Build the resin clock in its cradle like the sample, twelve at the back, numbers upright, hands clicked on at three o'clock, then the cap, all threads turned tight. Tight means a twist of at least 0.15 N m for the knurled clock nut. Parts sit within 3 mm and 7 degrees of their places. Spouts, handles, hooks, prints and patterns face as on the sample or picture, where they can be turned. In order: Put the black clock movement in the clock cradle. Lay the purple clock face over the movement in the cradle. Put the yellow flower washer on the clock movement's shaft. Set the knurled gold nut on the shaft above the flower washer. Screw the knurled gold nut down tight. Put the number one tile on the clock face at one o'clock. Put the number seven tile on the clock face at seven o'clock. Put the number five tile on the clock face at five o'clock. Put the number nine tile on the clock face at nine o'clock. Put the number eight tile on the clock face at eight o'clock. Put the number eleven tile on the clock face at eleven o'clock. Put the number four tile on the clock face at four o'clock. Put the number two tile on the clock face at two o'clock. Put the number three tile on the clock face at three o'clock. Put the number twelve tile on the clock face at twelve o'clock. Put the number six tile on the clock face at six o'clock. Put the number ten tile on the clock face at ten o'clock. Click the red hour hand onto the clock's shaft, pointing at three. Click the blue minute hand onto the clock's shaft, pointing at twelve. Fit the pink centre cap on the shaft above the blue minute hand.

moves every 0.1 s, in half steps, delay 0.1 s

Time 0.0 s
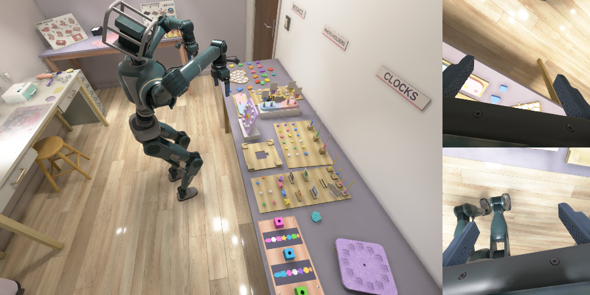C548 R489644479501600500547499412110e449593415 L444647561500600500453500588110e398602619

hold
R500494500 L500494500
R500482500e500482500 L500480500e500482500
R500464500e500464500 L500464500e500464500
R500452500e500454500 L500454500e500454500
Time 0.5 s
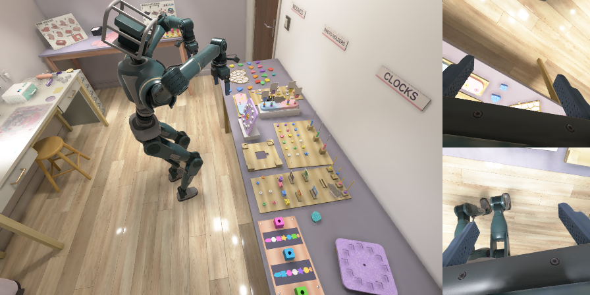C548 R489641479501600500547499412110e449591415 L444643561500600500453500588110e398601619

R500448500e498454501 L500450500e499454498
R500454500e498456501 L500452500e499456498
R500460500e500460500 L500460500e500460500
R500470500e504464498 L500472500e501464502
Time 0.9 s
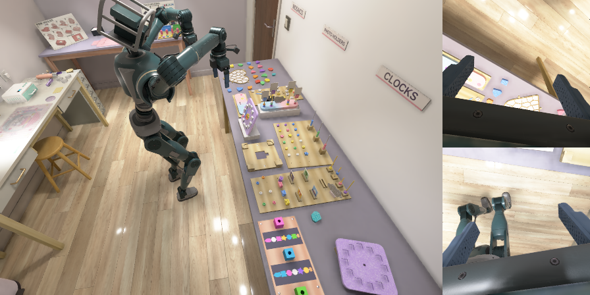C548 R489629479501600500547499412110e449579416 L444632561500600500453500588110e398589619

R500486500e504476498 L500486500e502478504
hold
hold
L500500500
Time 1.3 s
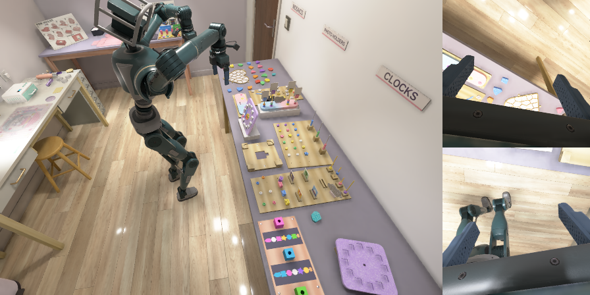C548 R489628479501600500547499412110e449576415 L444630561500600500453500588110e398586619

hold
hold
B501500496
B504500490
B507500481
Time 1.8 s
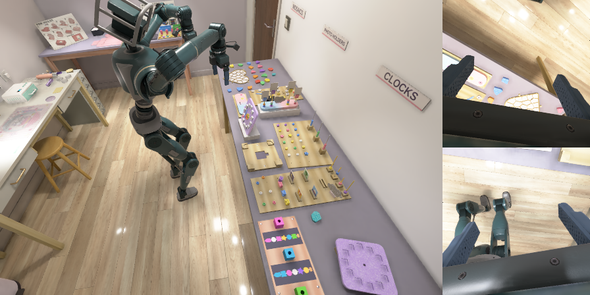C548 R489627478501600500546499411110e448576414 L445630560500600500454500589110e400586619

B510500473
B512500465
B515501459
B517501452
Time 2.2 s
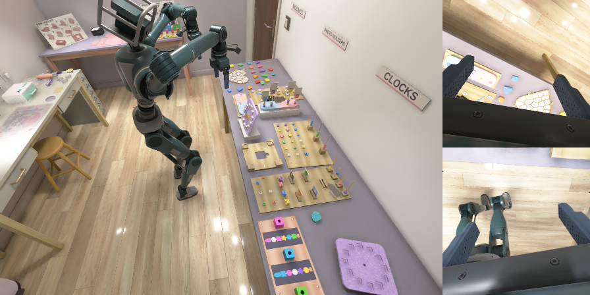C548 R490627469501600500537499407110e443576410 L454630555500600500463500593110e416586618

B520500445
B522499439
B524499434
B525500430
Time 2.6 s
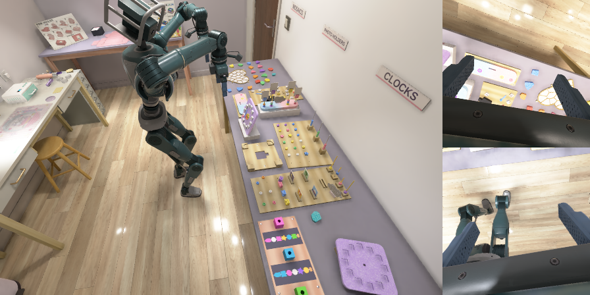C548 R490627452501600500519499402110e432576402 L470630543500600500481500598110e444586613

B526500426
B527500423
B529499420
B530499418
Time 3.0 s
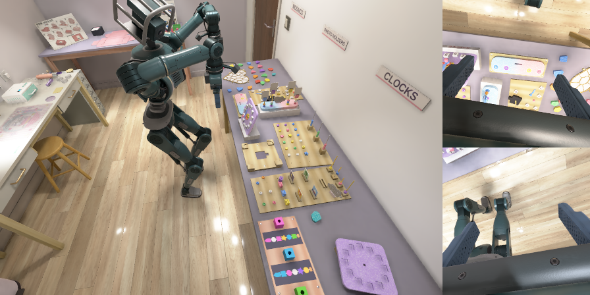C548 R485627434501600499499499400110e421576398 L484630528500600500501500600110e468586603

B529499418
B529499418
B529499418
B529499420
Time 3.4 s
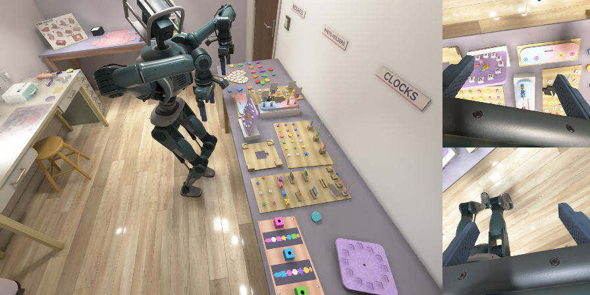C548 R475627413501600499474499403110e404576394 L497630504500600500526500597110e500586581

B528500423
B526500426
B525499430
B523499435
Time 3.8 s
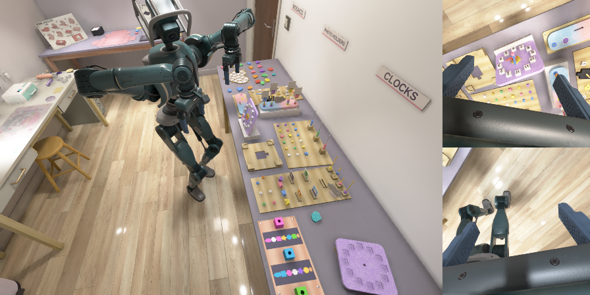C548 R459627395500600499450499413110e383576395 L504630477500600500550500587110e530586547

B521500440
B519500446
B517500453
B515500459
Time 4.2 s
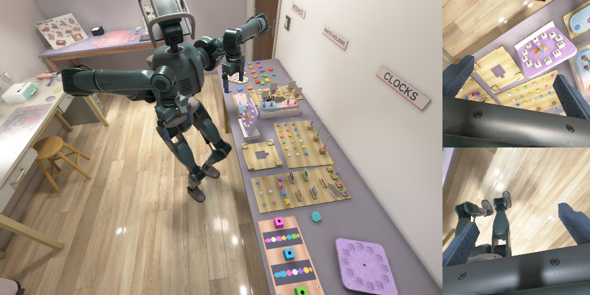C548 R446627386500600499436499423110e372576399 L504630459500600500564500577110e541586524

B512501467
B509501474
B506500482
B503500490
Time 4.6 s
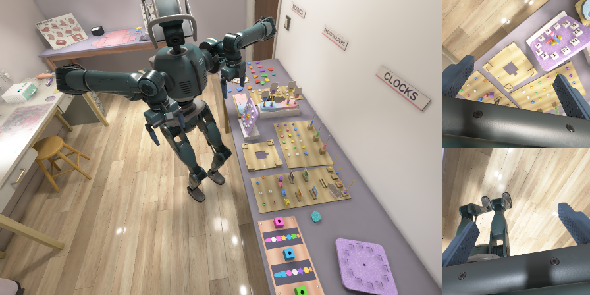C548 R440627382500600499430499428110e366576402 L504630451500600500570500572110e546586512

hold
hold
hold
hold
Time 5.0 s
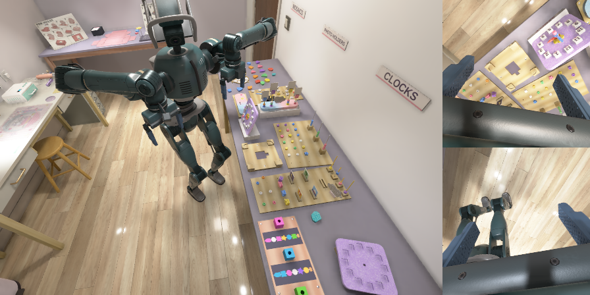C548 R439627382500600499430499429110e366576402 L504630450500600500570500571110e546586511

hold
L508500511500494500500
L518500526500484500500
L533500550500470500500
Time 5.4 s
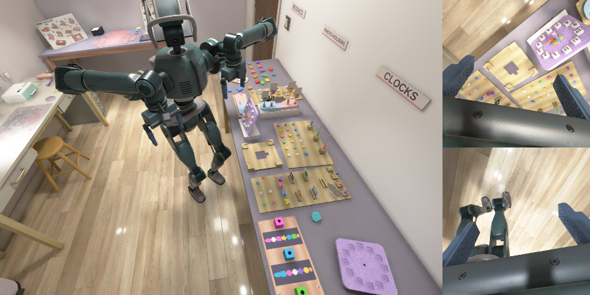C548 R439627382500600499430499429110e366576402 L505630453500600500566500575110e547586514

L546500571500456500500
L556500586500448500500e521508604
L562500592500444500500e515514614
L563500593500442500500e509524615
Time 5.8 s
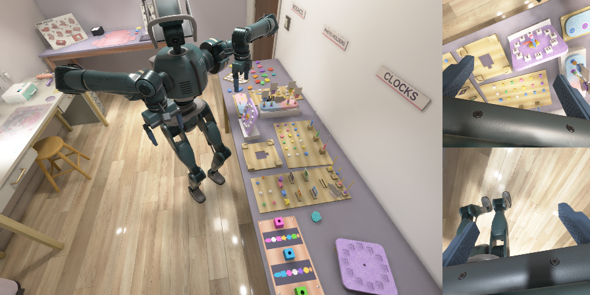C548 R439627382500600499430499429110e366576402 L517630470500600499534501594110e552589536

L562500596502442499460e502530614
L562498596502442499460
L564500595500442500460
L566502594500442500462
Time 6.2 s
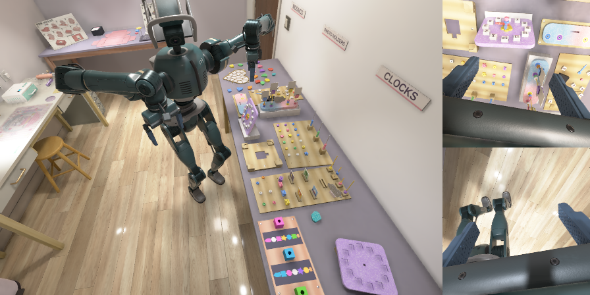C548 R439627382500600499430499429110e366576402 L530630491500600499490501600089e551598560

L566504594503442501500
L564518595502442499500
L564536595502442499500
L566560594502442499500
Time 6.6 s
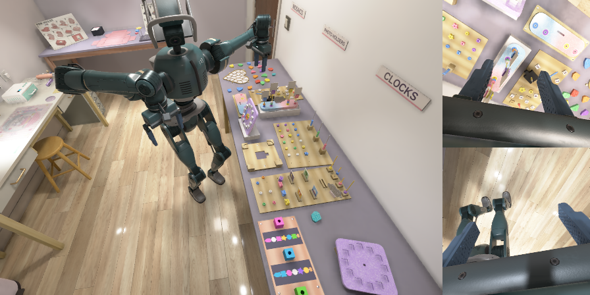C548 R439627382500600499430499429110e366576402 L544635512500600499449501586060e544612580

L566578594502442499500
L566588594502442499500
L566590594502442499500
L566592594500442500500e423532559
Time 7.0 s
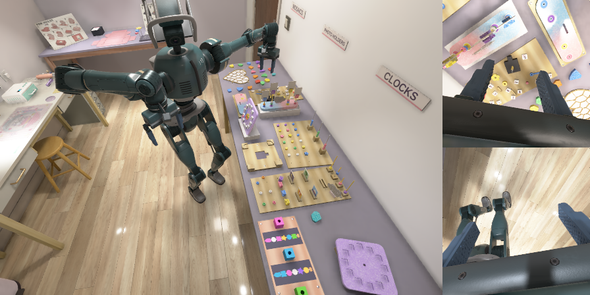C548 R439627382500600499430499429110e366576402 L557653532499600499417500556060e530628596

L562592592502444499500e430504548
L554590580504454498500
L543590561501464497500
L528590535501478497500
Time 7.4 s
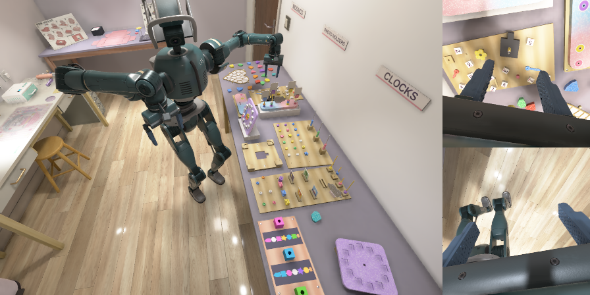C548 R439627382500600499430499429110e366576402 L568673549499600499403500523060e517629604

L515590515502490499500
L506586503e500500500
L503576501e502504499
L503554501
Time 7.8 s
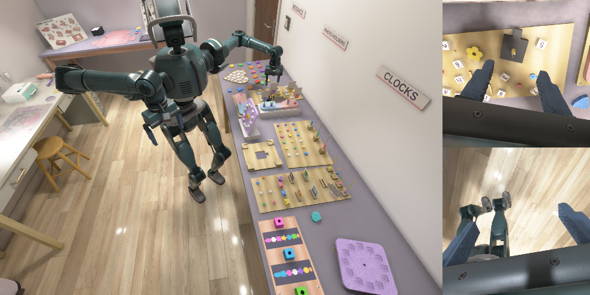C548 R439627382500600499430499429110e366576402 L570691552499600500402499519060e517629604

L500532500
L499514498
L500504500
hold
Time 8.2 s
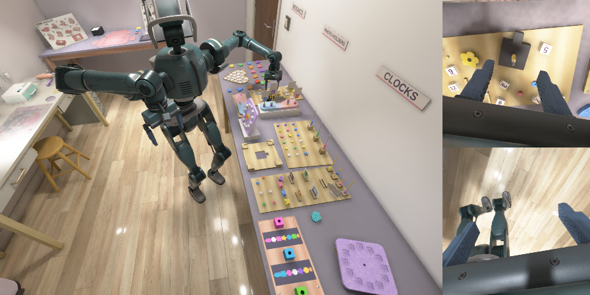C548 R439627382500600499430499429110e366576402 L570696552500600500402500519060e517628604

hold
L504502503500502500513
L507506505
L506518506500502500500
L504530503
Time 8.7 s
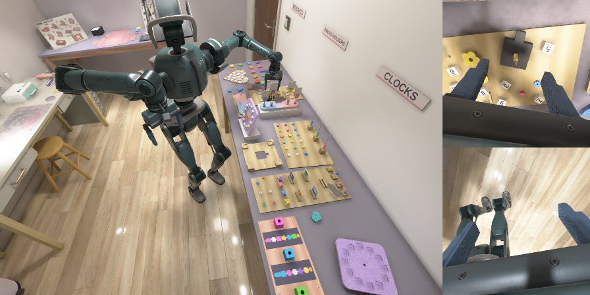C548 R439627382500600499430499429110e366576402 L571697552500600500402500520073e518628603

L503546501
L500556500
L500556500e511500494
L500550500e511504494
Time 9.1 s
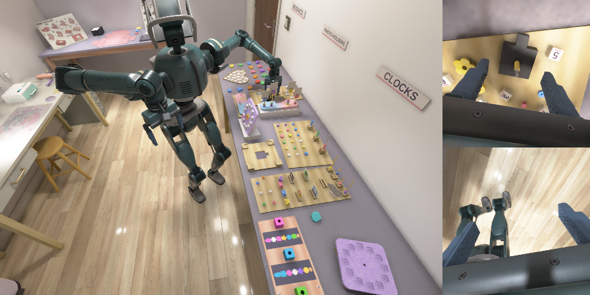C548 R439627382500600499430499429110e366576402 L571709553500600500402500520073e521628602

L502536499
L500522500
L500508500
hold
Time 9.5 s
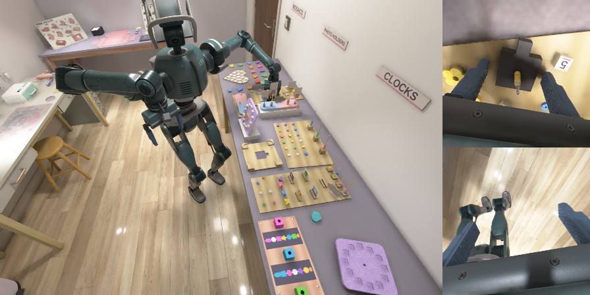C548 R439627382500600499430499429110e366577402 L571714553500600500402500520073e523628601

hold
L500500500500500500460
L500500500500500500460
L500500500500500500460
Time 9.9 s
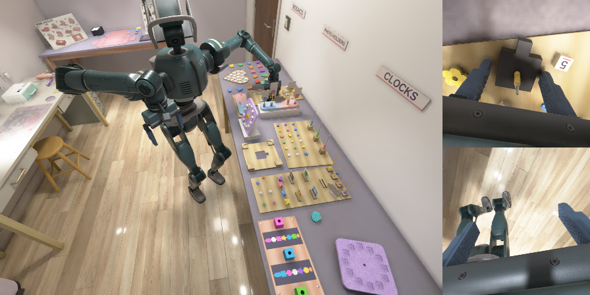C548 R439627382500600499430499429110e366577402 L571714553500600500402500520062e523628601

L500500500500500500460
L500500500500500500490
L500500500500500500490
L500500500500500500490
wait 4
L500488500
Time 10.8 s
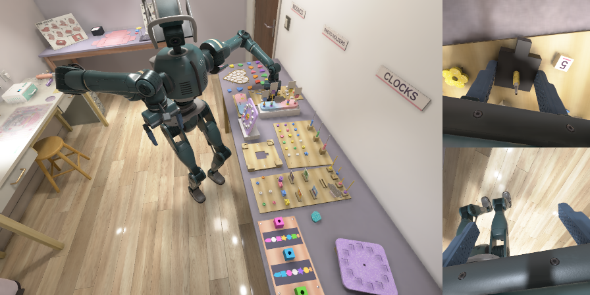C548 R439627382500600499430499429110e366577402 L571714553500600500402500520052e523628601

L500472500
L499448498
L499426498
L499400498e475508513
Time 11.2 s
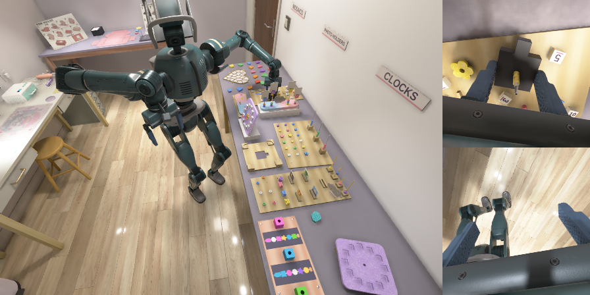C548 R439627382500600499430499429110e366577402 L571703552500600500402500520052e519628603

L498380496500498500500e479508511
L498370492e493506504
L495368487501496502500e512502493
L493370479501492502500e528494485
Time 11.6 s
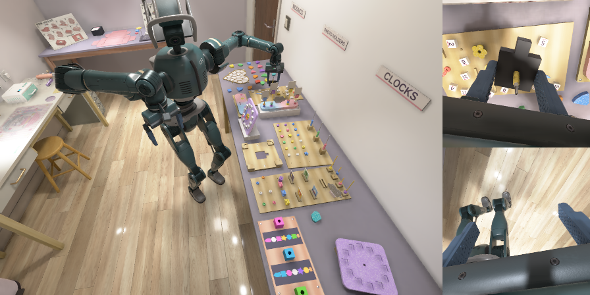C548 R439627382500600499430499429110e366576402 L571676551501600500402501518052e518629603

L489374467501486502500e541480479
L484386445500476500500
L479402421500462500500
L473434397501444502500
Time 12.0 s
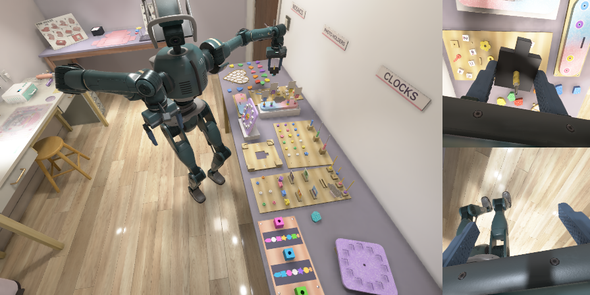C548 R439627382500600499430499429110e366576402 L568653542501600500400501504052e524626600

L468468383499430503500
L467492382498420501500
L467506382498414501500
L470514383498410501500e556474421
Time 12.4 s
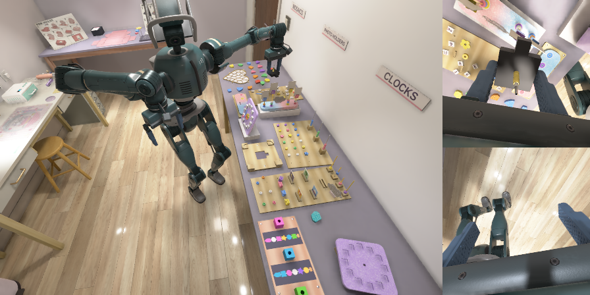C548 R439627382500600499430499429110e366576402 L561647514500600500416500445052e544619582

L471516384500412500500e552474418
L468516383499412498500e548476407
L466516380498414501500e542476396
L468514379498420501500e534476389
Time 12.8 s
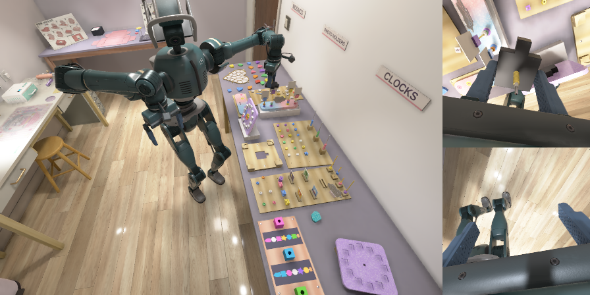C548 R439627382500600499430499429110e366576402 L554651488500600501467501406052e554613561

L467512377498428501500
L465512374499442498500
L467514373499460498500
L467526373498480501500
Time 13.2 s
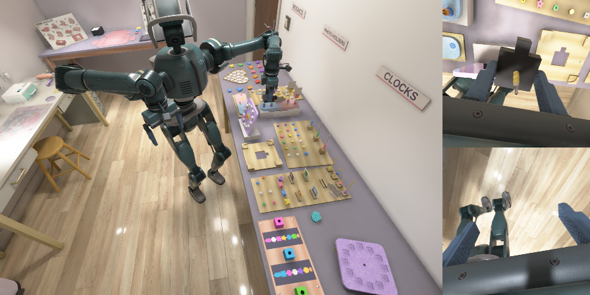C548 R439627382500600499430499429110e366576402 L547653465500600501507501400052e558610541

L468540379498494501500
L472560391
L475582405
L482604423
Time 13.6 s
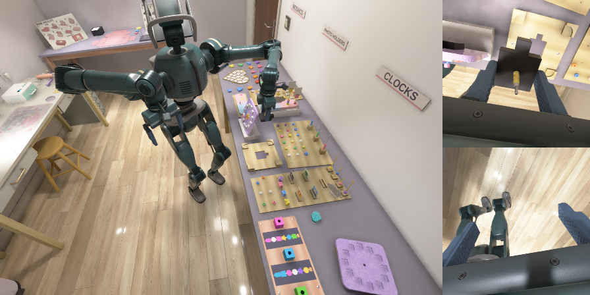C548 R439627382500600499430499429110e366576402 L540664439500600501512501401052e556612515

L489618440
L494624458
L496624471
L498610483
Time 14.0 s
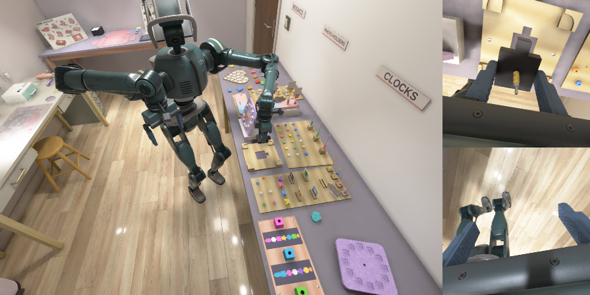C548 R439627382500600499430499429110e366576402 L537692427500600500512501401052e551627499

L500590491
L503560496
L503536501
L503516501500498500500
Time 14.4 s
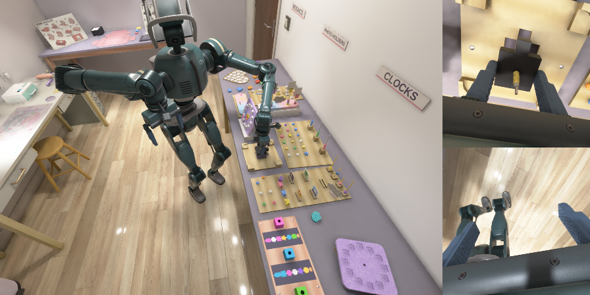C548 R439627382500600499430499429110e366576402 L537706425500600500512500401052e549633497

hold
L502500499500500500500
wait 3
L502498499
L504500498
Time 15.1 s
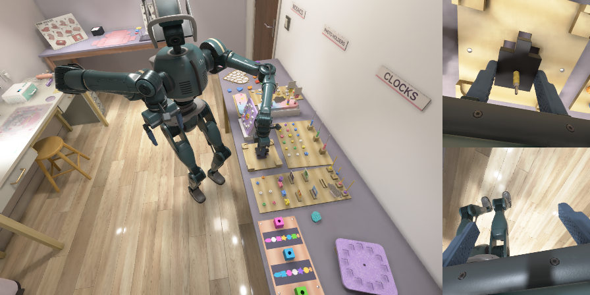C548 R439627382500600499430499429110e366576402 L537707425500600500513500401052e548635497

L504504498500502500500
L504508498
L502516499
L500520500
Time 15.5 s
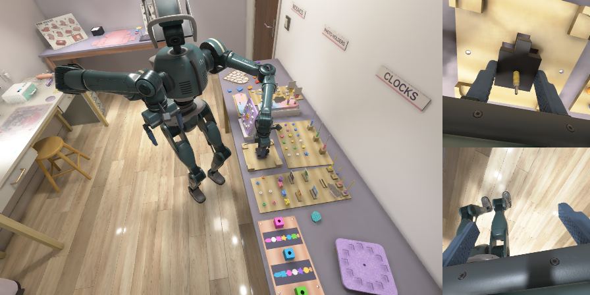C548 R439627382500600499430499429110e366576402 L538709425500600500512500401052e548636497

L500522500
L500520500
L500516500
L500510500
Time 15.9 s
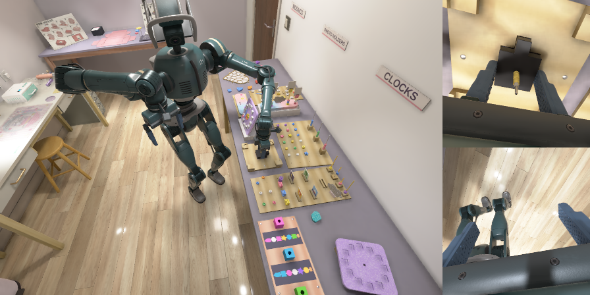C548 R439627382500600499430499429110e366576402 L538713425500600500512500401052e547638496

L500508500
L500506500
hold
hold
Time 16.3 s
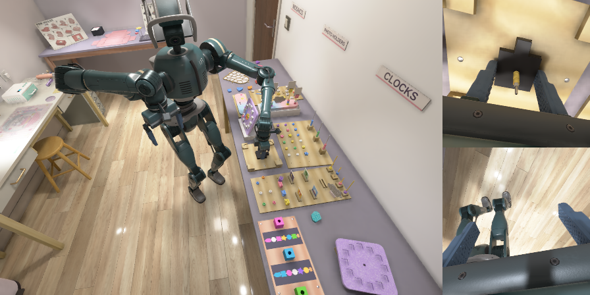C548 R439627382500600499430499429110e366576402 L538714425500600500512500401052e547638496

L500504500500500500510
hold
hold
hold
L500492500
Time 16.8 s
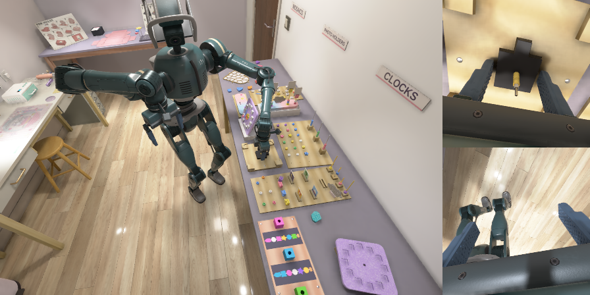C548 R439627382500600499430499429110e366576402 L538715425500600500512500401062e547638496

L500482500
L500464500
L500442500
L506426506
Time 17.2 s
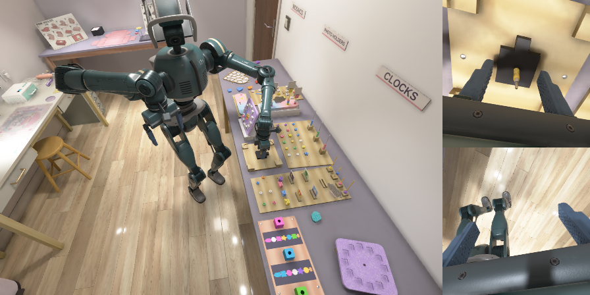C548 R439627382500600499430499429110e366576402 L538709425500600500512500401062e548635497

L513414516
L530414536
L550422555
L564440570
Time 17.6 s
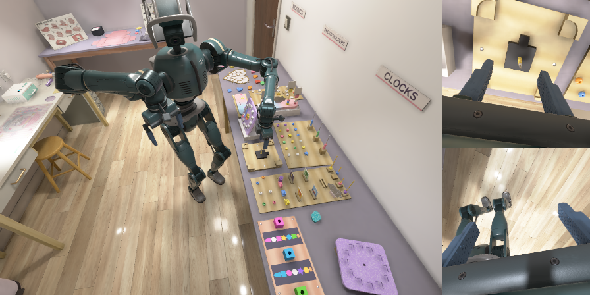C548 R439627382500600499430499429110e366576402 L542691430500600500512500401062e554625506

L572460580
L574480585
L574492585
L573500583
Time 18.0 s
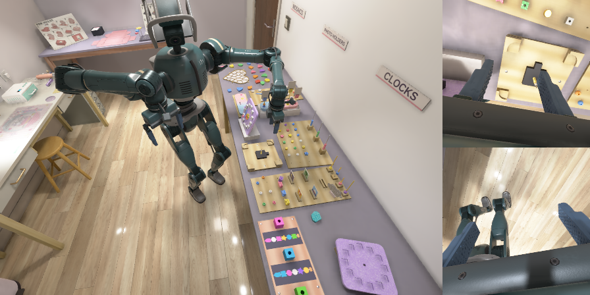C548 R439627382500600499430499429110e366576402 L558683448500600500512500401062e559623525

L572502580
L561504569e503494562
L545508551
L527510529
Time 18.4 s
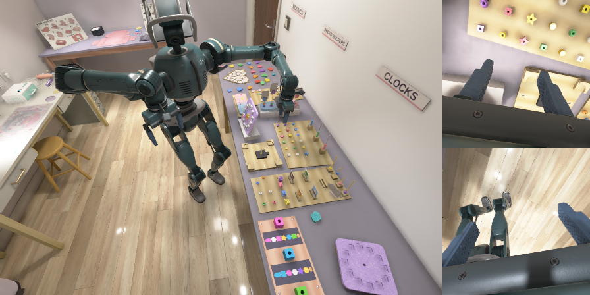C548 R439627382500600499430499429110e366576402 L572684464500600500512500401062e559622539

L513510511
L505504504
hold
L500500500
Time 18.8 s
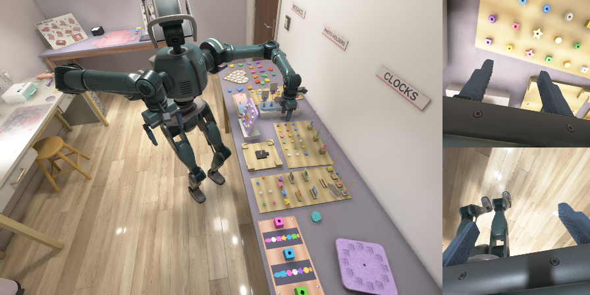C548 R439627382500600499430499429110e366576402 L575685467500600500512500401062e559623540

hold
hold
B502499499
B507497495
B515493489
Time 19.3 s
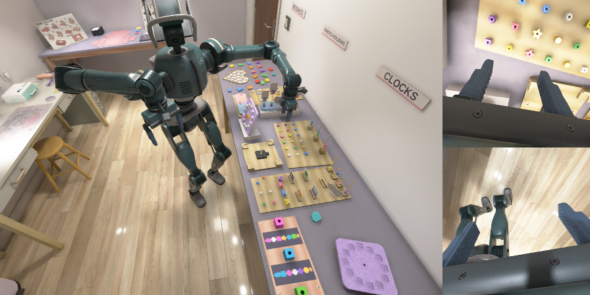C548 R439627381500600499429499429110e366576401 L575685465500600500511500401062e560623538

B523488482
B531484476
B538481471
B544478467
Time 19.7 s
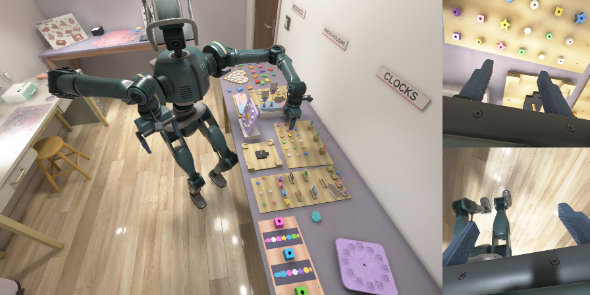C548 R435627367500600499425499434110e364576392 L576685442500600500504500400062e566623515

B549475463
B553472460
B556470457
B559468454
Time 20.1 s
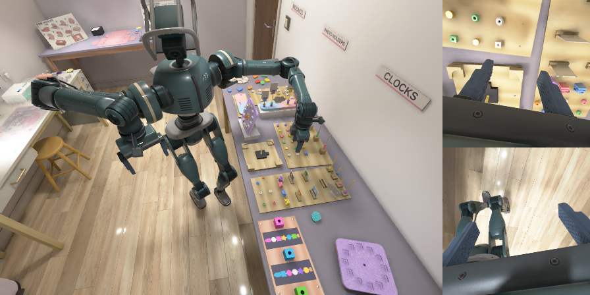C548 R426627343500600499417499444110e358576376 L575685400500600500492500400062e574623474

L499500498 B560468453
B561468453
B561468454
B560468454
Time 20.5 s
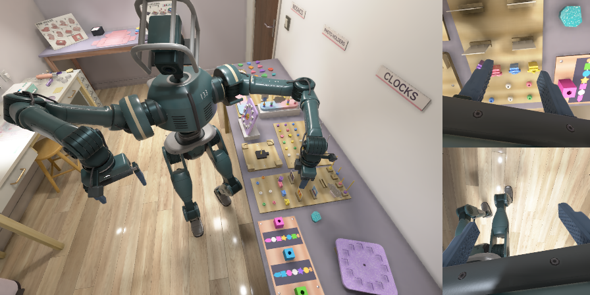C548 R411627317500600499410499456110e349576359 L567685351500600500478500402062e577623425

B556470456
B554472459
B549475463
B544478467
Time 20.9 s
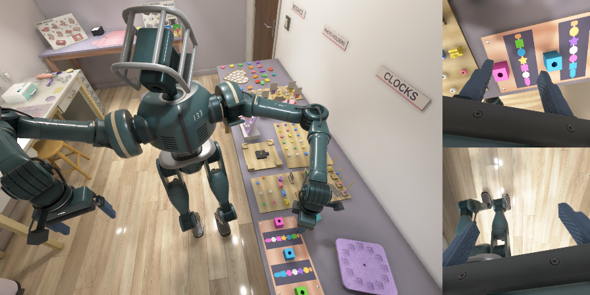C548 R395628295500600499405499468110e339576345 L554685310500600501466501406062e573623382

B538480470
B531484476
B524488481
B517492487
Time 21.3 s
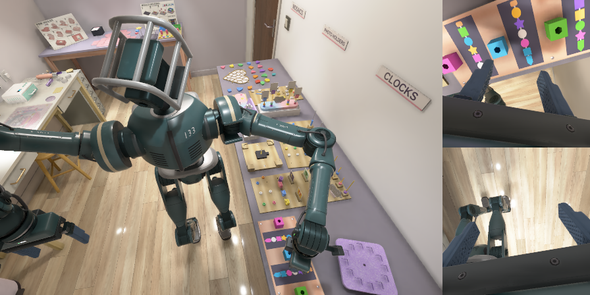C548 R385628284500600499403500475110e333576339 L545685287500600501459501409062e569623360

B509496493
hold
hold
hold
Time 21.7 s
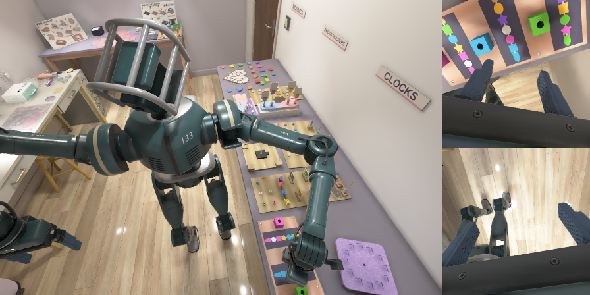C548 R383627282500600499403499477110e331576337 L542685282500600500458500409062e568623352

hold
hold
L513500502499498498500
L529500503498496496500
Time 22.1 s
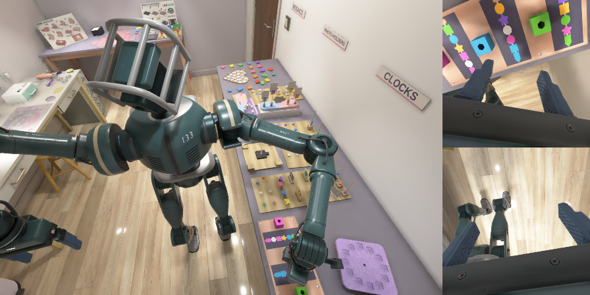C548 R383627282500600499403499477110e331576337 L542685282500600500458500409062e568623352

L555500505496494493500
L578498506496492488500
L595498509495490487500
L605500510495488487500
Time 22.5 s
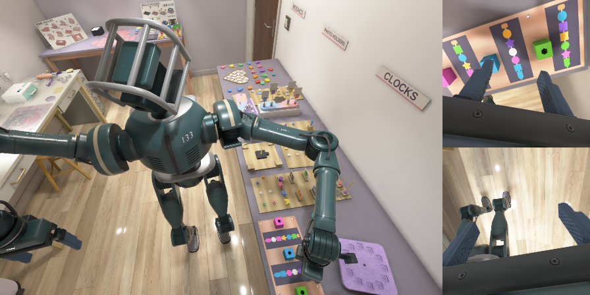C548 R383627282500600499403499477110e331576337 L559685284508600497463501407062e571623358

L609500510495488487500
L609500510494488485540
L607498509494488485540
L608500511495488487540
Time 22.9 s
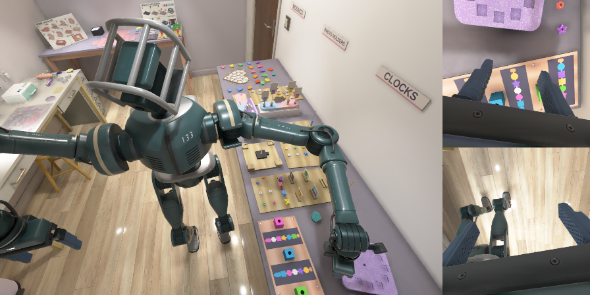C548 R383627282500600499403499477110e331576337 L583685286519598495472500404072e573623363

L609510510497488486538e503496510
L607524509497490486500
L592542508497490490500
L575562506499492494500
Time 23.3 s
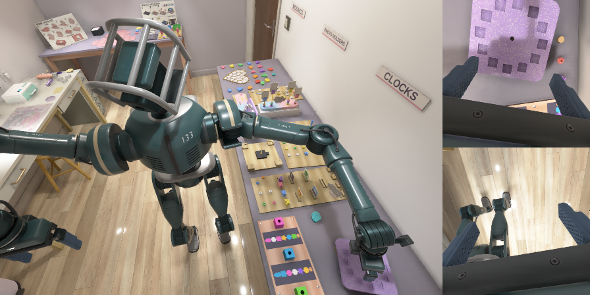C548 R383627282500600499403499477110e331576337 L605690289528596495480500402108e573624363

L549570503498494496500
L526568502
L509550500
L502530499
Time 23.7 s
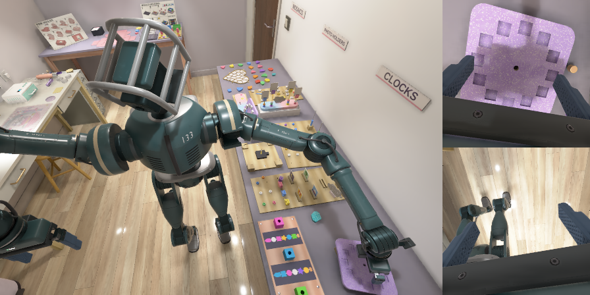C548 R383627282500600499403499477110e331576337 L613703290529596495483500401110e571629360

L497514499
hold
hold
L500500500
hold
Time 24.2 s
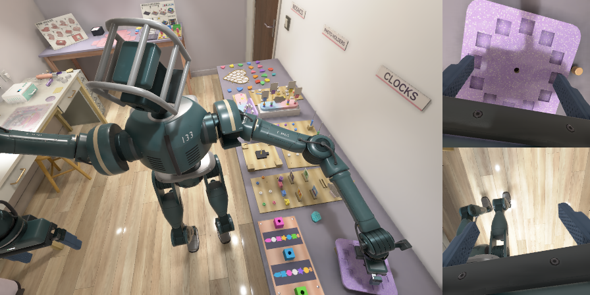C548 R383627282500600499403499477110e331576337 L613705289529595495483500401110e571631359

hold
L501500497
L500502496
L500508496
L499512498
L500516500
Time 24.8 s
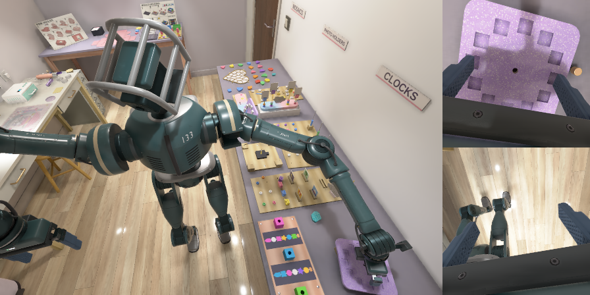C548 R383627282500600499403499477110e331576337 L613706289529595495483500401110e570632358

L500518500
L500516500
L500512500
L500508500
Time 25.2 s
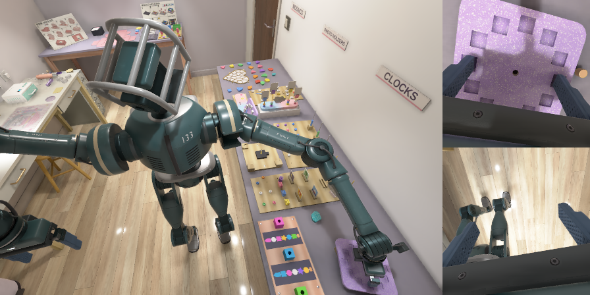C548 R383627282499600499403499477110e331576337 L613709289529595495483500401110e569633357

L500506500
hold
hold
L500502500500500500460
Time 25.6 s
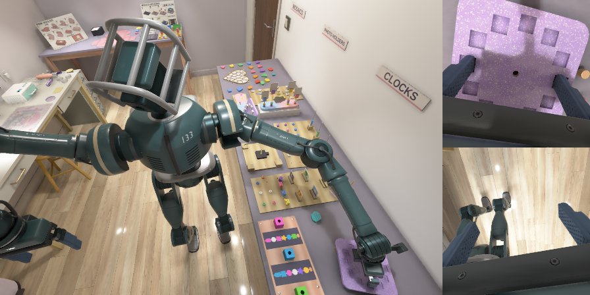C548 R382627282500600499403499477110e331576337 L613710289529595495483500402110e569633357

L500502500500500500460
L500502500500500500460
L500502500500500500490
L500502500500500500490
L500502500500500500490
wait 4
L500492500
L499478498
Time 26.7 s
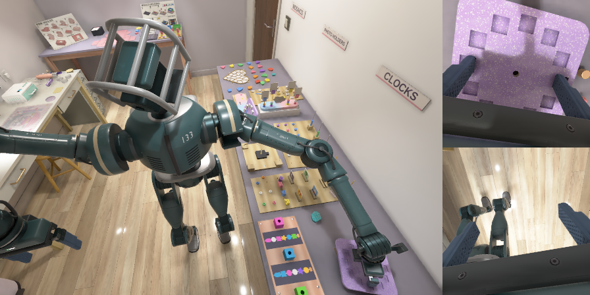C548 R383627282500600499403499477110e331576337 L613710289529595495483500402108e569633357

L492452497
L478432498
L457414496
L436410495
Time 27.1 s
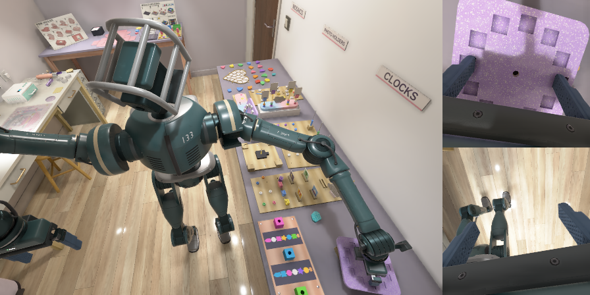C548 R383627282499600499403499477110e331576337 L609700288530595495483500401108e572627361

L421412492
L414422491
Re500500500 L412442492e500474500
L412462492
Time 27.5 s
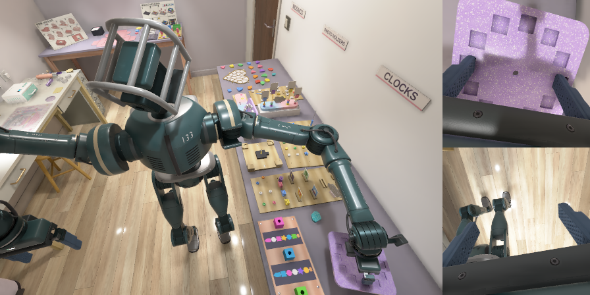C548 R383627282499600499403499477110e331576337 L594684287530595495483500401108e573623364

L409480491
L411492490
L411498490
L411500490
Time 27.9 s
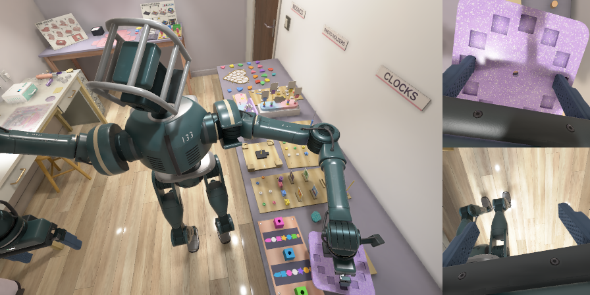C548 R383627281499600499403499477110e331576337 L573678285530595495483500401108e571620360

L412498492
L412498492e483496464
L419498493e482490466
L428500493
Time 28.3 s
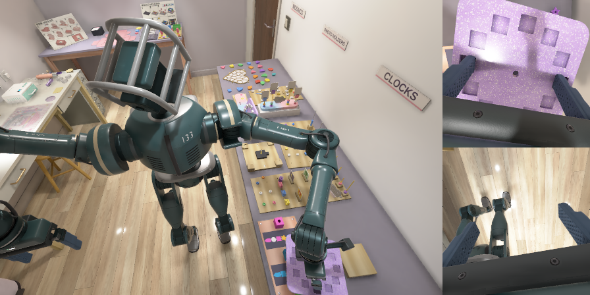C548 R383627281499600499403499477110e331576337 L554678282529595495483500401108e568619352

L448498496
L467496497
hold
L496500500
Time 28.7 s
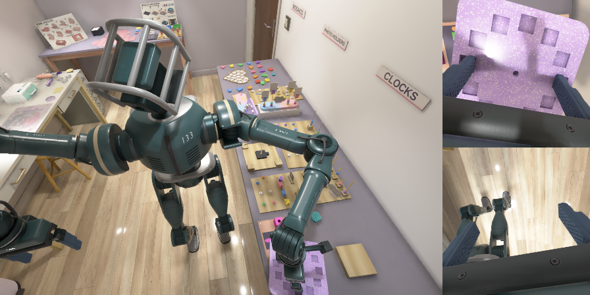C548 R383627281499600499403499477110e331576337 L544678281529595495483500401108e566619349

hold
hold
L500490500
L497478499
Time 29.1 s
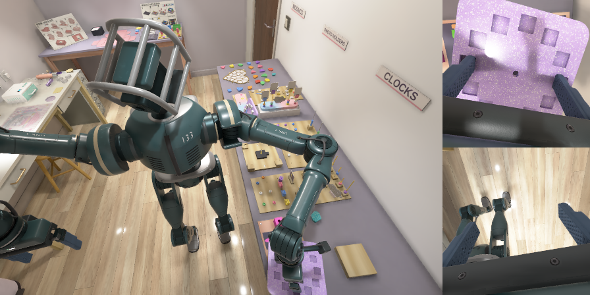C548 R383627282499600499403499477110e331576337 L544678281529596495483500401108e566619349

L489460497
L479446495
L460436489
L447436485
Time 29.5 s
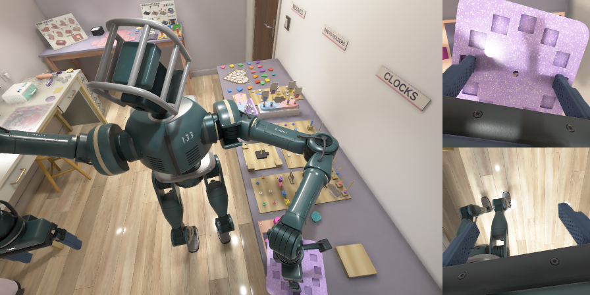C548 R383627282499600499403499477110e331576337 L541669281529596495483500401108e564615346

L441448483
L444466484
L459484490500502500500
L474494493
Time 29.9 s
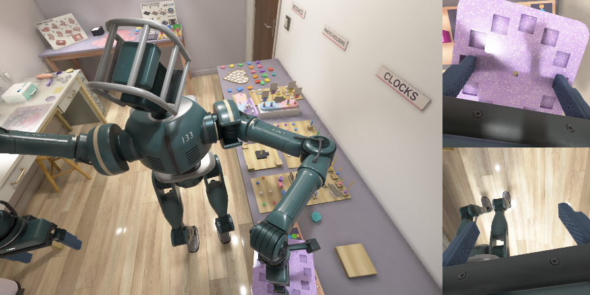C548 R383627282499600499403499477110e331576337 L528660277529595495483500401108e558612339

hold
L497498499
hold
hold
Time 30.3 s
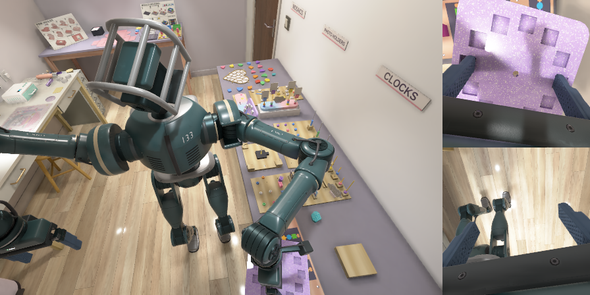C548 R383627282499600499403499477110e331576337 L526660276529596495482500402108e557612338

B498501501
B492504505
B484507512
B476511518
B468514523
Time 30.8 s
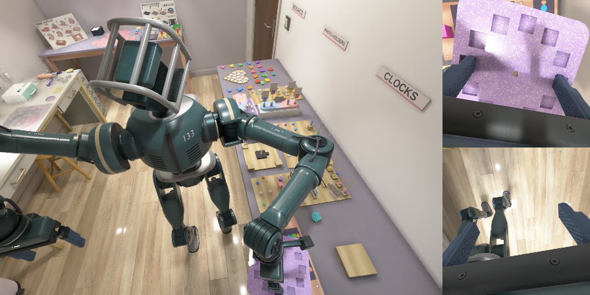C548 R386628285500600499403499474110e334576340 L530660283529596496485500401108e560612348

B461517528
B455519532
L499498503 B449522536
B444524540
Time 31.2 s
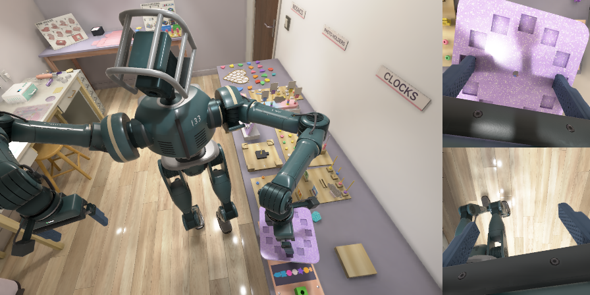C548 R398627300500600499406499466110e342576351 L542660311530596498493500400108e566612380

B440525543
B438526545
B437526546
B437526546
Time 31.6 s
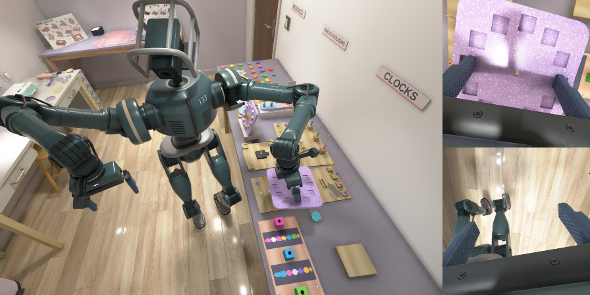C548 R413627320500600499411499455110e350576362 L554660348530596502505500400108e570612415

B437526545
B438526544
B441525542
B445523540
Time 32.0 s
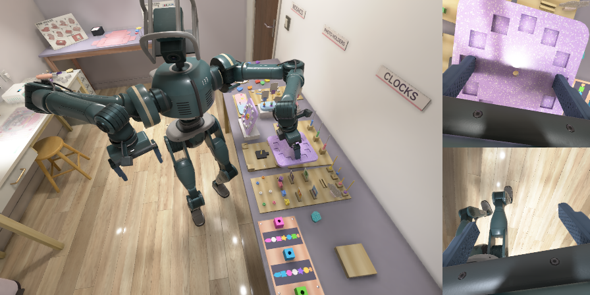C548 R427627350500600499419499442110e360576384 L563660399529596506520500402108e567612473

B450521537
B456519532
B462517527
B469514522
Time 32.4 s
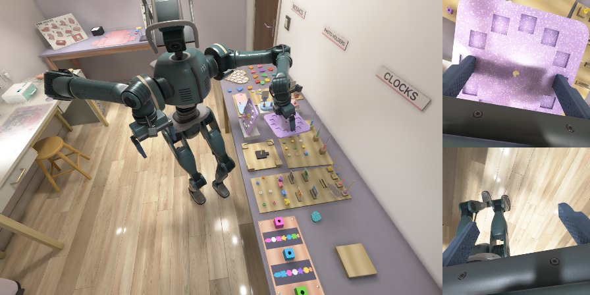C548 R435627372500600499425499434110e364576397 L564660435528596509530500405108e562612506

B477510517
B486506511
B494503505
hold
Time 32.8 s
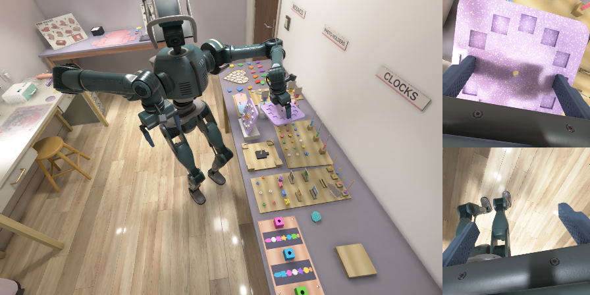C548 R437627381500600499428499430110e365576402 L563660450528596510535500406108e559612518

hold
hold
hold
L493490495500502500500
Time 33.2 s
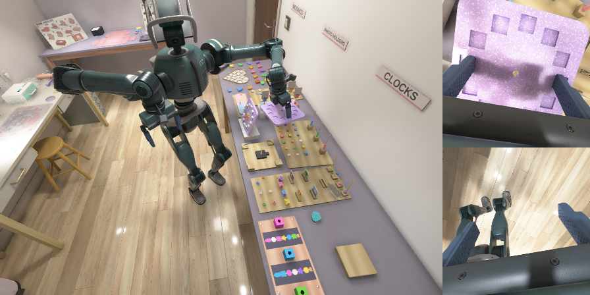C548 R437627381500600499428499430110e365576402 L564660450528596510535500406108e559612518

L484486486500504500500
L469488471500508500500
L458494459500510500500
L448498448500512500500
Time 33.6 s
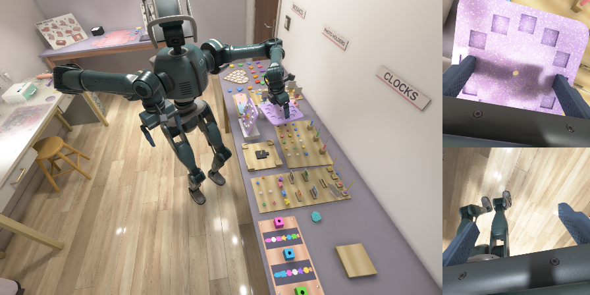C548 R437627381500600499428499430110e365576402 L560658446528596510532500405108e558611515

L443504444500514500500
L441518443500516500500
L441536443499516498500
L447556451499514498500
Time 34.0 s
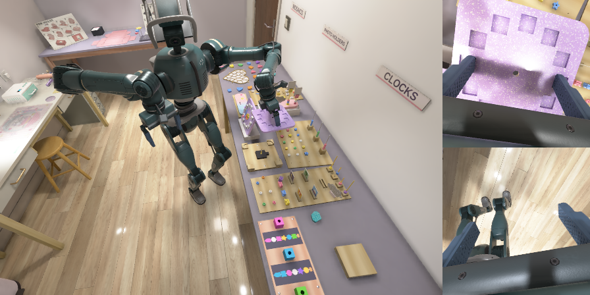C548 R437627381500600499428499430110e365576402 L547661433529596507520501402108e552612499

L459570461498510501500
L474578476498506501500
L486580487500504500500
L494582494
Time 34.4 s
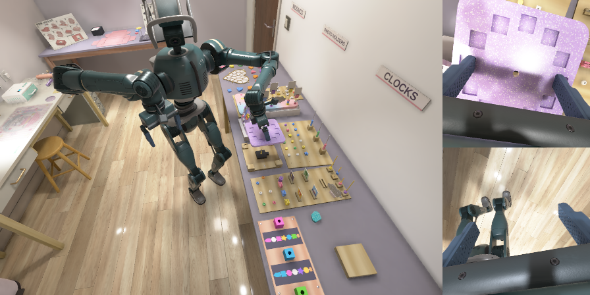C548 R437627381500600499428499430110e365576402 L539677425529595504514500401108e550620493

L499580498
L498572501
L498562501
L500544500
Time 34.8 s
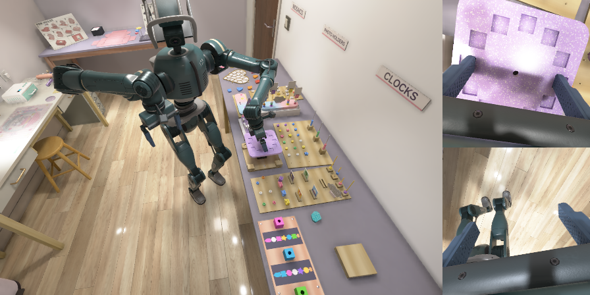C548 R437627381500600499428499430110e365576402 L538694425529595504513500401108e549629492

L500526500
L500510500
hold
hold
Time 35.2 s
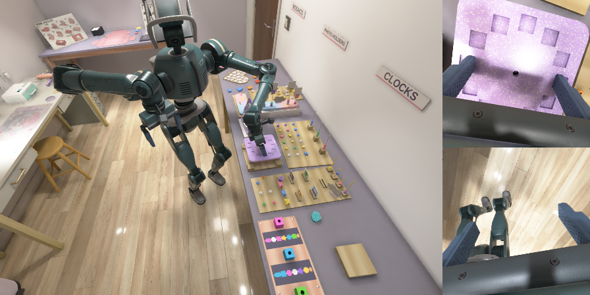C548 R437627381500600499428499430110e365576402 L538699425529595504513500401108e548631491

hold
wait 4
L502502499
L501508497
L499518498
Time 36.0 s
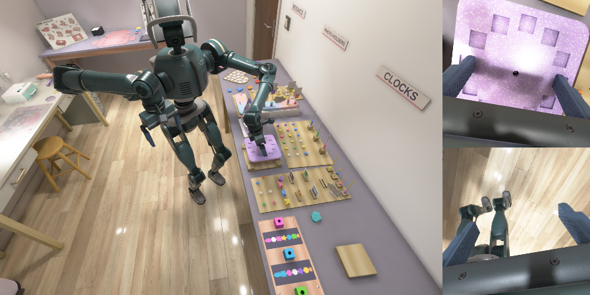C548 R437627381500600499428499430110e365576402 L539700425529595504513500401108e548631491

L499526498
L500530500
L498530501e496510497
L498524501e496508497
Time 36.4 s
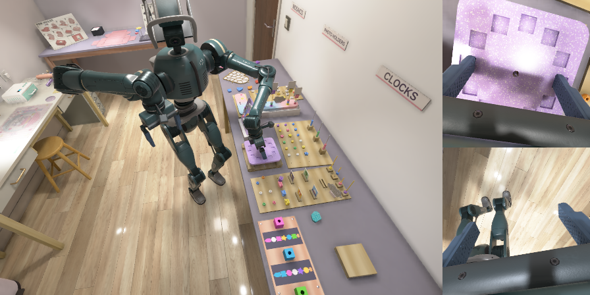C548 R437627381500600499428499430110e365576402 L539706425529595504513500401108e547634491

L500518500e497508499
L500514500e497508499
L500512500e497502495
L500508500e499502498
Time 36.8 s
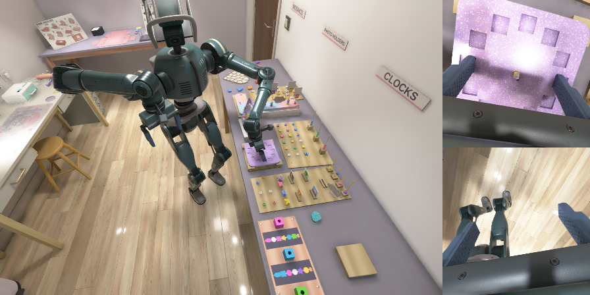C548 R437627381500600499428499430110e365576402 L539711425529595504513500401108e547636490

L500502500
hold
hold
L500504500500500500510
hold
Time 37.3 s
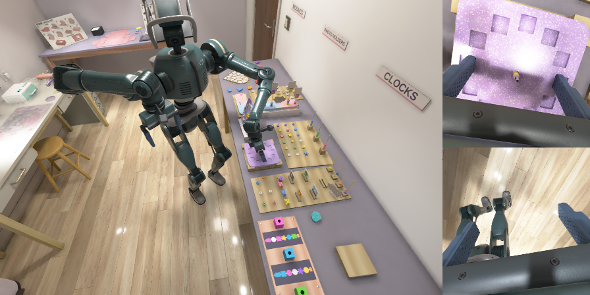C548 R437627381500600499428499430110e365576402 L539711425530595504513500401109e547636490

L501498502
L499486503501500502500
L500462500499500503500
L500436500498500505500
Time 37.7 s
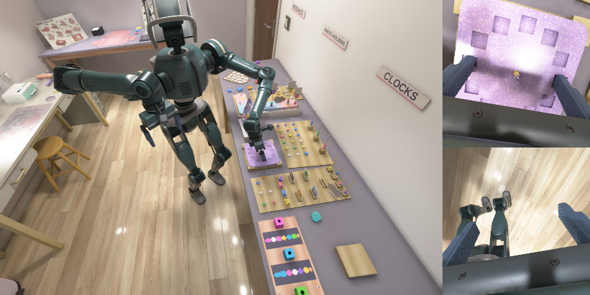C548 R437627381500600499428499430110e365576402 L538707425528596504513500401110e547634491

L501410502499500507500
L500388504499500507500
L504376512499500507460
L508372519499500507460
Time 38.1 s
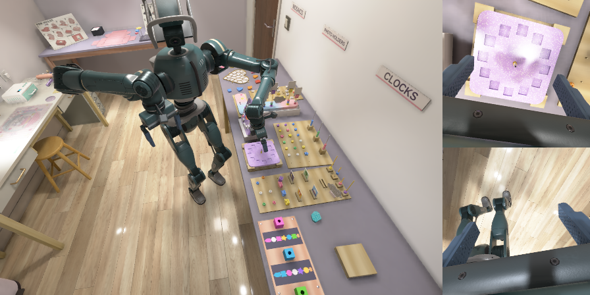C548 R437627381500600499428499430110e365576402 L539684426523597503513500401108e551623495

L514378535499500507460
L524388558499500507460
L534412582499502507460
L543442604501510506466e531476606
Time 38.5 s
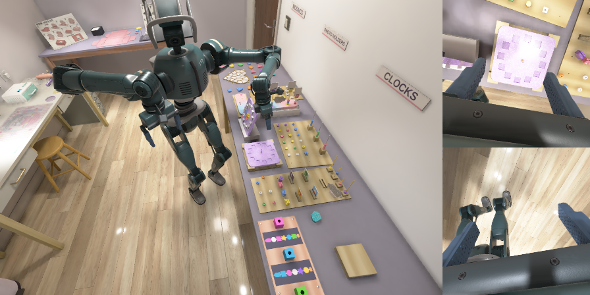C548 R437627381500600499428499430110e365576402 L544660438518598502512499401072e556613508

L550466616502524508500e528490630
L553482621502542508500
L553490621502560508500
L552490620504572507500
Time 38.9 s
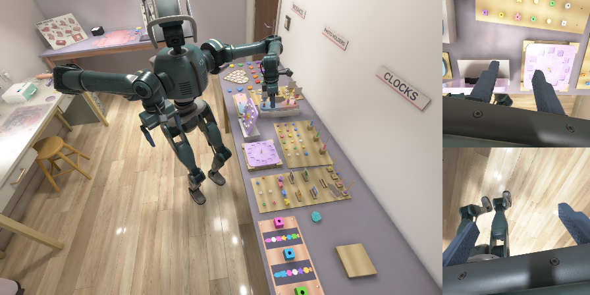C548 R437627381500600499428499430110e365576402 L553654460514599498489500401047e560612530

L549490619504578507500
L548490617506580506500
L550488616505582504500
L549486614505582504500
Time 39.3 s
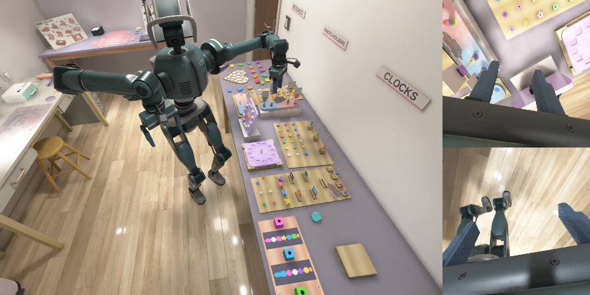C548 R437627381500600499428499430110e365576402 L565652489505600494430500428047e554617564

L550486616506582503500
L548488617508580503500
L549496619507572501500
L552508620507564501500
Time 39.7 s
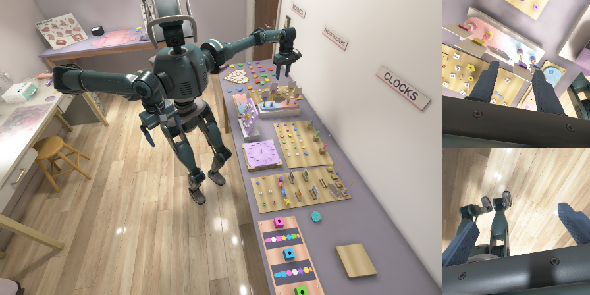C548 R437627381500600499428499430110e365576402 L574649512501600497404500472047e547619577

L551528618506548499500
L548552608504528498500
Re502500499 L542574597502512499500e454514542
L535594583
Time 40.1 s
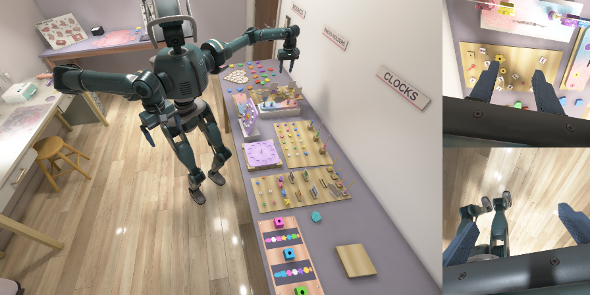C548 R437627381500600499428499430110e365576402 L585657537500600500400500502047e536621589

L531610567
L525618557
L519620544
L517622536
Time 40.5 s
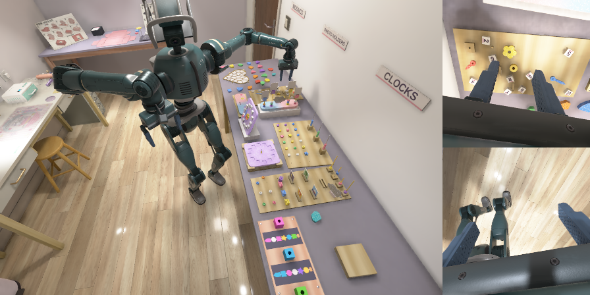C548 R437627381500600499428499430110e365576402 L591685553500600500400500502047e530622595

Re500500500 L514614527e513506491
L508596516
L505572509
L502548504
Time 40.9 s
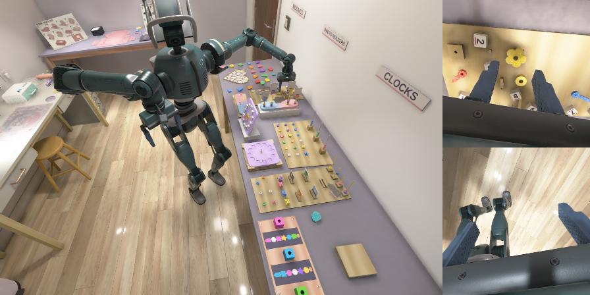C548 R437627381500600499428499430110e365576402 L593706557500600500400500502047e533623592

L500524500
L500508500
hold
hold
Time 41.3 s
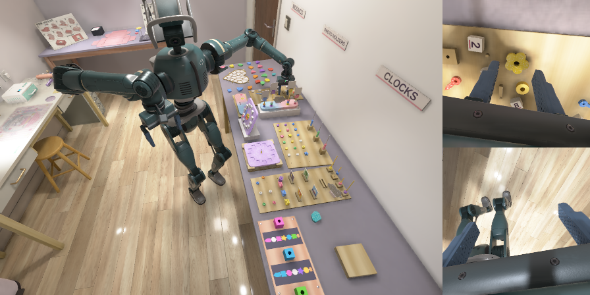C548 R437627381500600499428499430110e365576402 L593710557500600500400500502047e534623591

L499502498500502500500
L498506496500504500500
L497514499
L498520501
L500522500
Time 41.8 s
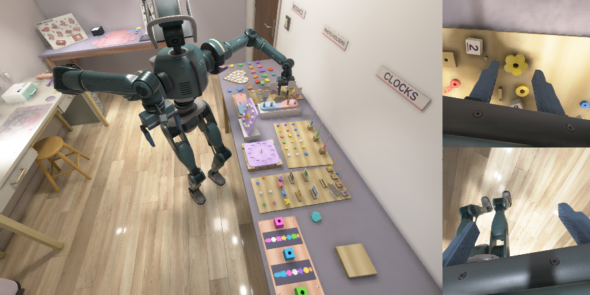C548 R437627381500600499428499430110e365576402 L593712557500600500400500504047e535623591

L502520499
L502514499
L500510500
hold
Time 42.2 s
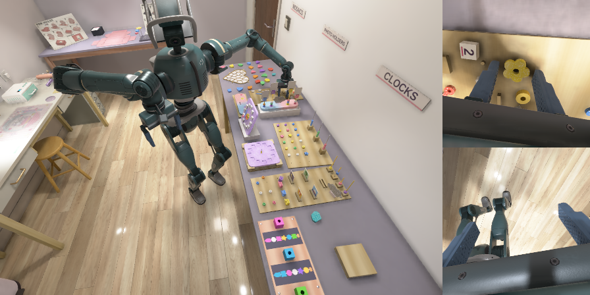C548 R437627381500600499428499430110e365576402 L593716557500600500400500504047e536624589

hold
L500500500500500500460
L500500500500500500460
L500500500500500500460
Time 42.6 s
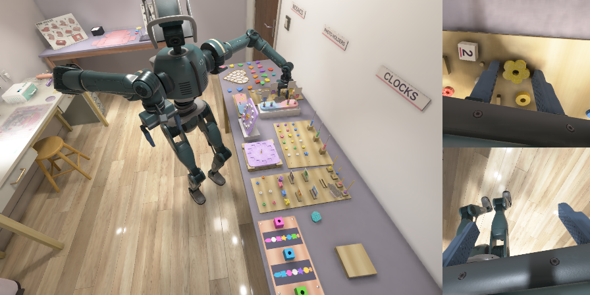C548 R437627381500600499428499430110e365576402 L593716557500600500400500504037e536624589

L500500500500500500490
L500500500500500500490
L500500500500500500490
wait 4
L500488500
L499472498
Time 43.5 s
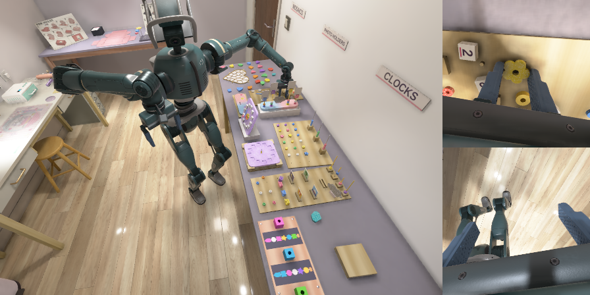C548 R437627381500600499428499430110e365576402 L593716557500600500400500504034e536624589

L498450496
L499428494
L499402489500502500500
L498384483e480502513
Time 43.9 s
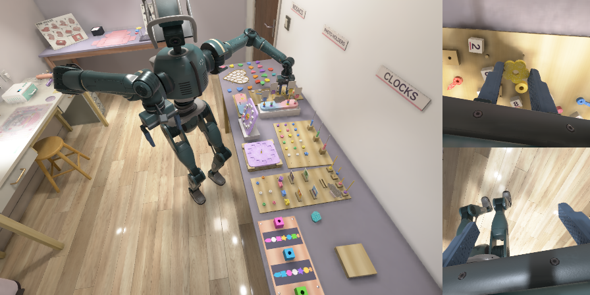C548 R437627381500600499428499430110e365576402 L593703556501600500400501504034e531622593

L495374478501502502500e490506507
L494374472501502502500e504504498
L493374461501504502500e516500487
L492378450501504502500
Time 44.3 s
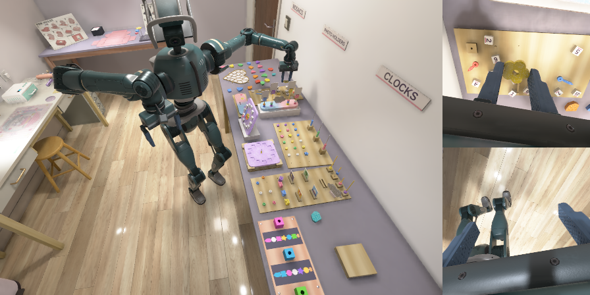C548 R437627381500600499428499430110e365576402 L592676550501600500400501506034e531623593

L489388436500506500500
L485402420500510500500
L479422400501514502500
L474448387501516502500
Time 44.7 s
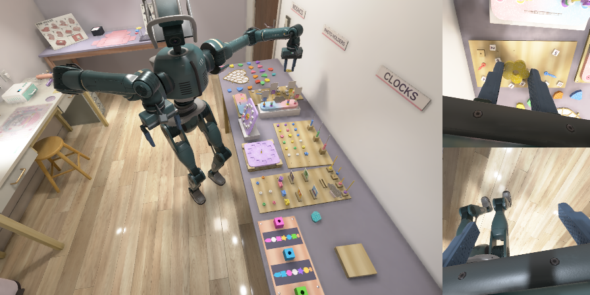C548 R437627381500600499428499430110e365576402 L590654538501600500401501511034e538622588

L469478376500518500500
L463500375498520501500
L460518377498522501500
L459530379500522500500e537492429
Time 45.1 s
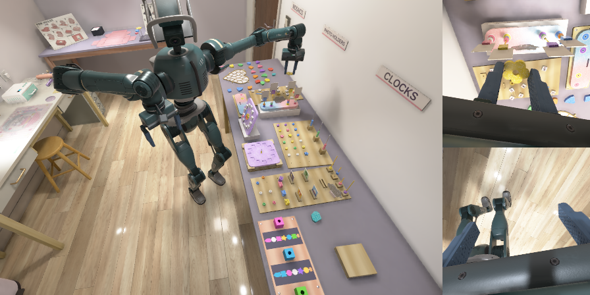C548 R437627381500600499428499430110e365576402 L582648509500600500403500526034e551618570

L457538380500520500500e533492426
L455542384498518501500e530498423
L450548388498516501500e525502419
L449550391497514499500
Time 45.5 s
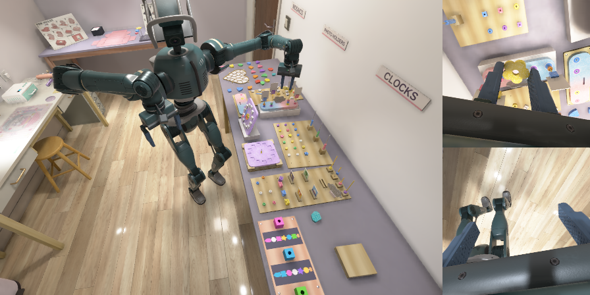C548 R437627381500600499428499430110e365576402 L574656486500600501408500539034e557617556

L448552392497512499500
L444556394500510500500
L442558399500506500500
L441560400
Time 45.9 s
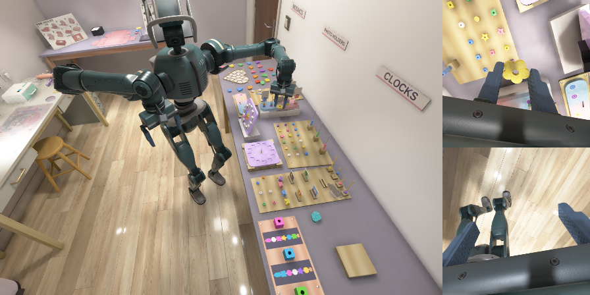C548 R437627381500600499428499430110e365576402 L561669459500600501412500548034e561621531

L440564403
L439566406
L440568412
L442572420
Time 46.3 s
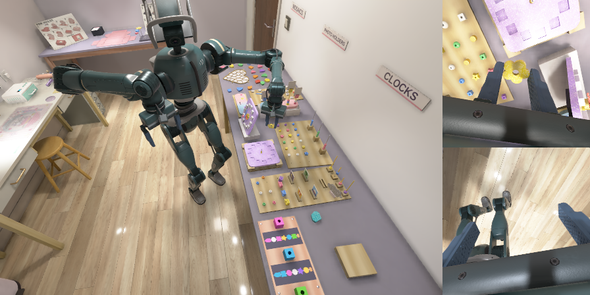C548 R437627381500600499428499430110e365576402 L547683438500600500412500548034e557627510

L453570437
L467562454
L482546475
L493530490
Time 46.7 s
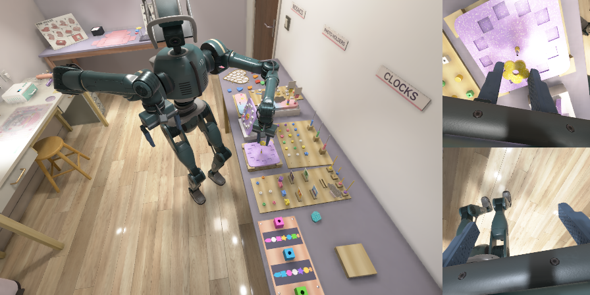C548 R437627381500600499428499430110e365576402 L538697425500600500412500548034e552634498

L499516498
hold
hold
hold
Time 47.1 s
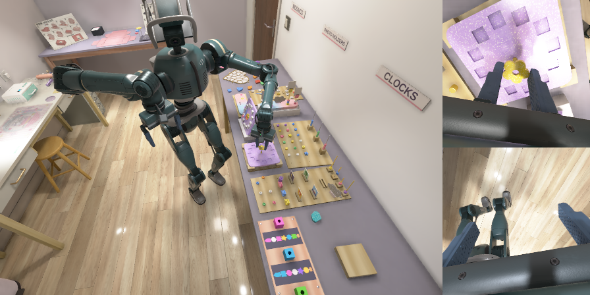C548 R437627381500600499428499430110e365576402 L537700425500600500412500548034e551635498

L503500501500502500500
L504502500500504500500
L504510498
L502518499
L500524500
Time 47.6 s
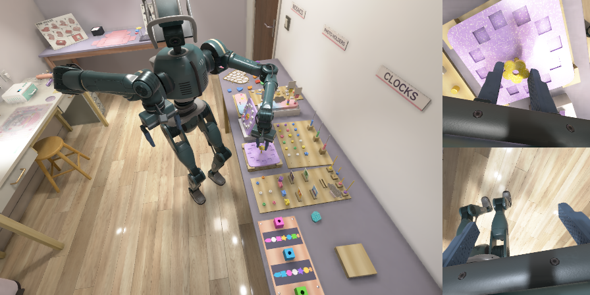C548 R437627381500600499428499430110e365576402 L538701425500600500413500550034e551636498

L498528501
L500526500
L500522500
L500518500
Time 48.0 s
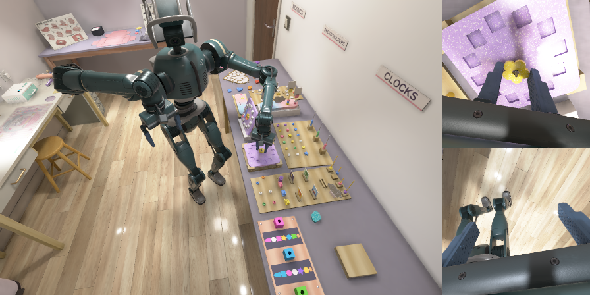C548 R437627381500600499428499430110e365576402 L538707425500600500413500550034e550639497

L499514498
L499508498
L500504500
hold
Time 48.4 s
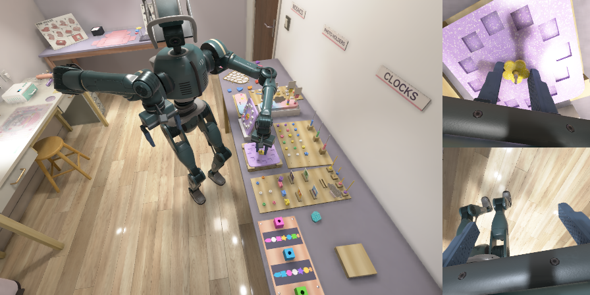C548 R437627381500600499428499430110e365576402 L538710425500600500413500550034e550640497

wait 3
L500504500
hold
hold
L501502502501500502510
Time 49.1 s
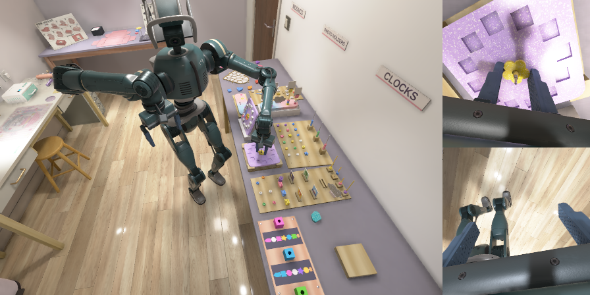C548 R437627381500600499428499430110e365576402 L538710425501600500413501550034e550640497

L501502502501500502509
L502502499
hold
L500498500
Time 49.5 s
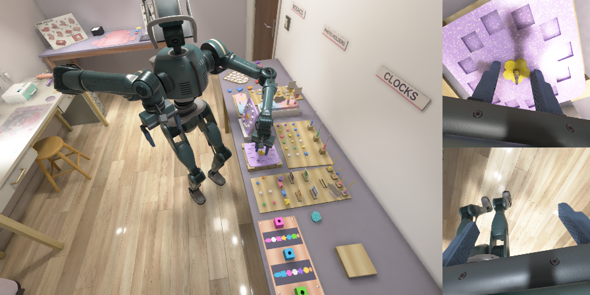C548 R437627381500600499428499430110e365576402 L538710425500600500413500550043e550640497

L500488500
L502474504
L507450510
L513430520
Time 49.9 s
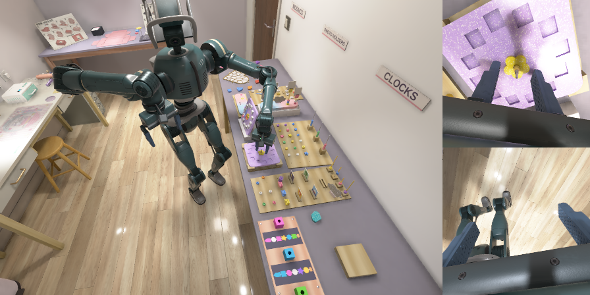C548 R437627381500600499428499430110e365576402 L538706425500600500413500550043e550639498

L526414541500498500500e529450546
L538406559500498500491
L549406576500498500500
L552414586500498500500
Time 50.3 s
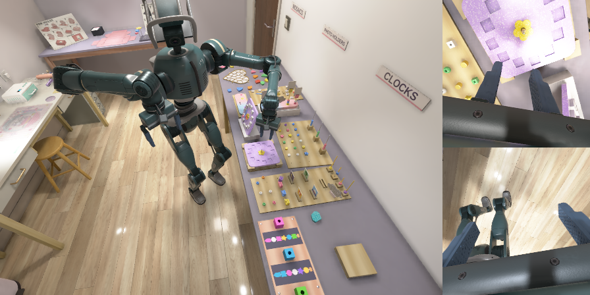C548 R437627381500600499428499430110e365576402 L546685438500600499412500548034e558627512

L554424594
L555430600503498501500
L555436604503496501500
L555442609500496500500
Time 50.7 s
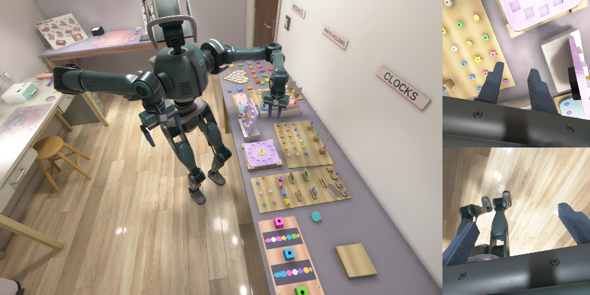C548 R437627381500600499428499430110e365576402 L558669459500600500411500546034e561621534

L554446612
L551450613503498501500
L548452613503496501500
L547456615
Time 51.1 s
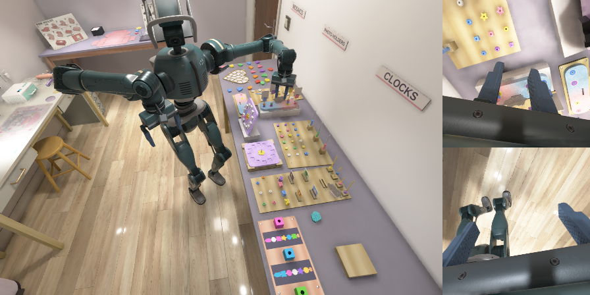C548 R437627381500600499428499430110e365576402 L568659480500600500411500545034e558619551

L545460619500496500500
L541466621
L538474624502496499500
L537484625502496499500
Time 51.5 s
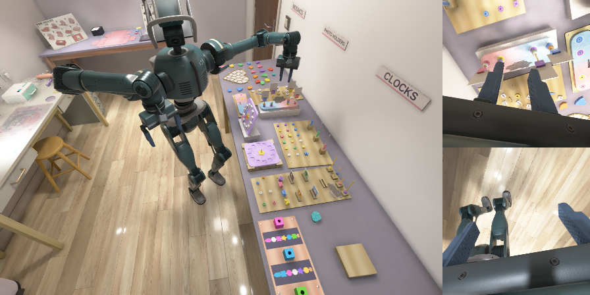C548 R437627381500600499428499430110e365576402 L578650510500600499409500542034e548619575

L532502625
L530522625500496500500
L526548618
Re502500499 L523570608502496499500e442516553
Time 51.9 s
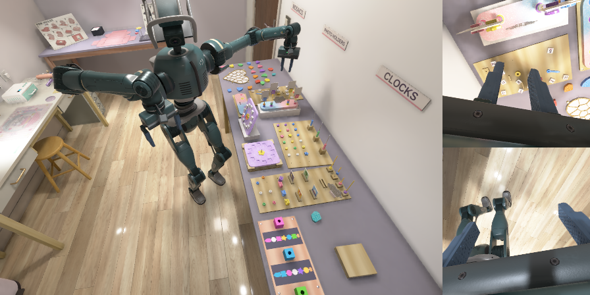C548 R437627381500600499428499430110e365576402 L584655537500600499408500540034e535622590

L517588593e449516540
L512602579500498500500e454510533
L510612571e460502528
L509616561500498500500e473500517
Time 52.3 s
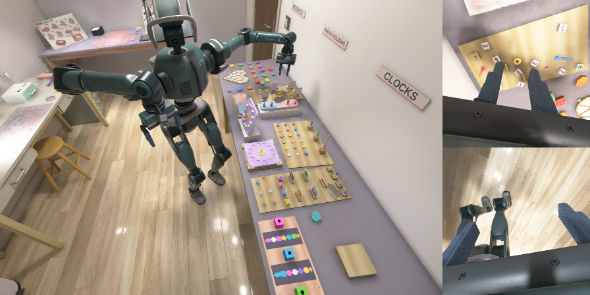C548 R437627381500600499428499430110e365576402 L587676556500600499408500538034e525624598

L507618553e486500507
Re499500498 L505614545e498502501
L504602534e504504495
L503582523
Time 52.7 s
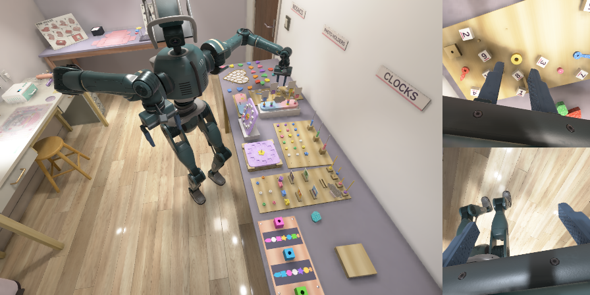C548 R437627381500600499428499430110e365576401 L588701566499600500407500538034e524624598

L501556515
L501532506502498499500
L501514502
hold
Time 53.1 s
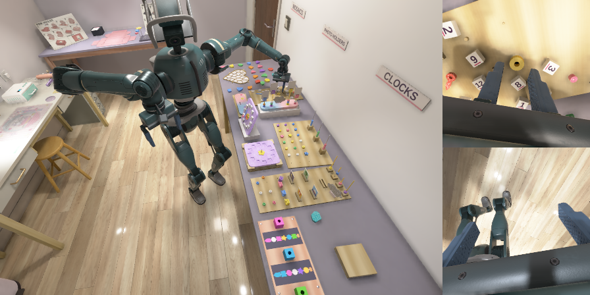C548 R437627381500600499428499430110e365576401 L588710568500600500407500537034e526624597

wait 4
L499500498
hold
hold
hold
L499502498
L499506498
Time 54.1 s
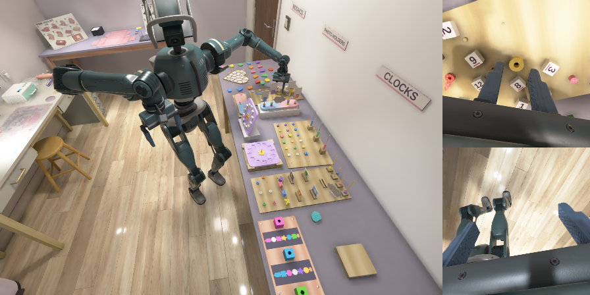C548 R437627381500600499428499430110e365576401 L588710568500600500407500537034e526624597

L499514498
L500518500
L502520499
L502520499
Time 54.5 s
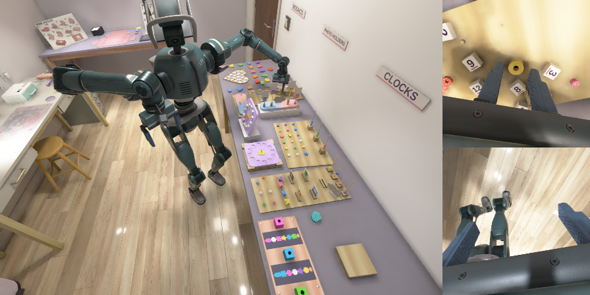C548 R437627381500600499428499430110e365576401 L588713568500600500407500537034e528624596

L500516500
L498510501
hold
hold
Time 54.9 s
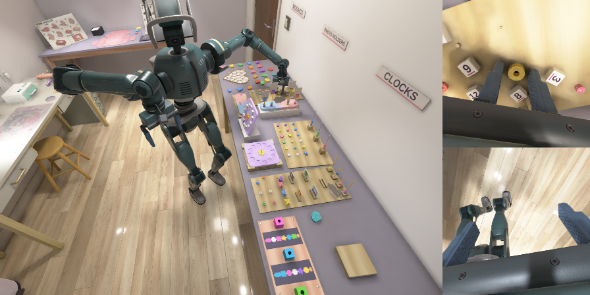C548 R437627381500600499428499430110e365576401 L588716568500600500407500537034e529624595

L502500499500500500466
hold
hold
hold
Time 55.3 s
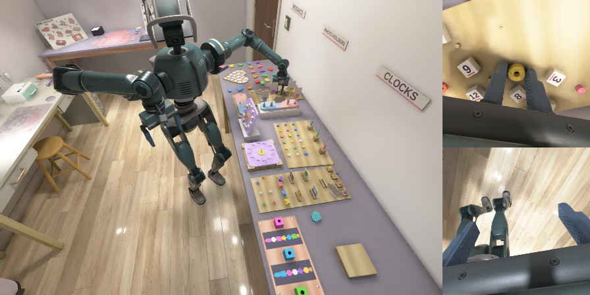C548 R437627381500600499428499430110e365576401 L588716568500600500407500537022e529624595

hold
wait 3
L499488498
L498472496500498500500
L499450489500494500500
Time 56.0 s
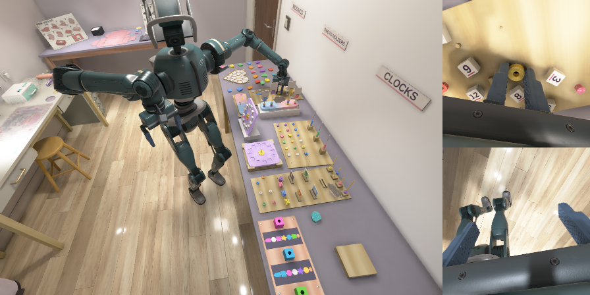C548 R437627381500600499428499430110e365576401 L588714567500600500407500537022e528624596

L497428481500490500500
L496404471498486501500e480506513
L497388463498482501500
L495380455500480500500
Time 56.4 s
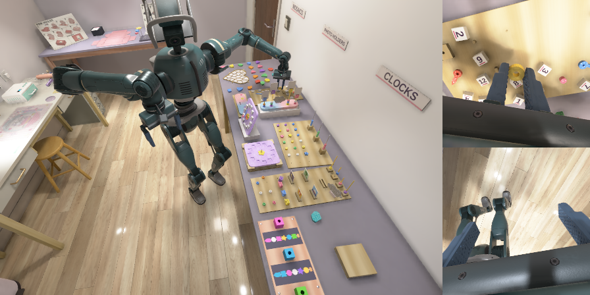C548 R437627381500600499428499430110e365576401 L588700563500600500405500530022e525624598

L494378449501476502500
L492380441501472502500
L491384435500470500500
L489392424500464500500
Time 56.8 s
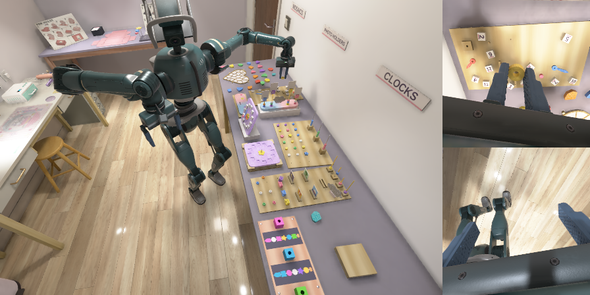C548 R437627381500600499428499430110e365576401 L586670551501600500400501510022e528623596

L486400413499458503500
L481418399499452503500
L477440388500446500500
L472468379500440500500
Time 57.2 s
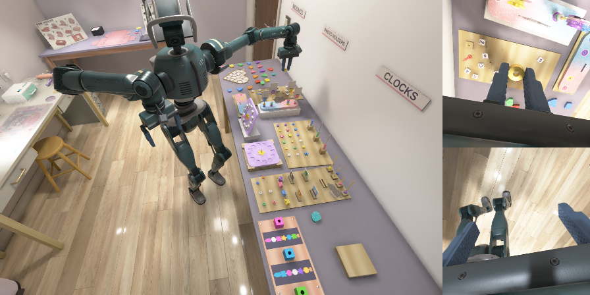C548 R437627381500600499428499430110e365576401 L583650531500600500403500477022e541620584

L470490374500436500500
L466510375498436501500e547484426
L462524377498436501500e540482427
L460536381498436501500
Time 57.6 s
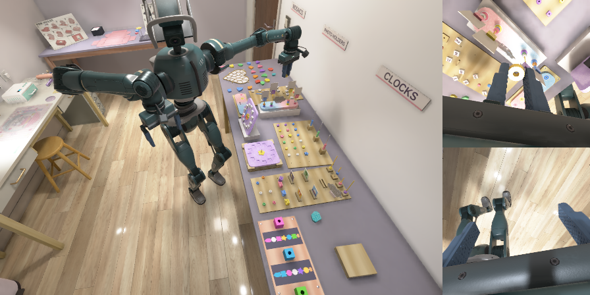C548 R437627381500600499428499430110e365576401 L577648507500600501420500440022e550618572

L458546382500438500500
L458550386500440500500
L456552390498440501500
L452556392498440501500
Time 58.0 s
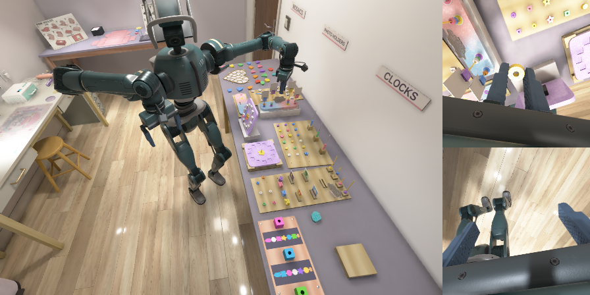C548 R437627381500600499428499430110e365577402 L568658481500600501455501411022e558617553

L450560393500440500500
L450560393499442498500
L448562396497442499500
L445564400498442501500
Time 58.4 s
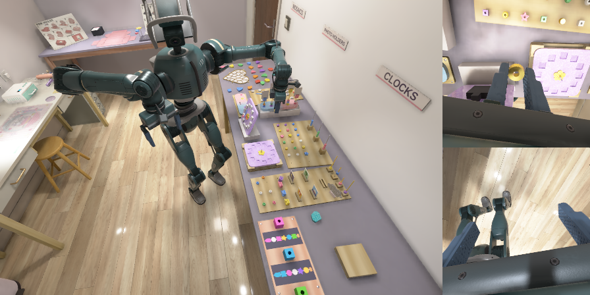C548 R437627381500600499428499430110e365577402 L558670457500600501498501400022e561620532

L444566403500444500500e483522398
L444570407500448500500
L448572414499452498500
L458570434499460498500
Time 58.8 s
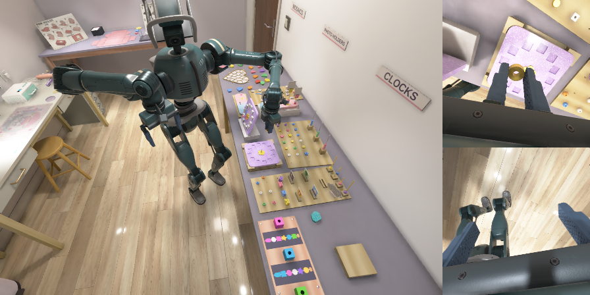C548 R437627381500600499428499430110e365576401 L544687434500600501543501410022e555628505

L470562452497470499500
L486546473498484501500
L494532489500494500500
L501516497
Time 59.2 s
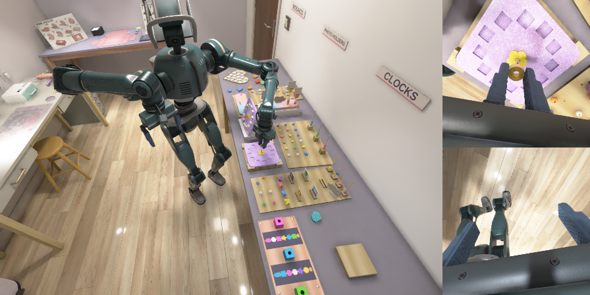C548 R437627381500600499428499430110e365576401 L538699425500600500558500419022e551634497

hold
hold
hold
L500502500
L498508501
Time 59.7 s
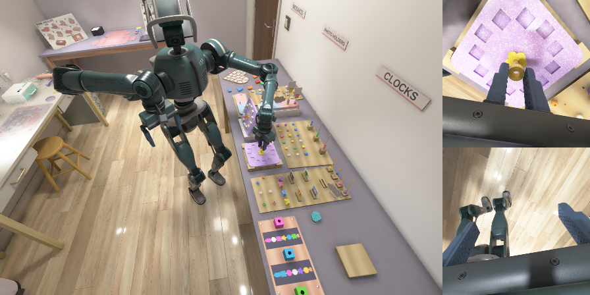C548 R437627381500600499428499430110e365576401 L538700424500600500559500419022e551634497

L498516501
L500520500
L500522500
L500520500
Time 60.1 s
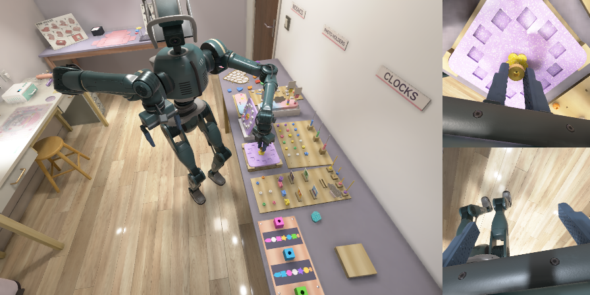C548 R437627381500600499428499430110e365576401 L538704425500600500559500419022e551636497

L500516500
L500512500
L500508500
L500504500
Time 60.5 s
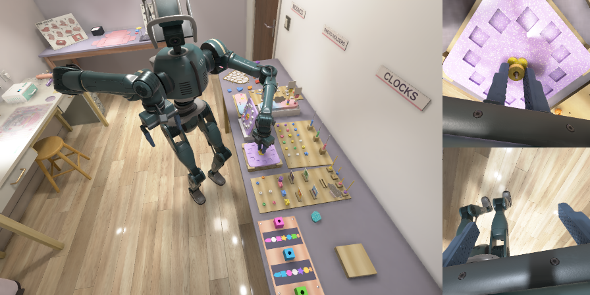C548 R437627381500600499428499430110e365576401 L538707425500600500559500419022e550637497

hold
hold
L500502500500546500500
L500502500500592500500
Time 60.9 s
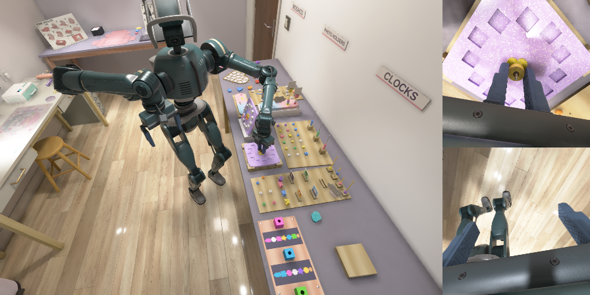C548 R437627381500600499428499430110e365576401 L538707425500600500555500416022e550638497

L500502500500608500500
L500502500500610500500
L500502500500610500500
L500502500500610500500
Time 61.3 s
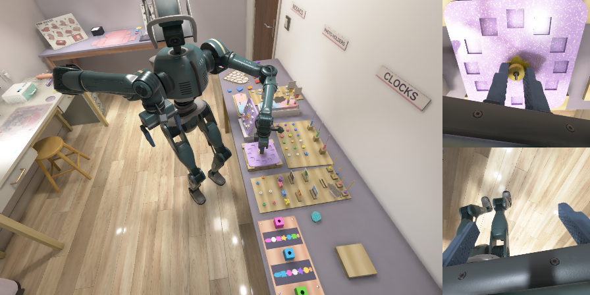C548 R437627381500600499428499430110e365576401 L538707425500600500478500402022e550637497

L500502500500610500500
L500502500500610500500
L501502502500610500500
L501502502500608500500
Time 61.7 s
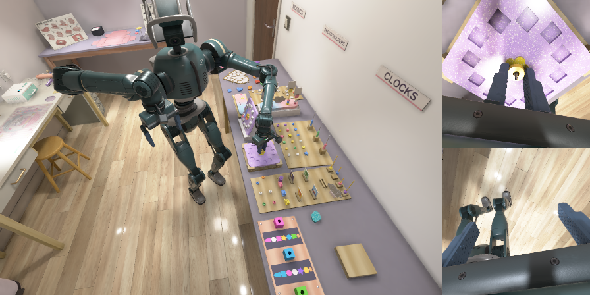C548 R437627381500600499428499430110e365576401 L538707424500600500413500450022e550636496

L501502502500610500500
L500502500500610500500
L502502499500610500500e500490496
L502502499500610500500
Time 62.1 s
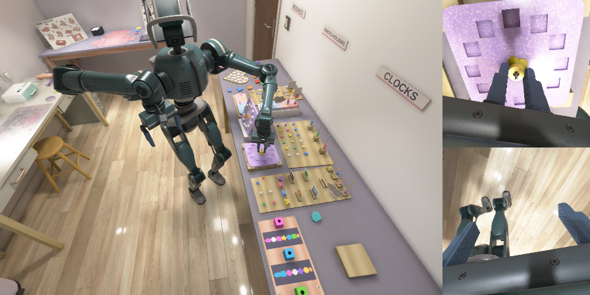C548 R437627381500600499428499430110e365577401 L538707425500600500408500540022e551634496

L503502501500610500500
L503502501500610500500
L503502501500610500500
L502502499500610500500
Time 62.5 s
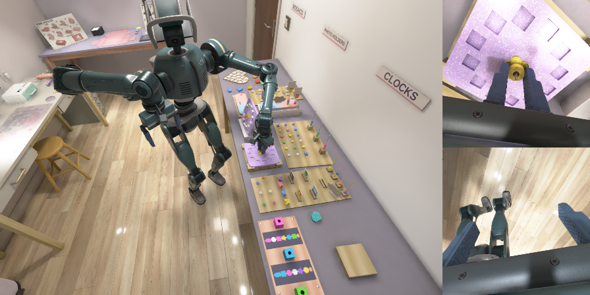C548 R437627381500600499428499430110e365577401 L538708425500600500467500594022e551633496

L502502499500610500500
L502502499500608500500
L502502499500610500500
L502502499498610501500
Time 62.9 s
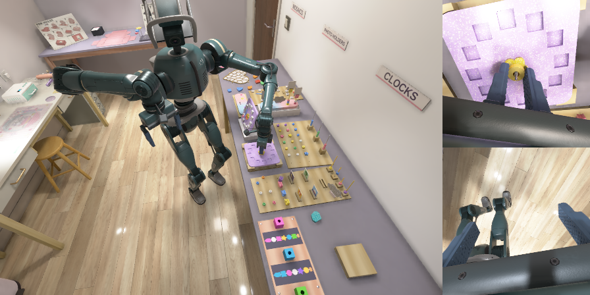C548 R437627381500600499428499430110e365577401 L538708425500600500547500588022e551633496

L502502499498610501500
L502502499499602498510
L502502499499564498507
hold
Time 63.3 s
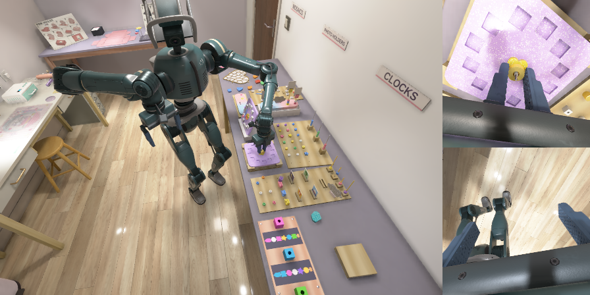C548 R437627381500600499428499430110e365577401 L538708425500600500591500541026e551633496

hold
L500500500500492500500
L500500500500454500500
L500500500500412500500e501494502
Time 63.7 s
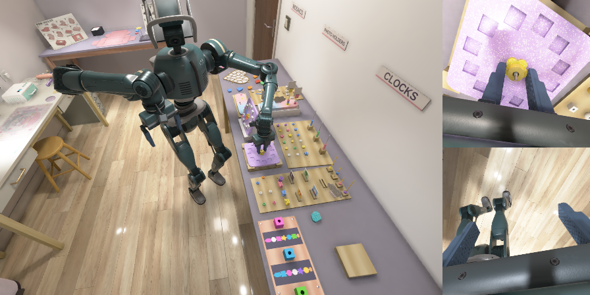C548 R437627381500600499428499430110e365577401 L538708425500600500590500543029e551633496

L500500500500394500500
L499498498500392500500
L499500498500390500500
L500500500500390500500
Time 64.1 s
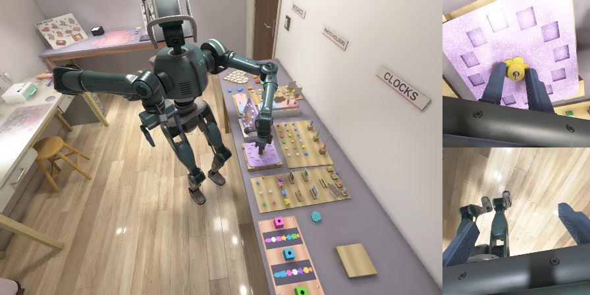C548 R437627381500600499428499430110e365577401 L538708424500600500523500597029e551633496

L500500500498390501500
L501500502498390501500
L501500502500390500500
L500498500501392502500
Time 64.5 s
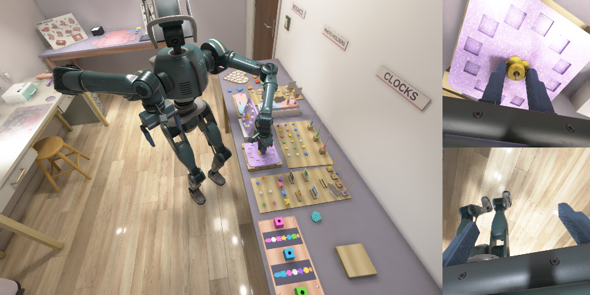C548 R437627381500600499428499430110e365577401 L538708425500600500444500583029e551634496

L499498498501390502500
L500500500500388500500
L500500500500392500500
L500500500500392500500
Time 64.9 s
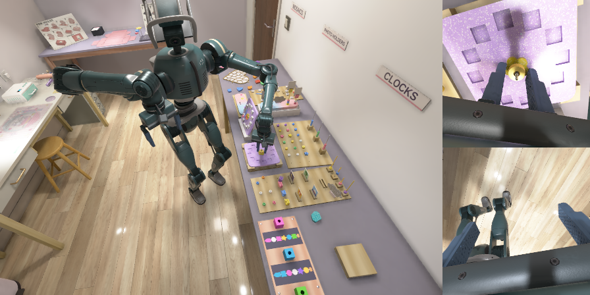C548 R437627381500600499428499430110e365577401 L538708425500600500401500515029e551635497

L500500500500390500500e500500500
L500500500500390500500
L500500500500390500500
L500500500500390500500
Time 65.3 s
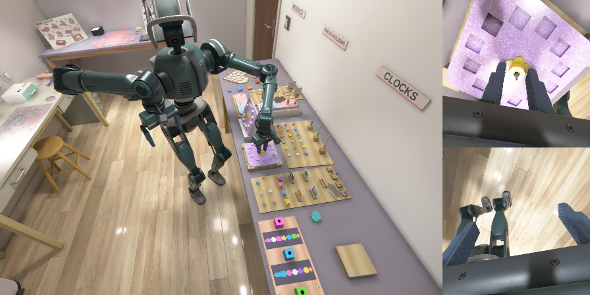C548 R437627381500600499428499430110e365577401 L538708425500600500422500438029e551635497

L500500500501390502500
L500500500501390502500
L500500500500390500500
L500500500502390499500e499498498
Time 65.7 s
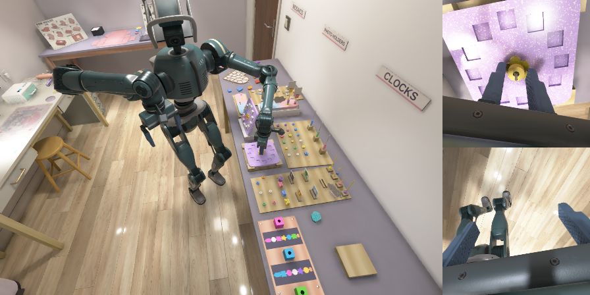C548 R437627381500600499428499430110e365577401 L538708425500600500483500402029e551637497

L500498500500390500500
L500498500500398500500
L501500502500436500500
L500500500
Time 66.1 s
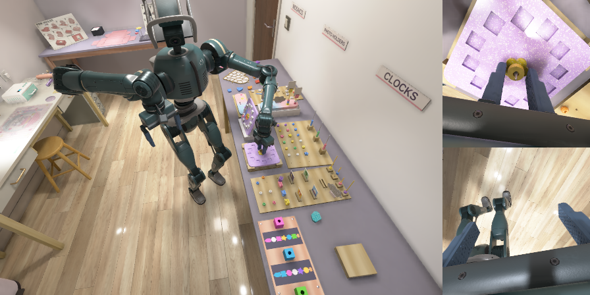C548 R437627381500600499428499430110e365577401 L538707425500600500556500417029e551637497

hold
L499500498501500502472
hold
L500500500
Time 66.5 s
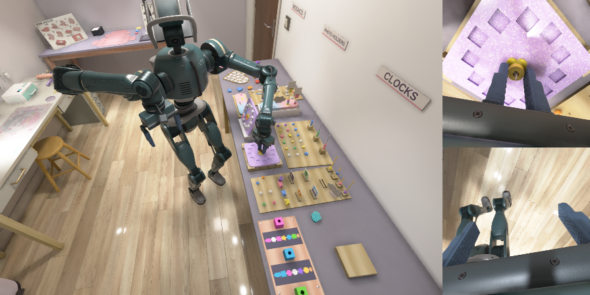C548 R437627381500600499428499430110e365577401 L538707425500600500559501419021e550637497

hold
L500500500500508500500
L500500500499546498500
L500500500499588498500
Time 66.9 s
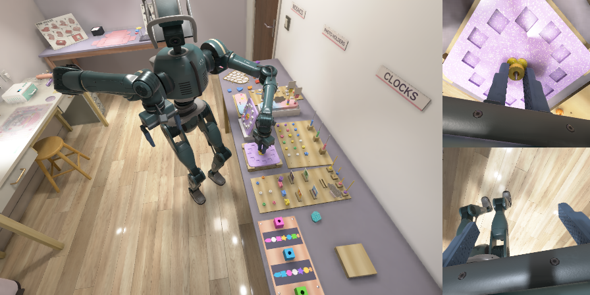C548 R437627381500600499428499430110e365577401 L538707425500600500546500411021e550637497

L500500500500606500500
L500500500500608500500
L500500500500610500500
L500500500500610500500
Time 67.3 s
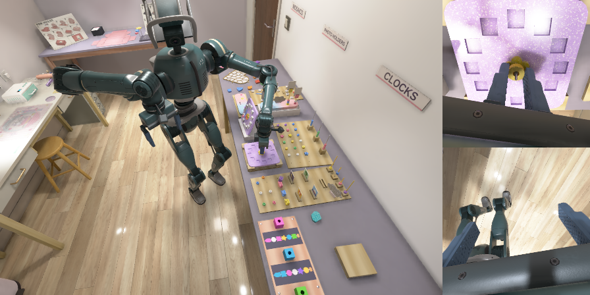C548 R437627381500600499428499430110e365577401 L538707425500600500478500402021e550636497

L500500500500610500500
L500500500500610500500
L501500502500610500500
L501500502500610500500
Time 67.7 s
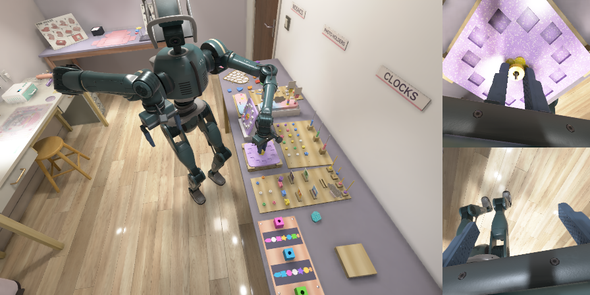C548 R437627381500600499428499430110e365577401 L538707424500600500409500459021e550635496

L501500502500610500500
L501500502500610500500
L503500501500608500500e501488497
L503500501500608500500
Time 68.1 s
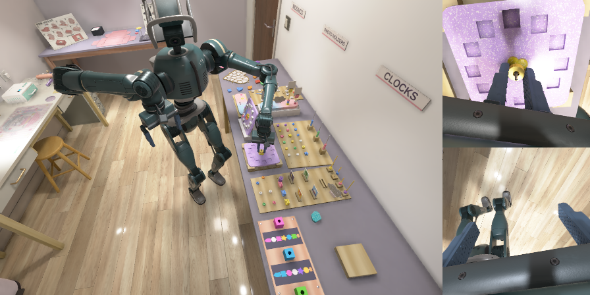C548 R437627381500600499428499430110e365577401 L538707425500600500408500539021e551634496

L503500501500610500500
L503500501500612500500
L503500501500610500500
L503500501499610498500
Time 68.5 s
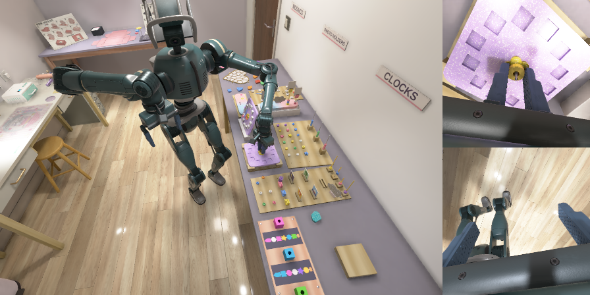C548 R437627381500600499428499430110e365577401 L538707425500600500458500591021e551633496

L502500499499608498500
L502500499500610500500
L502500499500610500500
L502500499500610500500
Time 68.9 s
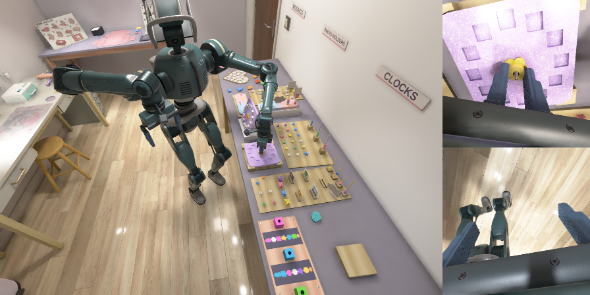C548 R437627381500600499428499430110e365577401 L538708425500600500547500588021e551633496

L502500499500608500500
L502500499499602498510
L502500499497566499508
hold
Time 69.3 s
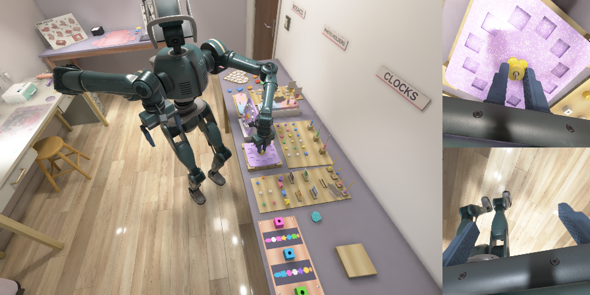C548 R437627381500600499428499430110e365577401 L538707425500600500592500539029e551632496

hold
hold
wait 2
L500502500500454500500
L500500500501408502500
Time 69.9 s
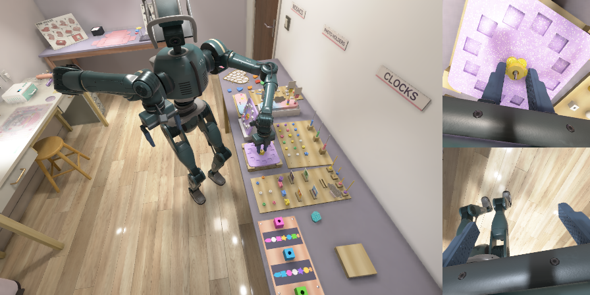C548 R437627381500600499428499430110e365577401 L538708425500600499591500541029e551633496

L500500500501392502500e500498500
L500500500500392500500
L500500500500390500500
L500500500500390500500
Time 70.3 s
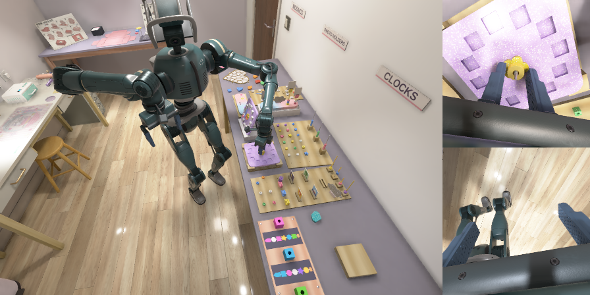C548 R437627381500600499428499430110e365577401 L538708425500600500533500594029e551633496

L500500500500390500500
L500500500500390500500
L500500500501390502500
L500500500501390502500
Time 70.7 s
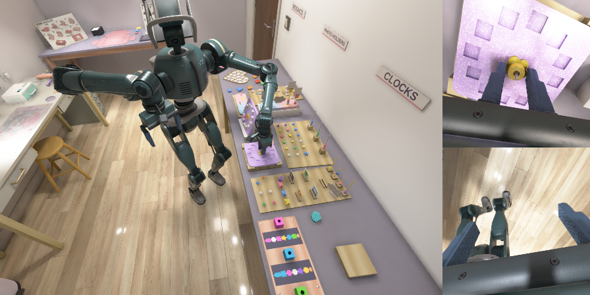C548 R437627381500600499428499430110e365577401 L538708425500600500453500588029e551634496

L500500500500390500500
L500500500500390500500e501498502
L500500500500390500500
L500500500500390500500
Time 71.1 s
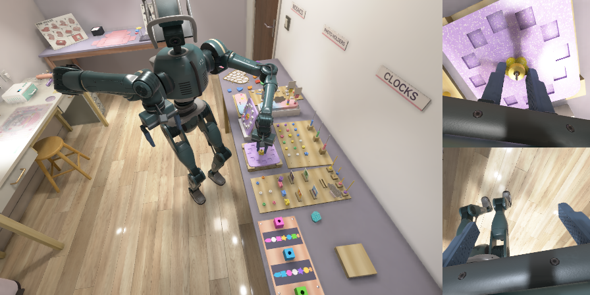C548 R437627381500600499428499430110e365577401 L538708425500600500403500525029e551634496

L498500501500390500500
L500500500500390500500
L500500500500390500500
L500500500500390500500
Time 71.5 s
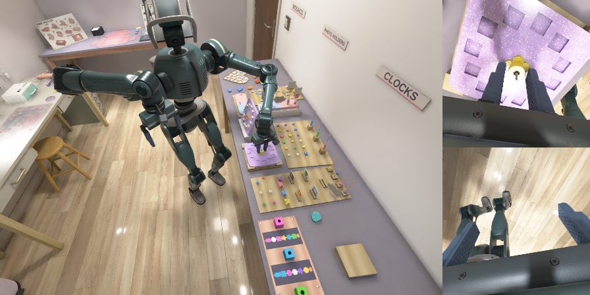C548 R437627381500600499428499430110e365577402 L538708425500600500416500446029e551635497

L500500500501390502500
L500500500501392502500
L500500500500392500500
L500500500500390500500e501498502
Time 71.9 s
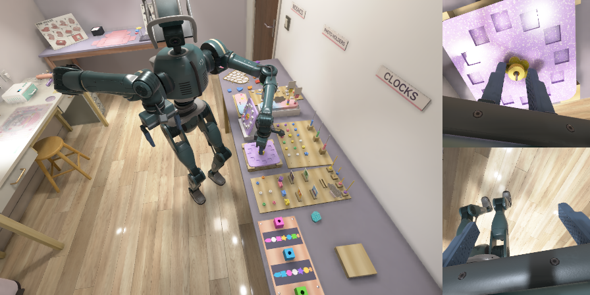C548 R437627381500600499428499430110e365577402 L538708425500600500483500402029e551637497

L500500500500390500500
L500500500502398499500
L500502500500436500500
L500500500500476500500
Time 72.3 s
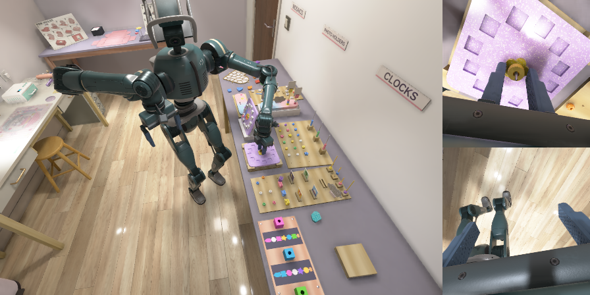C548 R437627381500600499428499430110e365577402 L538708425500600500555500417029e550637497

hold
L500498500500500500471
hold
L500500500
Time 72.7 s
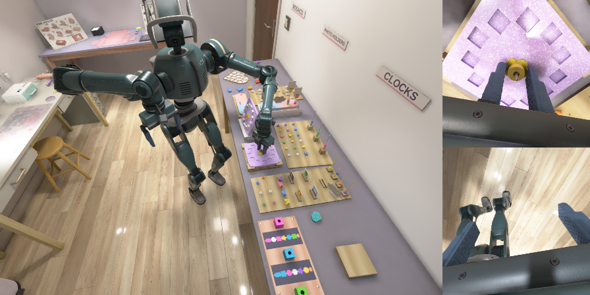C548 R437627381500600499428499430110e365577402 L538708425500600500559500419024e550637497

hold
L500500500500508500500
L500500500500546500500
L500500500500588500500
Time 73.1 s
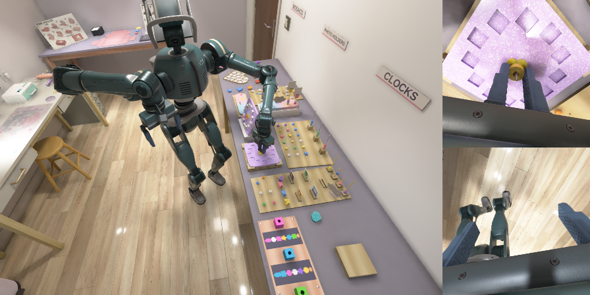C548 R437627381500600499428499430110e365577402 L538708425500600500557500418020e550637497

L500500500500606500500
L500500500500610500500
L500500500500610500500
L500500500500610500500
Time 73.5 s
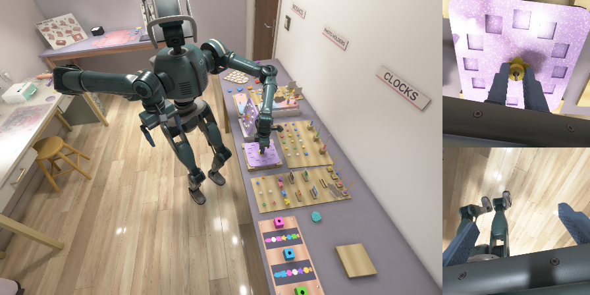C548 R437627381500600499428499430110e365577402 L538708425500600500488500401020e551636497

L500500500500610500500
L500500500500610500500
L500500500500610500500
L501500502500610500500
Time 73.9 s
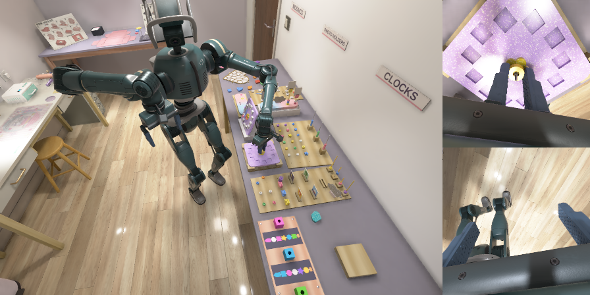C548 R437627381500600499428499430110e365577402 L538708424500600500413500450020e550635496

L501500502500610500500
L501500502500610500500
L503500501499610498500e501490497
L503500501499610498500
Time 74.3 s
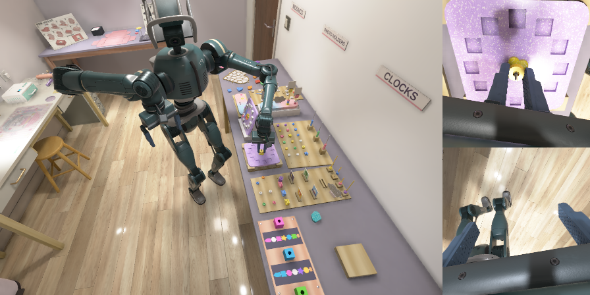C548 R437627381500600499428499430110e365577402 L538708425500600500405500530020e551634496

L503500501500610500500
L503500501500610500500
L503500501500610500500
L503500501499608498500
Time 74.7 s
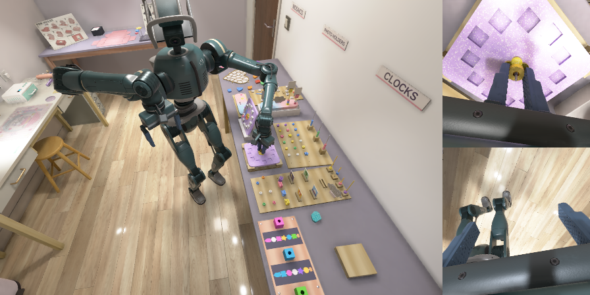C548 R437627381500600499428499430110e365577401 L538708425500600500448500586020e551633496

L502500499499608498500
L502500499500610500500
L502500499500610500500
L502500499498612501500
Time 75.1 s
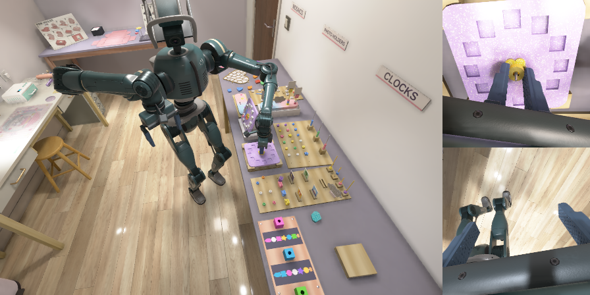C548 R437627381500600499428499430110e365577401 L538708425500600500537500593020e551633496

L502500499498610501500
L502500499499602498510
L502500499499564498509
L500500500500524500500
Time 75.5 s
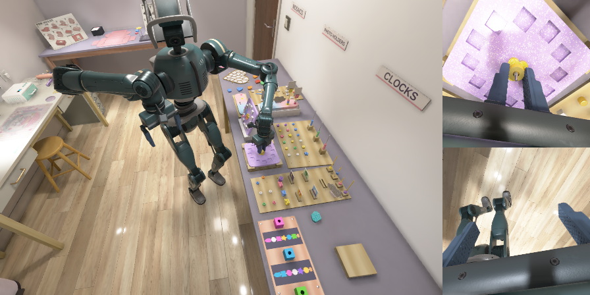C548 R437627381500600499428499430110e365577401 L538708425500600500591500542028e551633496

L500502500
L500502500500492500500
L500500500500454500500
L500500500500412500500e501494502
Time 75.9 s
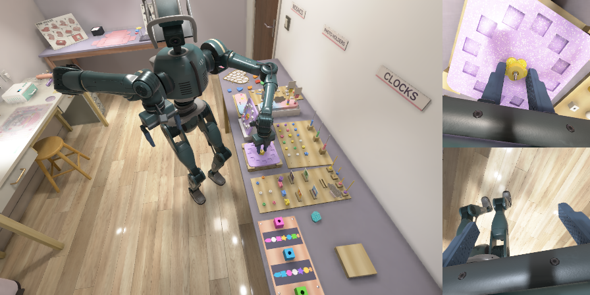C548 R437627381500600499428499430110e365577401 L538708425500600500592500539029e551633496

L500500500500394500500
L497500499500390500500
L497500499498390501500
L500500500498390501500
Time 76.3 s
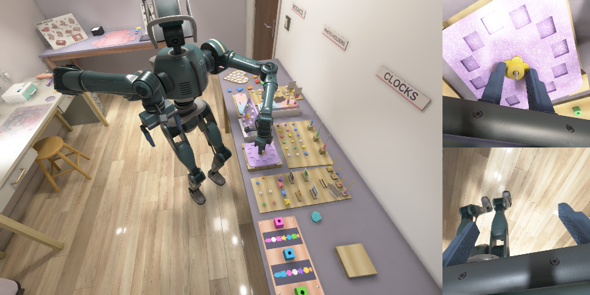C548 R437627381500600499428499430110e365577401 L538708425500600500533500594029e551633496

L502500499500390500500
L500500500501390502500
L500500500500392500500
L501500502500392500500
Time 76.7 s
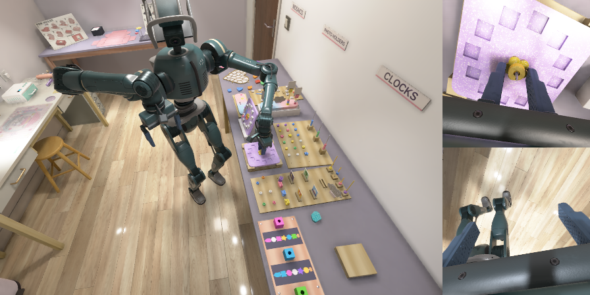C548 R437627381500600499428499430110e365577402 L538708424500600500462500593029e551633496

L500500500500390500500
L500500500500390500500
L500500500500390500500
L500500500500390500500e500498500
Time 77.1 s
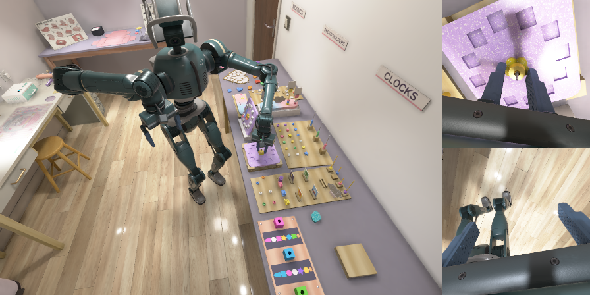C548 R437627381500600499428499430110e365577402 L538708425500600500403500525029e551635496

L500500500500390500500
L500500500500390500500
L500500500500390500500
L500500500500390500500
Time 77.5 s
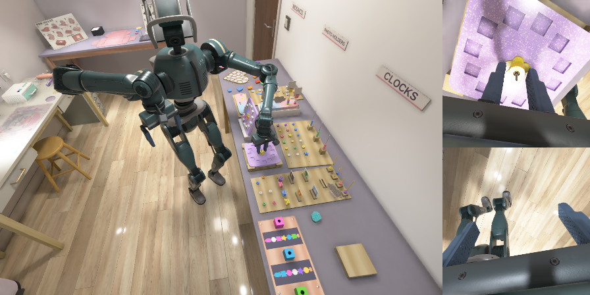C548 R437627381500600499428499430110e365577401 L538708425500600500416500446029e551635496

L500500500500390500500
L500500500500390500500
L500500500500390500500
L500500500500392500500
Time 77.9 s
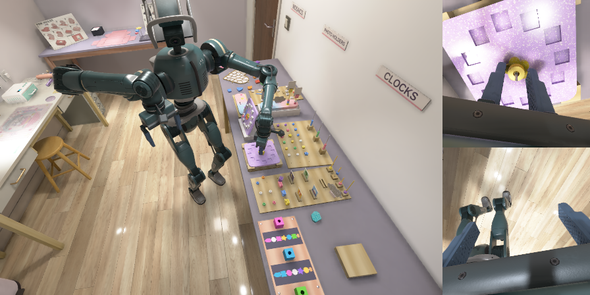C548 R437627381500600499428499430110e365577401 L538708425500600500483500401029e550637497

L500500500500390500500e500500500
L500500500501396502500
L500500500500436500500
L500500500500478500500
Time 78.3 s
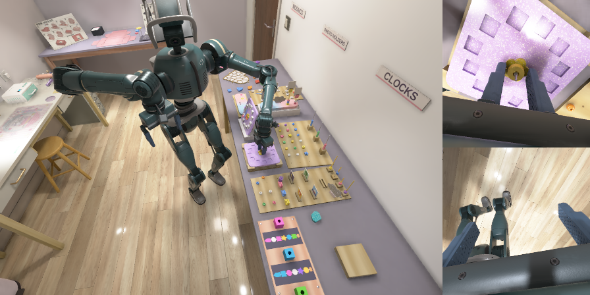C548 R437627381500600499428499430110e365577401 L538708425500600500556500417029e550637497

hold
L500500500500500500471
hold
hold
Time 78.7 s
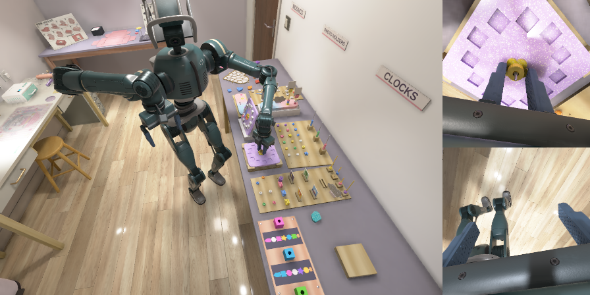C548 R437627381500600499428499430110e365577402 L538708425500600500559500419023e550637497

hold
hold
hold
L500500500500546500500
L500500500500592500500
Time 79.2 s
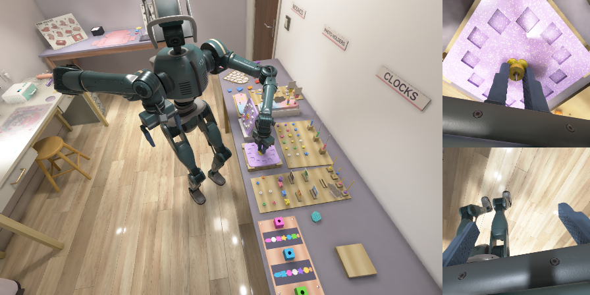C548 R437627381500600499428499430110e365577402 L538708425500600500548500412020e550637497

L500500500500608500500
L500500500500608500500
L500500500500610500500
L500500500500610500500
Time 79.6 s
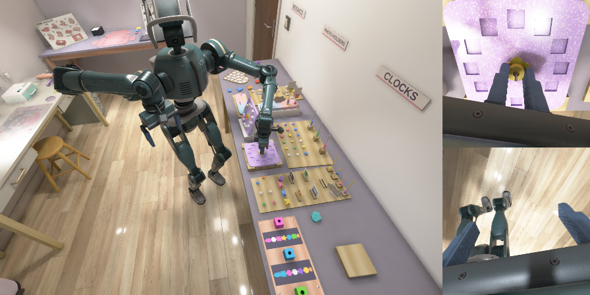C548 R437627381500600499428499430110e365577402 L538708424500600500468500405020e550636496

L500500500500610500500
L500500500500610500500
L501500502500610500500
L501500502500610500500
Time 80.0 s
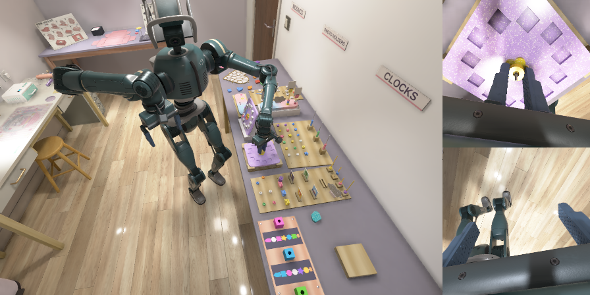C548 R437627381500600499428499430110e365577402 L538708424500600500409500459020e550635496

L501500502500610500500
L501500502500610500500
L501500502500610500500e501490497
L503500501500610500500
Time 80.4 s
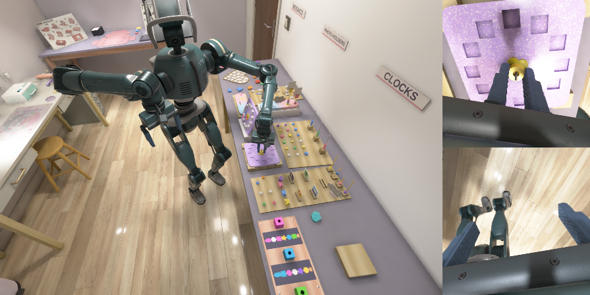C548 R437627381500600499428499430110e365577402 L538708425500600500408500540020e551634496

L503500501500608500500
L503500501500610500500
L503500501500610500500
L503500501499610498500
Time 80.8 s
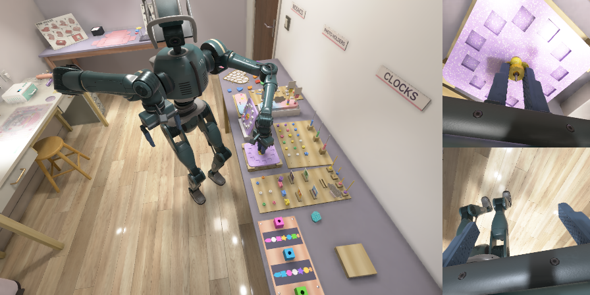C548 R437627381500600499428499430110e365577402 L538708425500600500467500594020e551633496

L502500499499610498500
L502500499500610500500
L502500499500610500500
L502500499500610500500
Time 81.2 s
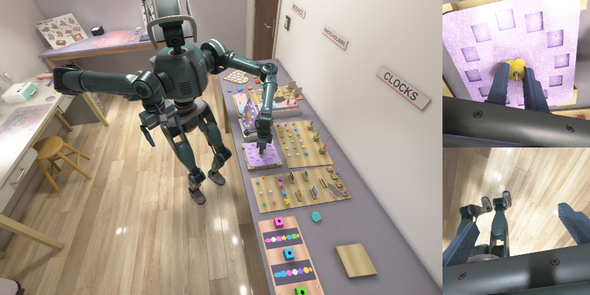C548 R437627381500600499428499430110e365577402 L538708425500600500547500588020e551633496

L502500499500610500500
L502500499498602501510
L502500499498564501509
L500500500500522500500
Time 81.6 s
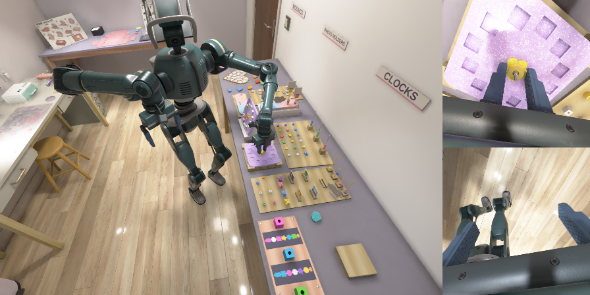C548 R437627381500600499428499430110e365577402 L538708425500600500592500539030e551633496

hold
L500500500500492500500
L500500500500454500500
L500500500500414500500e500496500
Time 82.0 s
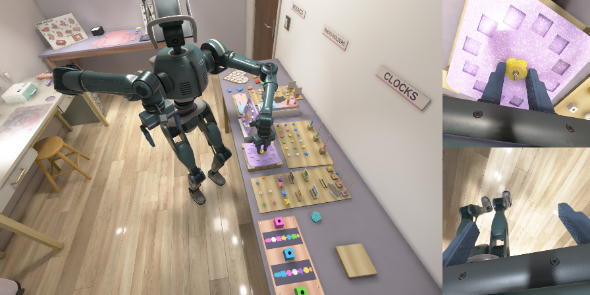C548 R437627381500600499428499430110e365577402 L538708425500600500586500550029e551633496

L498500501500394500500
L499500498500390500500
L500502500500390500500
L500500500500390500500
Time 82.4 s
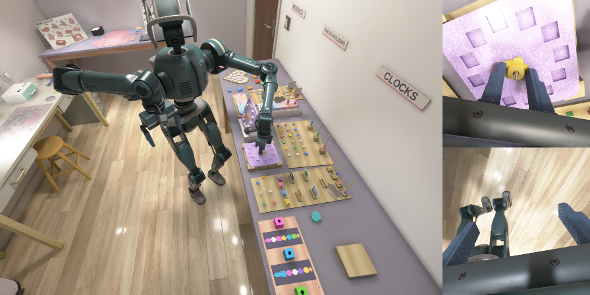C548 R437627381500600499428499430110e365576401 L538708425500600500523500597029e551633496

L500500500500390500500
L500500500500390500500
L500500500500390500500
L500500500500390500500
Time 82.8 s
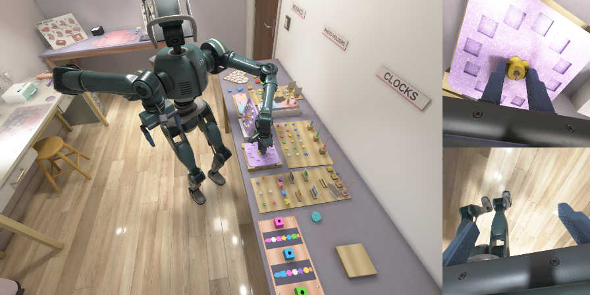C548 R437627381500600499428499430110e365576401 L538708425500600500453500588029e551634496

L500500500500390500500e501496502
L500500500500390500500
L500500500500392500500
L500500500500390500500
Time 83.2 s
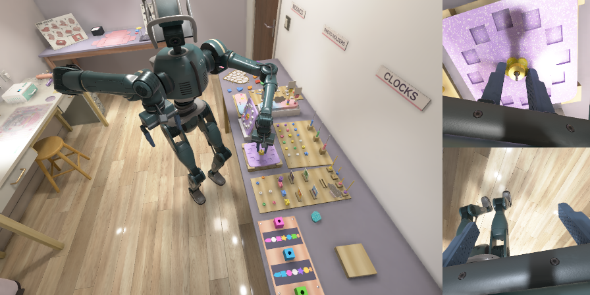C548 R437627381500600499428499430110e365577401 L538708425500600500401500515029e551634496

L500500500500390500500
L500500500500390500500
L500500500500390500500
L500500500500390500500
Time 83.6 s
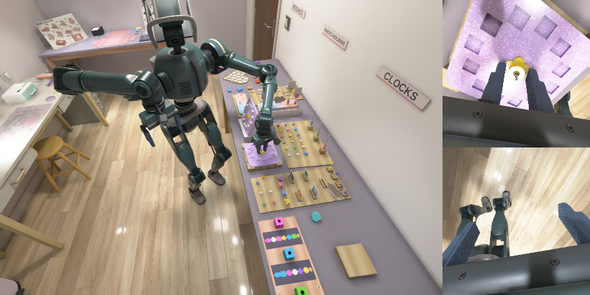C548 R437627381500600499428499430110e365577401 L538708424500600500422500438029e550635496

L501500502500390500500
L501500502500390500500
L500500500500390500500
L499500498500390500500
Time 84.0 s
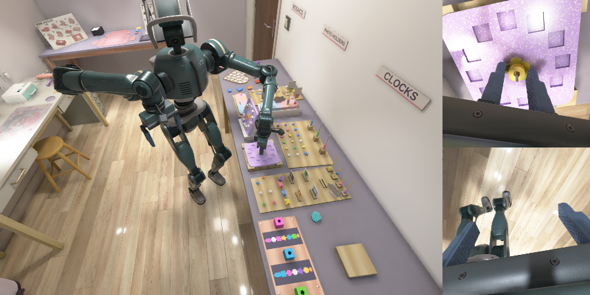C548 R437627381500600499428499430110e365577401 L538708425500600500493500400029e550637497

L500500500500390500500e500500500
L500500500500398500500
L500500500500436500500
hold
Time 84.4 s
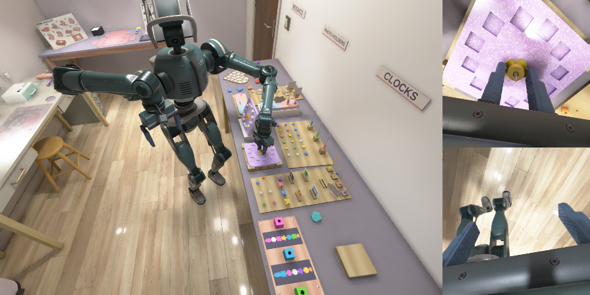C548 R437627381500600499428499430110e365576401 L538708425500600500558500418029e550637497

hold
L500500500500500500471
hold
hold
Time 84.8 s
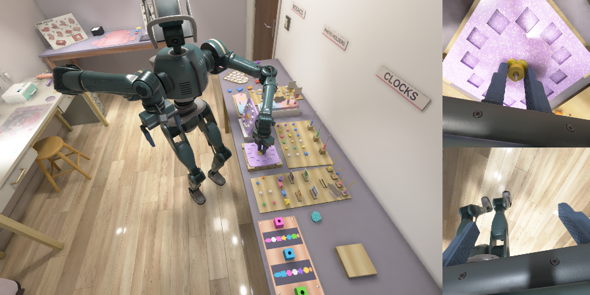C548 R437627381500600499428499430110e365577401 L538708425500600500559500419021e550637497

hold
L500500500500508500500
L500500500500546500500
L500500500500588500500
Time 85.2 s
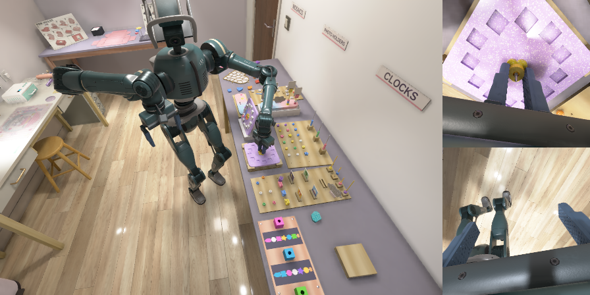C548 R437627381500600499428499430110e365577401 L538708425500600500547500412020e550637497

L500500500500606500500
L500500500500610500500
L500500500500610500500
L500500500500610500500
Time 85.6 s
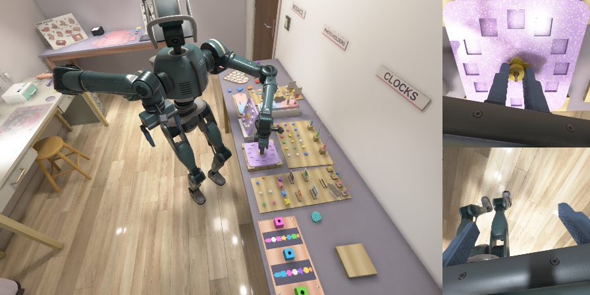C548 R437627381500600499428499430110e365577401 L538708425500600500468500405020e550636497

L500500500500610500500
L500500500500610500500
L500500500500610500500
L501500502500610500500
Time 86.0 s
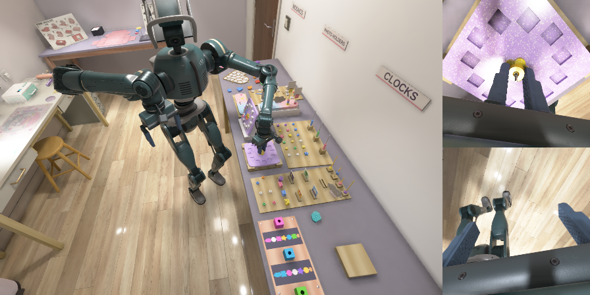C548 R437627381500600499428499430110e365577401 L538708424500600500413500450020e550636496

L501500502500610500500
L501500502500610500500e502488499
L503500501500608500500
L503500501500610500500
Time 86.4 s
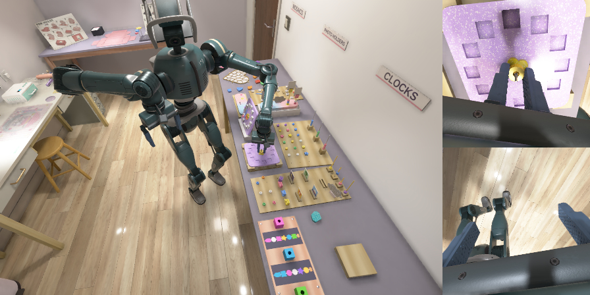C548 R437627381500600499428499430110e365577402 L538708425500600500408500540020e551634496

L503500501500610500500
L503500501500610500500
L503500501499610498500
L503500501499608498500
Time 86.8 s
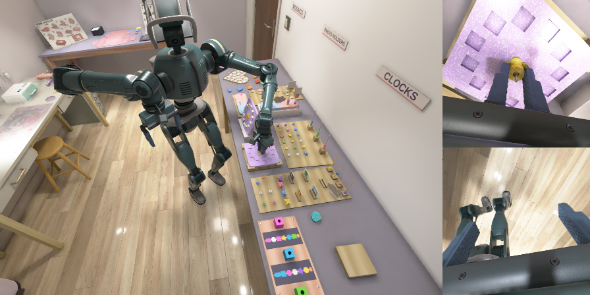C548 R437627381500600499428499430110e365577402 L538708425500600500467500594020e551633496

L503500501500610500500
L502500499500610500500
L502500499500610500500
L502498499500610500500
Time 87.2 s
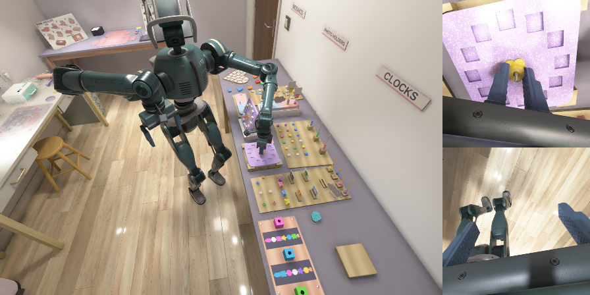C548 R437627381500600499428499430110e365577402 L538708425500600500547500588020e551633496

L502498499500610500500
L502498499497602499510
L502498499497564499509
L502500499500524500500
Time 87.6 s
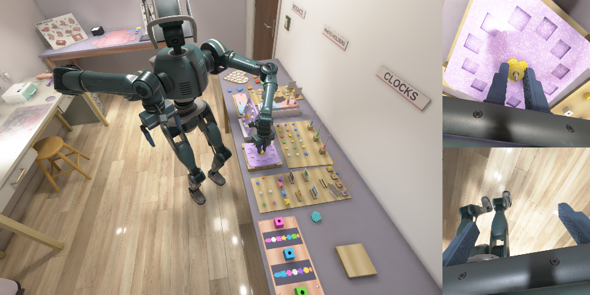C548 R437627381500600499428499430110e365577402 L538708425500600500591500542026e551633496

hold
hold
L498500501
hold
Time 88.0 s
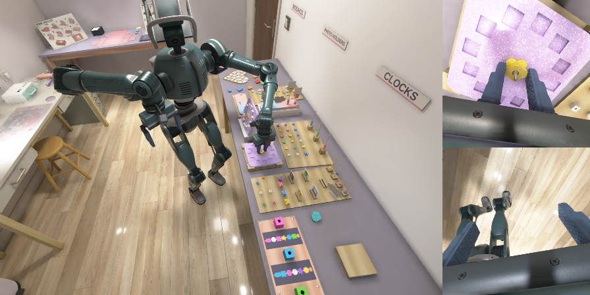C548 R437627381500600499428499430110e365577402 L538708425500600500593500537029e551633496

hold
hold
L500500500500456500500
L500500500500414500500e500496500
L500500500500398500500
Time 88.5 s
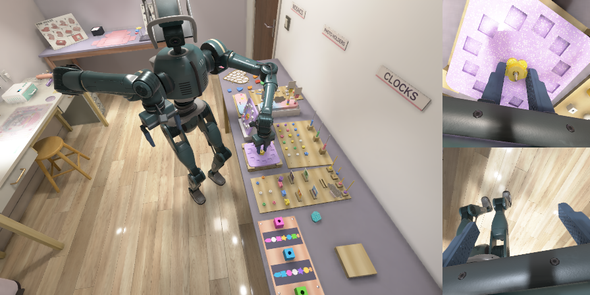C548 R437627381500600499428499430110e365577402 L538708425500600500582500557029e551633496

L500498500500396500500
L500500500500396500500
L500500500500398500500
L500500500500398500500
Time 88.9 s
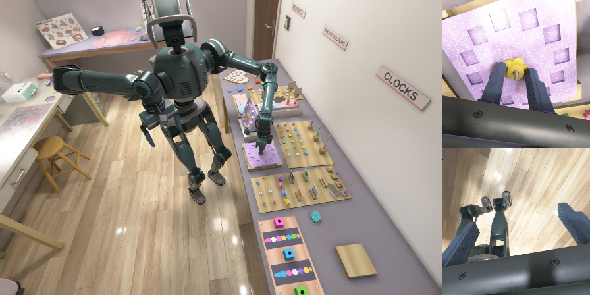C548 R437627381500600499428499430110e365576401 L538708425500600500519500598029e551633496

L500500500500398500500
L500500500500398500500
L500500500500396500500
L500500500500396500500e500498500
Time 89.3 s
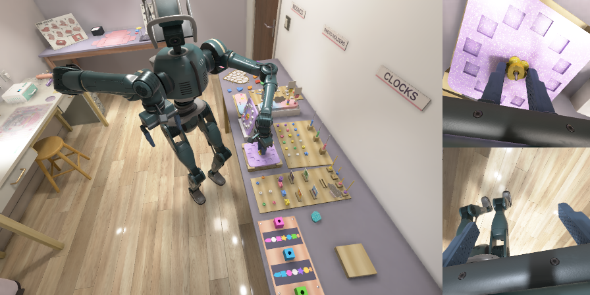C548 R437627381500600499428499430110e365576401 L538708425500600500445500584029e551634496

L500502500500396500500
L500500500500396500500
L500500500498398501500
L500500500498398501500
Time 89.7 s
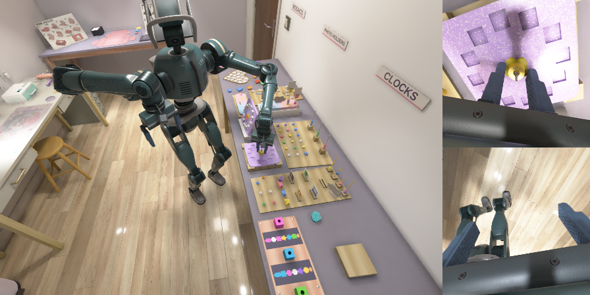C548 R437627381500600499428499430110e365576401 L538708425500600500405500530029e550634496

L500500500500396500500
L500500500500396500500
L500500500500406500500
L500500500501440502500
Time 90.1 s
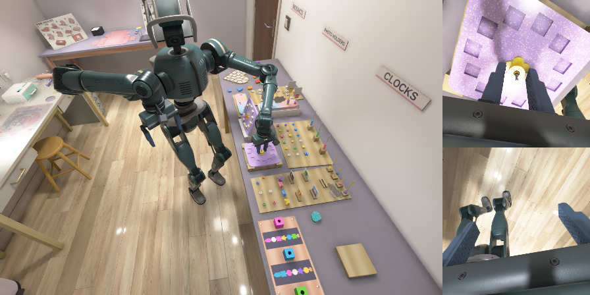C548 R437627381500600499428499430110e365576401 L538708425500600500415500447029e551636497

L500500500
L500500500500496500500
L500500500500500500471
hold
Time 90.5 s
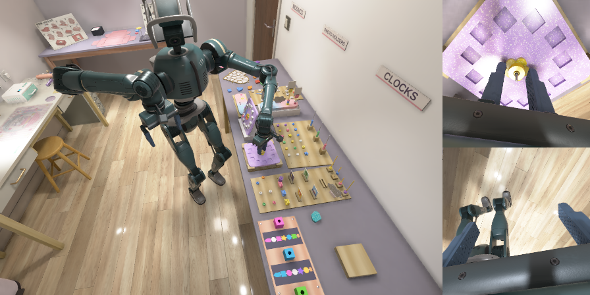C548 R437627381500600499428499430110e365576401 L538708425500600500426500433028e550636497

hold
hold
L501500502500508500500
L501500502500542500500
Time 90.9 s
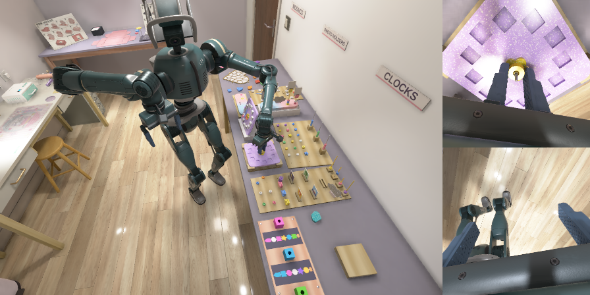C548 R437627381500600499428499430110e365576401 L538708424500600500425500434021e550636497

L500500500499582498500
L500500500499600498500
L500500500500602500500e501488497
L500500500500602500500
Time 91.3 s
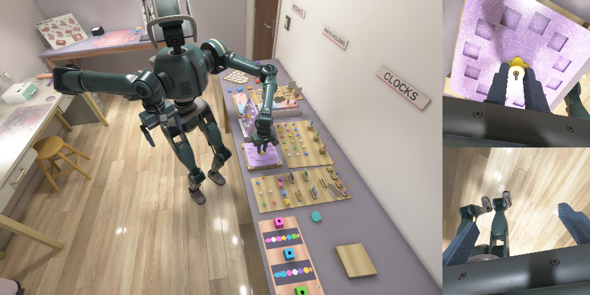C548 R437627381500600499428499430110e365577401 L538708425500600500401500487021e551634496

L502500499499604498500
L503500501499604498500
L503500501500604500500
L503500501500604500500
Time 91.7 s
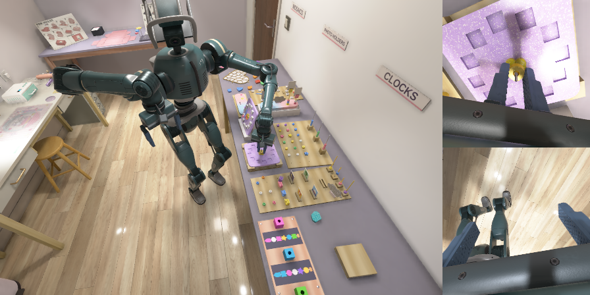C548 R437627381500600499428499430110e365577402 L538708425500600500415500552020e551634496

L502500499499604498500
L502500499499604498500
L501500497499604498500
L500500500500606500500
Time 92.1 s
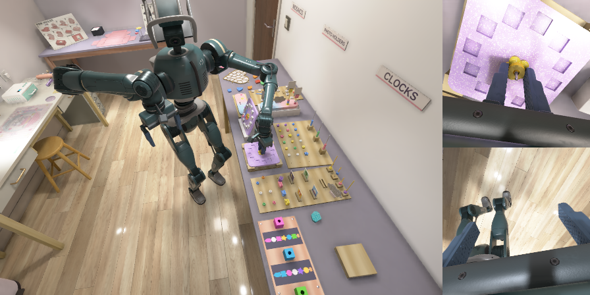C548 R437627381500600499428499430110e365577402 L538708425500600500484500599022e551633496

L500500500500606500500
L500500500500604500500
L500500500500604500500
L500500500500604500500
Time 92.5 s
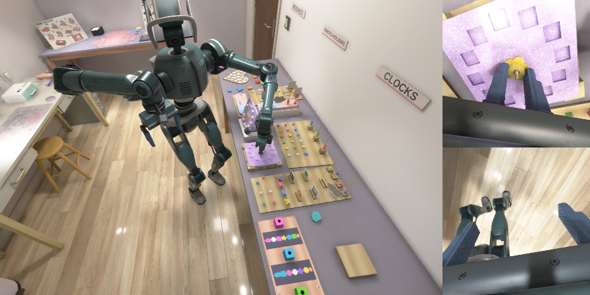C548 R437627381500600499428499430110e365577402 L538708424500600500558500581022e551633496

L500500500500598500510
L501500502499560498508
L500500500500522500500
L500500500500504500500
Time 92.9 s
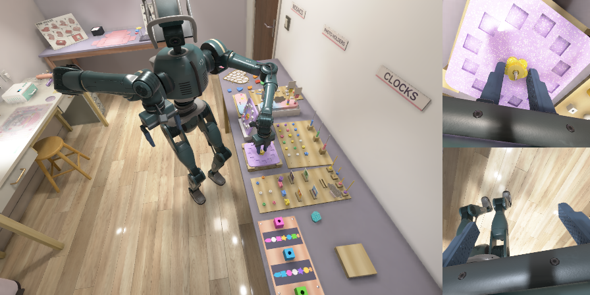C548 R437627381500600499428499430110e365577402 L538708425500600500593500538029e551633496

L500500500500494500500
L500500500500460500500e500496500
L500500500500426500500
L500500500500410500500
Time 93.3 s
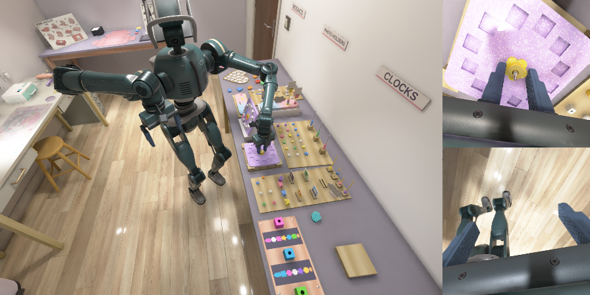C548 R437627381500600499428499430110e365576401 L538708425500600500583500555029e551632496

L500500500500408500500
L500500500500408500500
L500500500500408500500
L500500500500408500500
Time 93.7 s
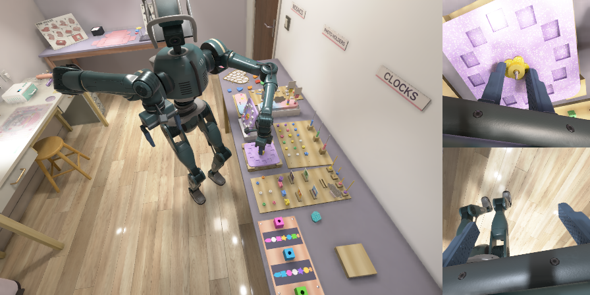C548 R437627381500600499428499430110e365576401 L538708425500600500529500596029e551633496

L500500500500406500500
L500500500500408500500e501496502
L500500500500408500500
L500500500500406500500
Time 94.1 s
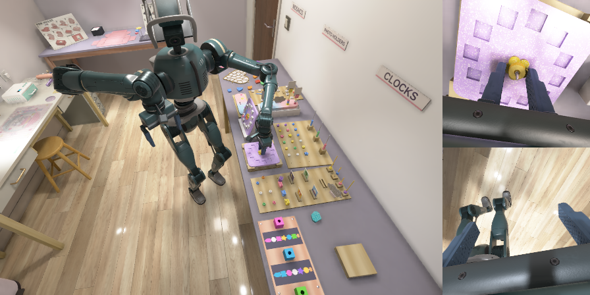C548 R437627381500600499428499430110e365577401 L538708425500600500461500592029e551633496

L500500500500414500500
L500500500500446500500
hold
hold
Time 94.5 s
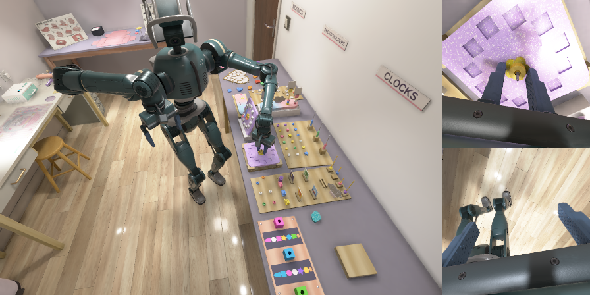C548 R437627381500600499428499430110e365577401 L538708425501600500421500562029e551634496

L500500500500500500471
hold
L500500500
hold
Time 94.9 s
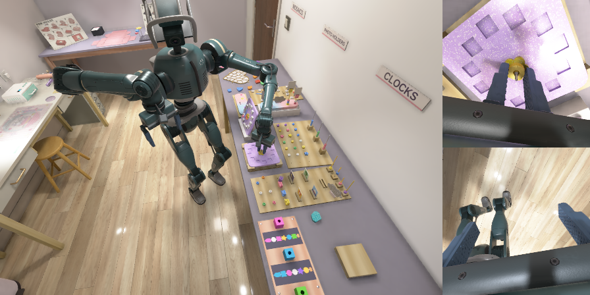C548 R437627381500600499428499430110e365577401 L538708425500600500421500562021e551634496

hold
hold
L500500500500538500500
L500500500500578500500
L500500500500592500500
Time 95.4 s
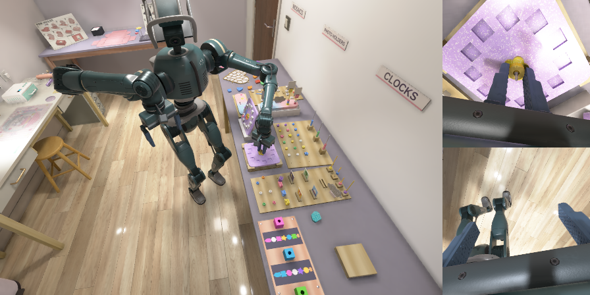C548 R437627381500600499428499430110e365577401 L538708425500600500441500581021e551634496

L500500500500500500500
hold
hold
hold
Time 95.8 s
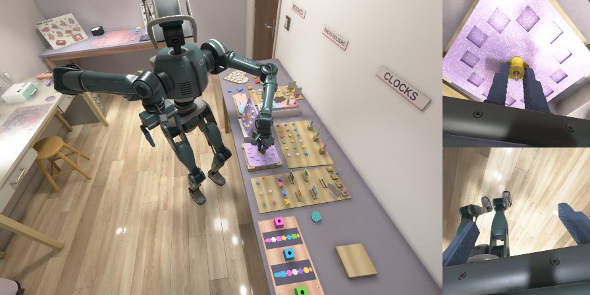C548 R437627381500600499428499430110e365577401 L538708425500600500441500581021e551634496

hold
L500500500500502500500
L500500500500508500500
L500500500500514500500
hold
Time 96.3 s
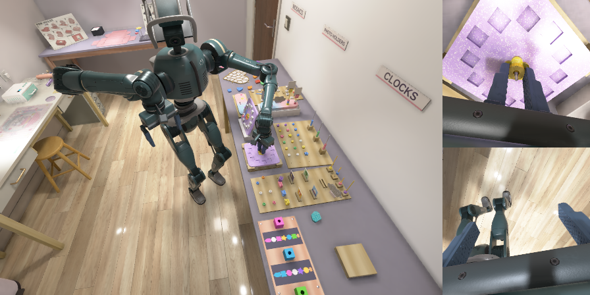C548 R437627381500600499428499430110e365577401 L538708425500600500444500583021e551634496

L500500500498506501500
hold
L500500500500502500500
L500500500500502500510
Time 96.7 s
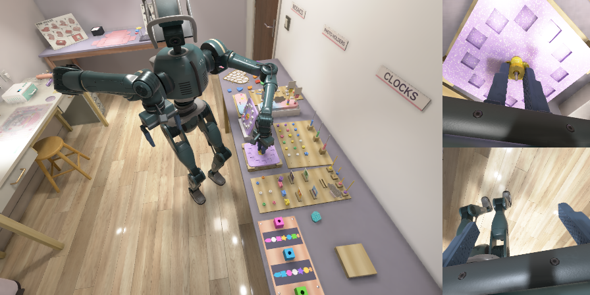C548 R437627381500600499428499430110e365577401 L538708425500600500446500584021e551634496

hold
hold
hold
L500498500
L500490500
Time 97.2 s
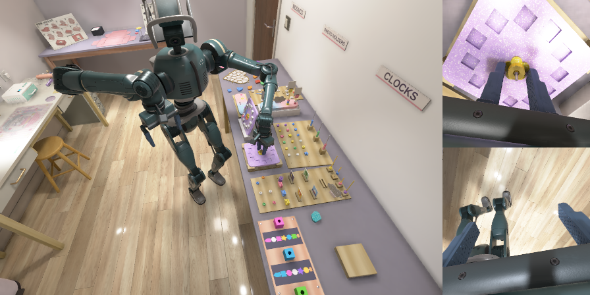C548 R437627381500600499428499430110e365577401 L538708425500600500446500584031e551634496

L500476500
L501452502
L503428505
L504406516
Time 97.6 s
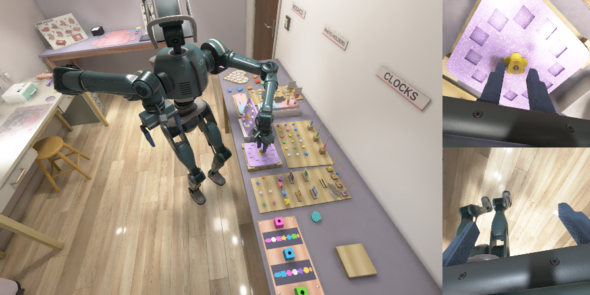C548 R437627381500600499428499430110e365577401 L538702425500600500446500584031e552631497

L507390526502498499500
L513384541502496499500
L517388554500496500500
L524400571500494500500
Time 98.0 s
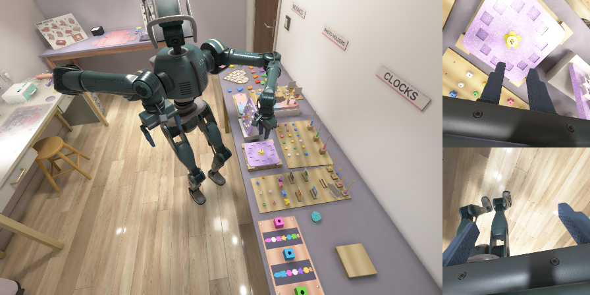C548 R437627381500600499428499430110e365577401 L540677432500600500445500583031e556617507

L528414587501492502500
L533430600501492502500e516468600
L535448610502492499500
L537464618502492499500
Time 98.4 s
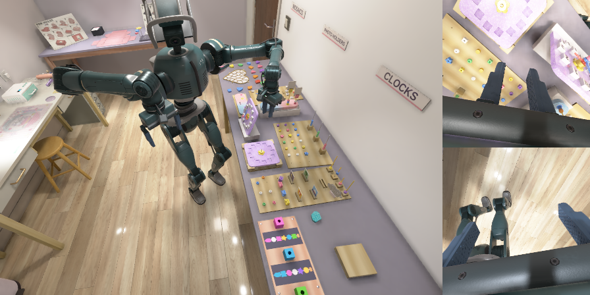C548 R437627381500600499428499430110e365576401 L546659452500600499440501580031e560610529

L539476622501490502500
L542484623501490502500
L540490623503490501500
L540494623503490501500
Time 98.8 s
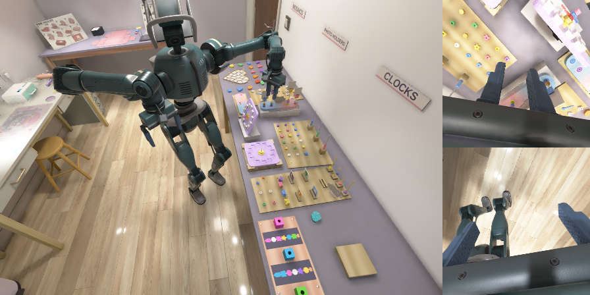C548 R437627381500600499428499430110e365576401 L555653478500600499435501576031e557613555

L540492623502490499500
L540490623500490500500
L540490623501490502500
L540490623503490501500
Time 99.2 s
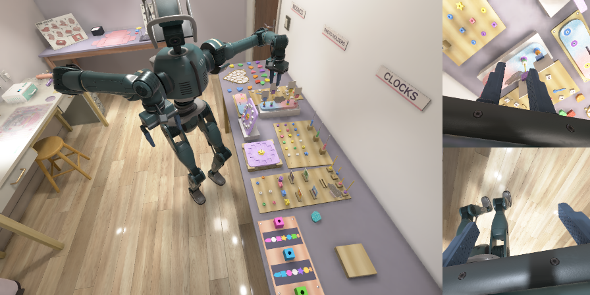C548 R437627381500600499428499430110e365576401 L563651505500600499429501571031e546619578

L540494623502490499500
L540506623502490499500e438528567
L538520620502492499500e439530555
L538536615500492500500e439526548
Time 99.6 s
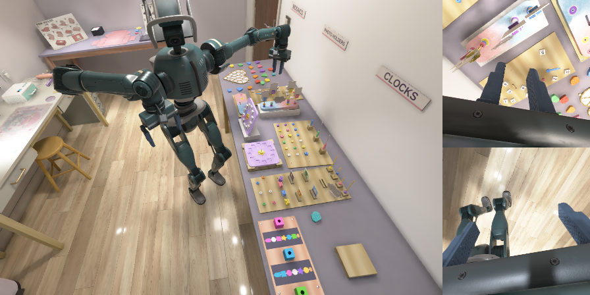C548 R437627381500600499428499430110e365577402 L571651532500600500424500565031e532625592

L538552611501490502500e438506546
L535566606502492499500e440490541
L533574600502492499500e450496529
L532580594500492500500
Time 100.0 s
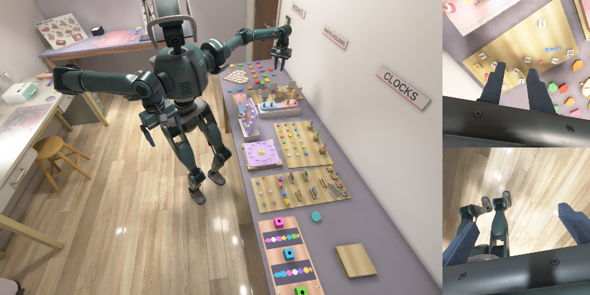C548 R437627381500600499428499430110e365577402 L578661553499600500421500561031e522625599

L531588585499492498500
L527596581502494499500
L526598575502494499500e495504503
L525602568501494497500e504508498
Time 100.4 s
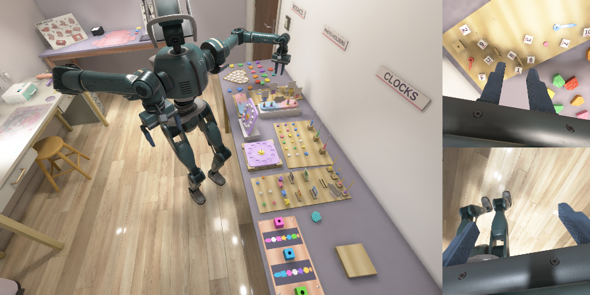C548 R437627381500600499428499430110e365576401 L584681573499600500418500557031e516625603

L521600561499494498500e511510494
L516586548e518508491
L513572534502498499500e521508489
L509550518
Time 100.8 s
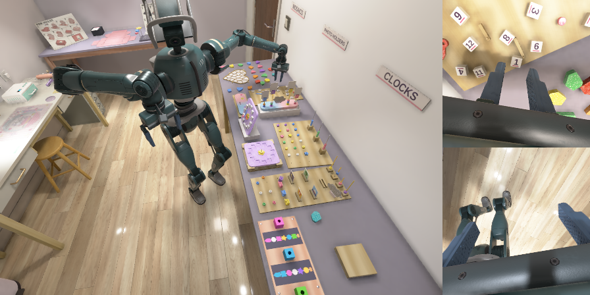C548 R437627381500600499428499430110e365576401 L589704587499600500416500554031e519627601

L504530507
L501514502
hold
hold
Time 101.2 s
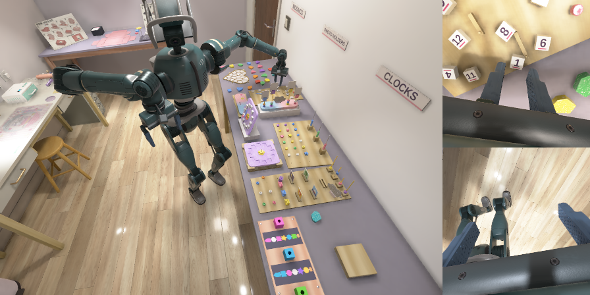C548 R437627381500600499428499430110e365577402 L589709589500600500415500553031e521627600

hold
L499504498500498500500
L497510499
L499516498
L500520500
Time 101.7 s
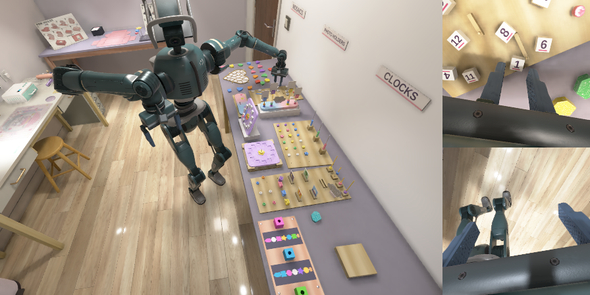C548 R437627381500600499428499430110e365577402 L589711589500600500415500552031e521627600

L500518500
L500512500
L500506500
L500502500
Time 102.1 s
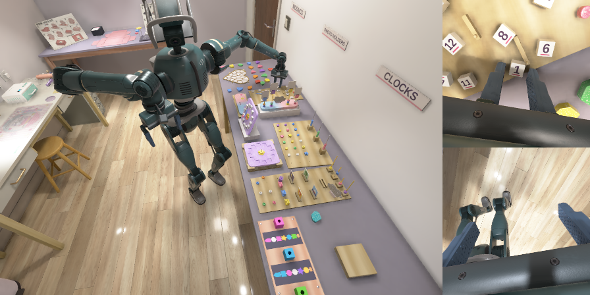C548 R437627381500600499428499430110e365577402 L589714589500600500415500553031e522627599

hold
L500500500500500500469
hold
hold
hold
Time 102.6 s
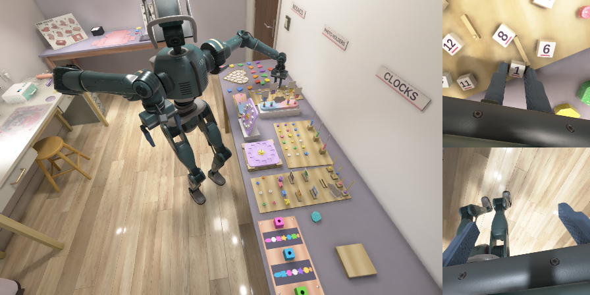C548 R437627381500600499428499430110e365577402 L589715589500600500415500553020e522627599

hold
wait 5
L501500502
hold
hold
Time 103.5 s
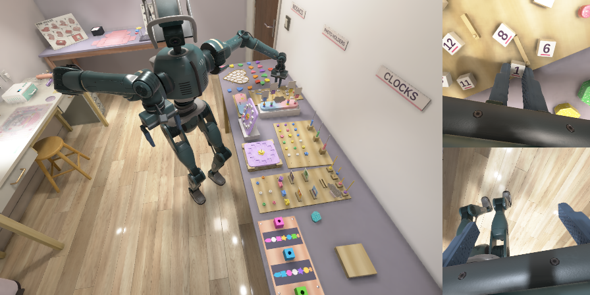C548 R437627381500600499428499430110e365577402 L589714589500600500415500552018e522627599

hold
L500490500
L498476501
L498454501
L497434495498498501500e477502512
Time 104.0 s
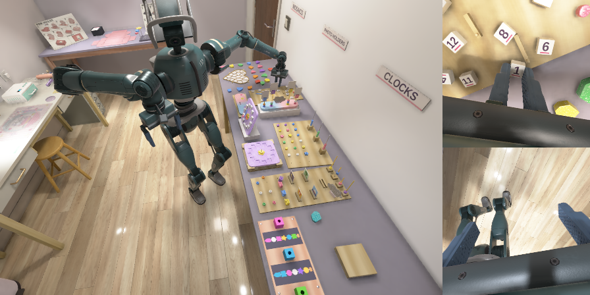C548 R437627381500600499428499430110e365577402 L589711589500600500415500552018e520627601

L493420479498492501500
L491412457500484500500
L484410431501474502500
L478410407501466502500e500498500
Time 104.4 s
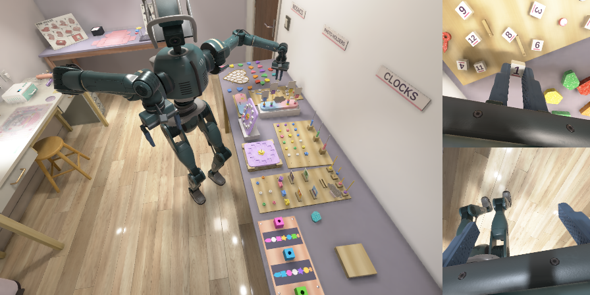C548 R437627381500600499428499430110e365576401 L588693582500600500411500545018e516625603

L476410395500460500500
L476410390500458500500
L474412387499458503500
L474412387499458503500
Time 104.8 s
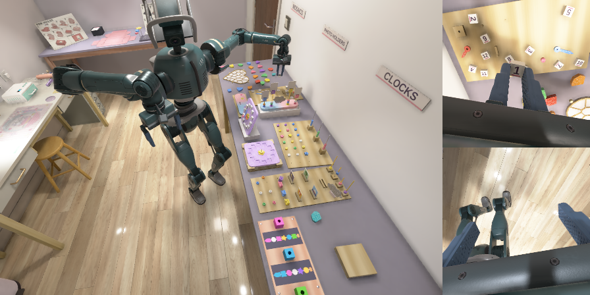C548 R437627381500600499428499430110e365576401 L583673560501600500401501516018e522624600

L473410390498458501500
L473412390498458501500
L475422389498458501500
L475436389500458500500
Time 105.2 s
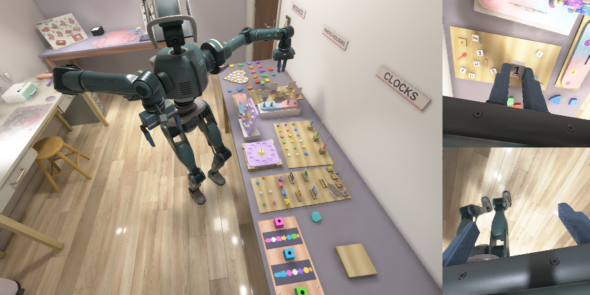C548 R437627381500600499428499430110e365576401 L578656539500600500401500489018e531623593

L475458389500456500500
L476478390498456501500
L474492391499458503500e550480424
L476498390500458500500
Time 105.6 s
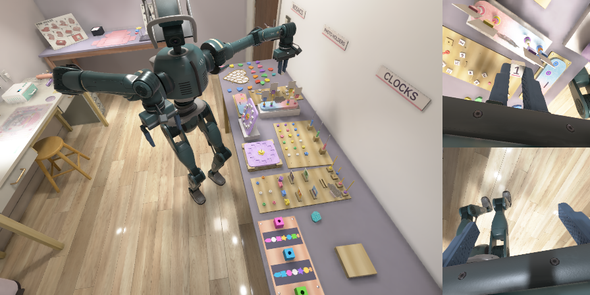C548 R437627381500600499428499430110e365576401 L572645511500600500411500455018e549618574

L476500390500458500500
L473502390498458501500
L476500390498458501500
L476502390500456500500
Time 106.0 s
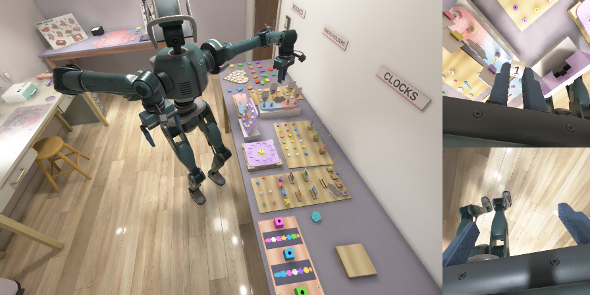C548 R437627381500600499428499430110e365576402 L567645487500600500429500429018e557614554

L475510389500456500500e518484405
L475520389499458498500e510486404
L476540390499458498500
L474562391498458501500
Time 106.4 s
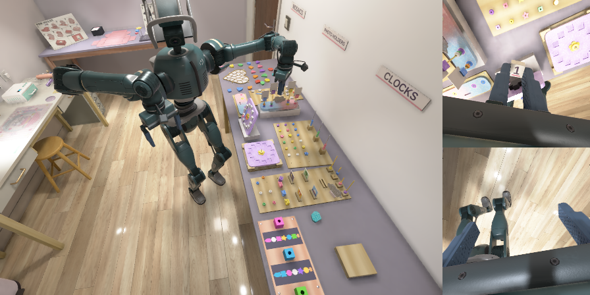C548 R437627381500600499428499430110e365577402 L561649463500600500455501411018e560612532

L476580390498458501500
L476588390499458498500
L475592389499458498500
L477592392497460499500
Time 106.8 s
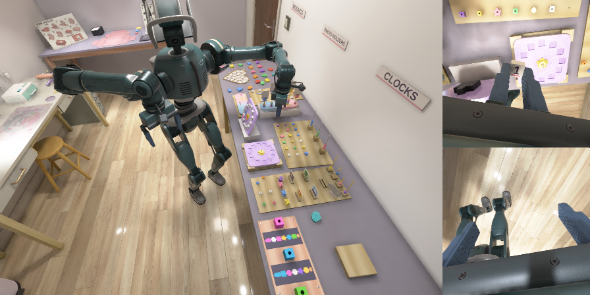C548 R437627381500600499428499430110e365577402 L556666439500600501486501401018e557618510

L481592408497464499500
L486592426500470500500
L492590455498482501500
L498592479497492499500
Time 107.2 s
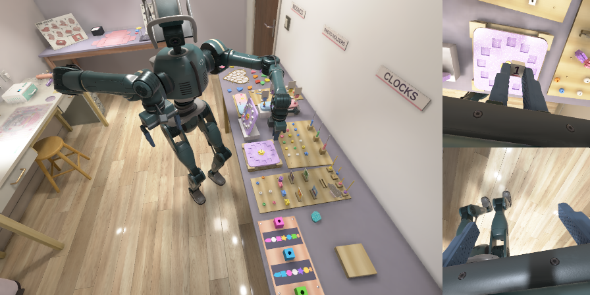C548 R437627381500600499428499430110e365577402 L552683421500600501508501400018e551625496

L502586495
L502574499
L502556499
L500534500
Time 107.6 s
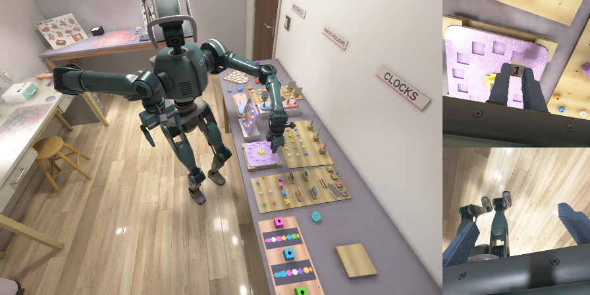C548 R437627381500600499428499430110e365577402 L552702418500600500512500401018e548634492

L501514502
L501504502
hold
hold
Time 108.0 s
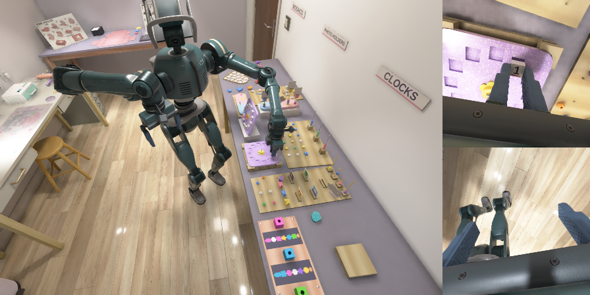C548 R437627381500600499428499430110e365577402 L552706418500600500512500401018e548637492

L500506500
L499512498
L499514498
L502512499
L500510500
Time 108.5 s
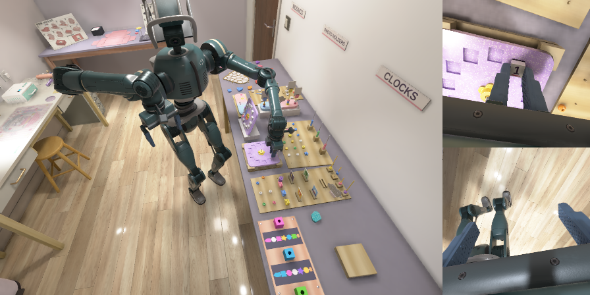C548 R437627381500600499428499430110e365577401 L552709418500600500512500401018e547638492

L500508500
hold
hold
L500502500500502500510
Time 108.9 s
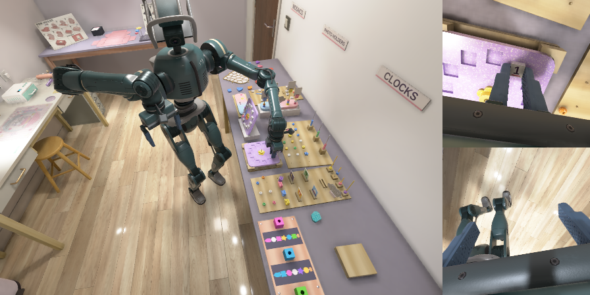C548 R437627381500600499428499430110e365577402 L552710418500600500512500401018e547638491

L500502500500502500506
hold
hold
L498494501
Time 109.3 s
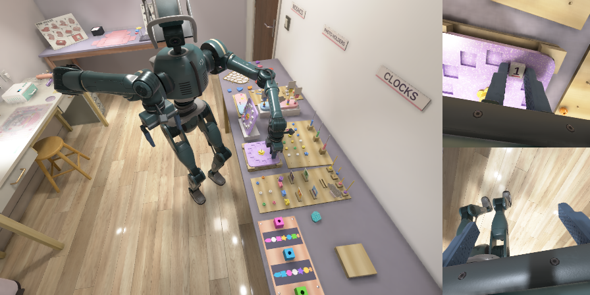C548 R437627381500600499428499430110e365577401 L552710418500600500511500401024e547638491

L498482501
L499462503500498500500
L499438507
L498414517500498500500
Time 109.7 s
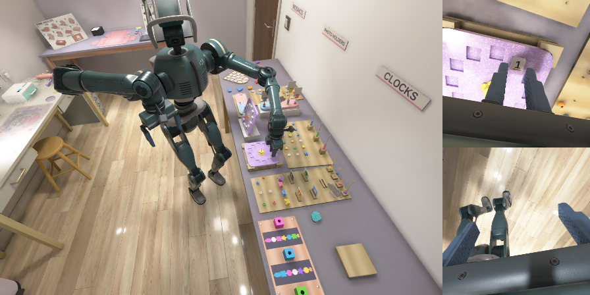C548 R437627381500600499428499430110e365577402 L551704419500600500512500401024e548636492

L494394532500496500500
L490386550501492502507
L487388566501490502500e533442562
L486398580502488499500
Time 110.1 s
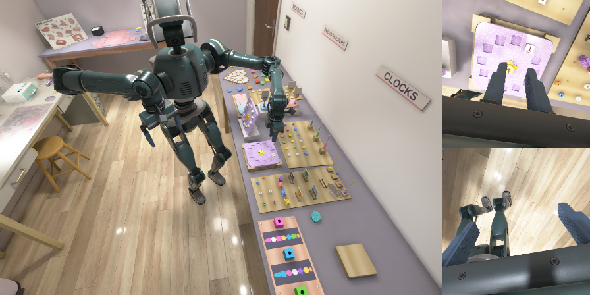C548 R437627381500600499428499430110e365577401 L550681427500600499516499401030e554626500

L485406592502486499500
L486418602501486502500
L486428611501484502500
L487438617503482501500
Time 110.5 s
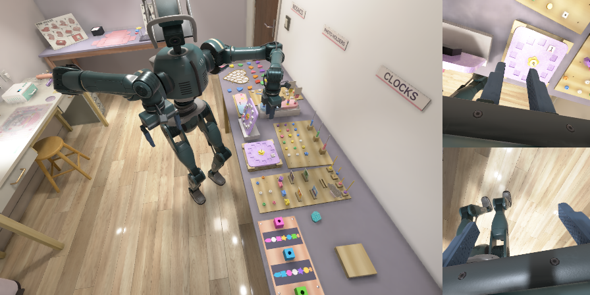C548 R437627381500600499428499430110e365576401 L546660451501600499528499404031e560615524

L487446622503482501500
L489456625501482502500
L494466630501480502500
L497476631503480501500
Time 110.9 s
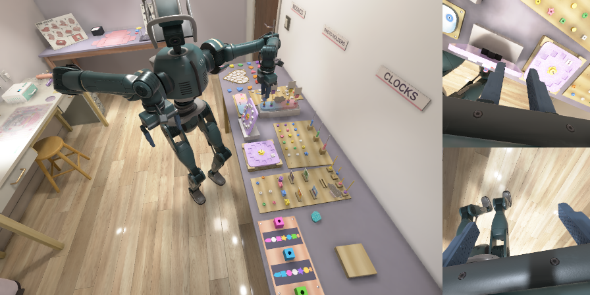C548 R437627381500600499428499430110e365576401 L544650478501600499541499409031e558613549

L499482632503480501500
L502492632501480502500
L503502634501480502500
L506512635501480502500
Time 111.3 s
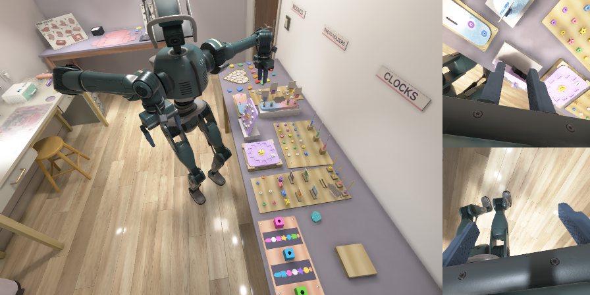C548 R437627381500600499428499430110e365576401 L544647503501600499553499415031e551616570

L510522630503480501500e398538615
L513534627503480501500e386544601
L513548624501482502500e370528591
L515560619501482502500e359488579
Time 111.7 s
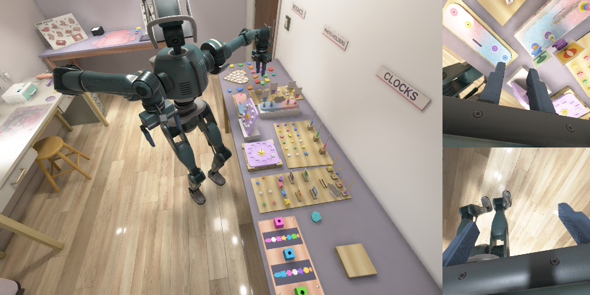C548 R437627381500600499428499430110e365577402 L546653531500600499565499424031e529625595

L517568613503482501500e362458559
L519574605502484499500e385462536
L521584600501486497500e409486521
L522592593501486497500
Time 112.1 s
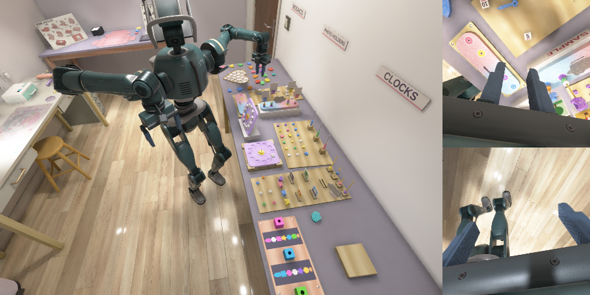C548 R437627381500600499428499430110e365577401 L549669555500600500574500432031e500620608

L520598585500486500500
L520604576500488500500e480512504
L519608569502490499500e492518502
Re500506500 L516600557502492499500e504518500
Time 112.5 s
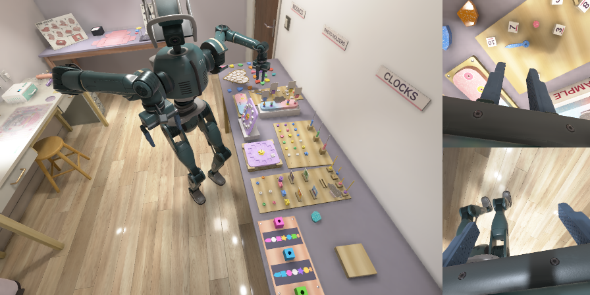C548 R437627381500600499428499430110e365576401 L554694575500600500580500440031e490621610

Re502504499 L513586541500494500500e512520498
L509564525499496498500
L505544513
L502522504500498500500
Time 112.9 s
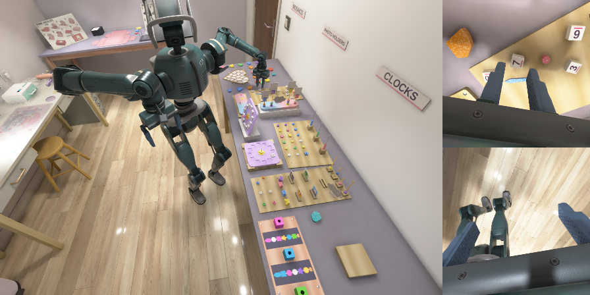C548 R437627381500600499428499430110e365577401 L555709582500600500582500443031e492624610

L501508502
hold
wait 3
L500504496
L501510493
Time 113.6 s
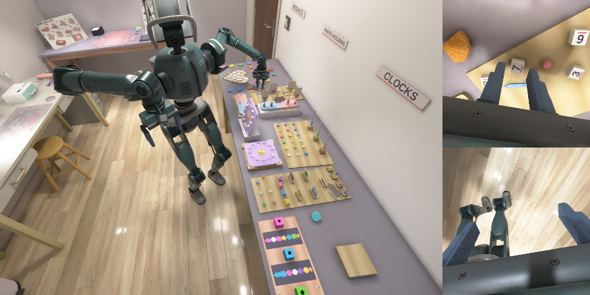C548 R437627381500600499428499430110e365577401 L555710582500600500582500443031e493624610

L500516496
L499522498
L500518500
L500512500
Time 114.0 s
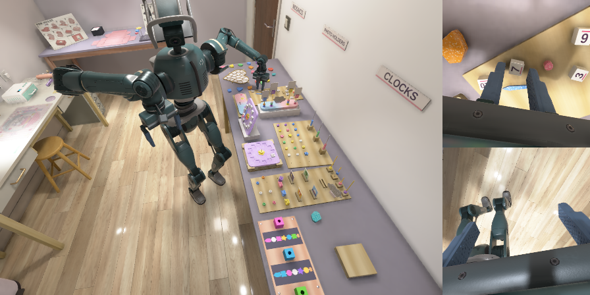C548 R437627381500600499428499430110e365577401 L555713581500600500582500443031e494625609

hold
L500502500
L500500500500500500469
hold
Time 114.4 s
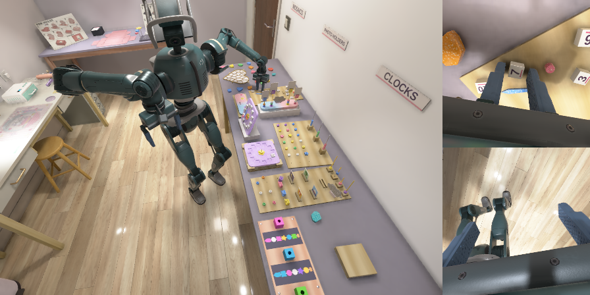C548 R437627381500600499428499430110e365577401 L555715581500600500582500443031e495625609

hold
hold
hold
hold
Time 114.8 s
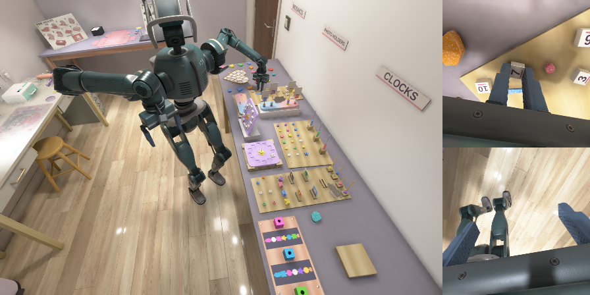C548 R437627381500600499428499430110e365577401 L555714581500600500582500443018e495625609

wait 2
L499490498e494502501
L498476492500502500500e488502502
L496454480500508500500
L493432465500514500500
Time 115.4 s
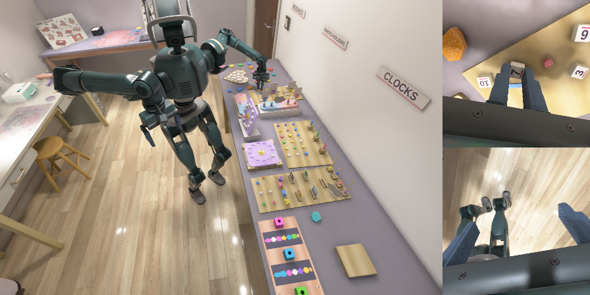C548 R437627381500600499428499430110e365577401 L555709579500600500581500441018e493625609

L489412449500522500500
Re498500501 L485398438500530500500e496484500
Re498500501 L482394428500540500500e504490500
Re498500501 L481394422500546500500e521492498
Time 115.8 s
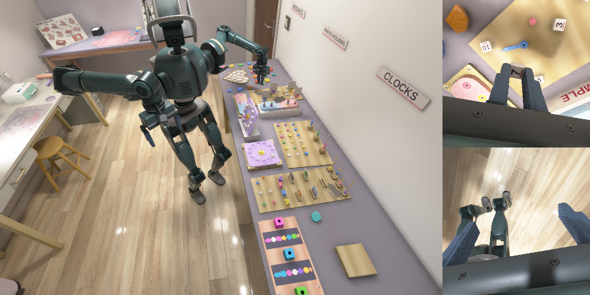C548 R437627381500600499428499430110e365577401 L552688566501600500566500425018e492621610

L480398415501554502500e541496492
L480404411499562503500e558502490
Re500496500 L478412407499568503500e577504482
Re500500500 L478418403498574501500e593504471
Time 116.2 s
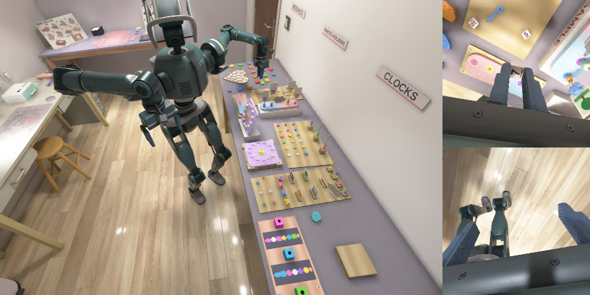C548 R437627381500600499428499430110e365576401 L548667547500600500527500404018e504620607

L478426398500582500500e610504456
L477434397500586500500e619502439
L475446393499588503500e624498421
L476458390499590503500
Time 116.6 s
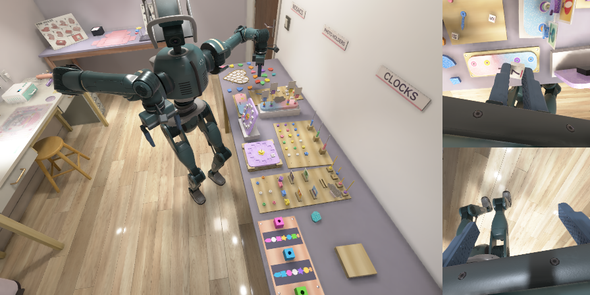C548 R437627381500600499428499430110e365577401 L543652525500600500465501406018e529621595

L476468386498590501500
L475476384500588500500
L473486381500586500500
L471496377498580501500e567490365
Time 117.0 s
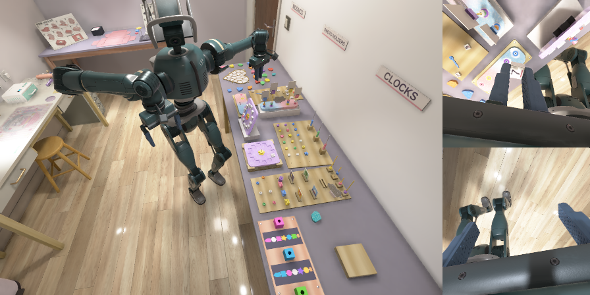C548 R437627381500600499428499430110e365577401 L538647500500600501414501449018e552619568

L470504375498570501500e548484364
L470512371497560499500e531472366
L473524372497534499500e516472376
L473530372e505482377
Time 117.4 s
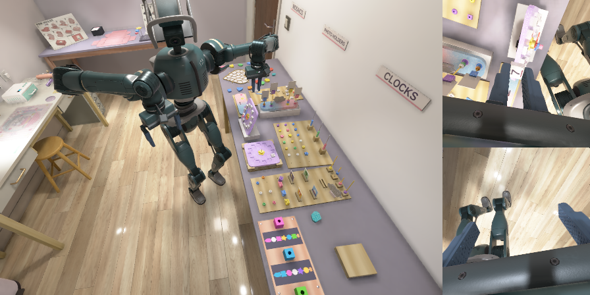C548 R437627381500600499428499430110e365577401 L532650472500600501401500489018e560614538

L473540376498500501500
L475552380
L476568386
L480582398
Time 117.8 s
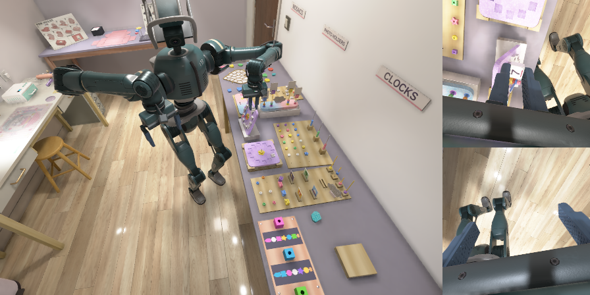C548 R437627381500600499428499430110e365577402 L526661446500600501401500490018e558617513

L484602418
L489618440
L497626463
L501626481
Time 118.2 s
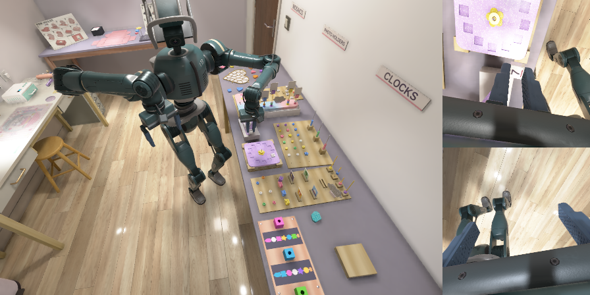C548 R437627381500600499428499430110e365577402 L523684432500600501400500490018e554628500

L502612495
L503590501
L503562501
L502538499
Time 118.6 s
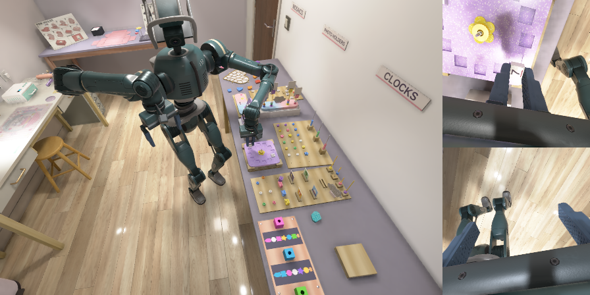C548 R437627381500600499428499430110e365577402 L523703432500600500401500489018e552637500

L502516499
hold
hold
L500506500500498500500
L500510500500496500500
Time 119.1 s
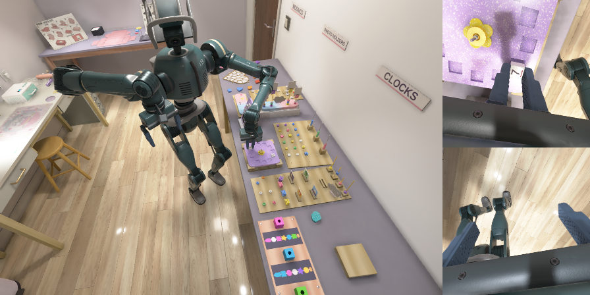C548 R437627381500600499428499430110e365577401 L523706431500600500401500489018e551639500

L500514500
L500514500
L500510500
L500506500
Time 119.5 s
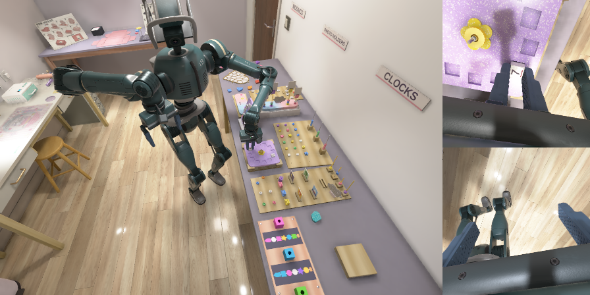C548 R437627381500600499428499430110e365577401 L523709431500600500401500488018e551641500

L500504500
hold
hold
L500502500500500500510
L500502500500500500506
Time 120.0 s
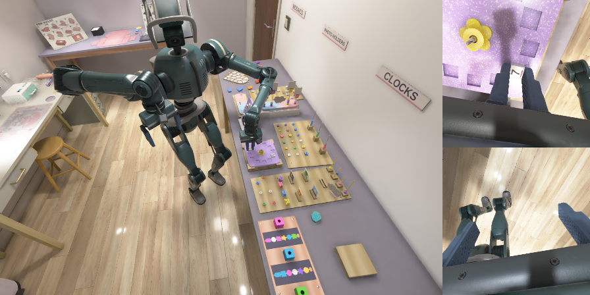C548 R437627381500600499428499430110e365577401 L523710431500600500401500488018e551641500

hold
hold
L500494500
L500484500
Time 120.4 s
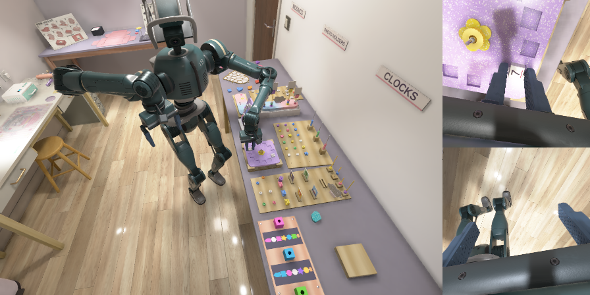C548 R437627381500600499428499430110e365577401 L523710431500600500401500488024e551641500

L501464502
L502440504
L503416510
L505394518500502500500e517444518
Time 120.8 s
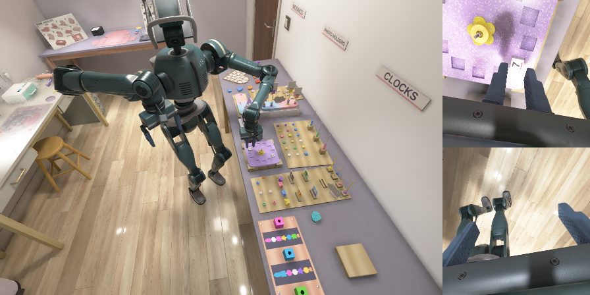C548 R437627381500600499428499430110e365577401 L523700432500600500401500488024e553635501

L508384528500504500507e518436525
L511380537
L514386552503504501500
L519394569503508501500
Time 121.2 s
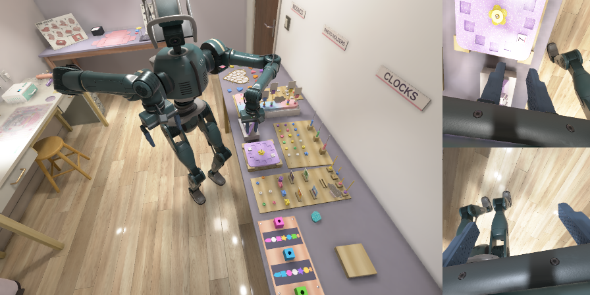C548 R437627381500600499428499430110e365577401 L525675439500600499401500489031e557622509

L524412589500510500500
L530436604500510500500
L534458616503512501500
L537472621503512501500
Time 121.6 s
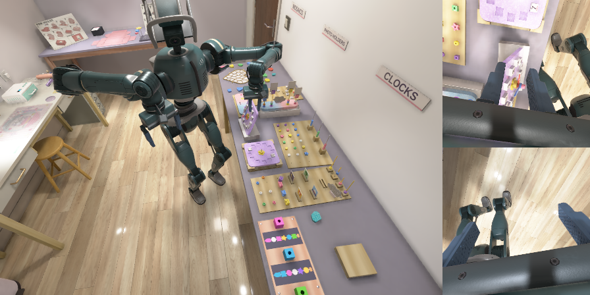C548 R437627381500600499428499430110e365577401 L530658456500600499400500496031e560617523

L537480625502512499500
L535486626500512500500
L535490626503512501500
L537492625503514501500
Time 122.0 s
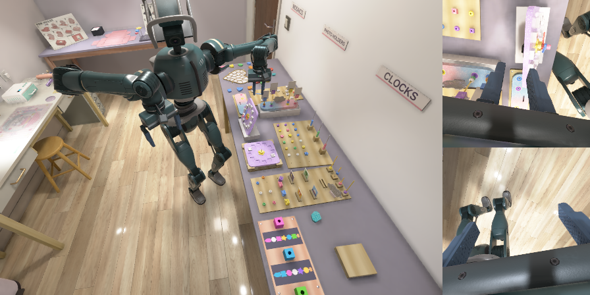C548 R437627381500600499428499430110e365577401 L538653486500600499400500506031e556618560

L537492625503514501500
L535494626500512500500
L535498626500512500500
L537506625502512499500e403518599
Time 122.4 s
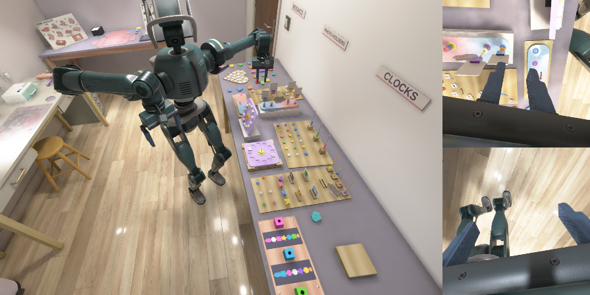C548 R437627381500600499428499430110e365577401 L546651513500600499401500516031e538620587

L537522621503512501500e400518584
L533542614501512502500e392502573
L529566598502510499500e397480557
L522592576502508499500
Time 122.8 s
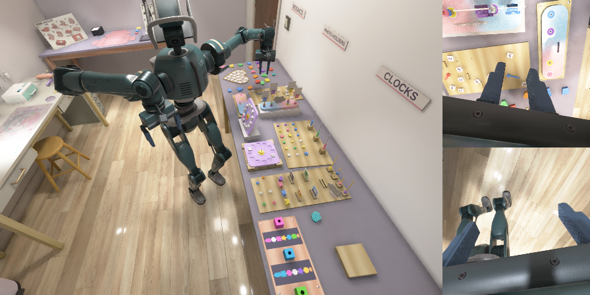C548 R437627381500600499428499430110e365577401 L553658539499600499403500524031e515621603

L516612552502506499500
L512622532e477494508
L507626517e500500500
L504624507e516500496
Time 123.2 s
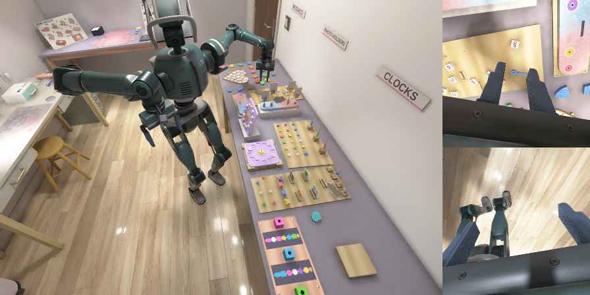C548 R437627381500600499428499430110e365577401 L556679549499600500404499528031e508619606

L501610502e528498490
L501592502e530502489
L500566500e526508489
L500544500
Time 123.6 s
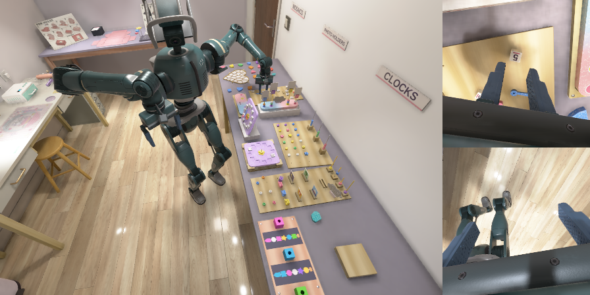C548 R437627381500600499428499430110e365577401 L556704550500600500404500528031e513619604

L500524500
hold
hold
hold
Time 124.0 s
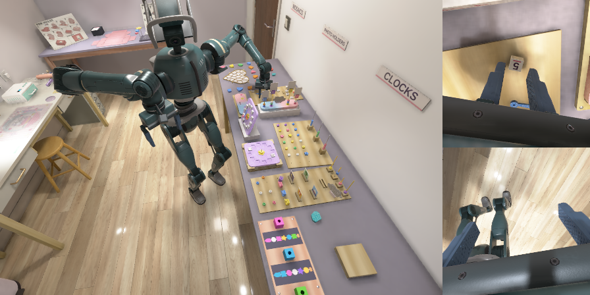C548 R437627381500600499428499430110e365577401 L556710550500600500404500528031e516620603

hold
L501504497500502500500
L500508496
L500516496
L499520498
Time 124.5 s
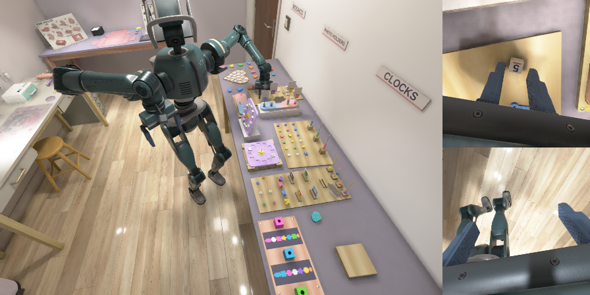C548 R437627381500600499428499430110e365577401 L556712549500600500404500529031e518620602

L500518500
L500512500
hold
hold
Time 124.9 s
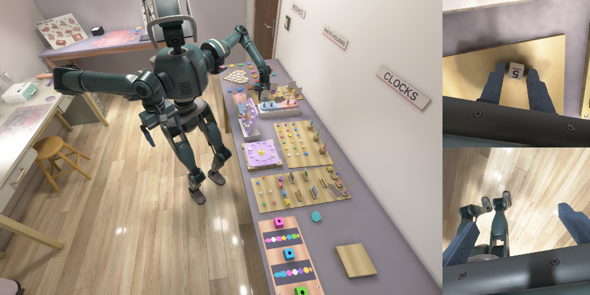C548 R437627381500600499428499430110e365577401 L556714549500600500404500529031e519620601

L500500500500500500469
hold
hold
hold
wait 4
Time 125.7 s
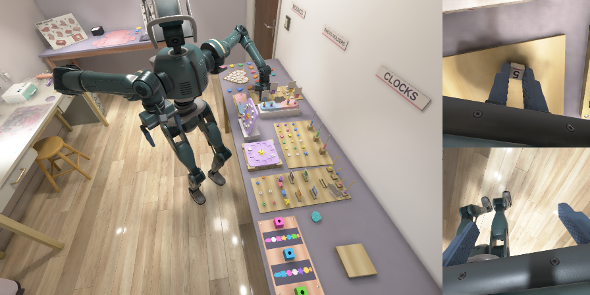C548 R437627381500600499428499430110e365577401 L556714549500600500404500529018e519620601

hold
hold
L500488500
L500474500
L500450500
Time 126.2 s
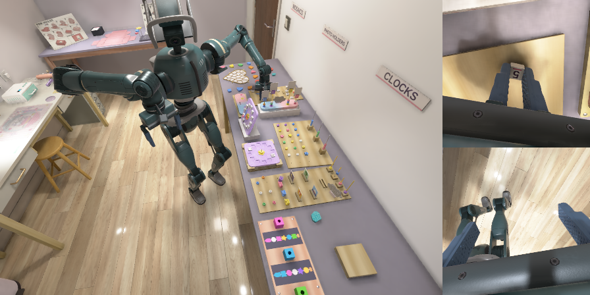C548 R437627381500600499428499430110e365577401 L556713549500600500404500529018e519620602

L500426500e465496516
L499400498e459502517
Re500500500 L496382497e461502516
L494372492e473500510
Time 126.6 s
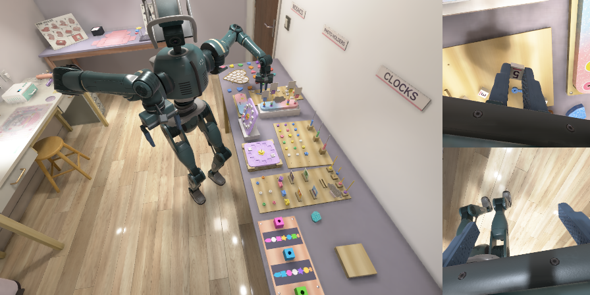C548 R437627381500600499428499430110e365577401 L556691549500600500404500528018e509619606

L488374481e494502501
L477388456e521508493
L462408427
L452436405501504502500
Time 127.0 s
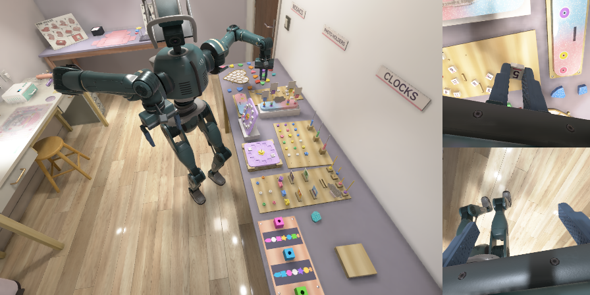C548 R437627381500600499428499430110e365576401 L551667540501600500404501528018e513620604

L448460389501510502500
L448474380498524501500
L448482376498538501500
L453484376498546501500
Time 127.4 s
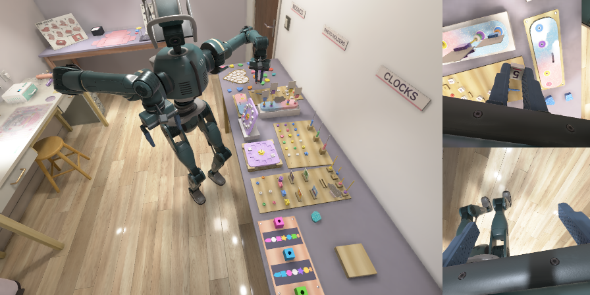C548 R437627381500600499428499430110e365576401 L540660514500600500411500545018e538620588

L457484376500552500500
L462484376500556500500e586498346
L465486374498560501500e563490345
L469490372498560501500
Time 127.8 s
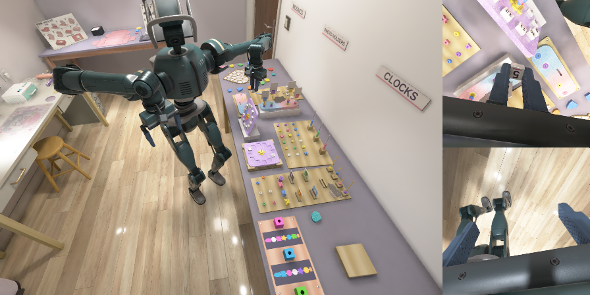C548 R437627381500600499428499430110e365577401 L531656487500600500436500577018e557620555

L472494370498560501500
L477502370498556501500e508484365
L481510370498550501500e495480374
L485522372497542499500
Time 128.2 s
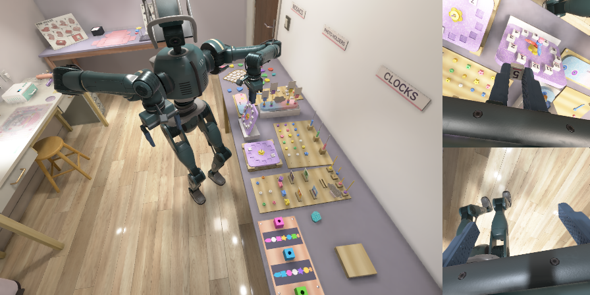C548 R437627381500600499428499430110e365577401 L526657459499600501473499596018e560617524

L488538375497534499500
L494560381
L499578394497506499500
L502596409
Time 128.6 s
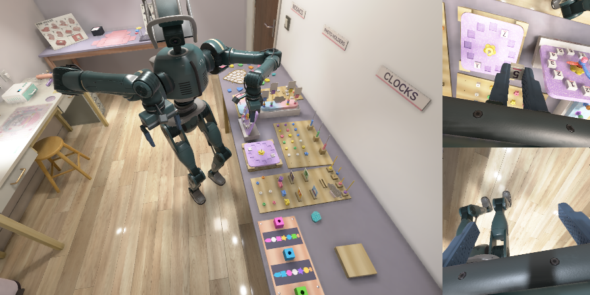C548 R437627381500600499428499430110e365577401 L524666436499600501488499599018e556620506

L504608421
L504616435500498500500
L505614445
L506602460
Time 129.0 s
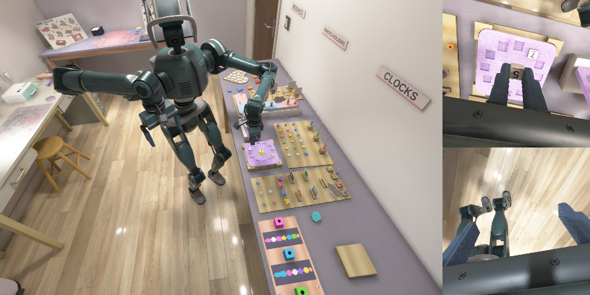C548 R437627381500600499428499430110e365577401 L524692419499600501489499599018e547633490

L505584475497500499500
L504560486
L504538495
L504518498
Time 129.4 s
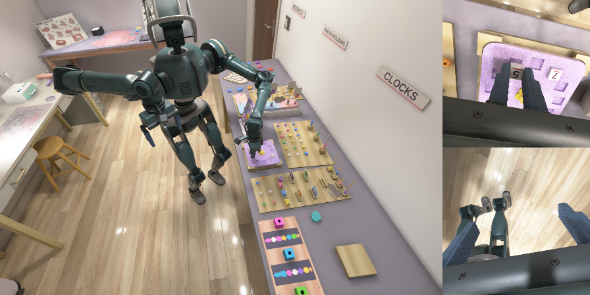C548 R437627381500600499428499430110e365577401 L525706415500600500489500599018e543640487

hold
hold
hold
L500506500
L500510500500498500500
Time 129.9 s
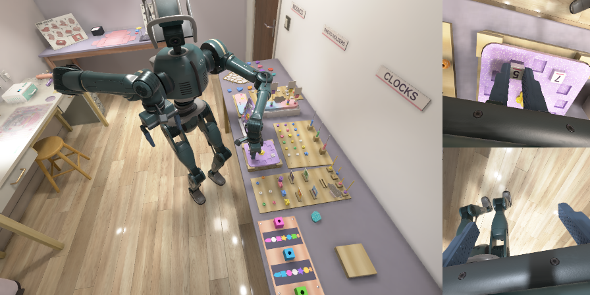C548 R437627381500600499428499430110e365577401 L525707415500600500489500599018e543640487

L500514500
L502514499
L500510500
L500506500
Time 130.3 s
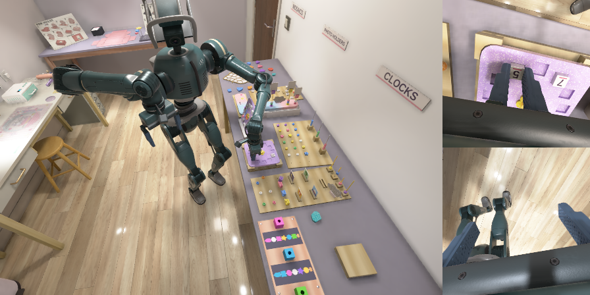C548 R437627381500600499428499430110e365577401 L525709415500600500488500599018e543641487

hold
hold
hold
L500502500
L500504500
hold
hold
L500500500
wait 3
L500500500500500500510
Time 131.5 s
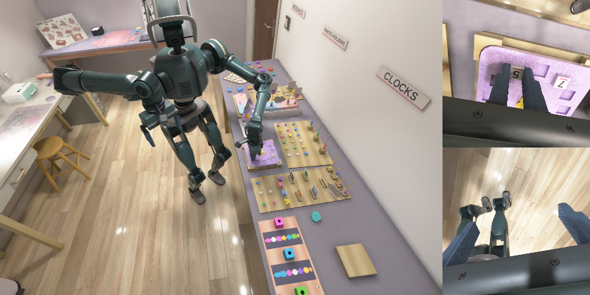C548 R437627381500600499428499430110e365577401 L525710415500600500488500599018e543641487

L500500500500500500506
hold
hold
L500496500
L501488502
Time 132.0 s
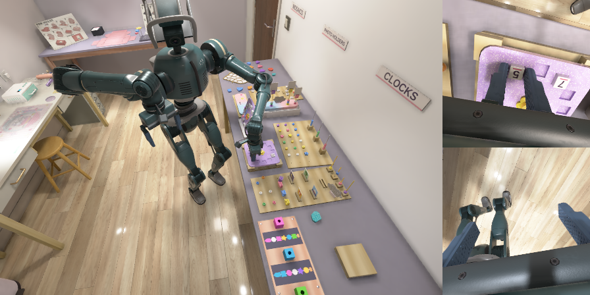C548 R437627381500600499428499430110e365577401 L525710415500600500488500599024e543641487

L502472504
L502448508
L503424514
L507402526
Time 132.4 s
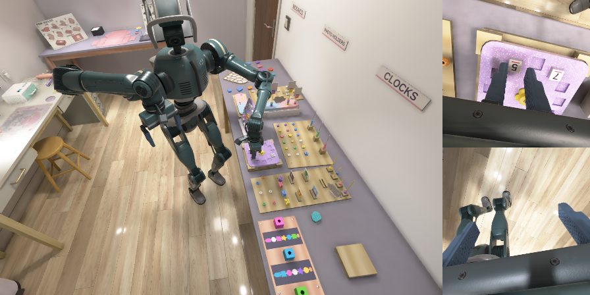C548 R437627381500600499428499430110e365577401 L525701416500600500488500599024e546636489

L513390541500498500504
L516388557
L519396571502496499500
L525406582503496501500
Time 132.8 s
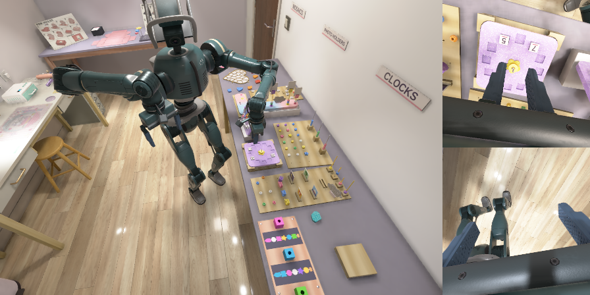C548 R437627381500600499428499430110e365577401 L528680424500600499487501599028e551628496

L529416593501494502500
L534430602500492500500
L539442608502492499500
L544456613503492501500
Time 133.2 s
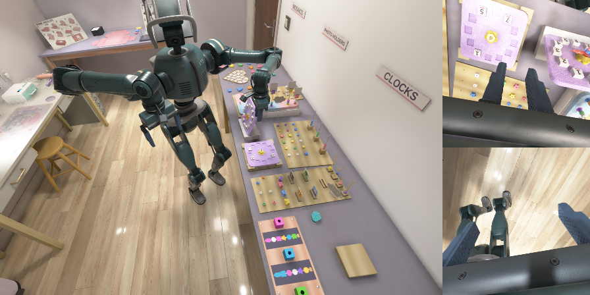C548 R437627381500600499428499430110e365577401 L535660447500600499482501598028e560619520

L546470618503492501500
L550480621501490502500
L554488619501490502500
L555494618502490499500
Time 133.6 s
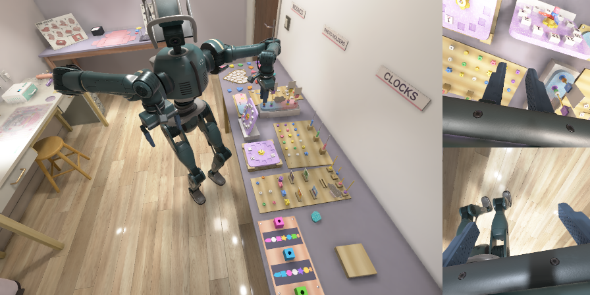C548 R437627381500600499428499430110e365577401 L543654469500600499476501597028e560618540

L557494617502490499500
L560494618501490502500
L562492614501492502500
L564488613502492499500
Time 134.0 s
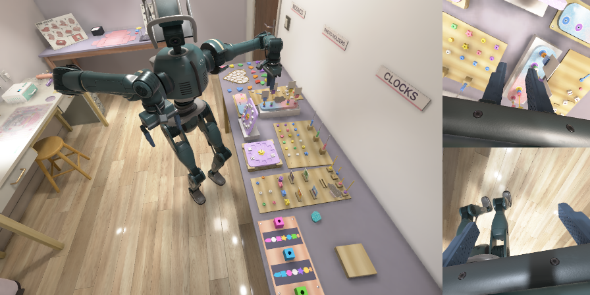C548 R437627381500600499428499430110e365577401 L555653495500600499469501595028e553620567

L567486609502494499500
L569490610502494499500
L570500608
L571516605
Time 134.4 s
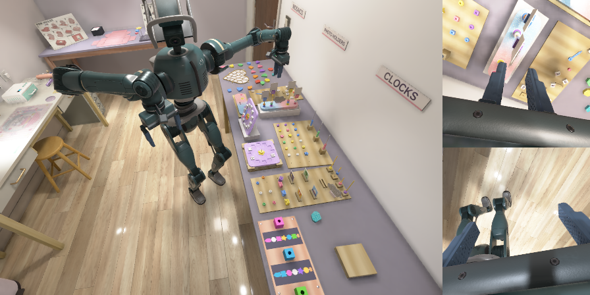C548 R437627381500600499428499430110e365577401 L572650522500600500464500593028e539620587

Re502500499 L570538599e464508535
L566562587500500500500
L561580577
L556596568
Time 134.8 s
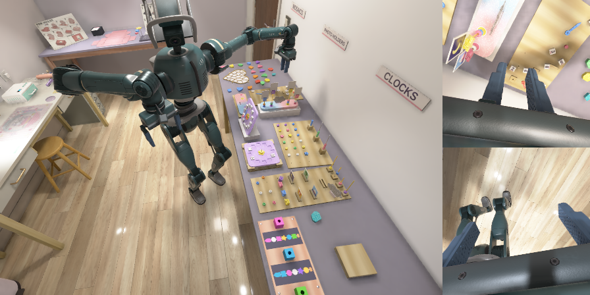C548 R437627381500600499428499430110e365577401 L586660543499600499464500593028e532621593

L551604559
L545610551
L539614543
L535616536
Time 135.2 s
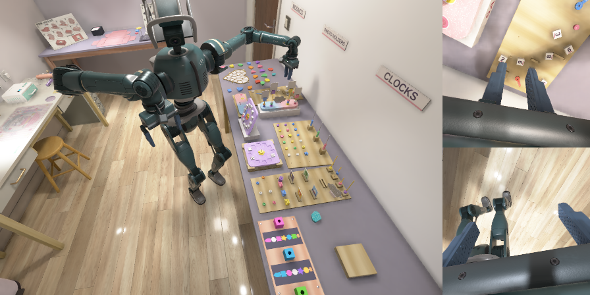C548 R437627381500600499428499430110e365577401 L596682556499600500464500593028e532621593

L531610529
L525594521
L516574514
L508548507
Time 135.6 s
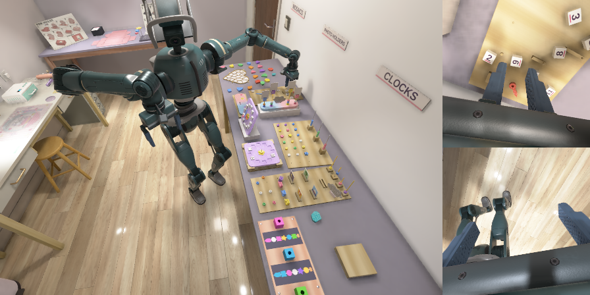C548 R437627381500600499428499430110e365577401 L602704563499600500464500593028e538622588

L503528501
L500512500
hold
hold
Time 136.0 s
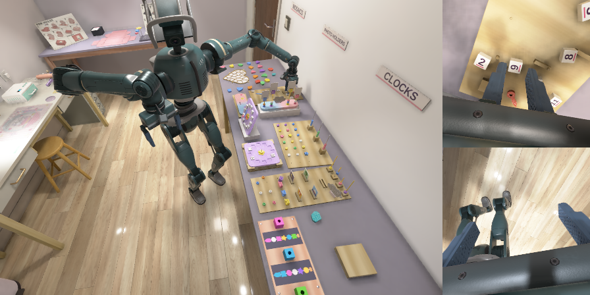C548 R437627381500600499428499430110e365577401 L603710564500600500464500593028e539623587

hold
hold
L501500497
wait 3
L502504499500498500500
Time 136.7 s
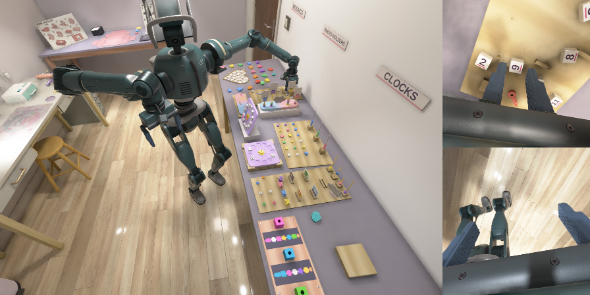C548 R437627381500600499428499430110e365577401 L603710563500600500464500593028e539623587

L503510501
L501516502
L501520502
L500520500
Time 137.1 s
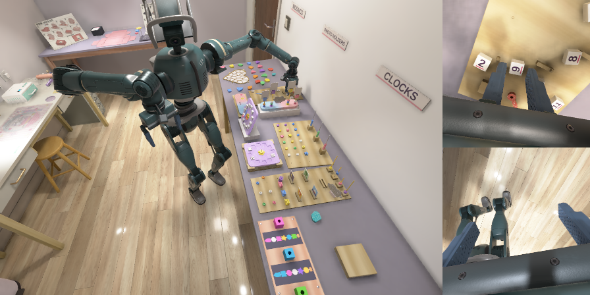C548 R437627381500600499428499430110e365577401 L603713563500600500463500593028e540624585

L499514498
hold
hold
L500500500500500500472
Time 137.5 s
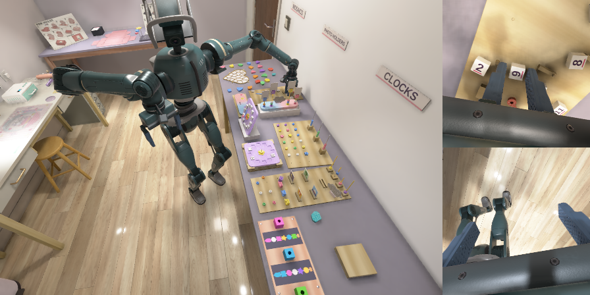C548 R437627381500600499428499430110e365577401 L603715563500600500463500593028e541624585

hold
hold
hold
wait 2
L500488500
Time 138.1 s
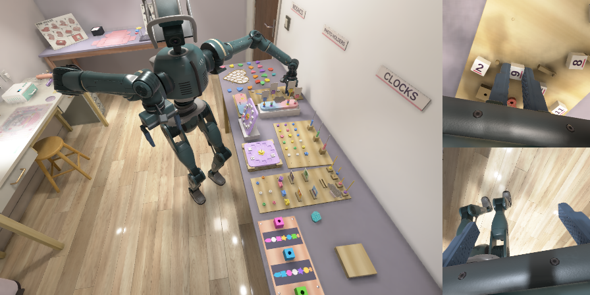C548 R437627381500600499428499430110e365577401 L603715563500600500463500593018e541624585

L496474497
L492452493500498500500
L486430487500496500500
L478406480500492500500e469492532
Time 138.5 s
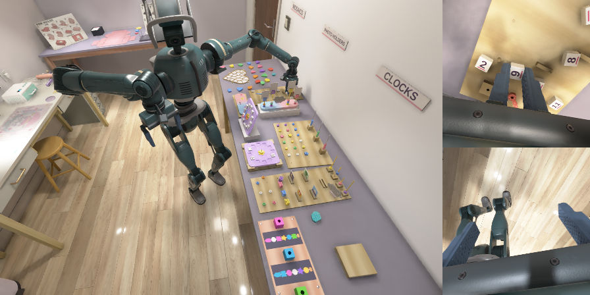C548 R437627381500600499428499430110e365577401 L602707562500600500462500593018e537622588

L472388472500490500500e468496530
L467382468501488502500e474496523
L464380462501486502500e482498514
L461382455499482503500e492502506
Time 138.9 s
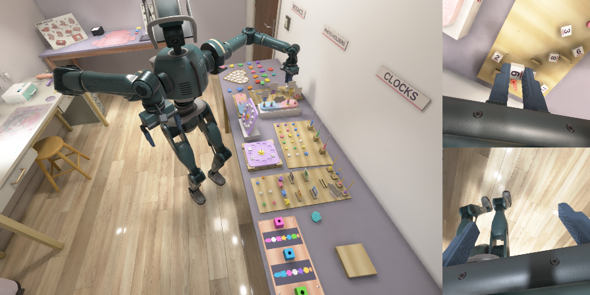C548 R437627381500600499428499430110e365577401 L596682556500600500455500589018e531621594

L456388451499478503500
L450394443501472502500
L443406431501466502500
L436422416498456501500
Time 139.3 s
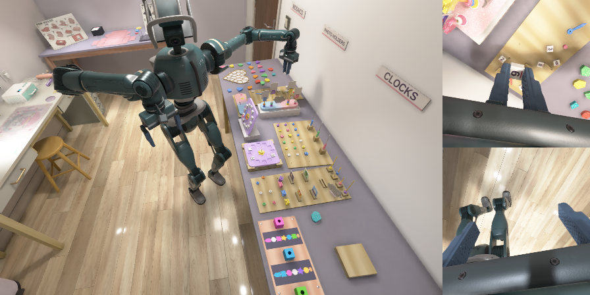C548 R437627381500600499428499430110e365577401 L586659544500600500439500579018e532621593

L431440408498450501500
L429464400499444503500
L427486392499440503500
L430502388499440503500
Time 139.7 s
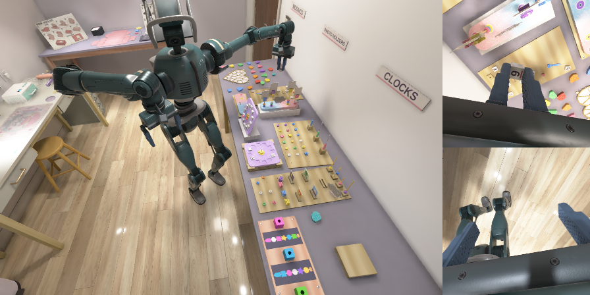C548 R437627381500600499428499430110e365577401 L573648527501600500416501555018e538620587

L431512387499442503500
L435520385498444501500e552492418
L440524382498450501500e551490408
L445522382498458501500e548492398
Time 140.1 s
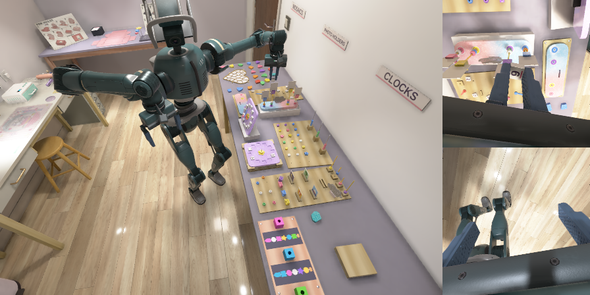C548 R437627381500600499428499430110e365577401 L557650499501600500400501510018e553619567

L446522381500466500500e543498385
L450520379500480500500e534496380
L452518378498492501500
L456516378
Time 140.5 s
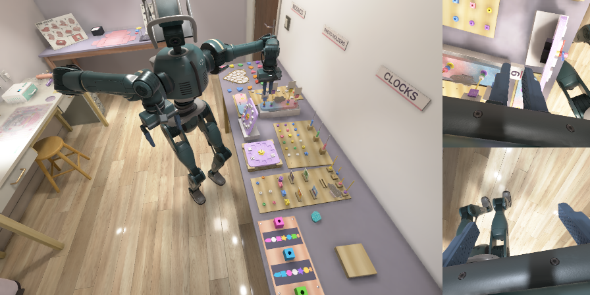C548 R437627381500600499428499430110e365577401 L546655473500600500401500490018e560618540

L461522378
L468546388
L476574404
L486602435
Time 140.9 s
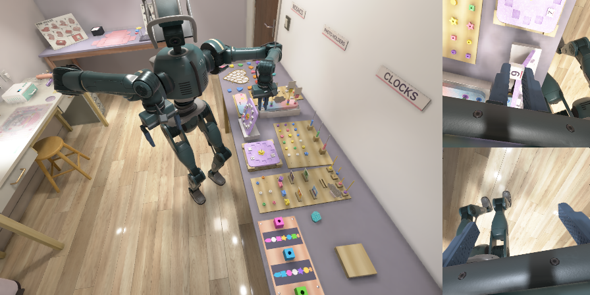C548 R437627381500600499428499430110e365577401 L537663448500600500401500489018e559621516

L494620463
L499628485
L501624493
L501606497
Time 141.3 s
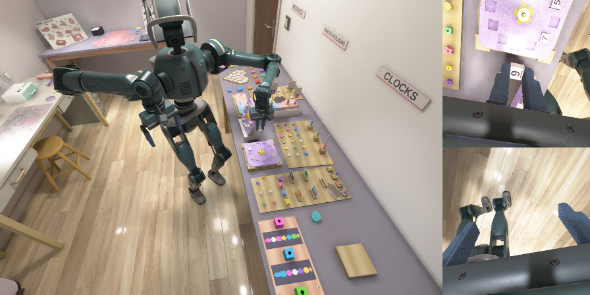C548 R437627381500600499428499430110e365577401 L536689440500600500401500489018e557634512

L502586499
L503558501e496520500
L503534501e498508501
L500516500
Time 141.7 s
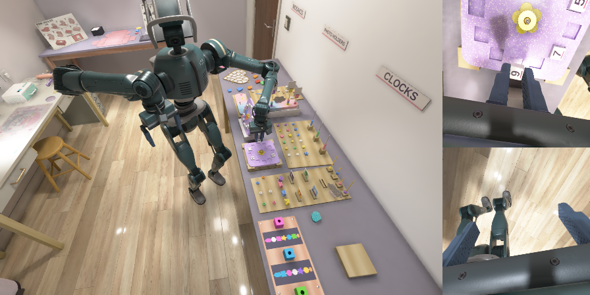C548 R437627381500600499428499430110e365577401 L536705440500600500401500489018e556639512

hold
hold
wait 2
L501504502500498500500
L501510502
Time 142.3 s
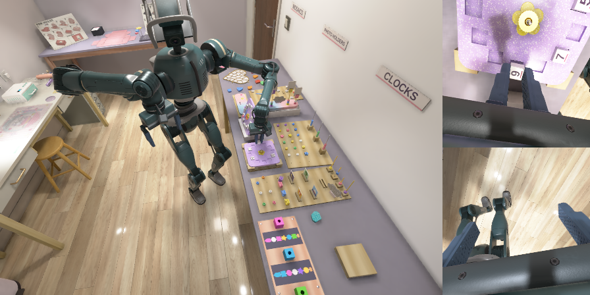C548 R437627381500600499428499430110e365577401 L536706440500600500401500489018e556640512

L501514502500498500500
L500514500
L500510500
L500506500
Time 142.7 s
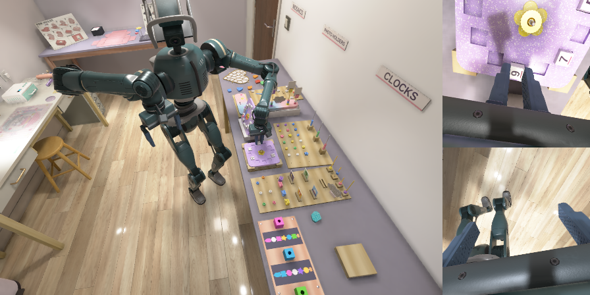C548 R437627381500600499428499430110e365577401 L536709440500600499401500488018e556641512

L500504500
hold
hold
L500500500500500500510
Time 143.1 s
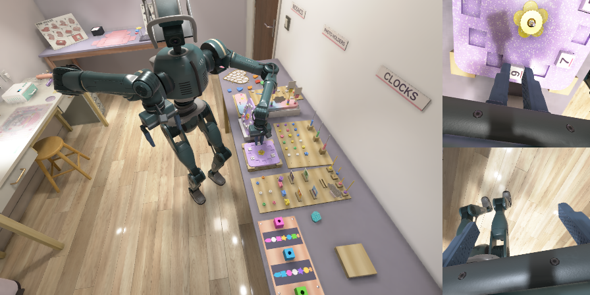C548 R437627381500600499428499430110e365577401 L536710440500600500401500488018e555641512

L500500500500500500506
hold
hold
L500498500
L500488500
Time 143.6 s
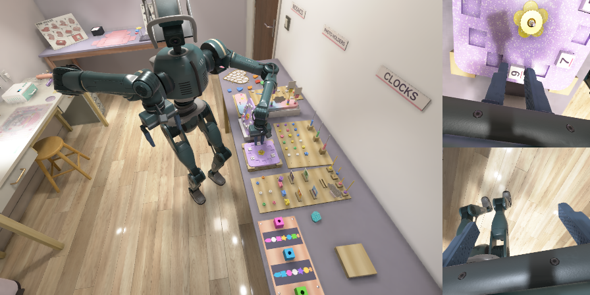C548 R437627381500600499428499430110e365577401 L536710440500600500401500488024e555641512

L500472500
L500448500
L499422503
L500396504
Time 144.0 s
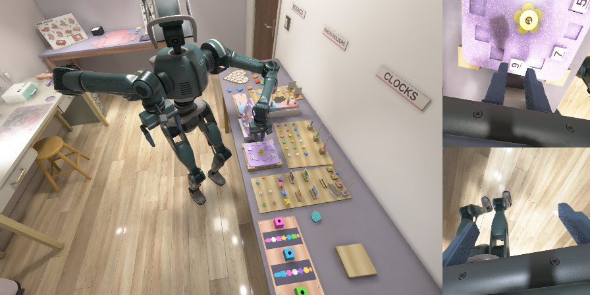C548 R437627381500600499428499430110e365577401 L536698441500600499401500488024e557636513

L502378508500500500507
L502370517501498502500
L503374532
L508392562502496499500
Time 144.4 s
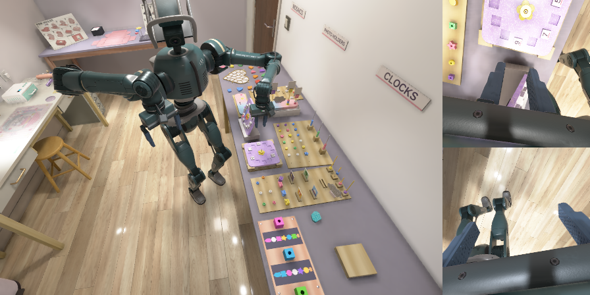C548 R437627381500600499428499430110e365577401 L536671444500600499401500487031e559625516

L514412590502492499500
L521442613500490500500
L526466626501490502500e501484631
L528478630501488502500
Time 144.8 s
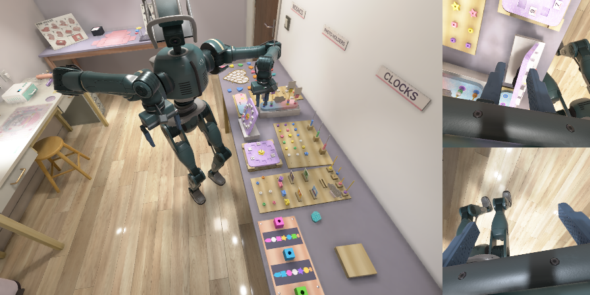C548 R437627381500600499428499430110e365577401 L540658464500600499402500481031e561620531

L531478631503488501500
L535478631503490501500
L540480628502490499500
L545482628500488500500
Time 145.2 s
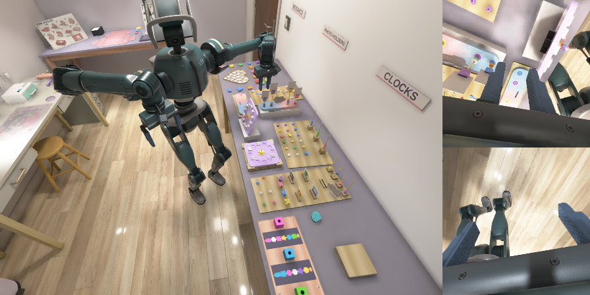C548 R437627381500600499428499430110e365577401 L548652495500600499404500472031e552619567

L548486629501488502500
L551498627503488501500
L555510625502488499500
L556526620502488499500e419512574
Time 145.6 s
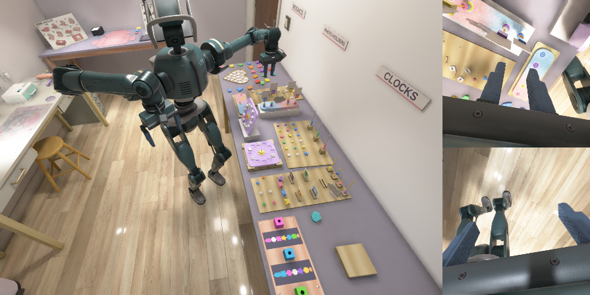C548 R437627381500600499428499430110e365577401 L558651523500600499407500464031e535621590

L555542613502490499500e427512559
L556560606500490500500e436508545
L558572601500490500500e446500535
L556584593502490499500e460498523
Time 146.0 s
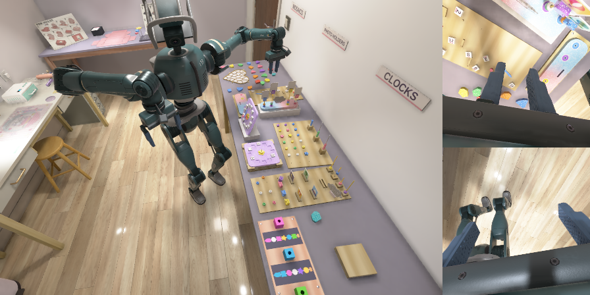C548 R437627381500600499428499430110e365577401 L570663547499600499410499456031e520622601

L554592585502492499500e473498514
Re500504500 L552600577502492499500e488500507
L551606570501492497500e503500501
L547610563499494498500e515500494
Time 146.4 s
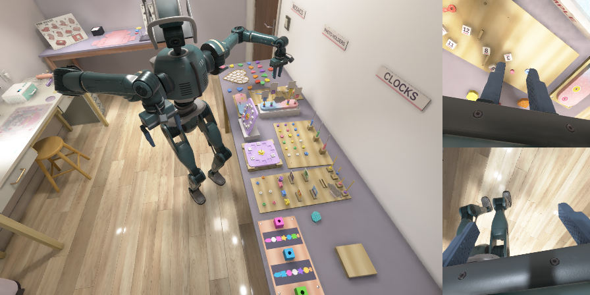C548 R437627381500600499428499430110e365577401 L581684564500600500413500451031e517622602

L543610556500494500500e527504488
Re499502498 L537598544e530508484
L528582531501496497500
L517558518
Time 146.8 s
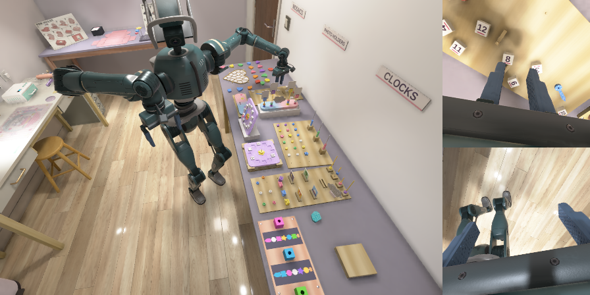C548 R437627381500600499428499430110e365577401 L588703574499600500414499448031e521623600

L506536508
L503516501
hold
hold
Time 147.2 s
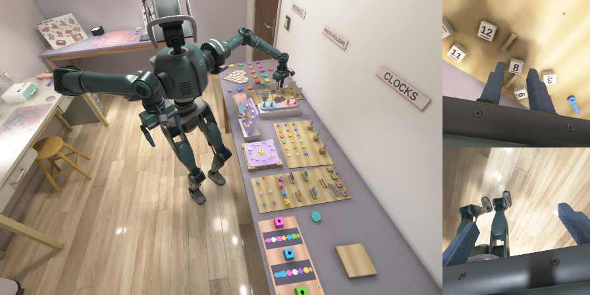C548 R437627381500600499428499430110e365577401 L589709576500600500415500448031e525623598

L502500499
hold
hold
L499504498
L501510497
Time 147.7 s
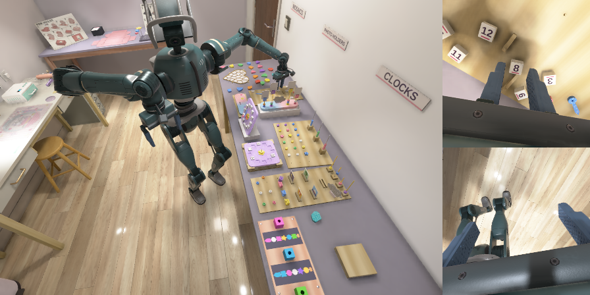C548 R437627381500600499428499430110e365577401 L589710576500600500415500448031e525623598

L502518499
L502522499
L500518500
L500512500
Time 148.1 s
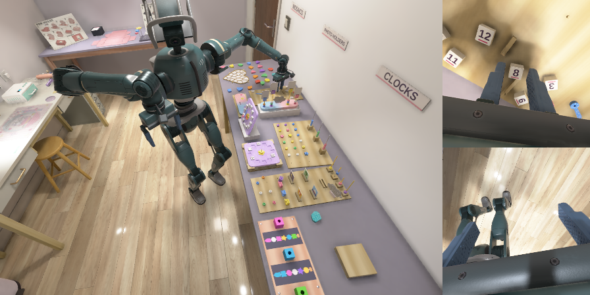C548 R437627381500600499428499430110e365577401 L590713576500600500415500448031e527623597

hold
hold
L500500500500500500469
hold
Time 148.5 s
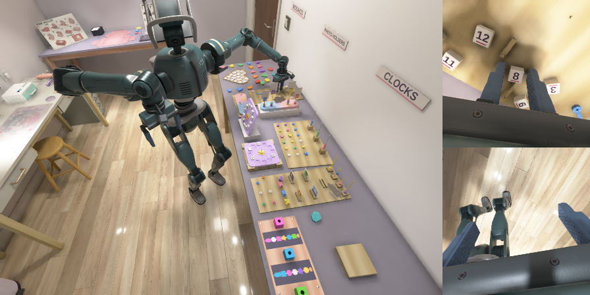C548 R437627381500600499428499430110e365577401 L590714576500600500415500448031e527623596

hold
hold
hold
hold
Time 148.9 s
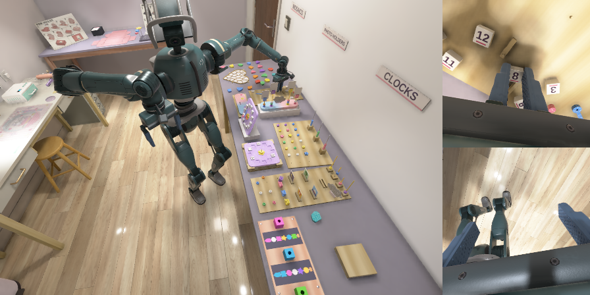C548 R437627381500600499428499430110e365577401 L590715576500600500415500448018e527623596

L499488498
L496474497
L490452489
L483432482e469500519
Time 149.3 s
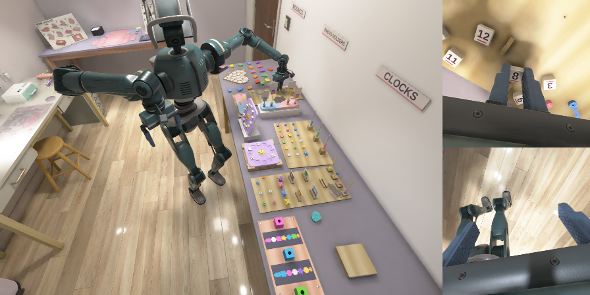C548 R437627381500600499428499430110e365577401 L589711575500600500415500448018e526623597

L474410468e465498523
L466394457e467498519
L460388449e474496516
L457390444e487498509
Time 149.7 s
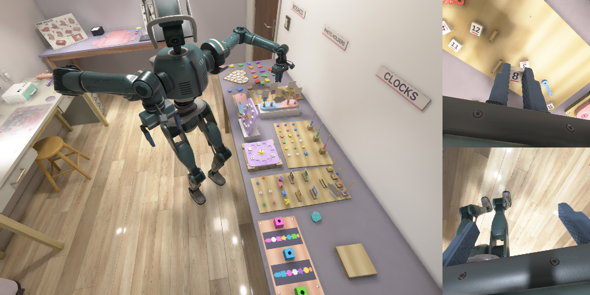C548 R437627381500600499428499430110e365577401 L582687566501600500415501448018e517622602

L456396437e497500504
L452398430e510502497
L448404423499496503500
L447412417499490503500
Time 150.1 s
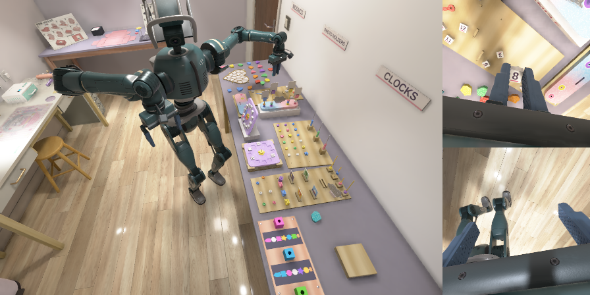C548 R437627381500600499428499430110e365577401 L572664551501600500416501446018e518622602

L445424409499484503500
L442434402499478503500
L440450391501472502500
L439468385501468502500
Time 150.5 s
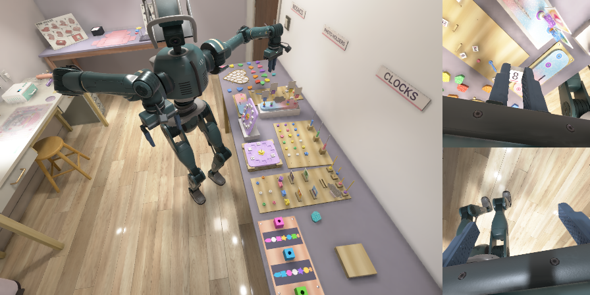C548 R437627381500600499428499430110e365577401 L560650530501600500425501433018e531621594

L442488381499462503500
L444502380498460501500
L446514377498458501500e575492397
L451520377498456501500e568490389
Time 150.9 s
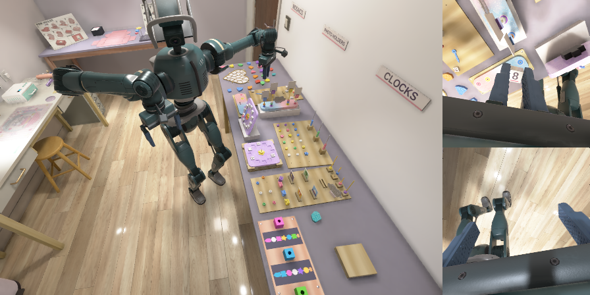C548 R437627381500600499428499430110e365577401 L548649504501600501448501415018e548619575

L453524376498454501500
L455526377498456501500
L460524377498458501500
L462522373498458501500
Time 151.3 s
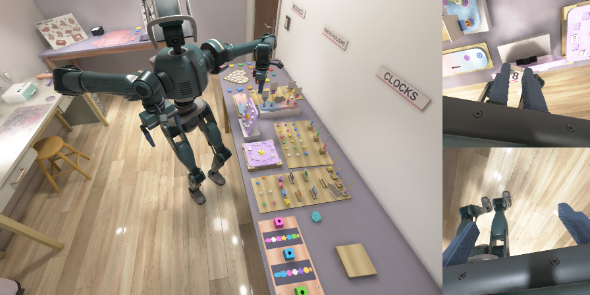C548 R437627381500600499428499430110e365577401 L538654477500600501478501403018e559618546

L466522371498462501500
L470526371498466501500e496494373
L476546382498472501500e487508385
L479568396499476498500e483526403
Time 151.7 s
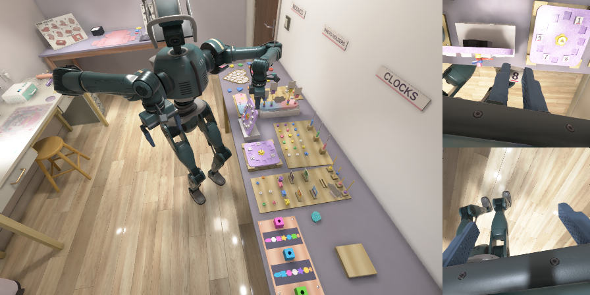C548 R437627381500600499428499430110e365577401 L532661450500600501503501400018e559619519

L488598425498484501500e483544434
L494620451498492501500e489554465
L499630473497496499500
L501626486
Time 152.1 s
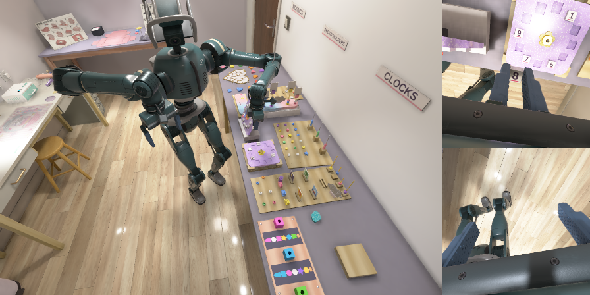C548 R437627381500600499428499430110e365577401 L529685438500600500511500401018e556630508

L502610495500498500500
L501588497
L502560499
L503536501
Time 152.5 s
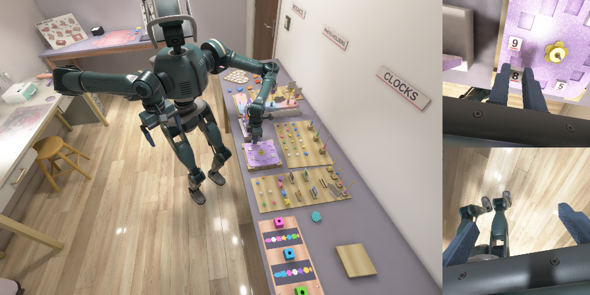C548 R437627381500600499428499430110e365577401 L529704438500600501512500401018e554639507

L500516500
hold
L500500500
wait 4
L501500502
hold
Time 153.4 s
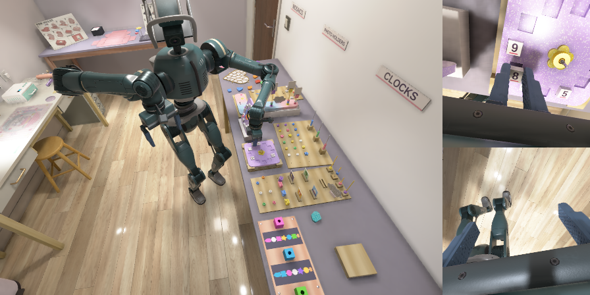C548 R437627381500600499428499430110e365577401 L529706438500600500512500401018e554640507

hold
hold
L500506500500502500500
L500510500
L500514500
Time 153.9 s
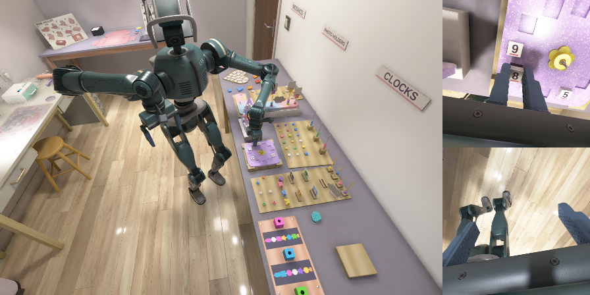C548 R437627381500600499428499430110e365577401 L529707438500600500511500401018e554640507

L500514500
L500512500
L500508500
hold
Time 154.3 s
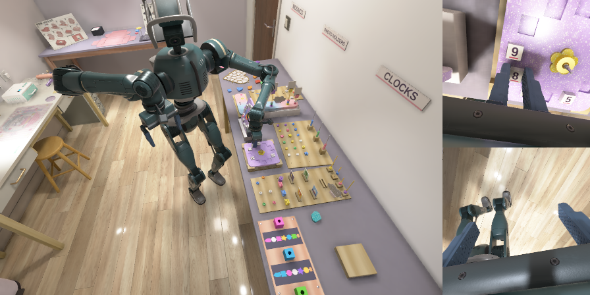C548 R437627381500600499428499430110e365577401 L529710438500600500511500401018e554641507

hold
L500502500500500500510
L500502500500500500506
hold
hold
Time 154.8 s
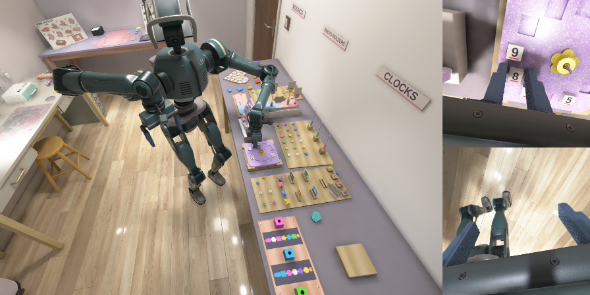C548 R437627381500600499428499430110e365577401 L529710438500600500511500401025e554642507

L500494500
L500482500
L500462500
L500440500
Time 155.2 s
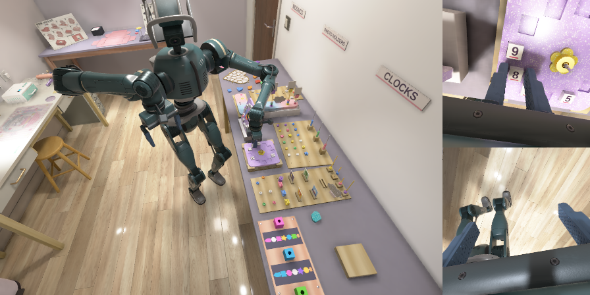C548 R437627381500600499428499430110e365577401 L529708438500600500511500401024e554641507

L501414502
L503390505500502500500
L506378511500504500504e512438510
L509374518500504500500e511436517
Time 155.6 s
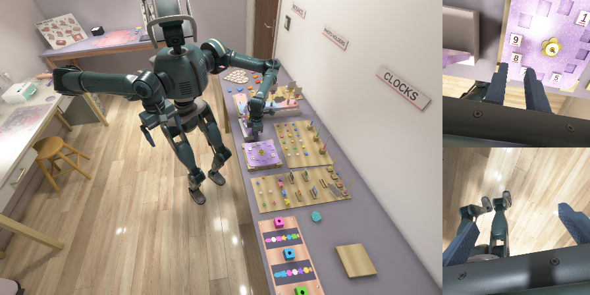C548 R437627381500600499428499430110e365577401 L530687438500600500510500400024e557629509

L519384535500510500500e512444532
L530398561501518502500
L542424584503530501500
L553452601502540499500
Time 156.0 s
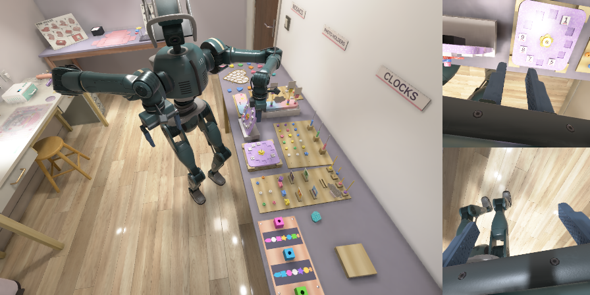C548 R437628381500600499428499430110e364577401 L535663448500600499499499400028e560619521

L558472610500548500500
L560480613500554500500
L561480615502560499500
L560478613502564499500
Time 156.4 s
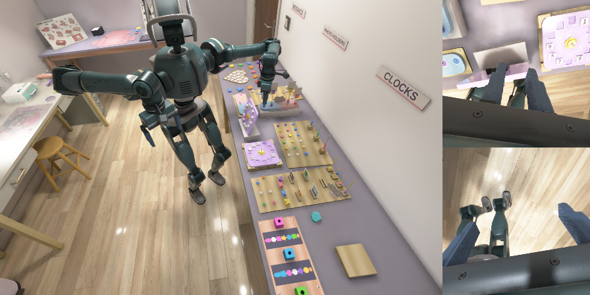C548 R437627381500600499428499430110e364577401 L546657469500600499468499405028e560619541

L559478611500564500500
L560480613502564499500
L558482614502566499500
L558486614502566499500
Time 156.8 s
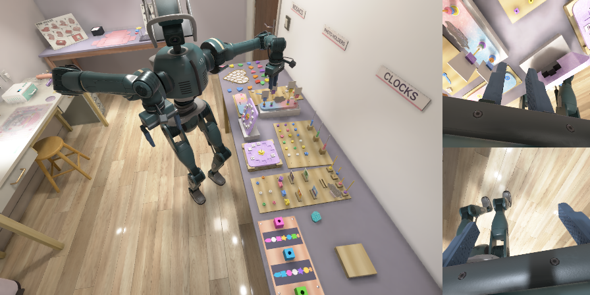C548 R437627381500600499428499430110e364577401 L560651497500600499424500435028e550619571

L560494613502562499500
L560502613500560500500e448508568
L560512613500554500500e449508561
L560524613502548499500e451506553
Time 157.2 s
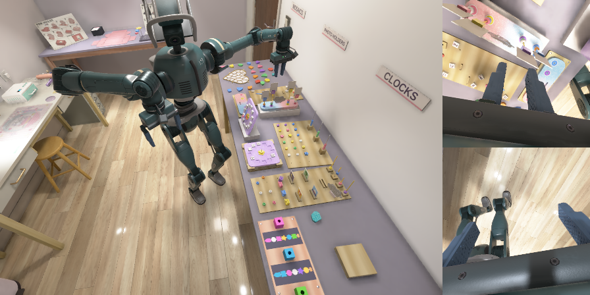C548 R437627381500600499428499430110e364577401 L571650519500600499405500470028e541620584

L560536609502540499500e455502544
L556548606502528499500e460502535
L554558603500516500500e466504529
L552568599
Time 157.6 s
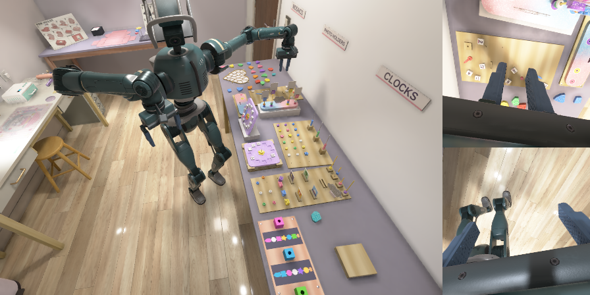C548 R437627381500600499428499430110e365577401 L585659547499600500400499500028e529621595

L552574595
L549580589
L547588584
L544594579
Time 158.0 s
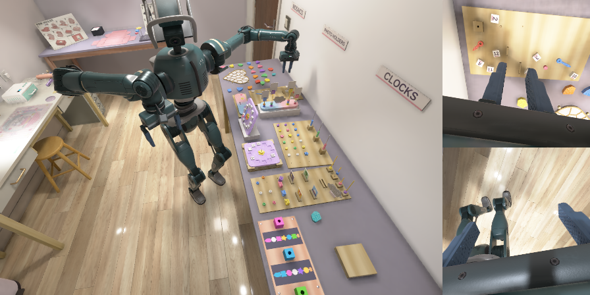C548 R437627381500600499428499430110e365577401 L596676568499600499400499502028e527621596

L543596572
L540598567
L534594557
L526584541
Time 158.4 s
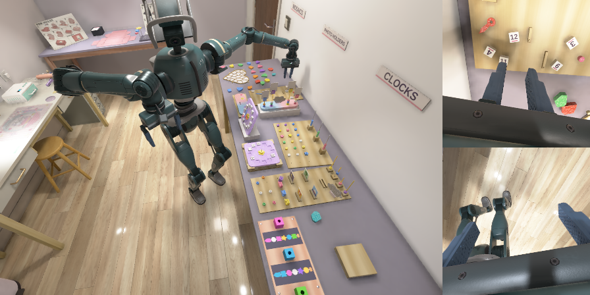C548 R437627381500600499428499430110e365577401 L603694582499600500400499502028e532621593

L518562525
L508542511
L504524503
hold
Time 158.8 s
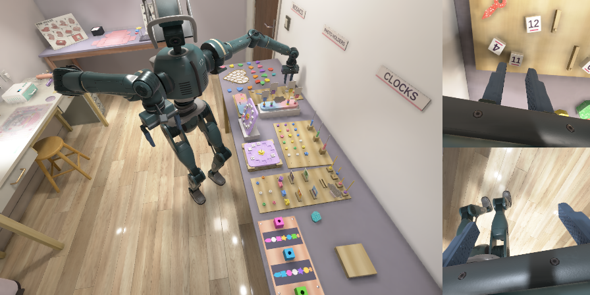C548 R437627381500600499428499430110e365577401 L607708589499600500400499502028e539624587

hold
L500500500499500498500
hold
L500500500
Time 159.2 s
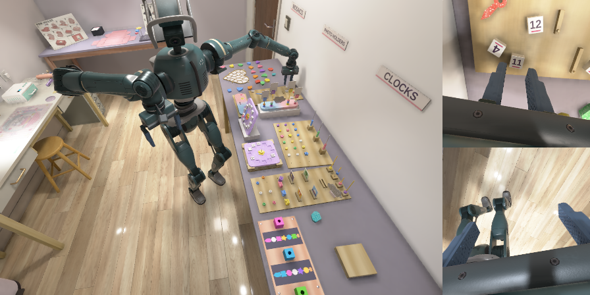C548 R437627381500600499428499430110e365577401 L607709589500600500400500502028e539624586

L502502499
L502506499
L500512500
L501520502
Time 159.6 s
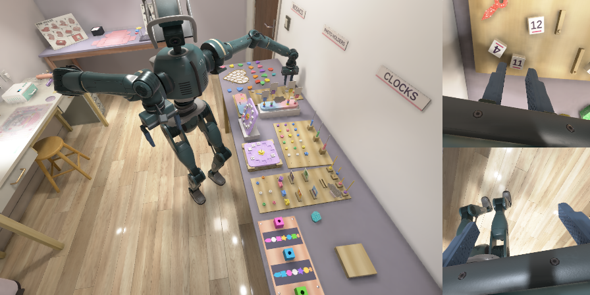C548 R437627381500600499428499430110e365577401 L607710589500600499400500502028e539624586

L500522500
L499516498
L500508500
hold
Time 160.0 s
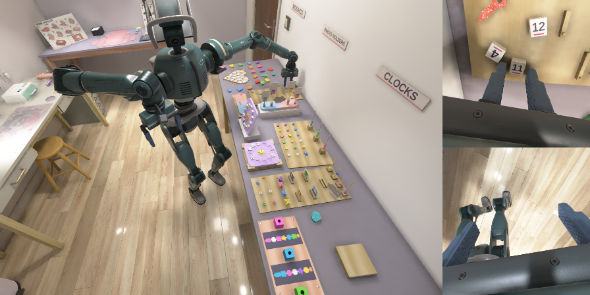C548 R437627381500600499428499430110e365577401 L607714589500600499400500502028e541625584

hold
L500500500500500500472
hold
hold
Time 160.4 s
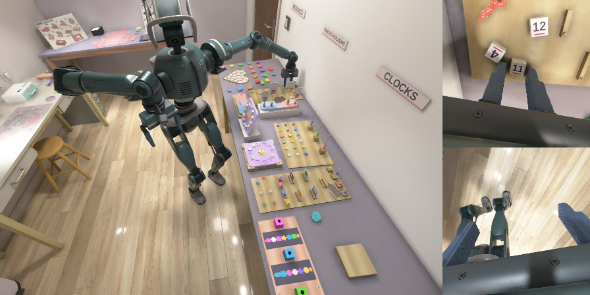C548 R437627381500600499428499430110e365577401 L608714589500600500400500502020e541625584

hold
hold
hold
L499490498
L500474496
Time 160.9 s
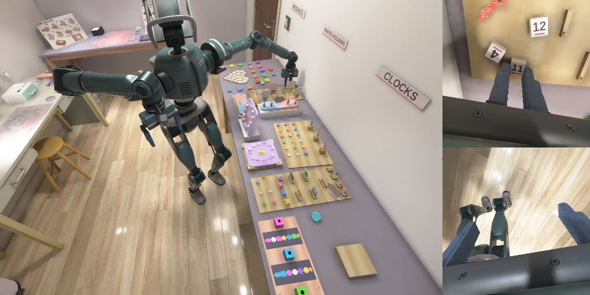C548 R437627381500600499428499430110e365577401 L607714589500600500400500502018e540625585

L499452489500496500500
L497432477500492500500
L493412461501488502500e472492528
L491400444501484502500e474496527
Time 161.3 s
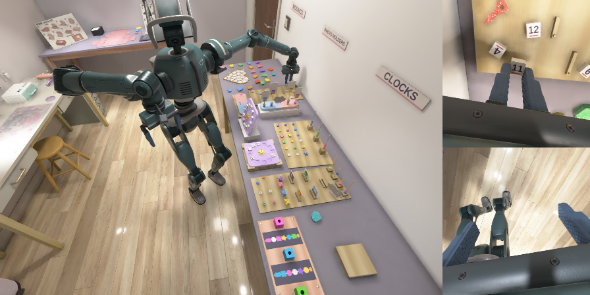C548 R437627381500600499428499430110e365577401 L607702585500600500400500498018e535622590

L489394431500480500500e483496518
L487396423500478500500e492498506
L484400418501476502500
L482404415499474503500
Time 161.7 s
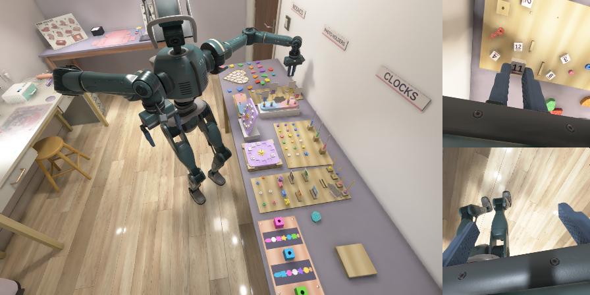C548 R437627381500600499428499430110e365577401 L605682572501600500401501485018e533622592

L480406411498474501500
L478412407498474501500
L476418402501472502500
L474426396501468502500
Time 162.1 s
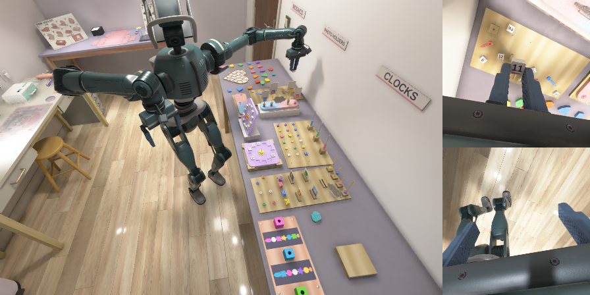C548 R437627381500600499428499430110e365577401 L601661553501600500406501466018e536621589

L469438390498466501500
L465450387498466501500
L463470384501464502500e540488443
L461488378501462502500e536484440
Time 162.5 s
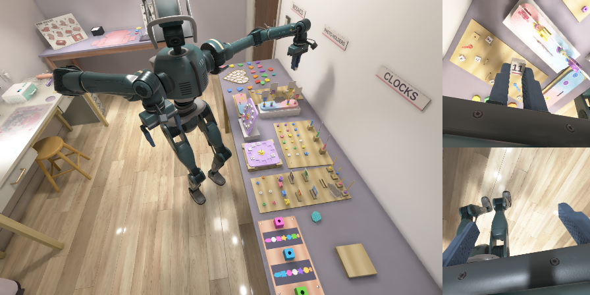C548 R437627381500600499428499430110e365577401 L594646526501600500419500441018e548619576

L456508378500462500500
L454524382498462501500
L454540386498462501500
L453550389498464501500
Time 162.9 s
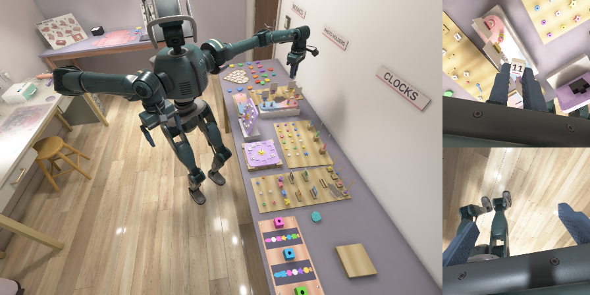C548 R437627381500600499428499430110e365577401 L584649500500600500439500421018e555618562

L452558392500464500500
L452562396500466500500
L452568401498466501500
L450572404498468501500
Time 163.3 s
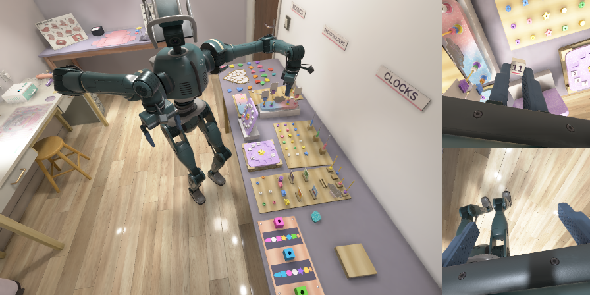C548 R437627381500600499428499430110e365577401 L574662476500600501461501408018e559621546

L449574407500468500500
L449574407499468498500e504522417
L448578410499470498500e498522420
L447580413498470501500e492532416
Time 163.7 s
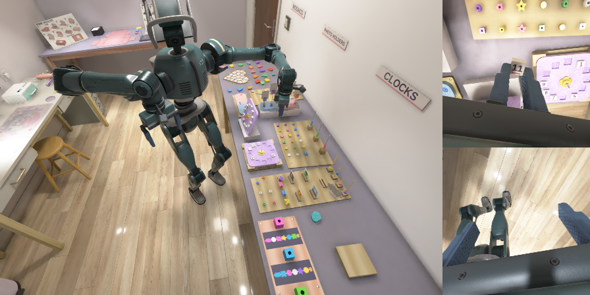C548 R437627381500600499428499430110e365577401 L562679456500600501484501401018e560627528

L450582418498472501500
L453582423499474498500
L462576441499478498500
L473566458500484500500
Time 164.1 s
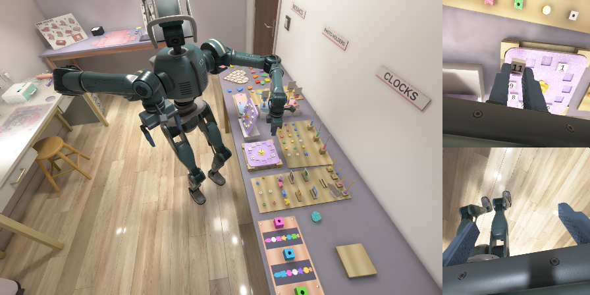C548 R437627381500600499428499430110e365577401 L553694440500600500503500400018e558633514

L486548478498492501500
L494530492
L499514498
hold
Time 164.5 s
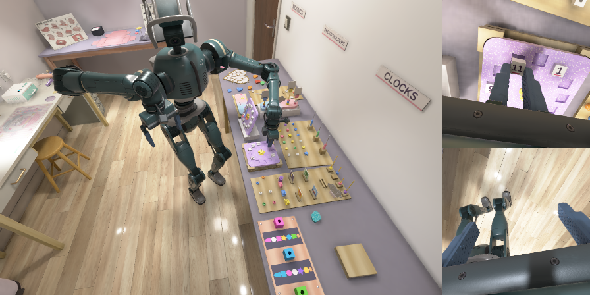C548 R437627381500600499428499430110e365577401 L549706434500600500510500401018e555639508

hold
hold
L500504500500498500500
L500510500
L500514500
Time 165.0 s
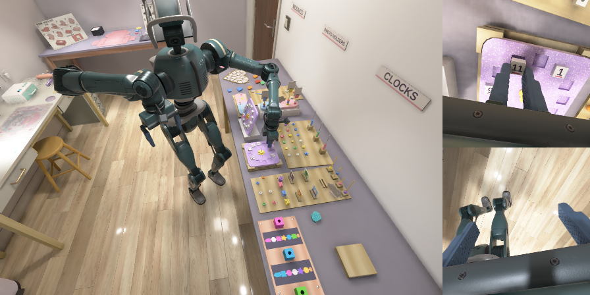C548 R437627381500600499428499430110e365577401 L549707434500600500511500401018e555640508

L500514500
L500512500
L500508500
hold
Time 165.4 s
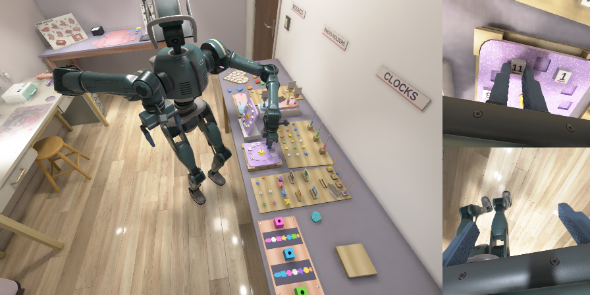C548 R437627381500600499428499430110e365577401 L549709434500600500511500401018e554641508

hold
L500502500500500500510
L500502500500500500506
L500502500
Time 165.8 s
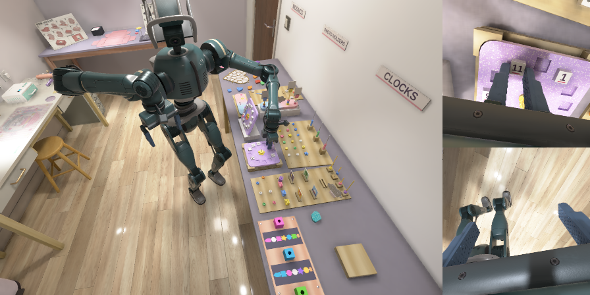C548 R437627381500600499428499430110e365577401 L549710434500600500511500401024e554641508

hold
L500494500
L501484502501500497500
L504464503
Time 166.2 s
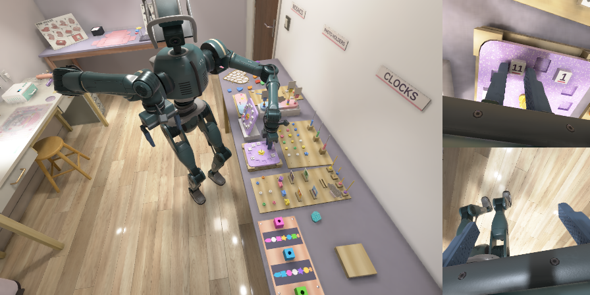C548 R437627381500600499428499430110e365577401 L549708434501600500511500401024e554640508

L506440508502500495500
L515418519500500491500
L528402535502500490500
L540398554502500490507
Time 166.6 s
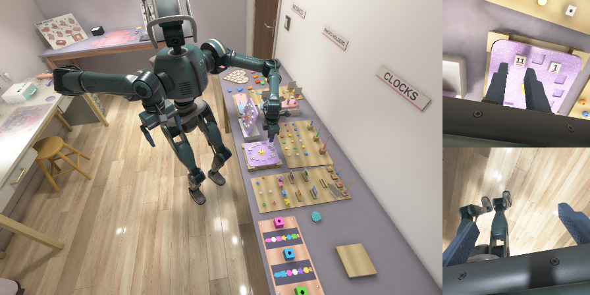C548 R437627381500600499428499430110e365577401 L552691438507600501511500401024e557632513

L549406567502500490500
L555416579502498490500
L562424587502494490500
L563432593502488490500
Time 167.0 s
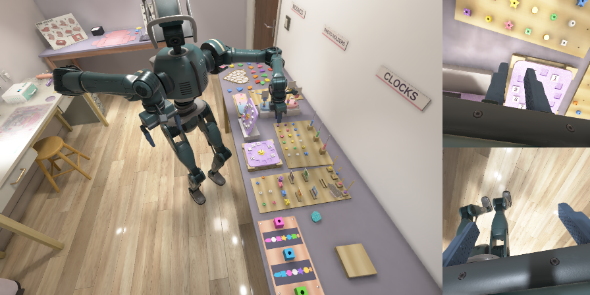C548 R437627381500600499428499430110e365577401 L562674453514599501512499401024e560625524

L562440596504480491500e498470582
L562446601504472491500
L561450603504466491500
L559452607504464491500
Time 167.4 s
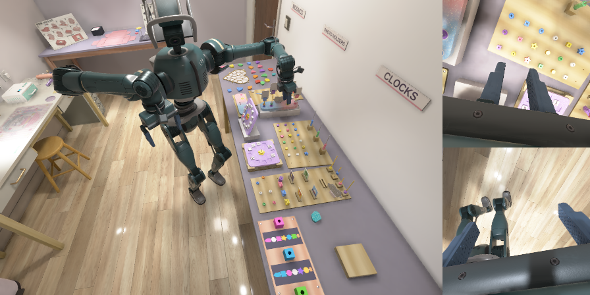C548 R437627381500600499428499430110e364577401 L578660477520598507532500405031e559618547

L557454608506460490500
L555458609506458490500
L556462611506456490500
L554470616507454492500
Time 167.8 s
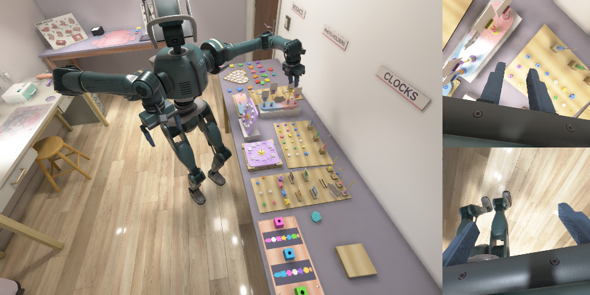C548 R437627381500600499428499430110e364577401 L588652498524596516556500417031e556617558

L551480618508454494500
L549492619508456494500
L545508619508460494500
L542526618508464494500
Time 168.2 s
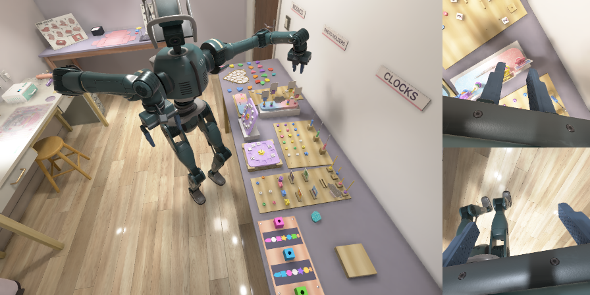C548 R437627381500600499428499430110e364577401 L600649528520593530583500444031e550619572

L539544613509468495500
L535560608507474496500
L532572603504484498500
L528580596502492499500
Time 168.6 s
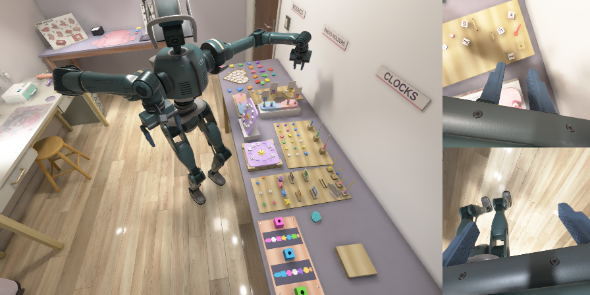C548 R437627381500600499428499430110e364577401 L608661552516591538592500461031e544621581

L524588589500496500500
L522594581
L519600578
L517604575
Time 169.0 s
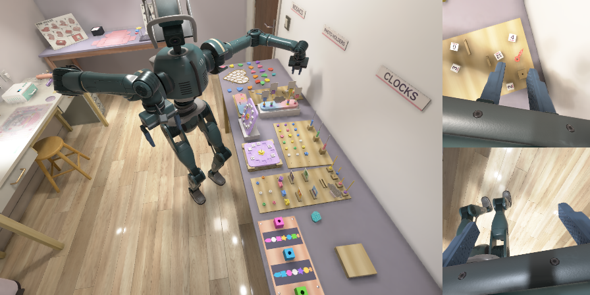C548 R437627381500600499428499430110e364577401 L612682570515591538593501463031e540622586

L515604567
L513598554
L510582540
L506562524
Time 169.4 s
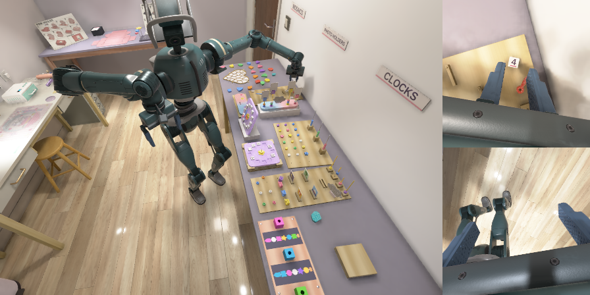C548 R437627381500600499428499430110e364577401 L615702583515591538593501462031e541624584

L502542512
L500522504
L500508500
hold
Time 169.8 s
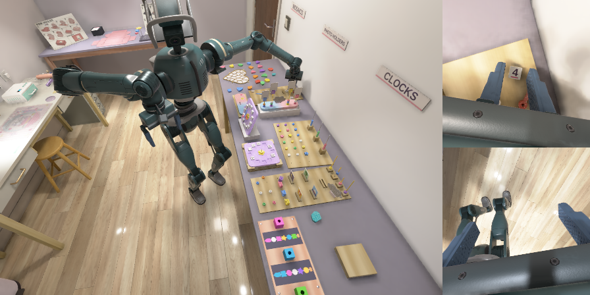C548 R437627381500600499428499430110e365577401 L615708585515591538593500462031e542625582

hold
hold
L500504500
L499510498
L499518498
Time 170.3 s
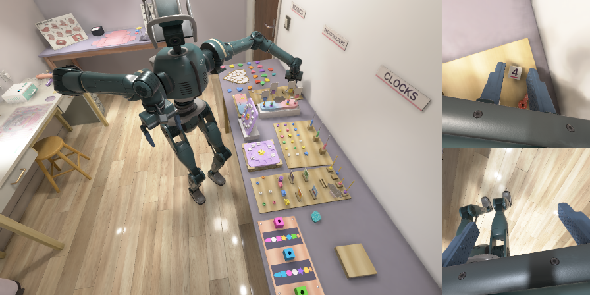C548 R437627381500600499428499430110e365577401 L615709585515591538593500462031e543625582

L500522500
L500518500
L502512499
hold
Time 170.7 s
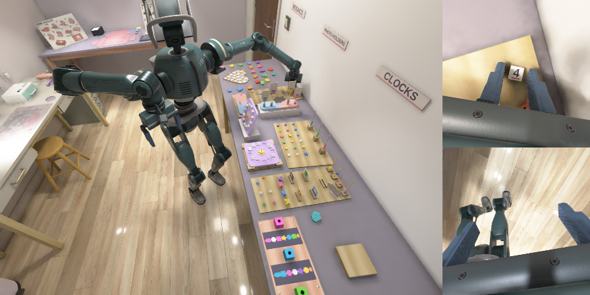C548 R437627381500600499428499430110e365577401 L615713585515591538593501462031e544626581

L500502500
hold
L500500500500500500469
L500500500
hold
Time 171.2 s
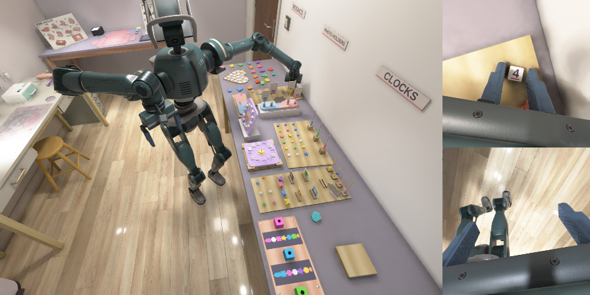C548 R437627381500600499428499430110e365577401 L616714585515591538593500462020e544626580

hold
hold
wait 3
L499488498
L497472495
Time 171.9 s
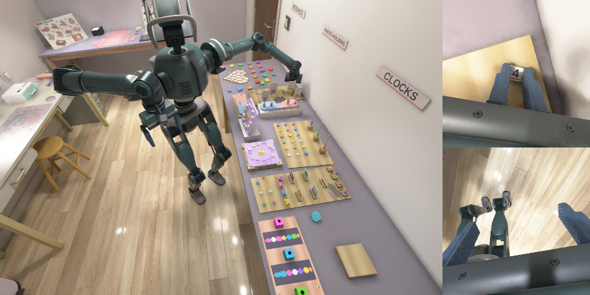C548 R437627381500600499428499430110e365577401 L615713585515591538593501462018e544626581

L497448486
L494428476500502500500
L489406463500506500500
L486392448500508500500
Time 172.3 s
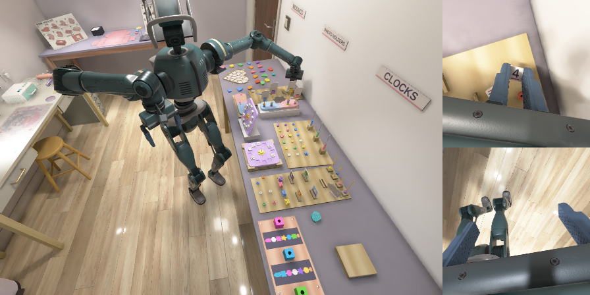C548 R437627381500600499428499430110e365577401 L614700580516591538592500461018e540623586

L483386439500510500500
L481386433500512500500
L477390426501514502500
L476396420501518502500
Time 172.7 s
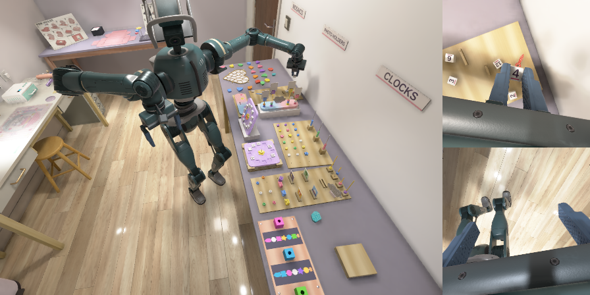C548 R437627381500600499428499430110e365577401 L611676567519591536589499454018e538621588

L473402410500520500500
L469412403500524500500
L465426394501528502500
L462438389501530502500
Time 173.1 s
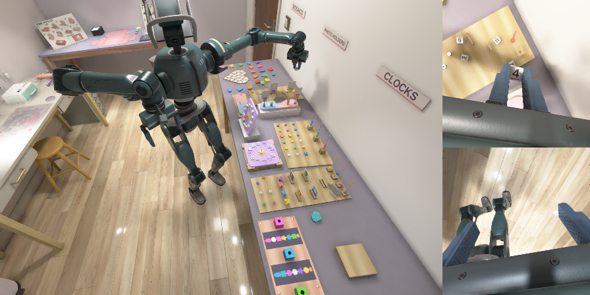C548 R437627381500600499428499430110e365577401 L604655547525591533580500440018e543621582

L458456382500534500500
Re500500500 L454474378500536500500e536492447
L450492375500538500500
L450506375500538500500
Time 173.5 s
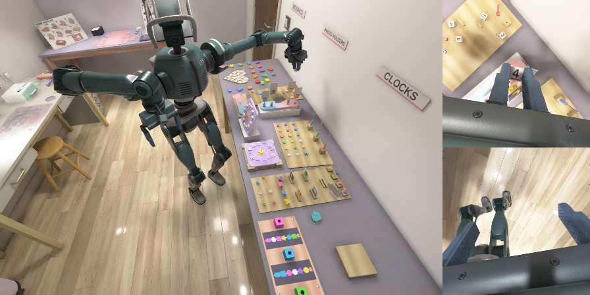C548 R437627381500600499428499430110e365577401 L595646521533591526561500421018e551620571

L447522379499536503500
L445530380499536503500
L445538382498534501500
Re498500501 L445542387500530500500e522506423
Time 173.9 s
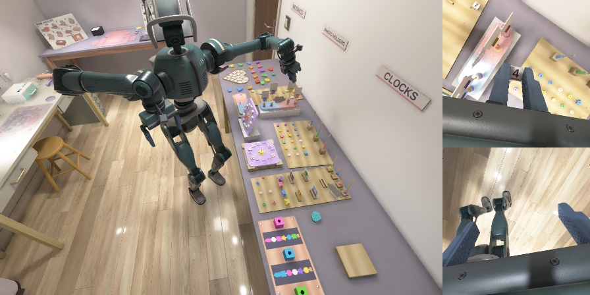C548 R437627381500600499428499430110e365577401 L583651494538591516537501407018e557621555

Re498500501 L444548389500528500500e519496420
L444550389498526501500e513498414
L440552391498522501500
L440554394498518501500
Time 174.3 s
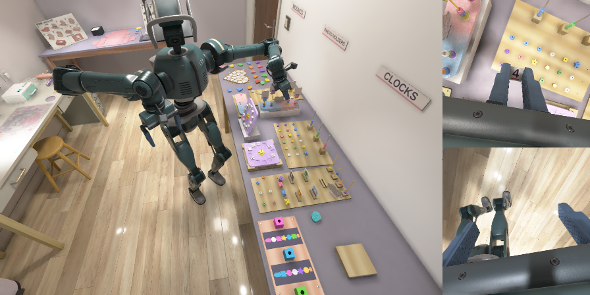C548 R437627381500600499428499430110e365577401 L571662469540591508518501402018e561622536

L438556395
L436556396
L434558397
L435558399
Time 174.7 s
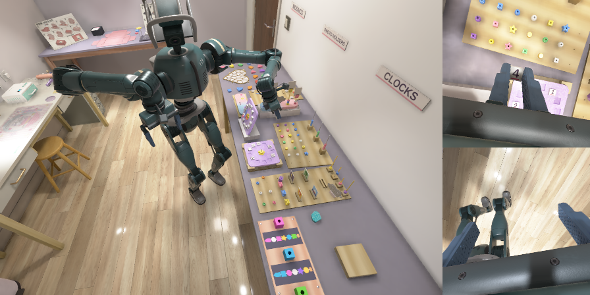C548 R437627381500600499428499430110e365577401 L557674446540591505512500401018e558629511

L434560401
L433562404
L432566405
L438566413
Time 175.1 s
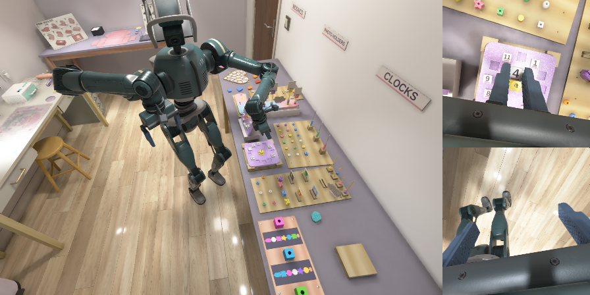C548 R437627381500600499428499430110e365577401 L543688424540591505512501401018e546636489

L450566431
L465562451
L481548472
L493532490
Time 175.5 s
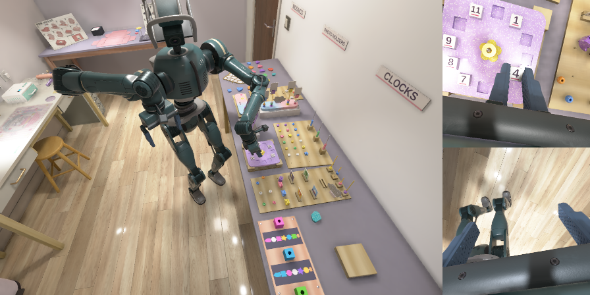C548 R437627381500600499428499430110e365577401 L533702411541591505512500401018e534642478

L499516498
hold
hold
hold
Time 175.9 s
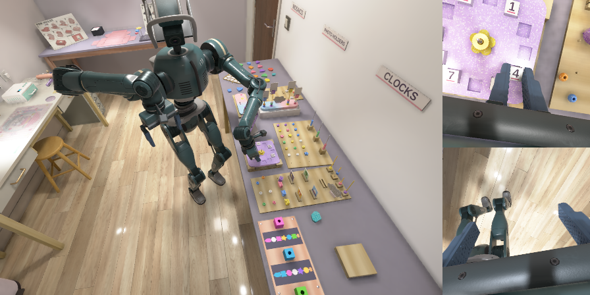C548 R437627381500600499428499430110e365577401 L532705410541591505512500401018e534643478

L500500500501500506500
L500500500499500512500
L500500500498500517500
L503500501498500517500
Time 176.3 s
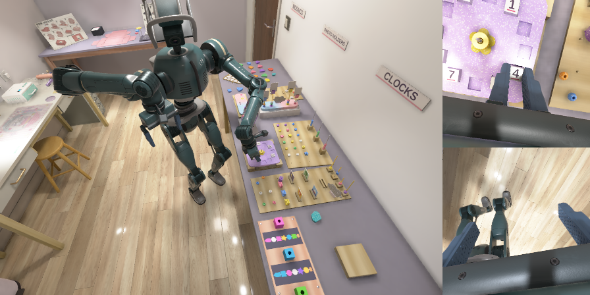C548 R437627381500600499428499430110e365577401 L532705410535594504512500401018e534643478

L503500501498500517500
L503502501499500514500
L502502499499500514500
L499500498497502515500
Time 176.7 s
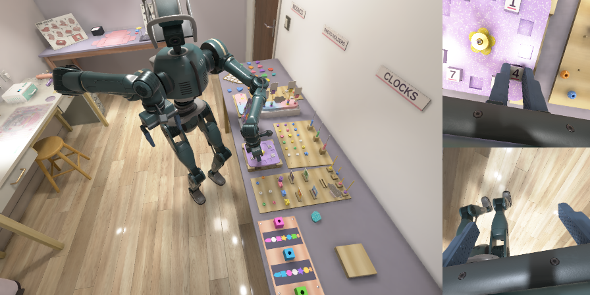C548 R437627381500600499428499430110e365577401 L533705410524597503512500401018e537644481

L497498499498502517500
L496500502499500514500
L498500501500500509500
hold
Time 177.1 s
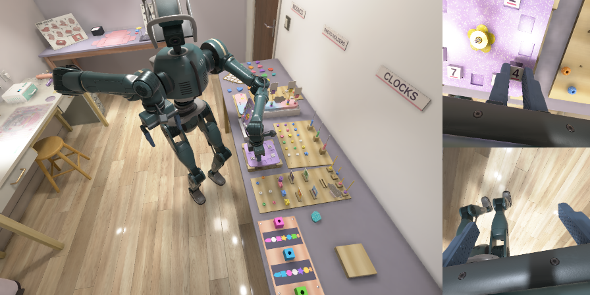C548 R437627381500600499428499430110e365577401 L532705410513599501511500401018e538644483

L499500498500500500500
hold
L500500500
hold
L500500500
L497502499500502500500
L496506497
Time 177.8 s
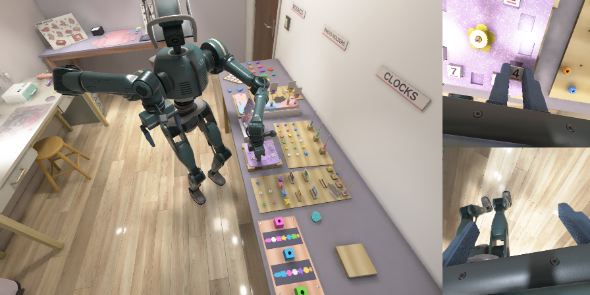C548 R437627381500600499428499430110e365577401 L532705410512599501511500401018e538645483

L497512499
L500518500
L500520500
L500518500
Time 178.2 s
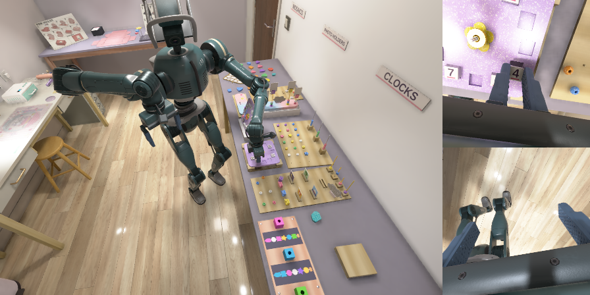C548 R437627381500600499428499430110e365577401 L532708410512599501510500401018e537646483

L500516500
L500520500
L500522500500500500500
L500522500
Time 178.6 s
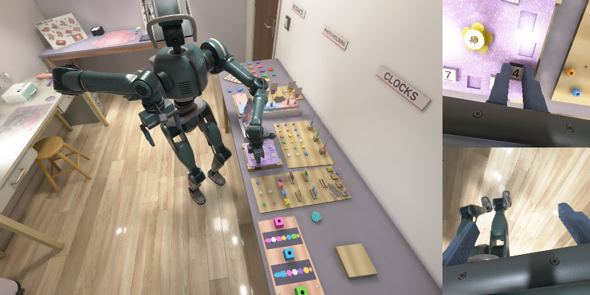C548 R437627381500600499428499430110e365577401 L532709410513599501510500401018e537646483

hold
hold
L500522500498504501500
L500522500498510501500
L500522500498512501500
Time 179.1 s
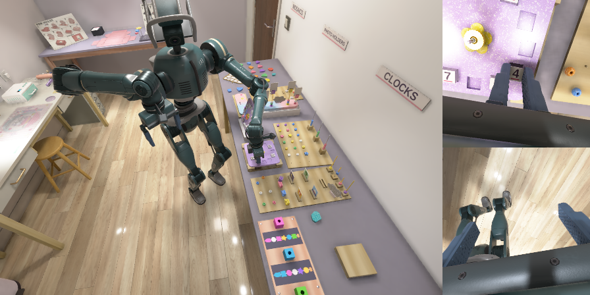C548 R437627381500600499428499430110e365577401 L532709410513599500508499400018e537646483

L499524498496512500500
hold
hold
hold
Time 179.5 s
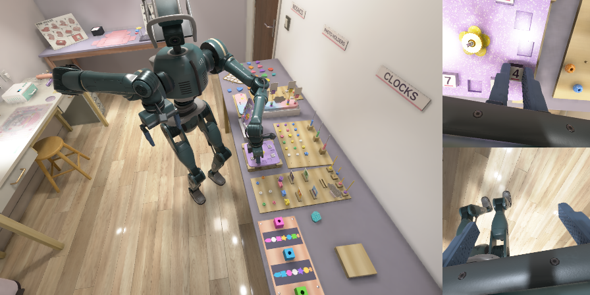C548 R437627381500600499428499430110e365577401 L532709410513599497503497400018e539646484

L497522499501498502500
L498522501504494503500
L497520499504492503500
L497520499503490501500
L497520499503492501500
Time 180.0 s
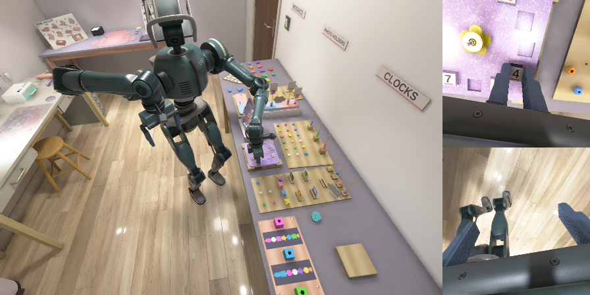C548 R437627381500600499428499430110e365577401 L532709410513599500507499400018e538646483

hold
hold
L497512499502500495500
L497504499501500486500
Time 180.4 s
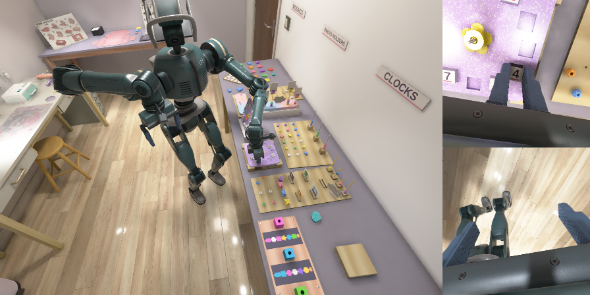C548 R437627381500600499428499430110e365577401 L532709410513599501510500400018e537646482

L498496501501500481500
L500492500501500481500
L503490501501498481500
L503490501503498480500
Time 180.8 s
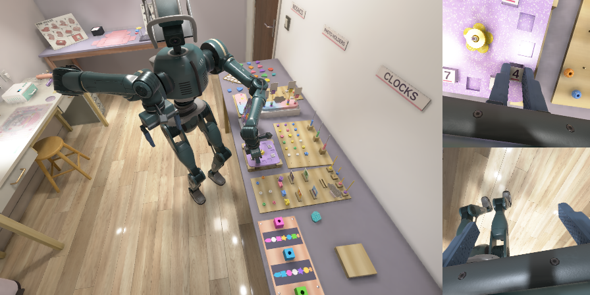C548 R437627381500600499428499430110e365577401 L532708410527596502510500400018e536645480

L504494500503498480500
L504496500503498480500
L503498501503500480500
L501498502502500483500
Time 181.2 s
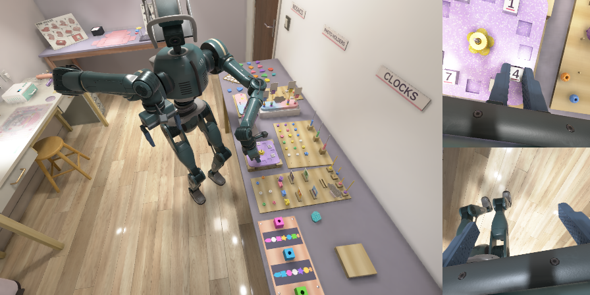C548 R437627381500600499428499430110e365577401 L533706410541591505511500401018e533644477

L500500500501500488500
L500500500
hold
hold
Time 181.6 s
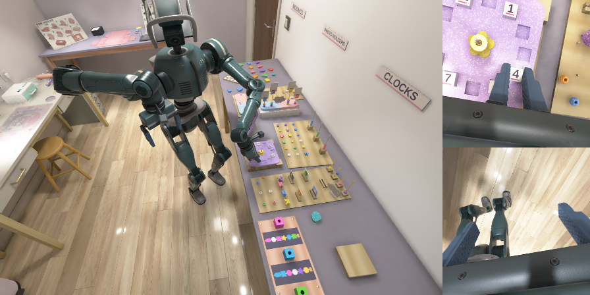C548 R437627381500600499428499430110e365577401 L533706410547588505511500401018e532643476

hold
hold
L500502500
hold
L498502501
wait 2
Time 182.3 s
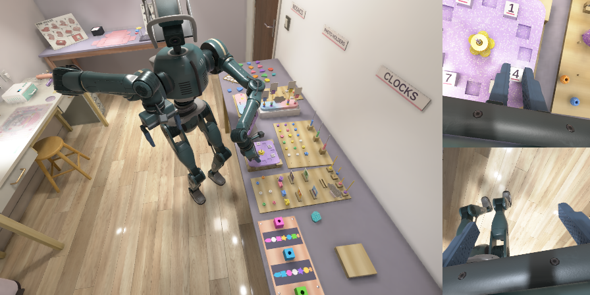C548 R437627381500600499428499430110e365577401 L532706410547588505511500401018e532644476

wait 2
L501502497
L501504497
L499506498
L500508500
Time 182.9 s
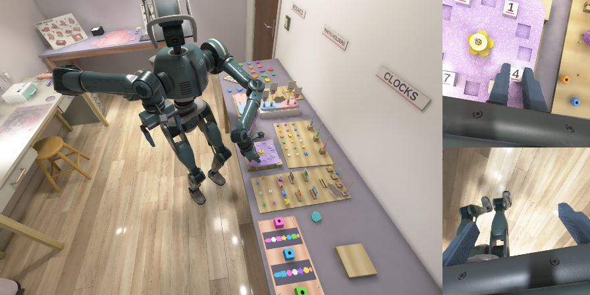C548 R437627381500600499428499430110e365577401 L532707410547588505511500401018e532644476

L500508500
L500508500
L500508500
L500508500
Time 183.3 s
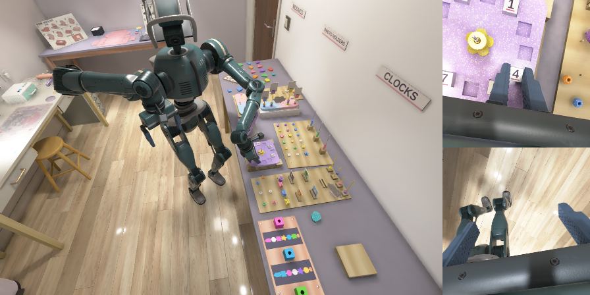C548 R437627381500600499428499430110e365577401 L532709410547588505511500401018e531645476

L500506500
L500500500
hold
hold
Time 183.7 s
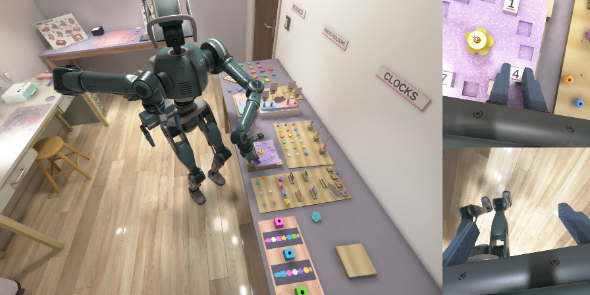C548 R437627381500600499428499430110e365577401 L532709410547588505511500401018e531645476

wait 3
L500500500500500500510
L500498500501500502506
L501488502499500503500
L502474504499500503500
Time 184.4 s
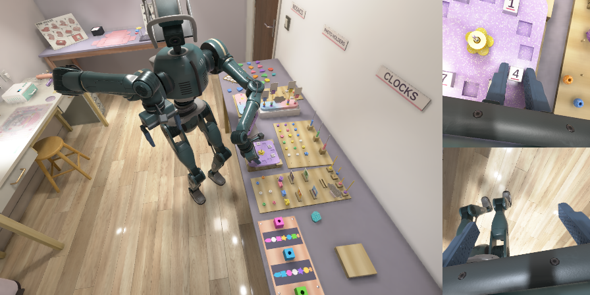C548 R437627381500600499428499430110e365577401 L532709410546588506511500401024e532644476

L506452511499500507500
L510428519500500509500
L520406537498500510500
L528396553498500510504
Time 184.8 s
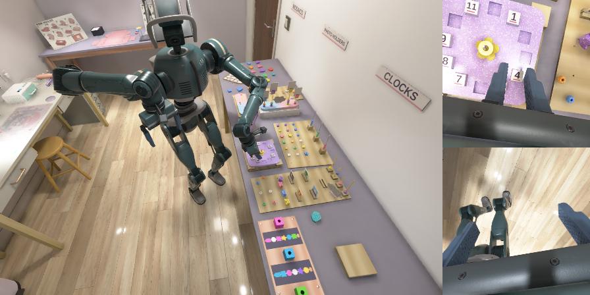C548 R437627381500600499428499430110e365577401 L534696413542591505511500401024e540638482

L538396568499498512500e564432566
L544402579499498512500e562412576
Re500504500 L547414588499492512500e556412588
L551424597499482512500e546430600
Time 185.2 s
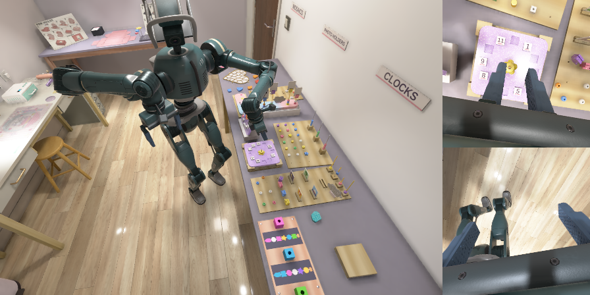C548 R437628381500600499428499430110e365577401 L542674428534594503512499401028e553621499

L555432604498470513500e536442603
L558442610497460511500e528456609
L559452611497452511500e521474613
L561460612495444512500e511480612
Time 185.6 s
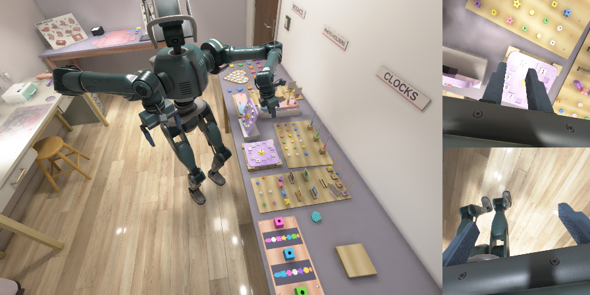C548 R437627381500600499428499430110e365577401 L553661448526596507531498405028e558613516

L561462612494440510500e502478614
L560466613493438508500
L560472613491434509500
L562476614490434507500
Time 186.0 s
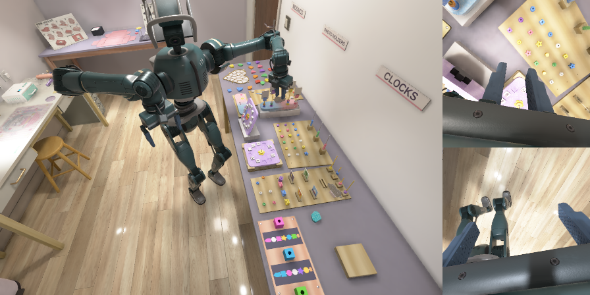C548 R437627381500600499428499430110e364577401 L567652476513599511573497432028e558610547

L565478615489436506500
L562482614489438506500
L562490614491442505500
L563496616490448503500
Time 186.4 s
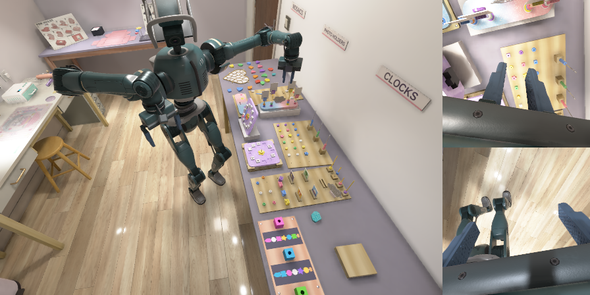C548 R437627381500600499428499430110e364577401 L581648501504600506597498474028e552615567

L563508616491458500500
L562524614494468501500
L560546606496482500500
L556566597
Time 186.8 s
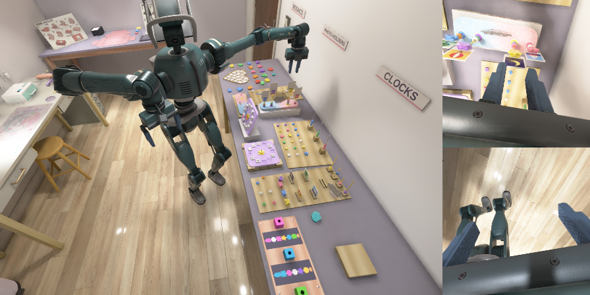C548 R437627381500600499428499430110e364577401 L594651526502600500600498504028e544619580

L547588586500500500500
L539604570
L533616557
L527620547
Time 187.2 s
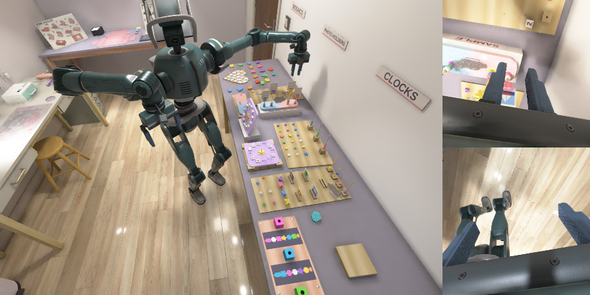C548 R437627381500600499428499430110e364577401 L604671544501600500600499505028e540622585

L520624534500500500500
L515624524
L510610515
L505588509500500500500
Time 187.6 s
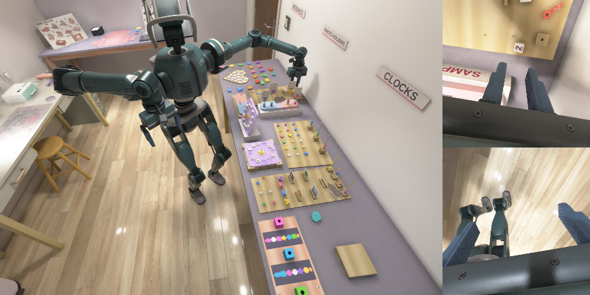C548 R437627381500600499428499430110e364577401 L607695551501600500600499505028e542623584

L502558504
L500536500
L499516498
L500504500
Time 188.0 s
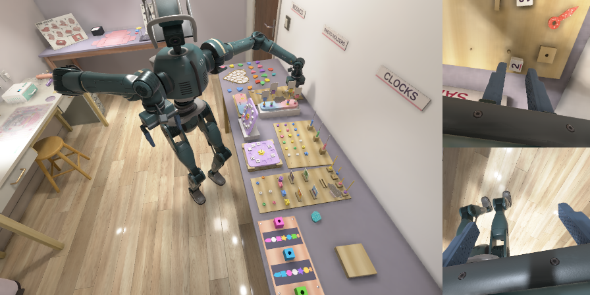C548 R437627381500600499428499430110e364577401 L608710553500600500600500505028e545625580

hold
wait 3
L501500497
L501498497
hold
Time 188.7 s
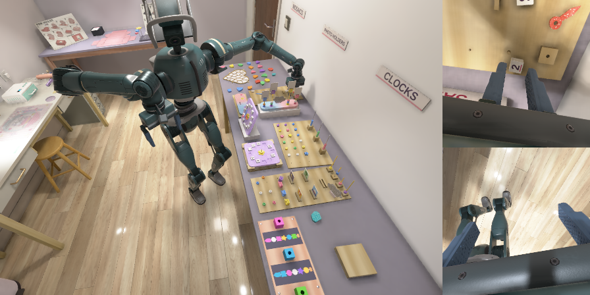C548 R437627381500600499428499430110e365577401 L608710553501600500600499505028e545625580

hold
hold
L500506500501500502503
L499510498
L499518498
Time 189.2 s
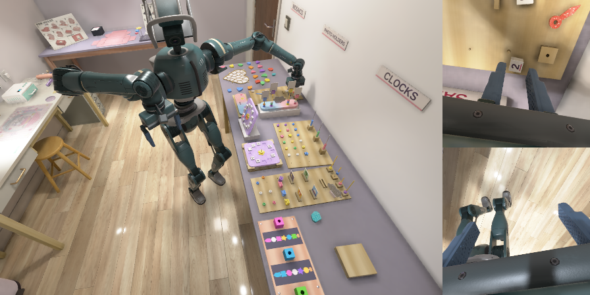C548 R437627381500600499428499430110e364577401 L608710553500600500600500505031e545625579

L500522500
L500520500
L500514500
hold
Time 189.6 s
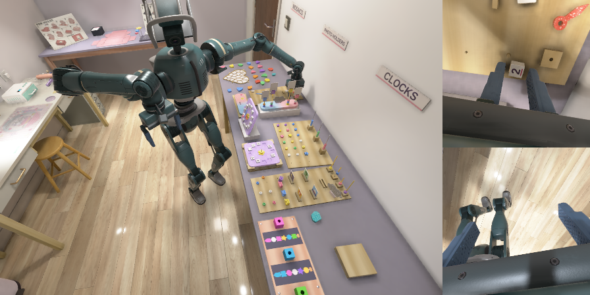C548 R437627381500600499428499430110e364577401 L608714552500600500600500505031e546626578

hold
L500500500500500500469
hold
hold
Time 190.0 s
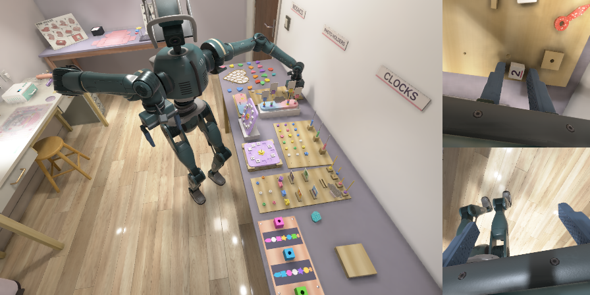C548 R437627381500600499428499430110e364577401 L608715552500600500600500505024e546626578

hold
hold
hold
L500488500
L497472499
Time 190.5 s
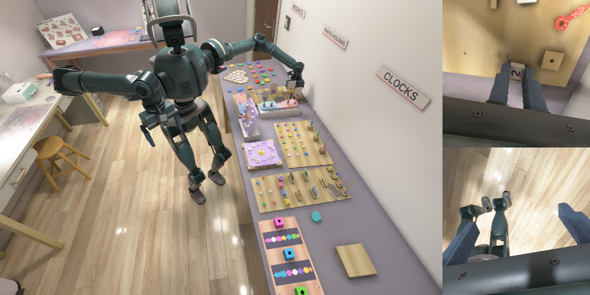C548 R437627381500600499428499430110e364577401 L608714552500600500600500505018e546626578

L495446496
L493422490
L487398484
L483382480
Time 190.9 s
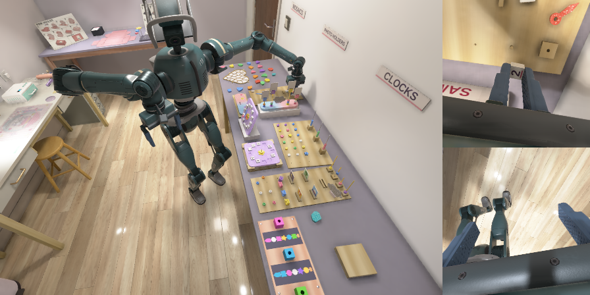C548 R437627381500600499428499430110e365577401 L607704551500600500600500505018e543624582

L480374474
L474372468
L470374460
L463378452
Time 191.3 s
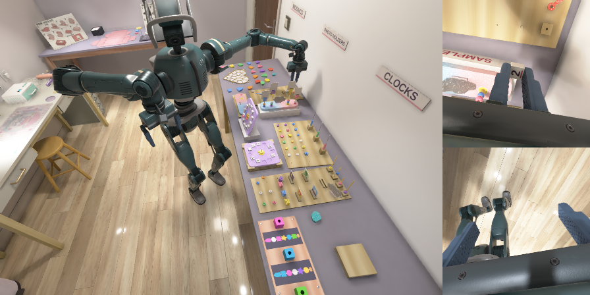C548 R437627381500600499428499430110e365577401 L603677546500600500600500505018e540622586

L458388441
L450400427500504500500
L441424409500514500500
L434450397501530502500
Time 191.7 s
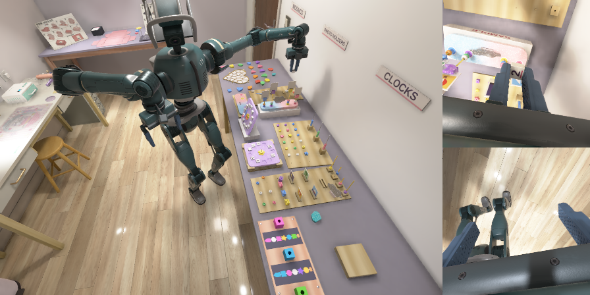C548 R437627381500600499428499430110e365577401 L592650530501600500600499503018e544620580

L433482391501550502500e532486454
L437508389499568503500e528486451
L440526391499580503500
L447536395498586501500
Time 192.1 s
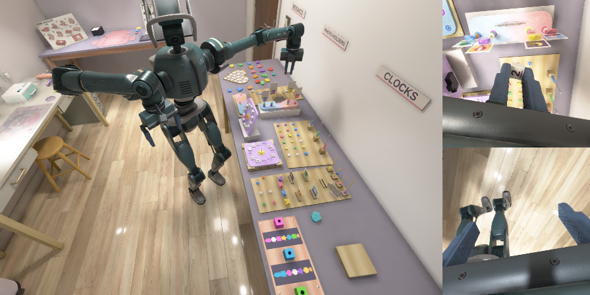C548 R437628381500600499428499430110e365577401 L579647507500600501593500462018e551617570

L449544396498590501500
L454546400498590501500
L458548403500592500500
L460550403499592498500e522506421
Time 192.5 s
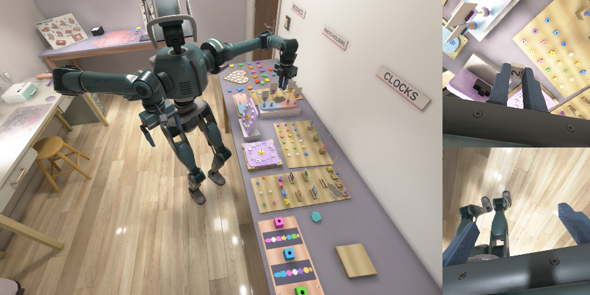C548 R437627381500600499428499430110e365577401 L568657484500600501548501412018e558619554

L463552404497592499500e517508421
L465552403498592501500e513514414
L465556403500592500500e508518408
L468556401499590498500e501516404
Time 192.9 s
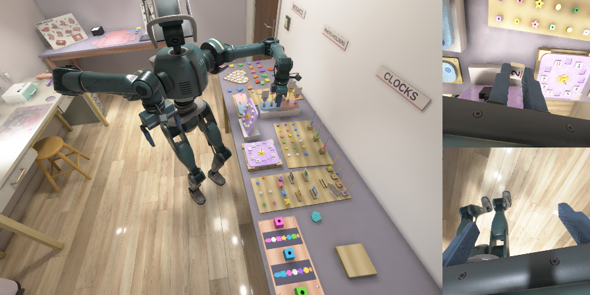C548 R437627381500600499428499430110e364577401 L561667466500600500488500401018e560620540

L469556399497590499500
L470558396498586501500
L474564394500582500500
L475564393497578499500
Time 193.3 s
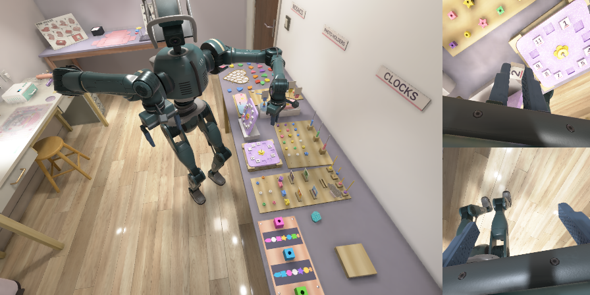C548 R437627381500600499428499430110e365577401 L553681441500600501424500435018e558627512

L477568392497570499500
L480572398499558498500
L486570417499542498500
L491564439497528499500
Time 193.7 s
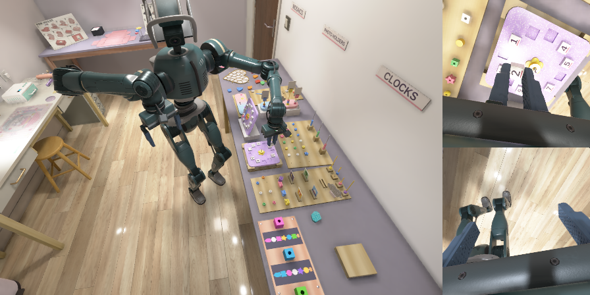C548 R437627381500600499428499430110e365577401 L548694420500600501403500475018e550632495

L498548467497514499500
L501532486
L503516496500500500500
hold
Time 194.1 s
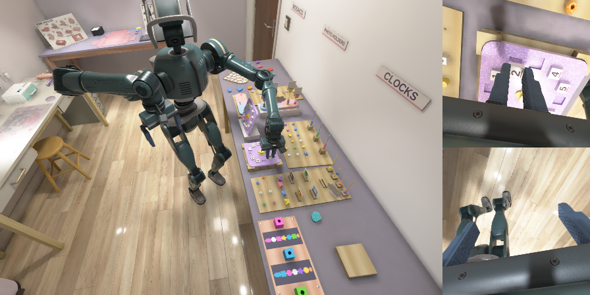C548 R437627381500600499428499430110e365577401 L547706412500600500401500489018e543638485

L503500501
hold
hold
L500500500
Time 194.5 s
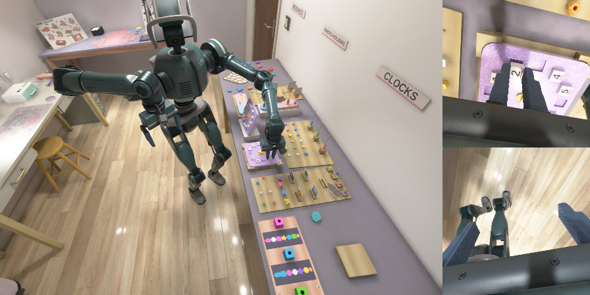C548 R437627381500600499428499430110e365577401 L547706412500600500401500489018e543638485

hold
L500506500
L500512500
L500516500
L500514500
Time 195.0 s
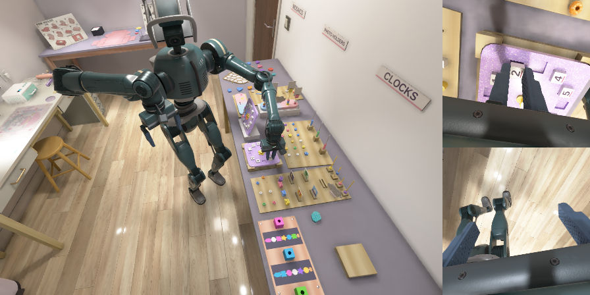C548 R437627381500600499428499430110e365577401 L547708412500600500401500489018e542638485

L501512502
L501508502
hold
hold
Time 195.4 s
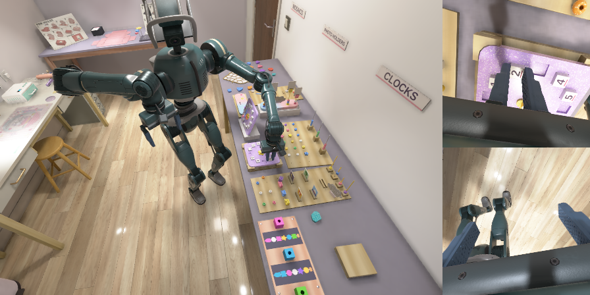C548 R437627381500600499428499430110e365577401 L547710412500600500401500489018e542639485

L502502499500500500510
L502502499500500500506
hold
hold
L498492501
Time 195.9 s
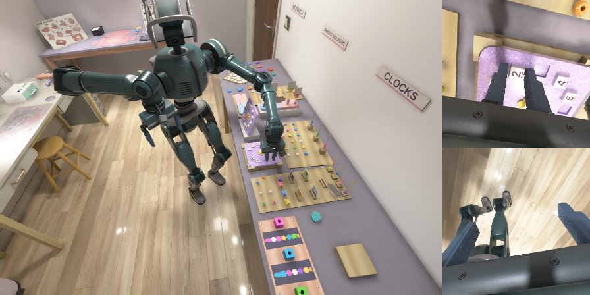C548 R437627381500600499428499430110e365577401 L548710412500600500401500489024e542640485

L499482503
L500464509
L499442519
L499420532
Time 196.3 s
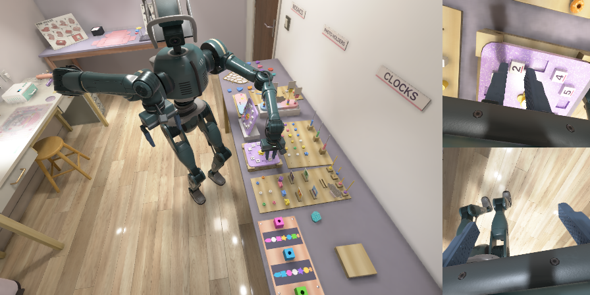C548 R437627381500600499428499430110e365577401 L547704413500600500401500489024e545636488

L498402548
L498396564500500500507
L497396576
L499402584
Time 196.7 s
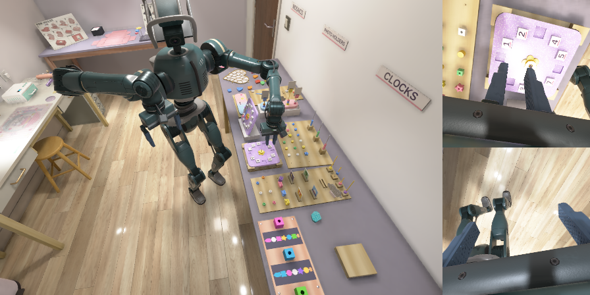C548 R437627381500600499428499430110e365577401 L547683425501600499401501489030e554625502

L500408595
L502418603501498502500
L504428611501494502500
L506438619503488501500
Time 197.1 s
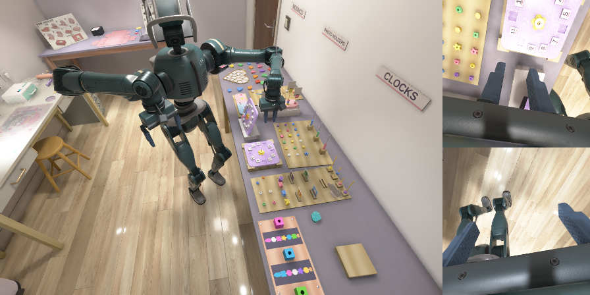C548 R437627381500600499428499430110e365577401 L547666442500600499401500488031e559619517

L508452622503484501500
L512464625501480502500e494484621
L516474629501478502500e483492627
L519482630503476501500
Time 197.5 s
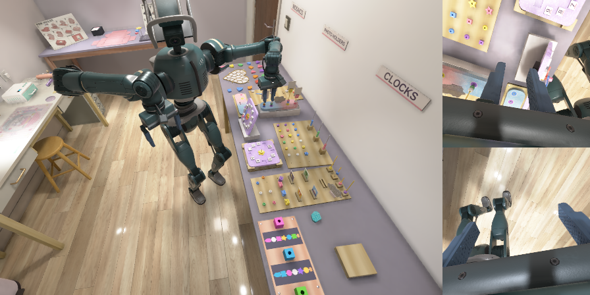C548 R437627381500600499428499430110e365577401 L549654472500600499403500475031e559615549

L520488632503472501500
L522490631501472502500
L526490631501472502500
L530492629501470502500
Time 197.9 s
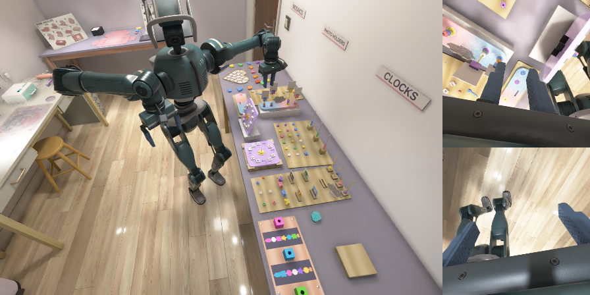C548 R437627381500600499428499430110e364577401 L553651500500600499410500456031e547619576

L533494627503470501500
L535504626502472499500
L537518625500472500500
L537538618500474500500
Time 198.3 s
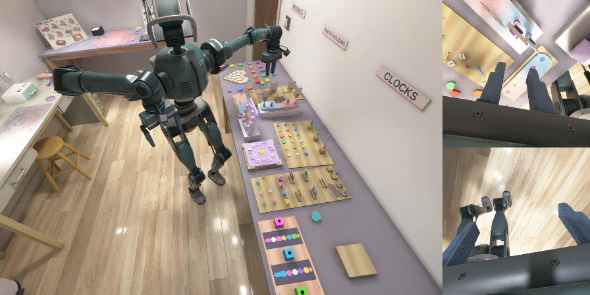C548 R437627381500600499428499430110e364577401 L559651525500600499420500440031e534621591

L538560607502478499500
L536580594503482501500
L533594584500484500500
Re500500500 L530602574500488500500e459504517
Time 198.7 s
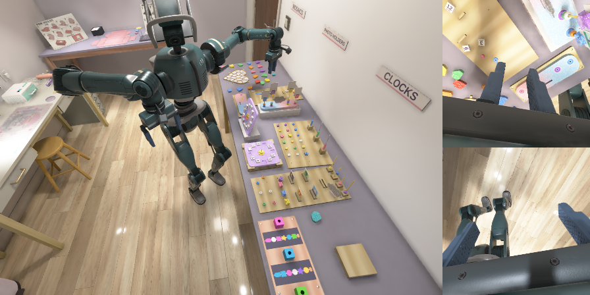C548 R437627381500600499428499430110e364577401 L568665551499600500432499426031e514622604

Re500500500 L526610566502490499500e476506510
Re500500500 L524614555501492497500e488504504
Re502500499 L523616549499494498500e502502499
L519606540500494500500e512506493
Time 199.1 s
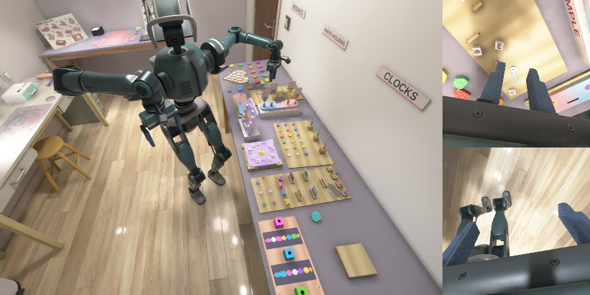C548 R437627381500600499428499430110e365577401 L573690565500600500438500422031e511623605

L513590529
L509566518
L506544511
L502524504
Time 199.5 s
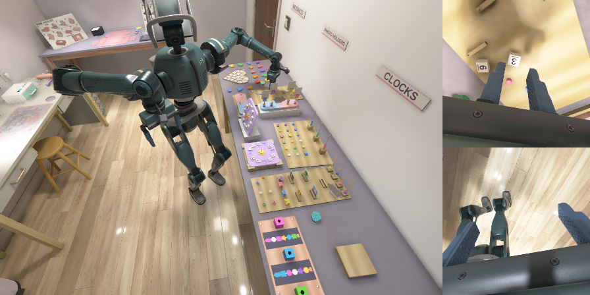C548 R437627381500600499428499430110e364577401 L575706571499600500440499420031e514624604

hold
hold
hold
L502504499500498500500
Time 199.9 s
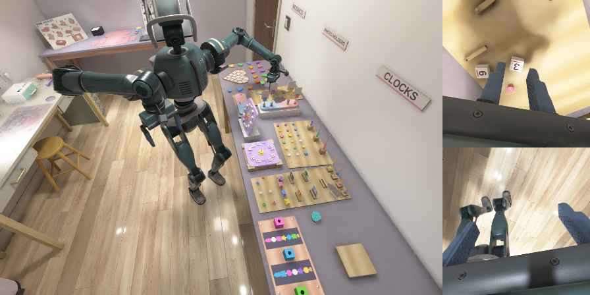C548 R437627381500600499428499430110e364577401 L576709571500600500440500420031e515624603

L502510499
L501516497
L499520498
L500520500
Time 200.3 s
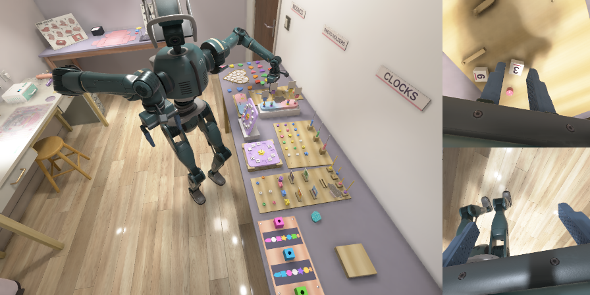C548 R437627381500600499428499430110e364577401 L576713571500600500440500420031e517624602

L500514500
L500506500
hold
hold
L500500500499500498469
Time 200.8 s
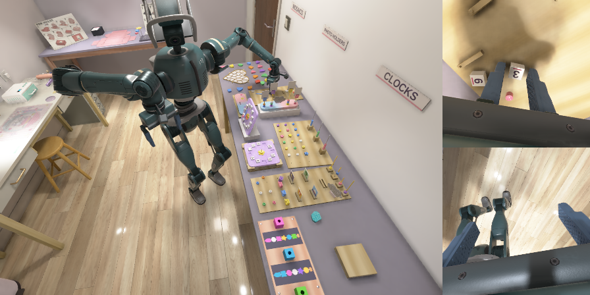C548 R437627381500600499428499430110e364577401 L576715571500600500440500420031e518624602

hold
hold
hold
hold
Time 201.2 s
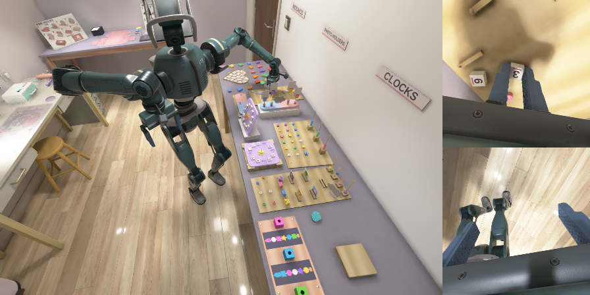C548 R437627381500600499428499430110e364577401 L576715571500600499440500420018e517624602

hold
L500488500e496504502
L500472496500502500500e491502505
L500448487500504500500e488500507
L500426478501508502500e486496507
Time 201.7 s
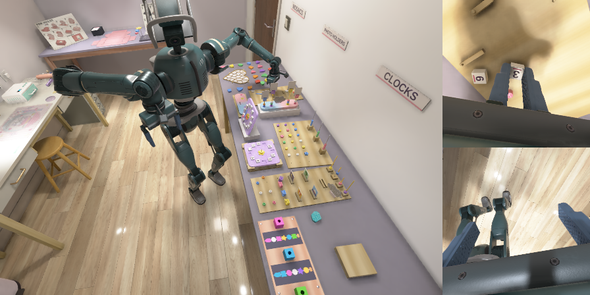C548 R437627381500600499428499430110e365577401 L576712570500600499440500420018e516624603

L498404467501512502500e489496506
L499388455500516500500e496498502
L500380448500520500500e510498497
L497380443501524502500e524500490
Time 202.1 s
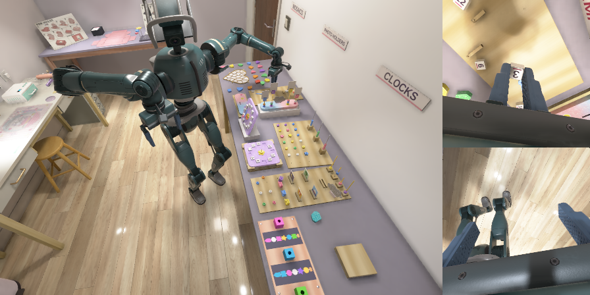C548 R437627381500600499428499430110e365577401 L576688562501600500432500427018e514623604

L496382437501530502500e538500482
L498386428500536500500e553498472
L496394419500546500500
L493404409501554502500
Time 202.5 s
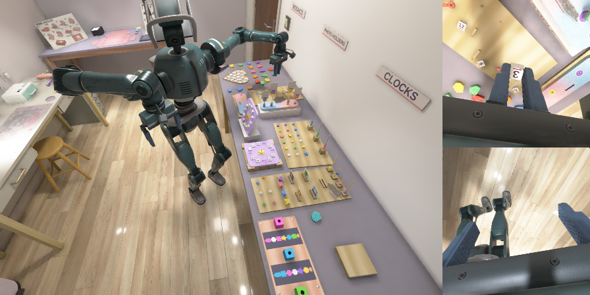C548 R437627381500600499428499430110e365577401 L576666550501600500419501442018e521623600

L492420395501566502500
L490440387498576501500
L488466382498582501500
L484490380500586500500
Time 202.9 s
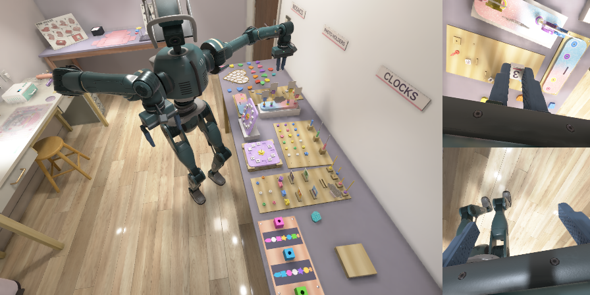C548 R437627381500600499428499430110e365577401 L574647525500600500400500494018e542620584

L482510381500586500500
L480524381500586500500
L479536382498584501500e543494419
L476544386498582501500e537494415
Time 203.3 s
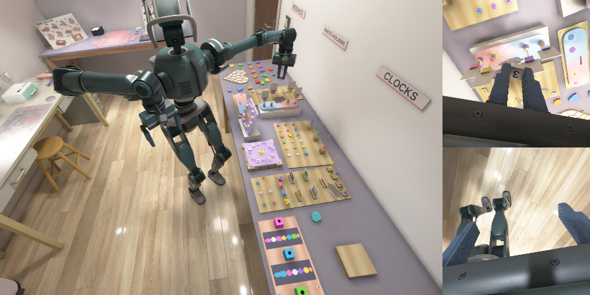C548 R437627381500600499428499430110e364577401 L570650499500600501418499557018e553619565

L473548385497578499500
L472552383499572498500
L471556384500564500500
L467560386498556501500
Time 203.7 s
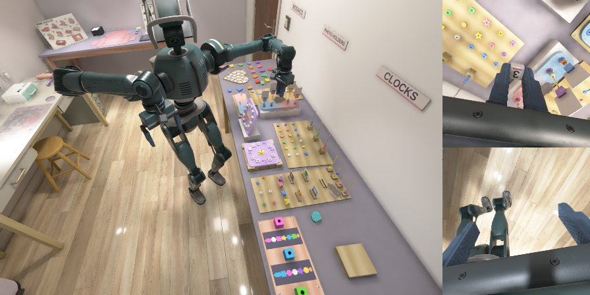C548 R437627381500600499428499430110e365577401 L565659477500600501456500590018e559619550

L465562387498542501500
L463562386499526498500
L463562386499512498500
L459564388
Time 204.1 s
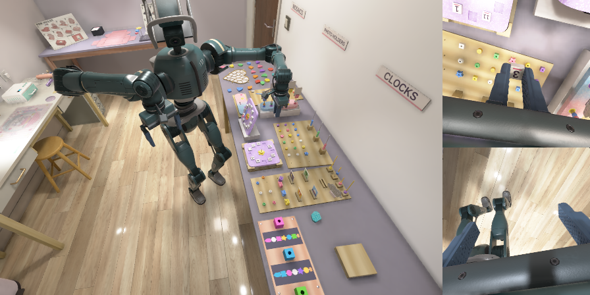C548 R437627381500600499428499430110e365577401 L556674448500600501489499599018e560625519

L458566391
L457566394
L457572396
L458574403
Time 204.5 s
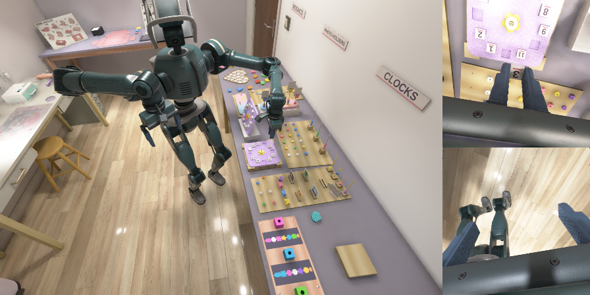C548 R437627381500600499428499430110e365577401 L548687428500600501490499599018e554630502

L467570425
L478564446
L490548469
L496532488
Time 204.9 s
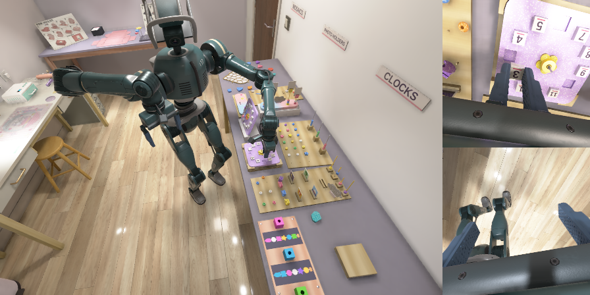C548 R437627381500600499428499430110e365577401 L540702410500600501490499599018e542637484

L501516497
L502506499
hold
hold
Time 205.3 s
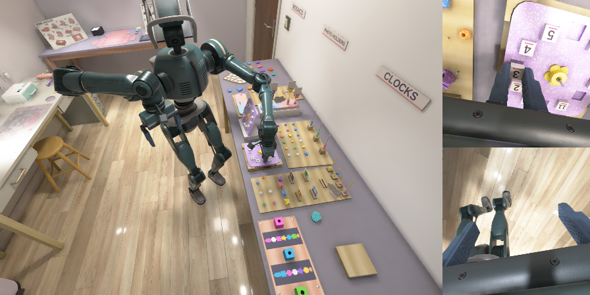C548 R437627381500600499428499430110e365577401 L540706409500600500489500599018e540639483

L501500502
hold
hold
L500506500500498500500
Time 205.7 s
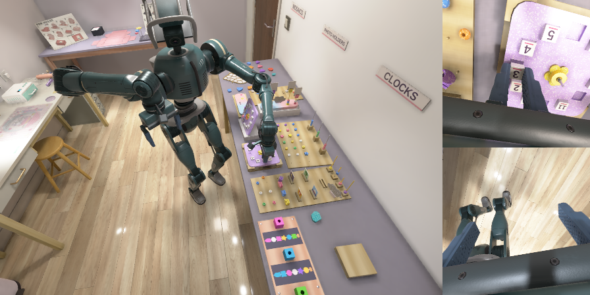C548 R437627381500600499428499430110e365577401 L540706409500600500489500599018e540639483

L500510500
L500514500500498500500
L502514499
L500512500
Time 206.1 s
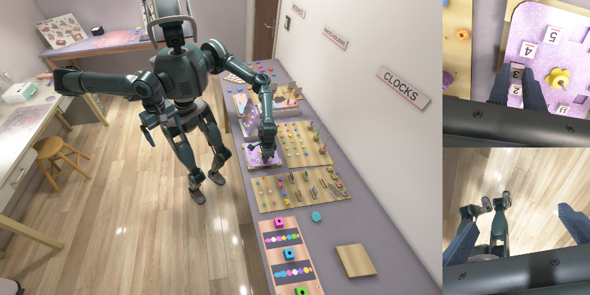C548 R437627381500600499428499430110e365577401 L540708409500600500488500599018e540640483

L500506500
L500504500
hold
hold
L500502500500500500510
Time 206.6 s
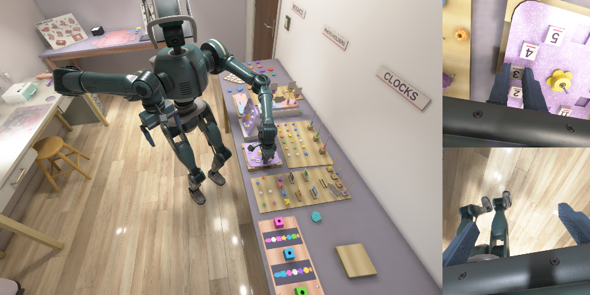C548 R437627381500600499428499430110e365577401 L540710409500600500488500599018e539641482

L500502500500500500506
hold
hold
L498492501
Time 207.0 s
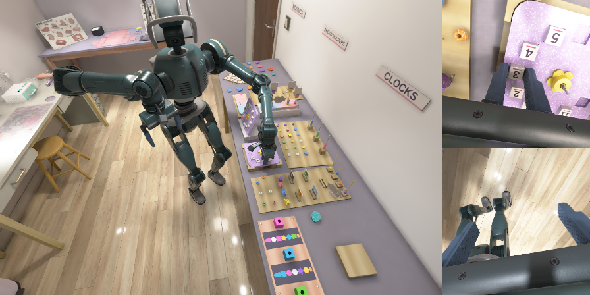C548 R437627381500600499428499430110e365577401 L540710409500600500488500599024e539641482

L498482501
L503462505
L505440513
L505418527
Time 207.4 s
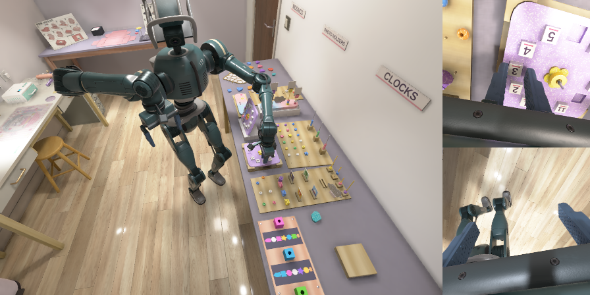C548 R437627381500600499428499430110e365577401 L540704410500600500488500599024e542637485

L507400544500498500500
L511394560501498502507
L514396574501498502500
L517404588500496500500
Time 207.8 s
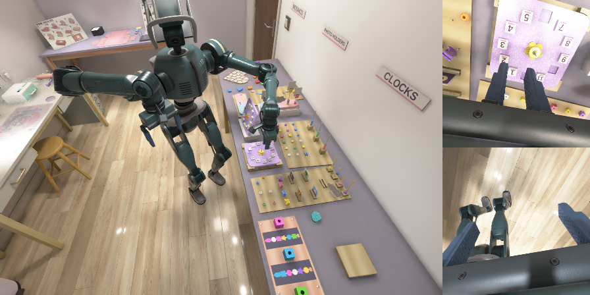C548 R437627381500600499428499430110e365577401 L541685418500600500487500599027e549630493

L519412596500496500500
L523422603503496501500
L527430610503496501500
L530438613501496502500
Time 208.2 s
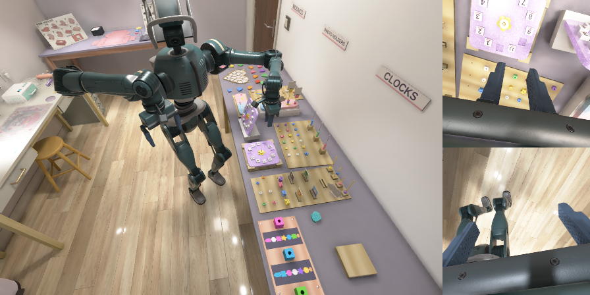C548 R437627381500600499428499430110e365577401 L546664441500600500484501599031e559620518

L532446617501496502500
L534454620503496501500
L537460621503496501500e494484616
L541466621500496500500
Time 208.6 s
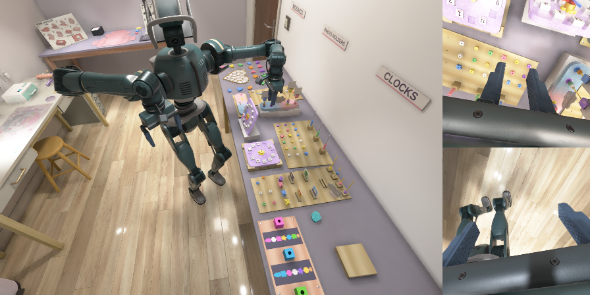C548 R437627381500600499428499430110e364577401 L553653467500600500481500598031e560617542

L544474622500494500500
L545480623503494501500
L546484622503496501500
L551492622501496502500
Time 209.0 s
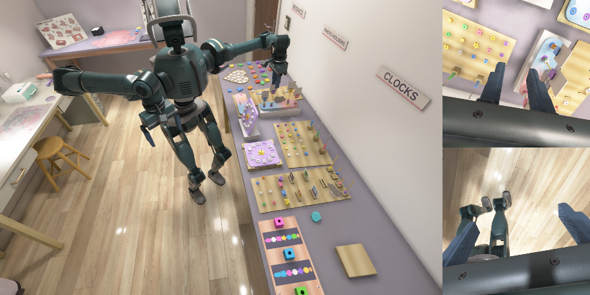C548 R437627381500600499428499430110e364577401 L562647494500600500477500597031e553618567

L553500621500496500500
L554510619502496499500
L557518617502494499500
L557530612
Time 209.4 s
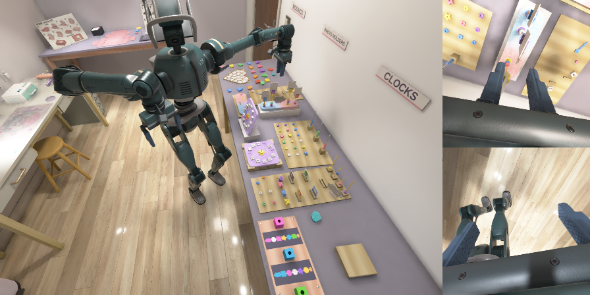C548 R437627381500600499428499430110e364577401 L573648520500600500474500597031e541620584

L557542608500496500500
L557556603502496499500e460506539
L556568597502496499500e467506531
L554578589500496500500e474502523
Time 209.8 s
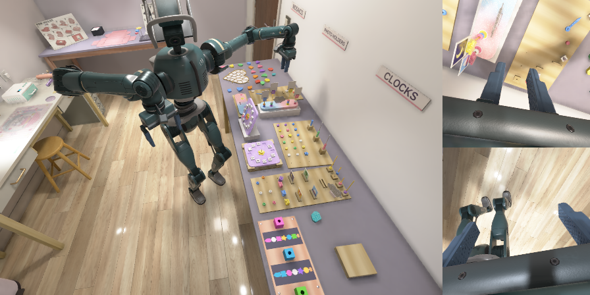C548 R437627381500600499428499430110e364577401 L586658544499600500471500596031e531621593

L550588582500496500500e482498514
L545598573502496499500e493502508
L543604563
L541610555499498498500
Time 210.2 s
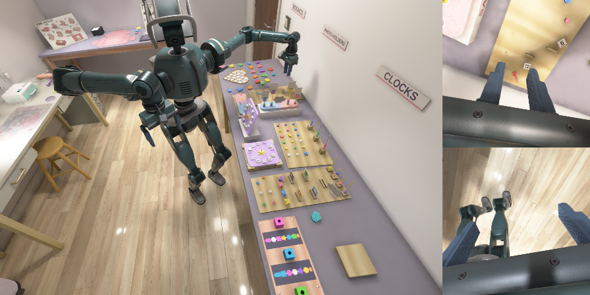C548 R437627381500600499428499430110e364577401 L596678562499600500468500595031e530621595

L537612548499498498500
L530604540
L523590526501498497500
L515568515
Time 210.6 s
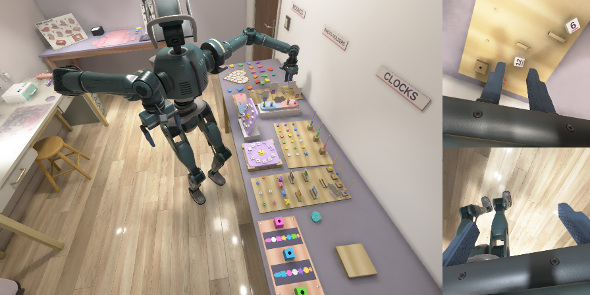C548 R437627381500600499428499430110e364577401 L603701572499600500467500594031e535622590

L508544507
L504524503
L500510500500500500500
hold
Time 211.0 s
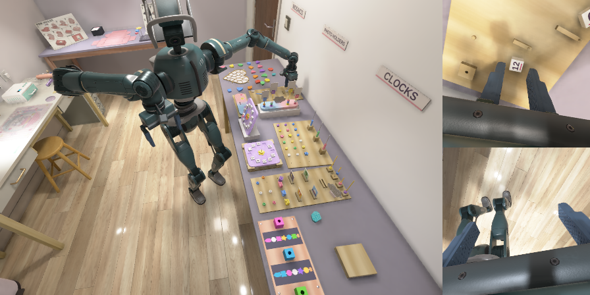C548 R437627381500600499428499430110e364577401 L604709574500600500466500594031e537623588

hold
L502504499
L502510499
L502518499
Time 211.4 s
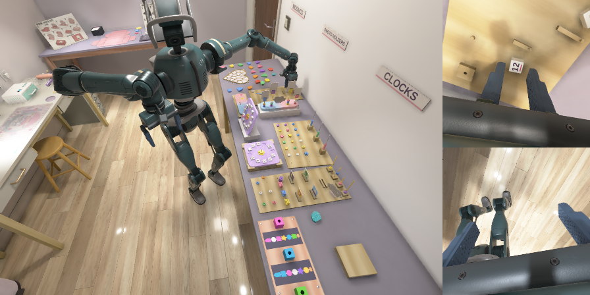C548 R437627381500600499428499430110e364577401 L604710574500600500466500594031e538623587

L500522500
L500518500
L500512500
L500506500
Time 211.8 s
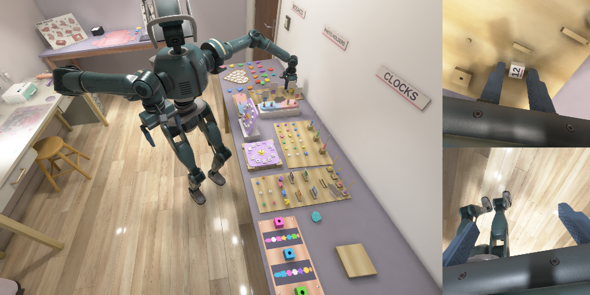C548 R437627381500600499428499430110e365577401 L604714574500600500466500594031e539624586

hold
hold
L500500500500500500469
hold
hold
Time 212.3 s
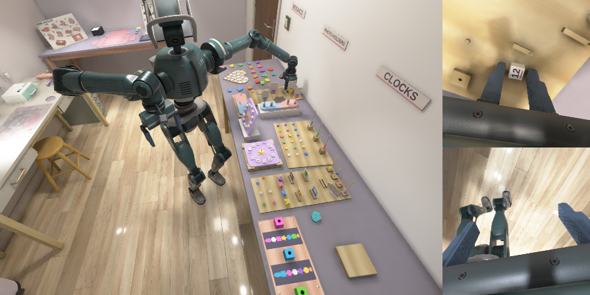C548 R437627381500600499428499430110e365577401 L604714574500600500466500594021e539624586

hold
hold
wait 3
L499488498
L497472495
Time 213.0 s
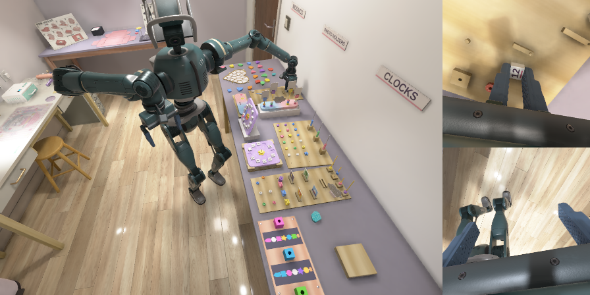C548 R437627381500600499428499430110e365577401 L604714574500600500466500594018e539624586

L495450487
L492430477
L486406465
L482390453e478498523
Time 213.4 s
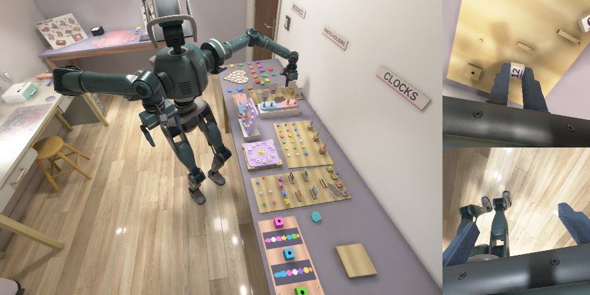C548 R437627381500600499428499430110e365577401 L603702570500600500466500594018e534621591

L479384443e485502515
L478384437e497502504
L476388433e508500494
L472392426
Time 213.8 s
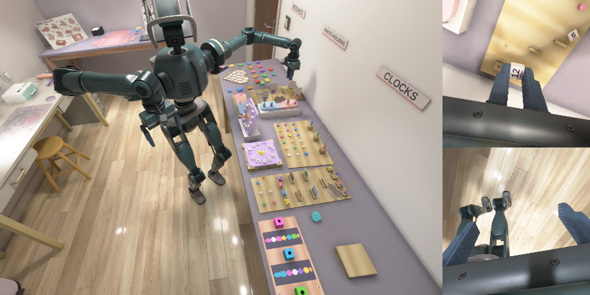C548 R437627381500600499428499430110e365577401 L599679559501600500466500594018e532622593

L470398418499498503500
L469404410499492503500
L466418401501484502500
L462434393501478502500
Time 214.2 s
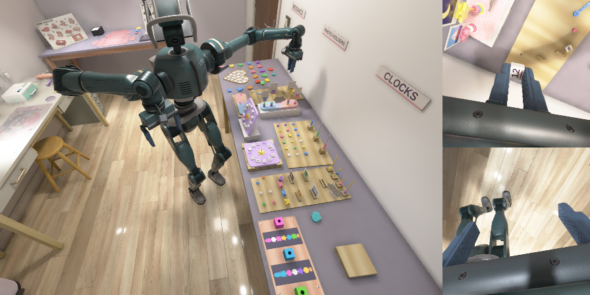C548 R437627381500600499428499430110e365577401 L592654539500600500462500592018e540621586

L460454385500470500500
L459476379498462501500
L457500376498458501500
L457520376498456501500e537492433
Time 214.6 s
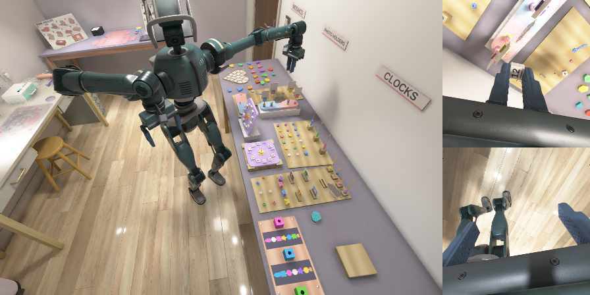C548 R437627381500600499428499430110e365577401 L584646514500600500441500580018e550619572

L457536380500452500500e535494429
L458546382500452500500e532500427
L460558385498452501500e529508422
L464564388498454501500e523512420
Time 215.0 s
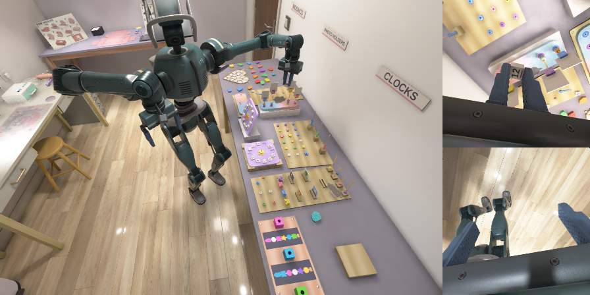C548 R437627381500600499428499430110e364577401 L574654487500600501417500556018e557619555

L463570391498456501500
L464572393499456498500
L465572394499458498500
L466576396498462501500
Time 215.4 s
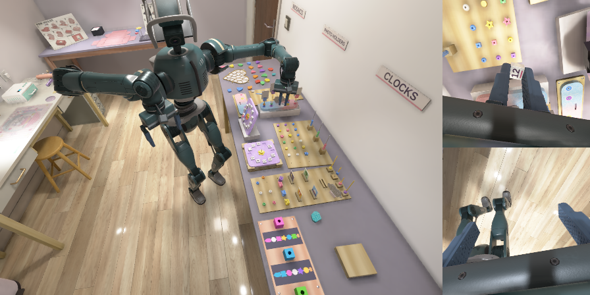C548 R437627381500600499428499430110e365577401 L566670463500600500403500525018e561623535

L466578398498466501500
L467582400499468498500
L467584402499472498500
L471584411499476498500
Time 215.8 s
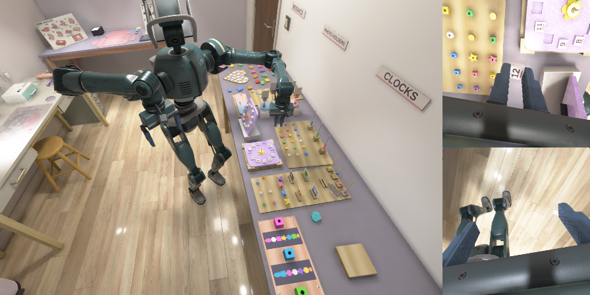C548 R437627381500600499428499430110e365577401 L559687441500600500400500501018e558631513

L478578428497482499500
L486570451497490499500
L495554473500494500500
L501534488
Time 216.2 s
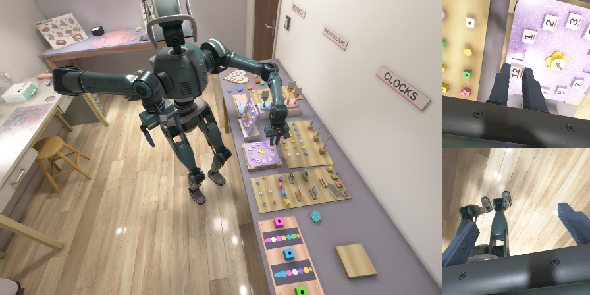C548 R437627381500600499428499430110e365577401 L553703427500600500401500490018e552638501

L501514497
L501504502
hold
hold
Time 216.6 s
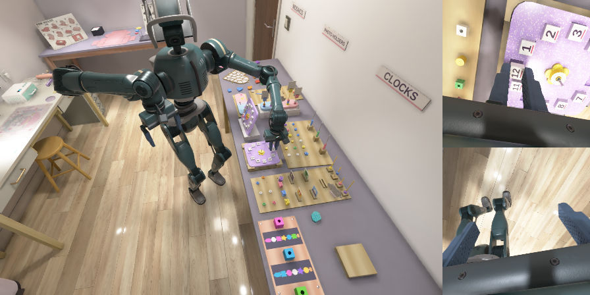C548 R437627381500600499428499430110e364577401 L554706426500600500401500489018e552639500

hold
L502504499
L502508499
L500512500
L500514500
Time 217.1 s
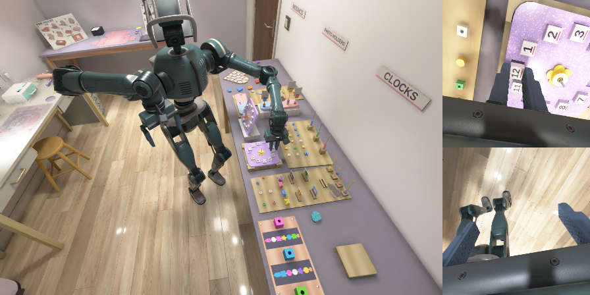C548 R437627381500600499428499430110e364577401 L554707426500600500401500489018e551640500

L500514500
L500510500
L500508500
L500504500
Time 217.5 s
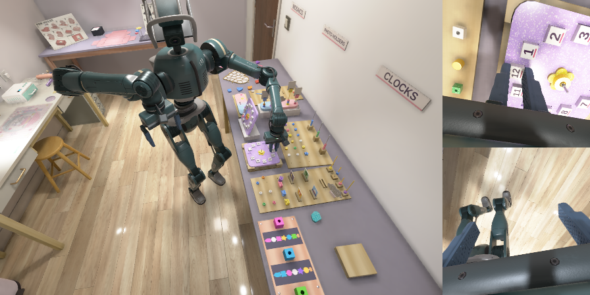C548 R437627381500600499428499430110e364577401 L554710426500600500401500489018e551641500

hold
hold
L500504500500500500510
L500504500500500500506
hold
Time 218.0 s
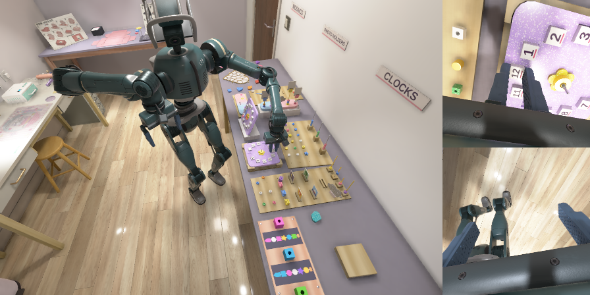C548 R437627381500600499428499430110e364577401 L554710426500600500401500489027e551641500

hold
L500492500
L501482502
L500464504
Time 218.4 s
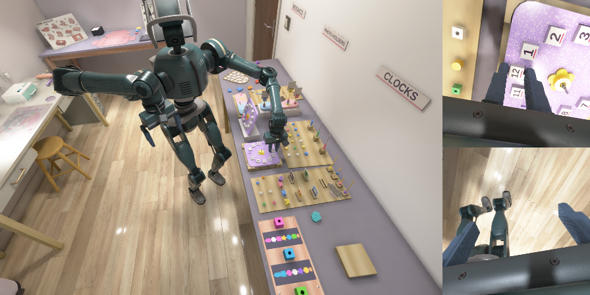C548 R437627381500600499428499430110e364577401 L554709426500600500401500489024e551641500

L496440509500498500500
L494416519500496500500
L492396531500496500500
L486388546500494500507e525442548
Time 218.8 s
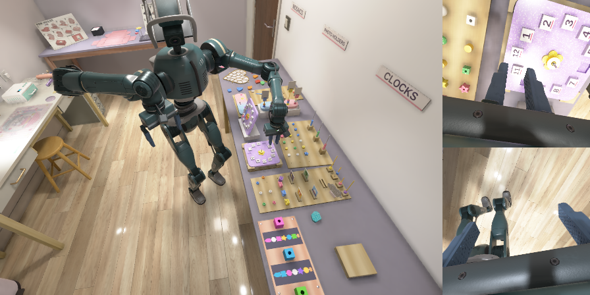C548 R437627381500600499428499430110e364577401 L553694429500600500401500487024e554635503

L482388557500490500500
L481394571501486502500
L479400584501482502500
L478414595503478501500
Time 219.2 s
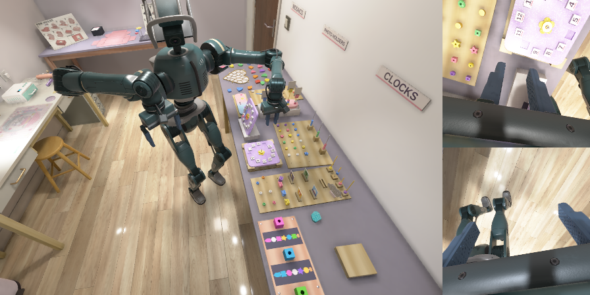C548 R437627381500600499428499430110e365577401 L548668445500600499403500477031e560622519

L479428606503472501500
L482444616501468502500
L485460626501464502500
L491472629501460502500
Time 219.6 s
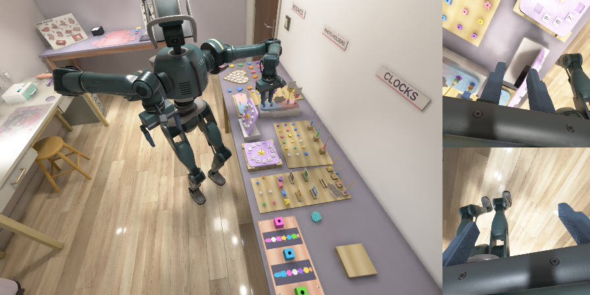C548 R437627381500600499428499430110e365577401 L545656466500600499409500458031e561618535

L496480629503458501500
L501484631503456501500
L506486632501456502500
L513492631501458502500
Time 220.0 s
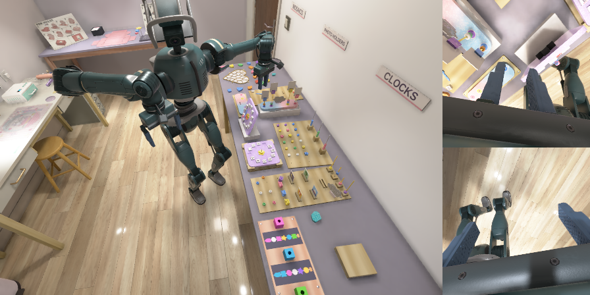C548 R437627381500600499428499430110e365577401 L544651498500600499430500429031e551619570

L519500630501460502500
L524512627501464502500
Re500498500 L530524625503468501500e393518597
L536538619502474499500
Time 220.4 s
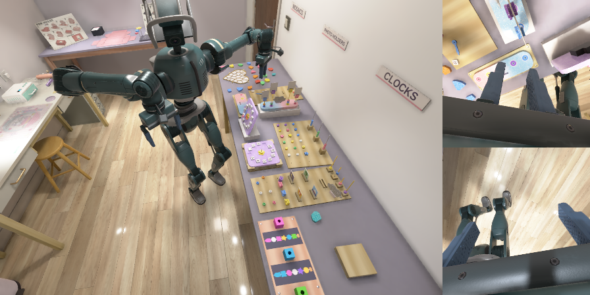C548 R437627381500600499428499430110e364577401 L549653526500600500452500412031e530622595

L542548614500482500500e393502568
L544558610500488500500
L545566603
L546574596502500499500
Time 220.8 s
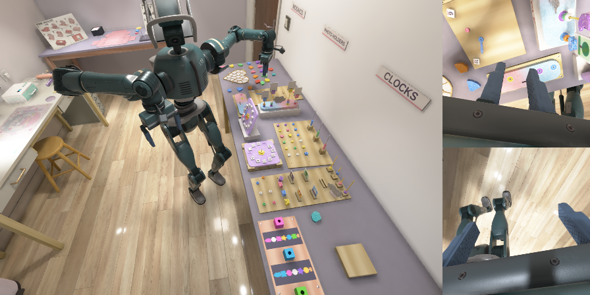C548 R437627381500600499428499430110e364577401 L558665550500600499461499408031e509622606

L549580592
L550584587e485504506
Re500500500 L551590579e498510501
Re502500499 L550596573e512510496
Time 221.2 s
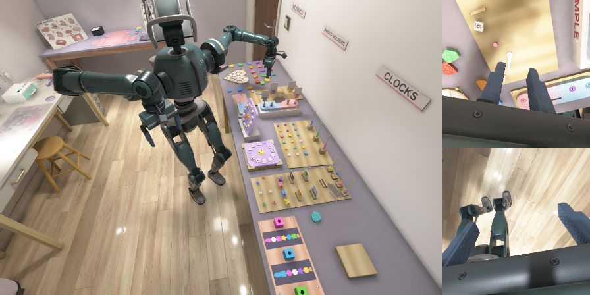C548 R437627381500600499428499430110e364577401 L568684570499600500460499408031e504622607

Re502500499 L548598565e523510492
L544590554e528514490
L535578540
L525562525
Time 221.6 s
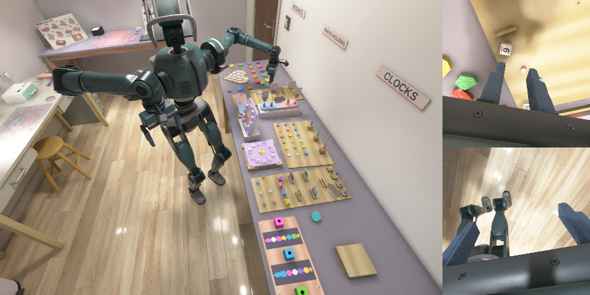C548 R437627381500600499428499430110e364577401 L576703582499600500460499408031e509624606

L514542513
L507522505
L503508501
hold
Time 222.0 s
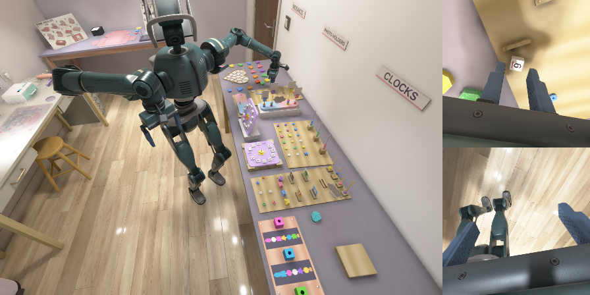C548 R437627381500600499428499430110e364577401 L578709584500600500460500408031e512625604

hold
hold
L501504497
L501510497
L500518500
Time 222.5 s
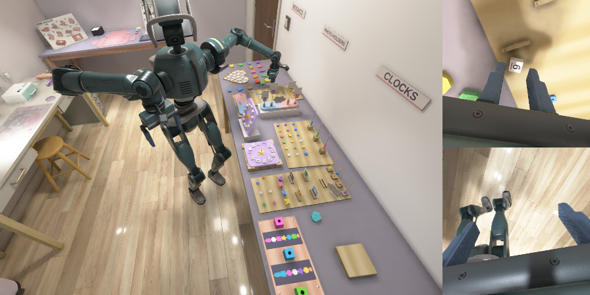C548 R437627381500600499428499430110e364577401 L578710584500600500460500408031e513625604

L500522500
L500518500
L500512500
hold
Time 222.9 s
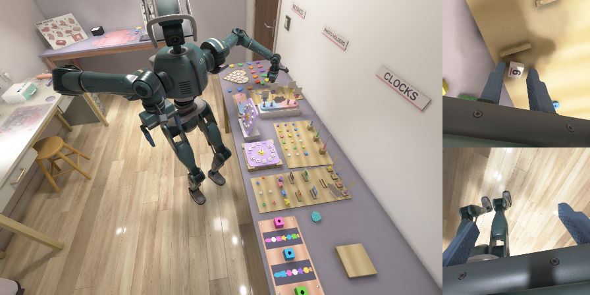C548 R437627381500600499428499430110e364577401 L578714584500600500460500408031e514625604

L500502500
L500500500500498500469
hold
L500500500500500500500
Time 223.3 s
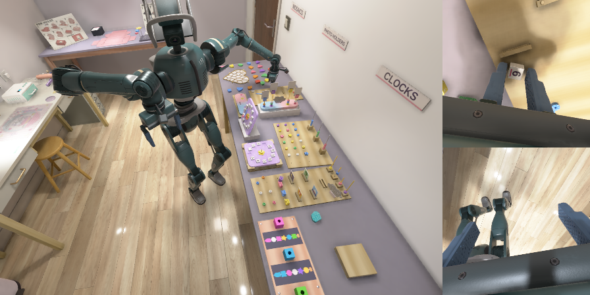C548 R437627381500600499428499430110e364577401 L578714584500600500461500408019e515625603

hold
hold
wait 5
L497490499500502500500e493502504
L495474496500506500500e483504507
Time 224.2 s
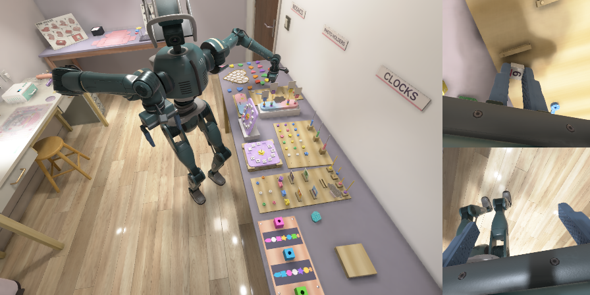C548 R437627381500600499428499430110e364577401 L578714584500600500460500408018e515625603

L490450485500514500500
L482432471500522500500
L473412458500534500500
L467396445500544500500e468490512
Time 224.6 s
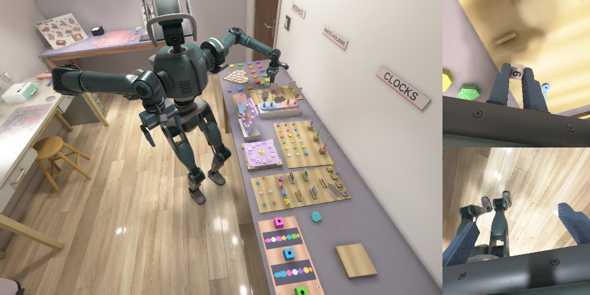C548 R437627381500600499428499430110e364576401 L575699578501600500445500416018e508623606

Re501506502 L460392437501550502500e477494508
Re501502502 L457392432501556502500e488494504
L456396426499560503500e503494501
L456400421498562501500e518498495
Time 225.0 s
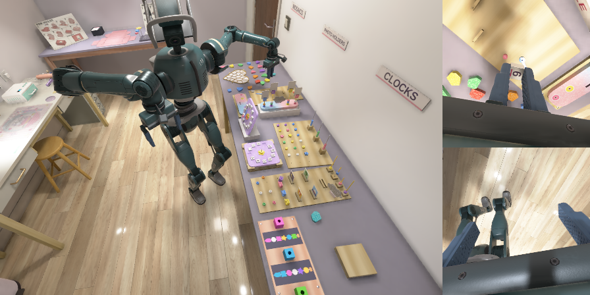C548 R437627381500600499428499430110e365577401 L566676563501600500416501445018e505622607

L455408415498566501500
Re501502502 L452414410501572502500e545484483
L452424405501574502500e558470474
L450434397499578503500e569472468
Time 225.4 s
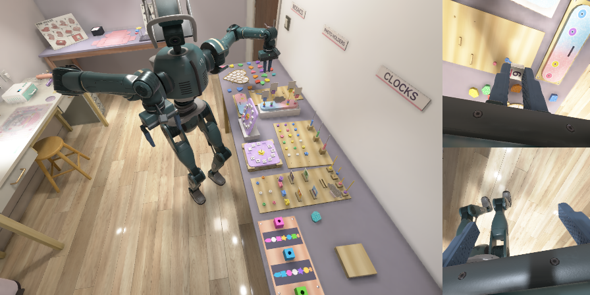C548 R437627381500600499428499430110e365577401 L556657544501600501400501494018e514618604

L452448392499582503500e588484452
L452462387498586501500e601502435
L453480385499586503500e610518417
L455494384499588503500
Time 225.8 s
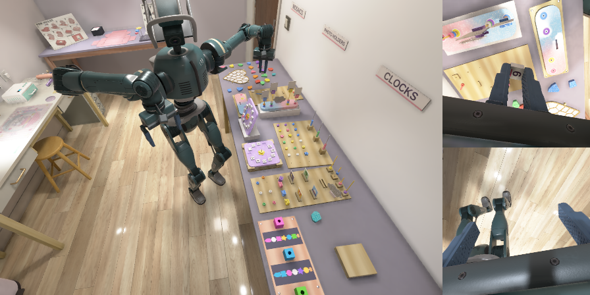C548 R437627381500600499428499430110e365577401 L546648520500600500416500555018e535618590

L457504385498586501500e600524382
Re500498500 L459510384498586501500e587518373
L461514383500586500500e573514364
Re498502501 L463514382500586500500e555500365
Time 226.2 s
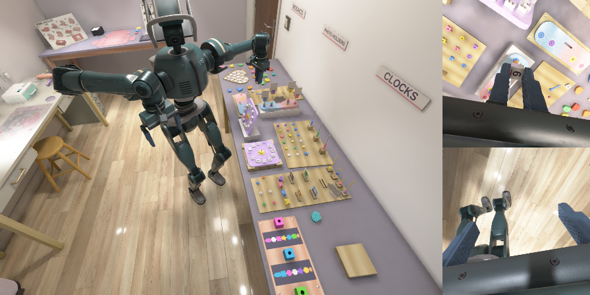C548 R437627381500600499428499430110e365577401 L538650498500600500460499592018e551622570

Re498500501 L464512381498586501500e536478375
L467512382498586501500e521462381
L469516381498586501500e511476379
L473522381498584501500e501494382
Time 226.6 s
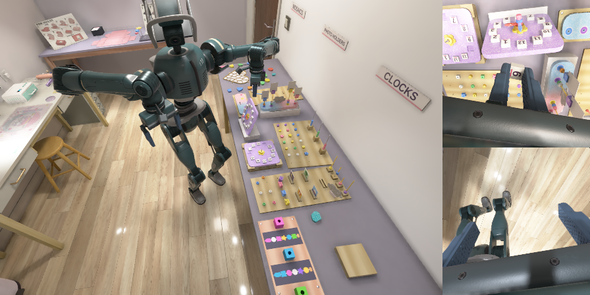C548 R437627381500600499428499430110e365576401 L530653469500600501532499595018e561617534

L475534380498584501500e491514380
L477542383497582499500e483520391
L480558389498578501500
L485574395498574501500
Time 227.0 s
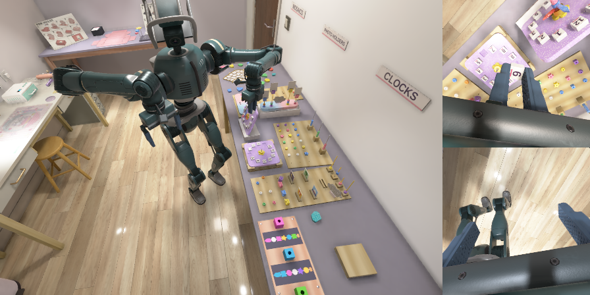C548 R437628381500600499428499430110e365578401 L525662444500600501581499558018e557621509

L489592406498564501500
L491608423497552499500
L494620442497540499500
L497624456498530501500
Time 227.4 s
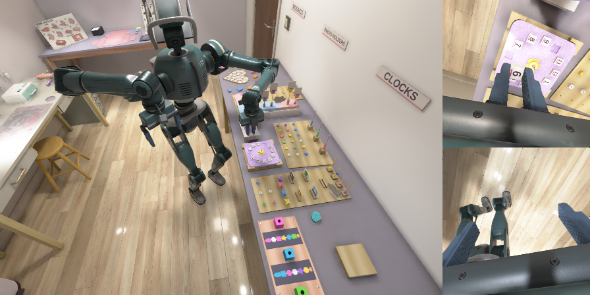C548 R437627381500600499428499430110e365578401 L522685427500600501598499520018e551631495

L500610475498516501500
L502592487498508501500
L504562495
L502538499
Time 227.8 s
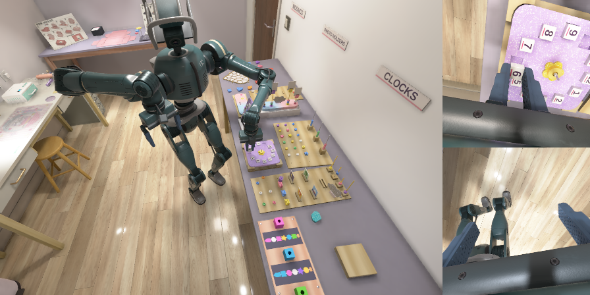C548 R437627381500600499428499430110e365578401 L522704423500600501599500511018e547640493

L501518502
hold
hold
hold
L501506497
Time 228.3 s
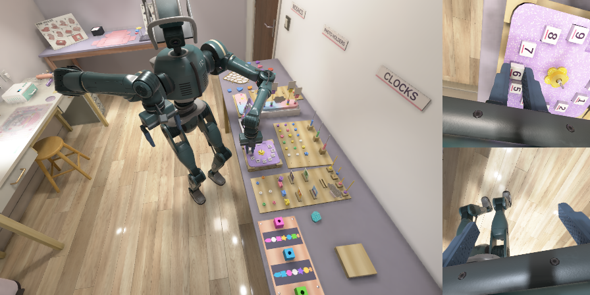C548 R437627381500600499428499430110e365578401 L522706423500600500599500511018e547641493

L501510497
L499514498
L500514500
L500510500
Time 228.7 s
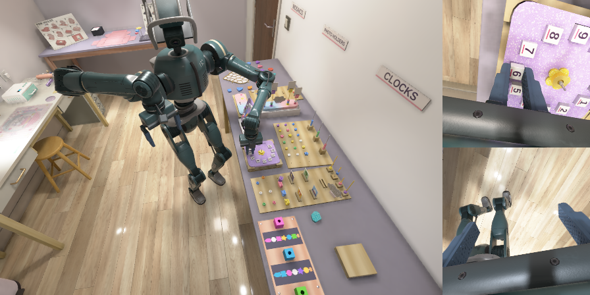C548 R437627381500600499428499430110e365578401 L522709423500600500599500512018e547643493

hold
L500504500
hold
hold
L500500500
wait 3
L500500500500500500510
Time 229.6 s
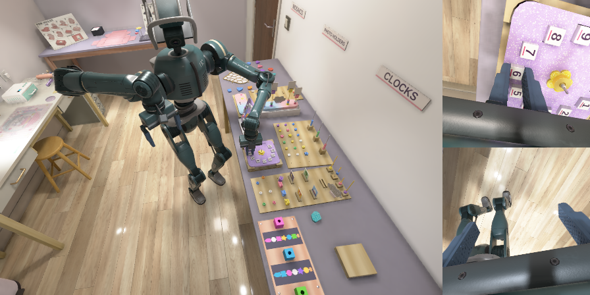C548 R437627381500600499428499430110e365578401 L522709423500600500599500512018e547643492

L500500500500500500506
hold
hold
L500496500
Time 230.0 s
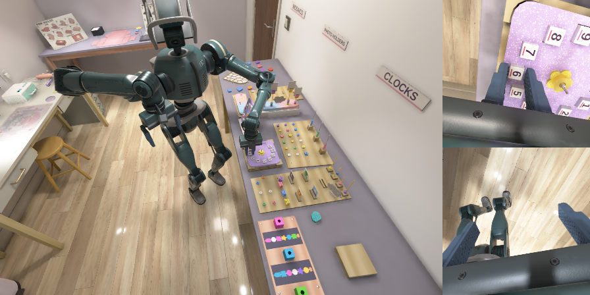C548 R437627381500600499428499430110e365578401 L522709423500600500599500512024e547643492

L500488500
L503470501500498500500
L502444504500496500500
L503418510500492500500
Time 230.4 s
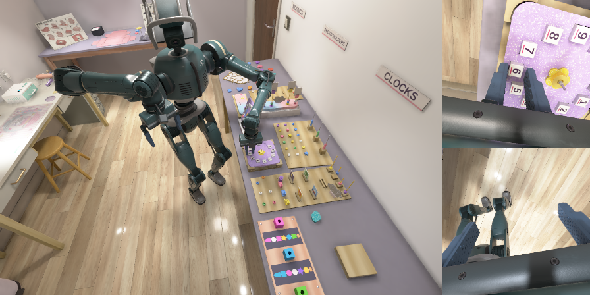C548 R437627381500600499428499430110e365578401 L522705423500600500599500512024e548640493

L508396520500484500500
L512384532500474500507
L517382545500462500500
L523388560500448500500
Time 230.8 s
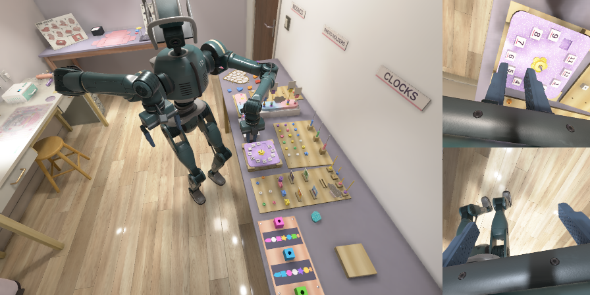C548 R437627381500600499428499430110e365578401 L524682428500600500596500528030e553628499

L527402576503436501500
L529418589503426501500
L531436597501418502500
L533454605500414500500e519464605
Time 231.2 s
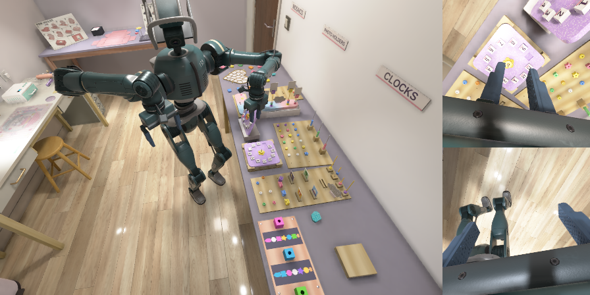C548 R437627381500600499428499430110e365578401 L530661445500600500571500571031e559621516

L532470608500410500500e511466612
L528480609501408502500e503480618
L527488610501406502500
L527492610503408501500
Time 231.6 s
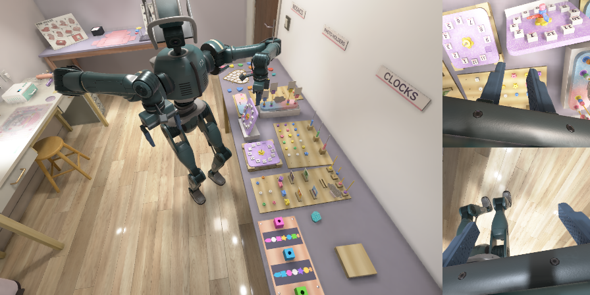C548 R437627381500600499428499430110e365578401 L536655466500600499520501598031e560616535

L525492611501408502500
L520488611501408502500
L518486611501408502500
L518486611503408501500
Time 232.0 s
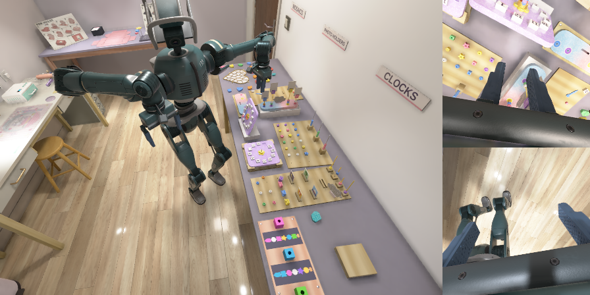C548 R437627381500600499428499430110e365578401 L541652493500600499445501583031e552618568

L515488610501408502500
L511494612500408500500
L510506613502408499500
L509520611503410501500
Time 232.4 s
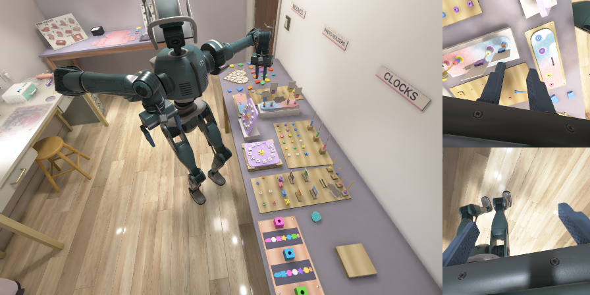C548 R437627381500600499428499430110e365578401 L544650517500600499404501529031e535623590

L506536610501410502500
Re498500501 L502550607501412502500e360486578
L500562604500416500500e350456563
L501572601502420499500e362458543
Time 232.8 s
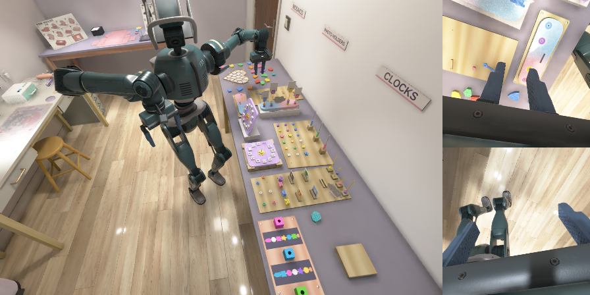C548 R437627381500600499428499430110e365578401 L545659541499600499407499463031e506620607

L500582595502424499500e390478522
L499592589500428500500e411492511
L496598583500434500500e429502506
L494600578502438499500e446510504
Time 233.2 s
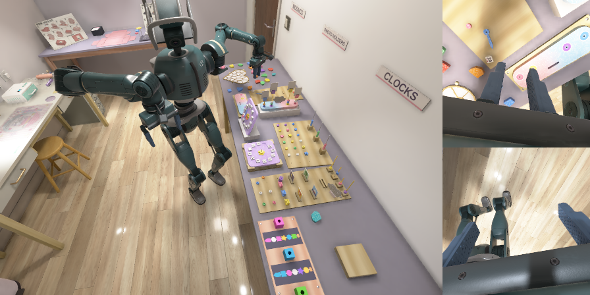C548 R437627381500600499428499430110e365578402 L544678561500600499442499419031e485618610

L495604573502442499500e467516502
L496602561500452500500e487500500
L496592548500464500500e511476499
L496570531502474499500e526472498
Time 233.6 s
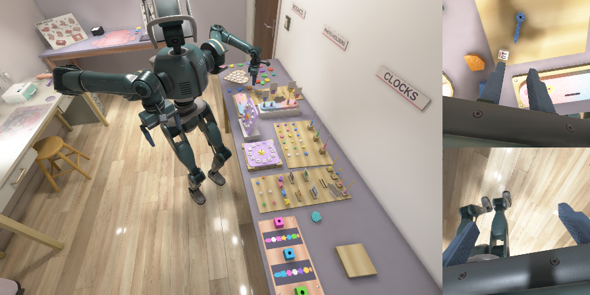C548 R437627381500600499428499430110e365577401 L543698575500600499475499403031e481619610

L499546516502486499500e529478498
L499526507500494500500e515492499
L499510503e506496499
hold
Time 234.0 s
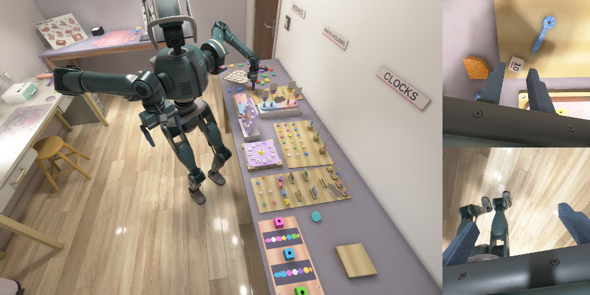C548 R437628381500600499428499430110e365578401 L542710580500600500489500401031e486615610

hold
hold
L502492499500490500500
L500484500500478500500
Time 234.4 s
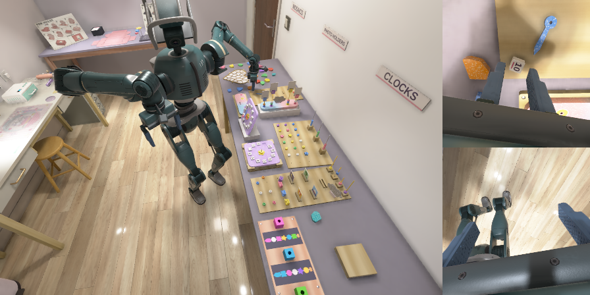C548 R437627381500600499428499430110e365578402 L542709580500600500489500401031e486614610

L498484501500458500500
L500490500500440500500e505482497
L500496500500426500500
L499500498500418500500
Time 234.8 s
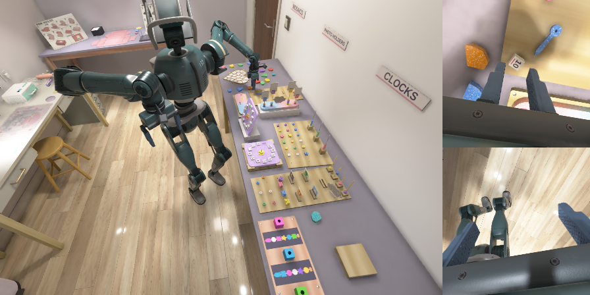C548 R437627381500600499428499430110e365577401 L542706580500600500525500403031e486612609

L500500500500412500500e492512502
L500500500500414500500
L500502500500418500500
L500504500500426500500e512486498
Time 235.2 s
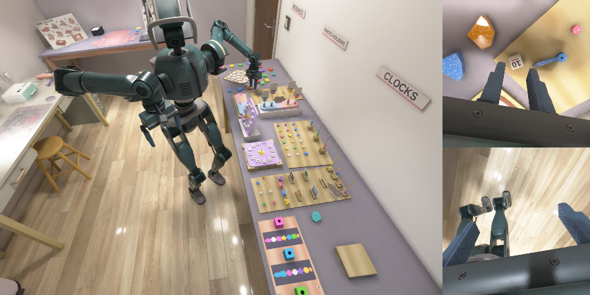C548 R437627381500600499428499430110e365578401 L542706579500600500573500432031e485613610

L500510500500442500500
L498514501500462500500
L500512500500482500500
L500508500500494500500
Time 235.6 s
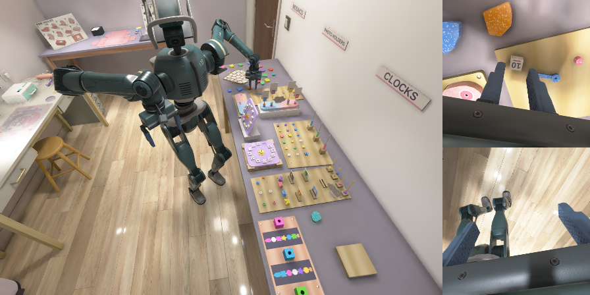C548 R437627381500600499428499430110e365577401 L542709580500600500596500471031e487612609

hold
hold
hold
L500504500
L499510498500498500500
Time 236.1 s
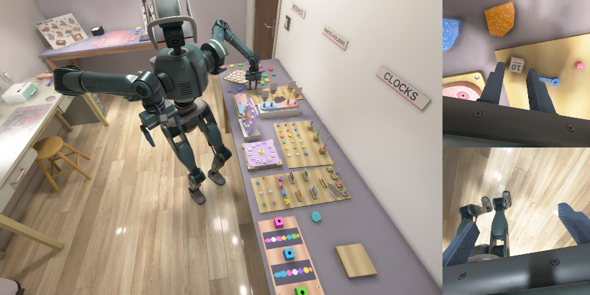C548 R437627381500600499428499430110e365577401 L542709580500600500596500472031e487613609

L501516497
L502520499
L501518502
L500514500
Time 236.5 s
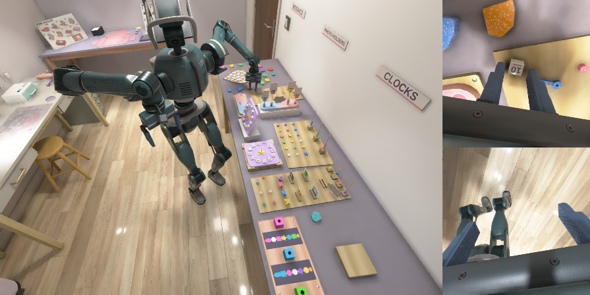C548 R437627381500600499428499430110e365577401 L542713579500600500596500473031e490614609

hold
hold
hold
L501500502500500500469
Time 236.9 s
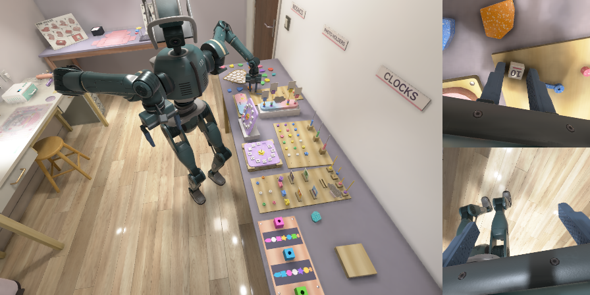C548 R437627381500600499428499430110e365577401 L542714579500600500596500473031e490614609

hold
L500500500
hold
hold
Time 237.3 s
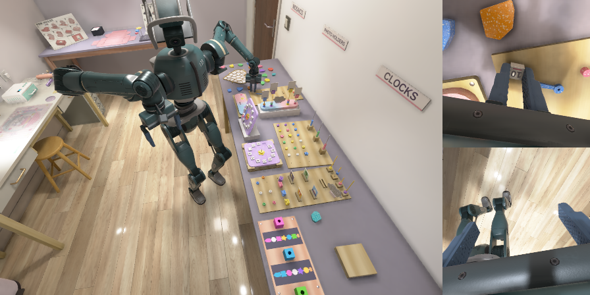C548 R437627381500600499428499430110e365577401 L542714579500600500596500473018e490614609

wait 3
L499488498500502500500
L499472494500508500500
L499452480500518500500e486484499
L499432464500530500500e483484498
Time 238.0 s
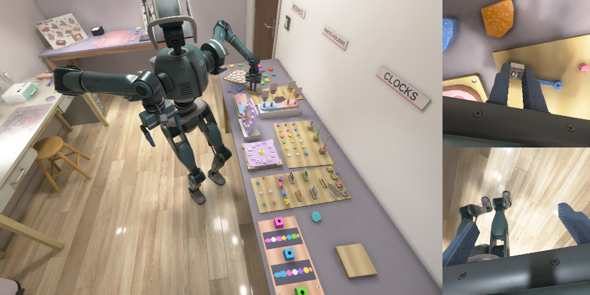C548 R437627381500600499428499430110e365577401 L542710578500600500595500469018e488612609

L500412448500544500500e489476497
L501398434500558500500e498474496
L501394425500566500500e509482495
L499396421499572503500e524490494
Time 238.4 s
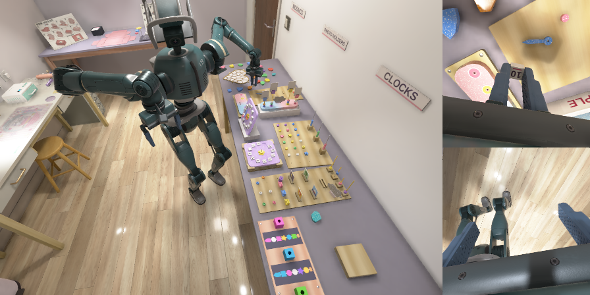C548 R437627381500600499428499430110e365577401 L542690566501600500577500437018e487607608

L499398417499576503500e541502496
L501404411500578500500e562512494
L501410407500582500500e587518488
L501418402498584501500e608526477
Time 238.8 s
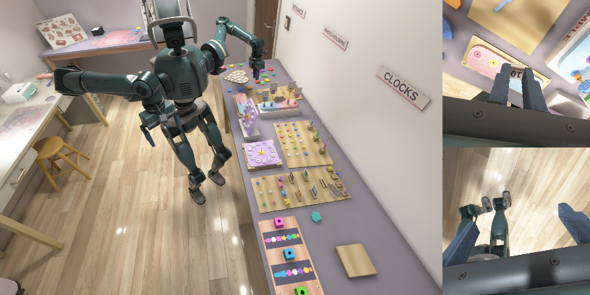C548 R437627381500600499428499430110e365578402 L542668548501600501531501405018e500609607

L501428400498588501500
L502436397498590501500
L502448393498594501500
L501462391500596500500
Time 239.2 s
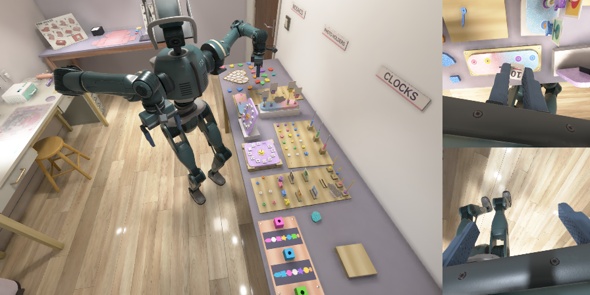C548 R437627381500600499428499430110e365577401 L543653526501600500465500406018e529616595

L501476391500596500500
L500488389500596500500
L500500389498596501500e580532372
L501510391498594501500e554502388
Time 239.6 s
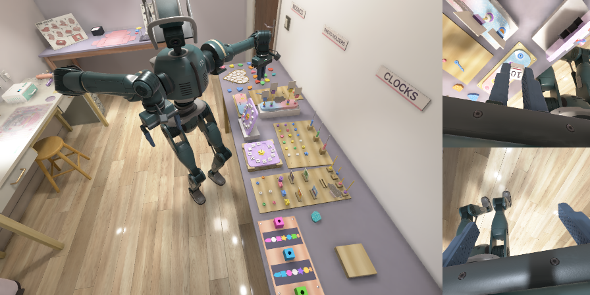C548 R437627381500600499428499430110e365577401 L543649506500600500416500445018e549624574

Re498500501 L499518392500594500500e537478403
Re500502500 L500524394499596498500e528468411
L502526393497596499500e519480408
L502526393498594501500e514486407
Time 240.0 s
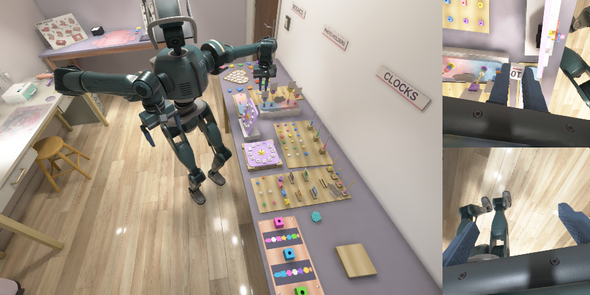C548 R437627381500600499428499430110e365578402 L543652482500600501401500515018e559622551

L502528393498594501500e508492403
L502530393497594499500e501498402
L501544395497592499500
L502562402498586501500
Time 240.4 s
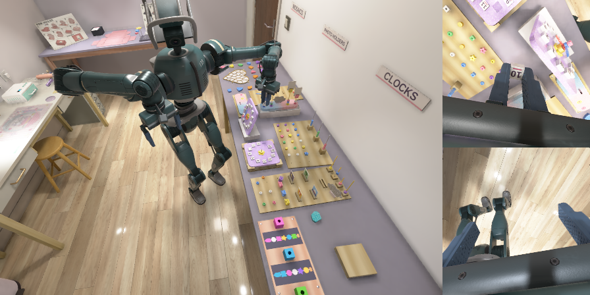C548 R437628381500600499428499430110e365578402 L544659456500600501442500582018e560621524

L503592424498568501500
L503618446497546499500
L502630470497528499500
L503630485498514501500
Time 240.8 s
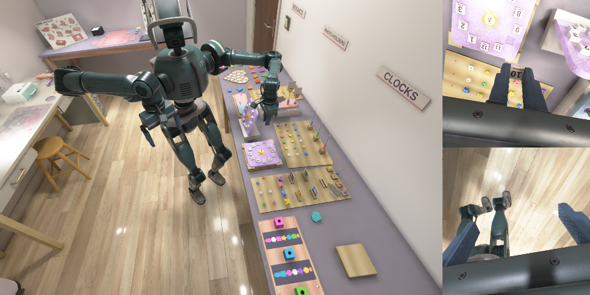C548 R437627381500600499428499430110e365578402 L544680441500600501484499599018e558631514

L503614494500506500500
L503594496
L500564500
L501538502
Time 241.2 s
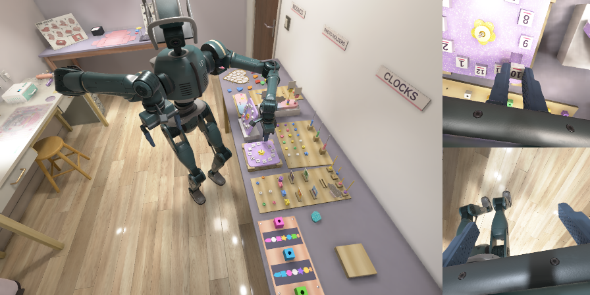C548 R437627381500600499428499430110e365578402 L544701439500600501489499599018e556639512

L501516502
hold
L500500500
hold
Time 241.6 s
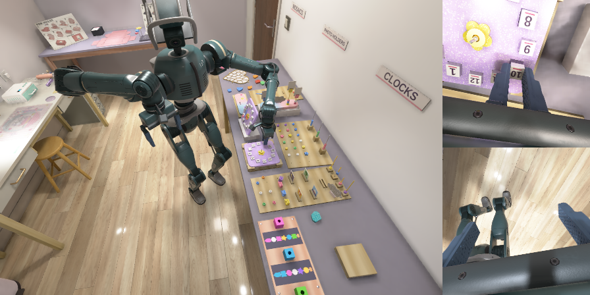C548 R437627381500600499428499430110e365578402 L544706439500600500489500599018e556641513

hold
L500506500
L499512498
L499514498
L500514500
L500510500
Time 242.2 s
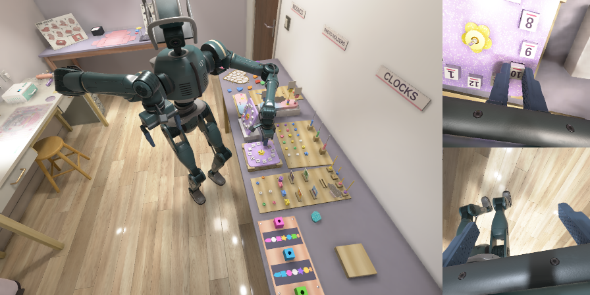C548 R437627381500600499428499430110e365578402 L544709439500600500489500599018e556643512

L500506500
hold
hold
L500502500498500501510
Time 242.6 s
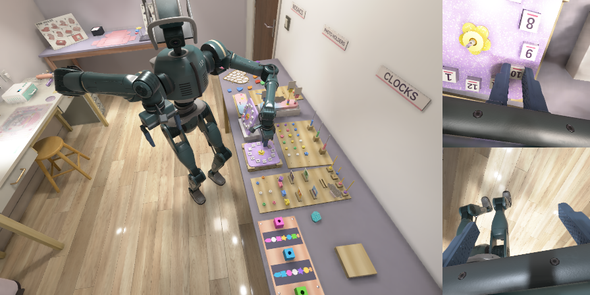C548 R437627381500600499428499430110e365578402 L544710439500600500489500599018e555643512

L500502500498500501506
L500500500500500500500
hold
L500498500
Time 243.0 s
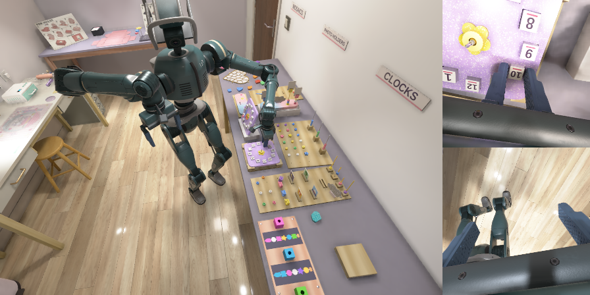C548 R437627381500600499428499430110e365578402 L544710439500600500489500599024e555643512

L500490500
L500474500
L500450500499500503500
L501428502500500504500
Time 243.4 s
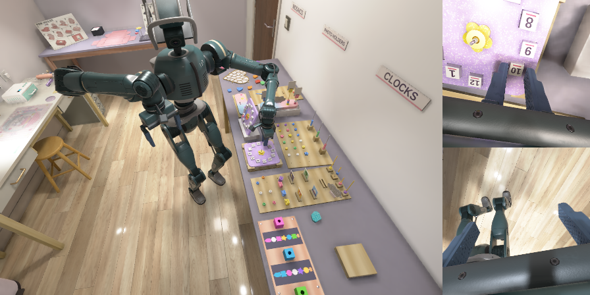C548 R437627381500600499428499430110e365578402 L544704439499600500489500599024e556641513

L505402504500496504500
L509388509500490504504
L528394531498468505500
L549414554499444507500
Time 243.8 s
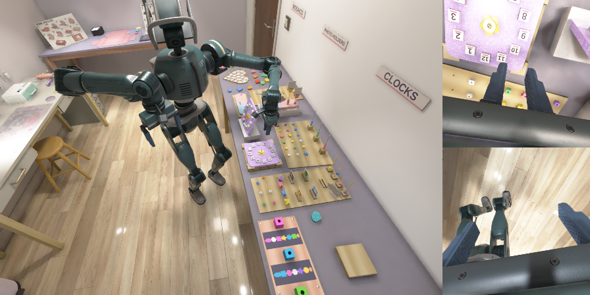C548 R437627381500600499428499430110e365578402 L547682442496600499478500597028e559631517

L564436570498426505500e513470581
L568452577498418505500e508476588
L568460582497416504500e502482594
L569460583497414504500e496484595
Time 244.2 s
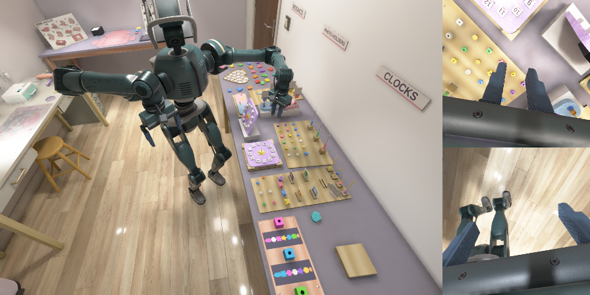C548 R437627381500600499428499430110e365577401 L559671456494600494432500574028e561627531

L568458586497414504500
L565456585496414502500
L564456586496414500500
L560456588496414500500
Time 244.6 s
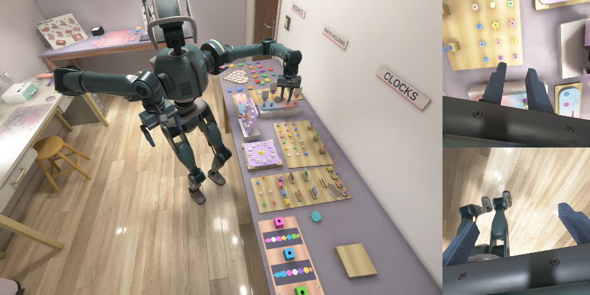C548 R437627381500600499428499430110e365577401 L575660478499599487400500509028e557623555

L558458589496414500500
L559460591496414500500
L558464594496412497500
L554470594496412497500
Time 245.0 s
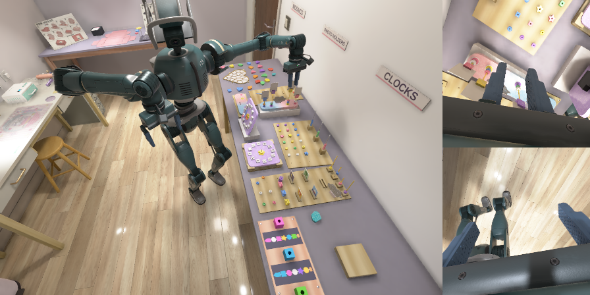C548 R437627381500600499428499430110e365577401 L588651498509599486416500446028e552621569

L553478596496412497500
L550484600498412496500
L549494601500410496500
L546508600500410496500
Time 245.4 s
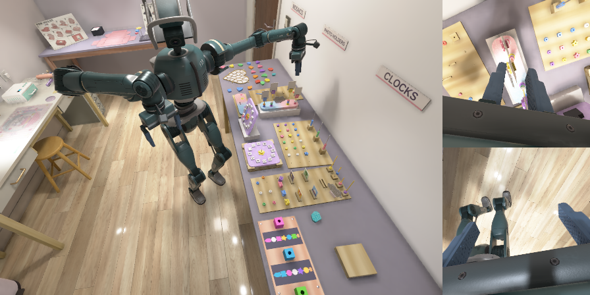C548 R437627381500600499428499430110e365577401 L599648520519598494468500405028e546621578

L544524601500412496500
L542538600501414497500
L537556596500418500500
L535572592500422500500
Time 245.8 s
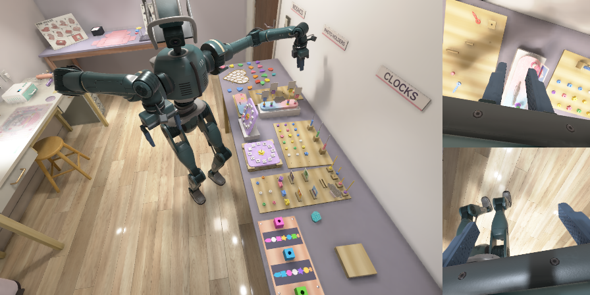C548 R437627381500600499428499430110e365577401 L608656542520598507532500405028e541622584

L530586583502430499500
L524598576502438499500
L519606567500444500500
L517612561500450500500
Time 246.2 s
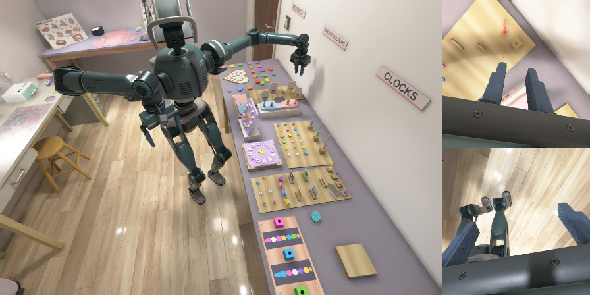C548 R437627381500600499428499430110e365577401 L613674557515598515570500428028e539622586

L515614551500458500500
L513612543500464500500
L508598532499474498500
L505578522501482497500
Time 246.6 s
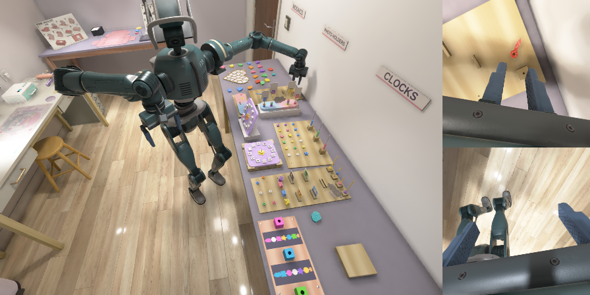C548 R437627381500600499428499430110e365577401 L616701569510598519589500454028e543625582

L502552512502490499500
L502534504500496500500
L501516502
L500504500
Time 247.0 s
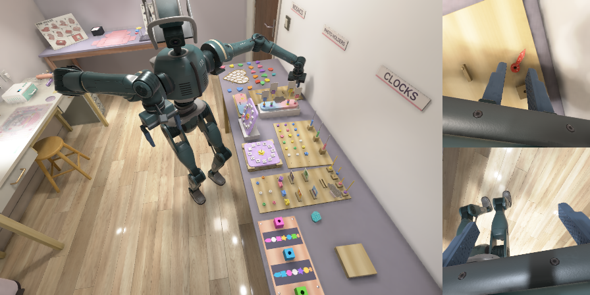C548 R437627381500600499428499430110e365577401 L616709571509598520591500459028e545627580

hold
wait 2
L500500500500510500500
L500500500500524500500
L500504500500534500500
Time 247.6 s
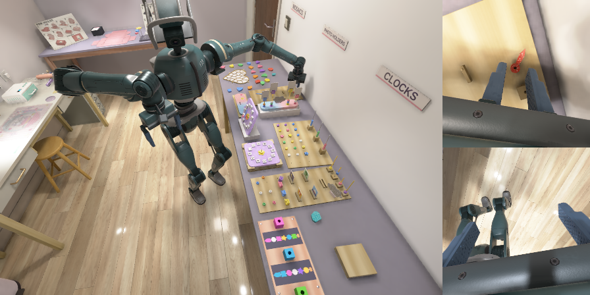C548 R437627381500600499428499430110e365577401 L616709571510598520589500454028e544627580

L501510497500538500500
L500518500500526500500
L500522500500510500500
L502522499
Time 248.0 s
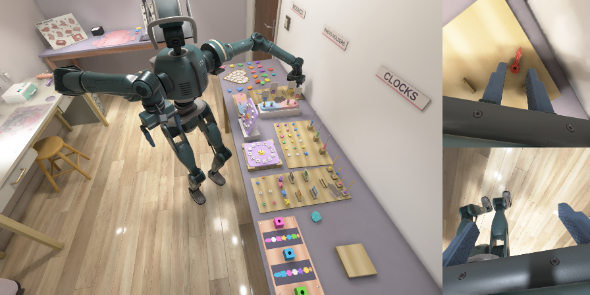C548 R437627381500600499428499430110e365577401 L616711570514598517577500436028e543627581

L500522500
L500518500
L500510500
L500504500
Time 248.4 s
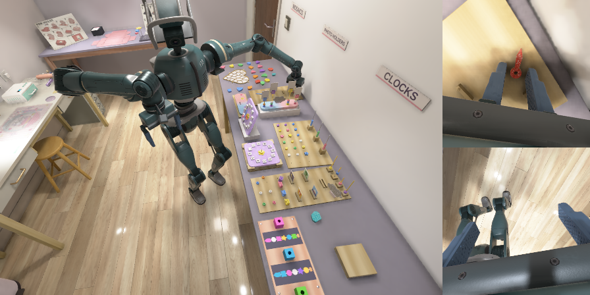C548 R437627381500600499428499430110e365577401 L617716570514598517576500435028e545628580

hold
hold
L500502500
L500498500
hold
hold
L500500500500500500472
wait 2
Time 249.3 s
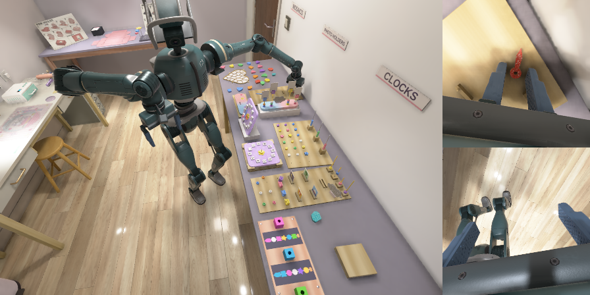C548 R437627381500600499428499430110e365577401 L617716570514598517576500435022e545628580

hold
hold
hold
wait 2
L499488498
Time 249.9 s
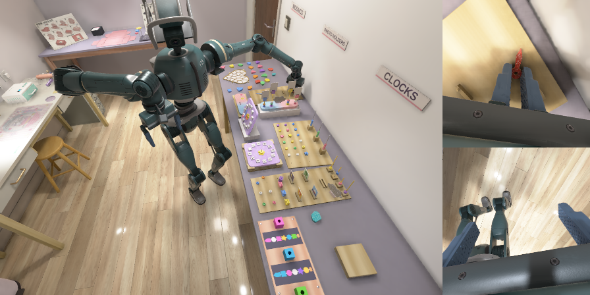C548 R437627381500600499428499430110e365577401 L617716570514598517576500435014e545628580

L497474495
L495450487
L495428478
L491406466
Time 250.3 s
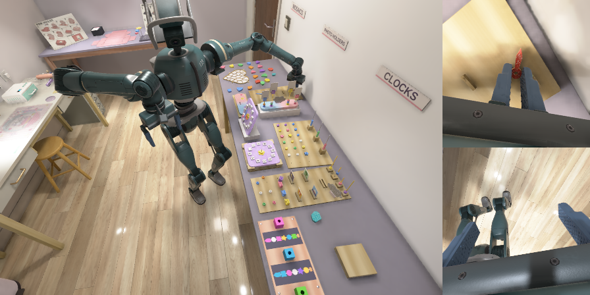C548 R437627381500600499428499430110e365577401 L616705567514598517576500435014e542625583

L487390457
L483384450
L482384444
L481388438
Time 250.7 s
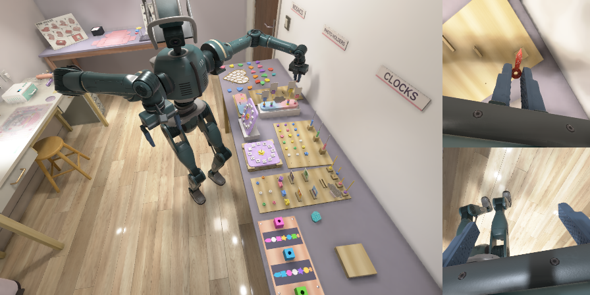C548 R437627381500600499428499430110e365577401 L613681557515597517576500436014e540622585

L478390432
L473396424
L470404414500504500500
L465420403501516502500
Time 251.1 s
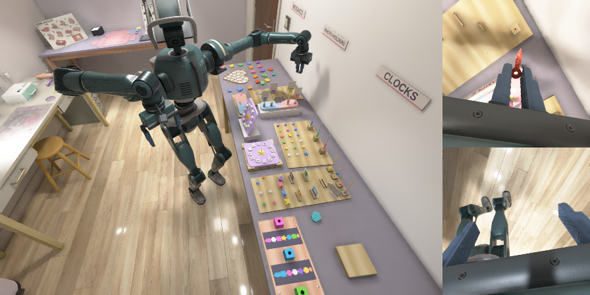C548 R437627381500600499428499430110e365577401 L607658540515597517576499435014e545623580

Re500500500 L460438394501530502500e533496451
L455462386500544500500
L449484382500554500500
L446508381498562501500
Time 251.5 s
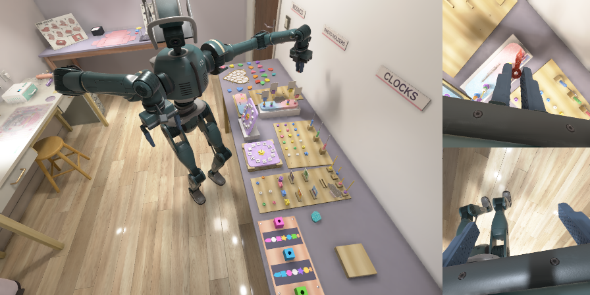C548 R437627381500600499428499430110e365577401 L597648516519597512552500415014e551622569

L446522384498568501500
L443530388500570500500
L442534390500574500500
L440536391498576501500
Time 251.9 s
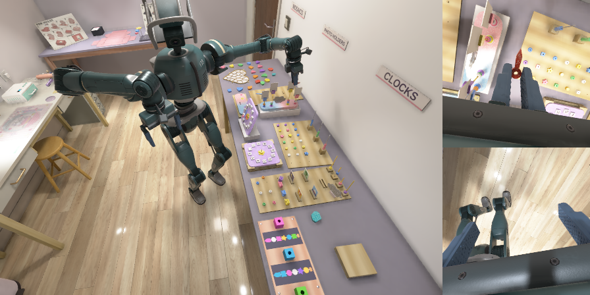C548 R437627381500600499428499430110e365577401 L585654491523597501502501400014e556625559

L440536394498576501500
L438536395500576500500e515514442
L434538397500576500500e513512439
L432540398498576501500
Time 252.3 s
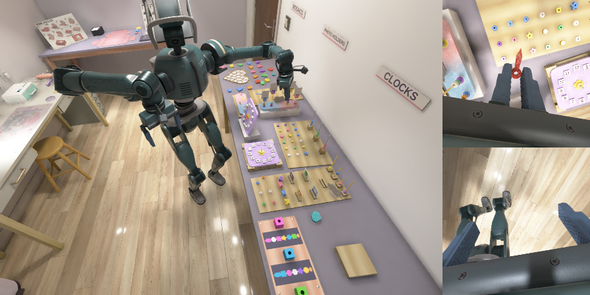C548 R437627381500600499428499430110e365577401 L572662468519598489446501416014e559628546

L431540399498574501500
L430544401500568500500
L426550403500564500500
L426554408498558501500
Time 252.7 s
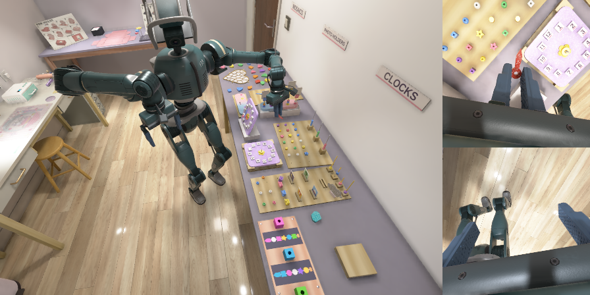C548 R437627381500600499428499430110e365577401 L556672446510598481411500454014e560633529

L428562411498552501500
L433572420500542500500
L440582430499532498500
L456582451497520499500
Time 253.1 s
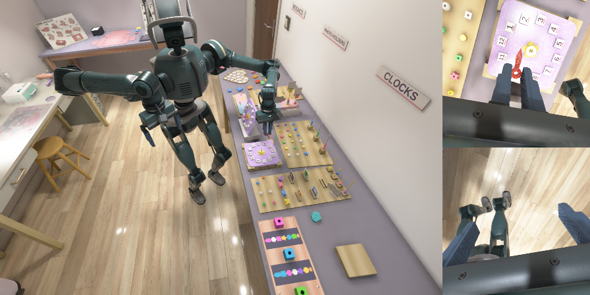C548 R437627381500600499428499430110e365577401 L543685430504598479401500483014e557639516

L474574473498512501500
L489554488
L497534495
L502516499
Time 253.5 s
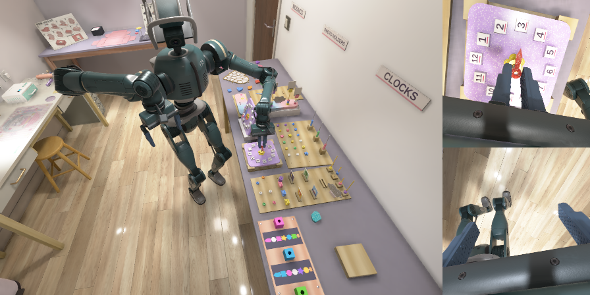C548 R437627381500600499428499430110e365577401 L538700424502598478400500492014e553647509

hold
hold
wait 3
L500500500500498500500
L501502502
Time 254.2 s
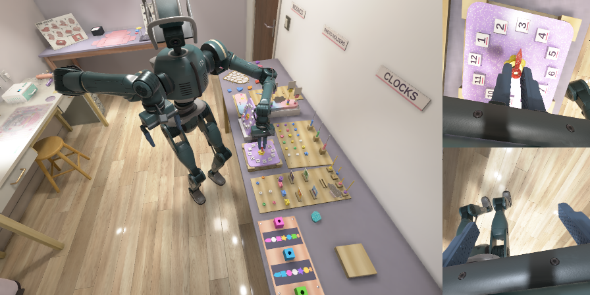C548 R437627381500600499428499430110e365578401 L538701424502598478400500491014e553647509

L500506500
L500508500
L500508500
L499508503
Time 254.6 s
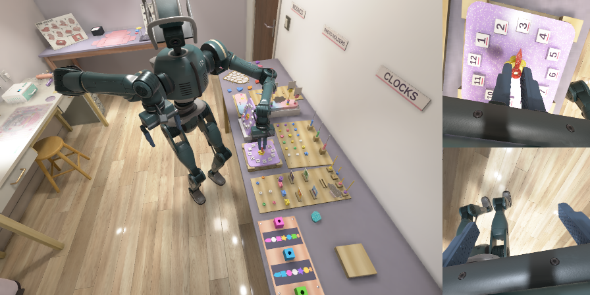C548 R437627381500600499428499430110e365577401 L538702424502597478400500491014e553647509

L499506503
hold
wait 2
L501504502
L501506502
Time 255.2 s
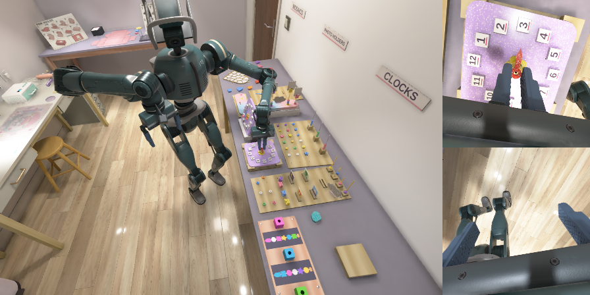C548 R437627381500600499428499430110e365578401 L538702424502597478400500491014e553648510

L498508501
L500508500
L500512500
L500512500
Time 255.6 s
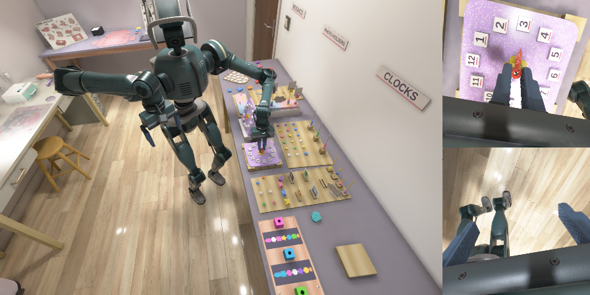C548 R437627381500600499428499430110e365578401 L538704424502598478400500490014e553649510

L500512500
L500512500
L500512500
L500514500
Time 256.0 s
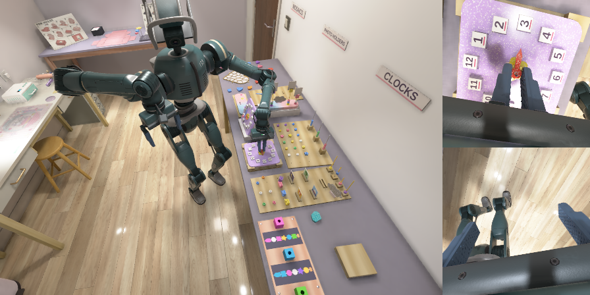C548 R437627381500600499428499430110e365577401 L538706424502597478400500491014e552649510

L501514502
L501516502
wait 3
L501512502
L501510502
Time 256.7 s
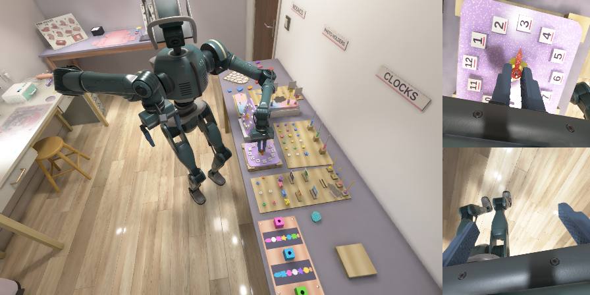C548 R437627381500600499428499430110e365578401 L538706424502597477400500491014e552649510

L501504502
L501500502
L501496502
L501494502
hold
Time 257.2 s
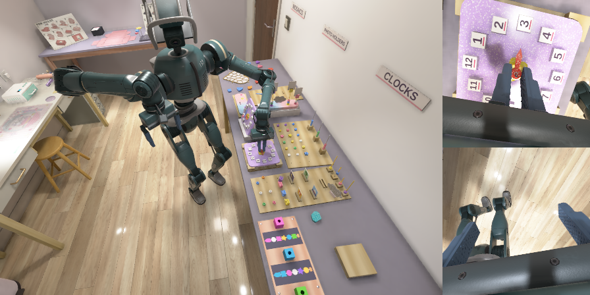C548 R437627381500600499428499430110e365578401 L538706424502598478400500490014e553649510

hold
hold
L500500500
hold
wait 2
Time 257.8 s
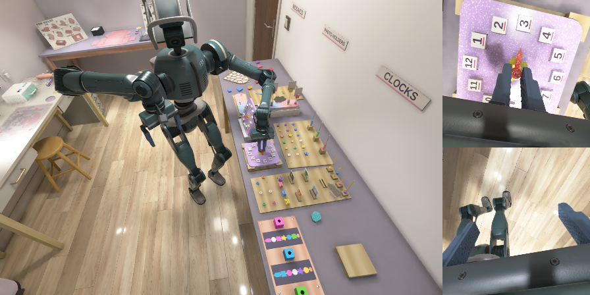C548 R437627381500600499428499430110e365577401 L538706424502598478400500490014e553649510

L500498500500500500510
L500498500500500500509
hold
hold
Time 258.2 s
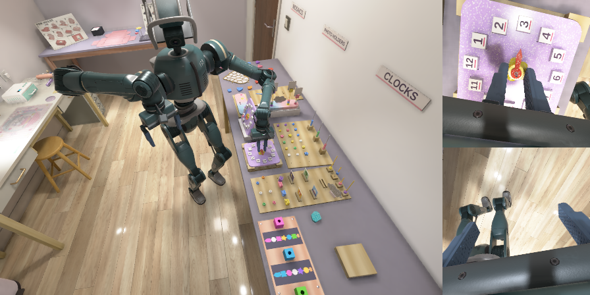C548 R437627381500600499428499430110e365577401 L538706424502598478400500490023e553649510

hold
L500492500
L500480500502500499500
L499456503
L497436504503500501500
L499414512505500502500
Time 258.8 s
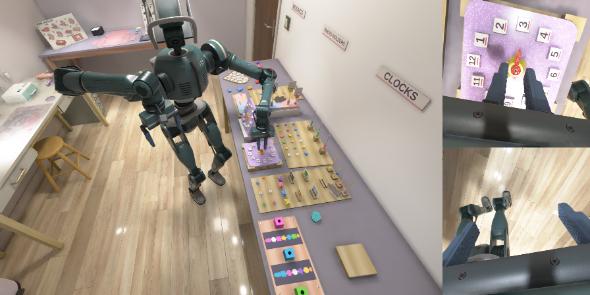C548 R437627381500600499428499430110e365578401 L538701424502598479400500490023e553647509

L500394521507500501505
L496384536507500501500
L493386551507500501500
L494400571507500501500
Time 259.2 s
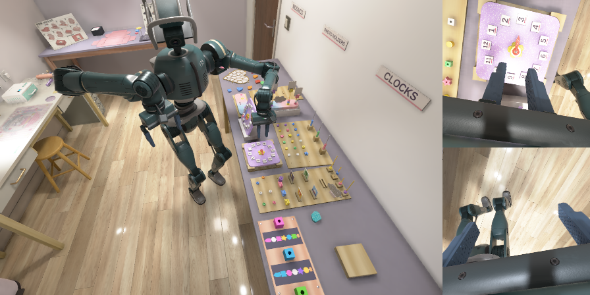C548 R437627381500600499428499430110e365578401 L537676430502599483400500490028e557634511

L493416590505500502500
L494440609505492502500
L496464622507480501500e514468595
L499486627507470501500e507466612
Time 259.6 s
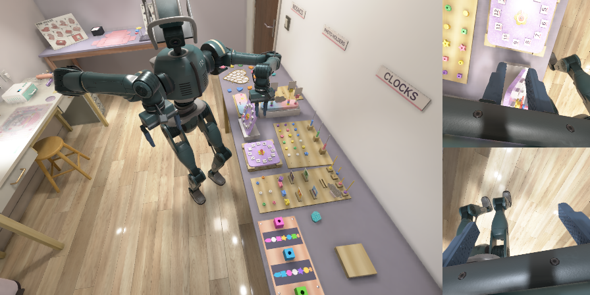C548 R437627381500600499428499430110e365578401 L536660451502599487401500486028e560627528

L503500630506460503500
L506506630506452503500
L508510631506446503500
L511506628507444505500
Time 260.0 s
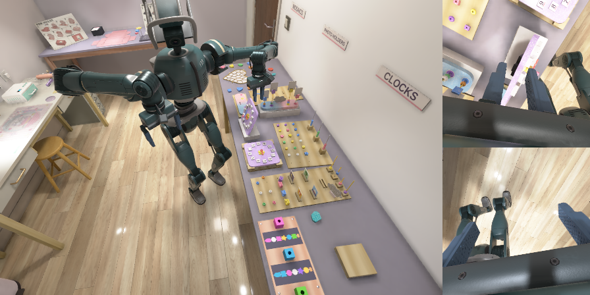C548 R437627381500600499428499430110e365577401 L536659476504600491408500461028e559625548

L514504629507442505500
L518504628505442504500
L521504629505444504500
L523510626506448506500
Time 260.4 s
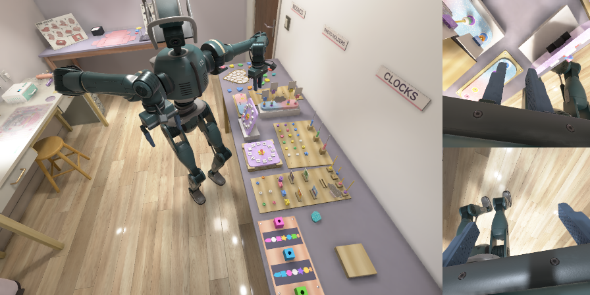C548 R437627381500600499428499430110e365577401 L540660507503600497437499423028e540621585

L526520622505452504500
L529536620502458504500e370484584
L531548615501466502500
L534562607501476502500
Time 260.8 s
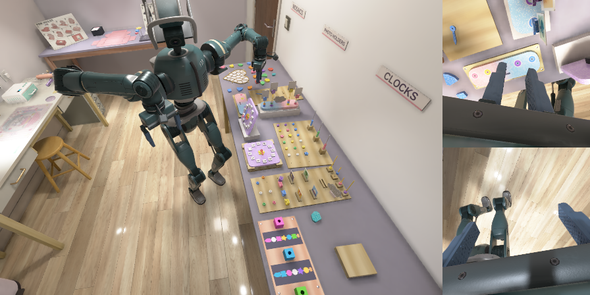C548 R437627381500600499428499430110e365578401 L545665534500600499466499406028e512617604

L532572599
L532584591502496499500e445494516
L531590585e466500509
L531596576e488502502
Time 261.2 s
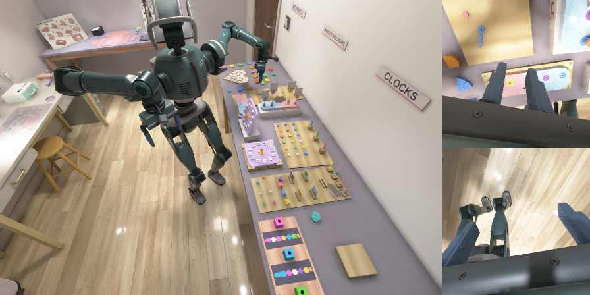C548 R437627381500600499428499430110e365578401 L551680553499600500474499403028e501615608

L529598568e501504502
L524590553e515510499
L517578536e520512496
L509558522
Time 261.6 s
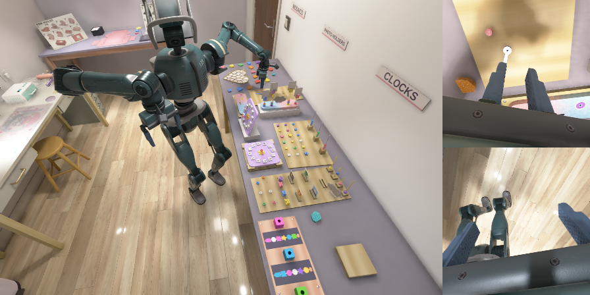C548 R437627381500600499428499430110e365577401 L557702569500600500474500403028e502617608

L506536511
L502516504
L500506500
hold
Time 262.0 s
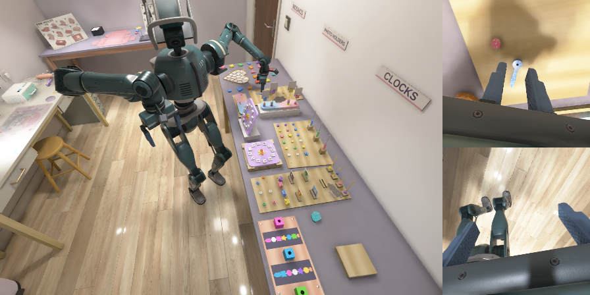C548 R437627381500600499428499430110e365578402 L558709571500600500474500403028e504617607

hold
hold
L501502497
L500506496
L498510496
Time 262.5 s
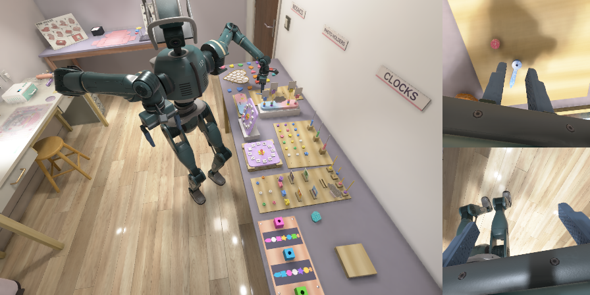C548 R437627381500600499428499430110e365578402 L558710571500600500474500403028e504618607

L499514498
L500518500
L501522502
L500520500
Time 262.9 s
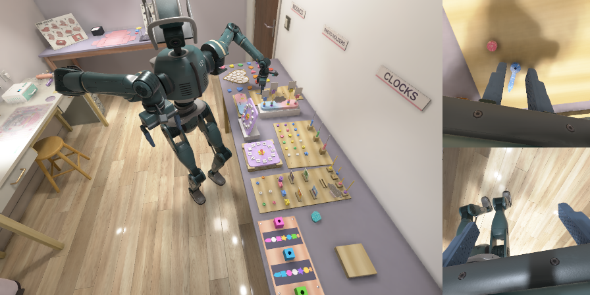C548 R437627381500600499428499430110e365578402 L558714570500600500474500403028e506618606

L500516500
L500512500
L500508500
hold
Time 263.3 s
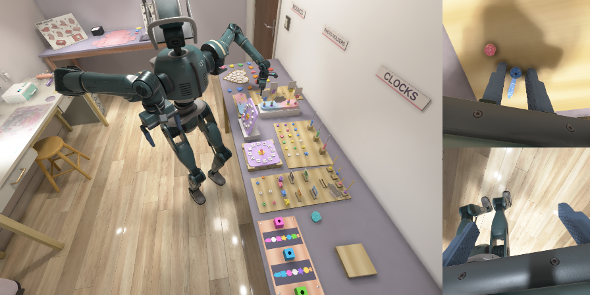C548 R437627381500600499428499430110e365578402 L558716570500600500474500403028e508618606

hold
hold
L500500500
L500498500
hold
hold
L500498500500500500472
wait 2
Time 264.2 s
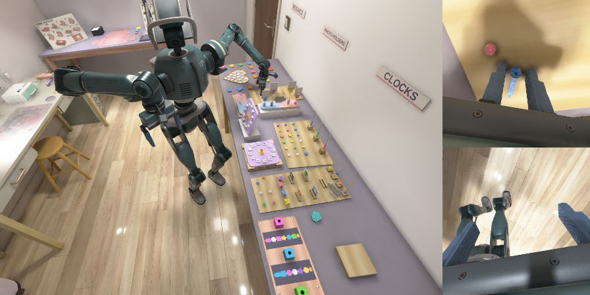C548 R437627381500600499428499430110e365578402 L558716570500600500474500403027e508618606

hold
hold
hold
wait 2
L499490498500502500500
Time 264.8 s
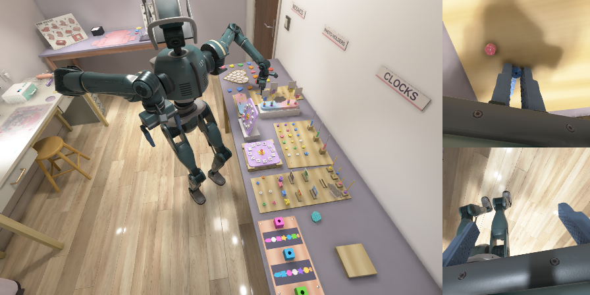C548 R437627381500600499428499430110e365578402 L558716570500600500474500403014e508618606

L496476493500504500500e483498507
L492456484500510500500e477496508
L489436474500516500500e476492506
L482416457500524500500
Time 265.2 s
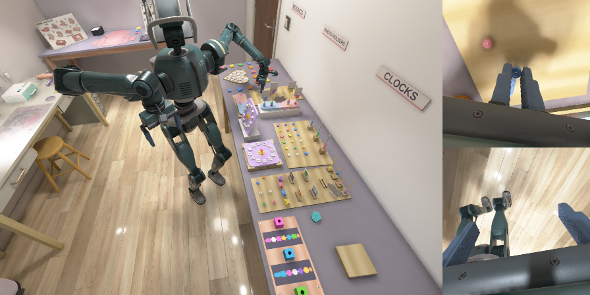C548 R437627381500600499428499430110e365578401 L557707567500600500467500406014e503617607

L477402444500530500500
L473396435500536500500e493490499
L472400429501540502500e508502498
L472404422499544503500
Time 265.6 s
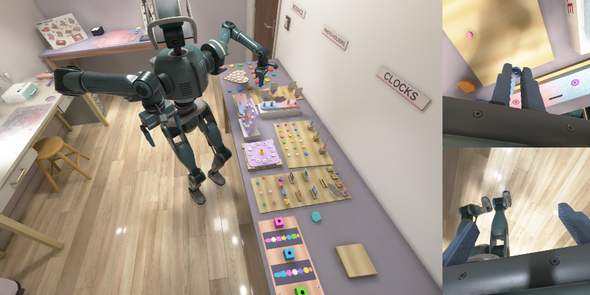C548 R437627381500600499428499430110e365578402 L552687555501600500447501415014e501615608

L470408414499548503500
L470416405500552500500
L469428399500556500500
L469440390498560501500
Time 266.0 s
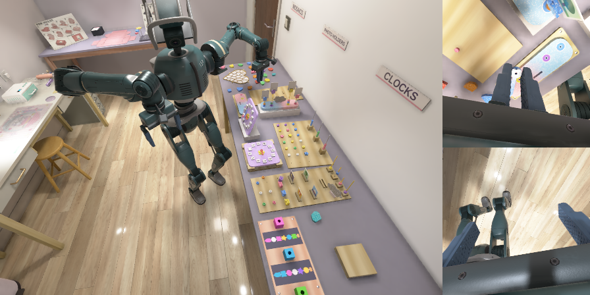C548 R437627381500600499428499430110e365578402 L546668536501600500420501440014e510616605

L471454384499564503500
L474472378501566502500
L477486374500568500500
Re499500498 L478496372498568501500e605520361
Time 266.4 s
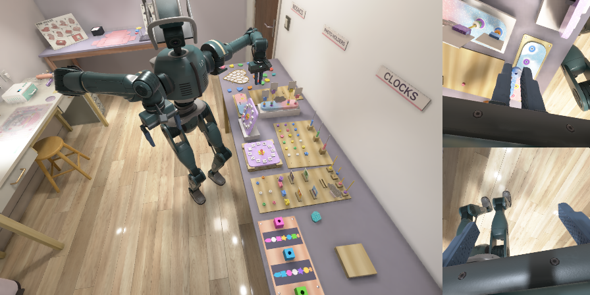C548 R437627381500600499428499430110e365578402 L540659508500600501400500491014e545623580

L478500373498568501500e582512355
L483498373498568501500
L487498373498568501500
L492496373497568499500e527488366
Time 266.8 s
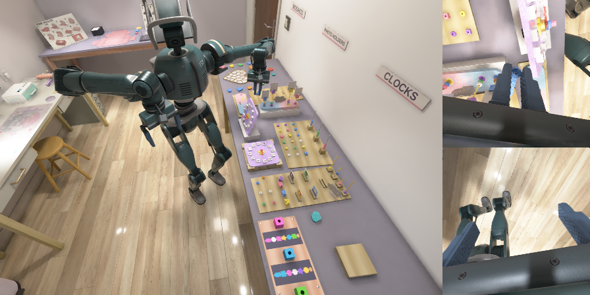C548 R437627381500600499428499430110e365578401 L536659480499600500409499541014e559625548

Re500500500 L495496374497566499500e513464378
L498500372497566499500e500472380
L501510373497568499500e491492385
L504532378498564501500e483508391
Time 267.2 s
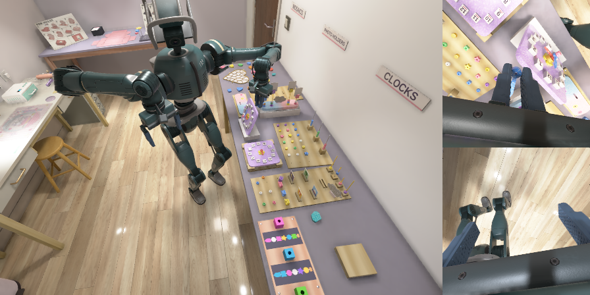C548 R437627381500600499428499430110e365578401 L535660453499600500440499580014e560621521

L507550385500560500500
L509576401497552499500
L511598417497542499500
L509612441497530499500
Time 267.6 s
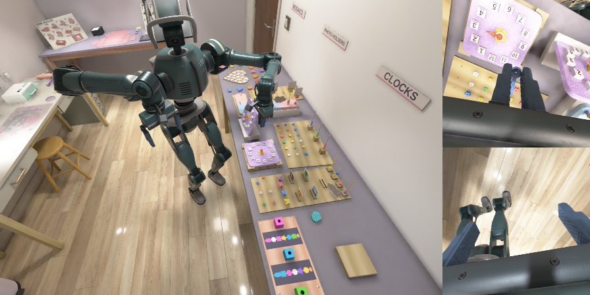C548 R437627381500600499428499430110e365577401 L536672433499600501473499596014e556624506

L509614461497520499500
L507604478497512499500
L506586490
L504558495500502500500
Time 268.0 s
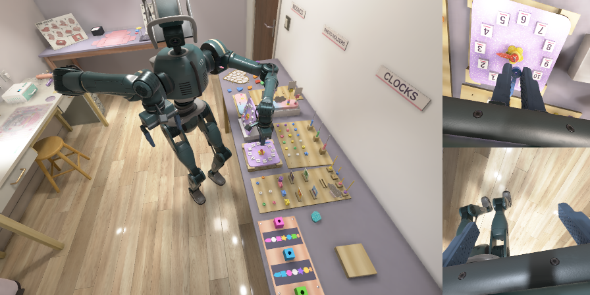C548 R437627381500600499428499430110e365577401 L537697425500600500486500599014e551637498

L503534501
L501516502
hold
hold
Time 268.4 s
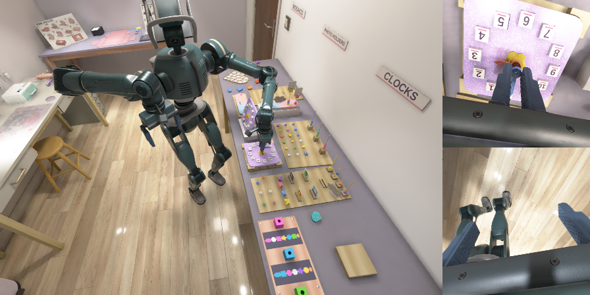C548 R437627381500600499428499430110e365577401 L538701425500600500487500599014e551639498

hold
L502500499500498500500
L502502499500496500500
L502502499500494500500
L502502499
L500502500500498500500
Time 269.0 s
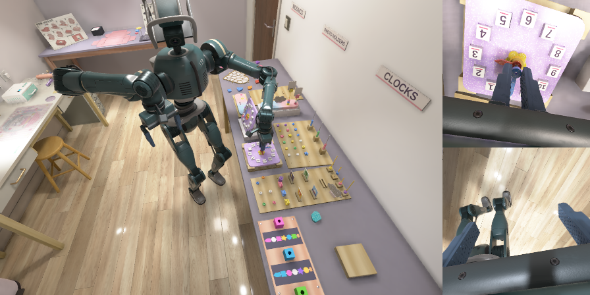C548 R437627381500600499428499430110e365577401 L538702425500600500484500599014e551639498

L500500500
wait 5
L499502498
hold
L498504501
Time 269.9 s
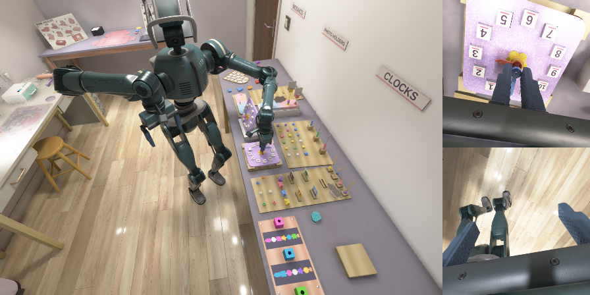C548 R437627381500600499428499430110e365577401 L538702425500600500483500599014e551639498

L498506501
L500506500
hold
L500504500
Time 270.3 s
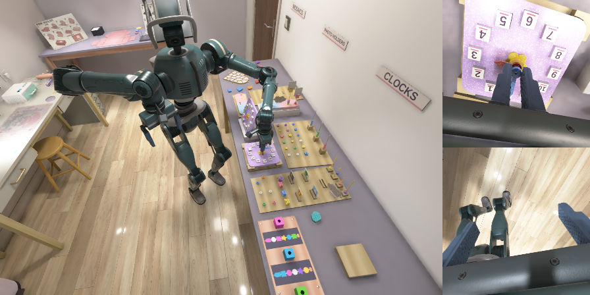C548 R437627381500600499428499430110e365577401 L538703425500600500483499599014e550640498

hold
hold
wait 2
L500502500
L500506500
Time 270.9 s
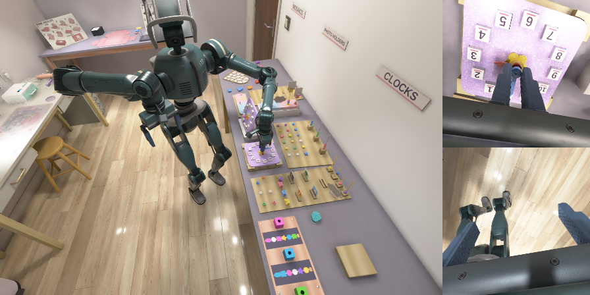C548 R437627381500600499428499430110e365577401 L538703425500600500484500599014e550640498

L500510500
L500512500
L500512500
L500510500
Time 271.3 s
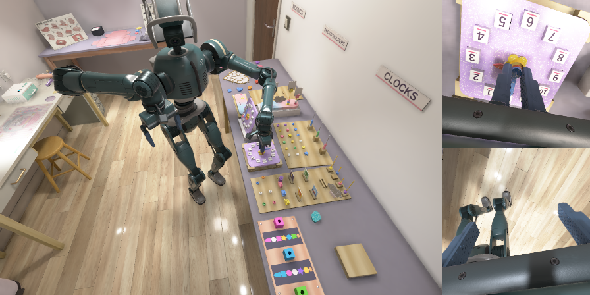C548 R437627381500600499428499430110e365577401 L538705425500600500483499599014e550641498

L500512500
L500514500
L500516500
L500516500500500500500
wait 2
L500514500
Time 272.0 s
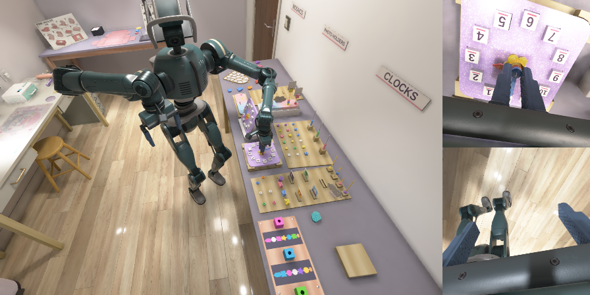C548 R437627381500600499428499430110e365577401 L538705425500600500483500599014e550641498

L500510500
L500506500
L500500500
L500498500
L500496500
hold
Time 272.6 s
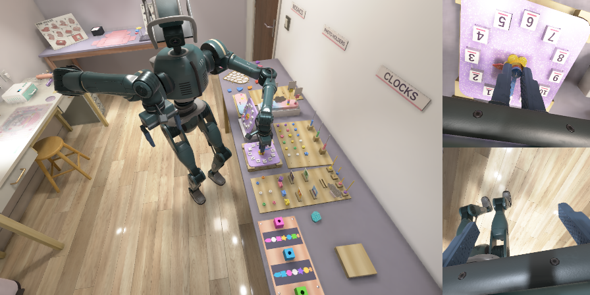C548 R437627381500600499428499430110e365577401 L538705425500600500483500599014e550641498

hold
L500494500500500500510
L500496500500500500509
hold
L500502500
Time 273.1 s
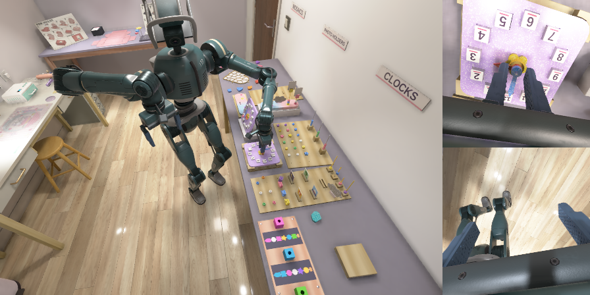C548 R437627381500600499428499430110e365577401 L538704425500600500483500599023e550640498

L500494500
L500482500
L501460502
L499436507
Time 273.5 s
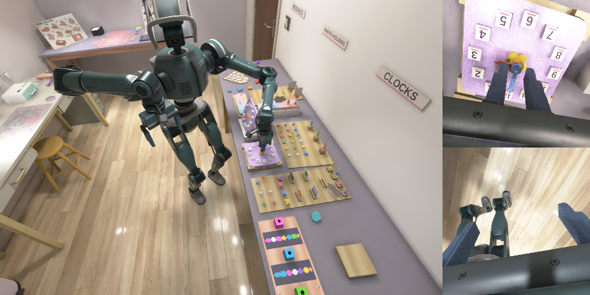C548 R437627381500600499428499430110e365577401 L538700425500600500483500599023e551638498

L499410514
L499390528500498500500
L498382544500496500505
L498386564500496500500
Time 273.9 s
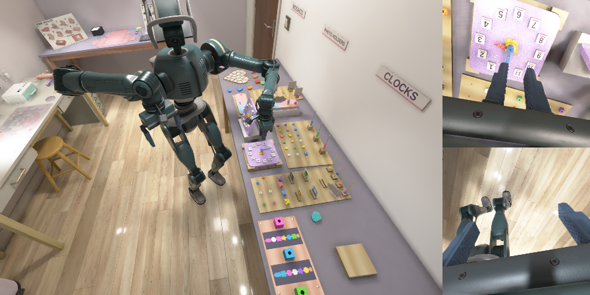C548 R437627381500600499428499430110e365577401 L538681429500600500482500598023e554631501

L497400585500496500500
L499416605501494502500
L502438619503494501500
L505458629503492501500
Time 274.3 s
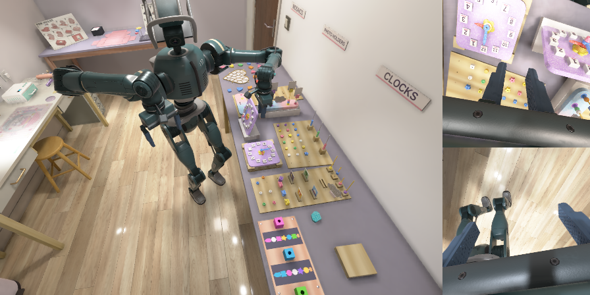C548 R437627381500600499428499430110e365577401 L537660449500600499479501598028e559622516

L507474634503492501500
L510484635501492502500
L513488636501492502500
L516488634503492501500
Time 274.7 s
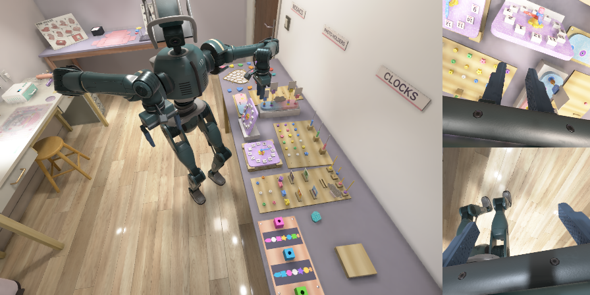C548 R437627381500600499428499430110e365577401 L539654477500600499473501596028e560620543

L520486636503492501500
L523482635503492501500
L525486634500492500500
L530494634500492500500e401510625
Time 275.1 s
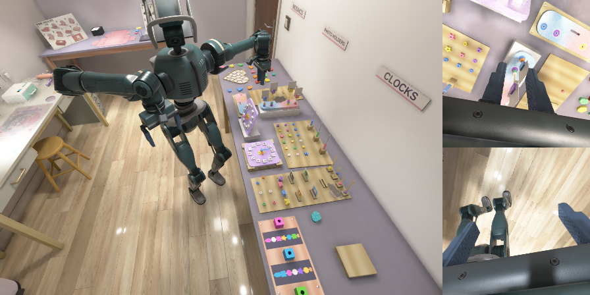C548 R437627381500600499428499430110e365577401 L544650510500600499466501594028e543620581

L533510632503492501500e392516609
L535528626501492502500e382512594
L536548619501492502500e376484577
L536566615503494501500e382472560
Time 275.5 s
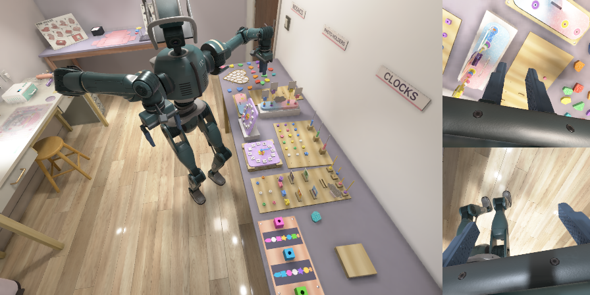C548 R437627381500600499428499430110e365578401 L550654534499600499461501592028e525623598

L537578605502494499500e405480539
L537588596501494497500e429496524
L536598590502494499500
L534604582500494500500
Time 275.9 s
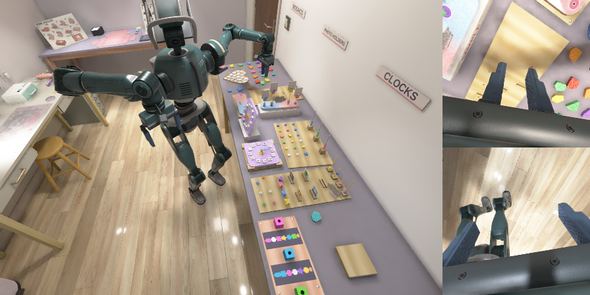C548 R437627381500600499428499430110e365578401 L558675559499600500457500590028e502619608

L532610574
L531612567501496497500e508512498
L527606556502496499500e519518497
L521592541e524516494
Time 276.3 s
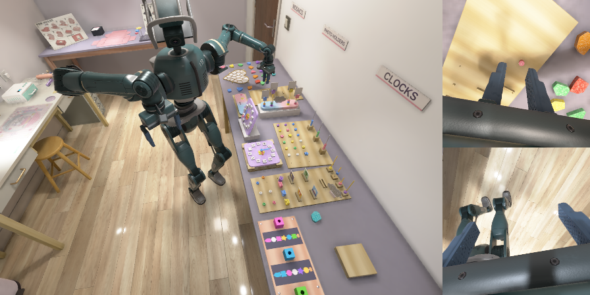C548 R437627381500600499428499430110e365577401 L564698574499600500454500589028e502620608

L516570526501498497500e518512495
L509544513
L503524505
L501510502500500500500
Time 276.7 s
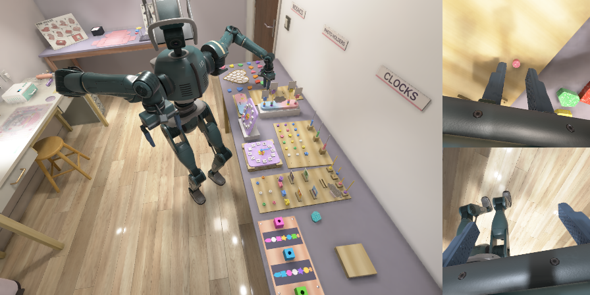C548 R437627381500600499428499430110e365578402 L566709578500600500453500588028e505622607

hold
hold
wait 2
L499502498500500500496
L500506496
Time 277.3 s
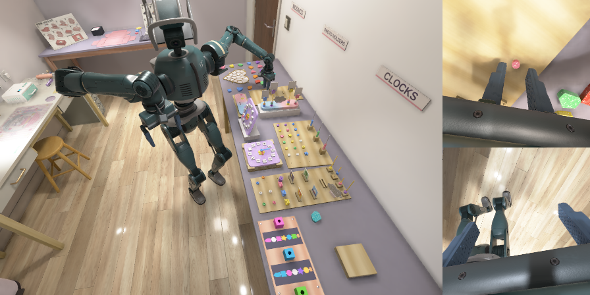C548 R437627381500600499428499430110e365578402 L566709578500600500453500588028e505622607

L501510497
L500514500
L500518500
L500522500
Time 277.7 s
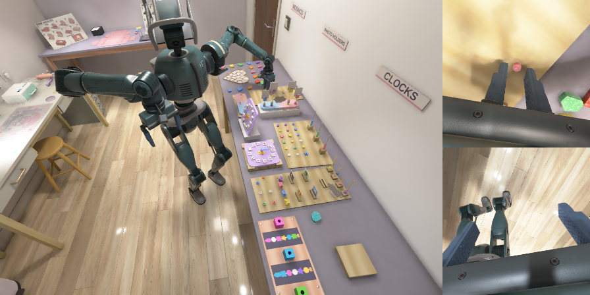C548 R437627381500600499428499430110e365578402 L566712577500600500453500588024e506622607

L500520500
L500516500
L500512500
L500508500
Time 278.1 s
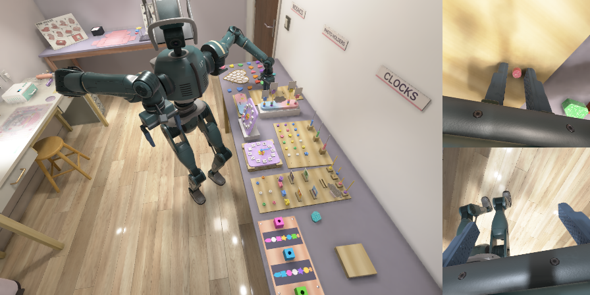C548 R437627381500600499428499430110e365578402 L566716577500600500453500588024e508623606

hold
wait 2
L500498500
L501496502
hold
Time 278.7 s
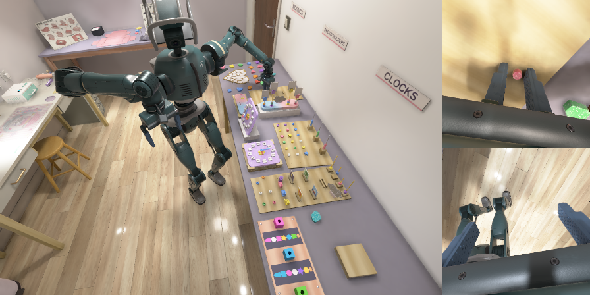C548 R437627381500600499428499430110e365578402 L566716577500600500453500588024e509623606

hold
L500498500500500500476
hold
hold
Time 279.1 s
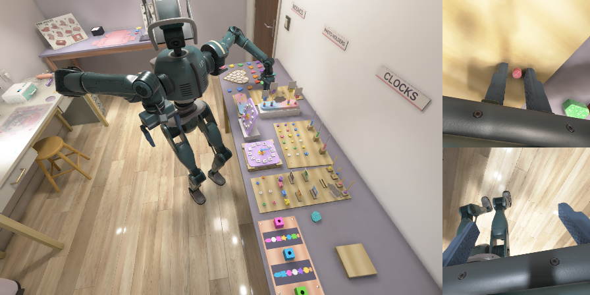C548 R437627381500600499428499430110e365578402 L566716578500600500453500588016e509622606

hold
hold
hold
L499488498
L502474495e487500505
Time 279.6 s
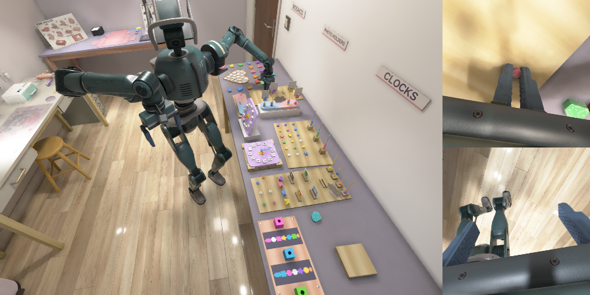C548 R437627381500600499428499430110e365578402 L566716578500600500453500588011e509622606

L503452485e488500504
Re500494500 L507428474e490494503
L512406462e496492500
L513392452e507494496
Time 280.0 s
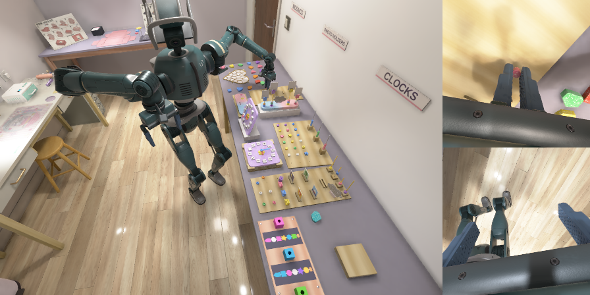C548 R437627381500600499428499430110e365578402 L568703573500600500453500588011e506621607

L514384441e518498495
Re499498498 L515382433e535498489
L516388428e549498481
L515394422e561508475
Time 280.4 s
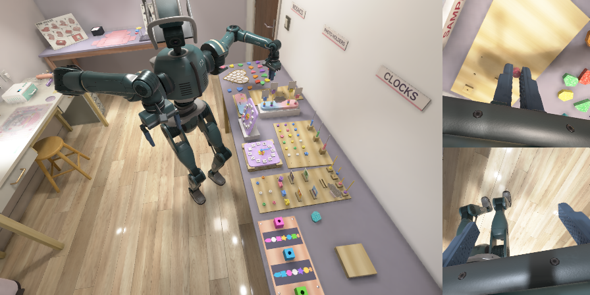C548 R437628381500600499428499430110e365578402 L571678560500600500453500588011e512621604

L516396415
L514406407
L512420394
L508436383
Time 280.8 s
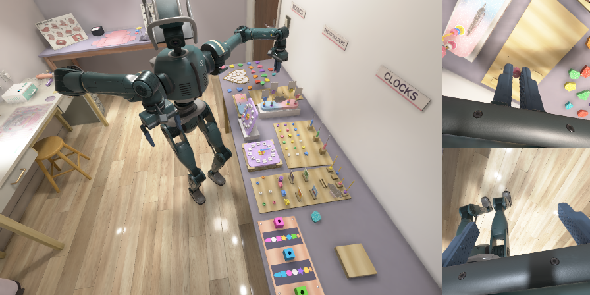C548 R437627381500600499428499430110e365578402 L574656541500600500453500588011e530621594

L504458374
L498478368
L493502366
L487520369
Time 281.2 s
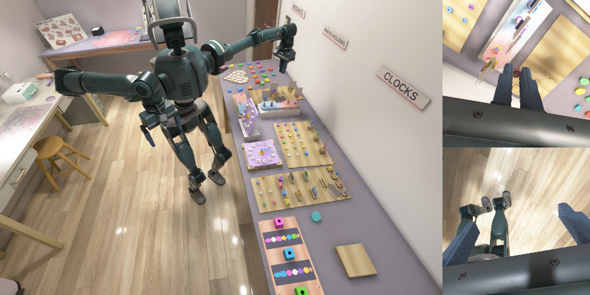C548 R437627381500600499428499430110e365578402 L575648514500600501453499588011e549622574

L479534371
L474544374
L468552379
L463556384498500501500
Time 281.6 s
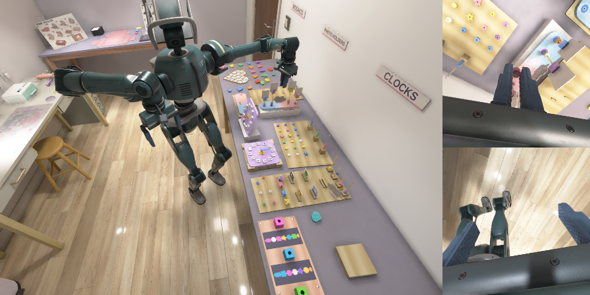C548 R437627381500600499428499430110e365578402 L571654489500600501453499588011e556624558

L460560385e517516407
L456562390e510518407
L450562393
L447564395
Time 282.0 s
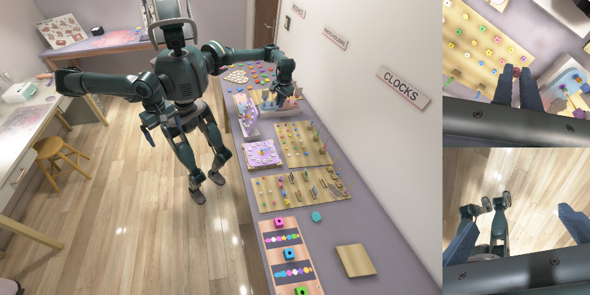C548 R437627381500600499428499430110e365578402 L561669461500600500453499588011e560630531

L445566400
L440570403
L437572407
L439572415
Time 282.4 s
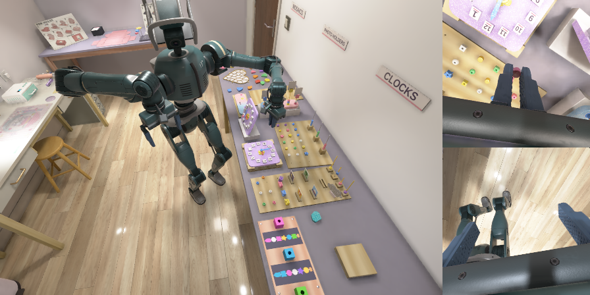C548 R437627381500600499428499430110e365578402 L548684439500600500453499588011e556637510

L450568431
L465562451
L482548474
L493532490
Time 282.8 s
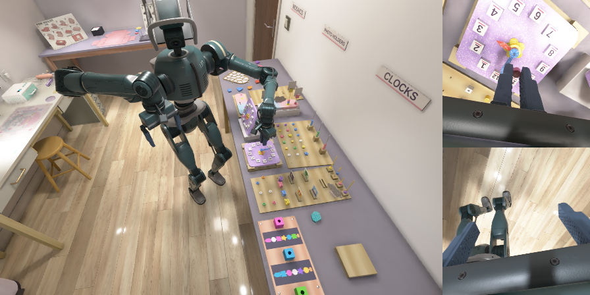C548 R437627381500600499428499430110e365578402 L538698425500600500453500588011e551643499

L499516498
L500506500
hold
hold
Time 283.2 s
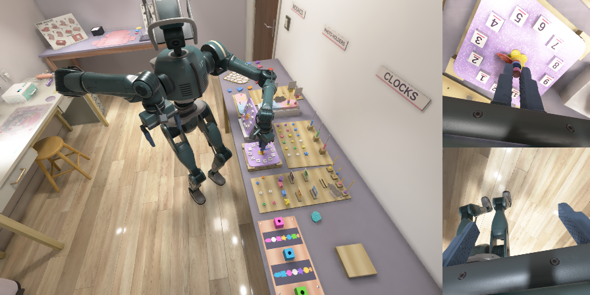C548 R437627381500600499428499430110e365578402 L538701425500600500453500588011e550644499

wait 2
L500502500
L500504500
L500506500
L500506500
L500506500
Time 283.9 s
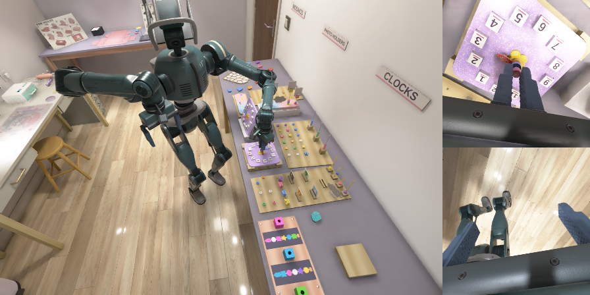C548 R437627381500600499428499430110e365578402 L538702425500600500453500588011e550644499

hold
hold
hold
L500502500
L500504500
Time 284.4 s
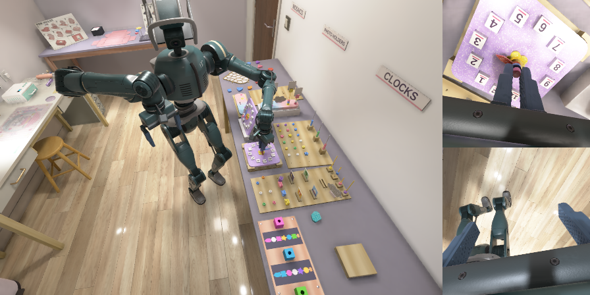C548 R437627381500600499428499430110e365578402 L538703425500600500453500588011e550645499

L500506500
L500508500
L500512500
L500514500
L501516502
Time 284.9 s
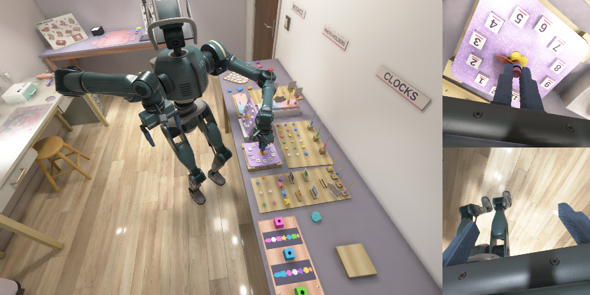C548 R437627381500600499428499430110e365578402 L538703425500600499453500588011e550645499

L501518502
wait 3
L501514502
L501510502
L501506502
L501500502
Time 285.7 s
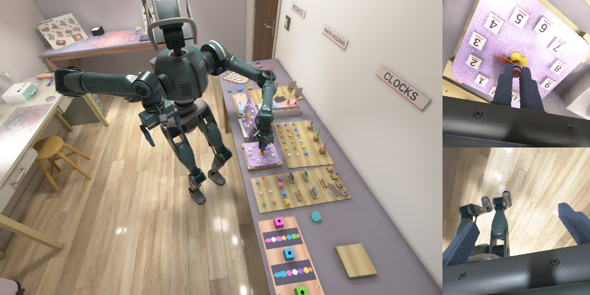C548 R437627381500600499428499430110e365578402 L538703425500600499453500588011e550645499

L501498502
L501496502
hold
hold
L500500500
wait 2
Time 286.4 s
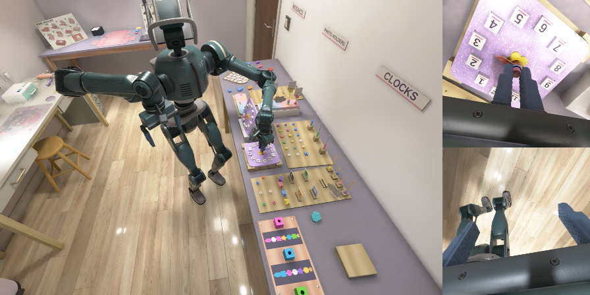C548 R437627381500600499428499430110e365578402 L538703425500600500453500588011e550645499

hold
L500500500500500500510
L500500500500500500509
hold
hold
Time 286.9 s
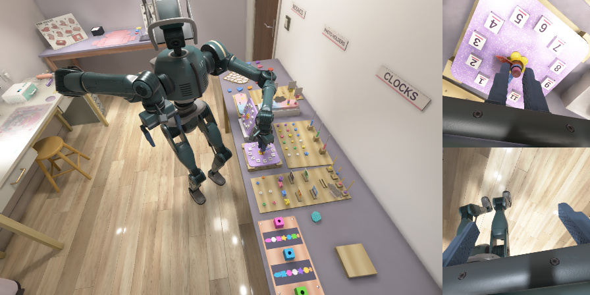C548 R437627381500600499428499430110e365578402 L538703425500600500453500588020e550645499

L500496500
L500488500
L501478502
L501464502
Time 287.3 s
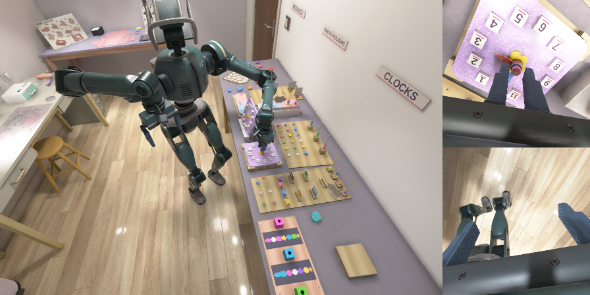C548 R437627381500600499428499430110e365578402 L538701425500600500453500588020e550644499

L500456500
L500450500
L496450497500500500540
L486452494500500500540
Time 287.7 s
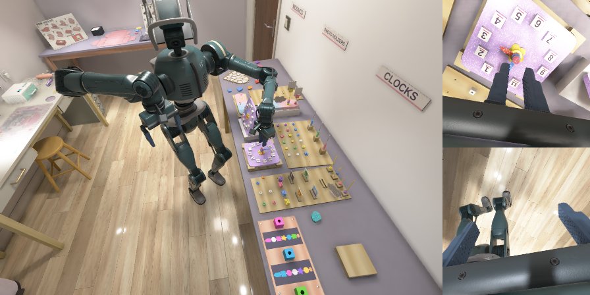C548 R437627381500600499428499430110e365578402 L538692425500600499453500588020e551640499

L472454485502500499540
L457452478500500500540
L447450472500500500540
L444452471500500500540
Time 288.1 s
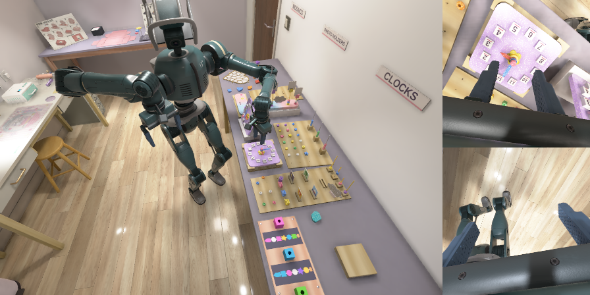C548 R437627381500600499428499430110e365578402 L529680420500600500453500588056e549634492

L453458475500500500540
L467470484501500502540
L481484490501500502536
L494494497500500500500
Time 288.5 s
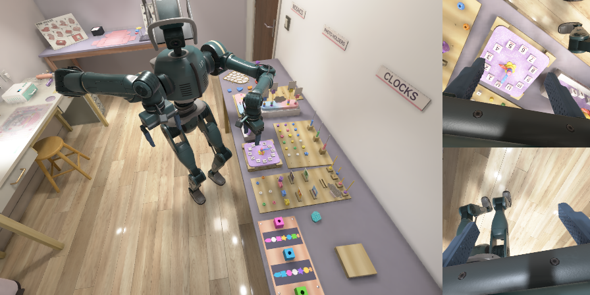C548 R437627381500600499428499430110e365578402 L522673416500600500453500588087e545631487

hold
L500500500
hold
hold
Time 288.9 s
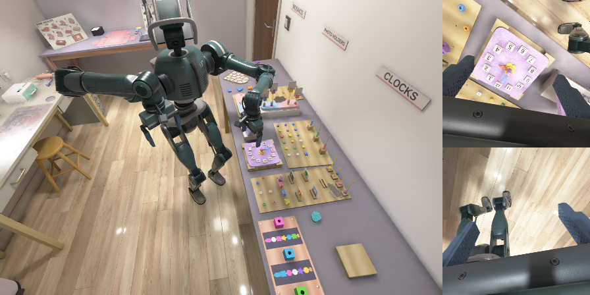C548 R437627381500600499428499430110e365578402 L521673416500600500453500588110e545631486

hold
hold
hold
hold
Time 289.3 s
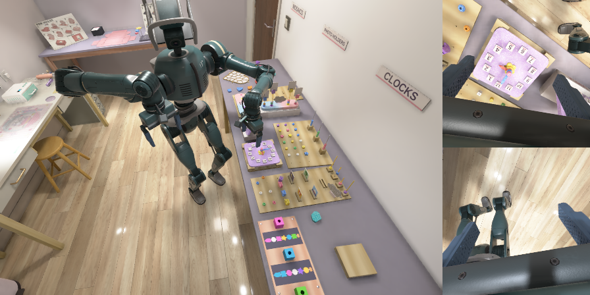C548 R437627381500600499428499430110e365578402 L521673416500600500453500588110e545631486

hold
hold
hold
hold
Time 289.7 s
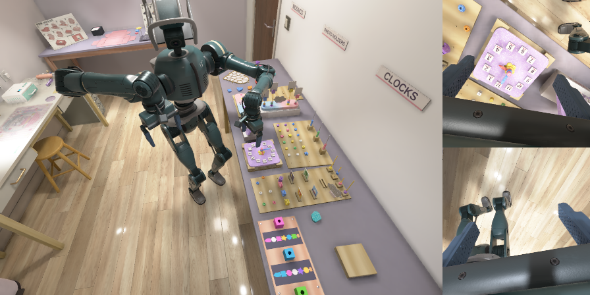C548 R437627381500600499428499430110e365578402 L521673416500600500453500588110e545631486

done
